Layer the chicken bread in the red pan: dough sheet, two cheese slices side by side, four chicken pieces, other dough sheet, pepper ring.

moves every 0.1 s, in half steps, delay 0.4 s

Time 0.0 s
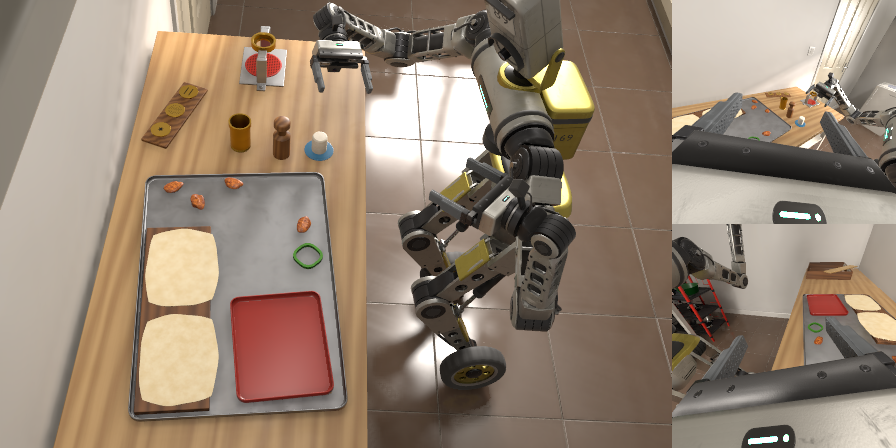C551 R526812595521519404405482475110e566843675 L570767492424509565565505576110e623833463

hold
R500494500 L500494500
R500482500e500482500 L500482500e500482500
R500464500e500464500 L500464500e500464500
R500452500e498454499 L500452500e501452498
R500448500e496454500 L500448500e500448496
R500454500e497456501 L500454500e499454497
R500460500e500460500 L500460500e500460500
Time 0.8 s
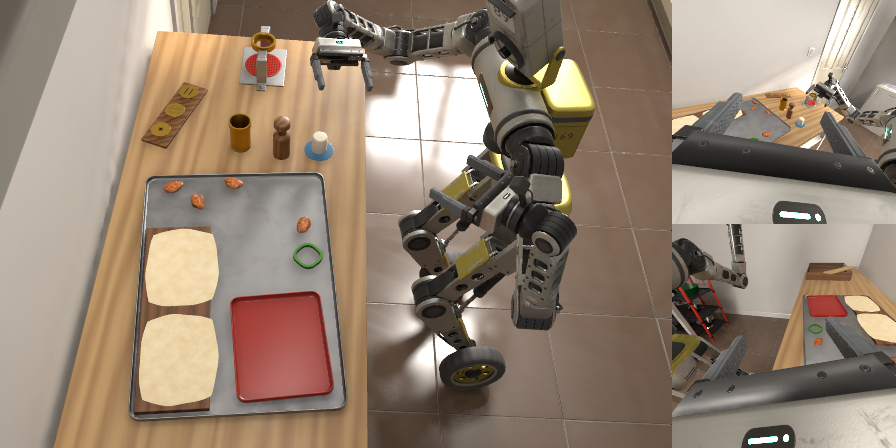C551 R526809595521519404405482475110e566842675 L570764492424509565565505576110e623831463

R500470500e504464500 L500470500e498470506
R500486500e507478500 L500486500e499486509
L500498500
hold
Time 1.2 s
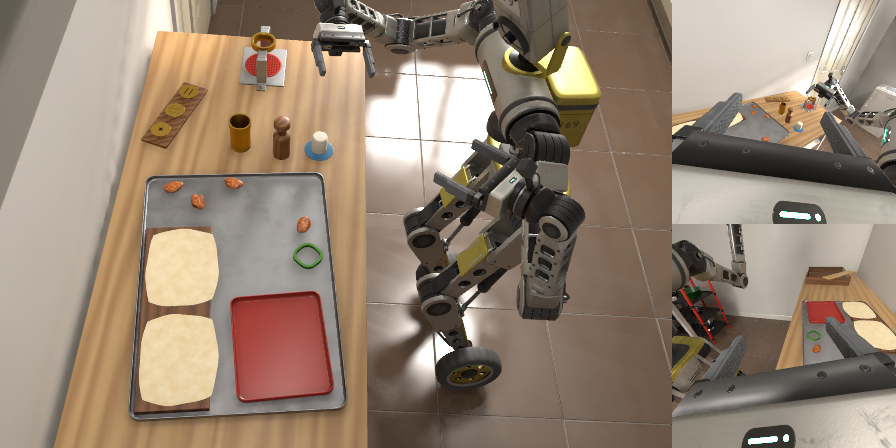C551 R526798595521519404405482475110e565832675 L570754492424509565565505576110e623821462

hold
hold
hold
B502500498
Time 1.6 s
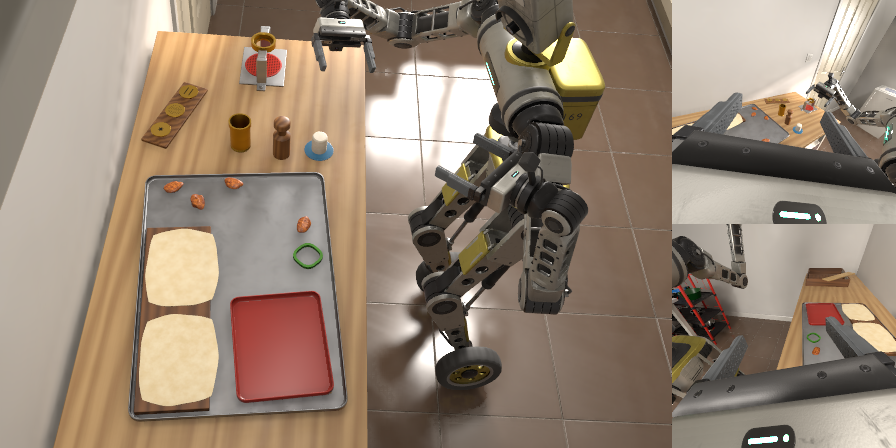C551 R526795595521519404405482475110e566827675 L570751492424509565565505576110e623817463

B505500495
B505500495
hold
B501500499
B502500499
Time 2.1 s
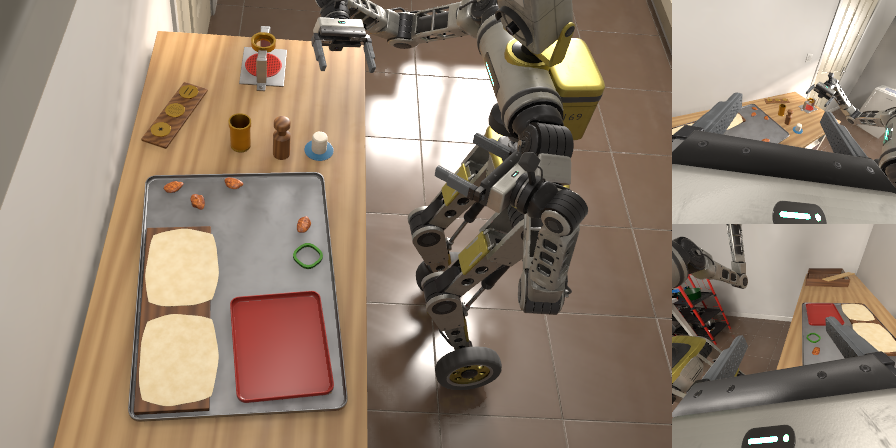C551 R526795595521519404405482475110e566827675 L570751492424509565565505575110e623817463

B503500497
B504500496
B504500496
B505500495
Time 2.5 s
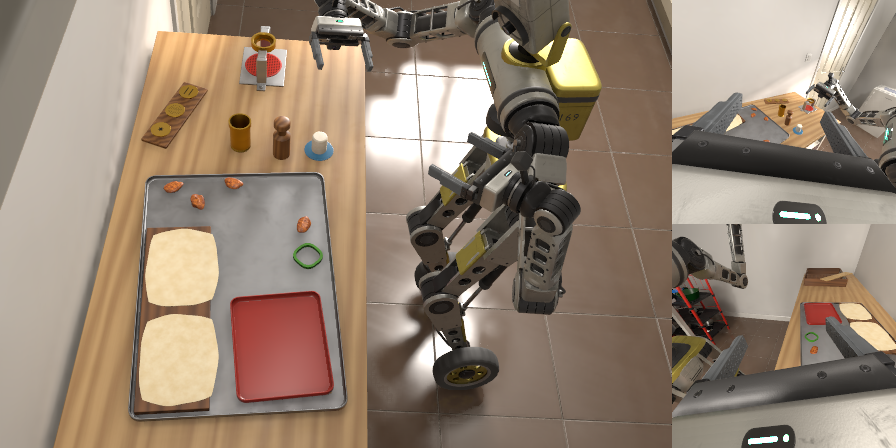C551 R524795596520519404405482476110e565827675 L567751492425509566566505575110e620817463

B506500494
B507500493
B508500493
B509500492
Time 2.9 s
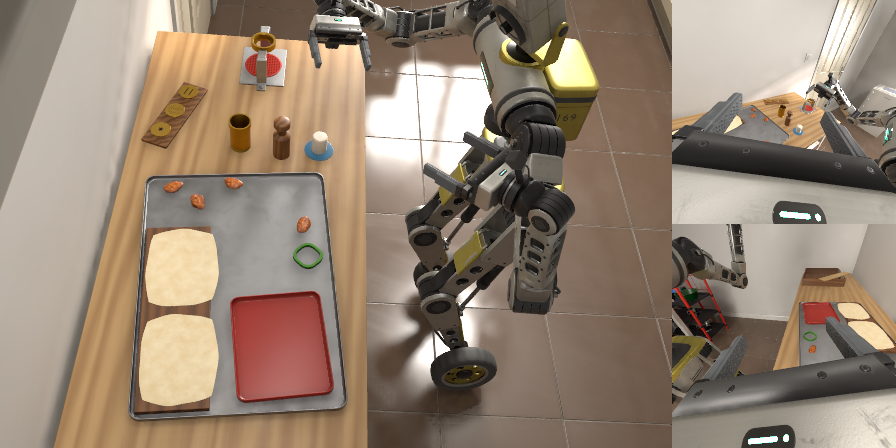C551 R523795597519519404404482477110e565827676 L565751493426509566567505574110e617817463

B509500492
B509500491
B510500490
B510500490
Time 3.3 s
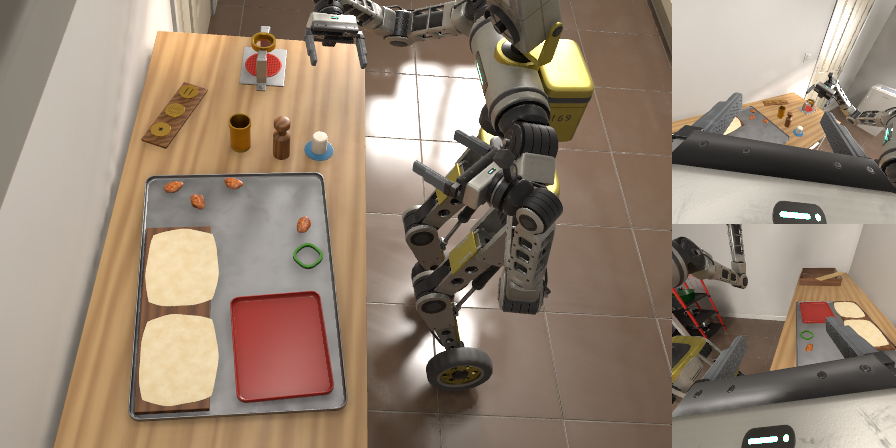C551 R520795599517519403404482479110e564827677 L560751494427509568568505573110e612817463

B510500490
B511500490
B511500490
B511500490
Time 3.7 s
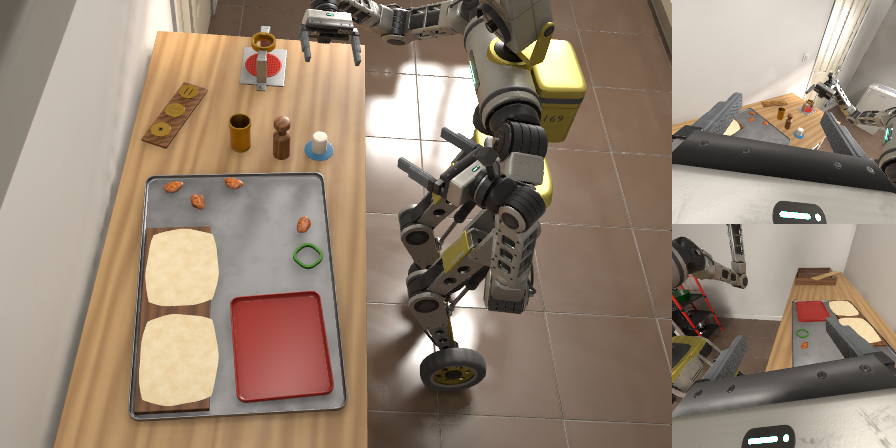C551 R517795601515519403403482481110e562827678 L555751495429509570570505571110e605817463

B510499490
B510499490
B510500490
B510500490
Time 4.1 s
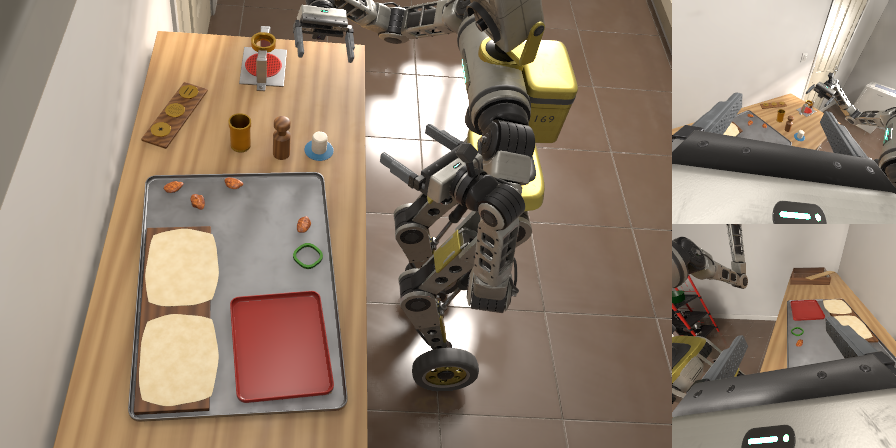C551 R512795604512519403403482485110e560827679 L546751497431509572572505569110e596817463

B510500491
B510500491
B509500492
B508500492
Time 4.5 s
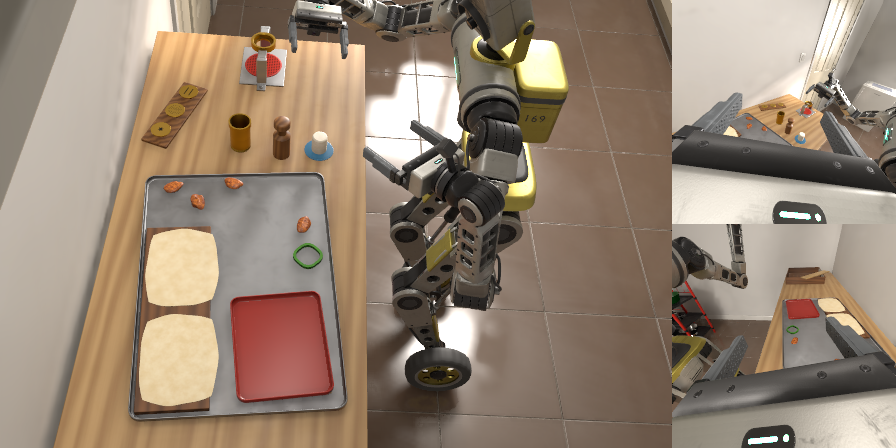C551 R509795608509519402402482488110e559827681 L539751500433509574575505566110e588817464

B507500493
B506500494
B506500495
B505500495
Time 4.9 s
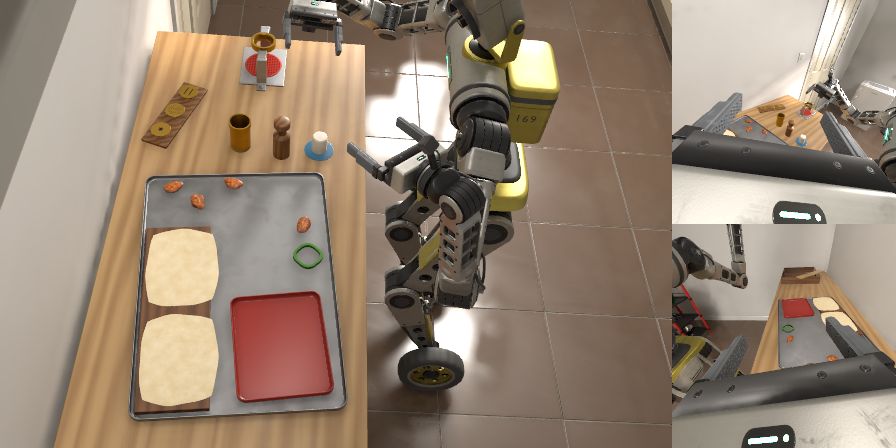C551 R505795611506519402402482490110e557827683 L533751502435509576576505564110e581817465

B504500496
B503500497
B503500497
hold
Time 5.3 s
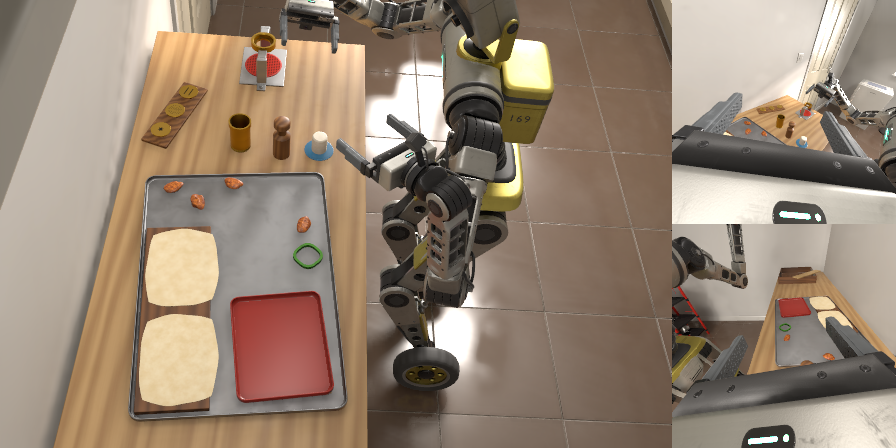C551 R503795613504519402402482492110e556827684 L528751503437509577578505563110e575817466

hold
hold
hold
hold
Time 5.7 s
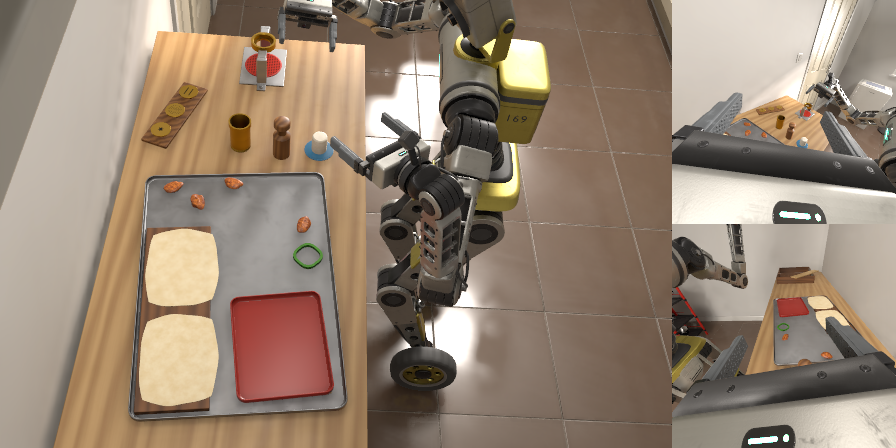C551 R502795614503519402402482493110e556827684 L526751504438509578578505562110e573817466

hold
hold
hold
hold
hold
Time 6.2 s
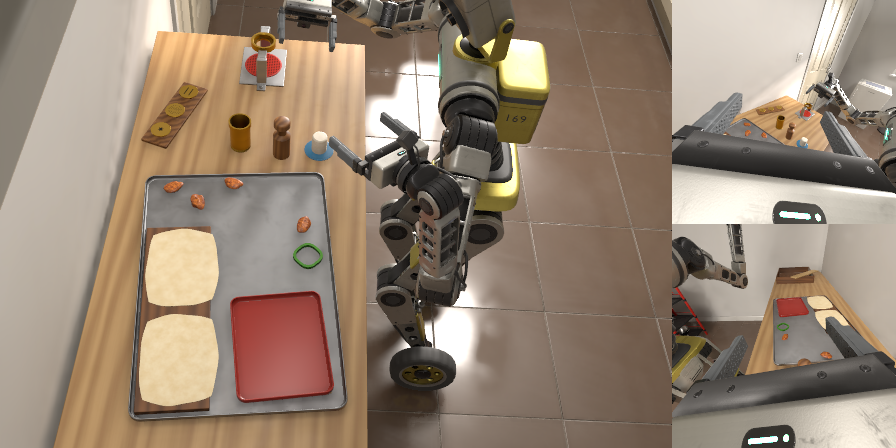C551 R502795614503519402402482493110e556827685 L526751504438509578578505562110e572817466

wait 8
L493514496498496496496
L486532491498490492487
L479554484495482485500
L472572480493478481491
L468582475492476479500
L467586474493474477490
L467588474492472476500
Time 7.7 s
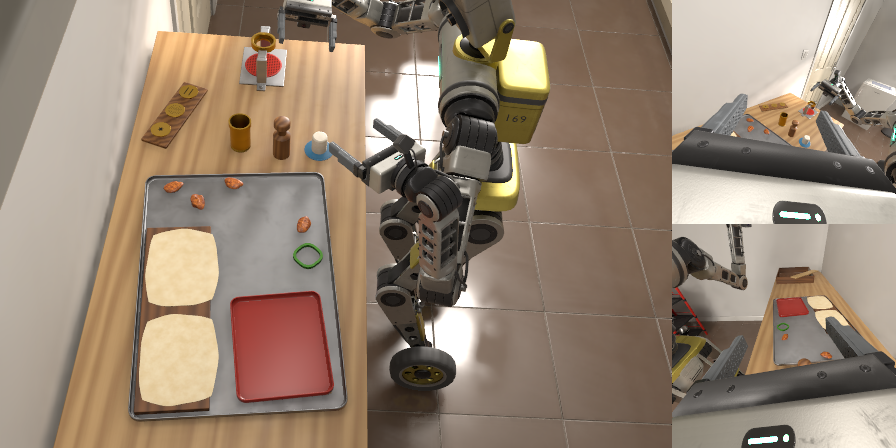C551 R502795614503519402402482493110e556827685 L524756503434513574575502566097e573818467

L468588475492472476490
L469588474492472476500
L469588474491472477490
L469588474492474479500
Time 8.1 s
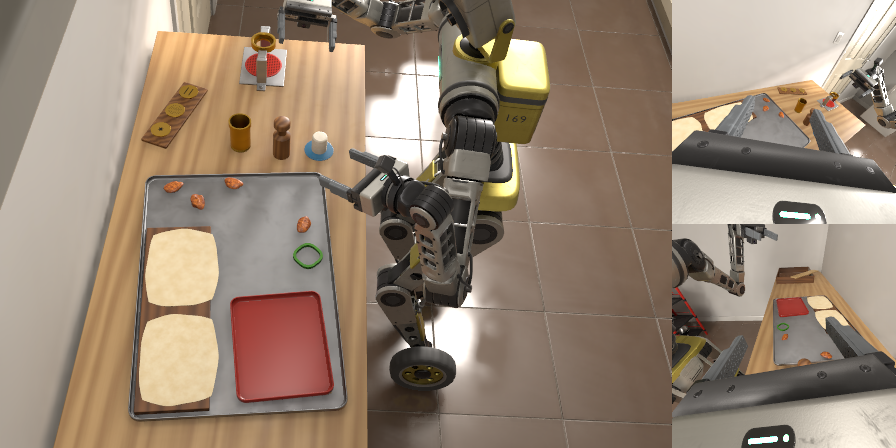C551 R502795614503519402402482493110e556827685 L517774498425528560561495579078e578826471

L469586474493474477491
L469586474492472476500
L472586473491472477490
L472588473492472479500
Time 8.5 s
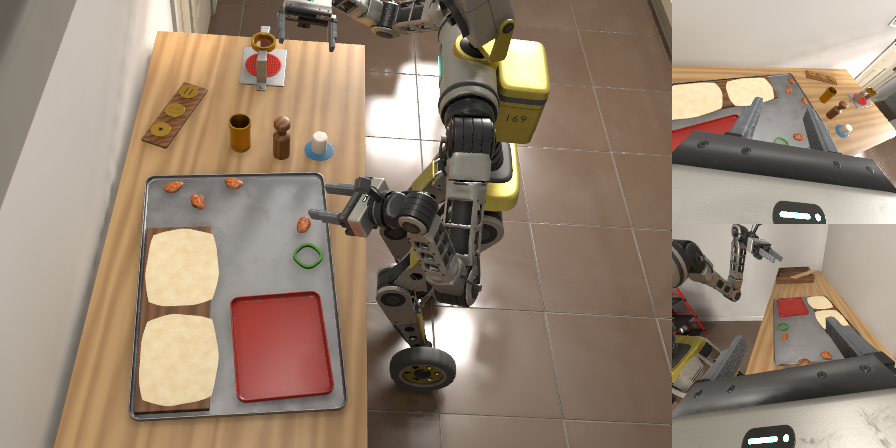C551 R502795614503519402402482493110e556827685 L510793492421545541542491590058e585832476

L470590472493472477490
L470596472492474476500
L472598473491474477491
L475596475492472479500
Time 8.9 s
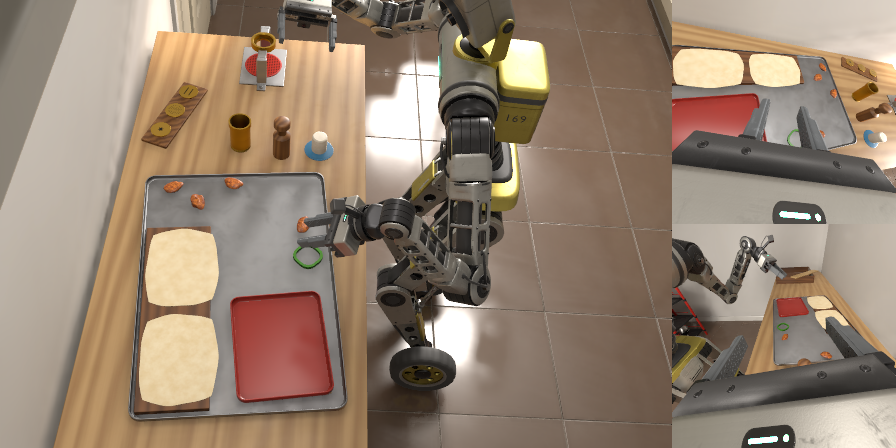C551 R502795614503519402402482493110e556827685 L503812487423560522521491597039e591834478

L479592477492474479496
L481586481493480484500
L484580488496486488500
L490564494
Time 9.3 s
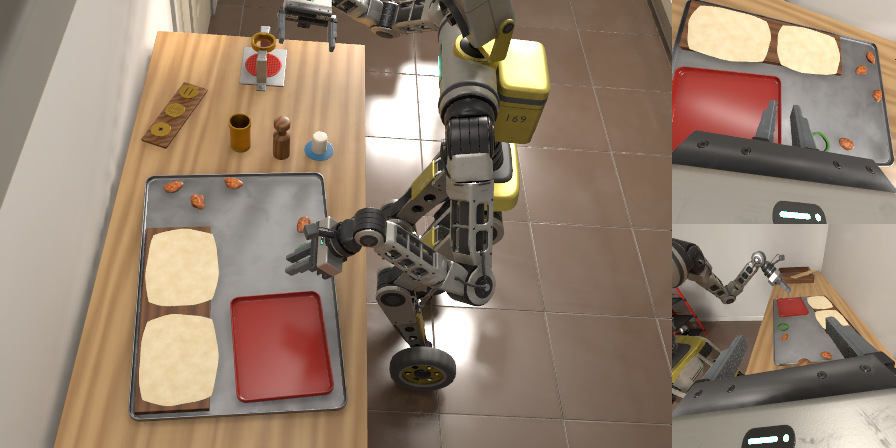C551 R502795614503519402402482493110e556827685 L497833481433574503500495600020e593834478

L492544497
L497526501
L498510499
hold
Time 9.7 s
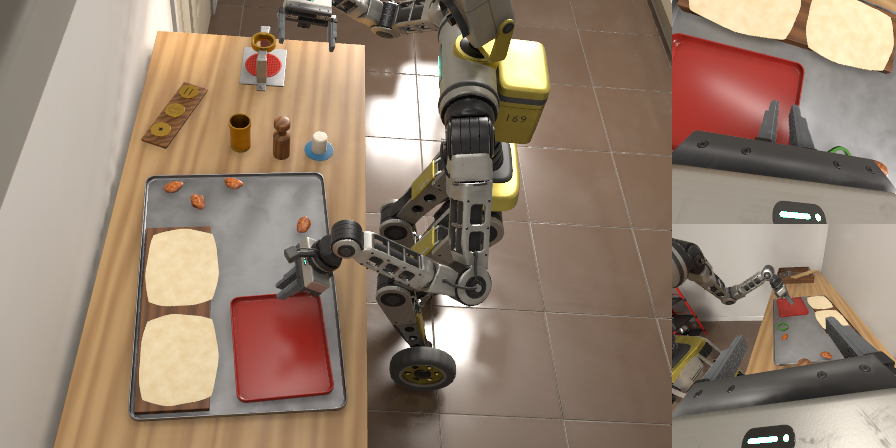C551 R502795614503519402402482493110e556827685 L493852477442581492486500599016e591836479

L500500500
hold
hold
L496518500
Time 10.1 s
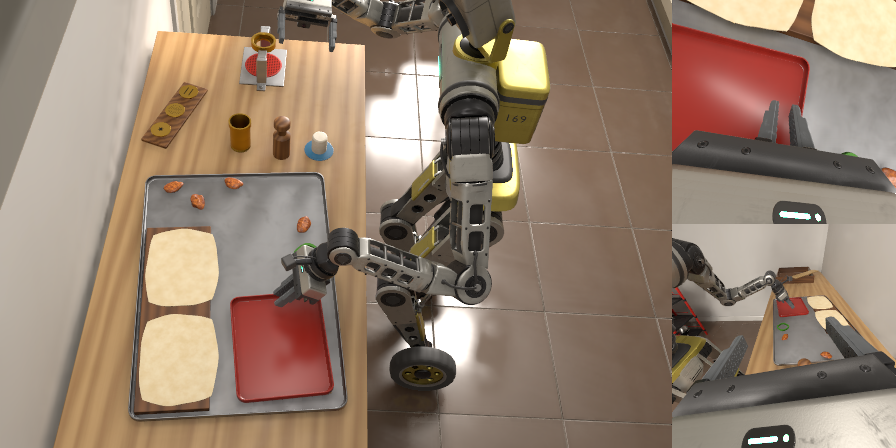C551 R502795614503519402402482493110e556827685 L492857477442581492486500599016e592837481

L492536502
L489542507
L490536512e495516518
L492522528
L493508541
L495500546
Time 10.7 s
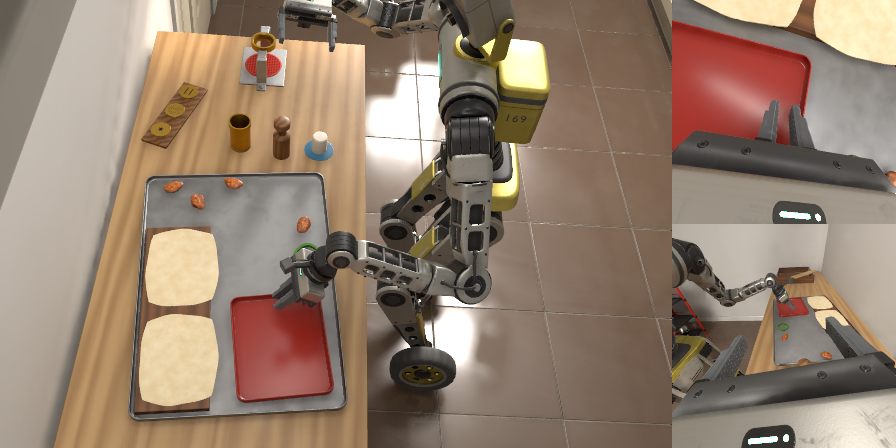C551 R502795614503519402402482493110e556827685 L491860477442581492486500599016e592838482

L495500549
L496498545
L497498538
L498500522
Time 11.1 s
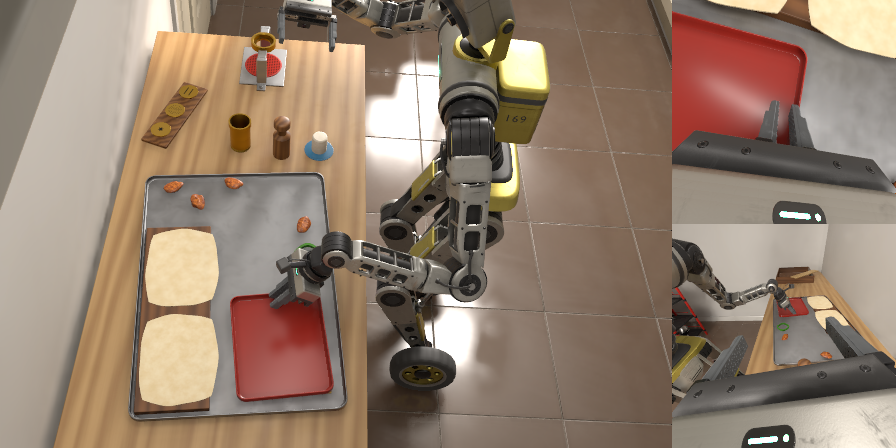C551 R502795614503519402402482493110e556827685 L489866482442581492486500599016e591841486

hold
hold
hold
L499484502
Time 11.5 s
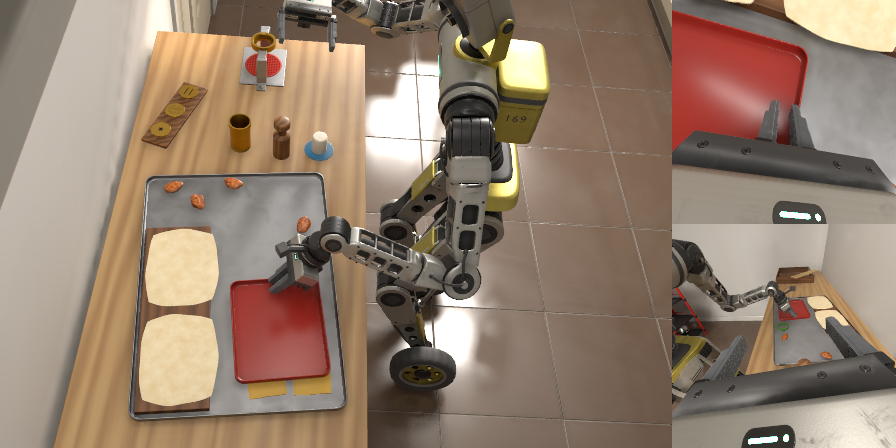C551 R502795614503519402402482493110e556827685 L488865492442581492486500599016e589843489

L496464502
L484446511
L467442519499500502503
L444454533499502502500
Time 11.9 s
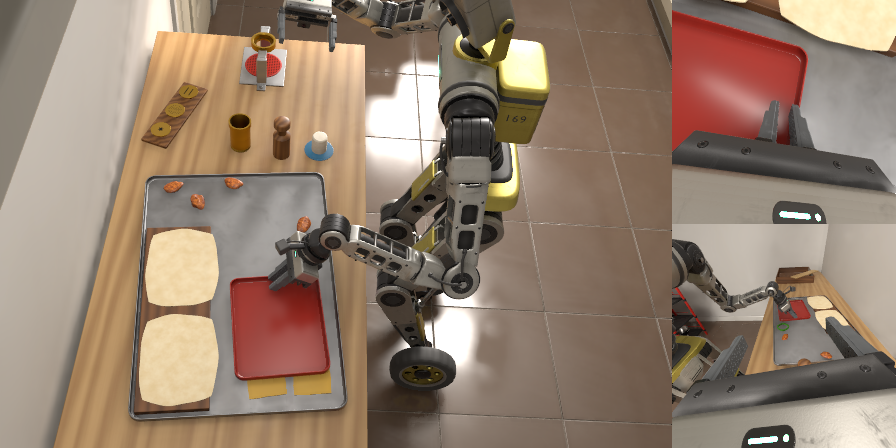C551 R502795614503519402402482493110e556827685 L488865493442581492486500599016e588843489

L425468545498504503503
L415482553e414484509
L413494556498502503503e416470502
L412500553498504503500e420466504
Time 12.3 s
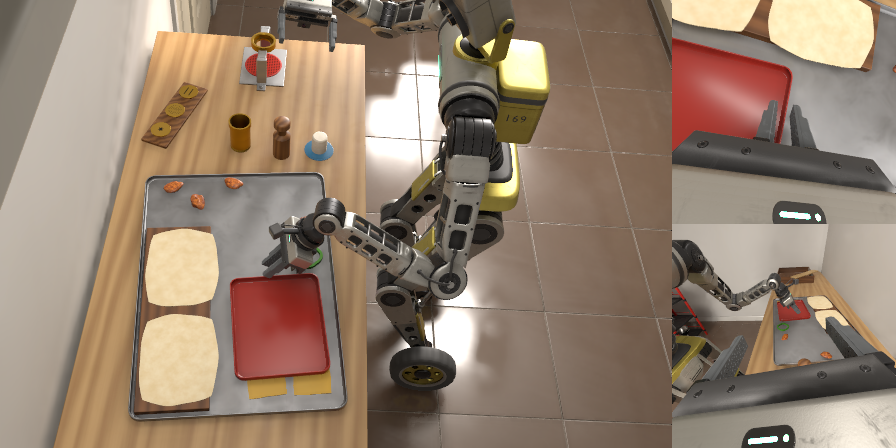C551 R502795614503519402402482493110e556827685 L483854496441580492487501599019e581842487

L409500554500504504500e420464507
L409502554500502504500e420458511
L412504553498502503504e423456520
L417510549498504503500e432462528
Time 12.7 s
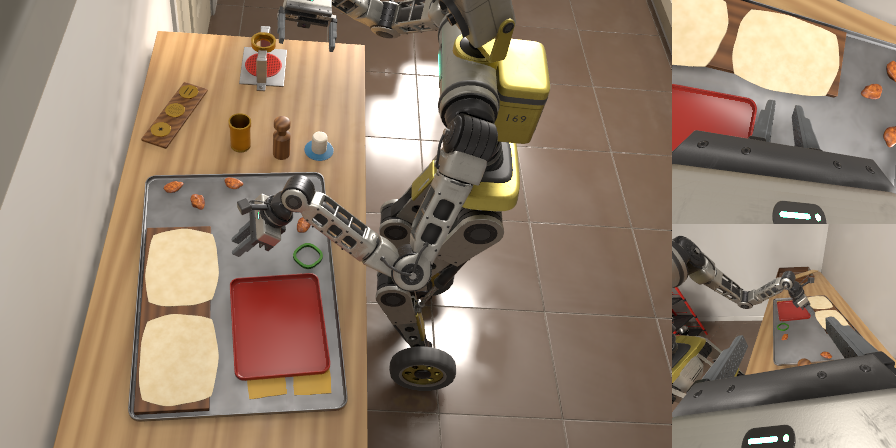C551 R502795614503519402402482493110e556827685 L465851508440579492489502599025e562838489

L426518543500504504500e442466528
L449524529e463478522
L470524514501502503500e481486512
L487520506e492490502
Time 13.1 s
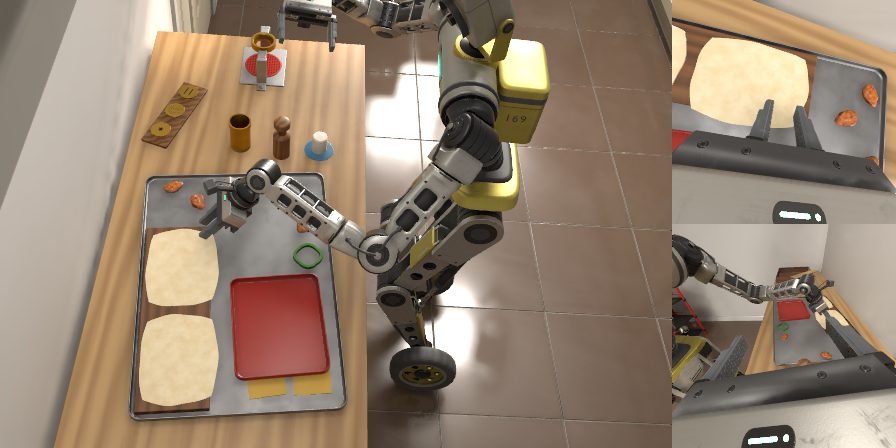C551 R502795614503519402402482493110e556827685 L445852519438578491491504599029e544829492

L496512502e498494496
Le498496496
L500502500
hold
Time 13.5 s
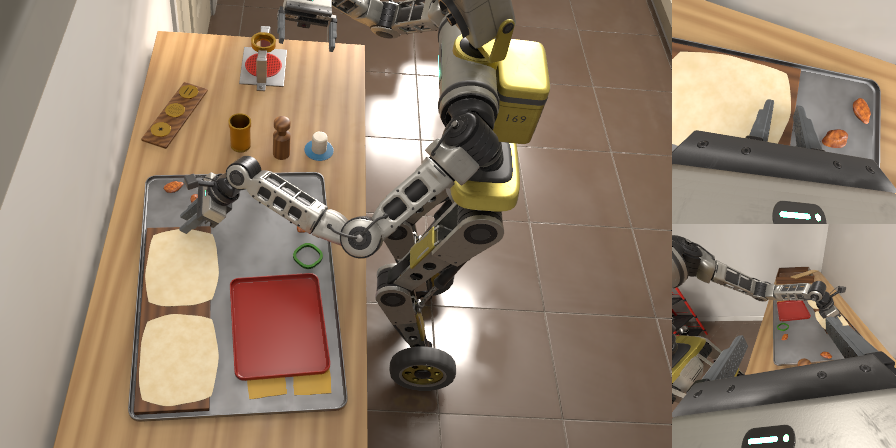C551 R502795614503519402402482493110e556827685 L435856524436577492492504600029e535824497

hold
L496512502500498500500
L490524505
L490528505500498500500
L492522502
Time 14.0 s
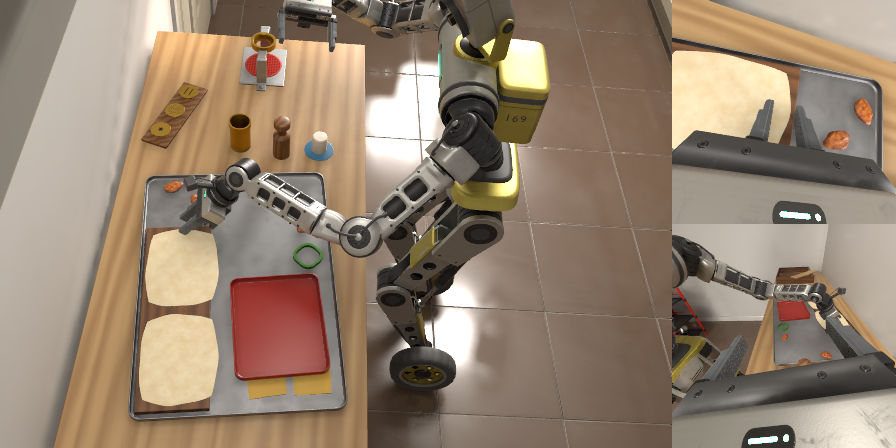C551 R502795614503519402402482493110e556827685 L435857525436576492492504600029e535823497

L496518502
L500516500500500500489e498498499
L500510496
L502510494501500498487
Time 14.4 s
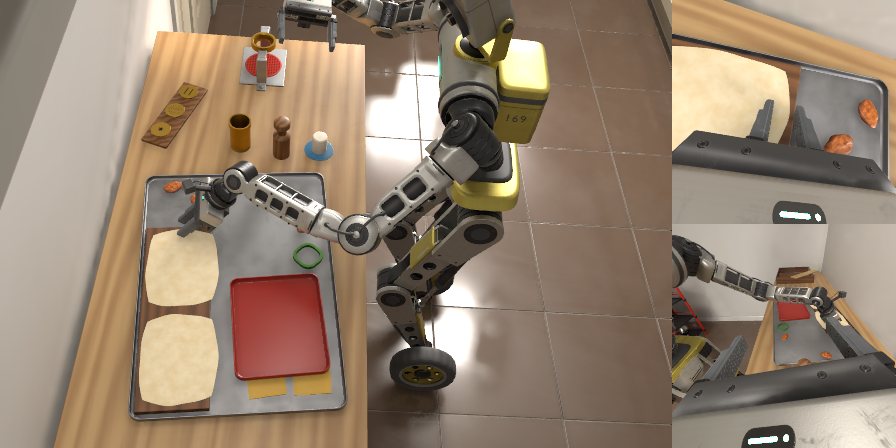C551 R501795614503519402402482493110e556827685 L434861525436576491491504600029e534823499

L503510492
L503510492501500498495
L502510489499500497495
L503510488
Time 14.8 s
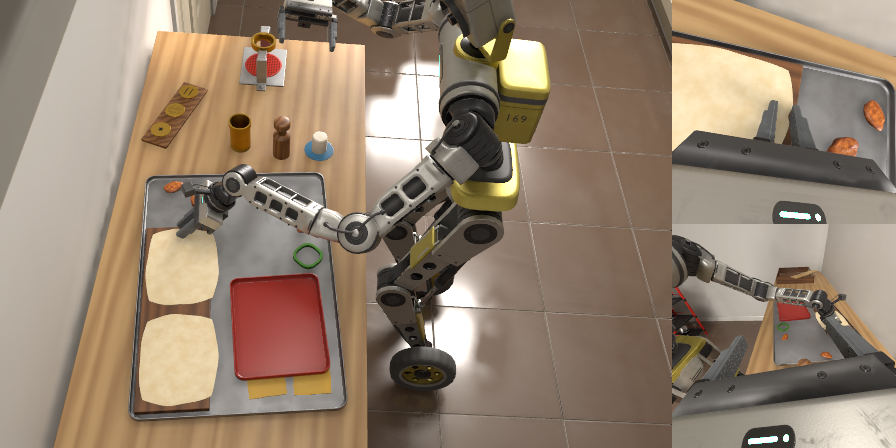C551 R502795614503519402402482493110e556827685 L433863525435576491491504600018e534823499

hold
hold
L502510494498498499490
hold
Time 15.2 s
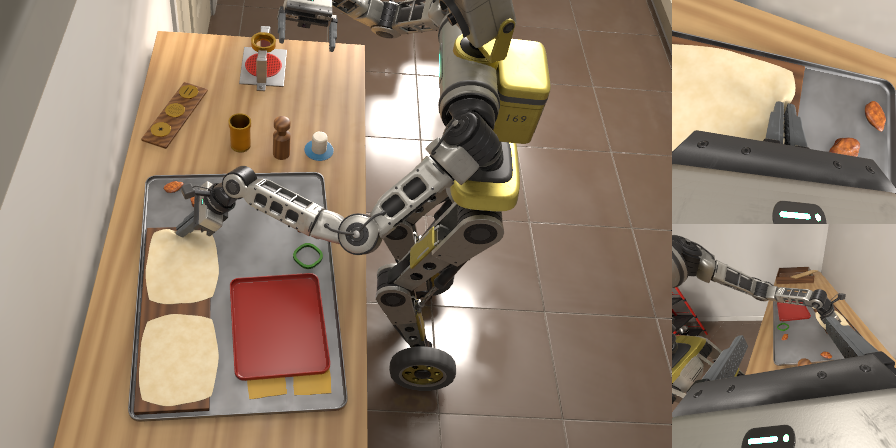C551 R502795614503519402402482493110e556827685 L433863524435576492491503600004e534823498

hold
L503494495499500497500
L503472495
L499436497
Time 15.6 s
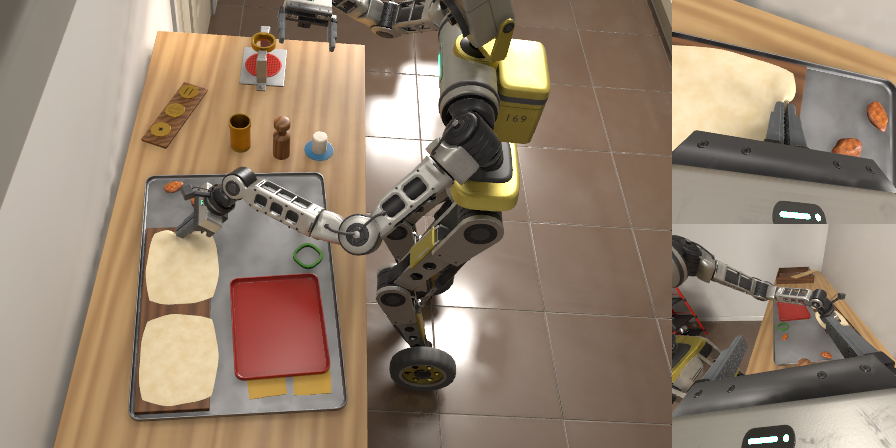C551 R502795614503519402402482493110e556827685 L433863523435576491491504600003e534823498

L500412500
L500398500
L500394500
L500392500
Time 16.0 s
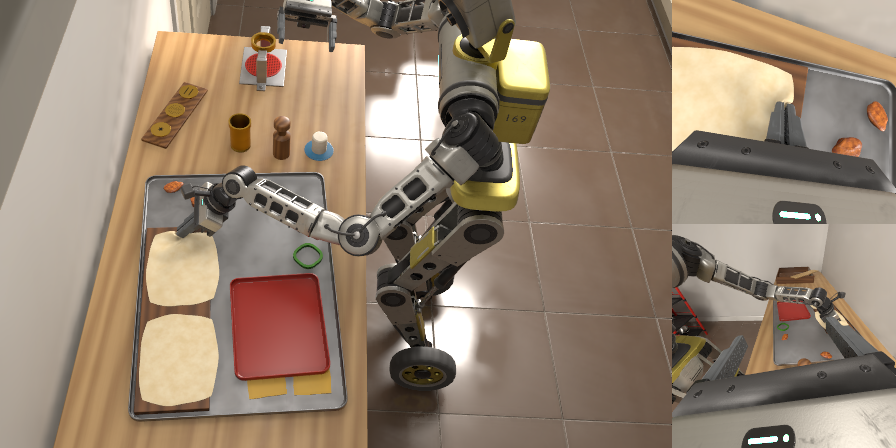C551 R501795614503519402402482493110e556827685 L433861523436576491491504599003e534822497

L500392500
L500392500
L503398495
L512420484
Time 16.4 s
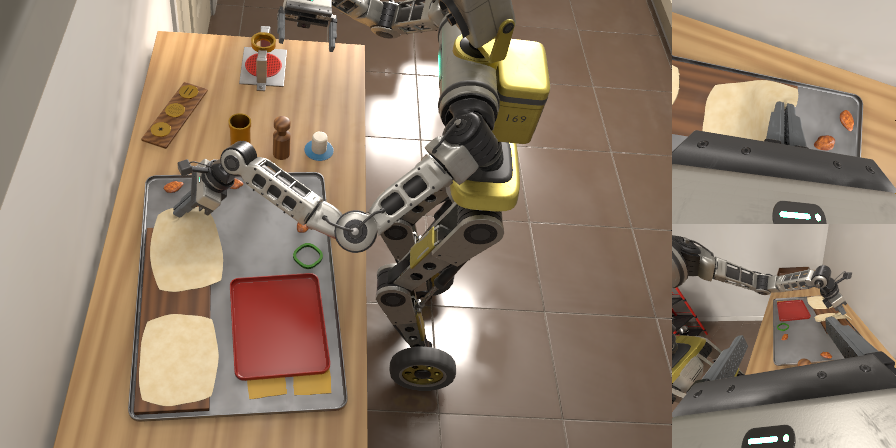C551 R501795614503519402402482493110e556827685 L433840523436576491491504599003e531815495

L525444468
L540470445502498501500
L553490427
L562502416
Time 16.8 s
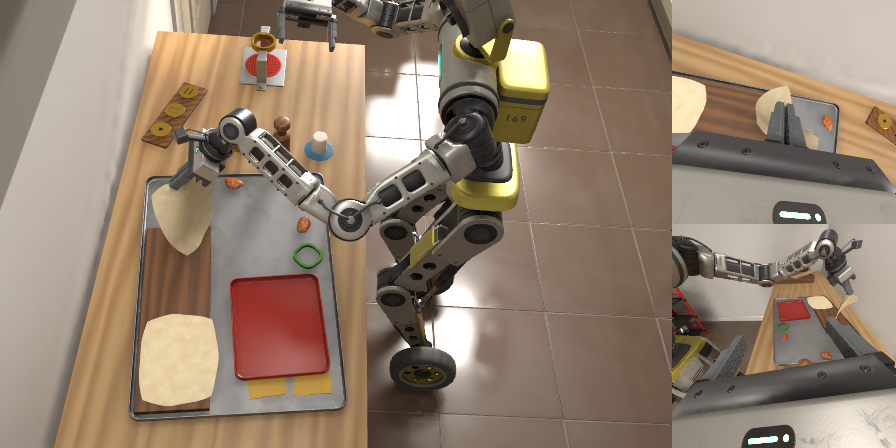C551 R501795614503519402402482493110e556827685 L434817522436576491491504599003e526805495

L566504414499498502500
L566504414
L564506413
L564506413500498500500
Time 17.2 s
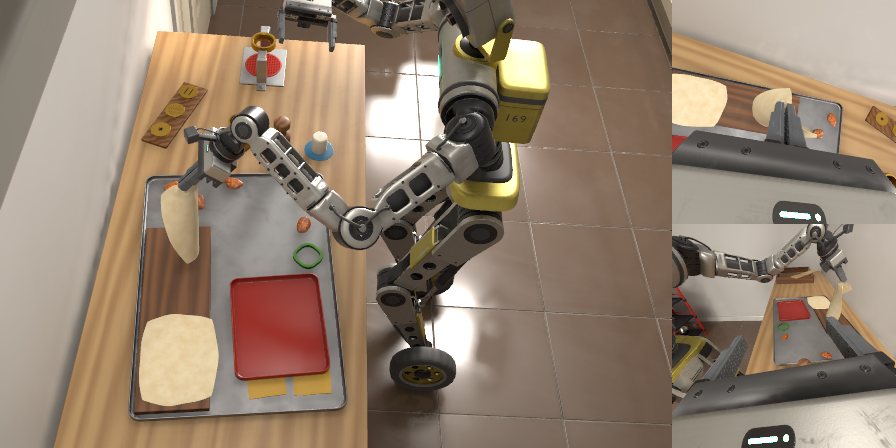C551 R501795614503519402402482493110e556827685 L442809511436576491490503599003e532803485

L565506416e597466443
L557504425e595452451
L549502434500500500500e589430459
L544502441499500502500
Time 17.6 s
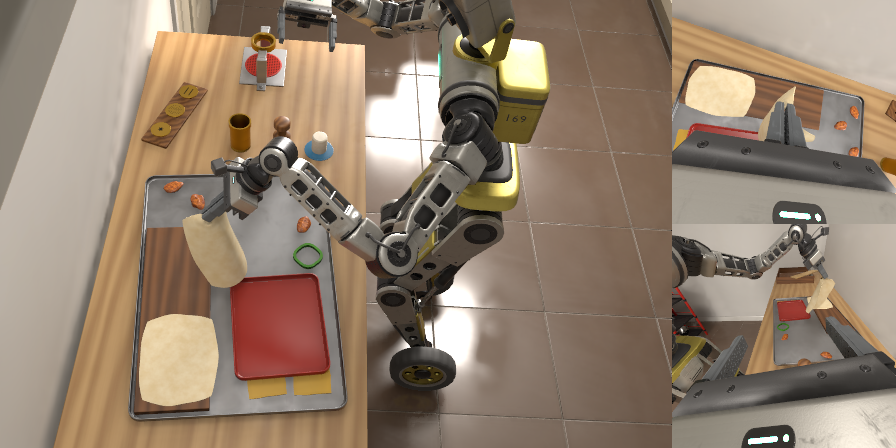C551 R502795614503519402402482493110e556827685 L454810495435575490489504599003e549802469

L540502447e581354485
L540500452e564366503
L540500447502498501500e554402512
L548502435
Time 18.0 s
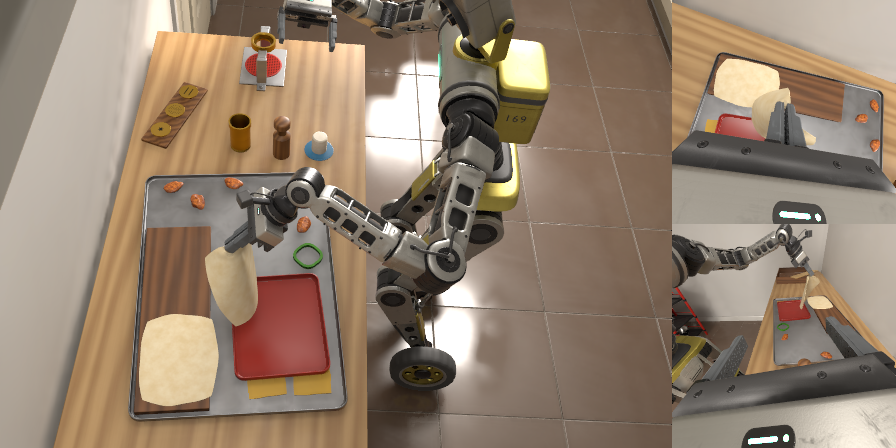C551 R502795614503519402402482493110e556827685 L467811477435575489488504599002e570791458

L557504420499498502500
L562504416499498502500
L562504421
L549506437500498500500
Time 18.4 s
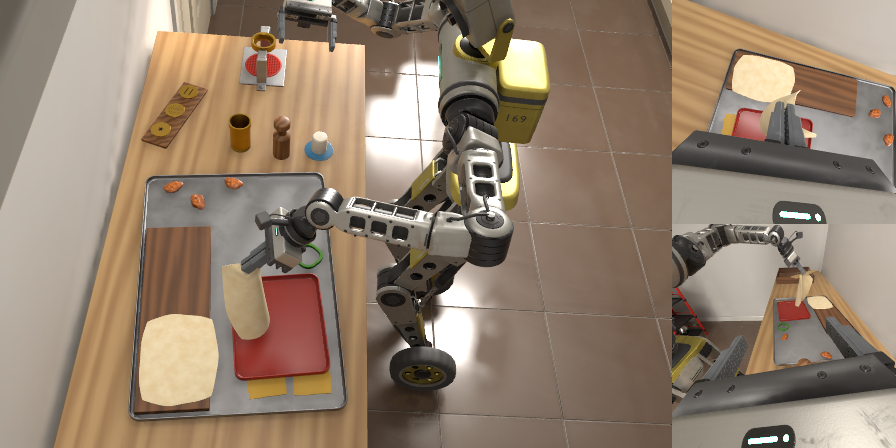C551 R501795614503519402402482493110e556827685 L477811464434574489488504599002e584764457

L536510459
L518522490
L504536519
L496552540
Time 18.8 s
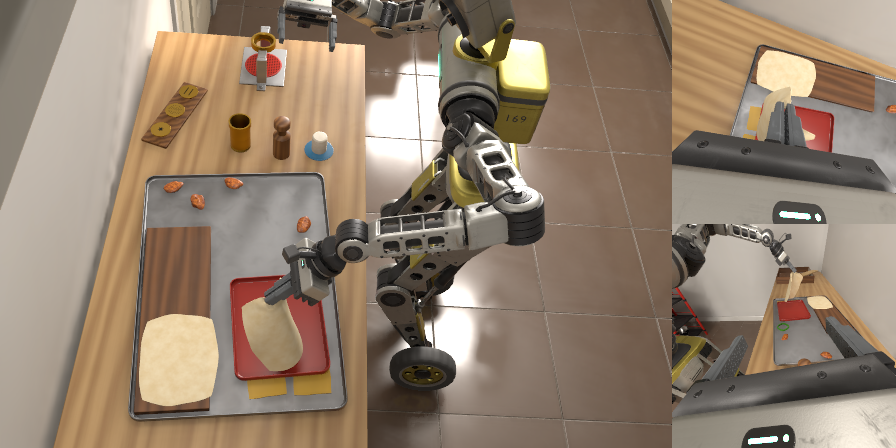C551 R502795614503519402402482493110e556827685 L489812449433574488487504599002e597755461

L492560554
L490564560e472508492
L492566561e479532484
L492566558
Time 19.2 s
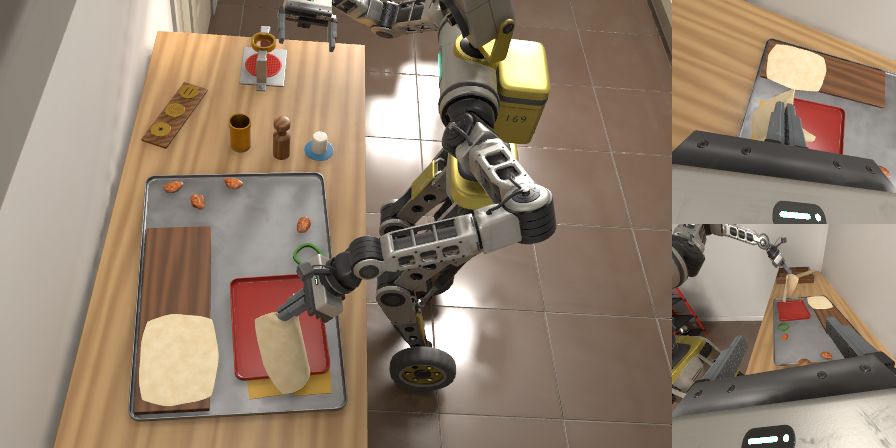C551 R502795614503519402402482493110e556827685 L495817444433573488486504599002e599754462

L492566558
L490564560
L489564559
L490564557
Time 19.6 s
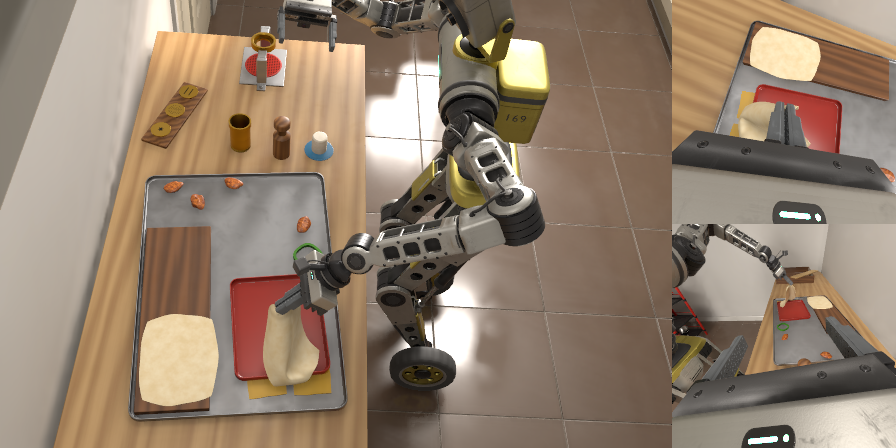C551 R502795614503519402402482493110e556827685 L493831456434574488486504599002e594756460

L492566558
L492564558
L493562557
L495554546
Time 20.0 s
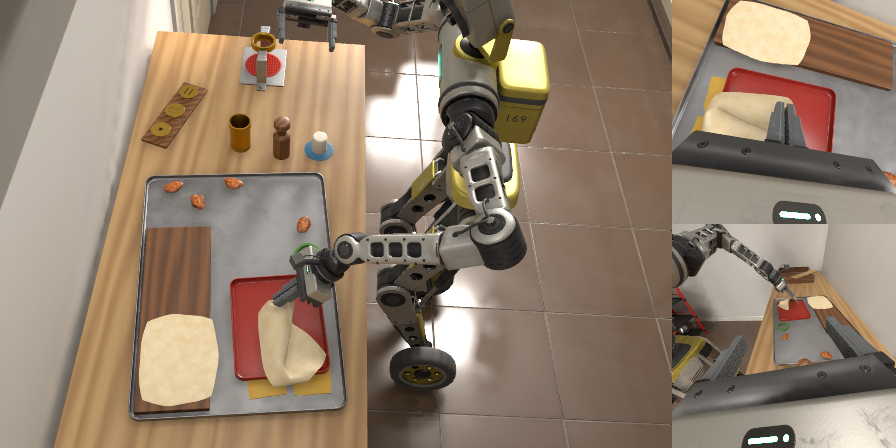C551 R502795614503519402402482493110e556827685 L491845469433574488486504599002e588769456

L495540535
L497522519
L499510509500500500512
L500504504
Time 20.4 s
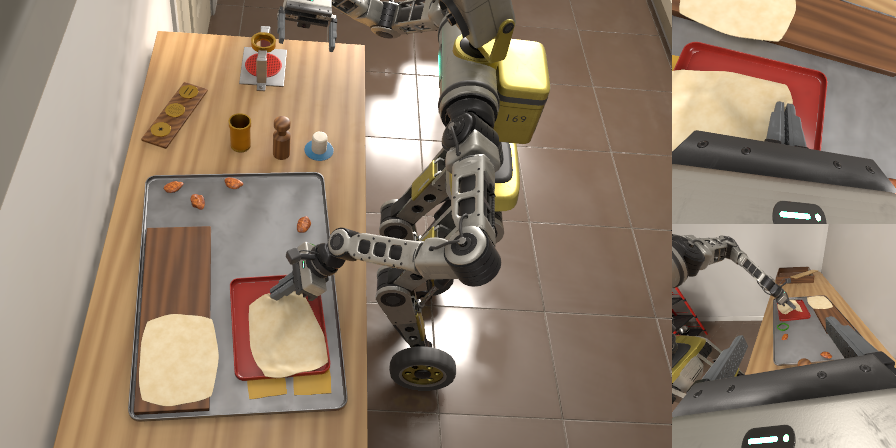C551 R501795614503519402402482493110e556827685 L490859482433574488486504599002e579781456

L500504504
L499502513
L498500522
L497498519
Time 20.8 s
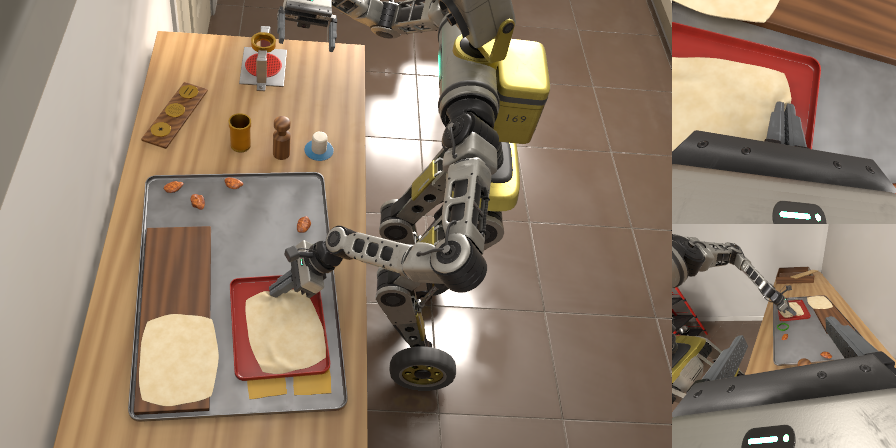C551 R502795614503519402402482493110e556827685 L489865487433573488486504599012e575787457

hold
hold
L500484500
L500466493
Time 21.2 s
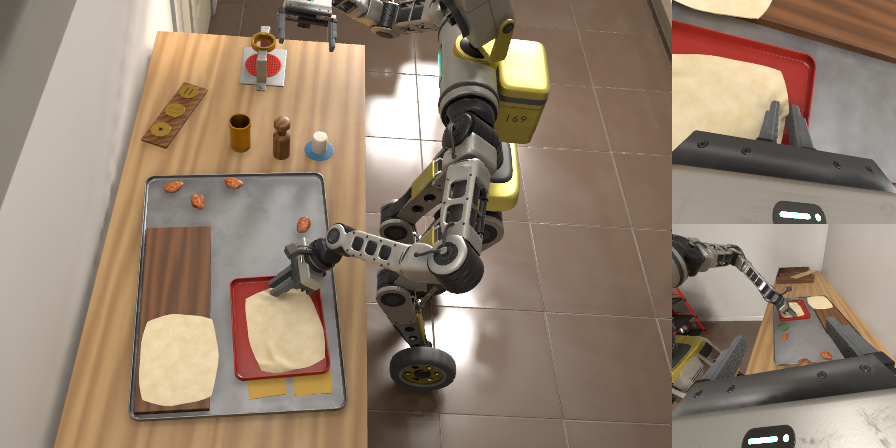C551 R502795614503519402402482493110e556827685 L489865489433574488486504599014e574789457

L501454472
L501454449503498499503
L503466424506498499500
L503482405506498499500
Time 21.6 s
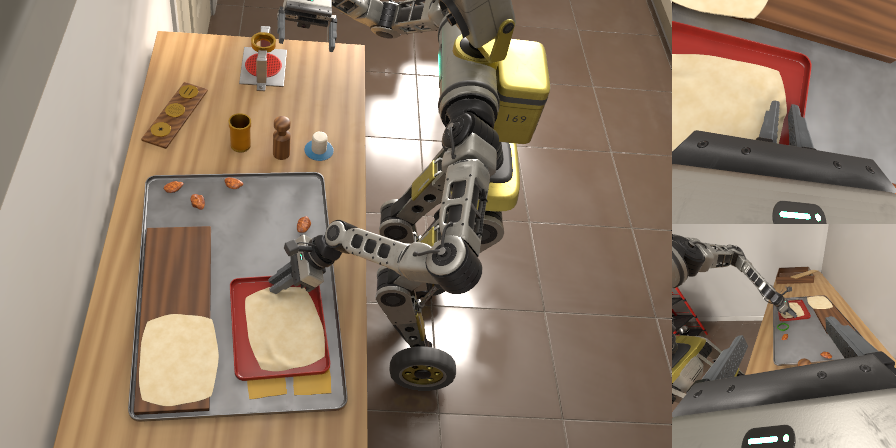C551 R501795614503519402402482493110e556827685 L488864491433574488486504599014e574788457

L504494396507498497500
L507500396507498497505
L506500400506498499500
L505500406504498498500
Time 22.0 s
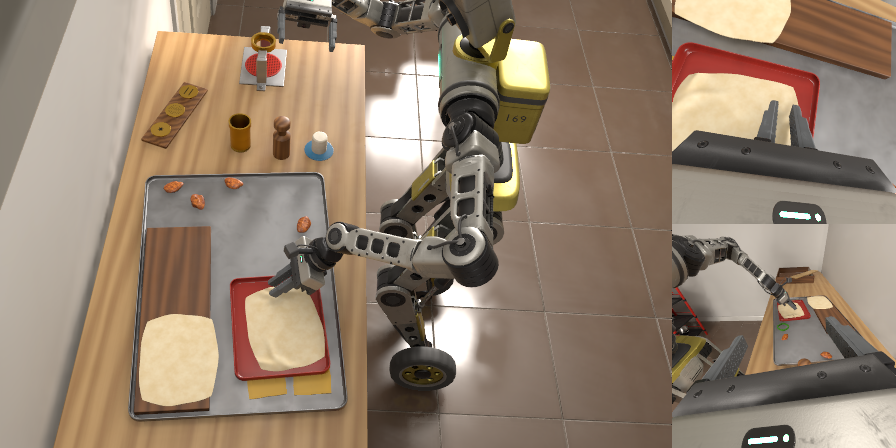C551 R502795614503519402402482493110e556827685 L489855480434574489485502599017e580779456

L502500414504498498500
L502502421
L504504427503498499503e501514498
L503510424504498498500e502532497
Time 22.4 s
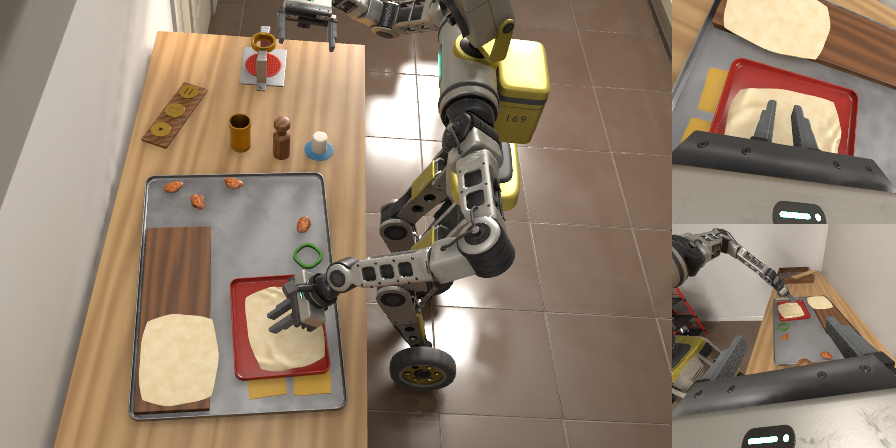C551 R502795614503519402402482493110e556827685 L490854458435576491484497599022e585772456

L500516422506500499500
L497522441
L494526468
L496520488
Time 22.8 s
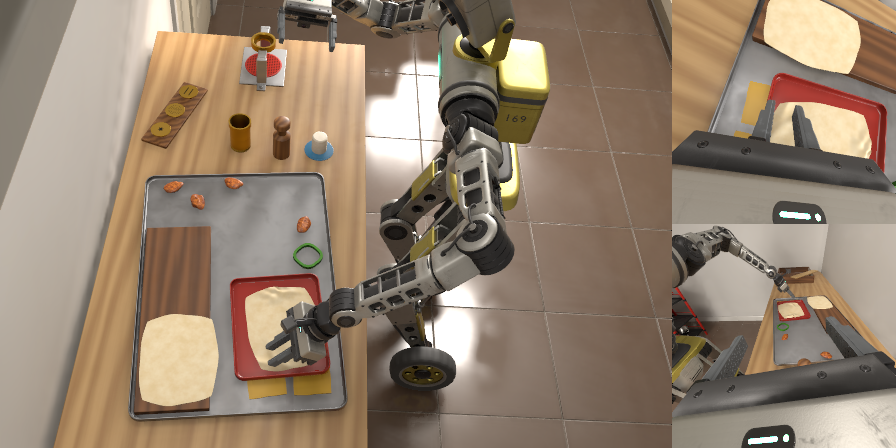C551 R501795614503519402402482493110e556827685 L490855440436577492482495598025e584772456

L498512496501498498500
hold
L500502500500500500500
hold
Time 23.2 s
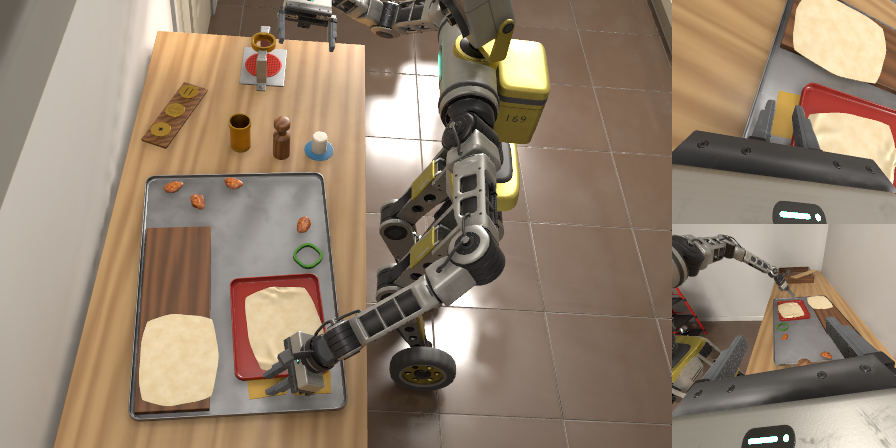C551 R502795614503519402402482493110e556827685 L490859427437577494482493598025e581779456

hold
L497512501
L497524501500498500497
L497528501
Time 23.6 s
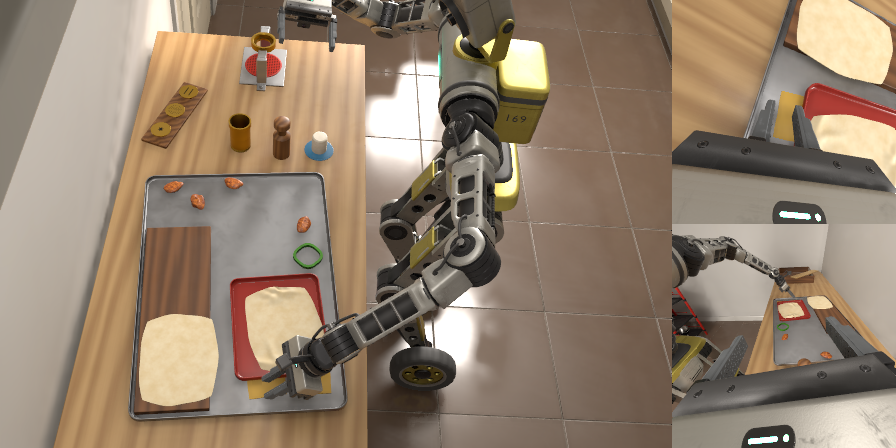C551 R501795614503519402402482493110e556827685 L489861427437577494481492598025e580780456

L497524501
L497520501
L498514499500500500493
L499508502
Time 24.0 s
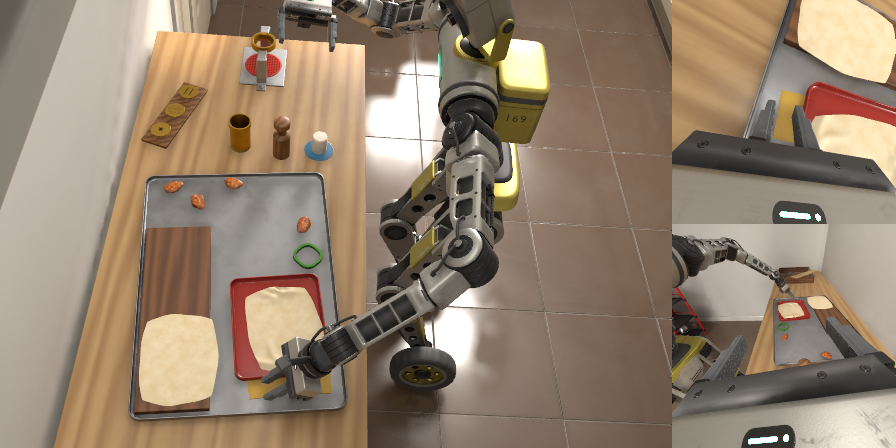C551 R502795614503519402402482493110e556827685 L489863427437577494481492598022e579782456

L500506504500500500492
L499506509
L500508507
L498506511499500497495
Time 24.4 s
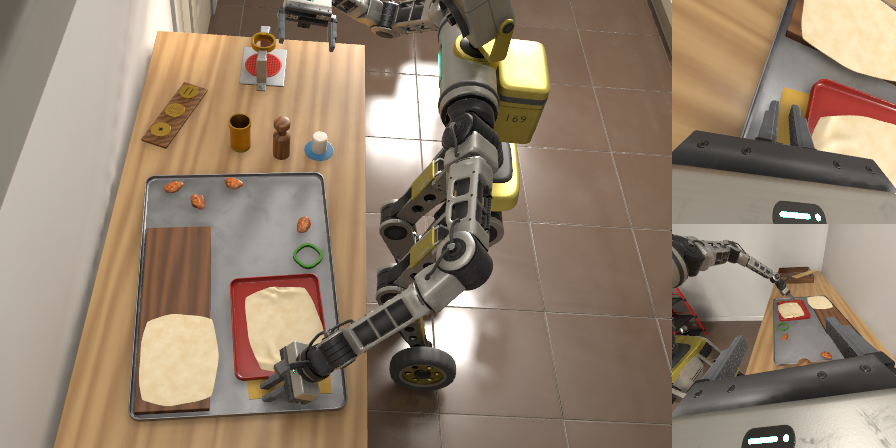C551 R502795614503519402402482493110e556827685 L488867427437577493480492598016e577784456

L499506513
hold
hold
L498508506503502499500
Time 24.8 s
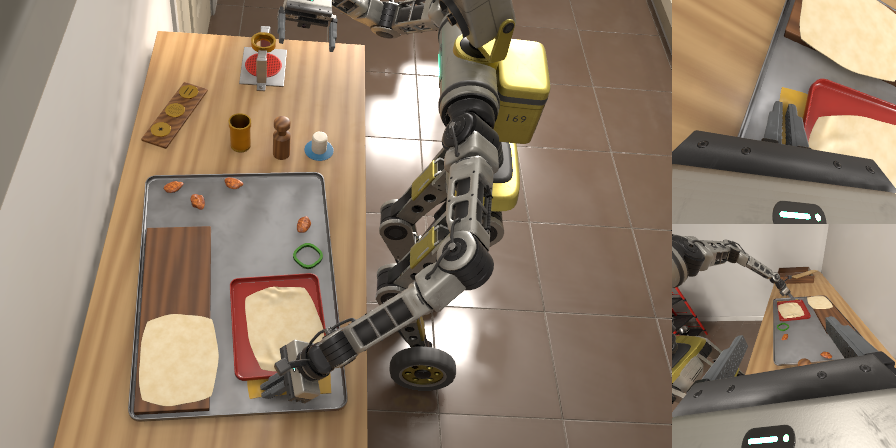C551 R502795614503519402402482493110e556827685 L488867428436577493480493598007e577784456

hold
hold
L503502492
L506494480
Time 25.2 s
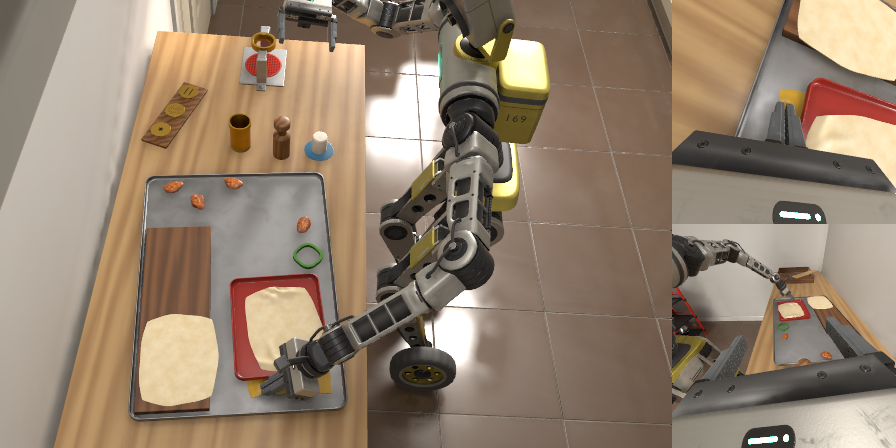C551 R502795614503519402402482493110e556827685 L488867429437577492480493598002e578784456

L505476473
L504458474
L503444483
L502436494
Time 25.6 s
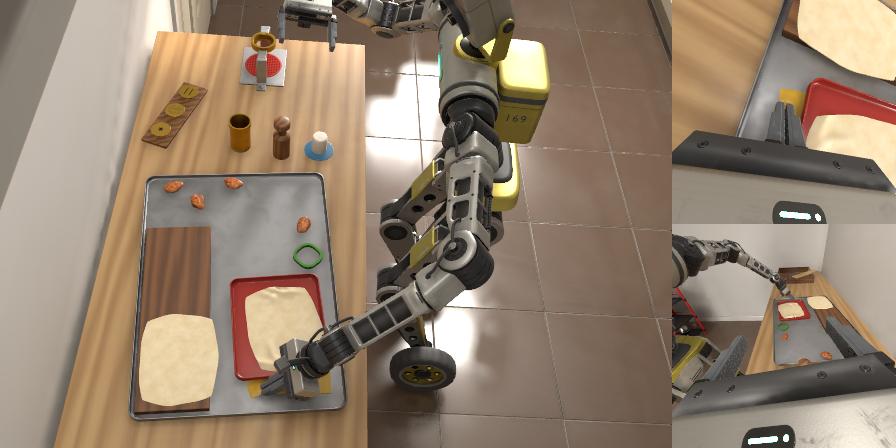C551 R502795614503519402402482493110e556827685 L488867428437577493480493598002e578784456

L500426500
L500420507
L500430523
L500450545
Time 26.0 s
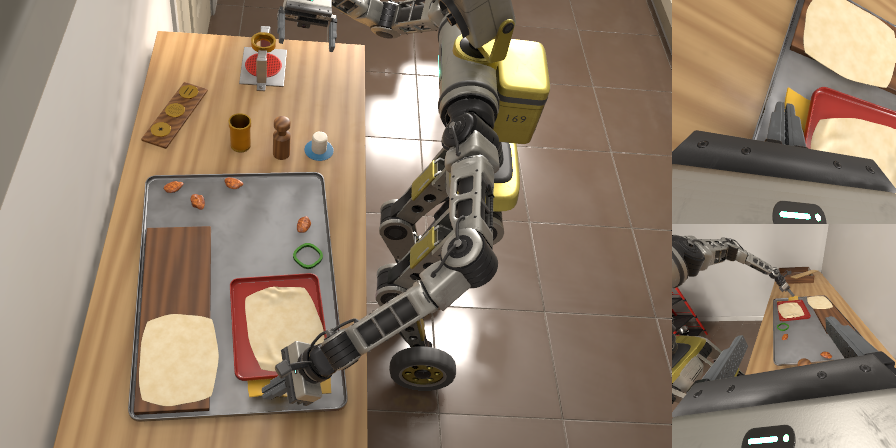C551 R501795614503519402402482493110e556827685 L489859423437577494481492598002e580781456

L500474571499502502500
L501494593499504502500e518472505
L501504604e508474505
L501508607502502501500
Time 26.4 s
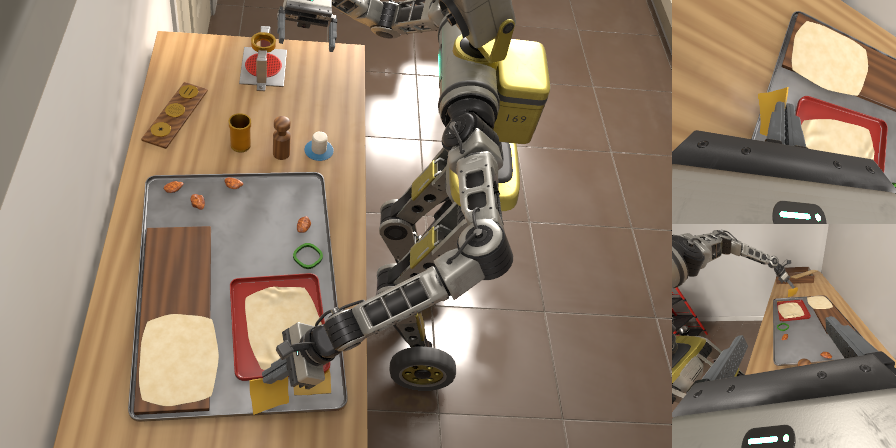C551 R502795614503519402402482493110e556827685 L489843425437577493480493598002e585773456

L502510610502504501500
L502508610
L503508608501502503500
L502506605501502503500
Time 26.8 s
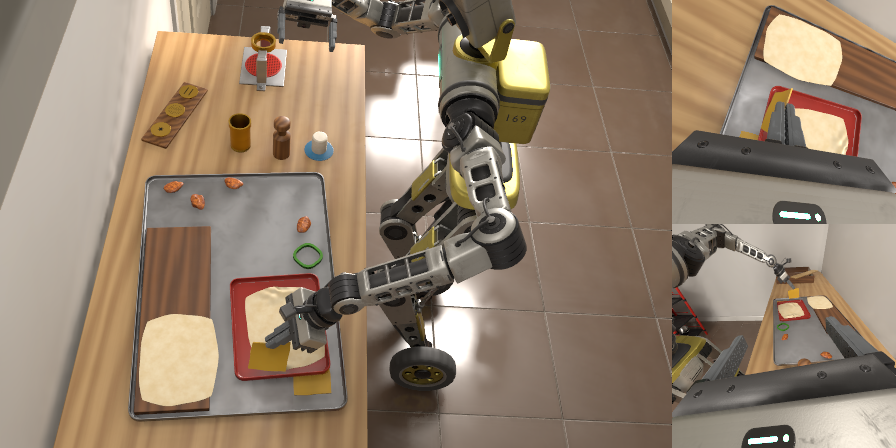C551 R502795614503519402402482493110e556827685 L490840444436577494482493598002e589766457

L500506590501502503500
L500508571
L502518539500502500500
L505528508
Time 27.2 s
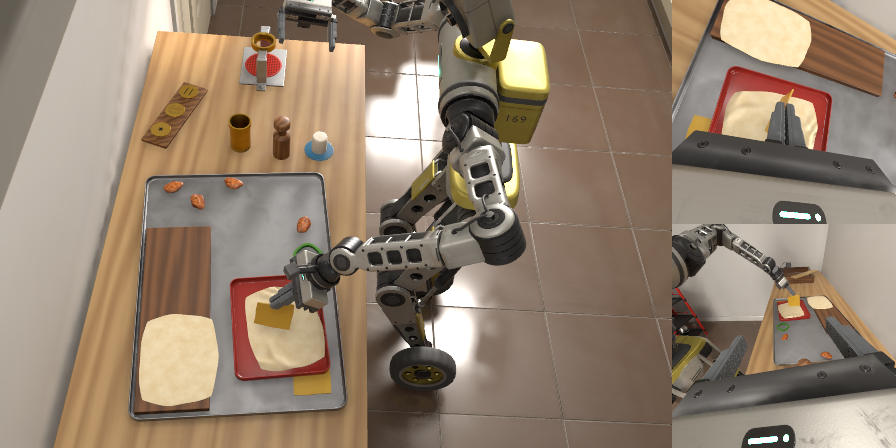C551 R502795614503519402402482493110e556827685 L490842465436576495484493599002e588766457

L505546477
L507560459
L509566449
L509564449
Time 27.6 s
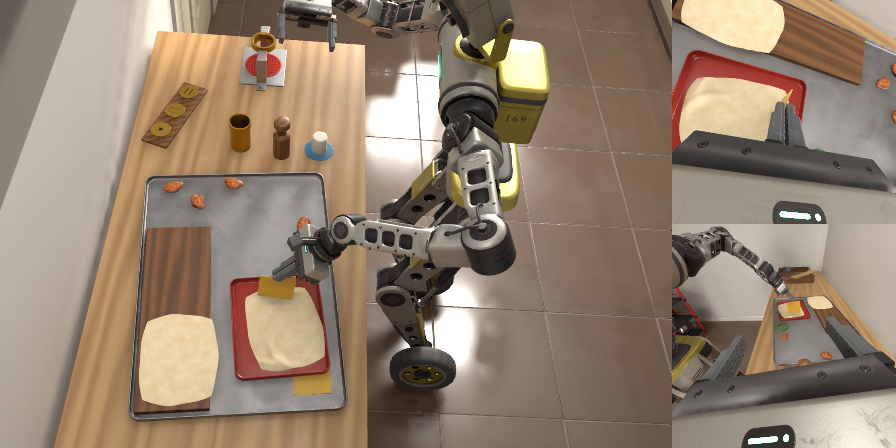C551 R501795614503519402402482493110e556827685 L491844483434575496486493599002e585771456

L507552459
L504536472
L502518485
L502508494500500500518
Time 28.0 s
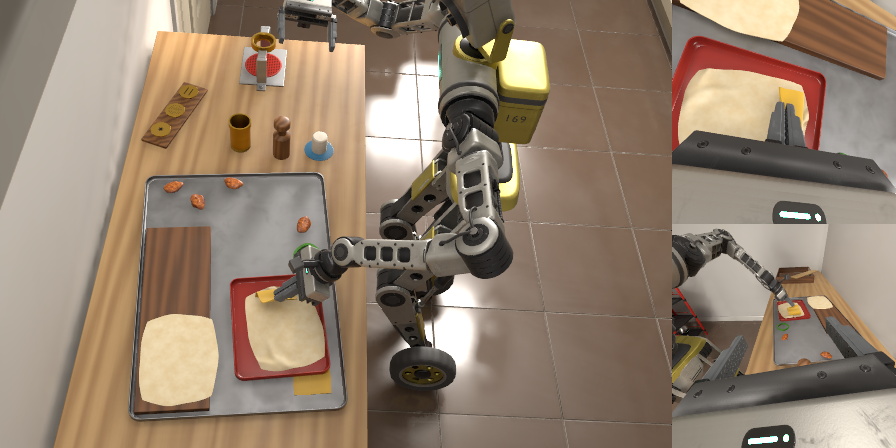C551 R501795614503519402402482493110e556827685 L492856476434575497486493599002e584774456

L502502494
L500498493
L502496494
L501498498
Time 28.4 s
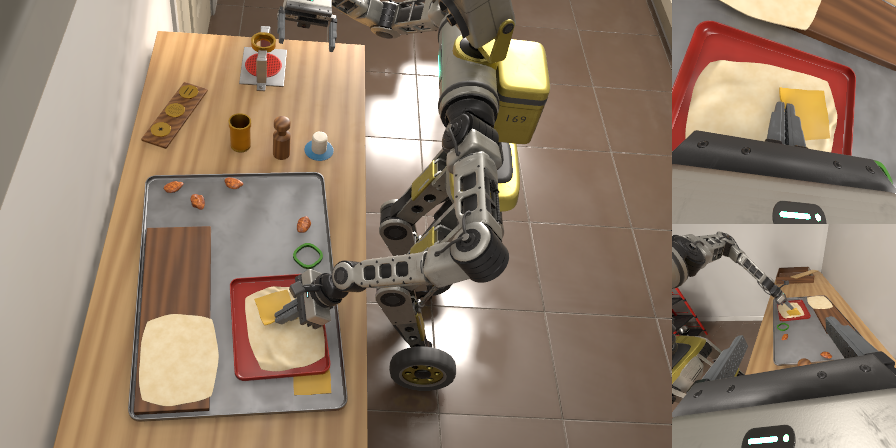C551 R502795614503519402402482493110e556827685 L493864469434575497487493599002e582776456

hold
hold
L501482498
L505464492500500500503
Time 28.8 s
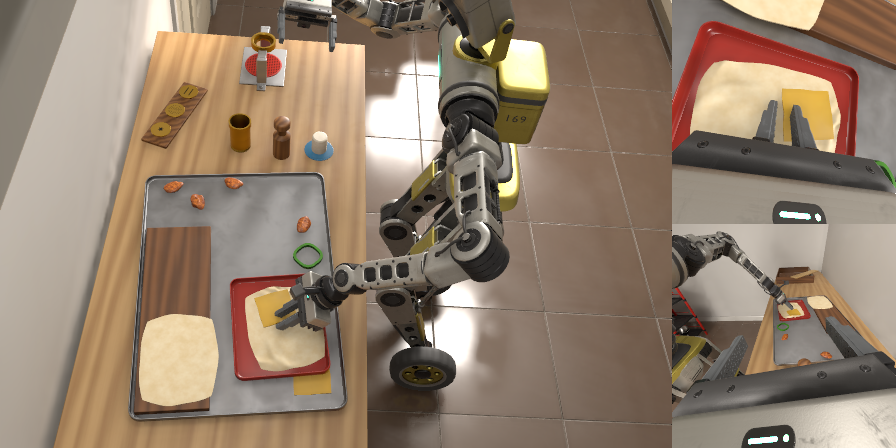C551 R502795614503519402402482493110e556827685 L493864468434575497487493599020e583776456

L516456470
L528460449501502498500
L535472432500502496500
L541486424500502496503
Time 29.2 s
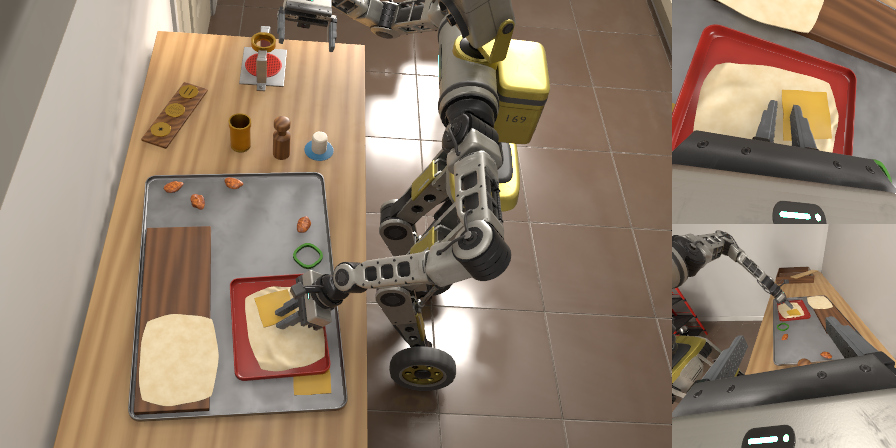C551 R501795614503519402402482493110e556827685 L493861467434575497486493599020e583775456

L543496416
L546502408501502498503
L545510410500502496500
L542518418500502496500
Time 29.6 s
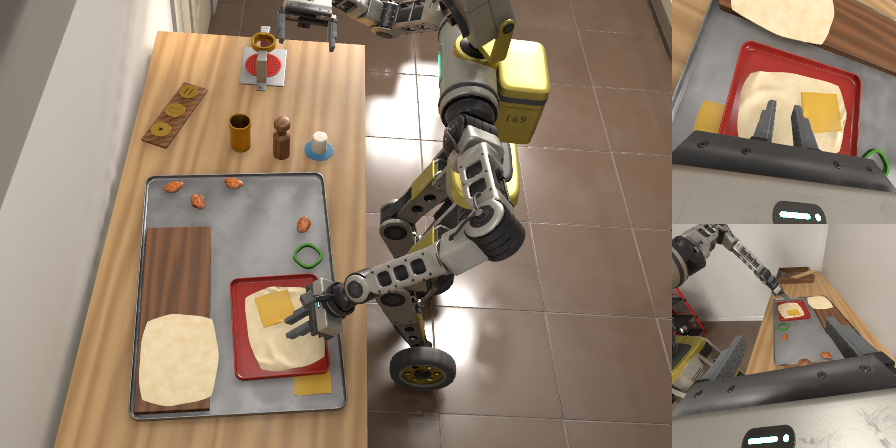C551 R502795614503519402402482493110e556827685 L500854456436577497487493599026e586763458

L529524438500502496500
L516528463
L505524484
L499514494
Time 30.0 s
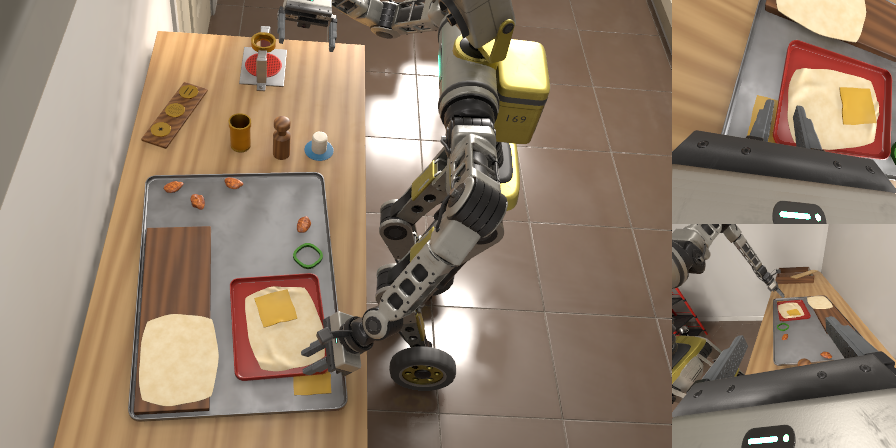C551 R501795614503519402402482493110e556827685 L509855436438578499488493599029e577752462

hold
hold
L500502500
L497512501
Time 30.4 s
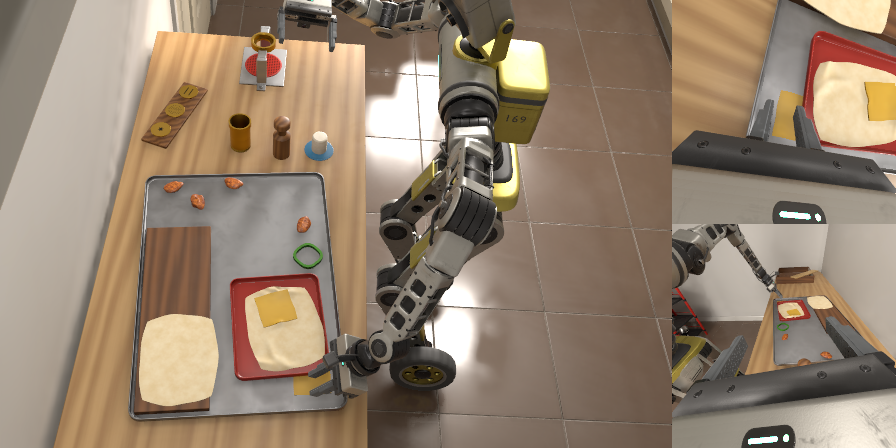C551 R501795614503519402402482493110e556827685 L512860429439579499489492599029e573757461

L496524502
L496528502
L497524501
L497518501
L497514501500500500491
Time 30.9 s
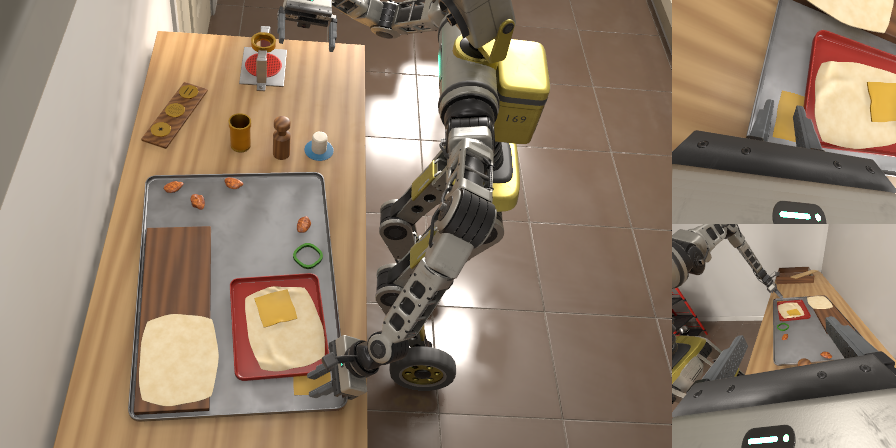C551 R502795614503519402402482493110e556827685 L512862429439579499489493599029e573759460

L500508504
L499506509500500500482
L499506509
L500506507501500498495
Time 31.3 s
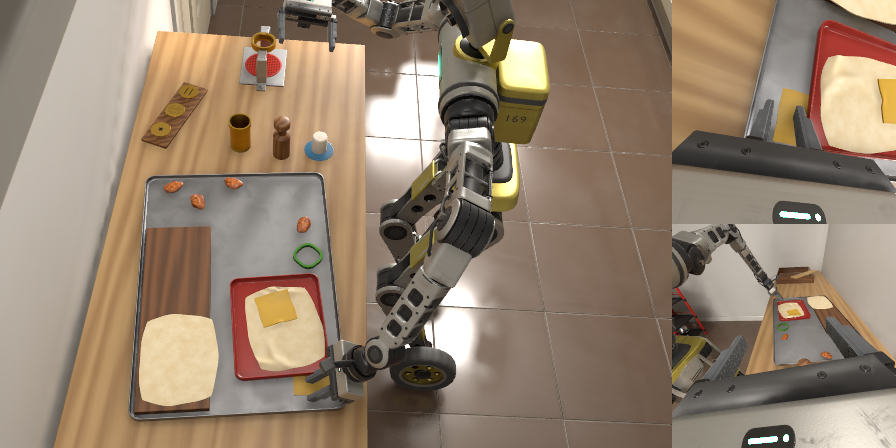C551 R502795614503519402402482493110e556827685 L511867429439579499489493599029e574764459

L500506512501500498495
L500508512
L501508510
hold
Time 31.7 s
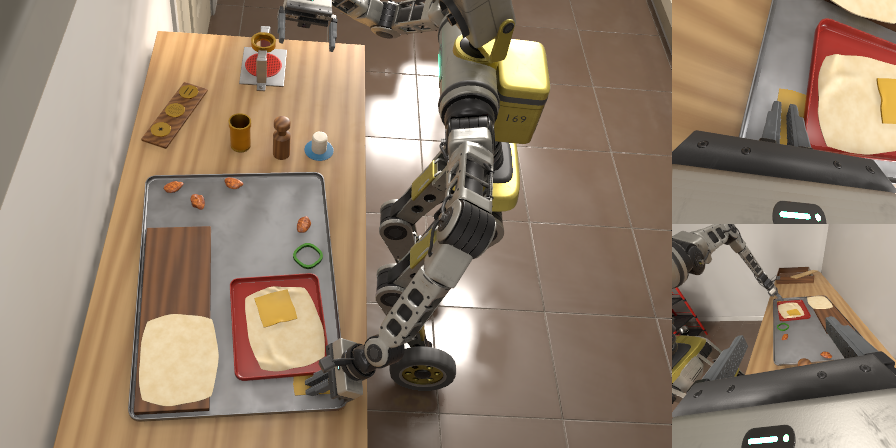C551 R502795614503519402402482493110e556827685 L511867431438579499489493599010e574764458

hold
L503502495e501504498
L503496483e498502499
L504484474
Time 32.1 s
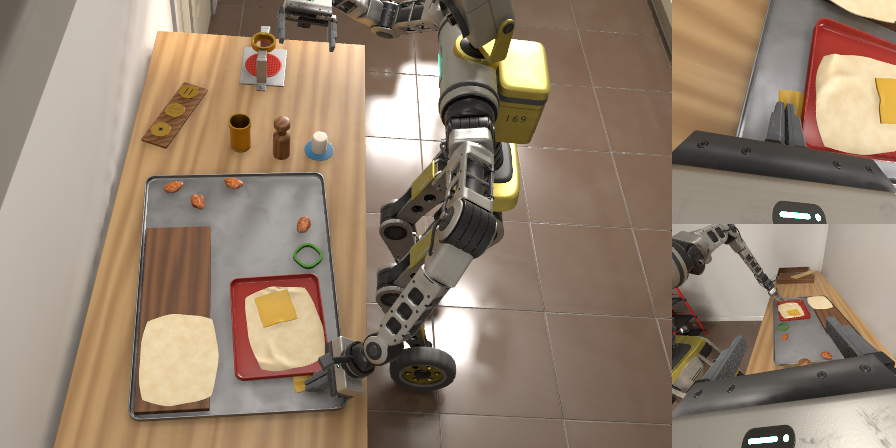C551 R502795614503519402402482493110e556827685 L511867432439579498489493599002e574763459

L504470474
L503456483
L500448493
L498462499
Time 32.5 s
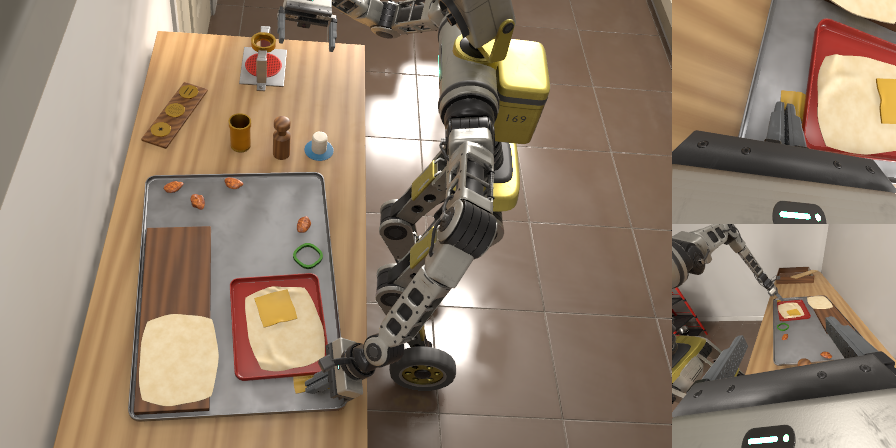C551 R502795614503519402402482493110e556827685 L511867430439579499489493599002e574764458

L500484500
hold
hold
L500488500
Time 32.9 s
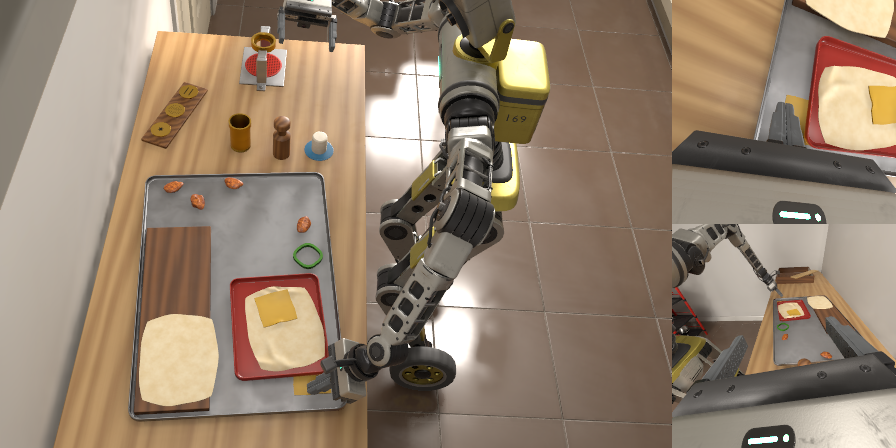C551 R501795614503519402402482493110e556827685 L511859426439579499489493599000e573757461

L502480501500500500510
L503484507
L504496509500500500513
L504516512
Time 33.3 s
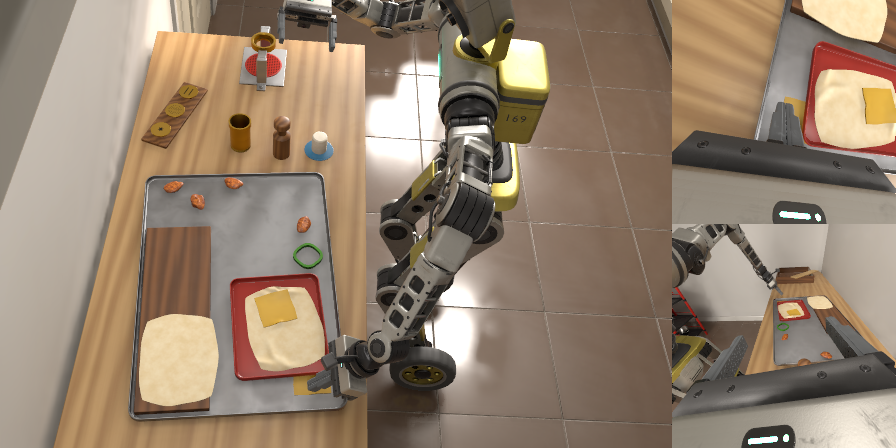C551 R502795614503519402402482493110e556827685 L512856426439579499489493599000e572755461

L506532513500500500506
L505534510
L501528506
L498518503
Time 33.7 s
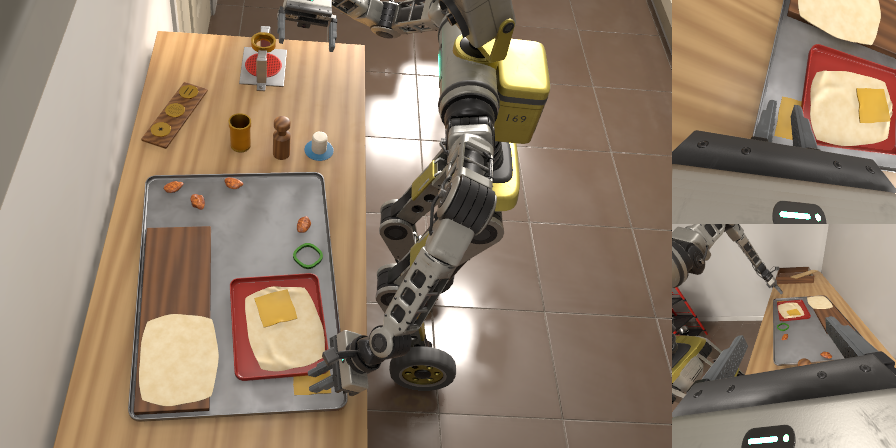C551 R502795614503519402402482493110e556827685 L512853428439579499489493599023e573752463

L499510502
hold
hold
L497512501
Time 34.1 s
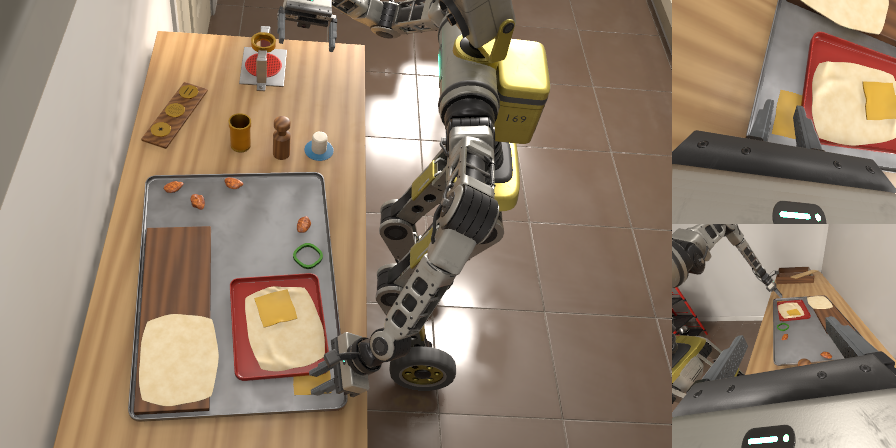C551 R502795614503519402402482493110e556827685 L513859430439579499489493599029e574757461

L493524500
L494528498
L496524500
L497520501
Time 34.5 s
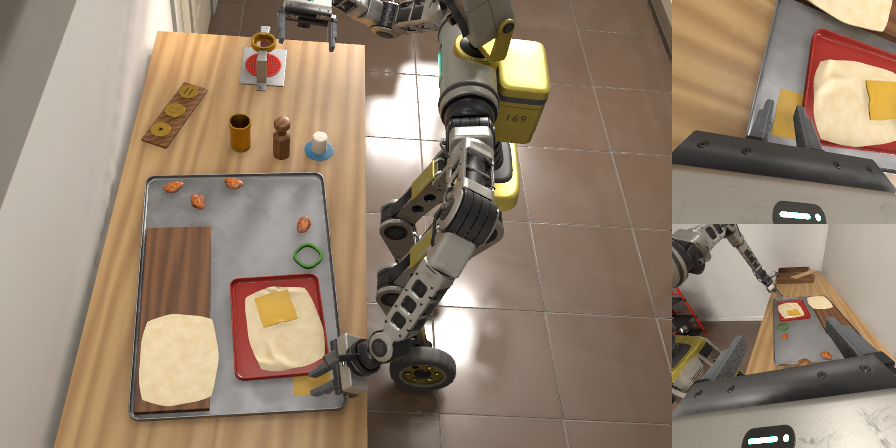C551 R502795614503519402402482493110e556827685 L513861430439579499489493599029e574758460

L499514502500500500489
L500508504
L500506507500500500491
L499506509
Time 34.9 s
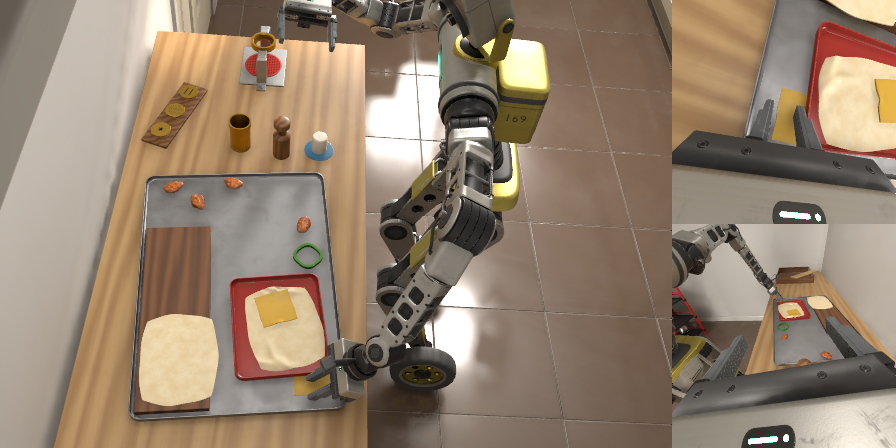C551 R501795614503519402402482493110e556827685 L511866430439579499489493599029e574763459

L500508507501500498495
L501508510501500498495
L500508512
hold
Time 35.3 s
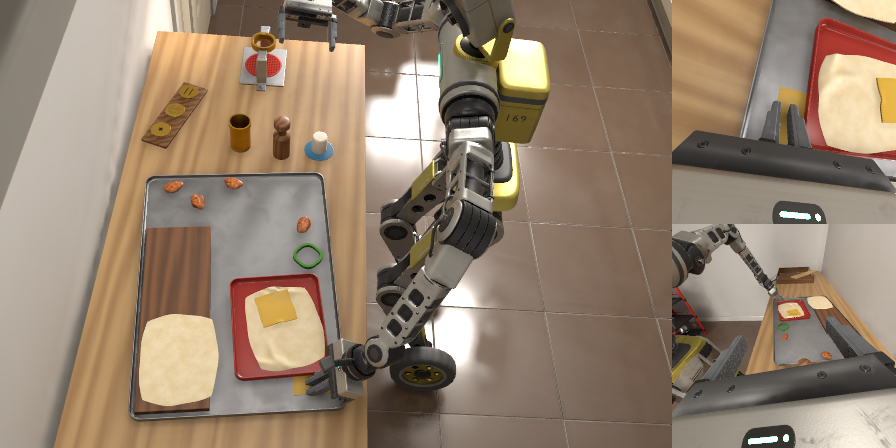C551 R502795614503519402402482493110e556827685 L511867431438579499489492599010e574764458

hold
hold
L502506497
L505504489
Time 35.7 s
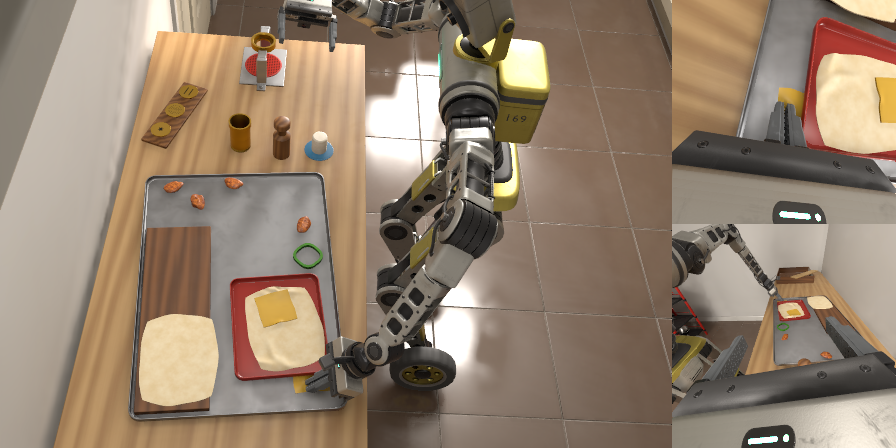C551 R502795614503519402402482493110e556827685 L511867432439579499489493599003e575763458

L506500480
L503494476
L502486478
L502476482
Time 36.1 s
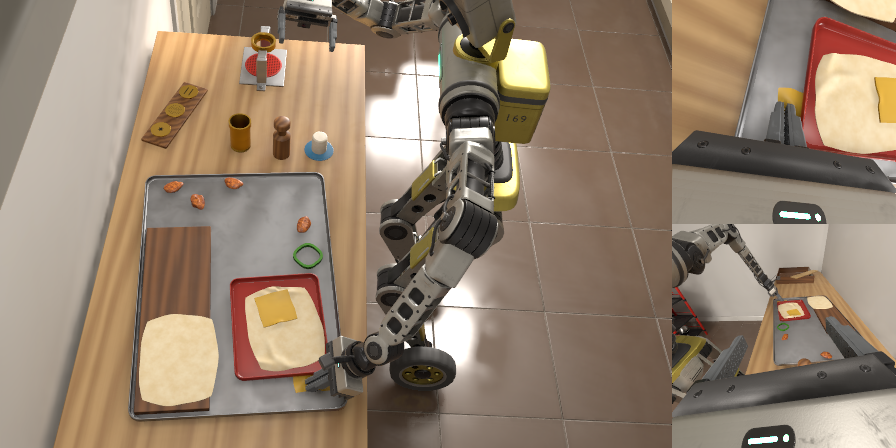C551 R502795614503519402402482493110e556827685 L511867432439579499489493599003e575764458

L501460487
L503448492
L499450497
L500462500
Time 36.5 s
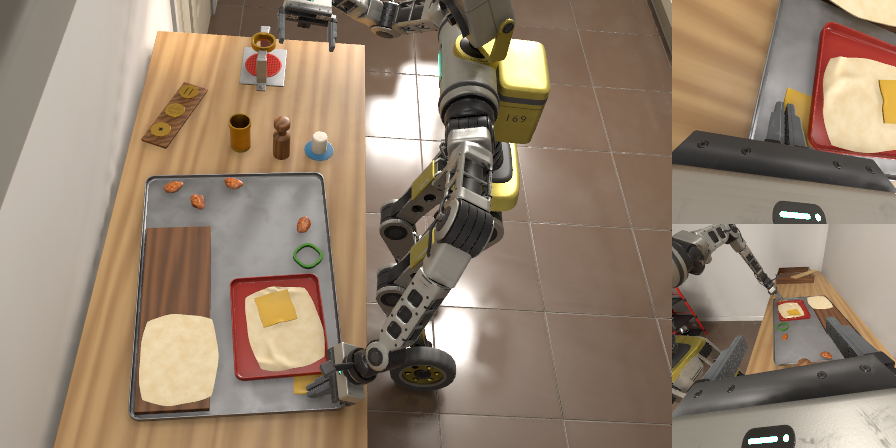C551 R502795614503519402402482493110e556827685 L511865428439579500489492599002e573763459

L500480500
hold
hold
L500500500
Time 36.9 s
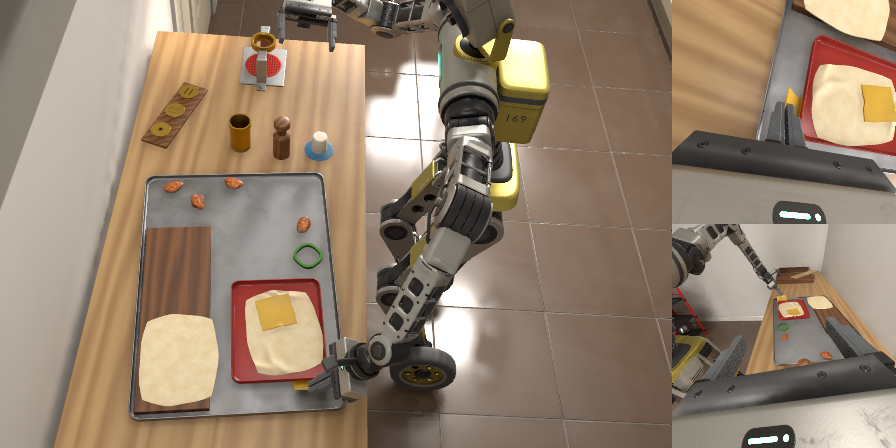C551 R502795614503519402402482493110e556827685 L512856426439579500489492599002e571755462

hold
hold
hold
hold
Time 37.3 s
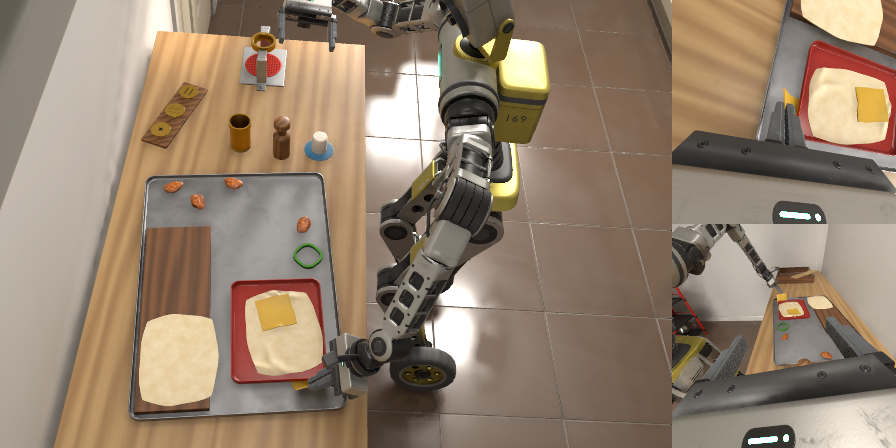C551 R502795614503519402402482493110e556827685 L512853426439579500489492599002e571753463

L500482500e507488504
L499462502
L495446508
L490442520500498500500
L477456540499494502500
L464478558499490502500
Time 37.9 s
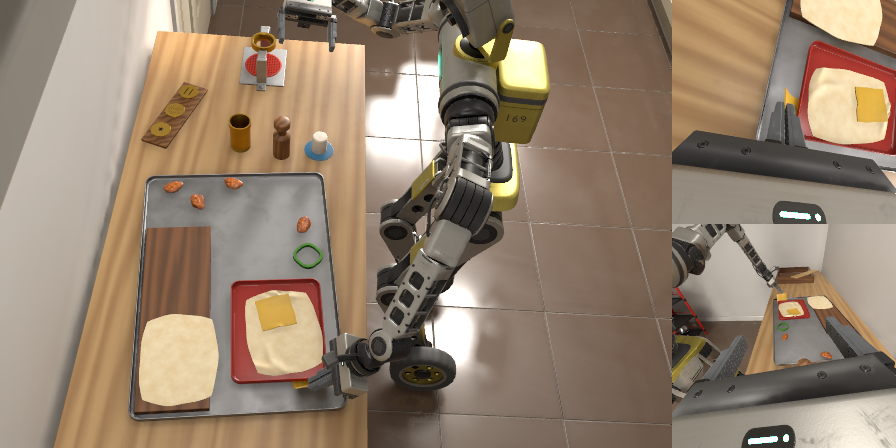C551 R501795614503519402402482493110e556827685 L512852426439579500489492599002e572752463

L454496573499488502500
L449506584501486503500
L449512588501486503500
L451512585501488503500e551562456
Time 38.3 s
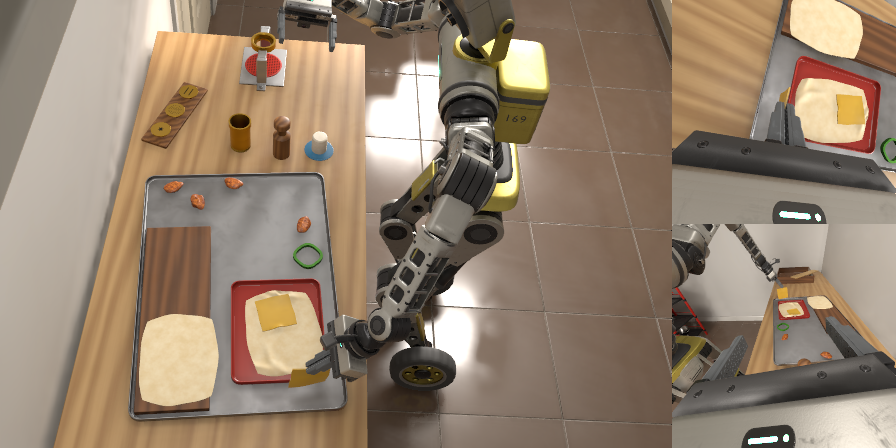C551 R501795614503519402402482493110e556827685 L510842429439579498488493599002e571742468

L457510572499490502500
L466510554499490502500
L481518526
L494530498500496500500
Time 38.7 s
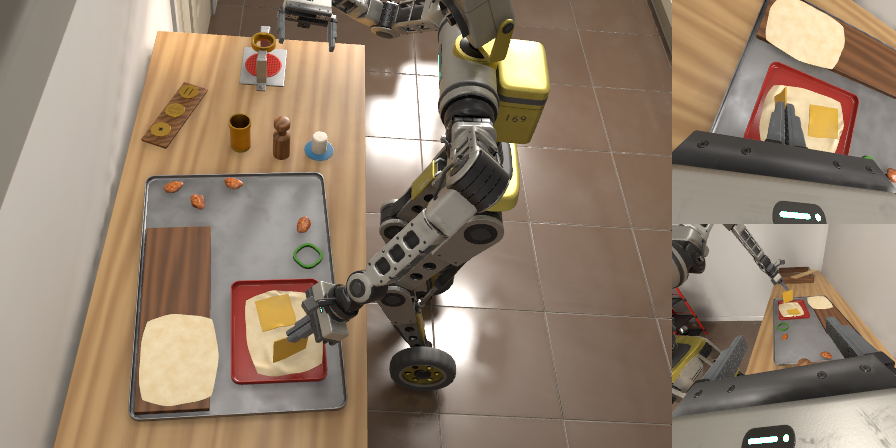C551 R501795614503519402402482493110e556827685 L499842448438578491477493597002e577743466

L507546474
L514560459
L516564451
L515564453
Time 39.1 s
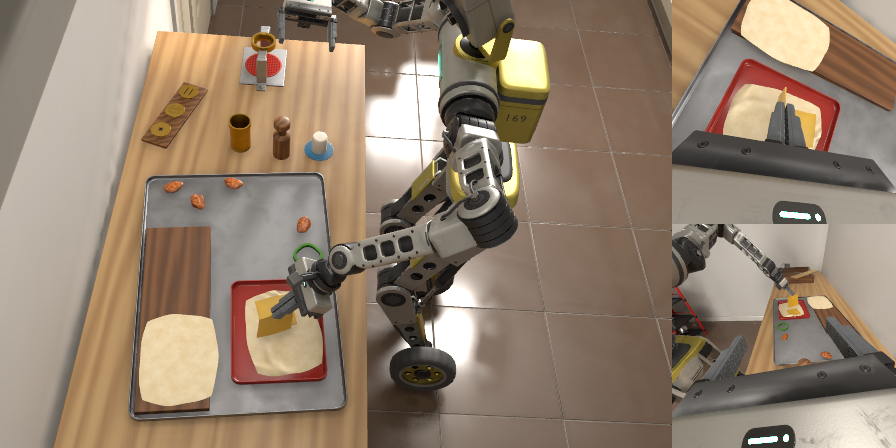C551 R501795614503519402402482493110e556827685 L492844460437577488472492596002e582757459

L512550463
L508534472
L505518484
L502508494500500500518
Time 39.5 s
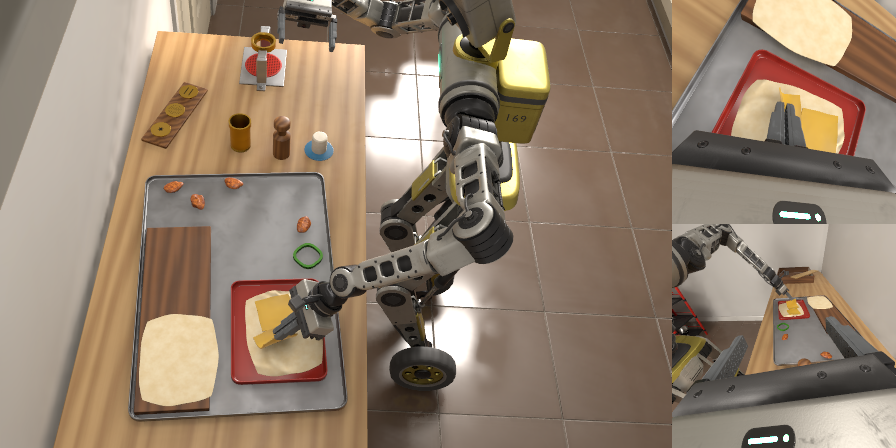C551 R502795614503519402402482493110e556827685 L494856452438577487470492595002e581765457

L502500494
L503498492
hold
hold
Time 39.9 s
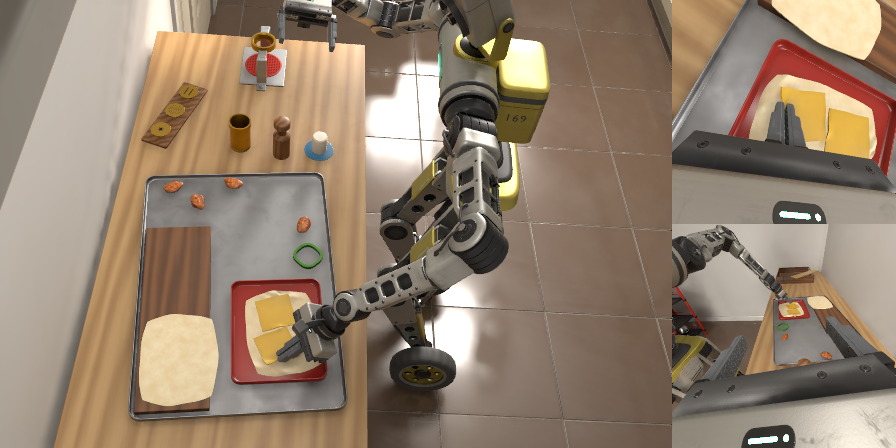C551 R502795614503519402402482493110e556827685 L495864446438577487471492595002e581771456

hold
L501482503
L499462509500500500505
L497452531498506499500
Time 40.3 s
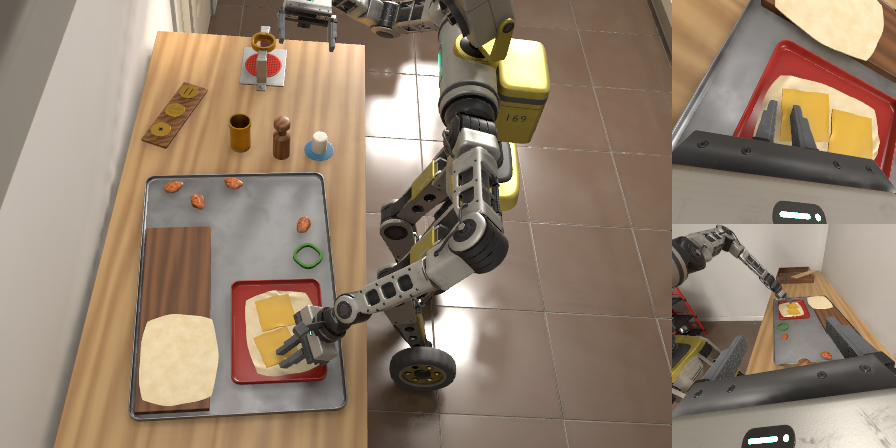C551 R502795614503519402402482493110e556827685 L496864445438577487471492595020e581770456

L497456557499512497506e498454511
L494468584498516496500e497470508
L496484604498518496506e499496502
L499494610498518496500e499512497
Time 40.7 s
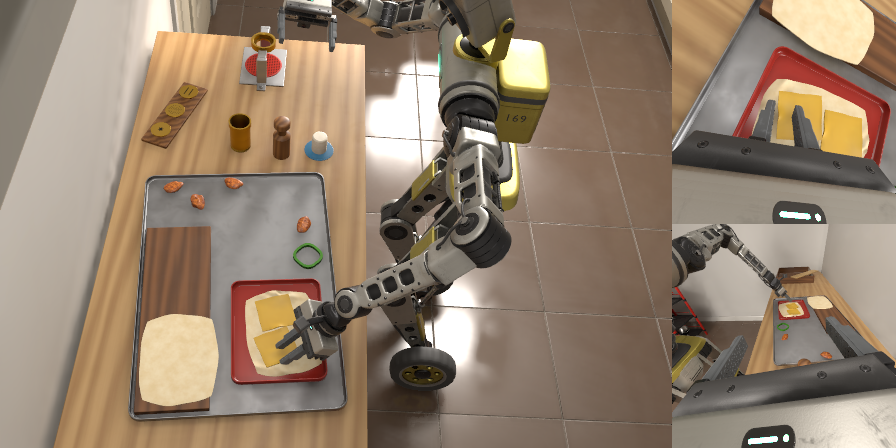C551 R502795614503519402402482493110e556827685 L496859446438577487471493595025e581767457

L501498612498520496507e493520496
L505502612499520494500
L510502612499520494506
L512502612499520494500
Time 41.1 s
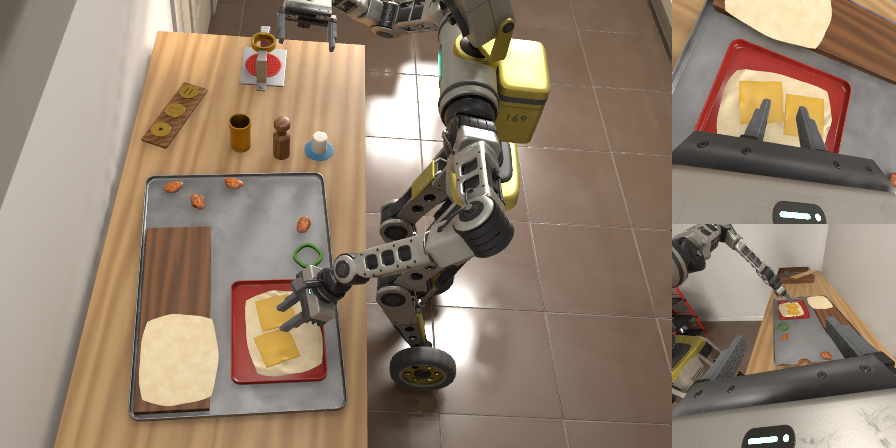C551 R502795614503519402402482493110e556827685 L495853466439579493483495598037e581761458

L515502611498520496507
L518502611498520496500
L521500610498518496504
L523502609498516496500
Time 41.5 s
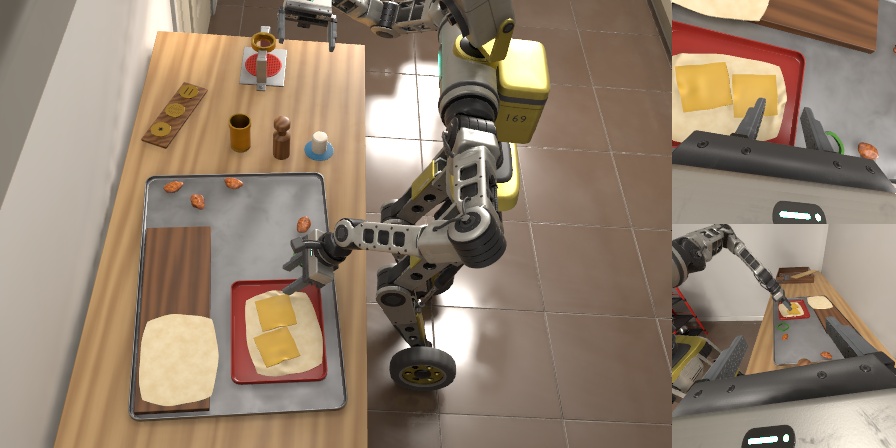C551 R502795614503519402402482493110e556827685 L497853490441581501497497600050e580767457

L524506608498514496507
L524512600499516494500
L521518587499516494500
L512524560499512497500
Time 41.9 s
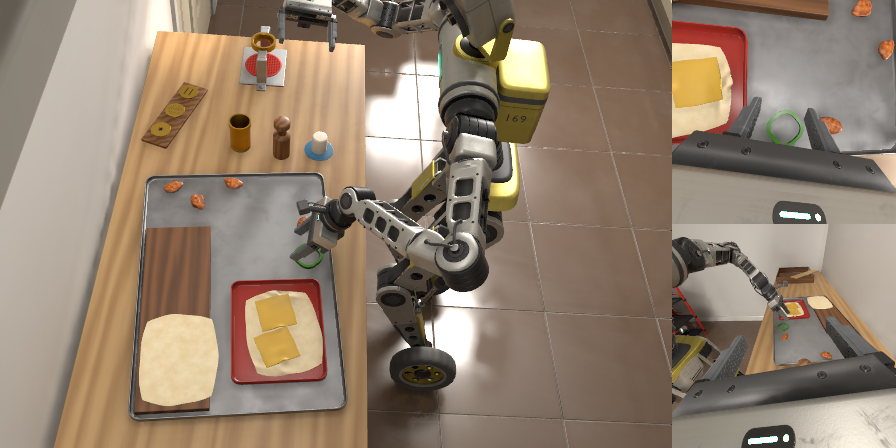C551 R502795614503519402402482493110e556827685 L501853514444583507511499599061e576786456

L504526531498508499500
L500520512
L500510504
L500504500
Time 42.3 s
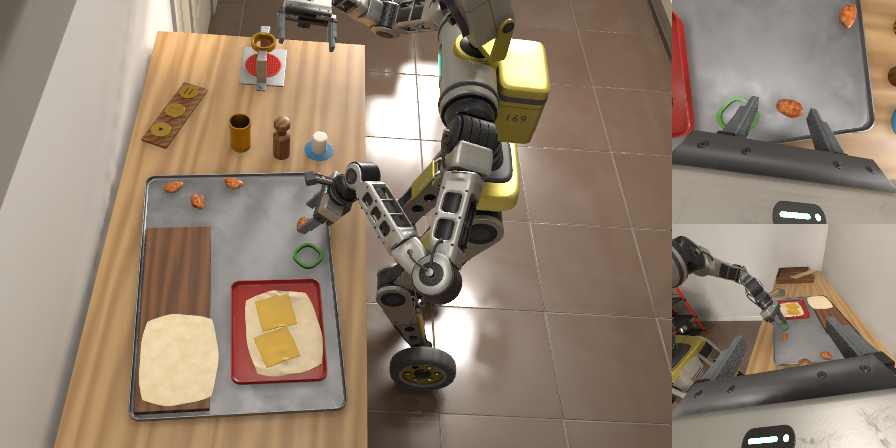C551 R501795614503519402402482493110e556827685 L506856535448585512523500597068e570811464

hold
hold
L496506500502502504497
L492512502503504507500
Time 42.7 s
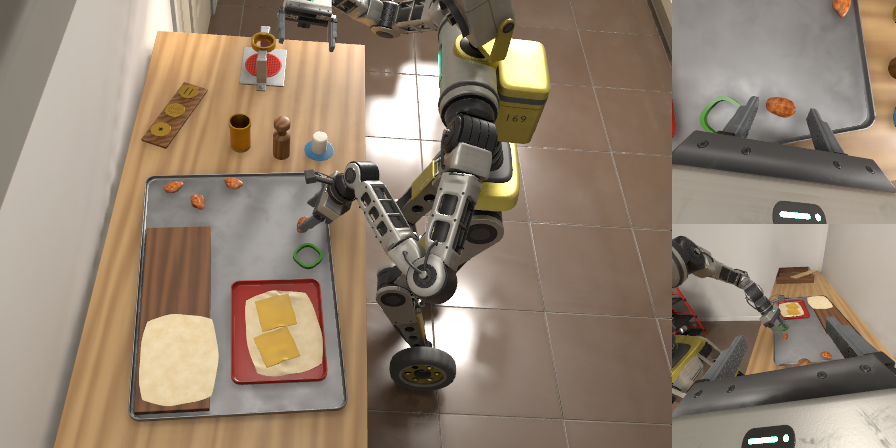C551 R502795614503519402402482493110e556827685 L506859537448585513525501597068e569817467

L489518503502506508496
L489524503502506508500
L493526500501504506500
L496522500501502503497
L498514499
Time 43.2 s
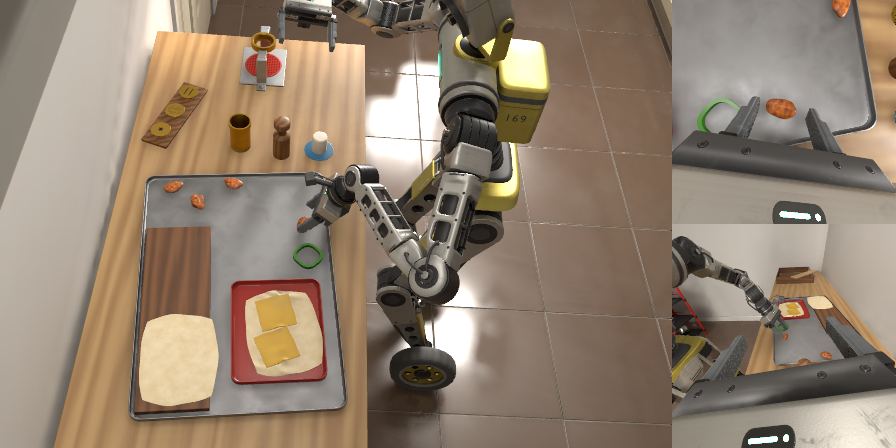C551 R502795614503519402402482493110e556827685 L505861537447583514526500597065e570816467

L500508500500500500497
hold
L500500500500500500497
hold
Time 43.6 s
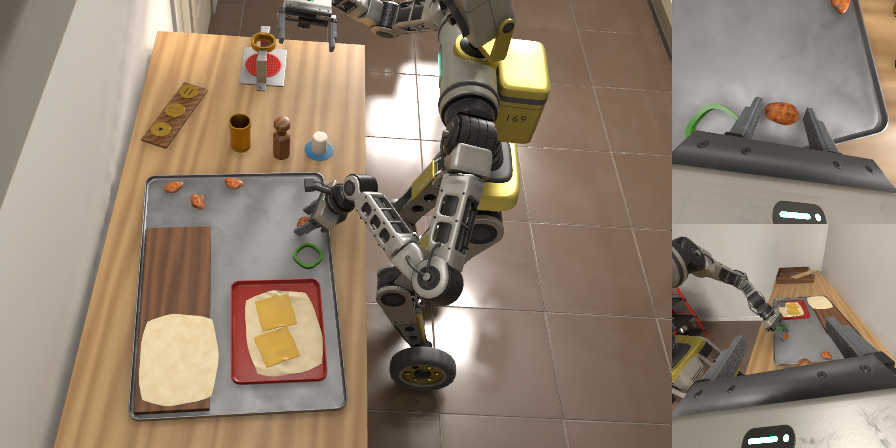C551 R502795614503519402402482493110e556827685 L503866538444581517529500596058e572818467

L500500500500500500497
hold
L500500500500500500497
hold
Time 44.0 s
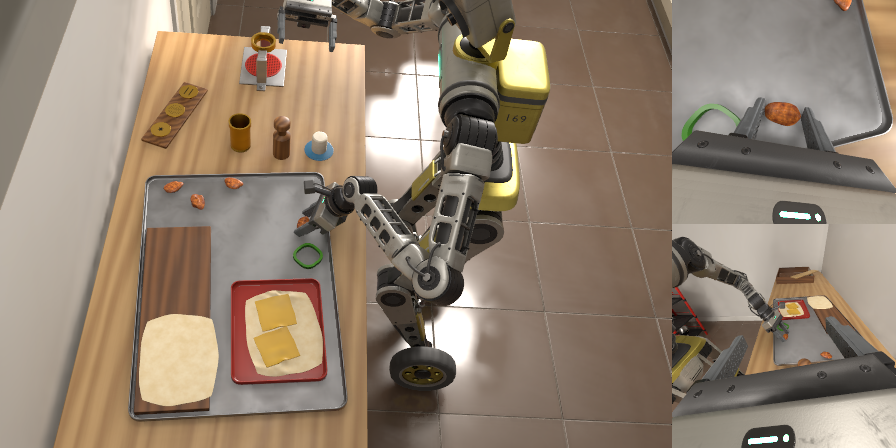C551 R502795614503519402402482493110e556827685 L503867538444581517529500596052e572818467

L500500500500500500497
L500500500500500500497
L500500500500500500497
L500496500500500500497
L500482500500500500497
L499464494500500500497
L496452476500496500500
L491448454500488500497
L486462425500480500500
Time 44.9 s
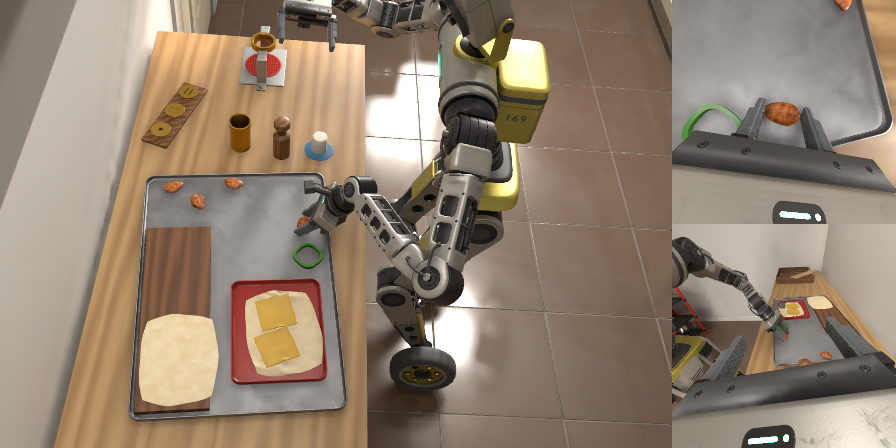C551 R502795614503519402402482493110e556827685 L503867538444581517529500596049e572818467

L482478404500474500500
L480490393500470500500
L479498390500470500500
L480500388500470500500
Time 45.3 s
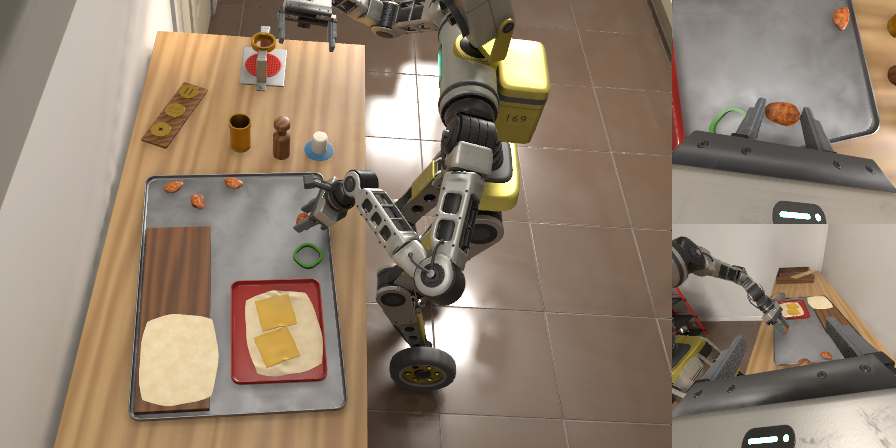C551 R502795614503519402402482493110e556827685 L502857532443581515525500597049e572810463

L480500388500470500500
L480500388500472500500
L480500388500472500500
L483500388500470500500
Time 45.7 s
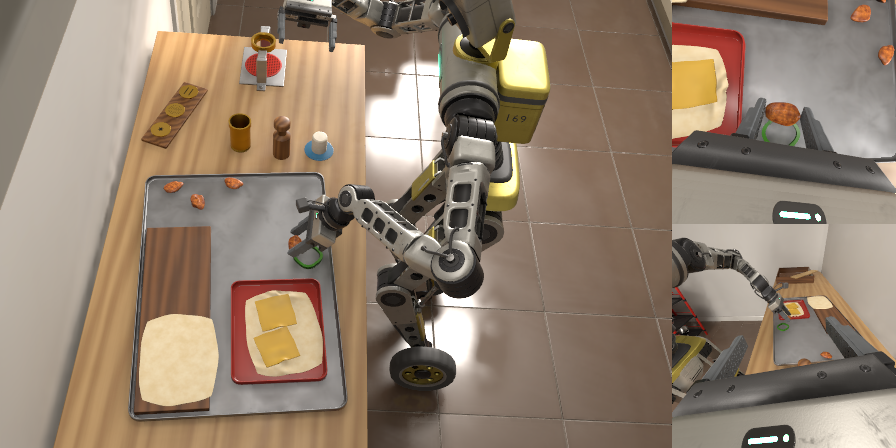C551 R502795614503519402402482493110e556827685 L498854510441581502504500600049e576790457

L482500389500470500500
L482504389498472499500
L483510392498474499500
L487524409499476502500
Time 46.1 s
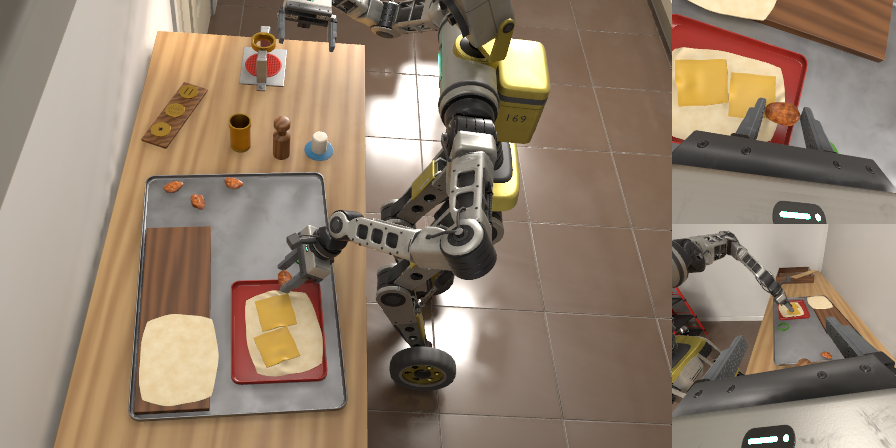C551 R502795614503519402402482493110e556827685 L494854486442581490483500598049e577774456

L489536431499478502500
L494540461
L498536485498496499500
L500522496
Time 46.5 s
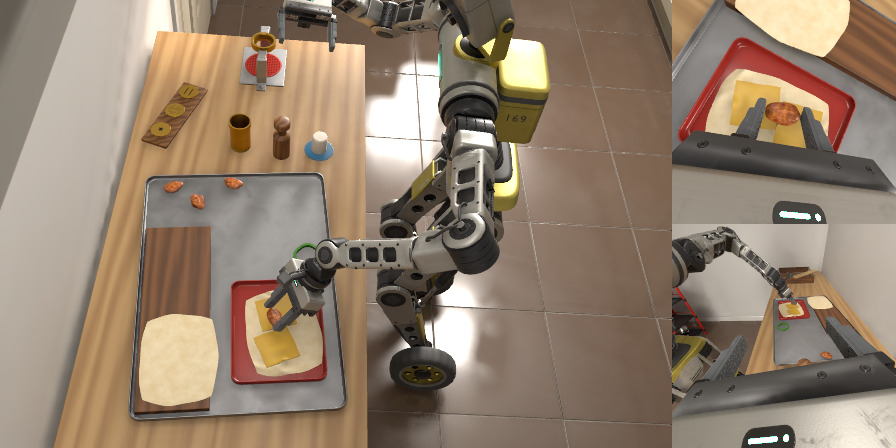C551 R502795614503519402402482493110e556827685 L490855465445581479464500593049e578772456

L500510500500500500514
hold
hold
L500500500
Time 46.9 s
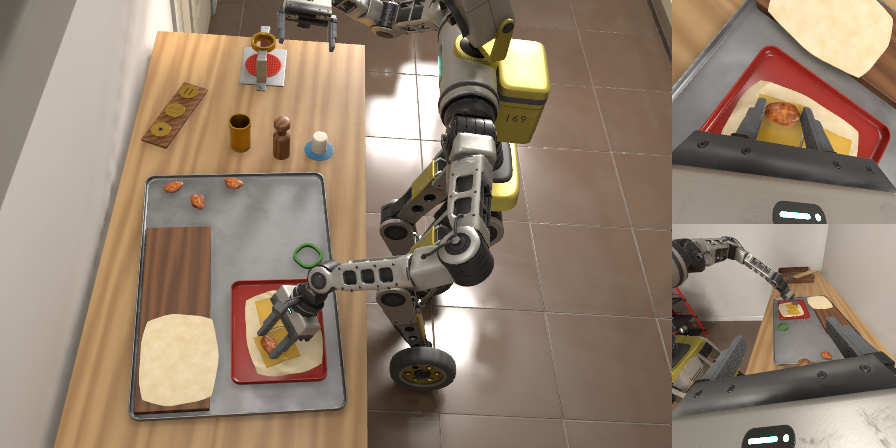C551 R501795614503519402402482493110e556827685 L488863452448581472453500588049e577781456

hold
hold
L499482502
L496464507
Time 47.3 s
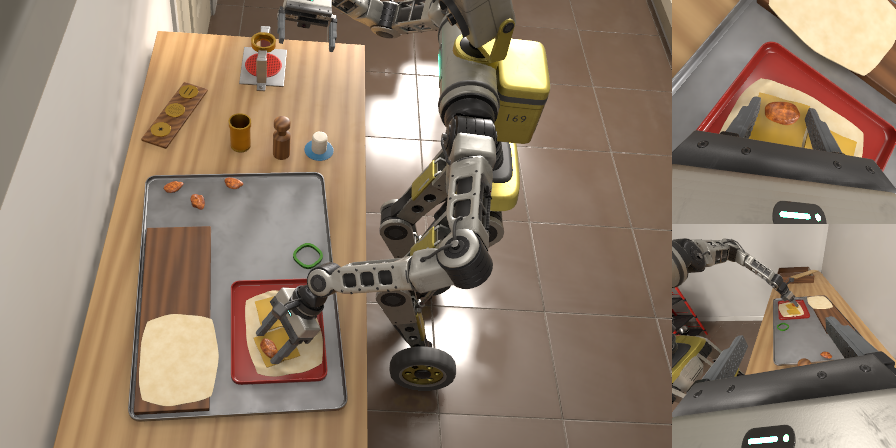C551 R502795614503519402402482493110e556827685 L488865452448581472453500588063e577783456

L488454526
L477456547
L466466569499502502500
L460482586
L456492595499502502500
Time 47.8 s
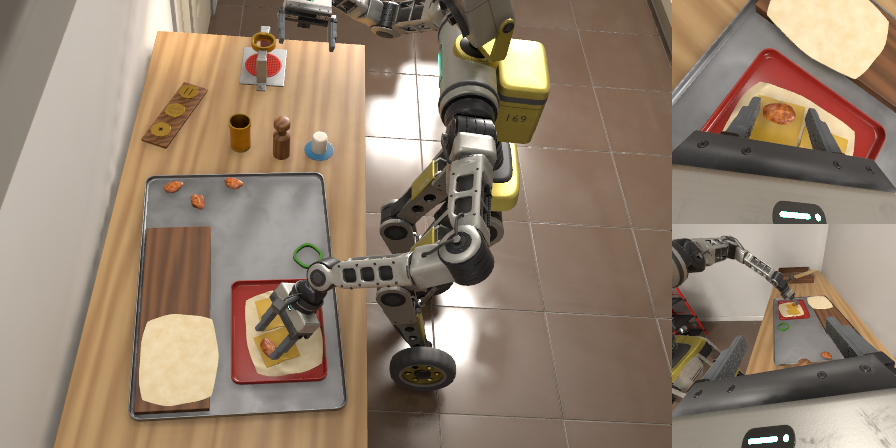C551 R502795614503519402402482493110e556827685 L487860453448581472453500588063e577780456

L454498596499504502500
L454500596
L454500596501502503500
L455500597501502503500
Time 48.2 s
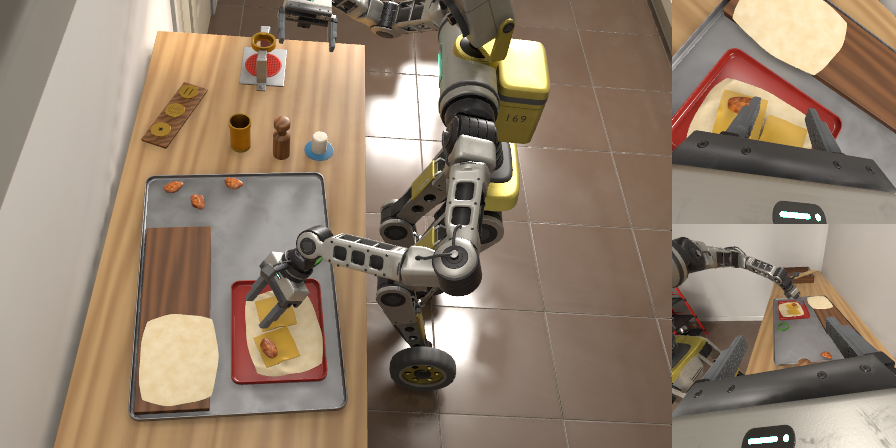C551 R502795614503519402402482493110e556827685 L480854469447580473454500589063e575791457

L456500595499502502500
L456500595499502502500
L454500596499504502500
L455500597e434512560
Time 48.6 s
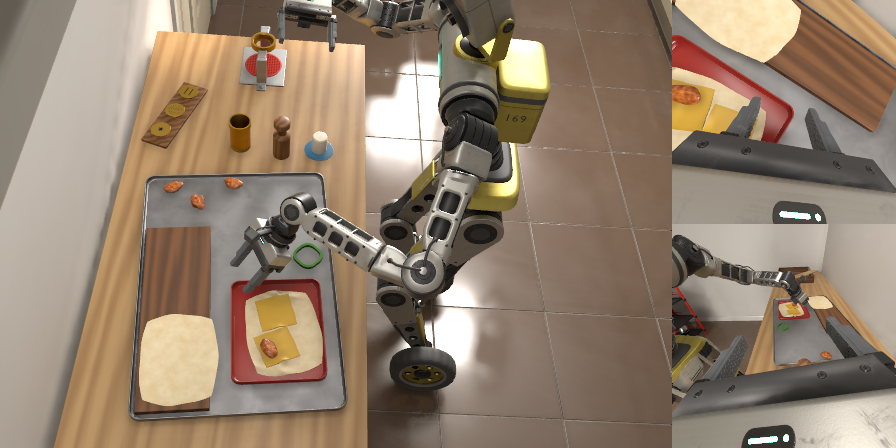C551 R501795614503519402402482493110e556827685 L470853490445580474456500590063e564812467

L455500597501502503503e430488551
L456500595500502504500e430476551
L456500595499504502500e431468553
L455502594e431462561
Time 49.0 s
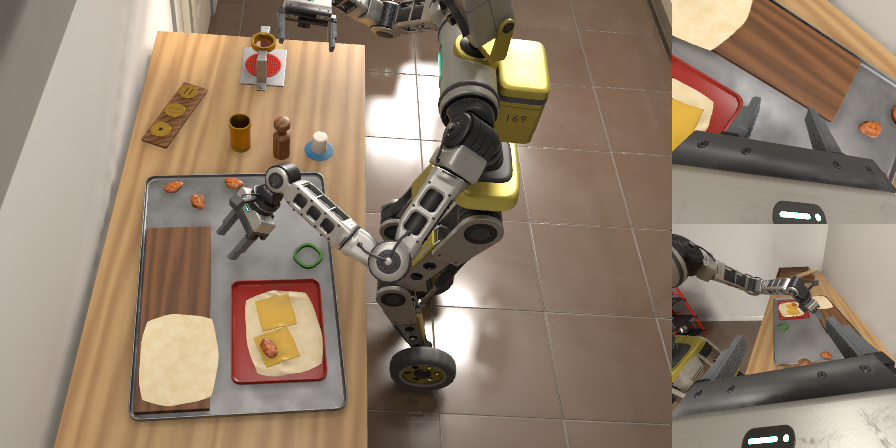C551 R502795614503519402402482493110e556827685 L460853511444579474458500591063e549823481

L456504593e437460567
L457510587501502503500e446460567
L460516574e456462562
L472522548499502502500e473478547
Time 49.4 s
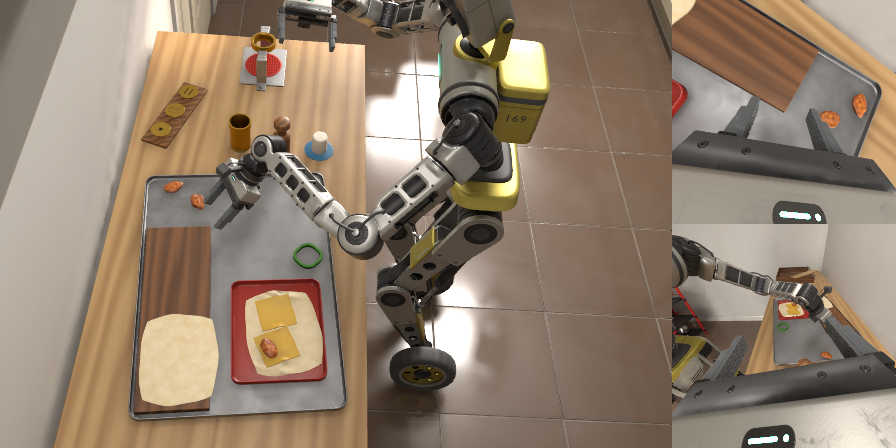C551 R502795614503519402402482493110e556827685 L451853532443578474460500591066e534818493

L483524523e488492526
L493518507502502501500e495494508
L496510502e497492501
hold
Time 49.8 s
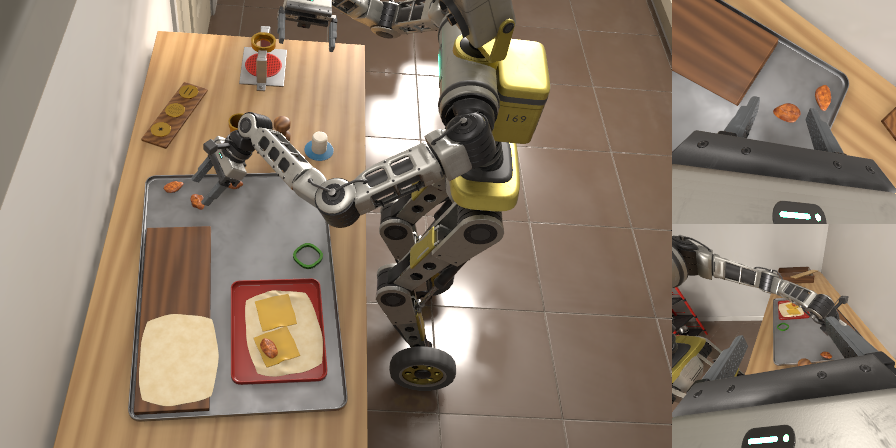C551 R502795614503519402402482493110e556827685 L442856550441577474460500592066e522810508

hold
hold
L501500498
L501500498500500500497
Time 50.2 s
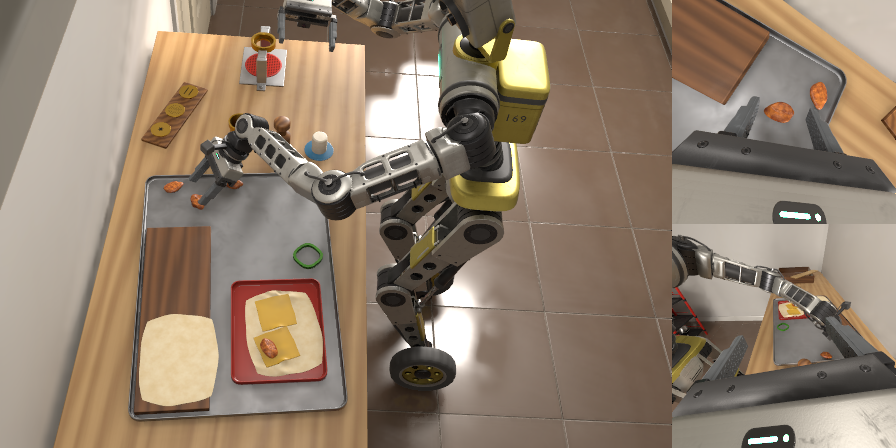C551 R502795614503519402402482493110e556827685 L440859552441577475461500592066e520808511

L499506497500496500500
L497512498500492500500
L495520497500490500500
L495524497500488500500e494500520
L498526496e493494515
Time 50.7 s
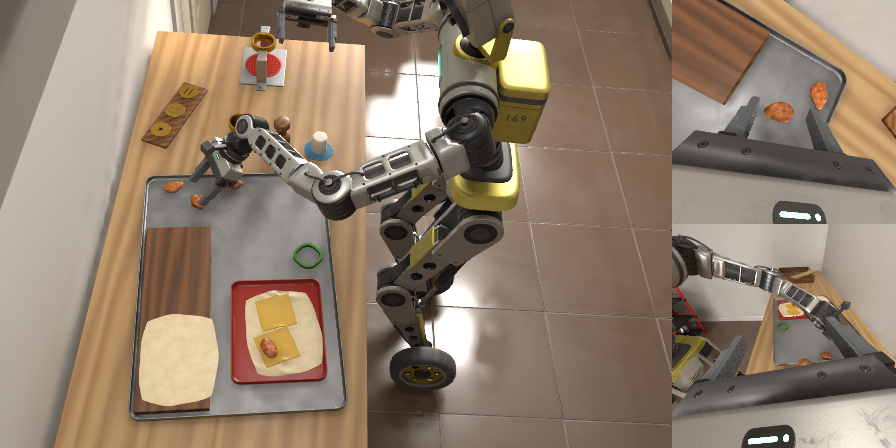C551 R502795614503519402402482493110e556827685 L440859551441577475461500592066e520808511

L498520499500498500497
L500514500
L500510500
hold
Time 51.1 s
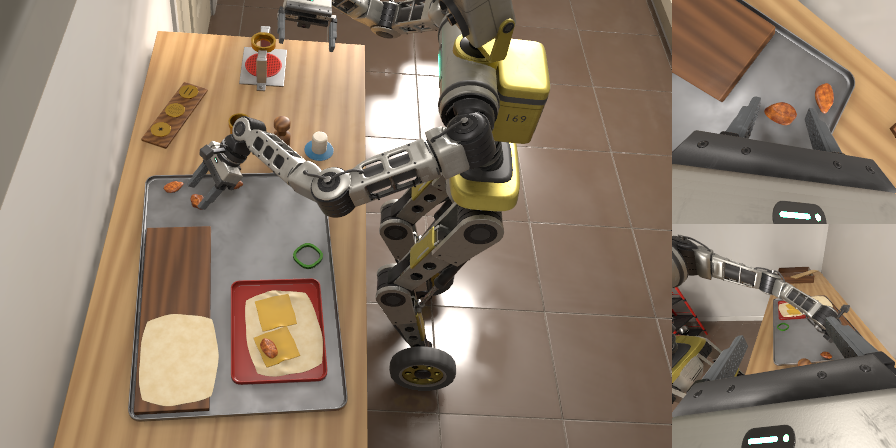C551 R502795614503519402402482493110e556827685 L439863551443577471454500589063e519808515

L500500500500500500497
hold
L500500500500500500497
hold
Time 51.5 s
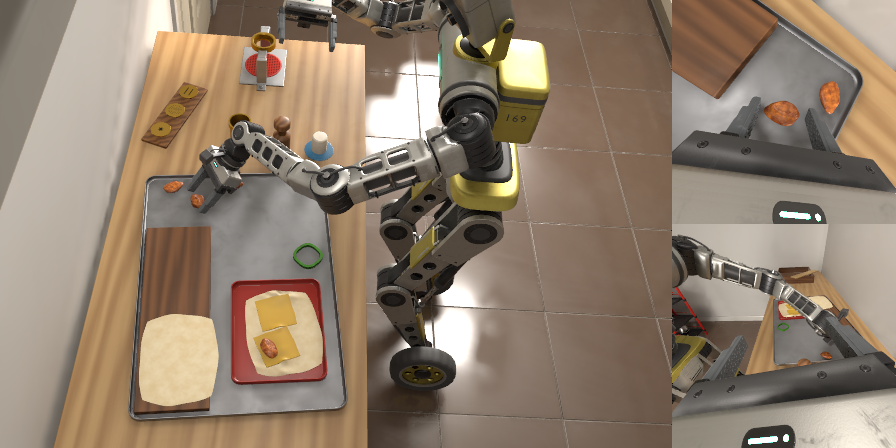C551 R502795614503519402402482493110e556827685 L439867550443577470454500589060e519808516

L500500500500500500497
hold
L500500500500500500497
hold
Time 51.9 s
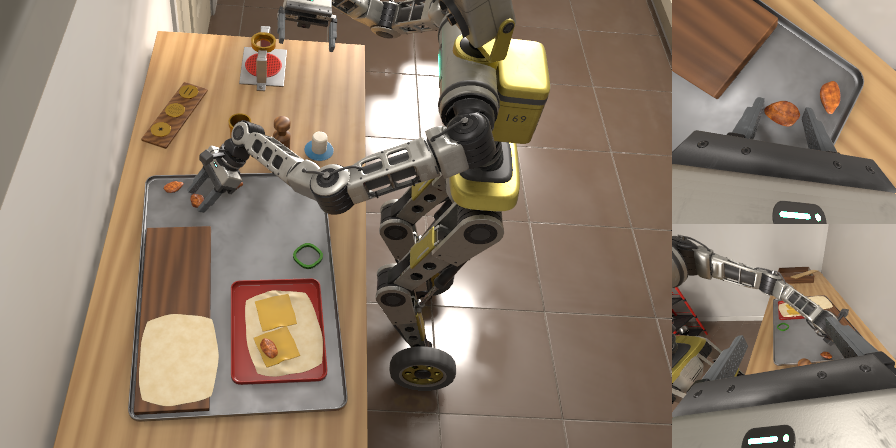C551 R502795614503519402402482493110e556827685 L439867551443577470454500589054e519808516

L500500500500500500497
L500496500500500500497
L501482498500500500497
L503464495500500500497
L514450478500500500497
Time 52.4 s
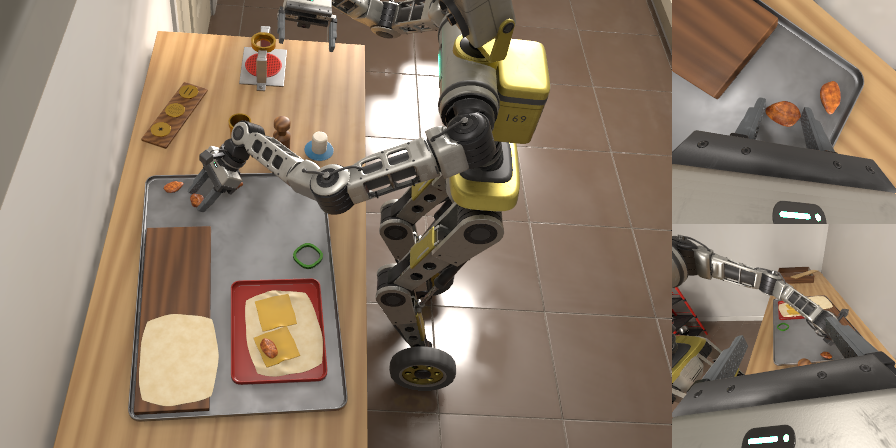C551 R502795614503519402402482493110e556827685 L439867550443577470454500589050e519809516

L526446459500500500497
L539462435500500500497
L549480418
L556494408501498498497
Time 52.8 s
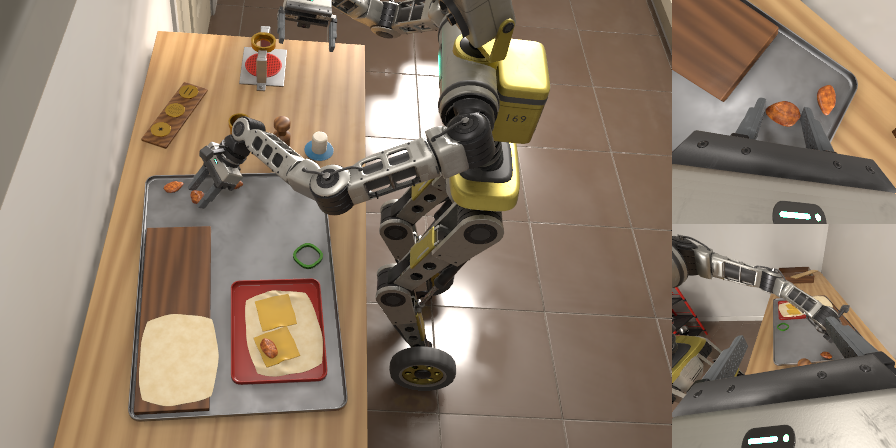C551 R501795614503519402402482493110e556827685 L440862550443577470454500589049e519807514

L557500406
L557502406
L556500408e564478420
L557500406e568470425
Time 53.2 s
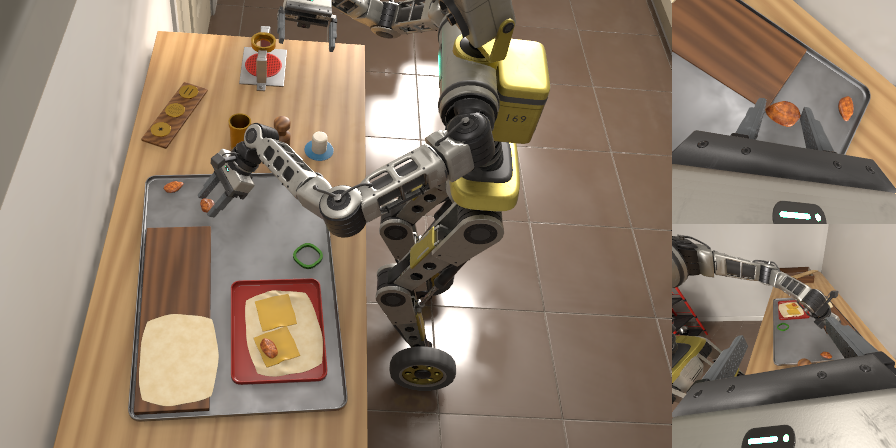C551 R501795614503519402402482493110e556827685 L447854537443577471454500589049e524803497

L557500406
L557500406
L556500408
L556502408
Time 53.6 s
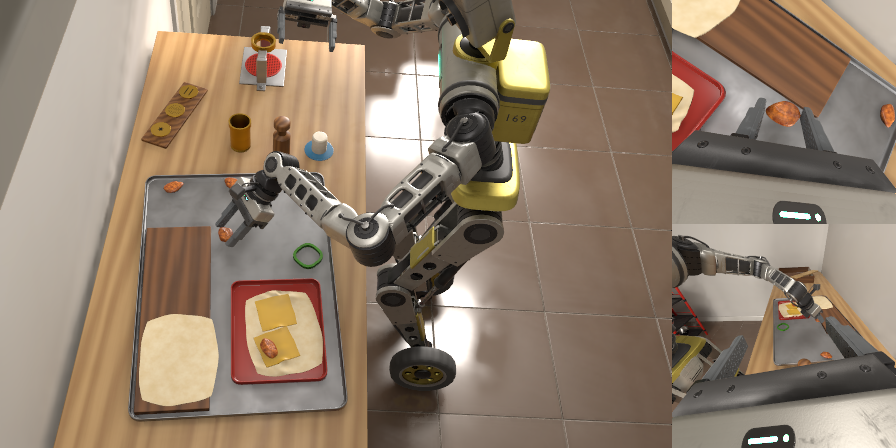C551 R501795614503519402402482493110e556827685 L461854514443577471453499588049e537800478

L557500406
L557500406
L559502407
L557504406
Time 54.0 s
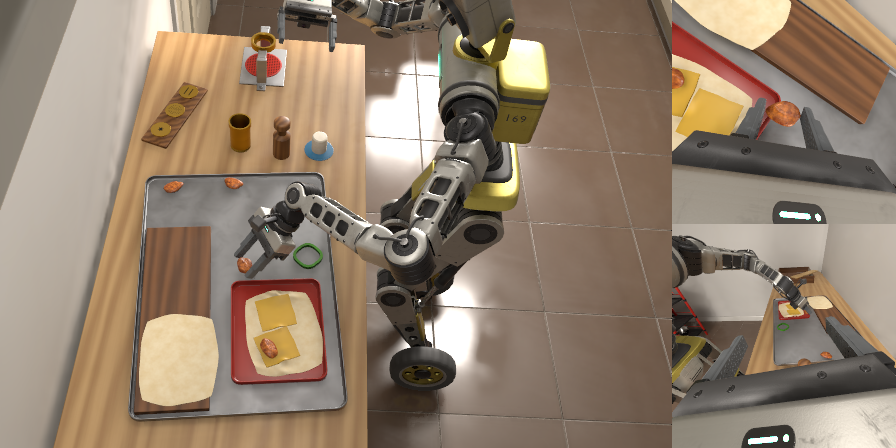C551 R502795614503519402402482493110e556827685 L474854493443577471453499588049e554794464

L555508409
L547522421
L538536439
L523542463
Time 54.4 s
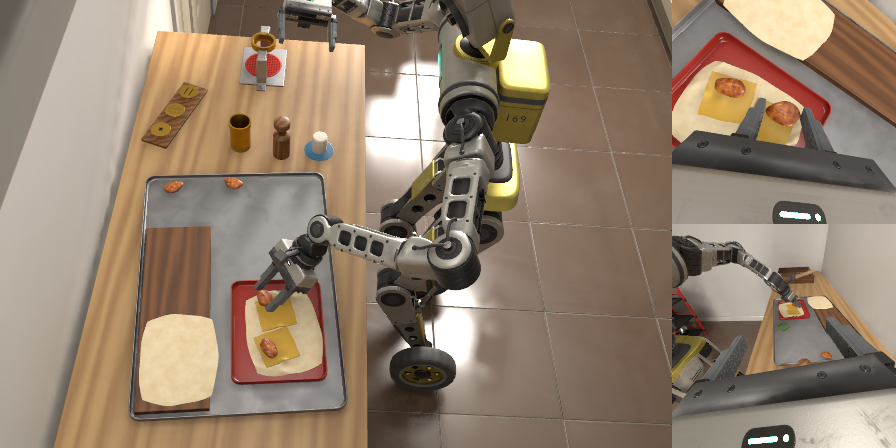C551 R502795614503519402402482493110e556827685 L486855473444577470453500588049e573785457

L510538485
L502524497
L500510500498500499515
hold
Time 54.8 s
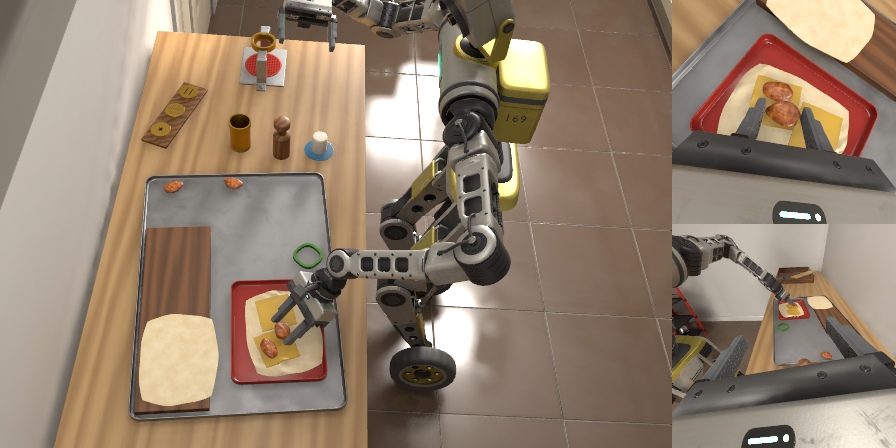C551 R502795614503519402402482493110e556827685 L495860457444577470453500588049e584778455

hold
hold
hold
hold
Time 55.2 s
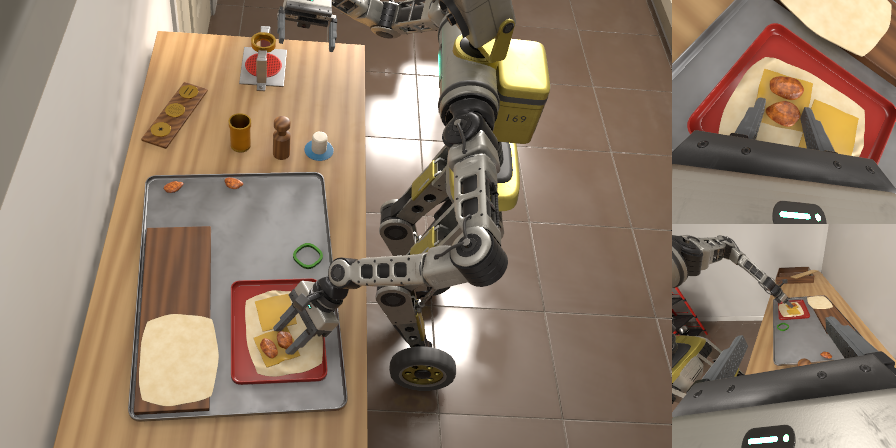C551 R502795614503519402402482493110e556827685 L496865456444577470453500588063e583780455

L499484502
L498466506
L493458519500506500500
L488458535502514501500
L479466555502524501500
L473476573500532500500
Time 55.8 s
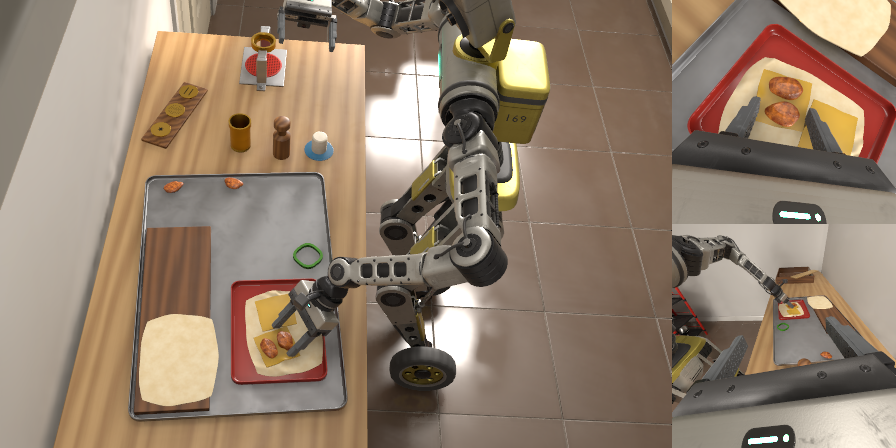C551 R501795614503519402402482493110e556827685 L496863456444577470453500588064e583779455

L468488584500534500500
L467496590500536500497
L467500593500536500500
L469500591500536500500
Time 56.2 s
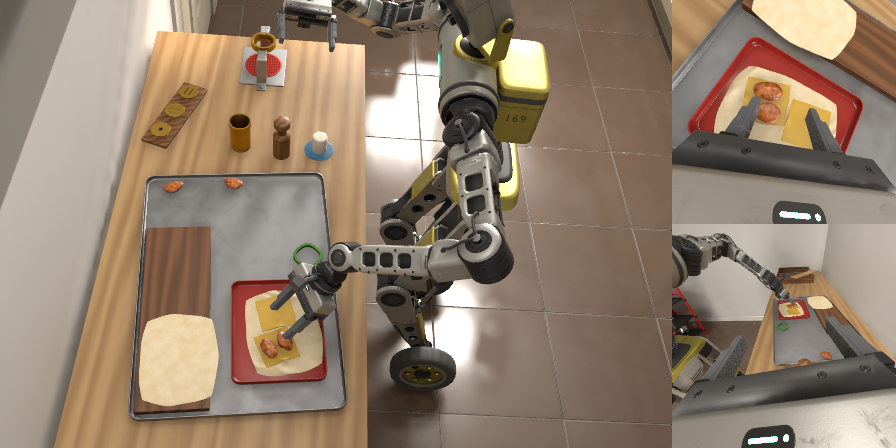C551 R502795614503519402402482493110e556827685 L493855464441577476462500593064e585777455

L470500590500534500500
L471500588500534500500
L471500588502536501500
L471500588502536501500e452520512
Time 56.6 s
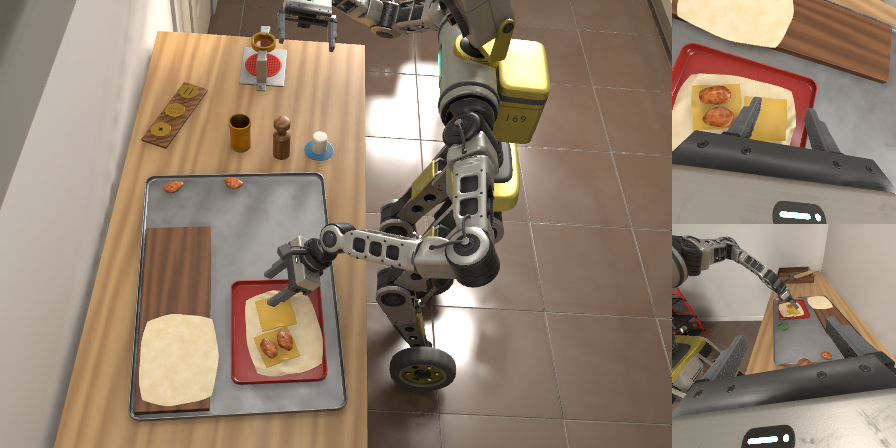C551 R502795614503519402402482493110e556827685 L486853483437577493488500599061e579781456

L472500589500536500500
L471498588499534502497
L472502589500534500500
L472500589500536500500
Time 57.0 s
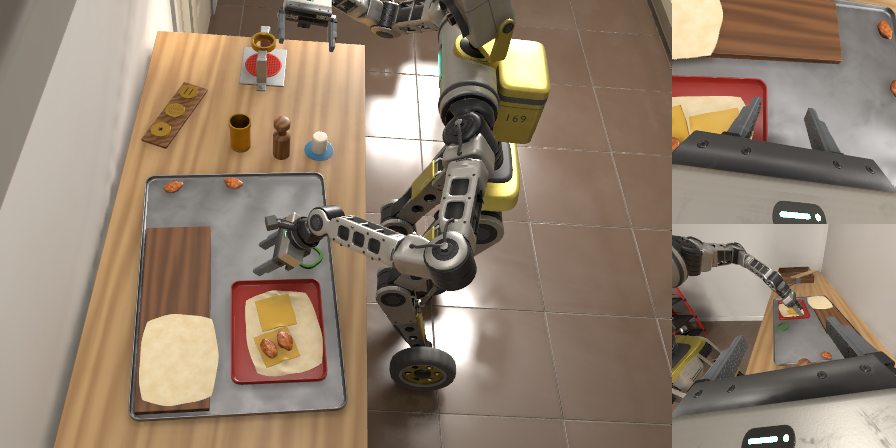C551 R502795614503519402402482493110e556827685 L481853500437577507511500599061e570787458

L472498589502536501500
L473500587502534501500
L472500589500534500500e437508541
L472500593500532500500
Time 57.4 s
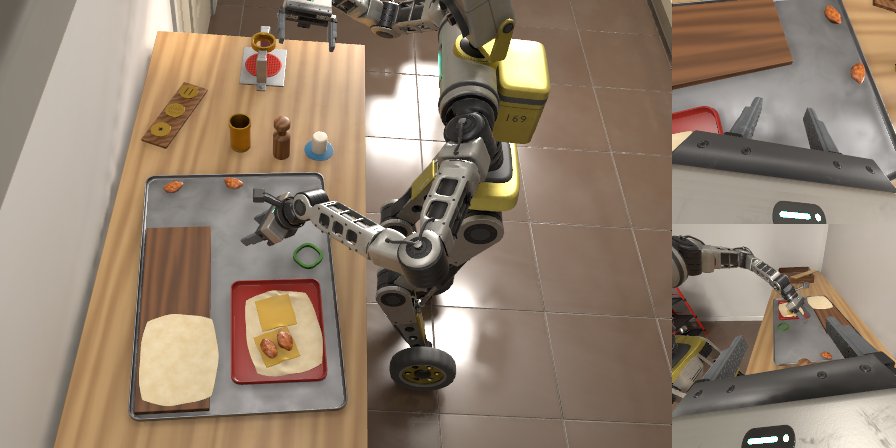C551 R502795614503519402402482493110e556827685 L474853522441577526540500592058e558792462

L471502595500532500500
L473510592500534500497
L475512577499532502500
L483514558499528502500
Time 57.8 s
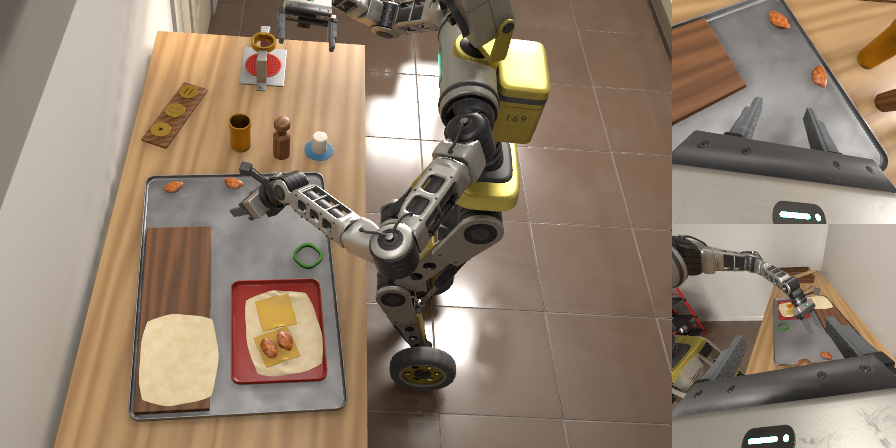C551 R502795614503519402402482493110e556827685 L468853542450577541563500578058e545796470

L489518536502520501500
L493522519
L497518508500502500500
L500510504
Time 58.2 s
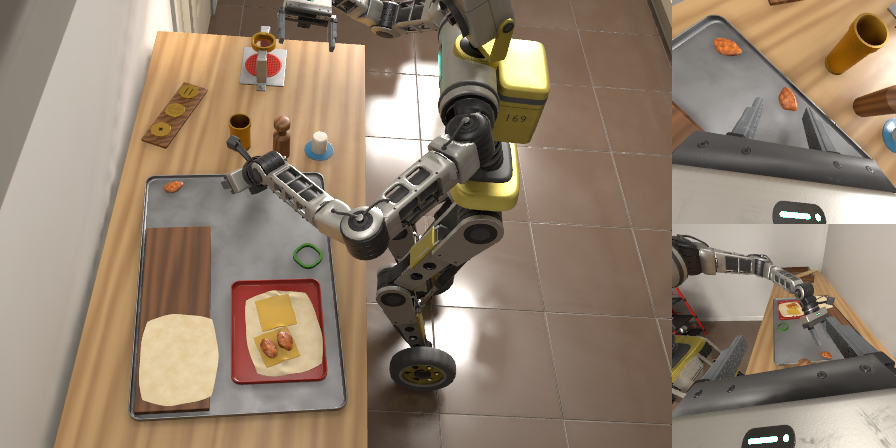C551 R501795614503519402402482493110e556827685 L462855561462577551580500560055e533799482

hold
hold
hold
L496514502500500500497
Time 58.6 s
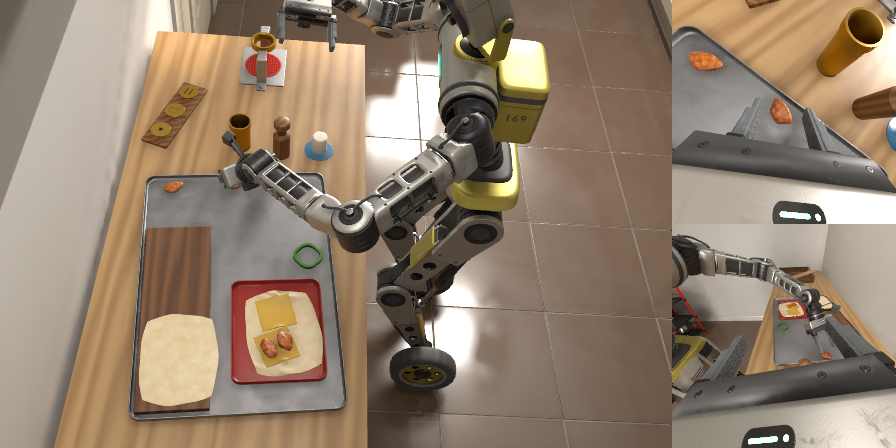C551 R501795614503519402402482493110e556827685 L461859567467577555585500552055e529802487

L493528507
L496534507
L498530503500500500497
L497520501
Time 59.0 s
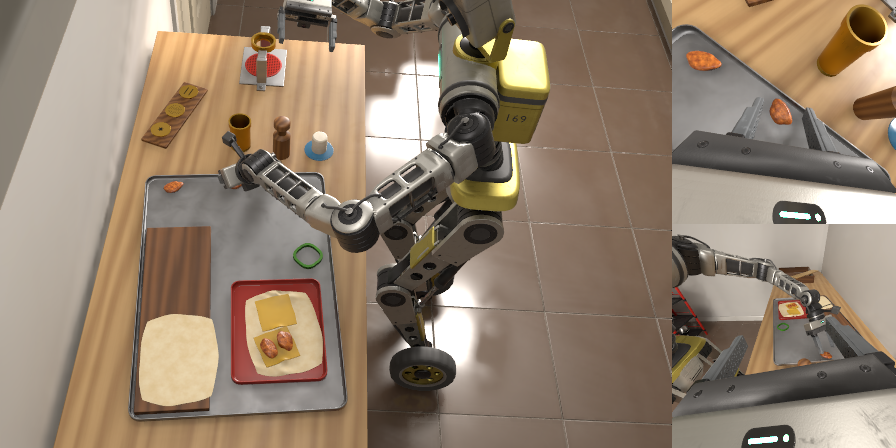C551 R502795614503519402402482493110e556827685 L460859567466577555585500552055e529802487

L500508500500500500497
L500502500
L500500500500500500497
hold
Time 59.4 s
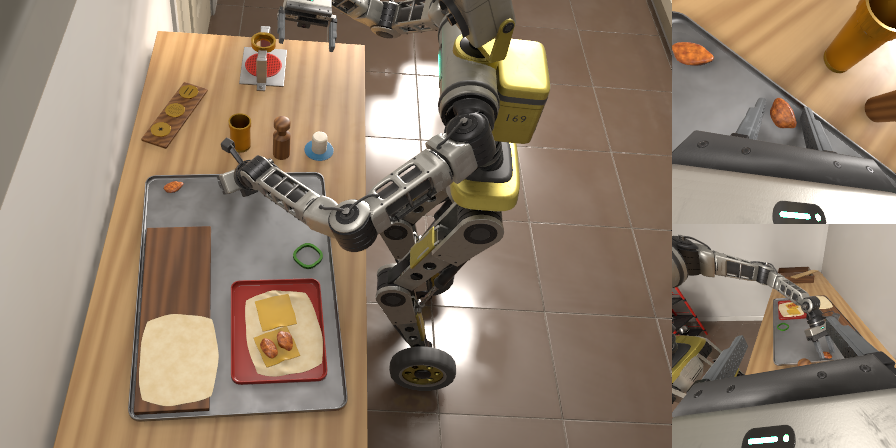C551 R502795614503519402402482493110e556827685 L459866568467577555585500552049e529805490

L500500500500500500497
hold
L500500500500500500497
hold
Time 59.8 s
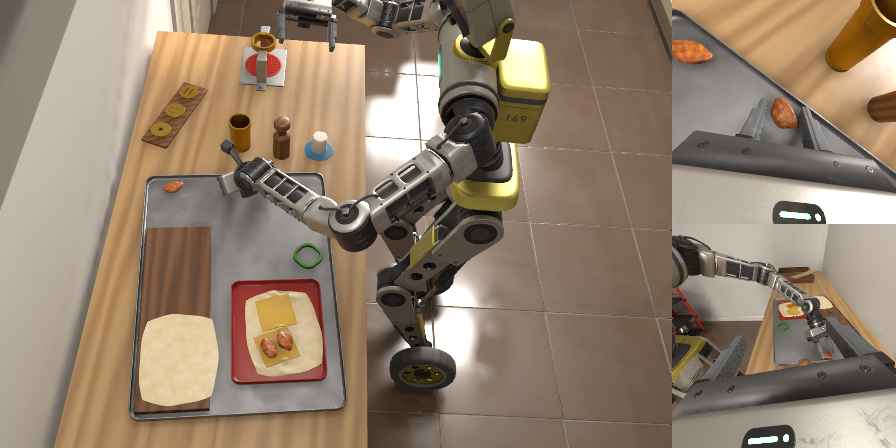C551 R502795614503519402402482493110e556827685 L459867568467577555585500552043e529806490

L500500500500500500497
hold
L501502498500500500497
hold
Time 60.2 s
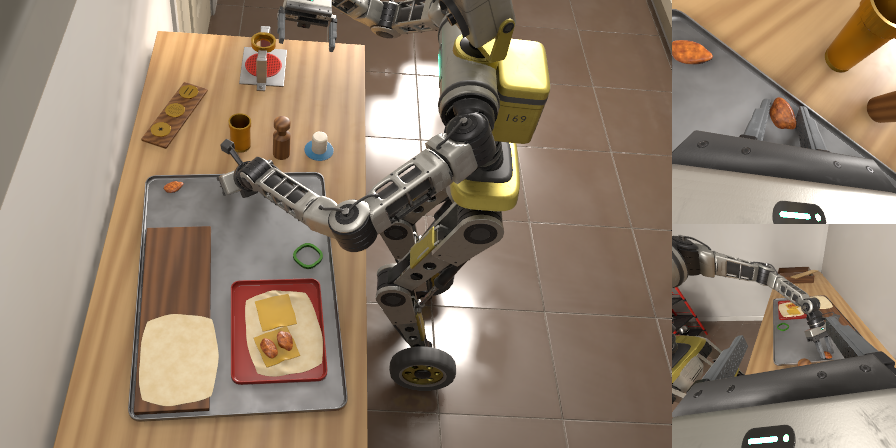C551 R502795614503519402402482493110e556827685 L459867568467577555585500552037e529806490

L500502500500500500497
L500502500500500500497
L500502500500500500497
L500502500498500499497
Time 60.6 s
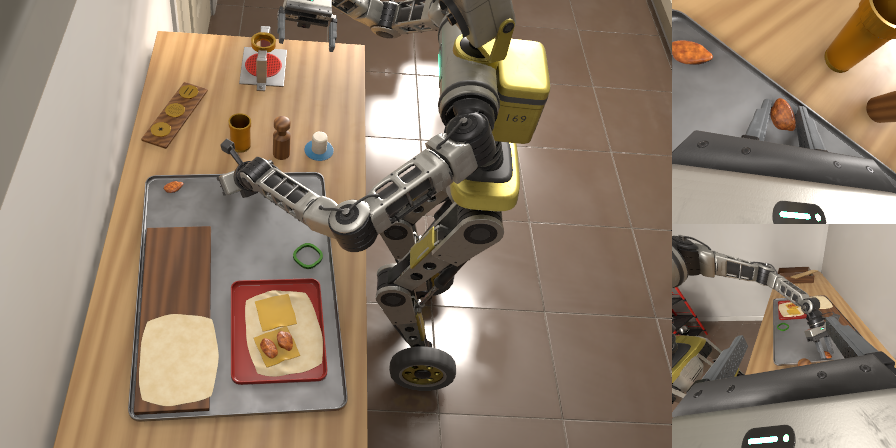C551 R502795614503519402402482493110e556827685 L459866568467576555585500552035e529806490

L500502500498500499497
hold
L500498500500500500497
L501484498
L502464494499500502497
L505448477499494502497
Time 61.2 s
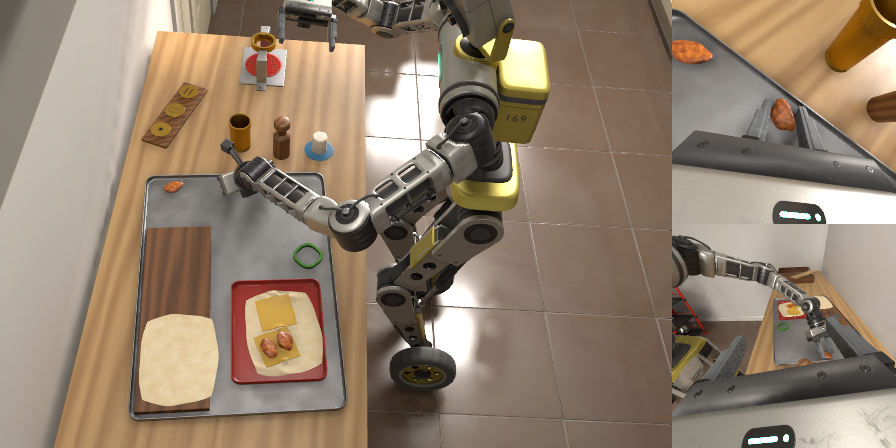C551 R502795614503519402402482493110e556827685 L459866568467577555585500552034e529806490

L512446455500488500497
L520462427500478500500
L524478406502470501497
L528492395503468499500
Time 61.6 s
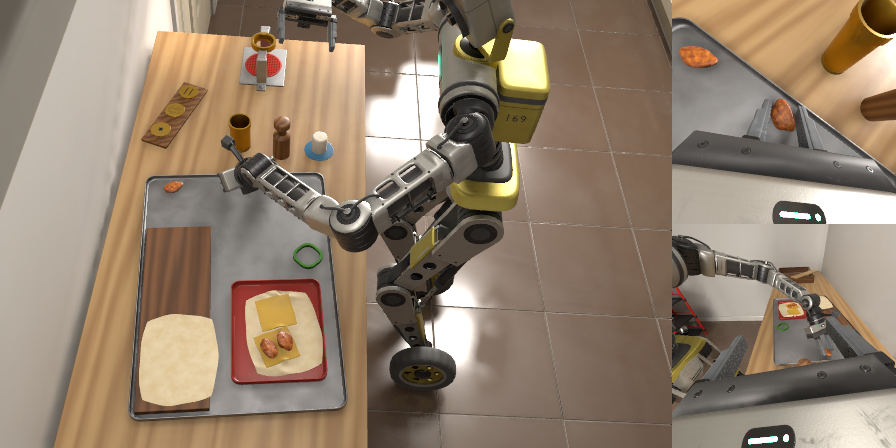C551 R501795614503519402402482493110e556827685 L460863567467577555585500552034e529804489

L529498390501468498500e569476439
L529500390500468500500e569472447
L529500390500468500500
L530500392500468500500
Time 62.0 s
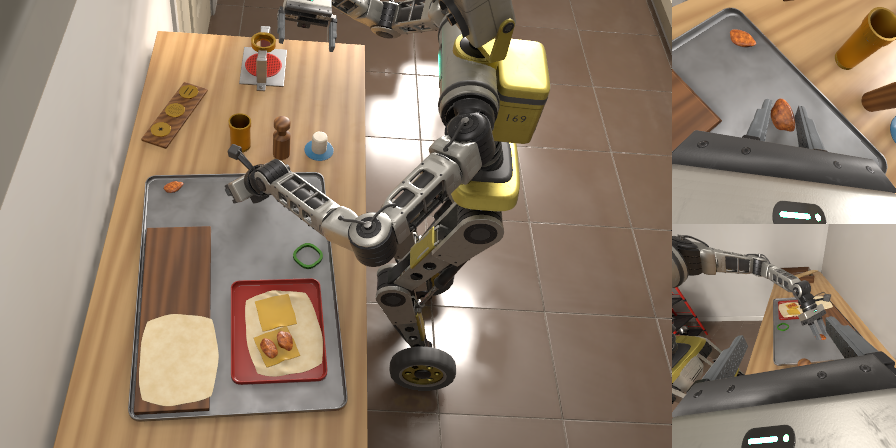C551 R502795614503519402402482493110e556827685 L464854550456576548574500567033e538798477

L530502392498468499500
L529502390500470500500
L530500389500470500500
L533500388500468500500
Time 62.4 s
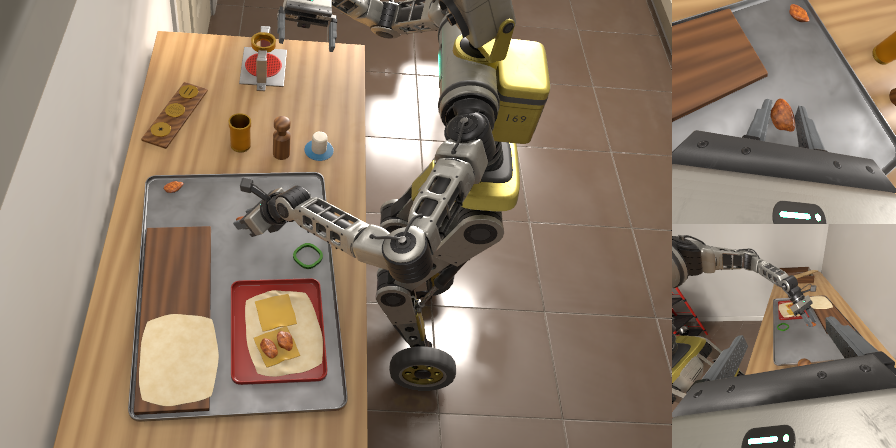C551 R502795614503519402402482493110e556827685 L470854526446576536555500583033e553793465

L532500390500468500500
L530504392500468500500
L529510393498470499500
L527524408498474499500
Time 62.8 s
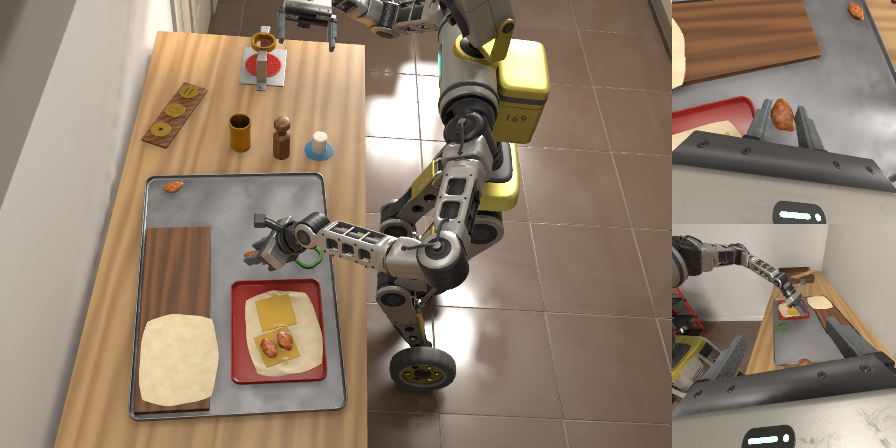C551 R502795614503519402402482493110e556827685 L477854501439576522534500594033e568787458

L520536430500478500500
L511540460500486500500
L505538484
L502526497
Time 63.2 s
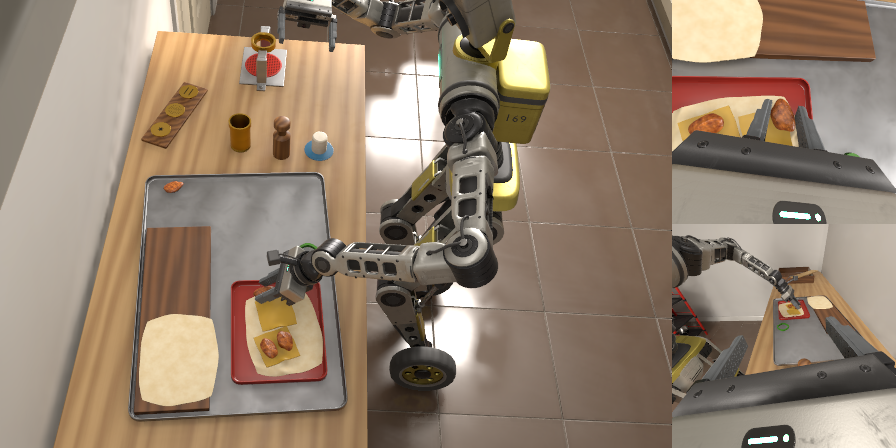C551 R502795614503519402402482493110e556827685 L483856478436577507512500599033e580781456

L499512497500500500515
hold
hold
hold
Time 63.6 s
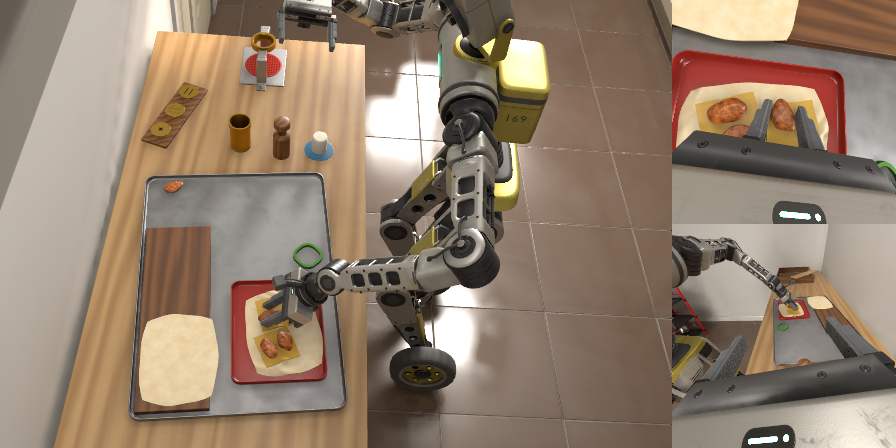C551 R501795614503519402402482493110e556827685 L486864470436577502503500600033e580782456

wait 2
L500482504
L495464508
L484454521499498502500
L473456540499496502500
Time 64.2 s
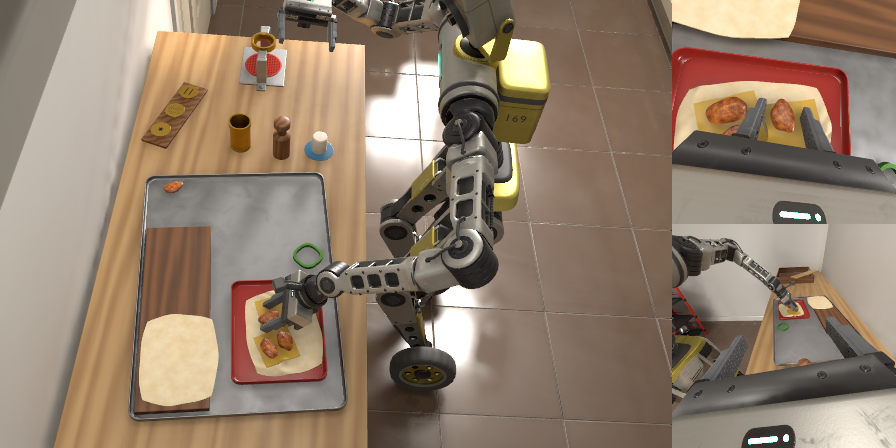C551 R502795614503519402402482493110e556827685 L486865470436577502503500600048e579782456

L458466563501496503500
L448480578501494503500
L441490586500494504500
L441496586500494504500e420536523
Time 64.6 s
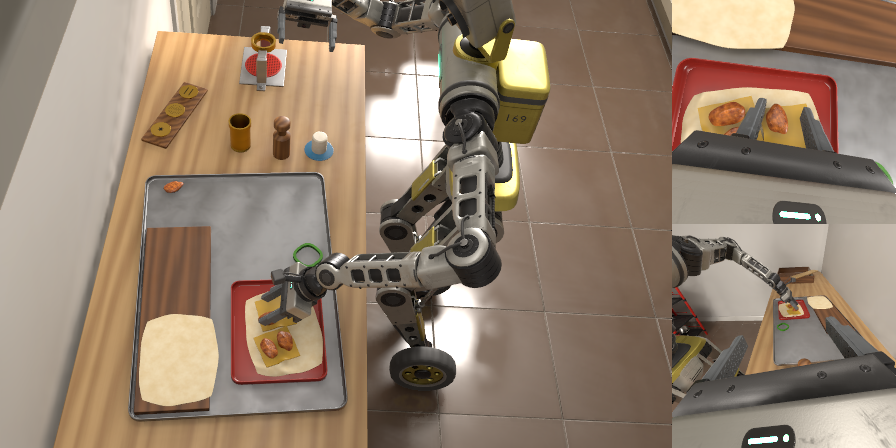C551 R502795614503519402402482493110e556827685 L484858473435576502503500600048e581781456

L443500587500494504500e418534529
L441498586500494504500e416532537
L443502587500494504500
L443500587500494504500
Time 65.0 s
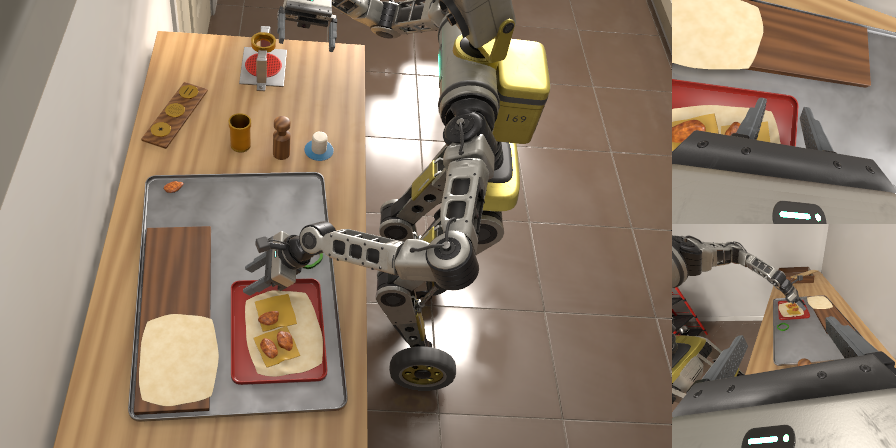C551 R502795614503519402402482493110e556827685 L474853488434575499499500600048e570787457

L445500588500492504500
L443498587500492504500
L443498587501494503500
L443498587501494503503
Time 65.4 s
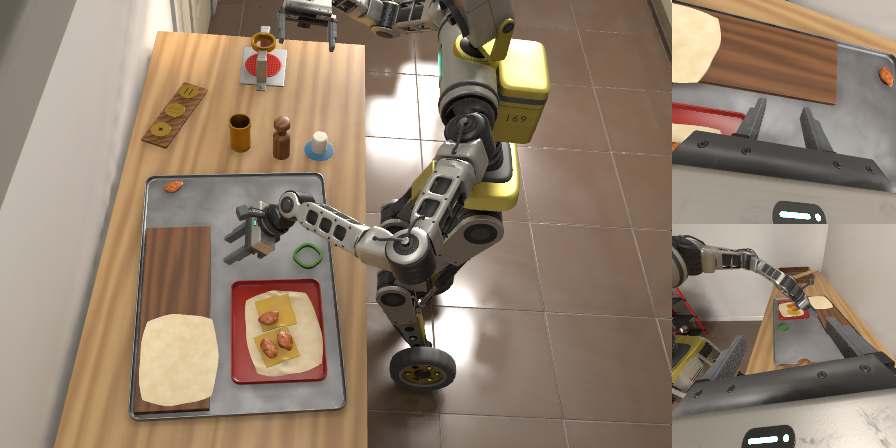C551 R502795614503519402402482493110e556827685 L461853507431573496494500600048e552794465

L443498587500494504500e436514583
L443498587500494504500e440508588
L443502587500496504500
L444504585500496504500
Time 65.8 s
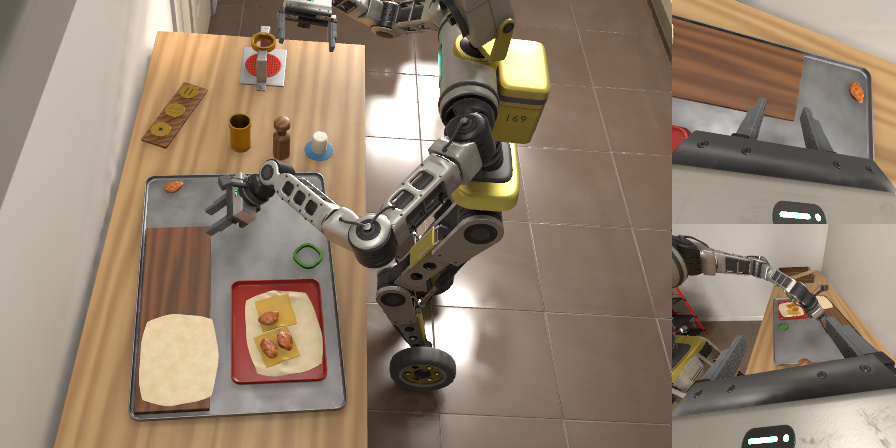C551 R501795614503519402402482493110e556827685 L449853527430571492489500599048e536801479

L447510577500494504500
L450516568500494504500
L464522546e482498574
L479522522e489492543
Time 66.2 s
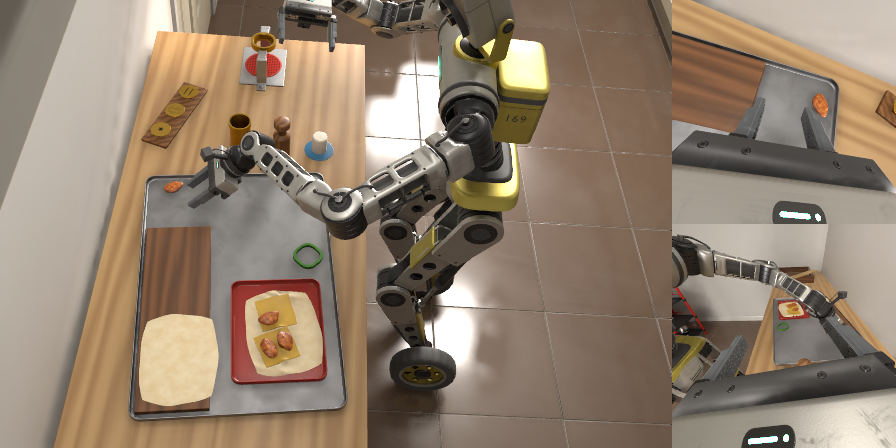C551 R502795614503519402402482493110e556827685 L436853546428569489484500599051e523804499

L489516503e497496517
L497512498
hold
L500502500
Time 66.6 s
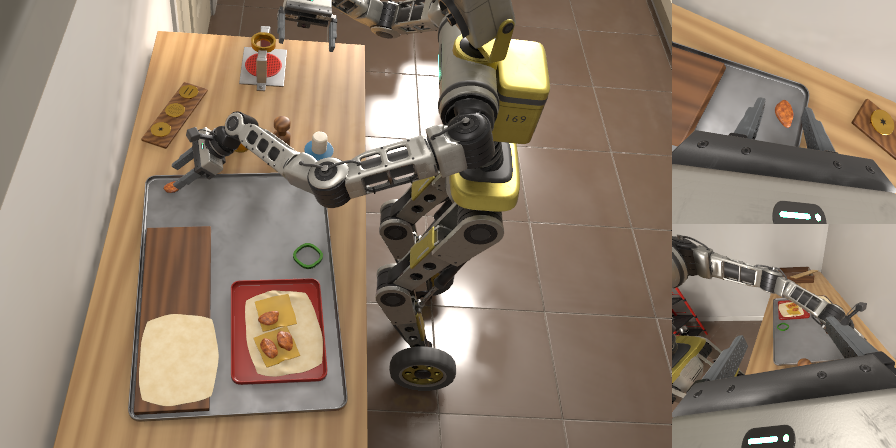C551 R501795614503519402402482493110e556827685 L427856560427567486481500598051e517805519

hold
hold
L495514497500498500497
L492528495e498502518
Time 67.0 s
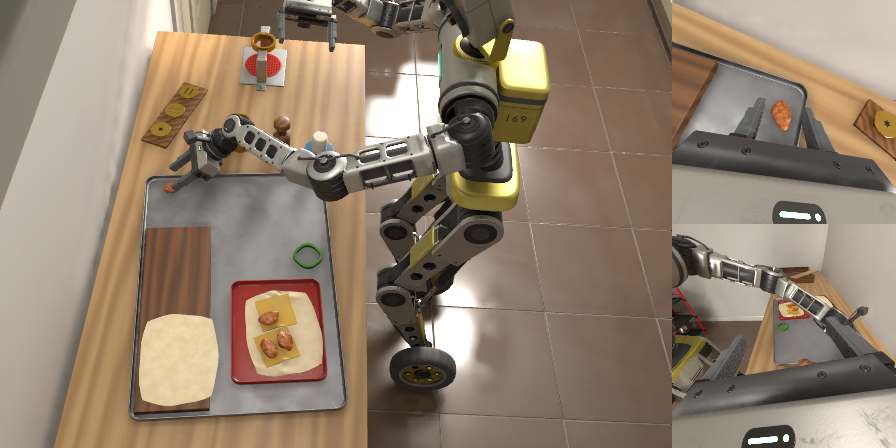C551 R501795614503519402402482493110e556827685 L425859561427567486481500598051e517805522

L493534496500500500496e498500518
L494528498500500500497
L498520499500500500497
L500510500500500500497
L500502500500500500497
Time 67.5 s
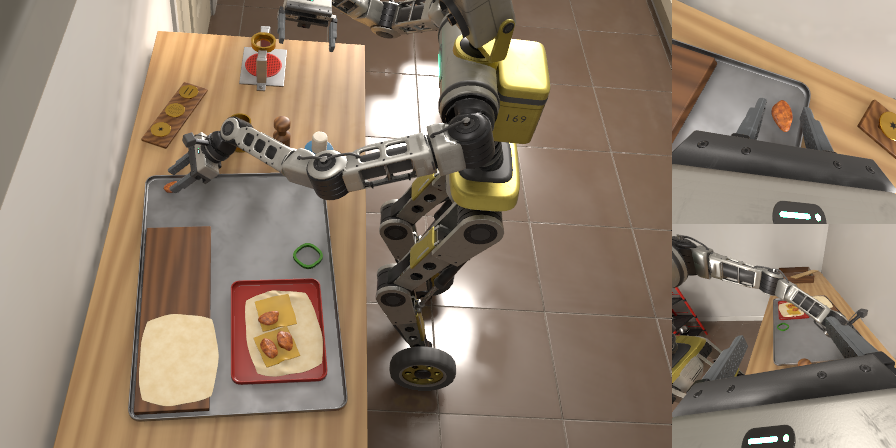C551 R502795614503519402402482493110e556827685 L424862560427567485480500598048e517805524

L500500500500500500497
L500500500500500500497
L500500500500500500497
L500500500500500500497
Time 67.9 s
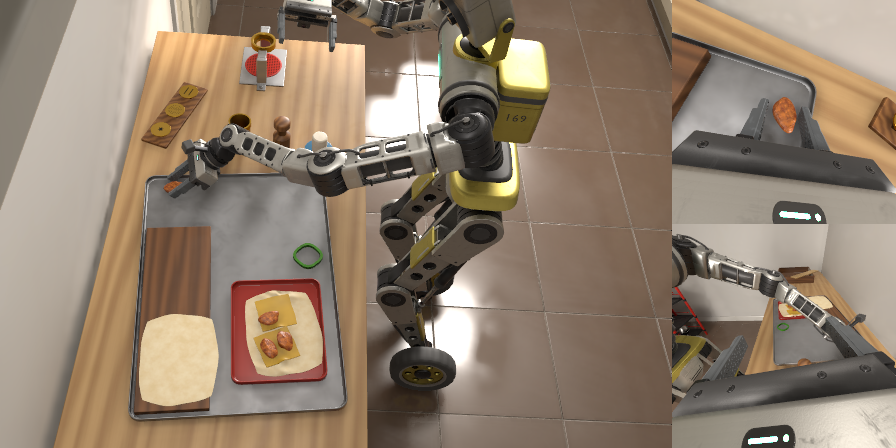C551 R501795614503519402402482493110e556827685 L423866560427567485480500598042e517806526

L500500500500500500497
L500500500500500500497
hold
L500500500500500500497
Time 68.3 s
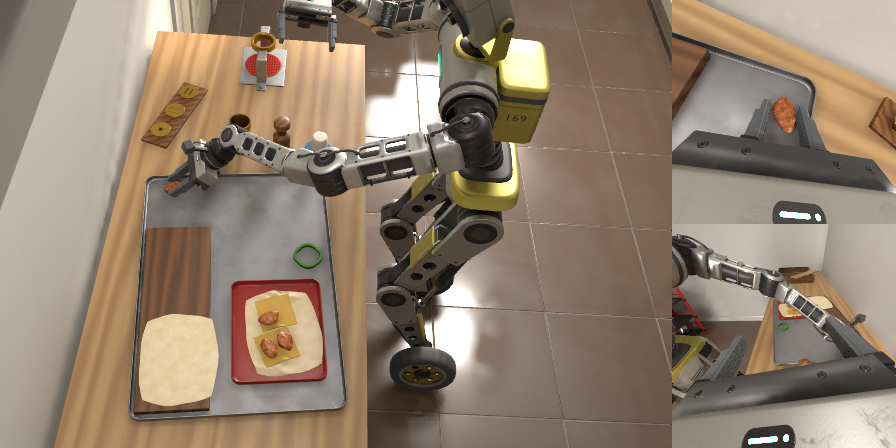C551 R502795614503519402402482493110e556827685 L423866560427567485480500598036e517806526

L500500500500500500497
L500496500500500500497
L501482498500500500497
L503462495500500500497
L515450484500502500497
L530448467501506498500
L549460445500508496497
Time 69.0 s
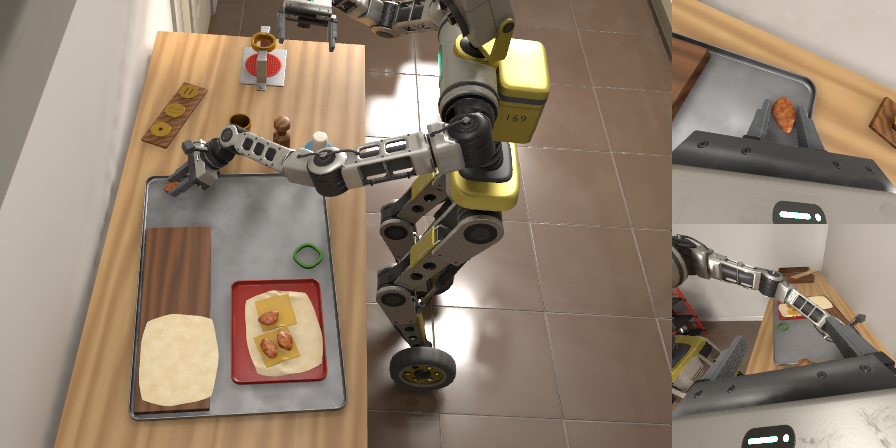C551 R502795614503519402402482493110e556827685 L423866560427567485480500598033e517806526

L564478429500512496500
L571490422500512496500
L573498418500512496500e554482392
L574502419500514496500e561478399
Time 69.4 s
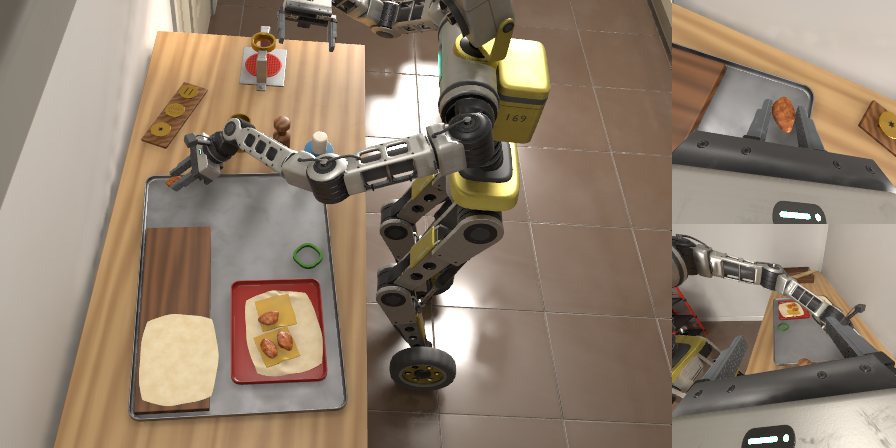C551 R501795614503519402402482493110e556827685 L426857556427567487482500598033e517802515

L574502419500512496500
L574502419500510496500
L574504419500510496500
L573502418500506496500
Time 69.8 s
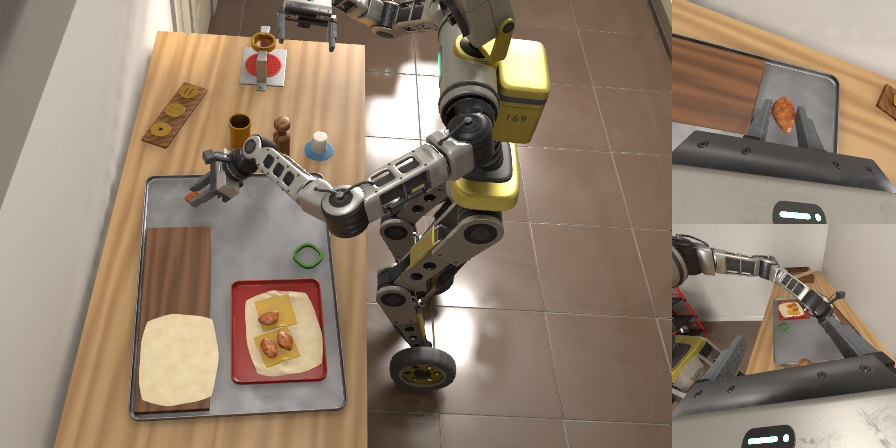C551 R502795614503519402402482493110e556827685 L441853540428569493490500600033e526798491

L573502418
L573502418
L573502418
L573504418499502497500
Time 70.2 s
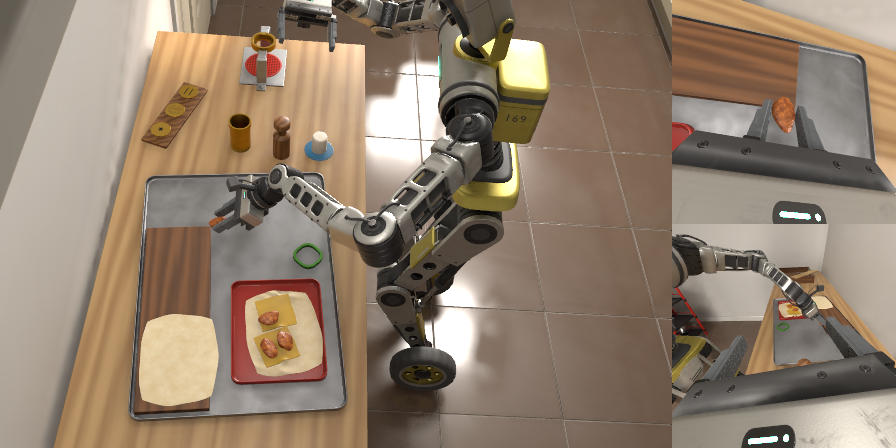C551 R501795614503519402402482493110e556827685 L457853523430571499499500600033e542794472

L573504418
L571506417
L569510421
L561524432
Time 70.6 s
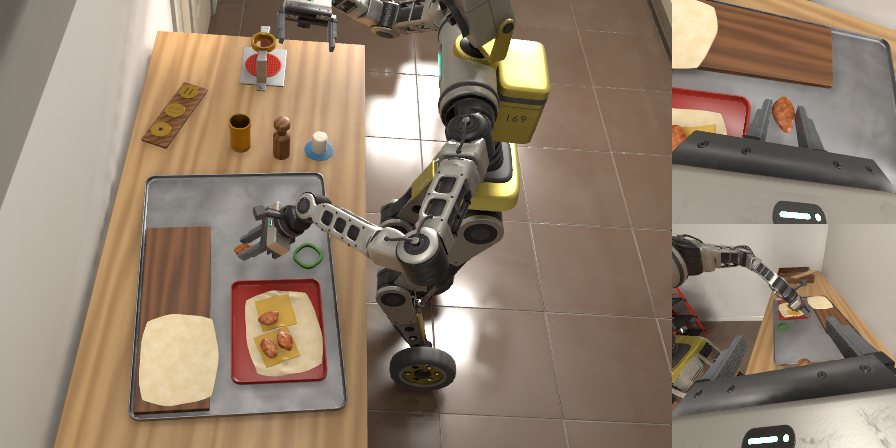C551 R501795614503519402402482493110e556827685 L471853507431572500500500600033e562789460

L550536444
L529540466
L511536486
L502524497
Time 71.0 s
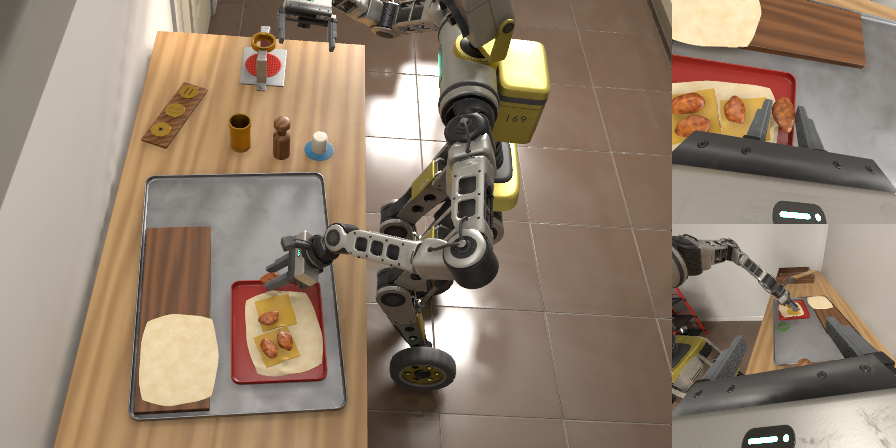C551 R502795614503519402402482493110e556827685 L488855487431573500501500600033e582781456

L501510498500500500514
L500502500
hold
hold
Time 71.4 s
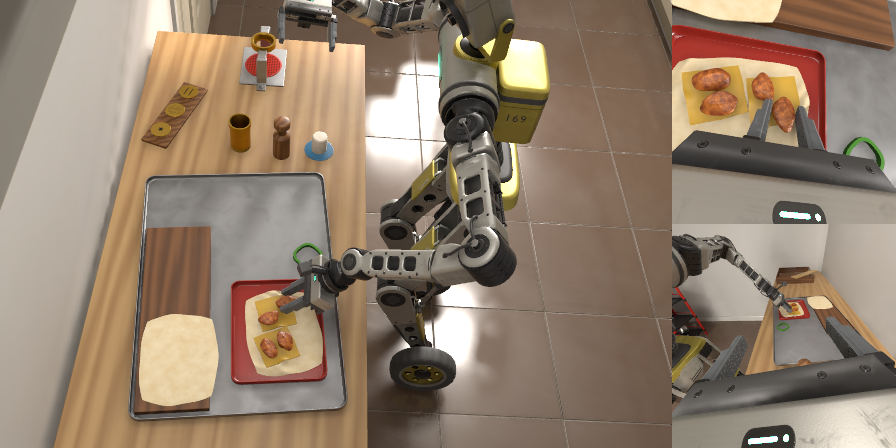C551 R502795614503519402402482493110e556827685 L495862479431573501501500600033e586779455

hold
hold
L499482502
L494462498
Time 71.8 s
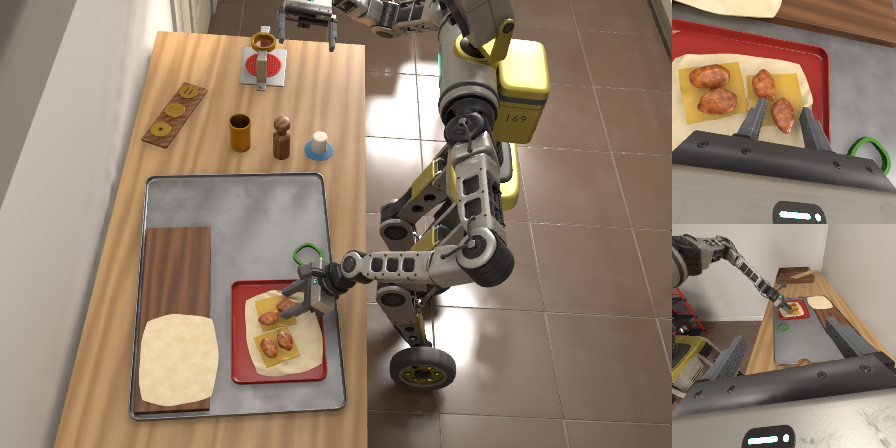C551 R502795614503519402402482493110e556827685 L496864478431573501501500600047e586780455

L474448493498500499500e510496499
L451446488498498499497
L422458484499496497500
L405476478498494496497
L393490478
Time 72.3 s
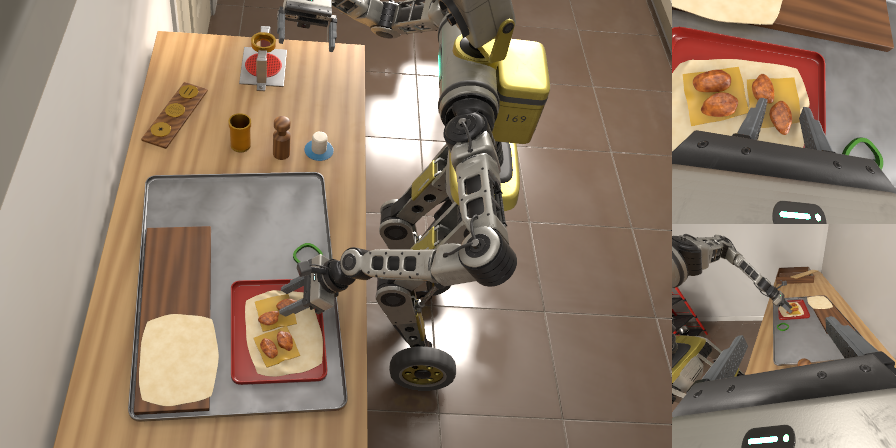C551 R502795614503519402402482493110e556827685 L495860478431573501501500600047e587779455

L390496476498496499497
L391500474498494499500
L393504475498494499497e407526531
L396510477497494498500e409524540
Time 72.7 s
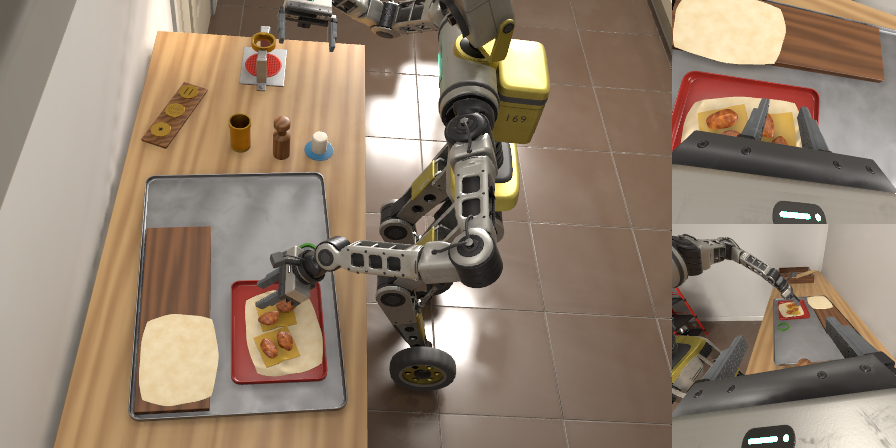C551 R502795614503519402402482493110e556827685 L480851475433574498498501600041e580782456

L407518479497494498497e410522545
L434524485
L461524490497498501500
L485520493
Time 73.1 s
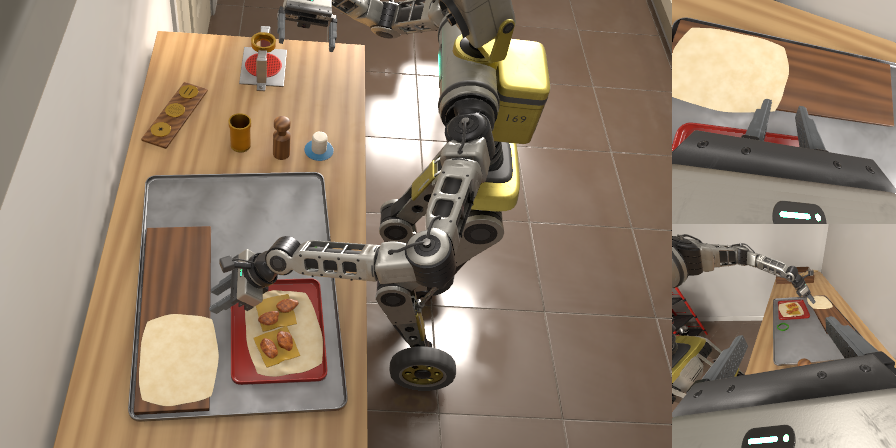C551 R502795614503519402402482493110e556827685 L456851470434575495495502600035e560788461

L495512497
hold
L500502500500500500497
hold
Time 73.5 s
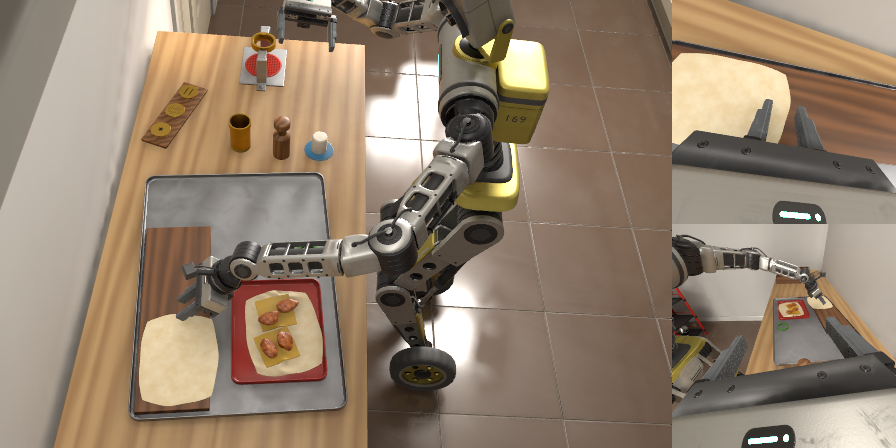C551 R501795614503519402402482493110e556827685 L441856467435576493492503600032e546793469

hold
hold
hold
L496512502500498500500
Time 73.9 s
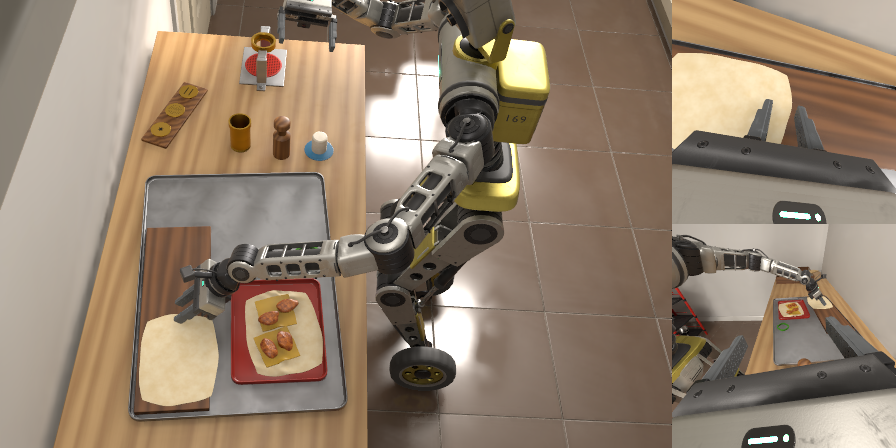C551 R502795614503519402402482493110e556827685 L440857467435576492492504600030e545794470

L494524506
L493528507500498500500
L495524504
L496520502
L499516502500500500491
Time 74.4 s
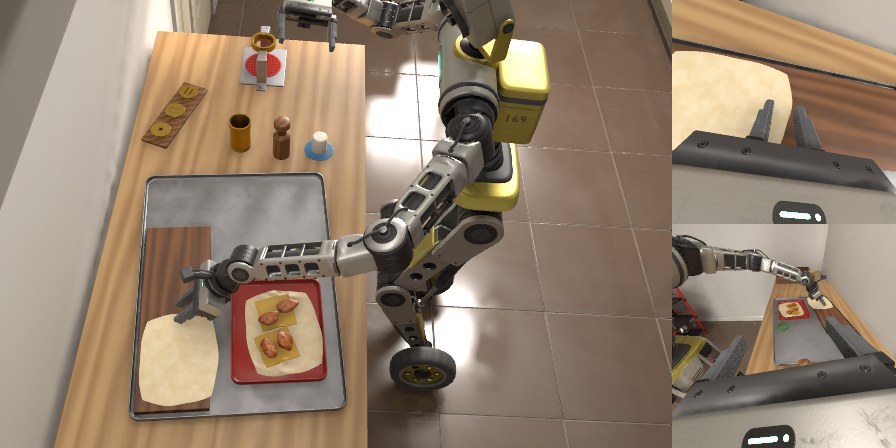C551 R502795614503519402402482493110e556827685 L440859467435576492492504600029e544794470

L500508496
L502510494500500500489
L504510490
L504510490501500498495
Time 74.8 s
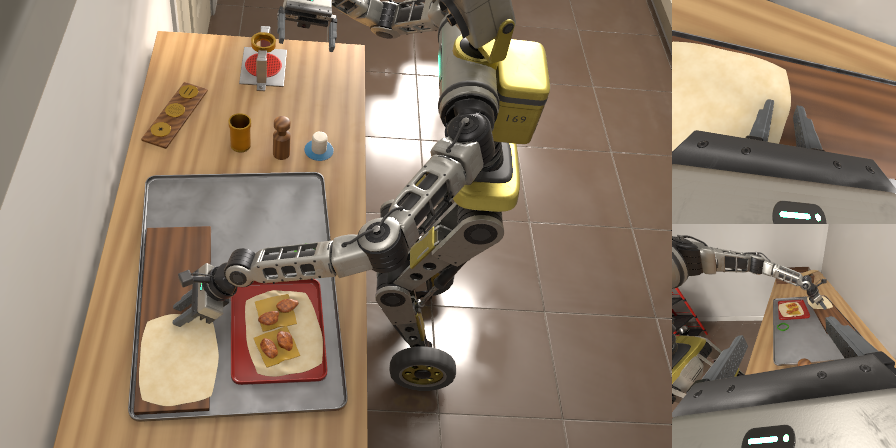C551 R502795614503519402402482493110e556827685 L439863468435576491491504600029e542796472

L503510488499500497495
L503510488499500497500
hold
hold
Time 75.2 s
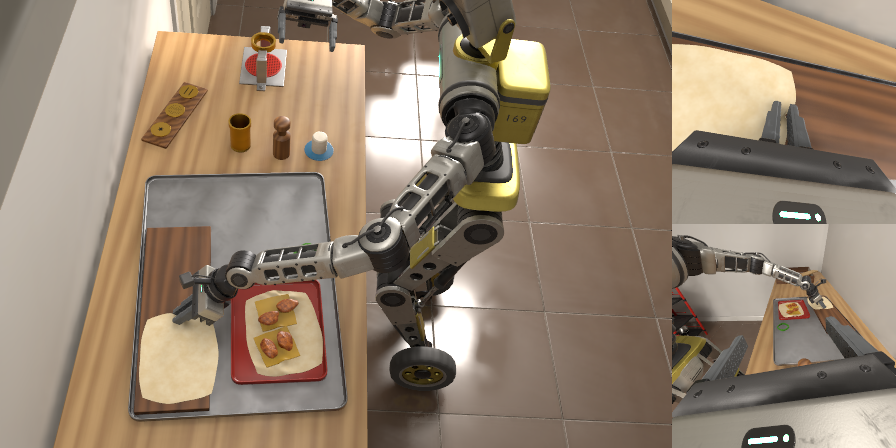C551 R502795614503519402402482493110e556827685 L439863467434575491491504599005e542797472

L504510493499498497490
hold
hold
hold
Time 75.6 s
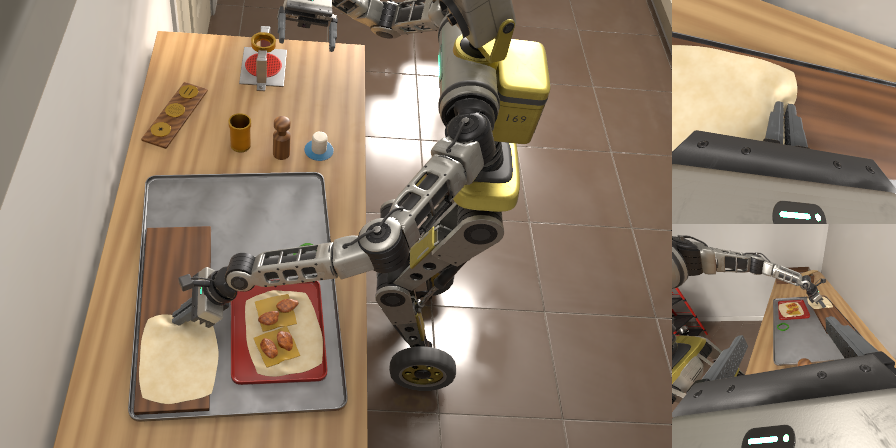C551 R502795614503519402402482493110e556827685 L439863466434575492491503600004e542797472

L504492493
L504470493
L499434497
L499410502
L500396500
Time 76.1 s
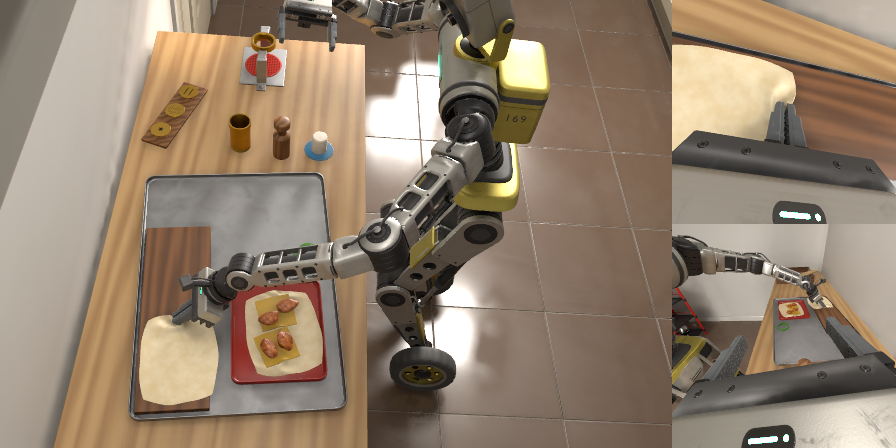C551 R502795614503519402402482493110e556827685 L439863466435575491490503599003e542797472

L500390500
L500388500
L500390500
L503394499e503462495
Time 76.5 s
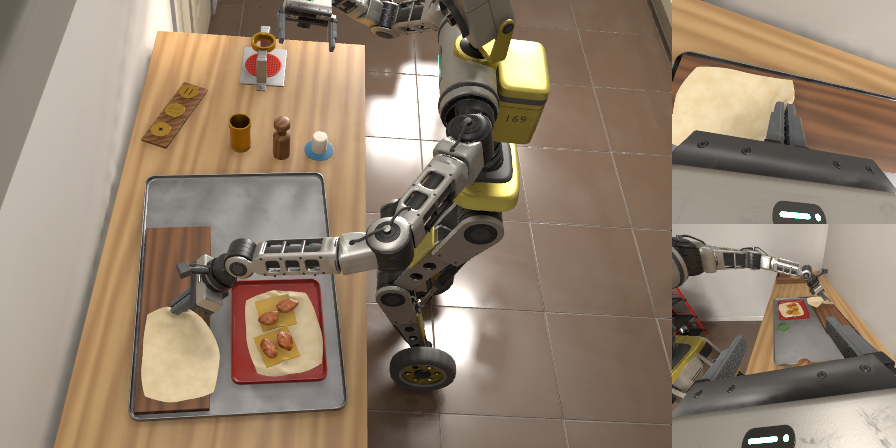C551 R502795614503519402402482493110e556827685 L439848465435576491490504599003e545792469

L507400497
L524422489
L543448480
L565476468499500502500
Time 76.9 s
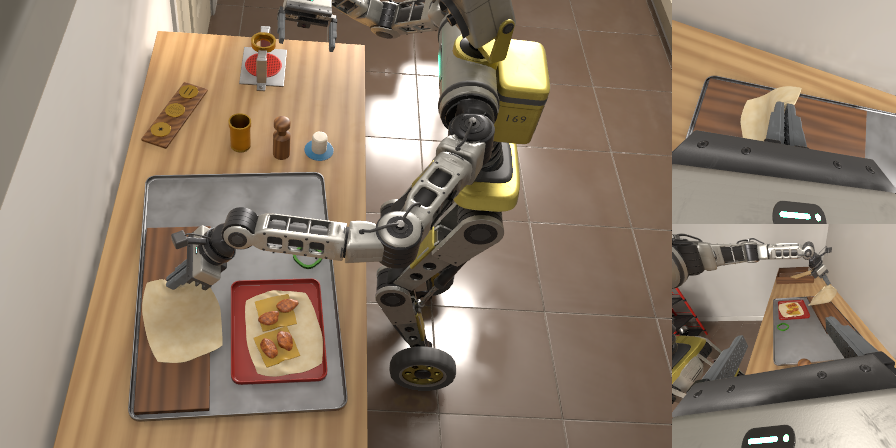C551 R502795614503519402402482493110e556827685 L439824465435576491490503599003e547785467

L585494459501500503500
L597504455501498503500
L600506454
L600508454499500502500
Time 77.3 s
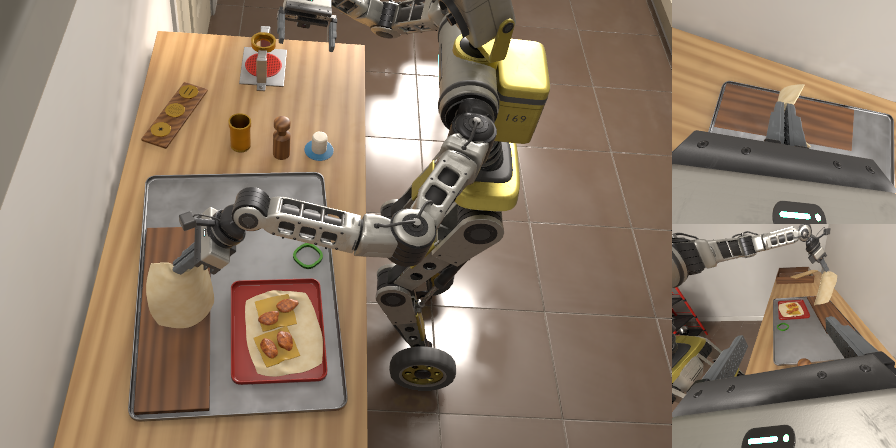C551 R501795614503519402402482493110e556827685 L444810463435576491490504599003e551779464

L598508453501500503500
L598506453
L594506455500498500500e593504502
L579508465499498502500e578506507
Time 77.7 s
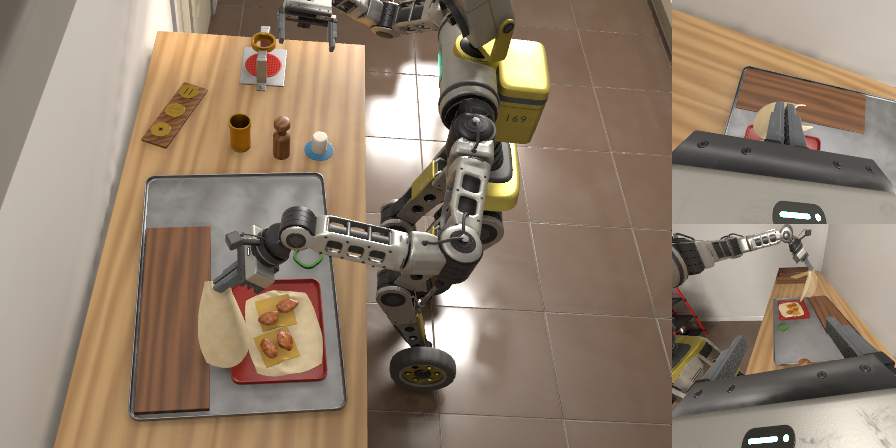C551 R502795614503519402402482493110e556827685 L467810452434574490489504599003e572780457

L559512478e558504508
L535522501e537502505
L514536523e519500503
L499552542e506500499
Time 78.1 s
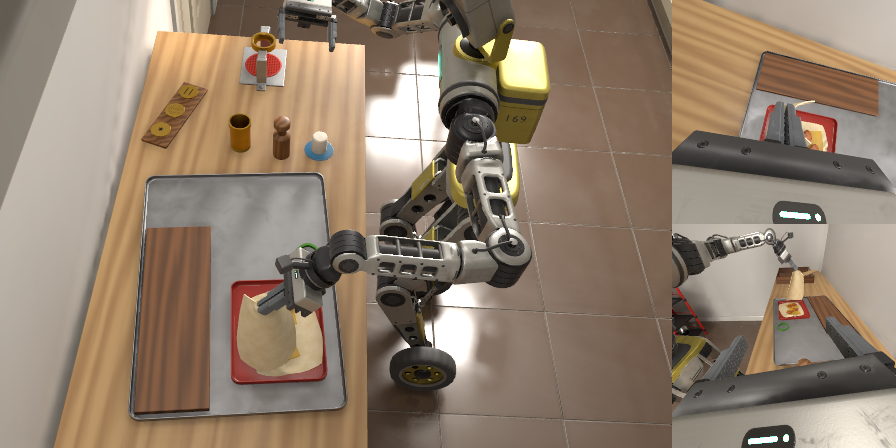C551 R502795614503519402402482493110e556827685 L488811442433573489488504599003e594780456

L494562555
L492566561
L492568561
L492568561
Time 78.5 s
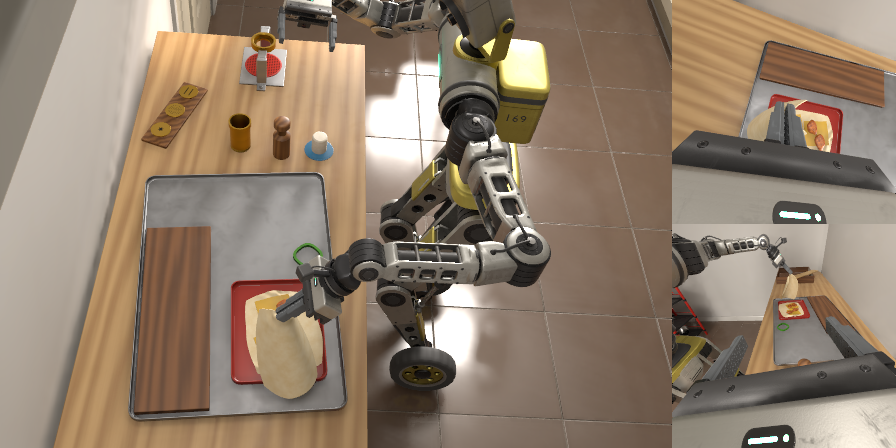C551 R502795614503519402402482493110e556827685 L494817443432573489488504599003e603781457

L492566561
L493562557
L495538535
hold
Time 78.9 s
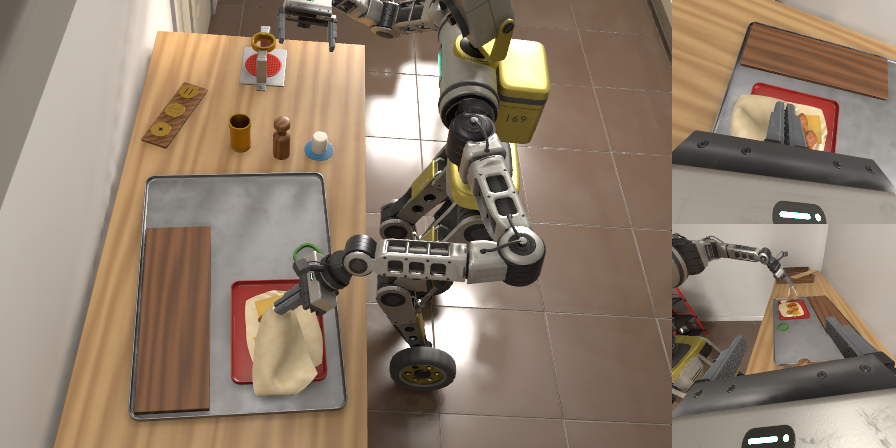C551 R502795614503519402402482493110e556827685 L493832456432573489488504599000e602780457

hold
L500500500
hold
hold
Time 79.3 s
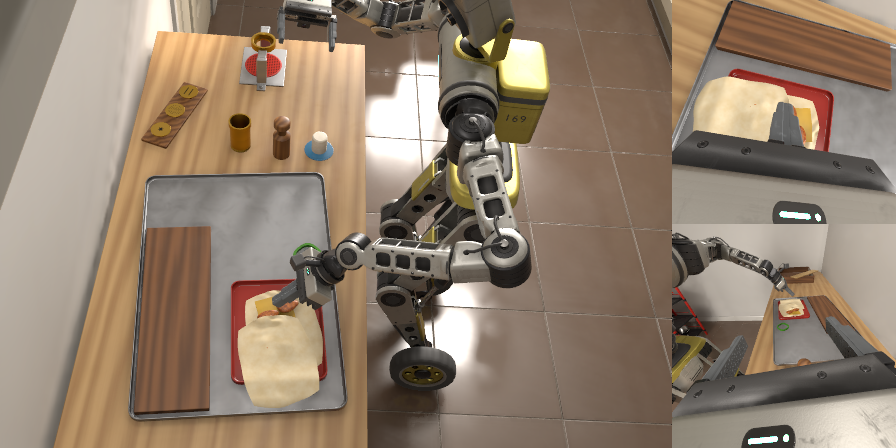C551 R501795614503519402402482493110e556827685 L491842466432573489488504599000e596780456

hold
L504502486500500500515
L508508469501500498517
L512514446504500498500
L517518428505500496500
L522520417505500496500
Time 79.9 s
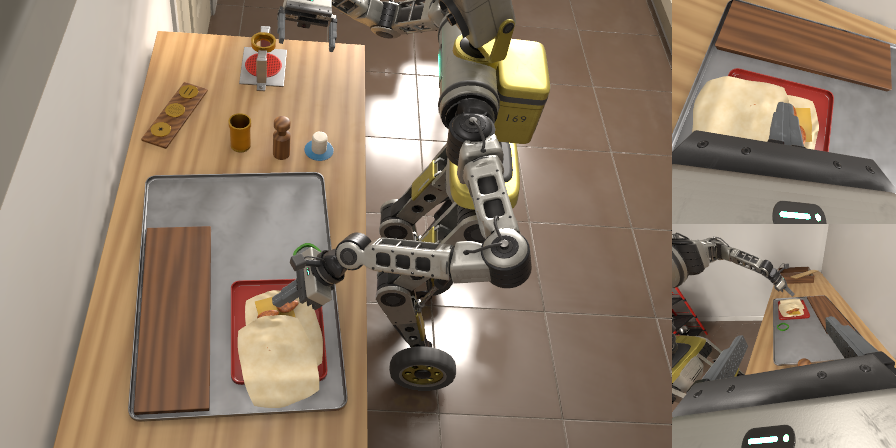C551 R502795614503519402402482493110e556827685 L492842466432573489488504599000e596780456

L522522412505500496505
L521524410505498496500e498504499
L519526413e492514497
L517530421505500496500
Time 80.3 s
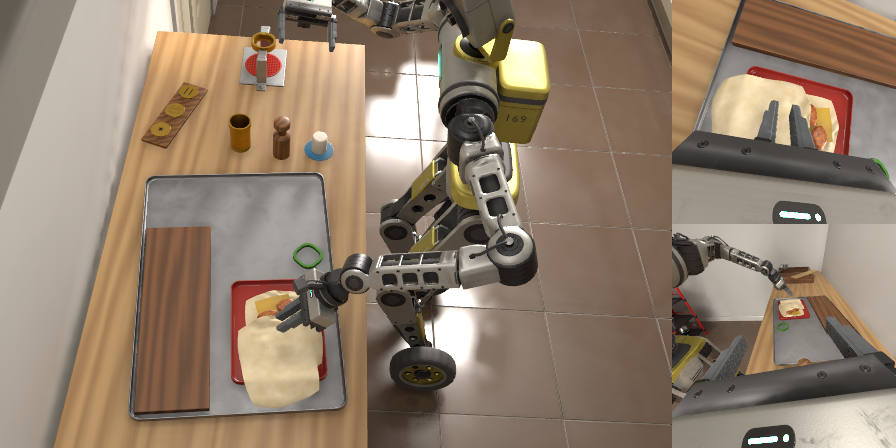C551 R502795614503519402402482493110e556827685 L495845453434575491488501599017e598779456

L512534432506500494503
L504532455
L499528478
L498518492
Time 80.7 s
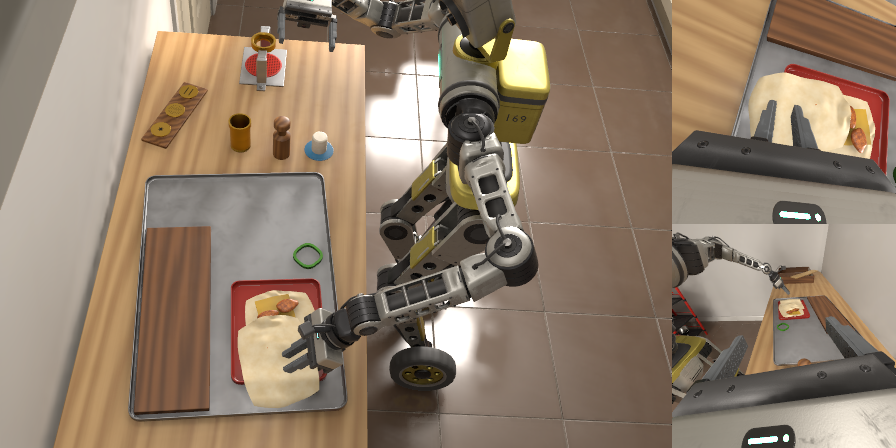C551 R502795614503519402402482493110e556827685 L498850436436576492487499599022e598779456

L498510499
hold
hold
hold
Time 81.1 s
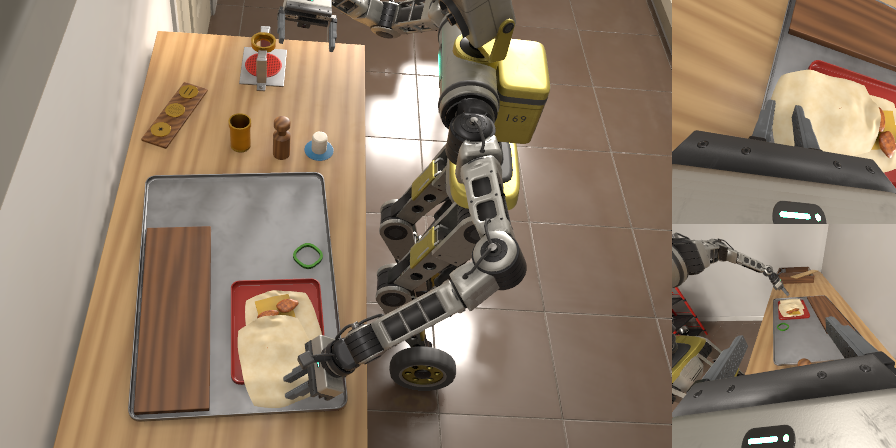C551 R502795614503519402402482493110e556827685 L500857425438578495487496599025e593782456

L496518500
L493534500500500500503
L491538499
L494534498
L496526500
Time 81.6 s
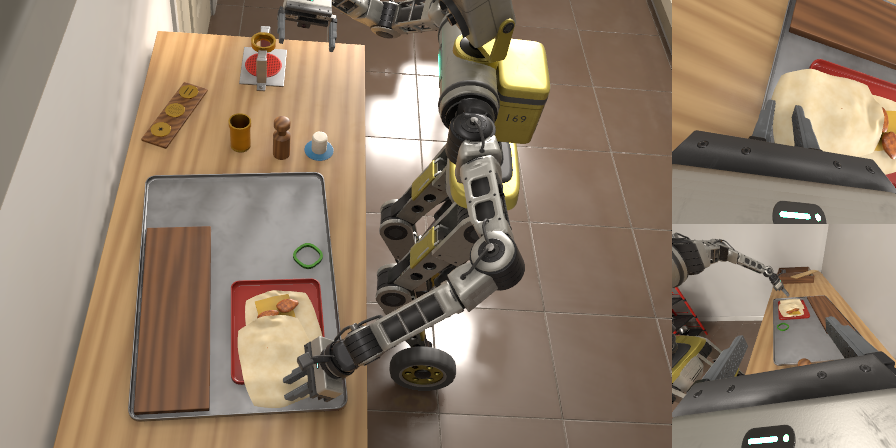C551 R502795614503519402402482493110e556827685 L500858425438578495487496599025e592782456

L498518499500500500491
L501510503
L502510508501500498490
L500510514502502497490
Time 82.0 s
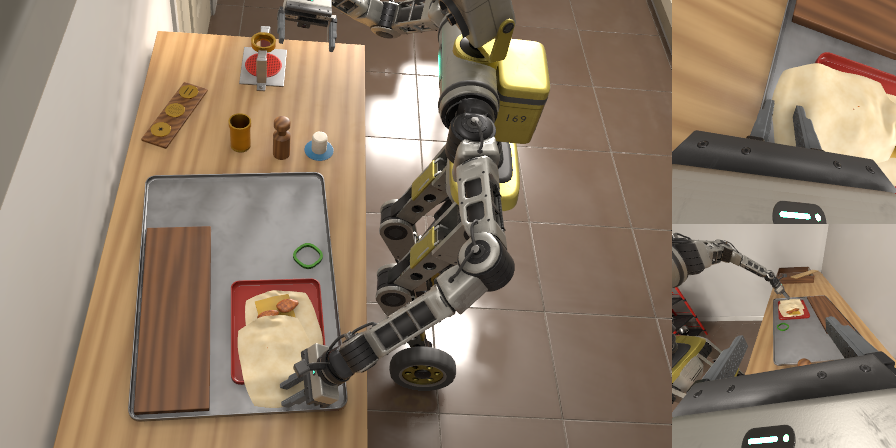C551 R502795614503519402402482493110e556827685 L498866425438578495487496599028e586783455

L500510514502502497492
L501510513501500498495
L501510513
L501510510
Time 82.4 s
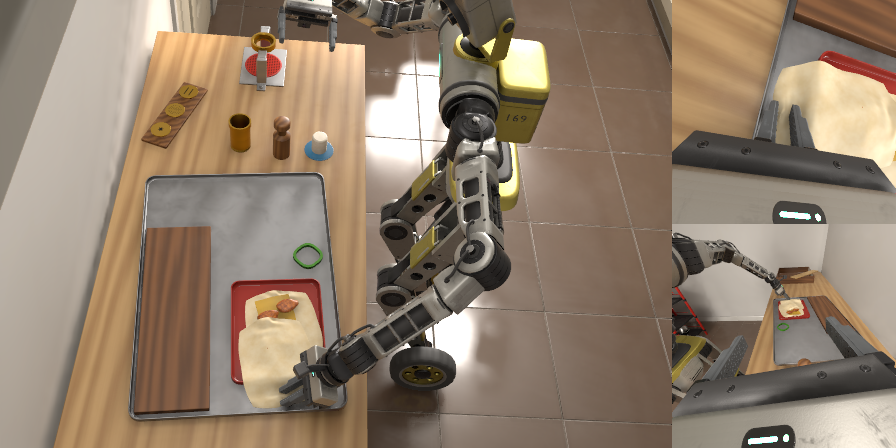C551 R502795614503519402402482493110e556827685 L498867425437577494486497599017e585784455

L502510508502502497500
hold
L501510506502502497490
hold
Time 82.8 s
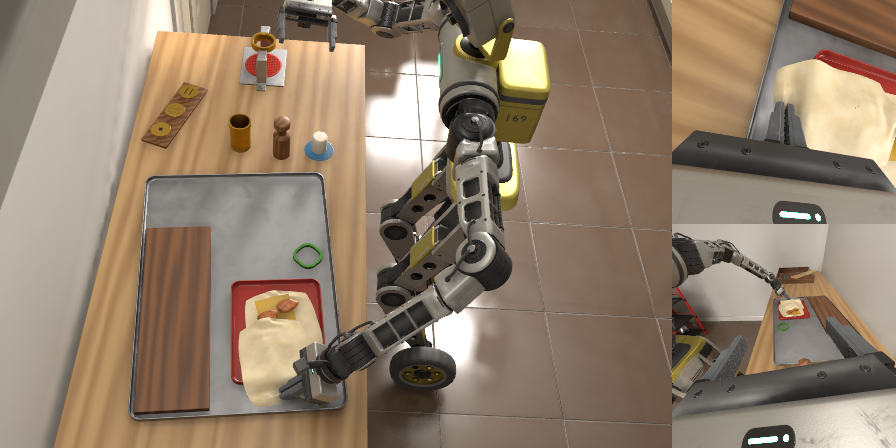C551 R502795614503519402402482493110e556827685 L497867427437577494486497599003e586783455

hold
L501496506
L501480506
L500464504
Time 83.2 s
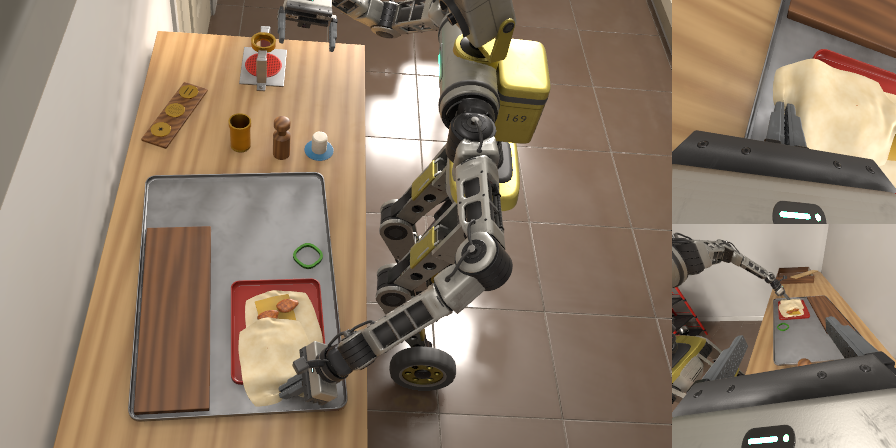C551 R502795614503519402402482493110e556827685 L497867427437577494487497599003e586783455

L498456511
L497448524
L494442536
L494436543499500502500
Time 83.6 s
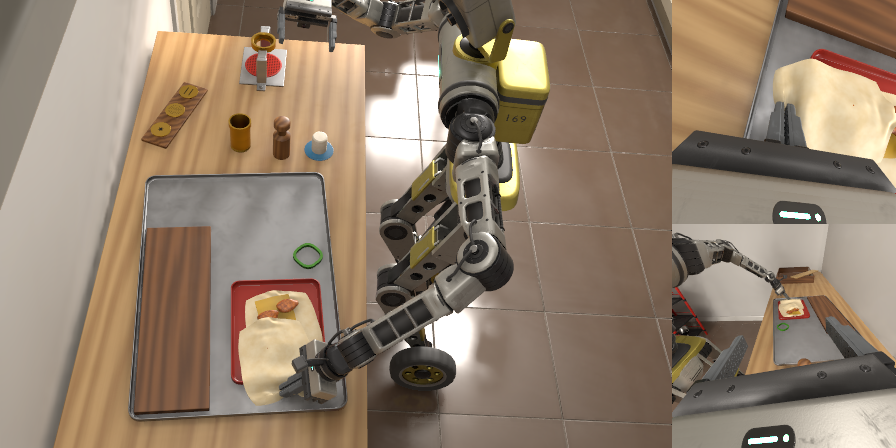C551 R501795614503519402402482493110e556827685 L497865428438578495487496599003e587783455

L492436550
L491436551501502503500e528496504
L490436550
L490436550501500503500
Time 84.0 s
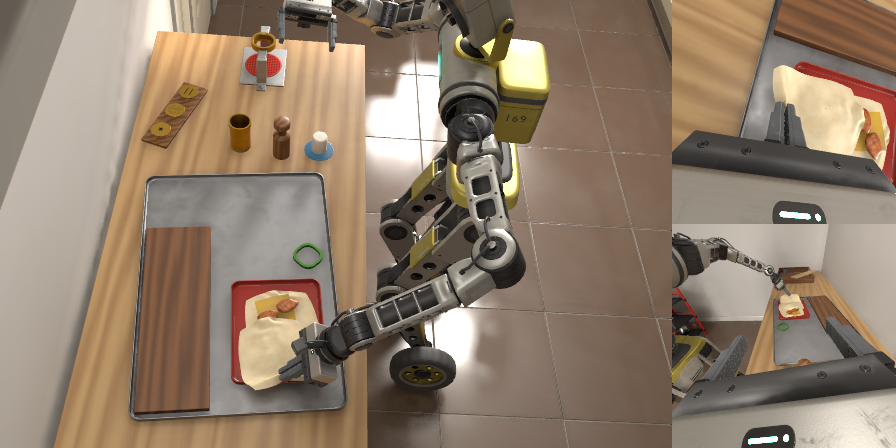C551 R502795614503519402402482493110e556827685 L497854433438578495487496599003e593780456

L491438551
L491436551
L491436551501502503500
L491438551
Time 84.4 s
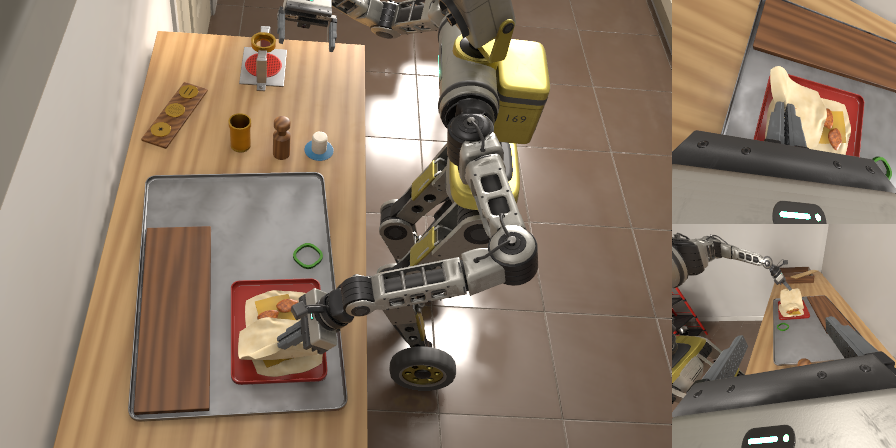C551 R502795614503519402402482493110e556827685 L495840444436577495488496599003e599778456

L491438551
L491444556499502502500
L490454557
L493468552e482510495
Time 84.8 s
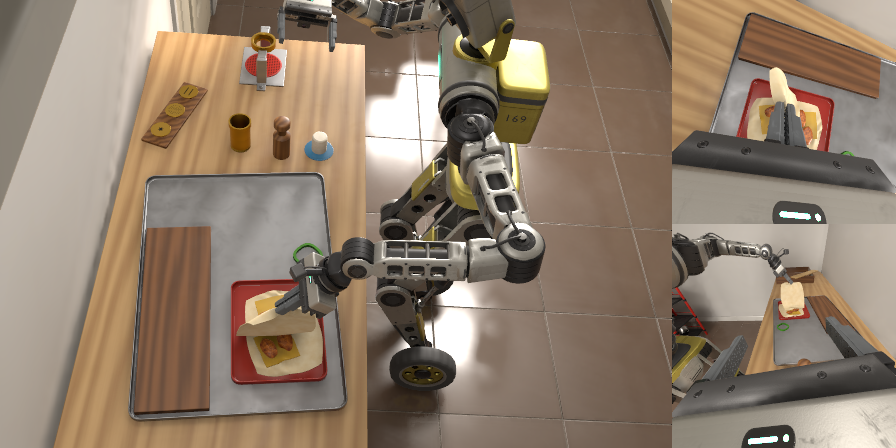C551 R501795614503519402402482493110e556827685 L493826455435576495488496599003e601777457

L495478542
L496482540
L496486540
L495490542
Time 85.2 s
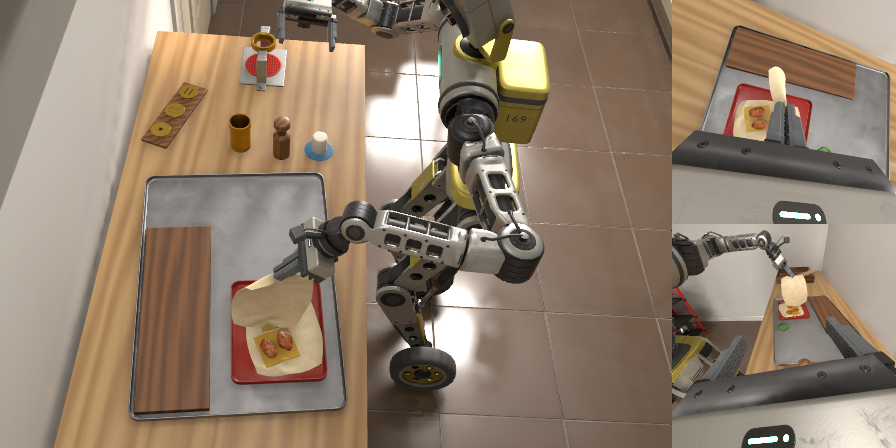C551 R502795614503519402402482493110e556827685 L492814467434575495489497599003e599777456

L497492543
L497494543
L498496541
L497498538
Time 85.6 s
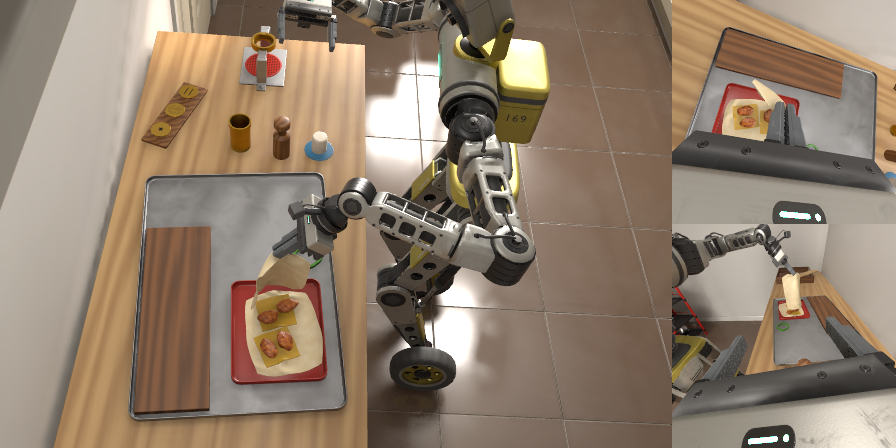C551 R502795614503519402402482493110e556827685 L491810476434575495489497599003e595778456

L497496531
L497498519
hold
hold
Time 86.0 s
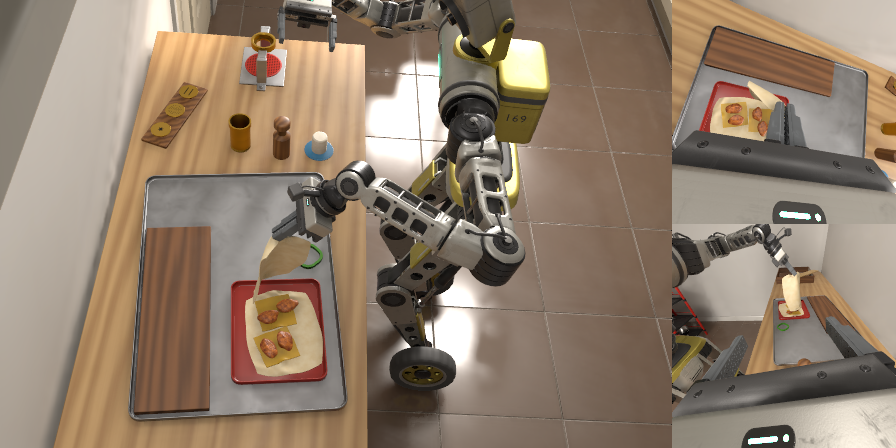C551 R502795614503519402402482493110e556827685 L490808485434575495489497599003e590779455

hold
hold
hold
hold
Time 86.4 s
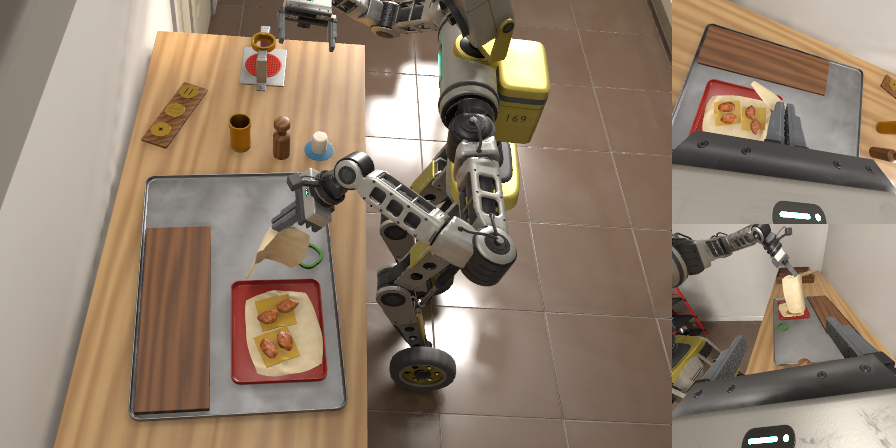C551 R501795614503519402402482493110e556827685 L490808490435575495489497599003e587779455

hold
hold
hold
hold
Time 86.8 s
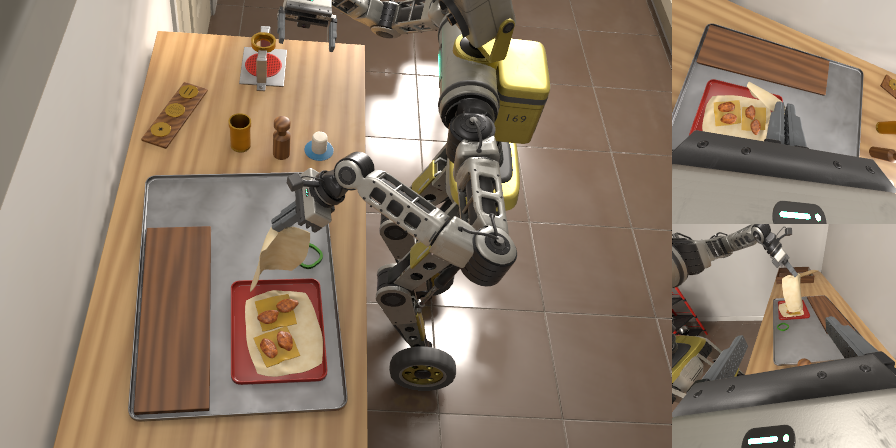C551 R502795614503519402402482493110e556827685 L490808490435575495489497599003e587779455

hold
hold
hold
hold
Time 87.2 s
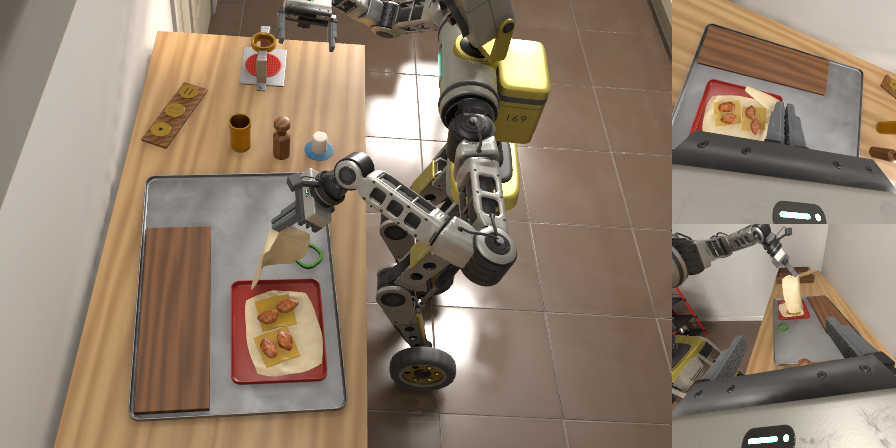C551 R502795614503519402402482493110e556827685 L490808489435575495489497599003e587779455

hold
hold
hold
hold
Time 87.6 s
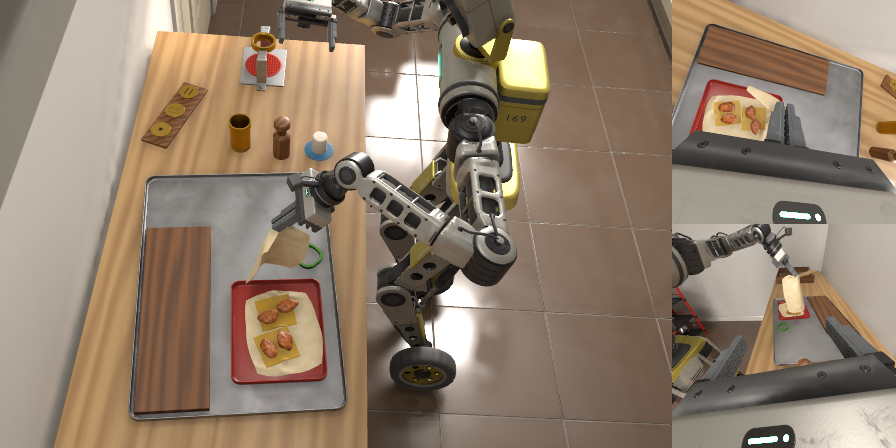C551 R502795614503519402402482493110e556827685 L490808489434575495489497599003e587779455

hold
hold
hold
hold
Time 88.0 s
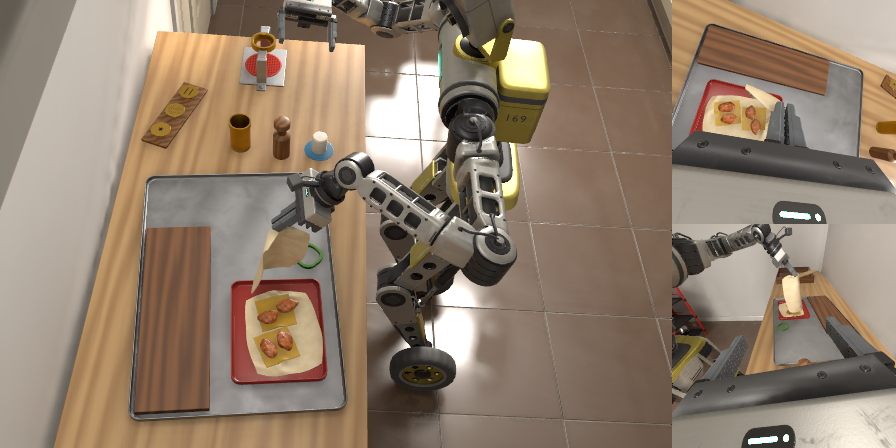C551 R502795614503519402402482493110e556827685 L490808489434575495489497599003e587779455

hold
hold
hold
hold
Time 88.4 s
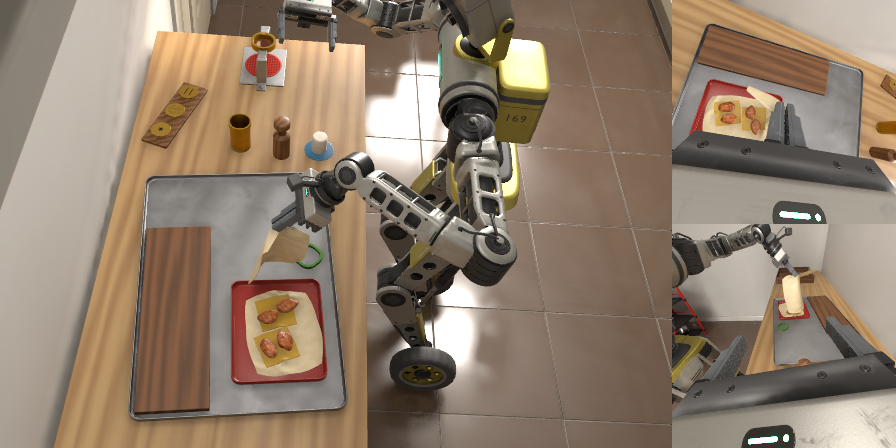C551 R502795614503519402402482493110e556827685 L490808489435575495489497599003e587779455

hold
hold
hold
hold
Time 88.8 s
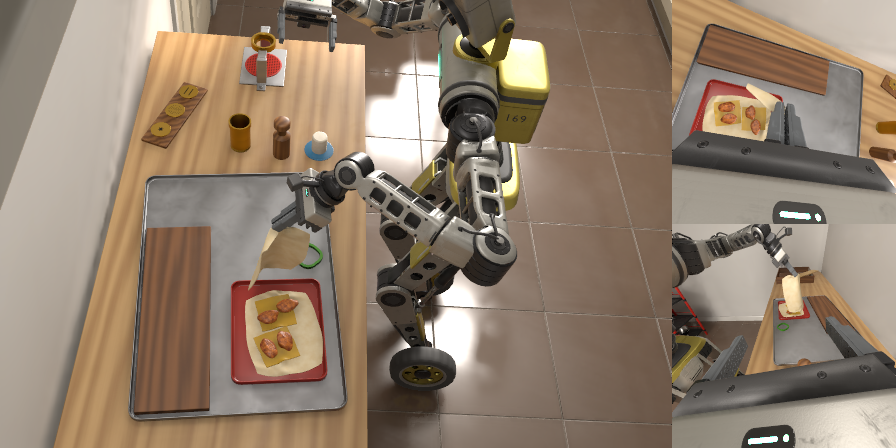C551 R502795614503519402402482493110e556827685 L490808489435575495489497599003e587779455

hold
hold
hold
hold
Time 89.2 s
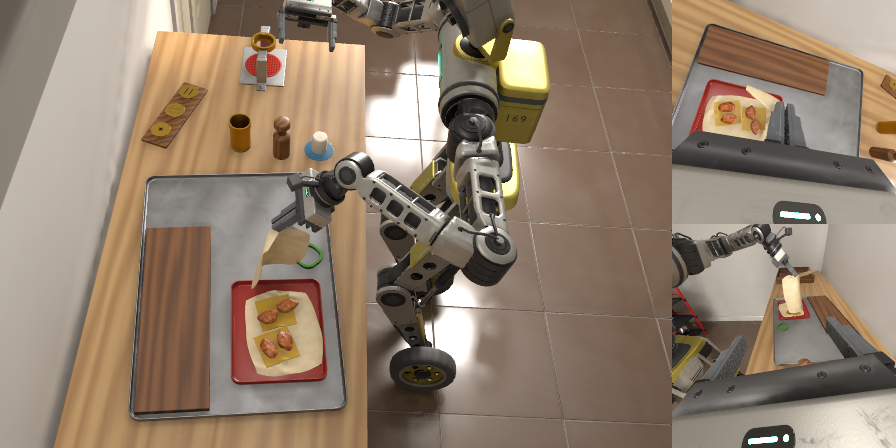C551 R502795614503519402402482493110e556827685 L490808489435575495489497599003e587779455

hold
hold
hold
hold
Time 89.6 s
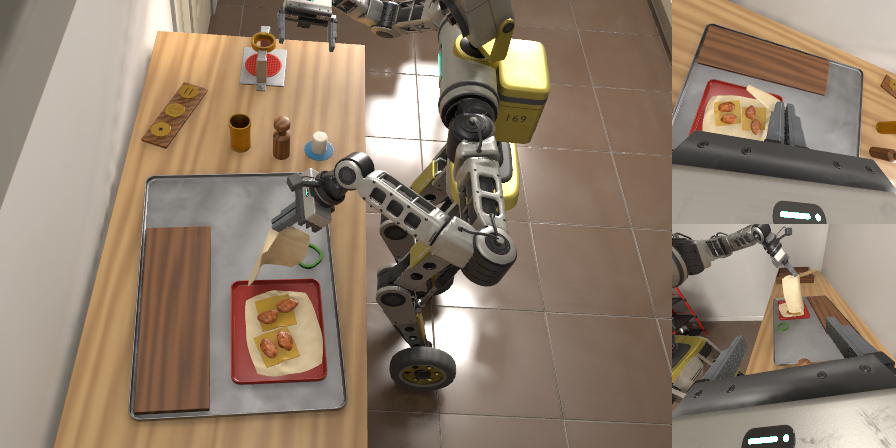C551 R502795614503519402402482493110e556827685 L490808489435575495489497599003e587779455

hold
hold
hold
hold
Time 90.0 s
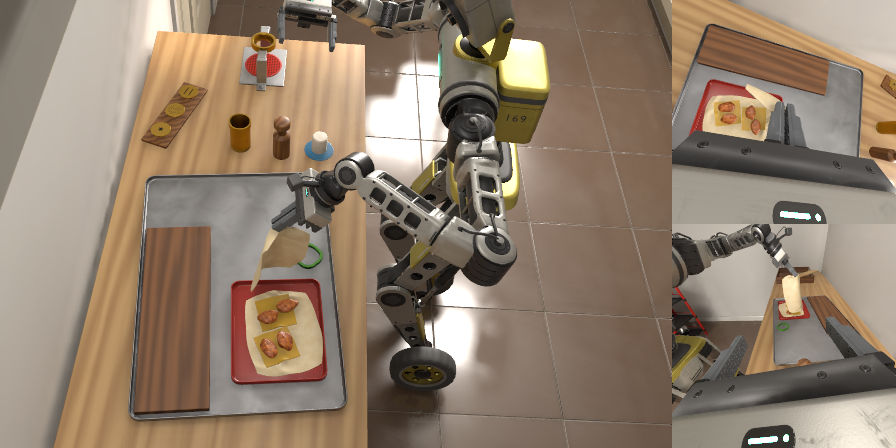C551 R502795614503519402402482493110e556827685 L490808489434575495489497599003e587779455

hold
hold
hold
hold
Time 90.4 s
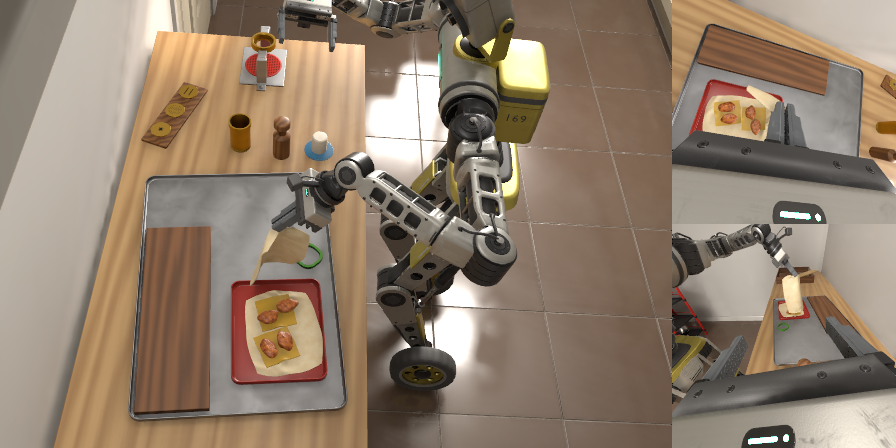C551 R502795614503519402402482493110e556827685 L490808489435575495489497599003e587779455

hold
hold
hold
hold
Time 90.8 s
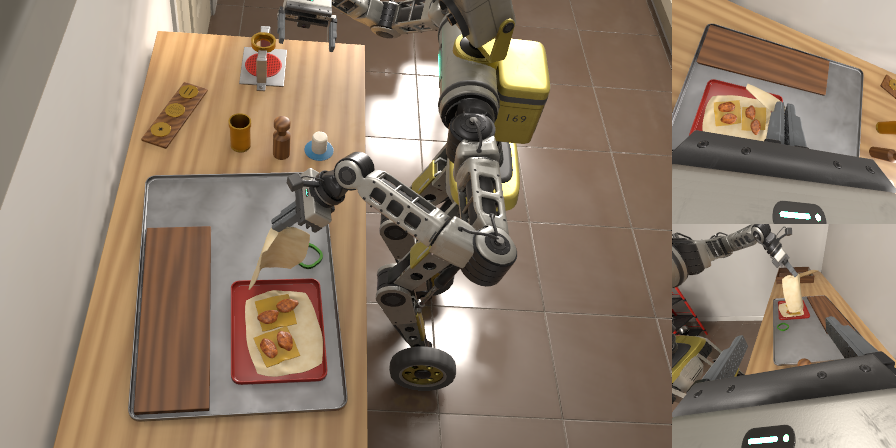C551 R502795614503519402402482493110e556827685 L490808489435575495489497599003e587779455

hold
hold
hold
L504502498501504498500
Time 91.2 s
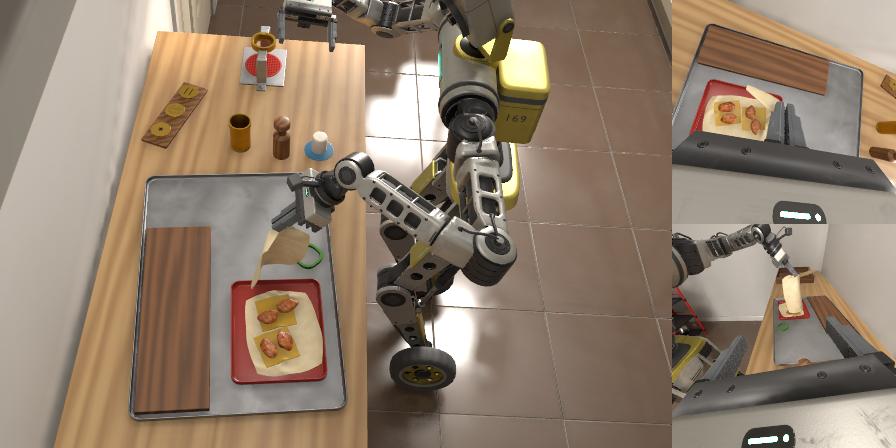C551 R502795614503519402402482493110e556827685 L490808489434575495489497599003e587779455

L508508495502508494500
L510512492501510491500
L508512491499512490500
L507514493499512490500
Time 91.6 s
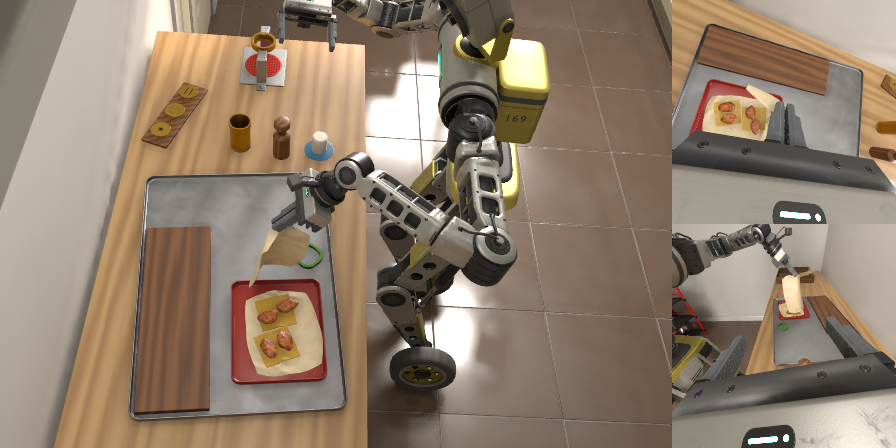C551 R502795614503519402402482493110e556827685 L490808489435575495489497599003e587779455

L507516493501512491500
L507524488500508493500
L507530485500504496500
L505536484
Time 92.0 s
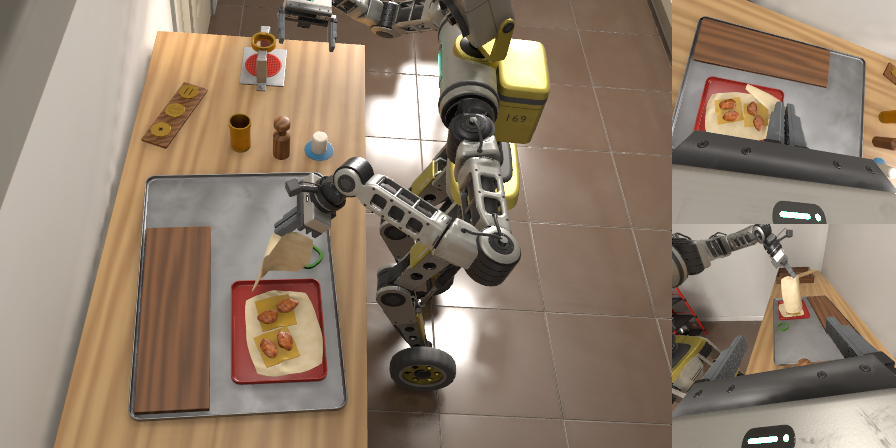C551 R502795614503519402402482493110e556827685 L491810488439579500496497600003e588779455

L503540481
L501544472
L502548463499500502500
L504550455500500504500
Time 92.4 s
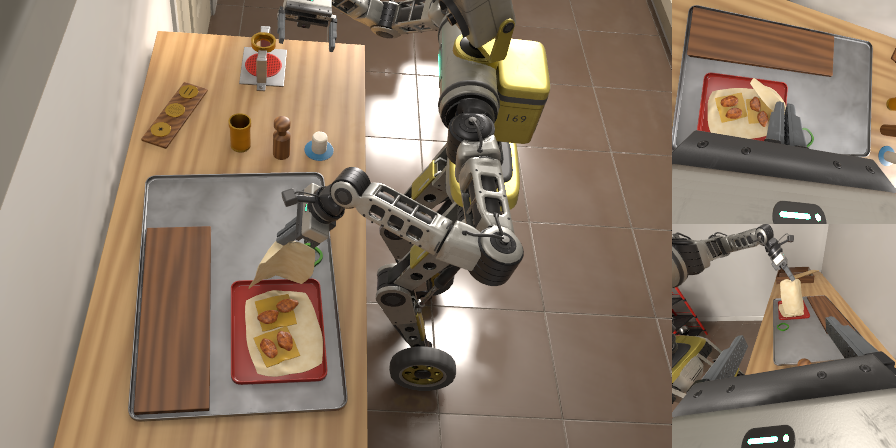C551 R502795614503519402402482493110e556827685 L493815486443582504502496600003e590778456

L504552453e518500502
L503552450501500503500e516504501
L503552450500500504500
L503552450
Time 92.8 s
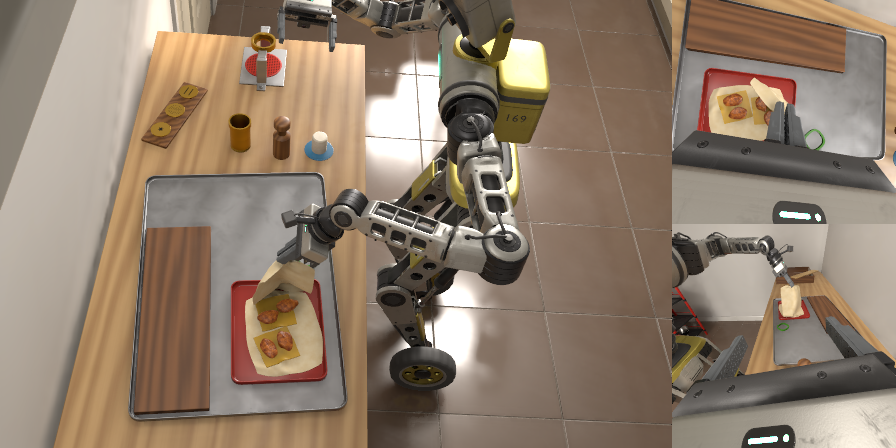C551 R501795614503519402402482493110e556827685 L493825480443582504502496600003e593777456

L503554450499500502500
L502554452501500503500
L502552452500500504500
L503552450
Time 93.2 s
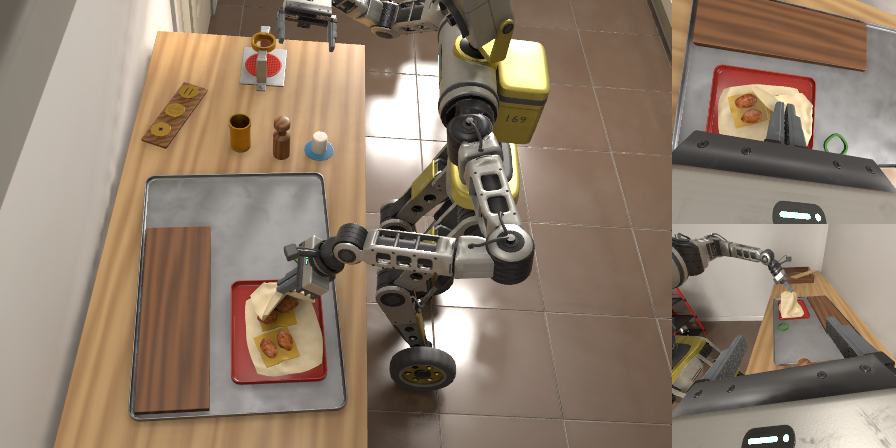C551 R501795614503519402402482493110e556827685 L494836469440580505503496600003e596778456

L505552451501500503500
L503552450501500503500
L504550453
L503540462498500503500
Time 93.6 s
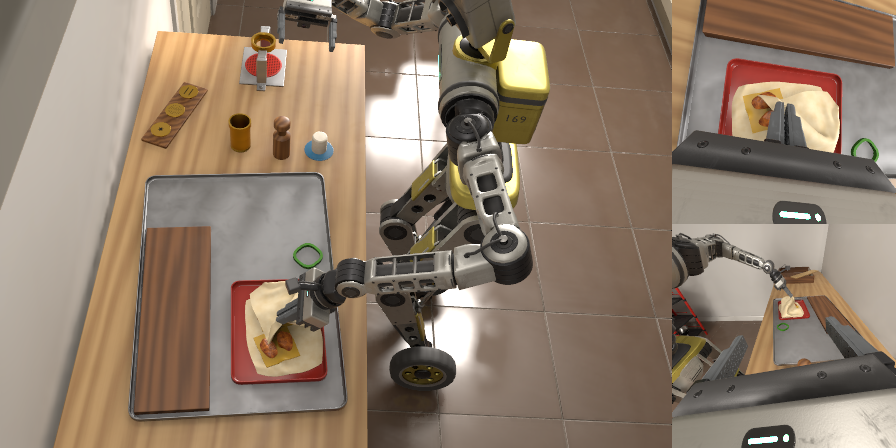C551 R502795614503519402402482493110e556827685 L494848458439579505503496600003e595778456

L501528472
L501518484
L500510496500500500511
L500506496
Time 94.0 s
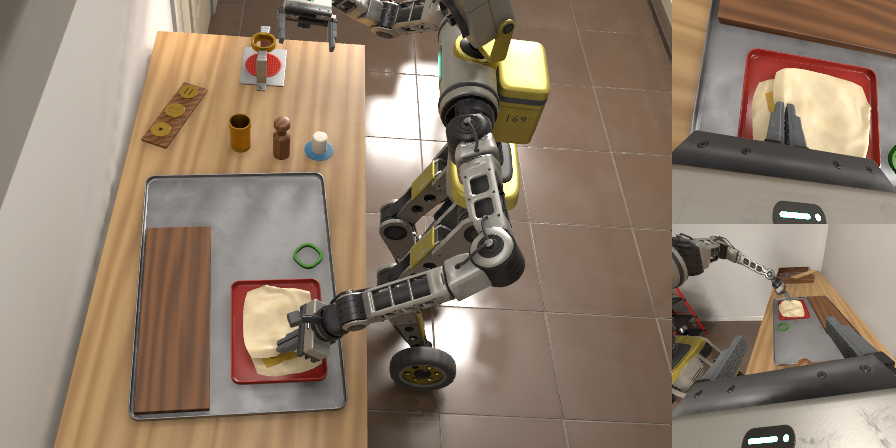C551 R502795614503519402402482493110e556827685 L495859448438578505503496600003e591780456

L501502491
L501500484
L501500479
L502500485
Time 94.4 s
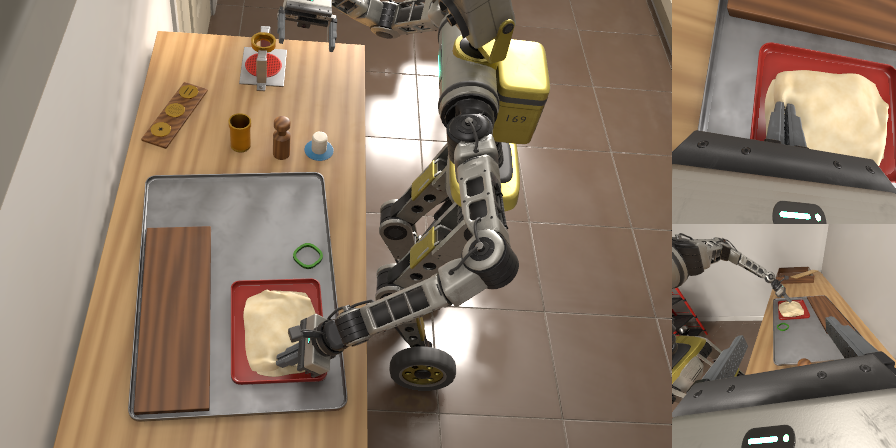C551 R501795614503519402402482493110e556827685 L495864444436577504503496600003e588781455

hold
hold
hold
hold
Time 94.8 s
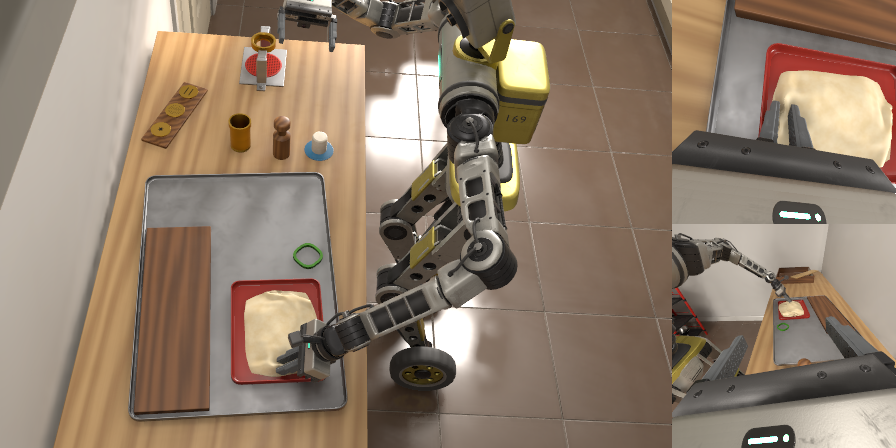C551 R502795614503519402402482493110e556827685 L495864440436577504503497600014e588782455

hold
L499482502
L500466507500500500506
L505456527500504500500
L509456550498508499512e537490502
L514466575499512497500
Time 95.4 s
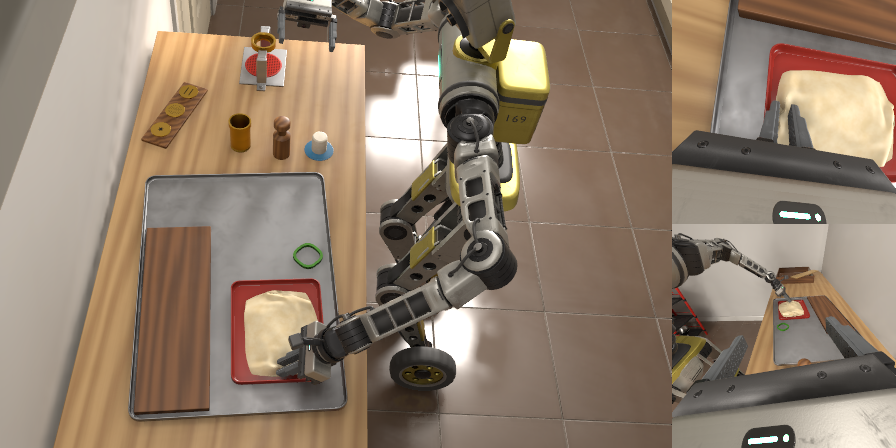C551 R502795614503519402402482493110e556827685 L496864440436577504503496600014e588782455

L517480593499514497511
L520494603499514497500
L519498604498514499510
L518500606498516499500
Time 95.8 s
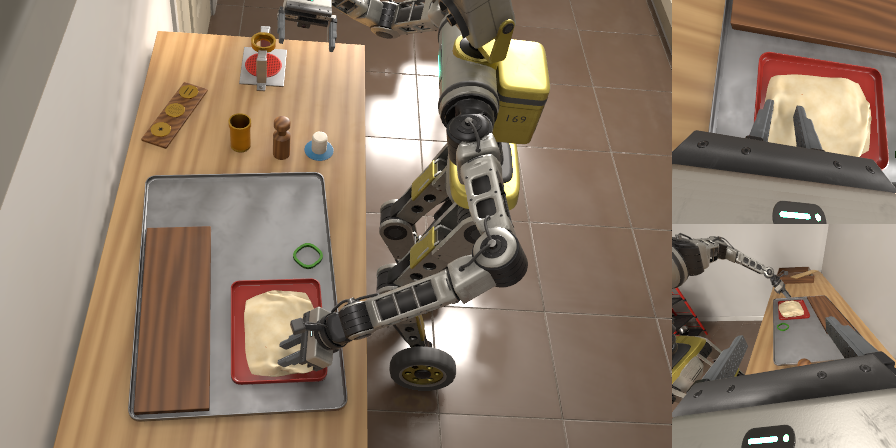C551 R501795614503519402402482493110e556827685 L497856446437577506505497600029e594779456

L519502604499516497509e503502499
L519502604499514497500e497508498
L519500604498514499508e489510498
L519502604498514499500e482512495
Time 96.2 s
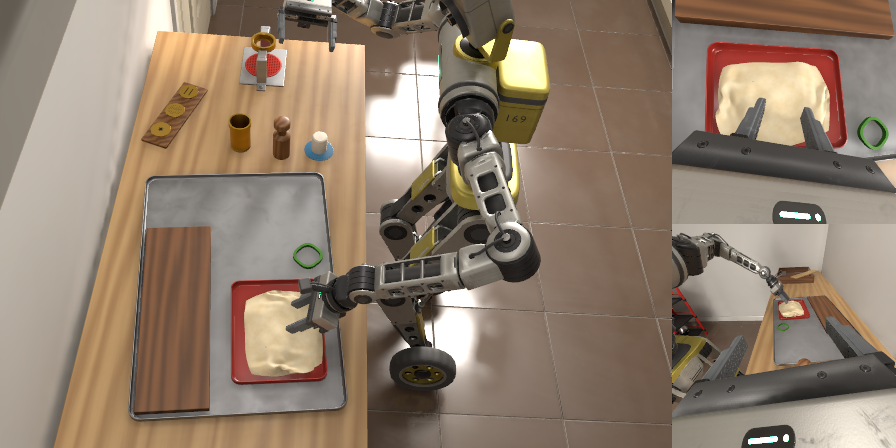C551 R502795614503519402402482493110e556827685 L501853467439578511516498599050e598776456

L518506603499512497510
L514510594499512497500
L512520583499512497500
L506524558498510499500
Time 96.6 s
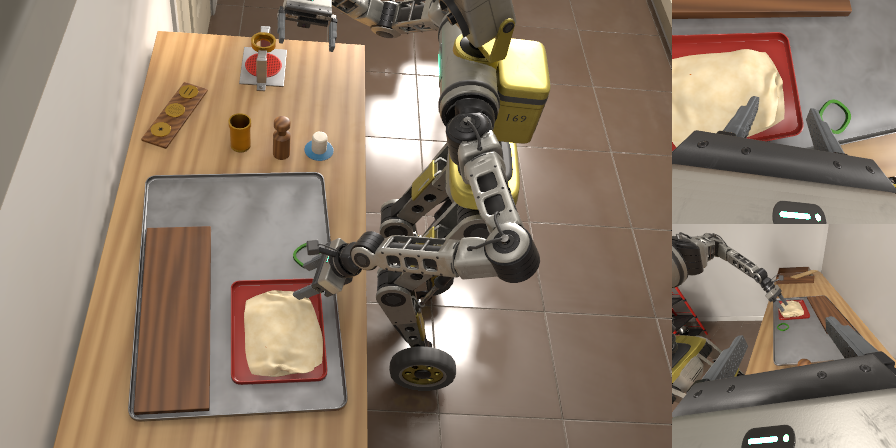C551 R502795614503519402402482493110e556827685 L505853490441579517527499596067e597777456

L500524531498506499500
L498518511
L499512502501500498503
hold
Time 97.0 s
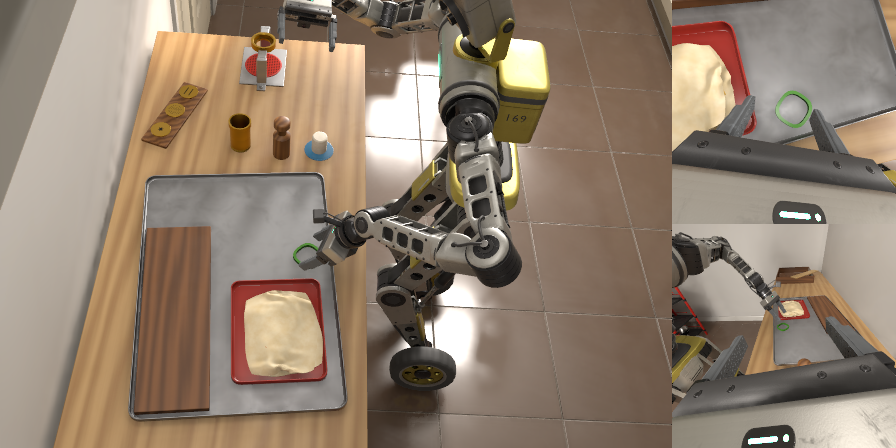C551 R502795614503519402402482493110e556827685 L509855510445581521535500594077e588780455

hold
hold
hold
hold
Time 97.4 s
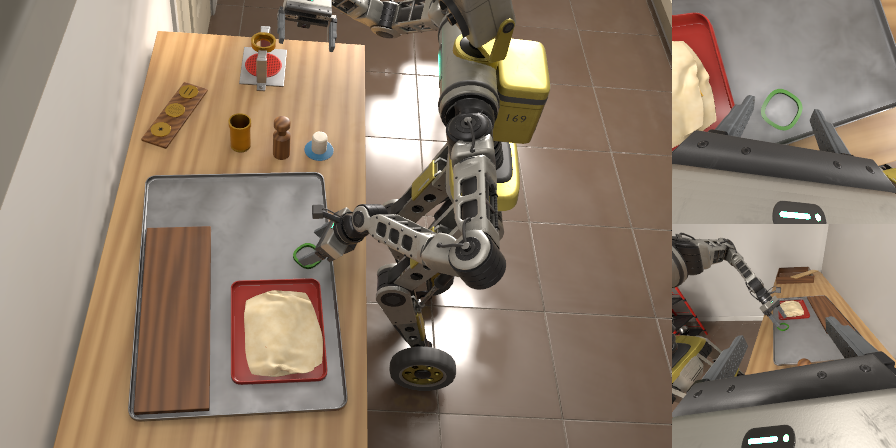C551 R502795614503519402402482493110e556827685 L509859514446581522538500593080e583782455

L492514505499500502497
L489526507
L491532506
L495530504500500500497
L499520502
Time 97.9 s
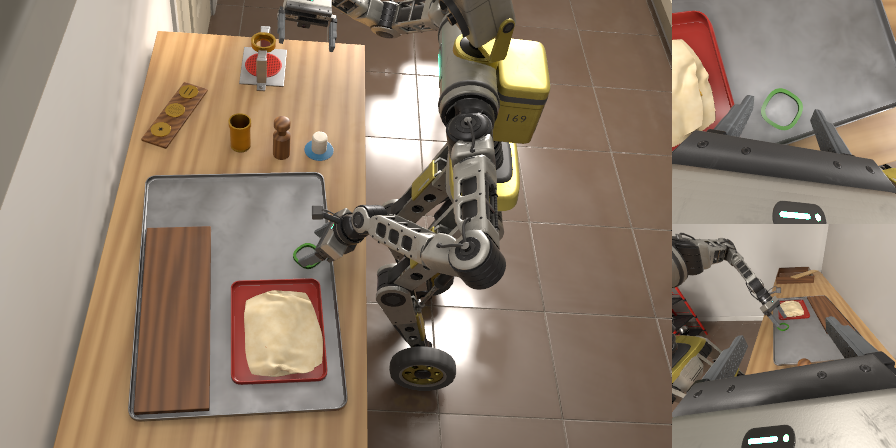C551 R502795614503519402402482493110e556827685 L508860514446581522538500593080e583782456

L500510500500500500497
hold
L500502500501500498497
L500500500
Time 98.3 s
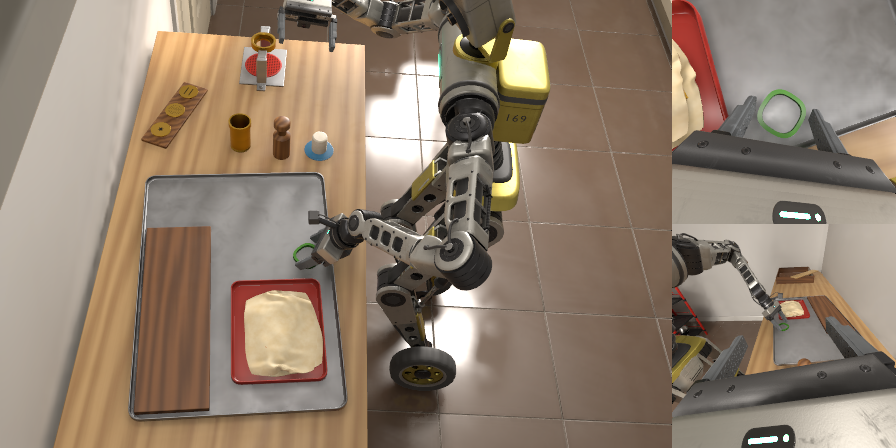C551 R502795614503519402402482493110e556827685 L507866516445581522538500593074e577784456

L500498500500500500497
hold
L500500500500500500497
hold
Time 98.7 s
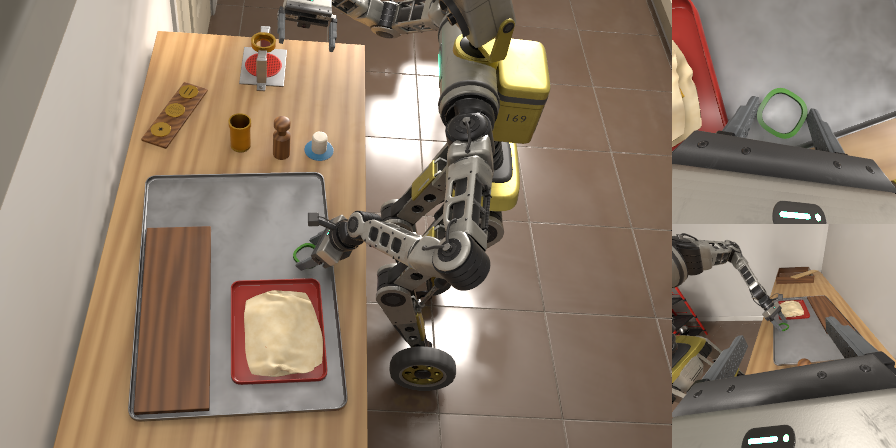C551 R502795614503519402402482493110e556827685 L507867515446581522538500593068e576785456

L500500500500500500497
L500500500500500500497
L500500500500500500497
L500498500500500500497
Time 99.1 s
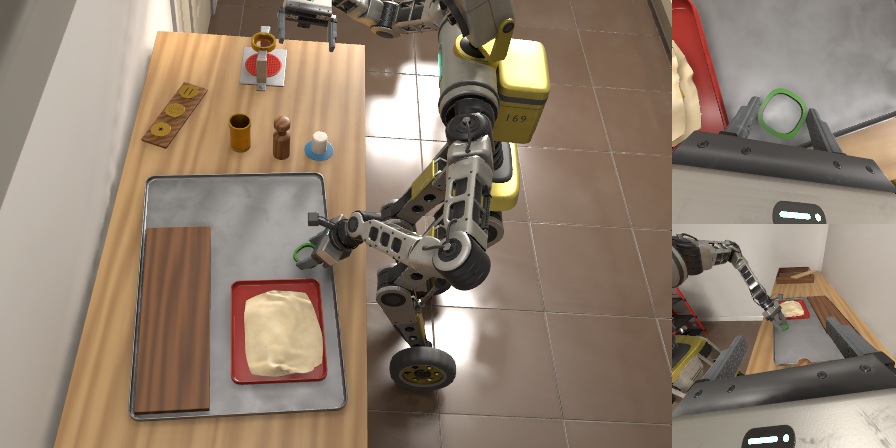C551 R502795614503519402402482493110e556827685 L507867515446581522538500593065e576784456

L500482500500500500497
L499462494500498500497
L493448477500496500497
L487444456500492500497
L476458428500482500497
L470476405500474500497
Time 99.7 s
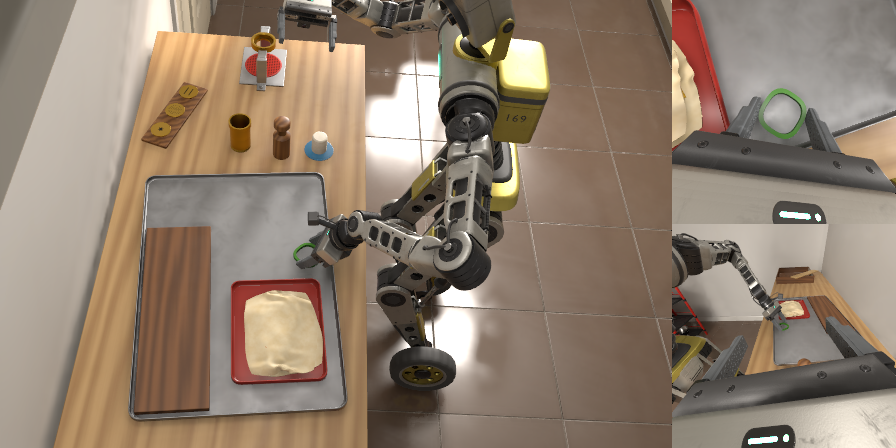C551 R501795614503519402402482493110e556827685 L507865516446581522538500593063e577784456

L467490394500472500497
L469498391499474502497e520500498
L469502391499476502497e512504500
L468504393500476500497
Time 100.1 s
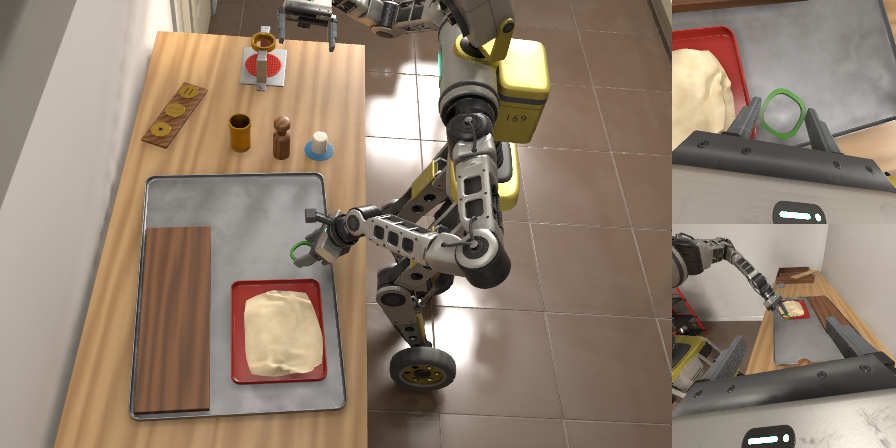C551 R502795614503519402402482493110e556827685 L504855506444581518531500595062e586781455

L472512402500474500497
L476522419500476500500
L486530447500484500497
L494532475
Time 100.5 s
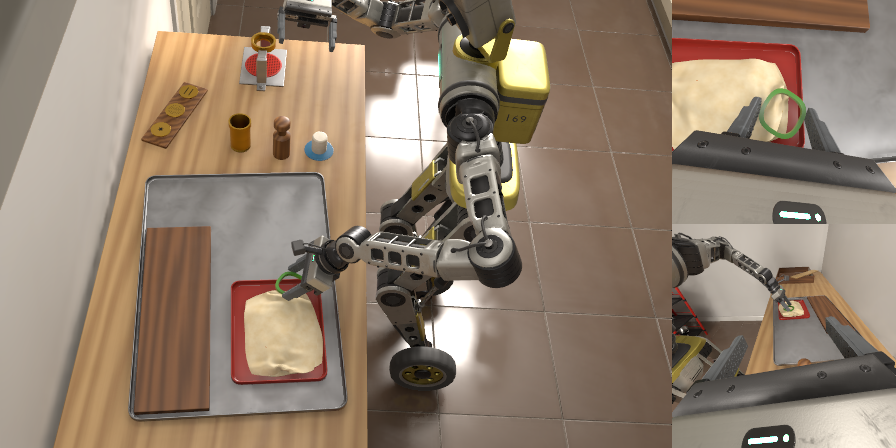C551 R502795614503519402402482493110e556827685 L497854483442581507511500599061e590780456

L498522492
L498510499498500499517
hold
hold
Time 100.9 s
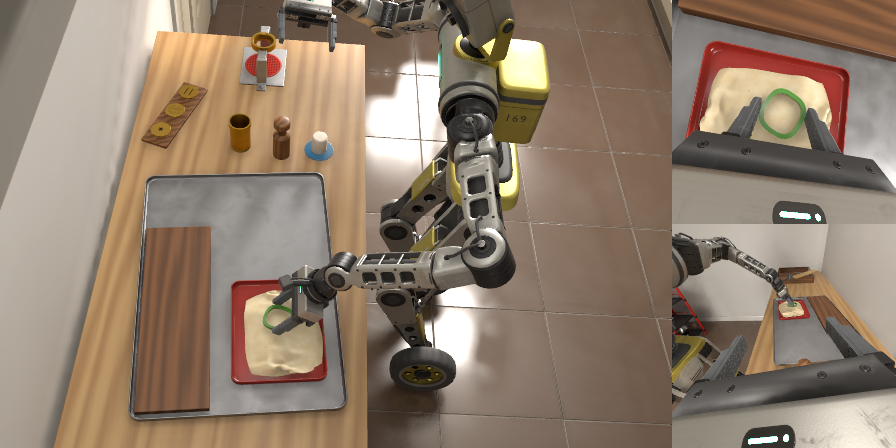C551 R501795614503519402402482493110e556827685 L492858466442581498495499600061e587781455

hold
hold
hold
L502482501
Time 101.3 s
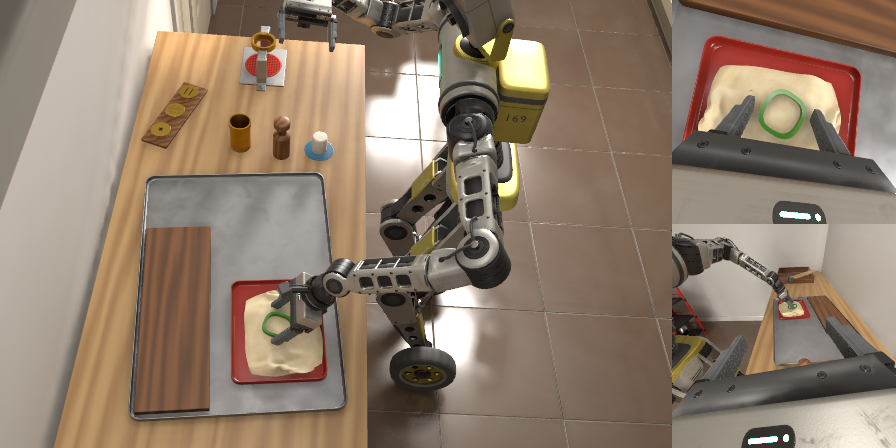C551 R502795614503519402402482493110e556827685 L491861464442581497495500600078e585781455

L505458503500500500504
L514434509
L524416518500500500515
L538412529
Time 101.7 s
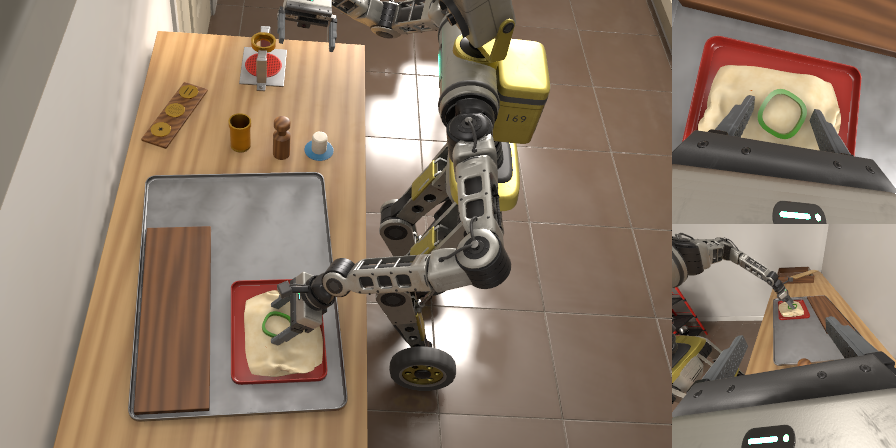C551 R501795614503519402402482493110e556827685 L491861464442581497495500600078e585781455

L549416538502500501511e572496510
L554424541
L553432540500500500504
L542448531
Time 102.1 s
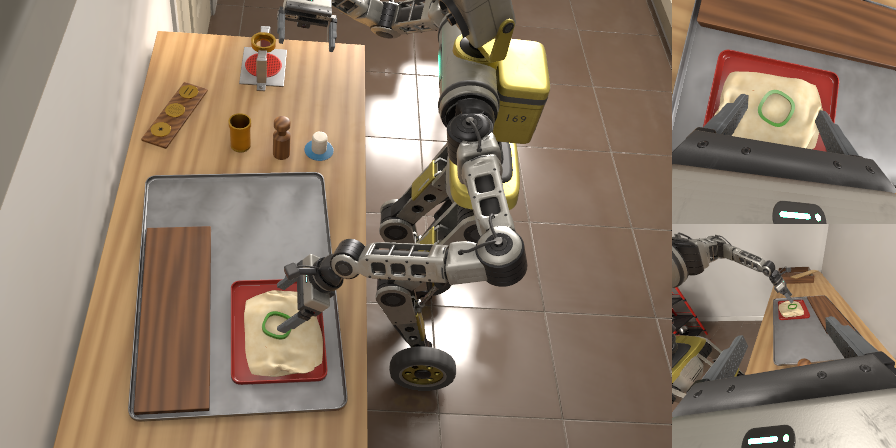C551 R501795614503519402402482493110e556827685 L495845467442581497495500600094e593779456

L527466521
L512484510
hold
hold
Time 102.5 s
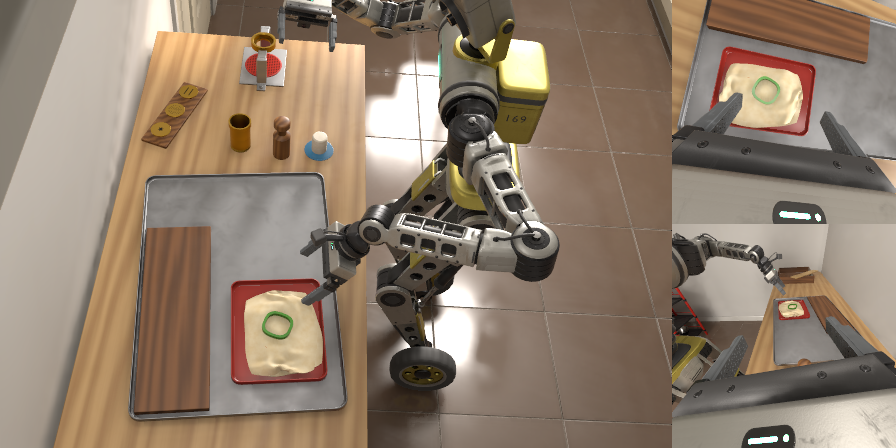C551 R502795614503519402402482493110e556827685 L507829476441581497494500600109e607778458

hold
hold
hold
hold
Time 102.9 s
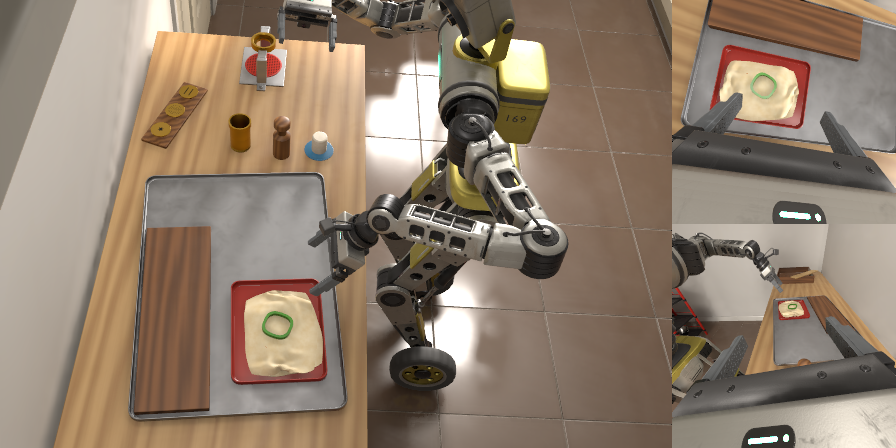C551 R502795614503519402402482493110e556827685 L509826477441581497494500600109e611777460

hold
hold
hold
hold
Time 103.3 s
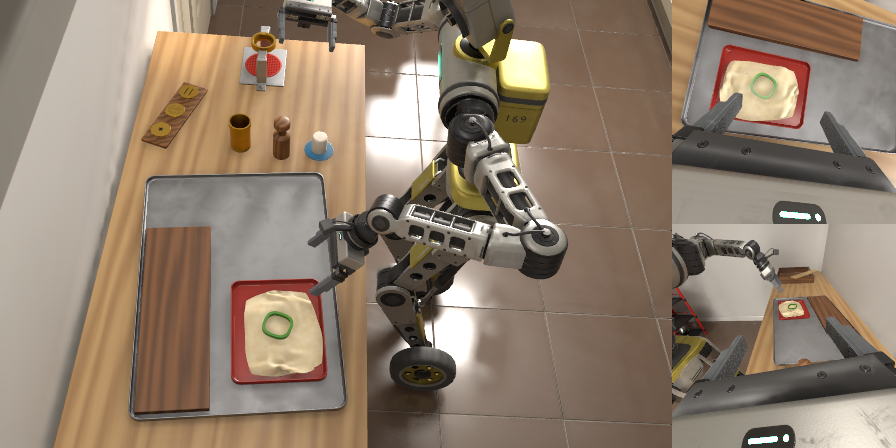C551 R502795614503519402402482493110e556827685 L509826477441581497495500600109e611777460

hold
hold
hold
hold
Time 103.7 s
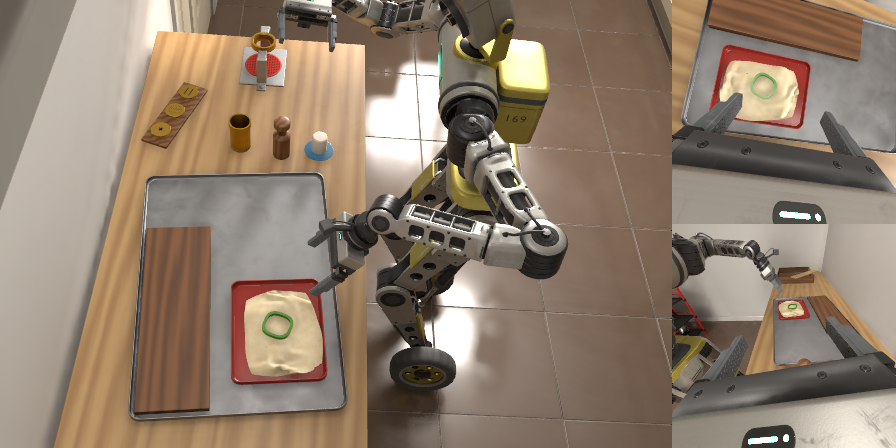C551 R502795614503519402402482493110e556827685 L509826477441581497495500600109e611777460

done
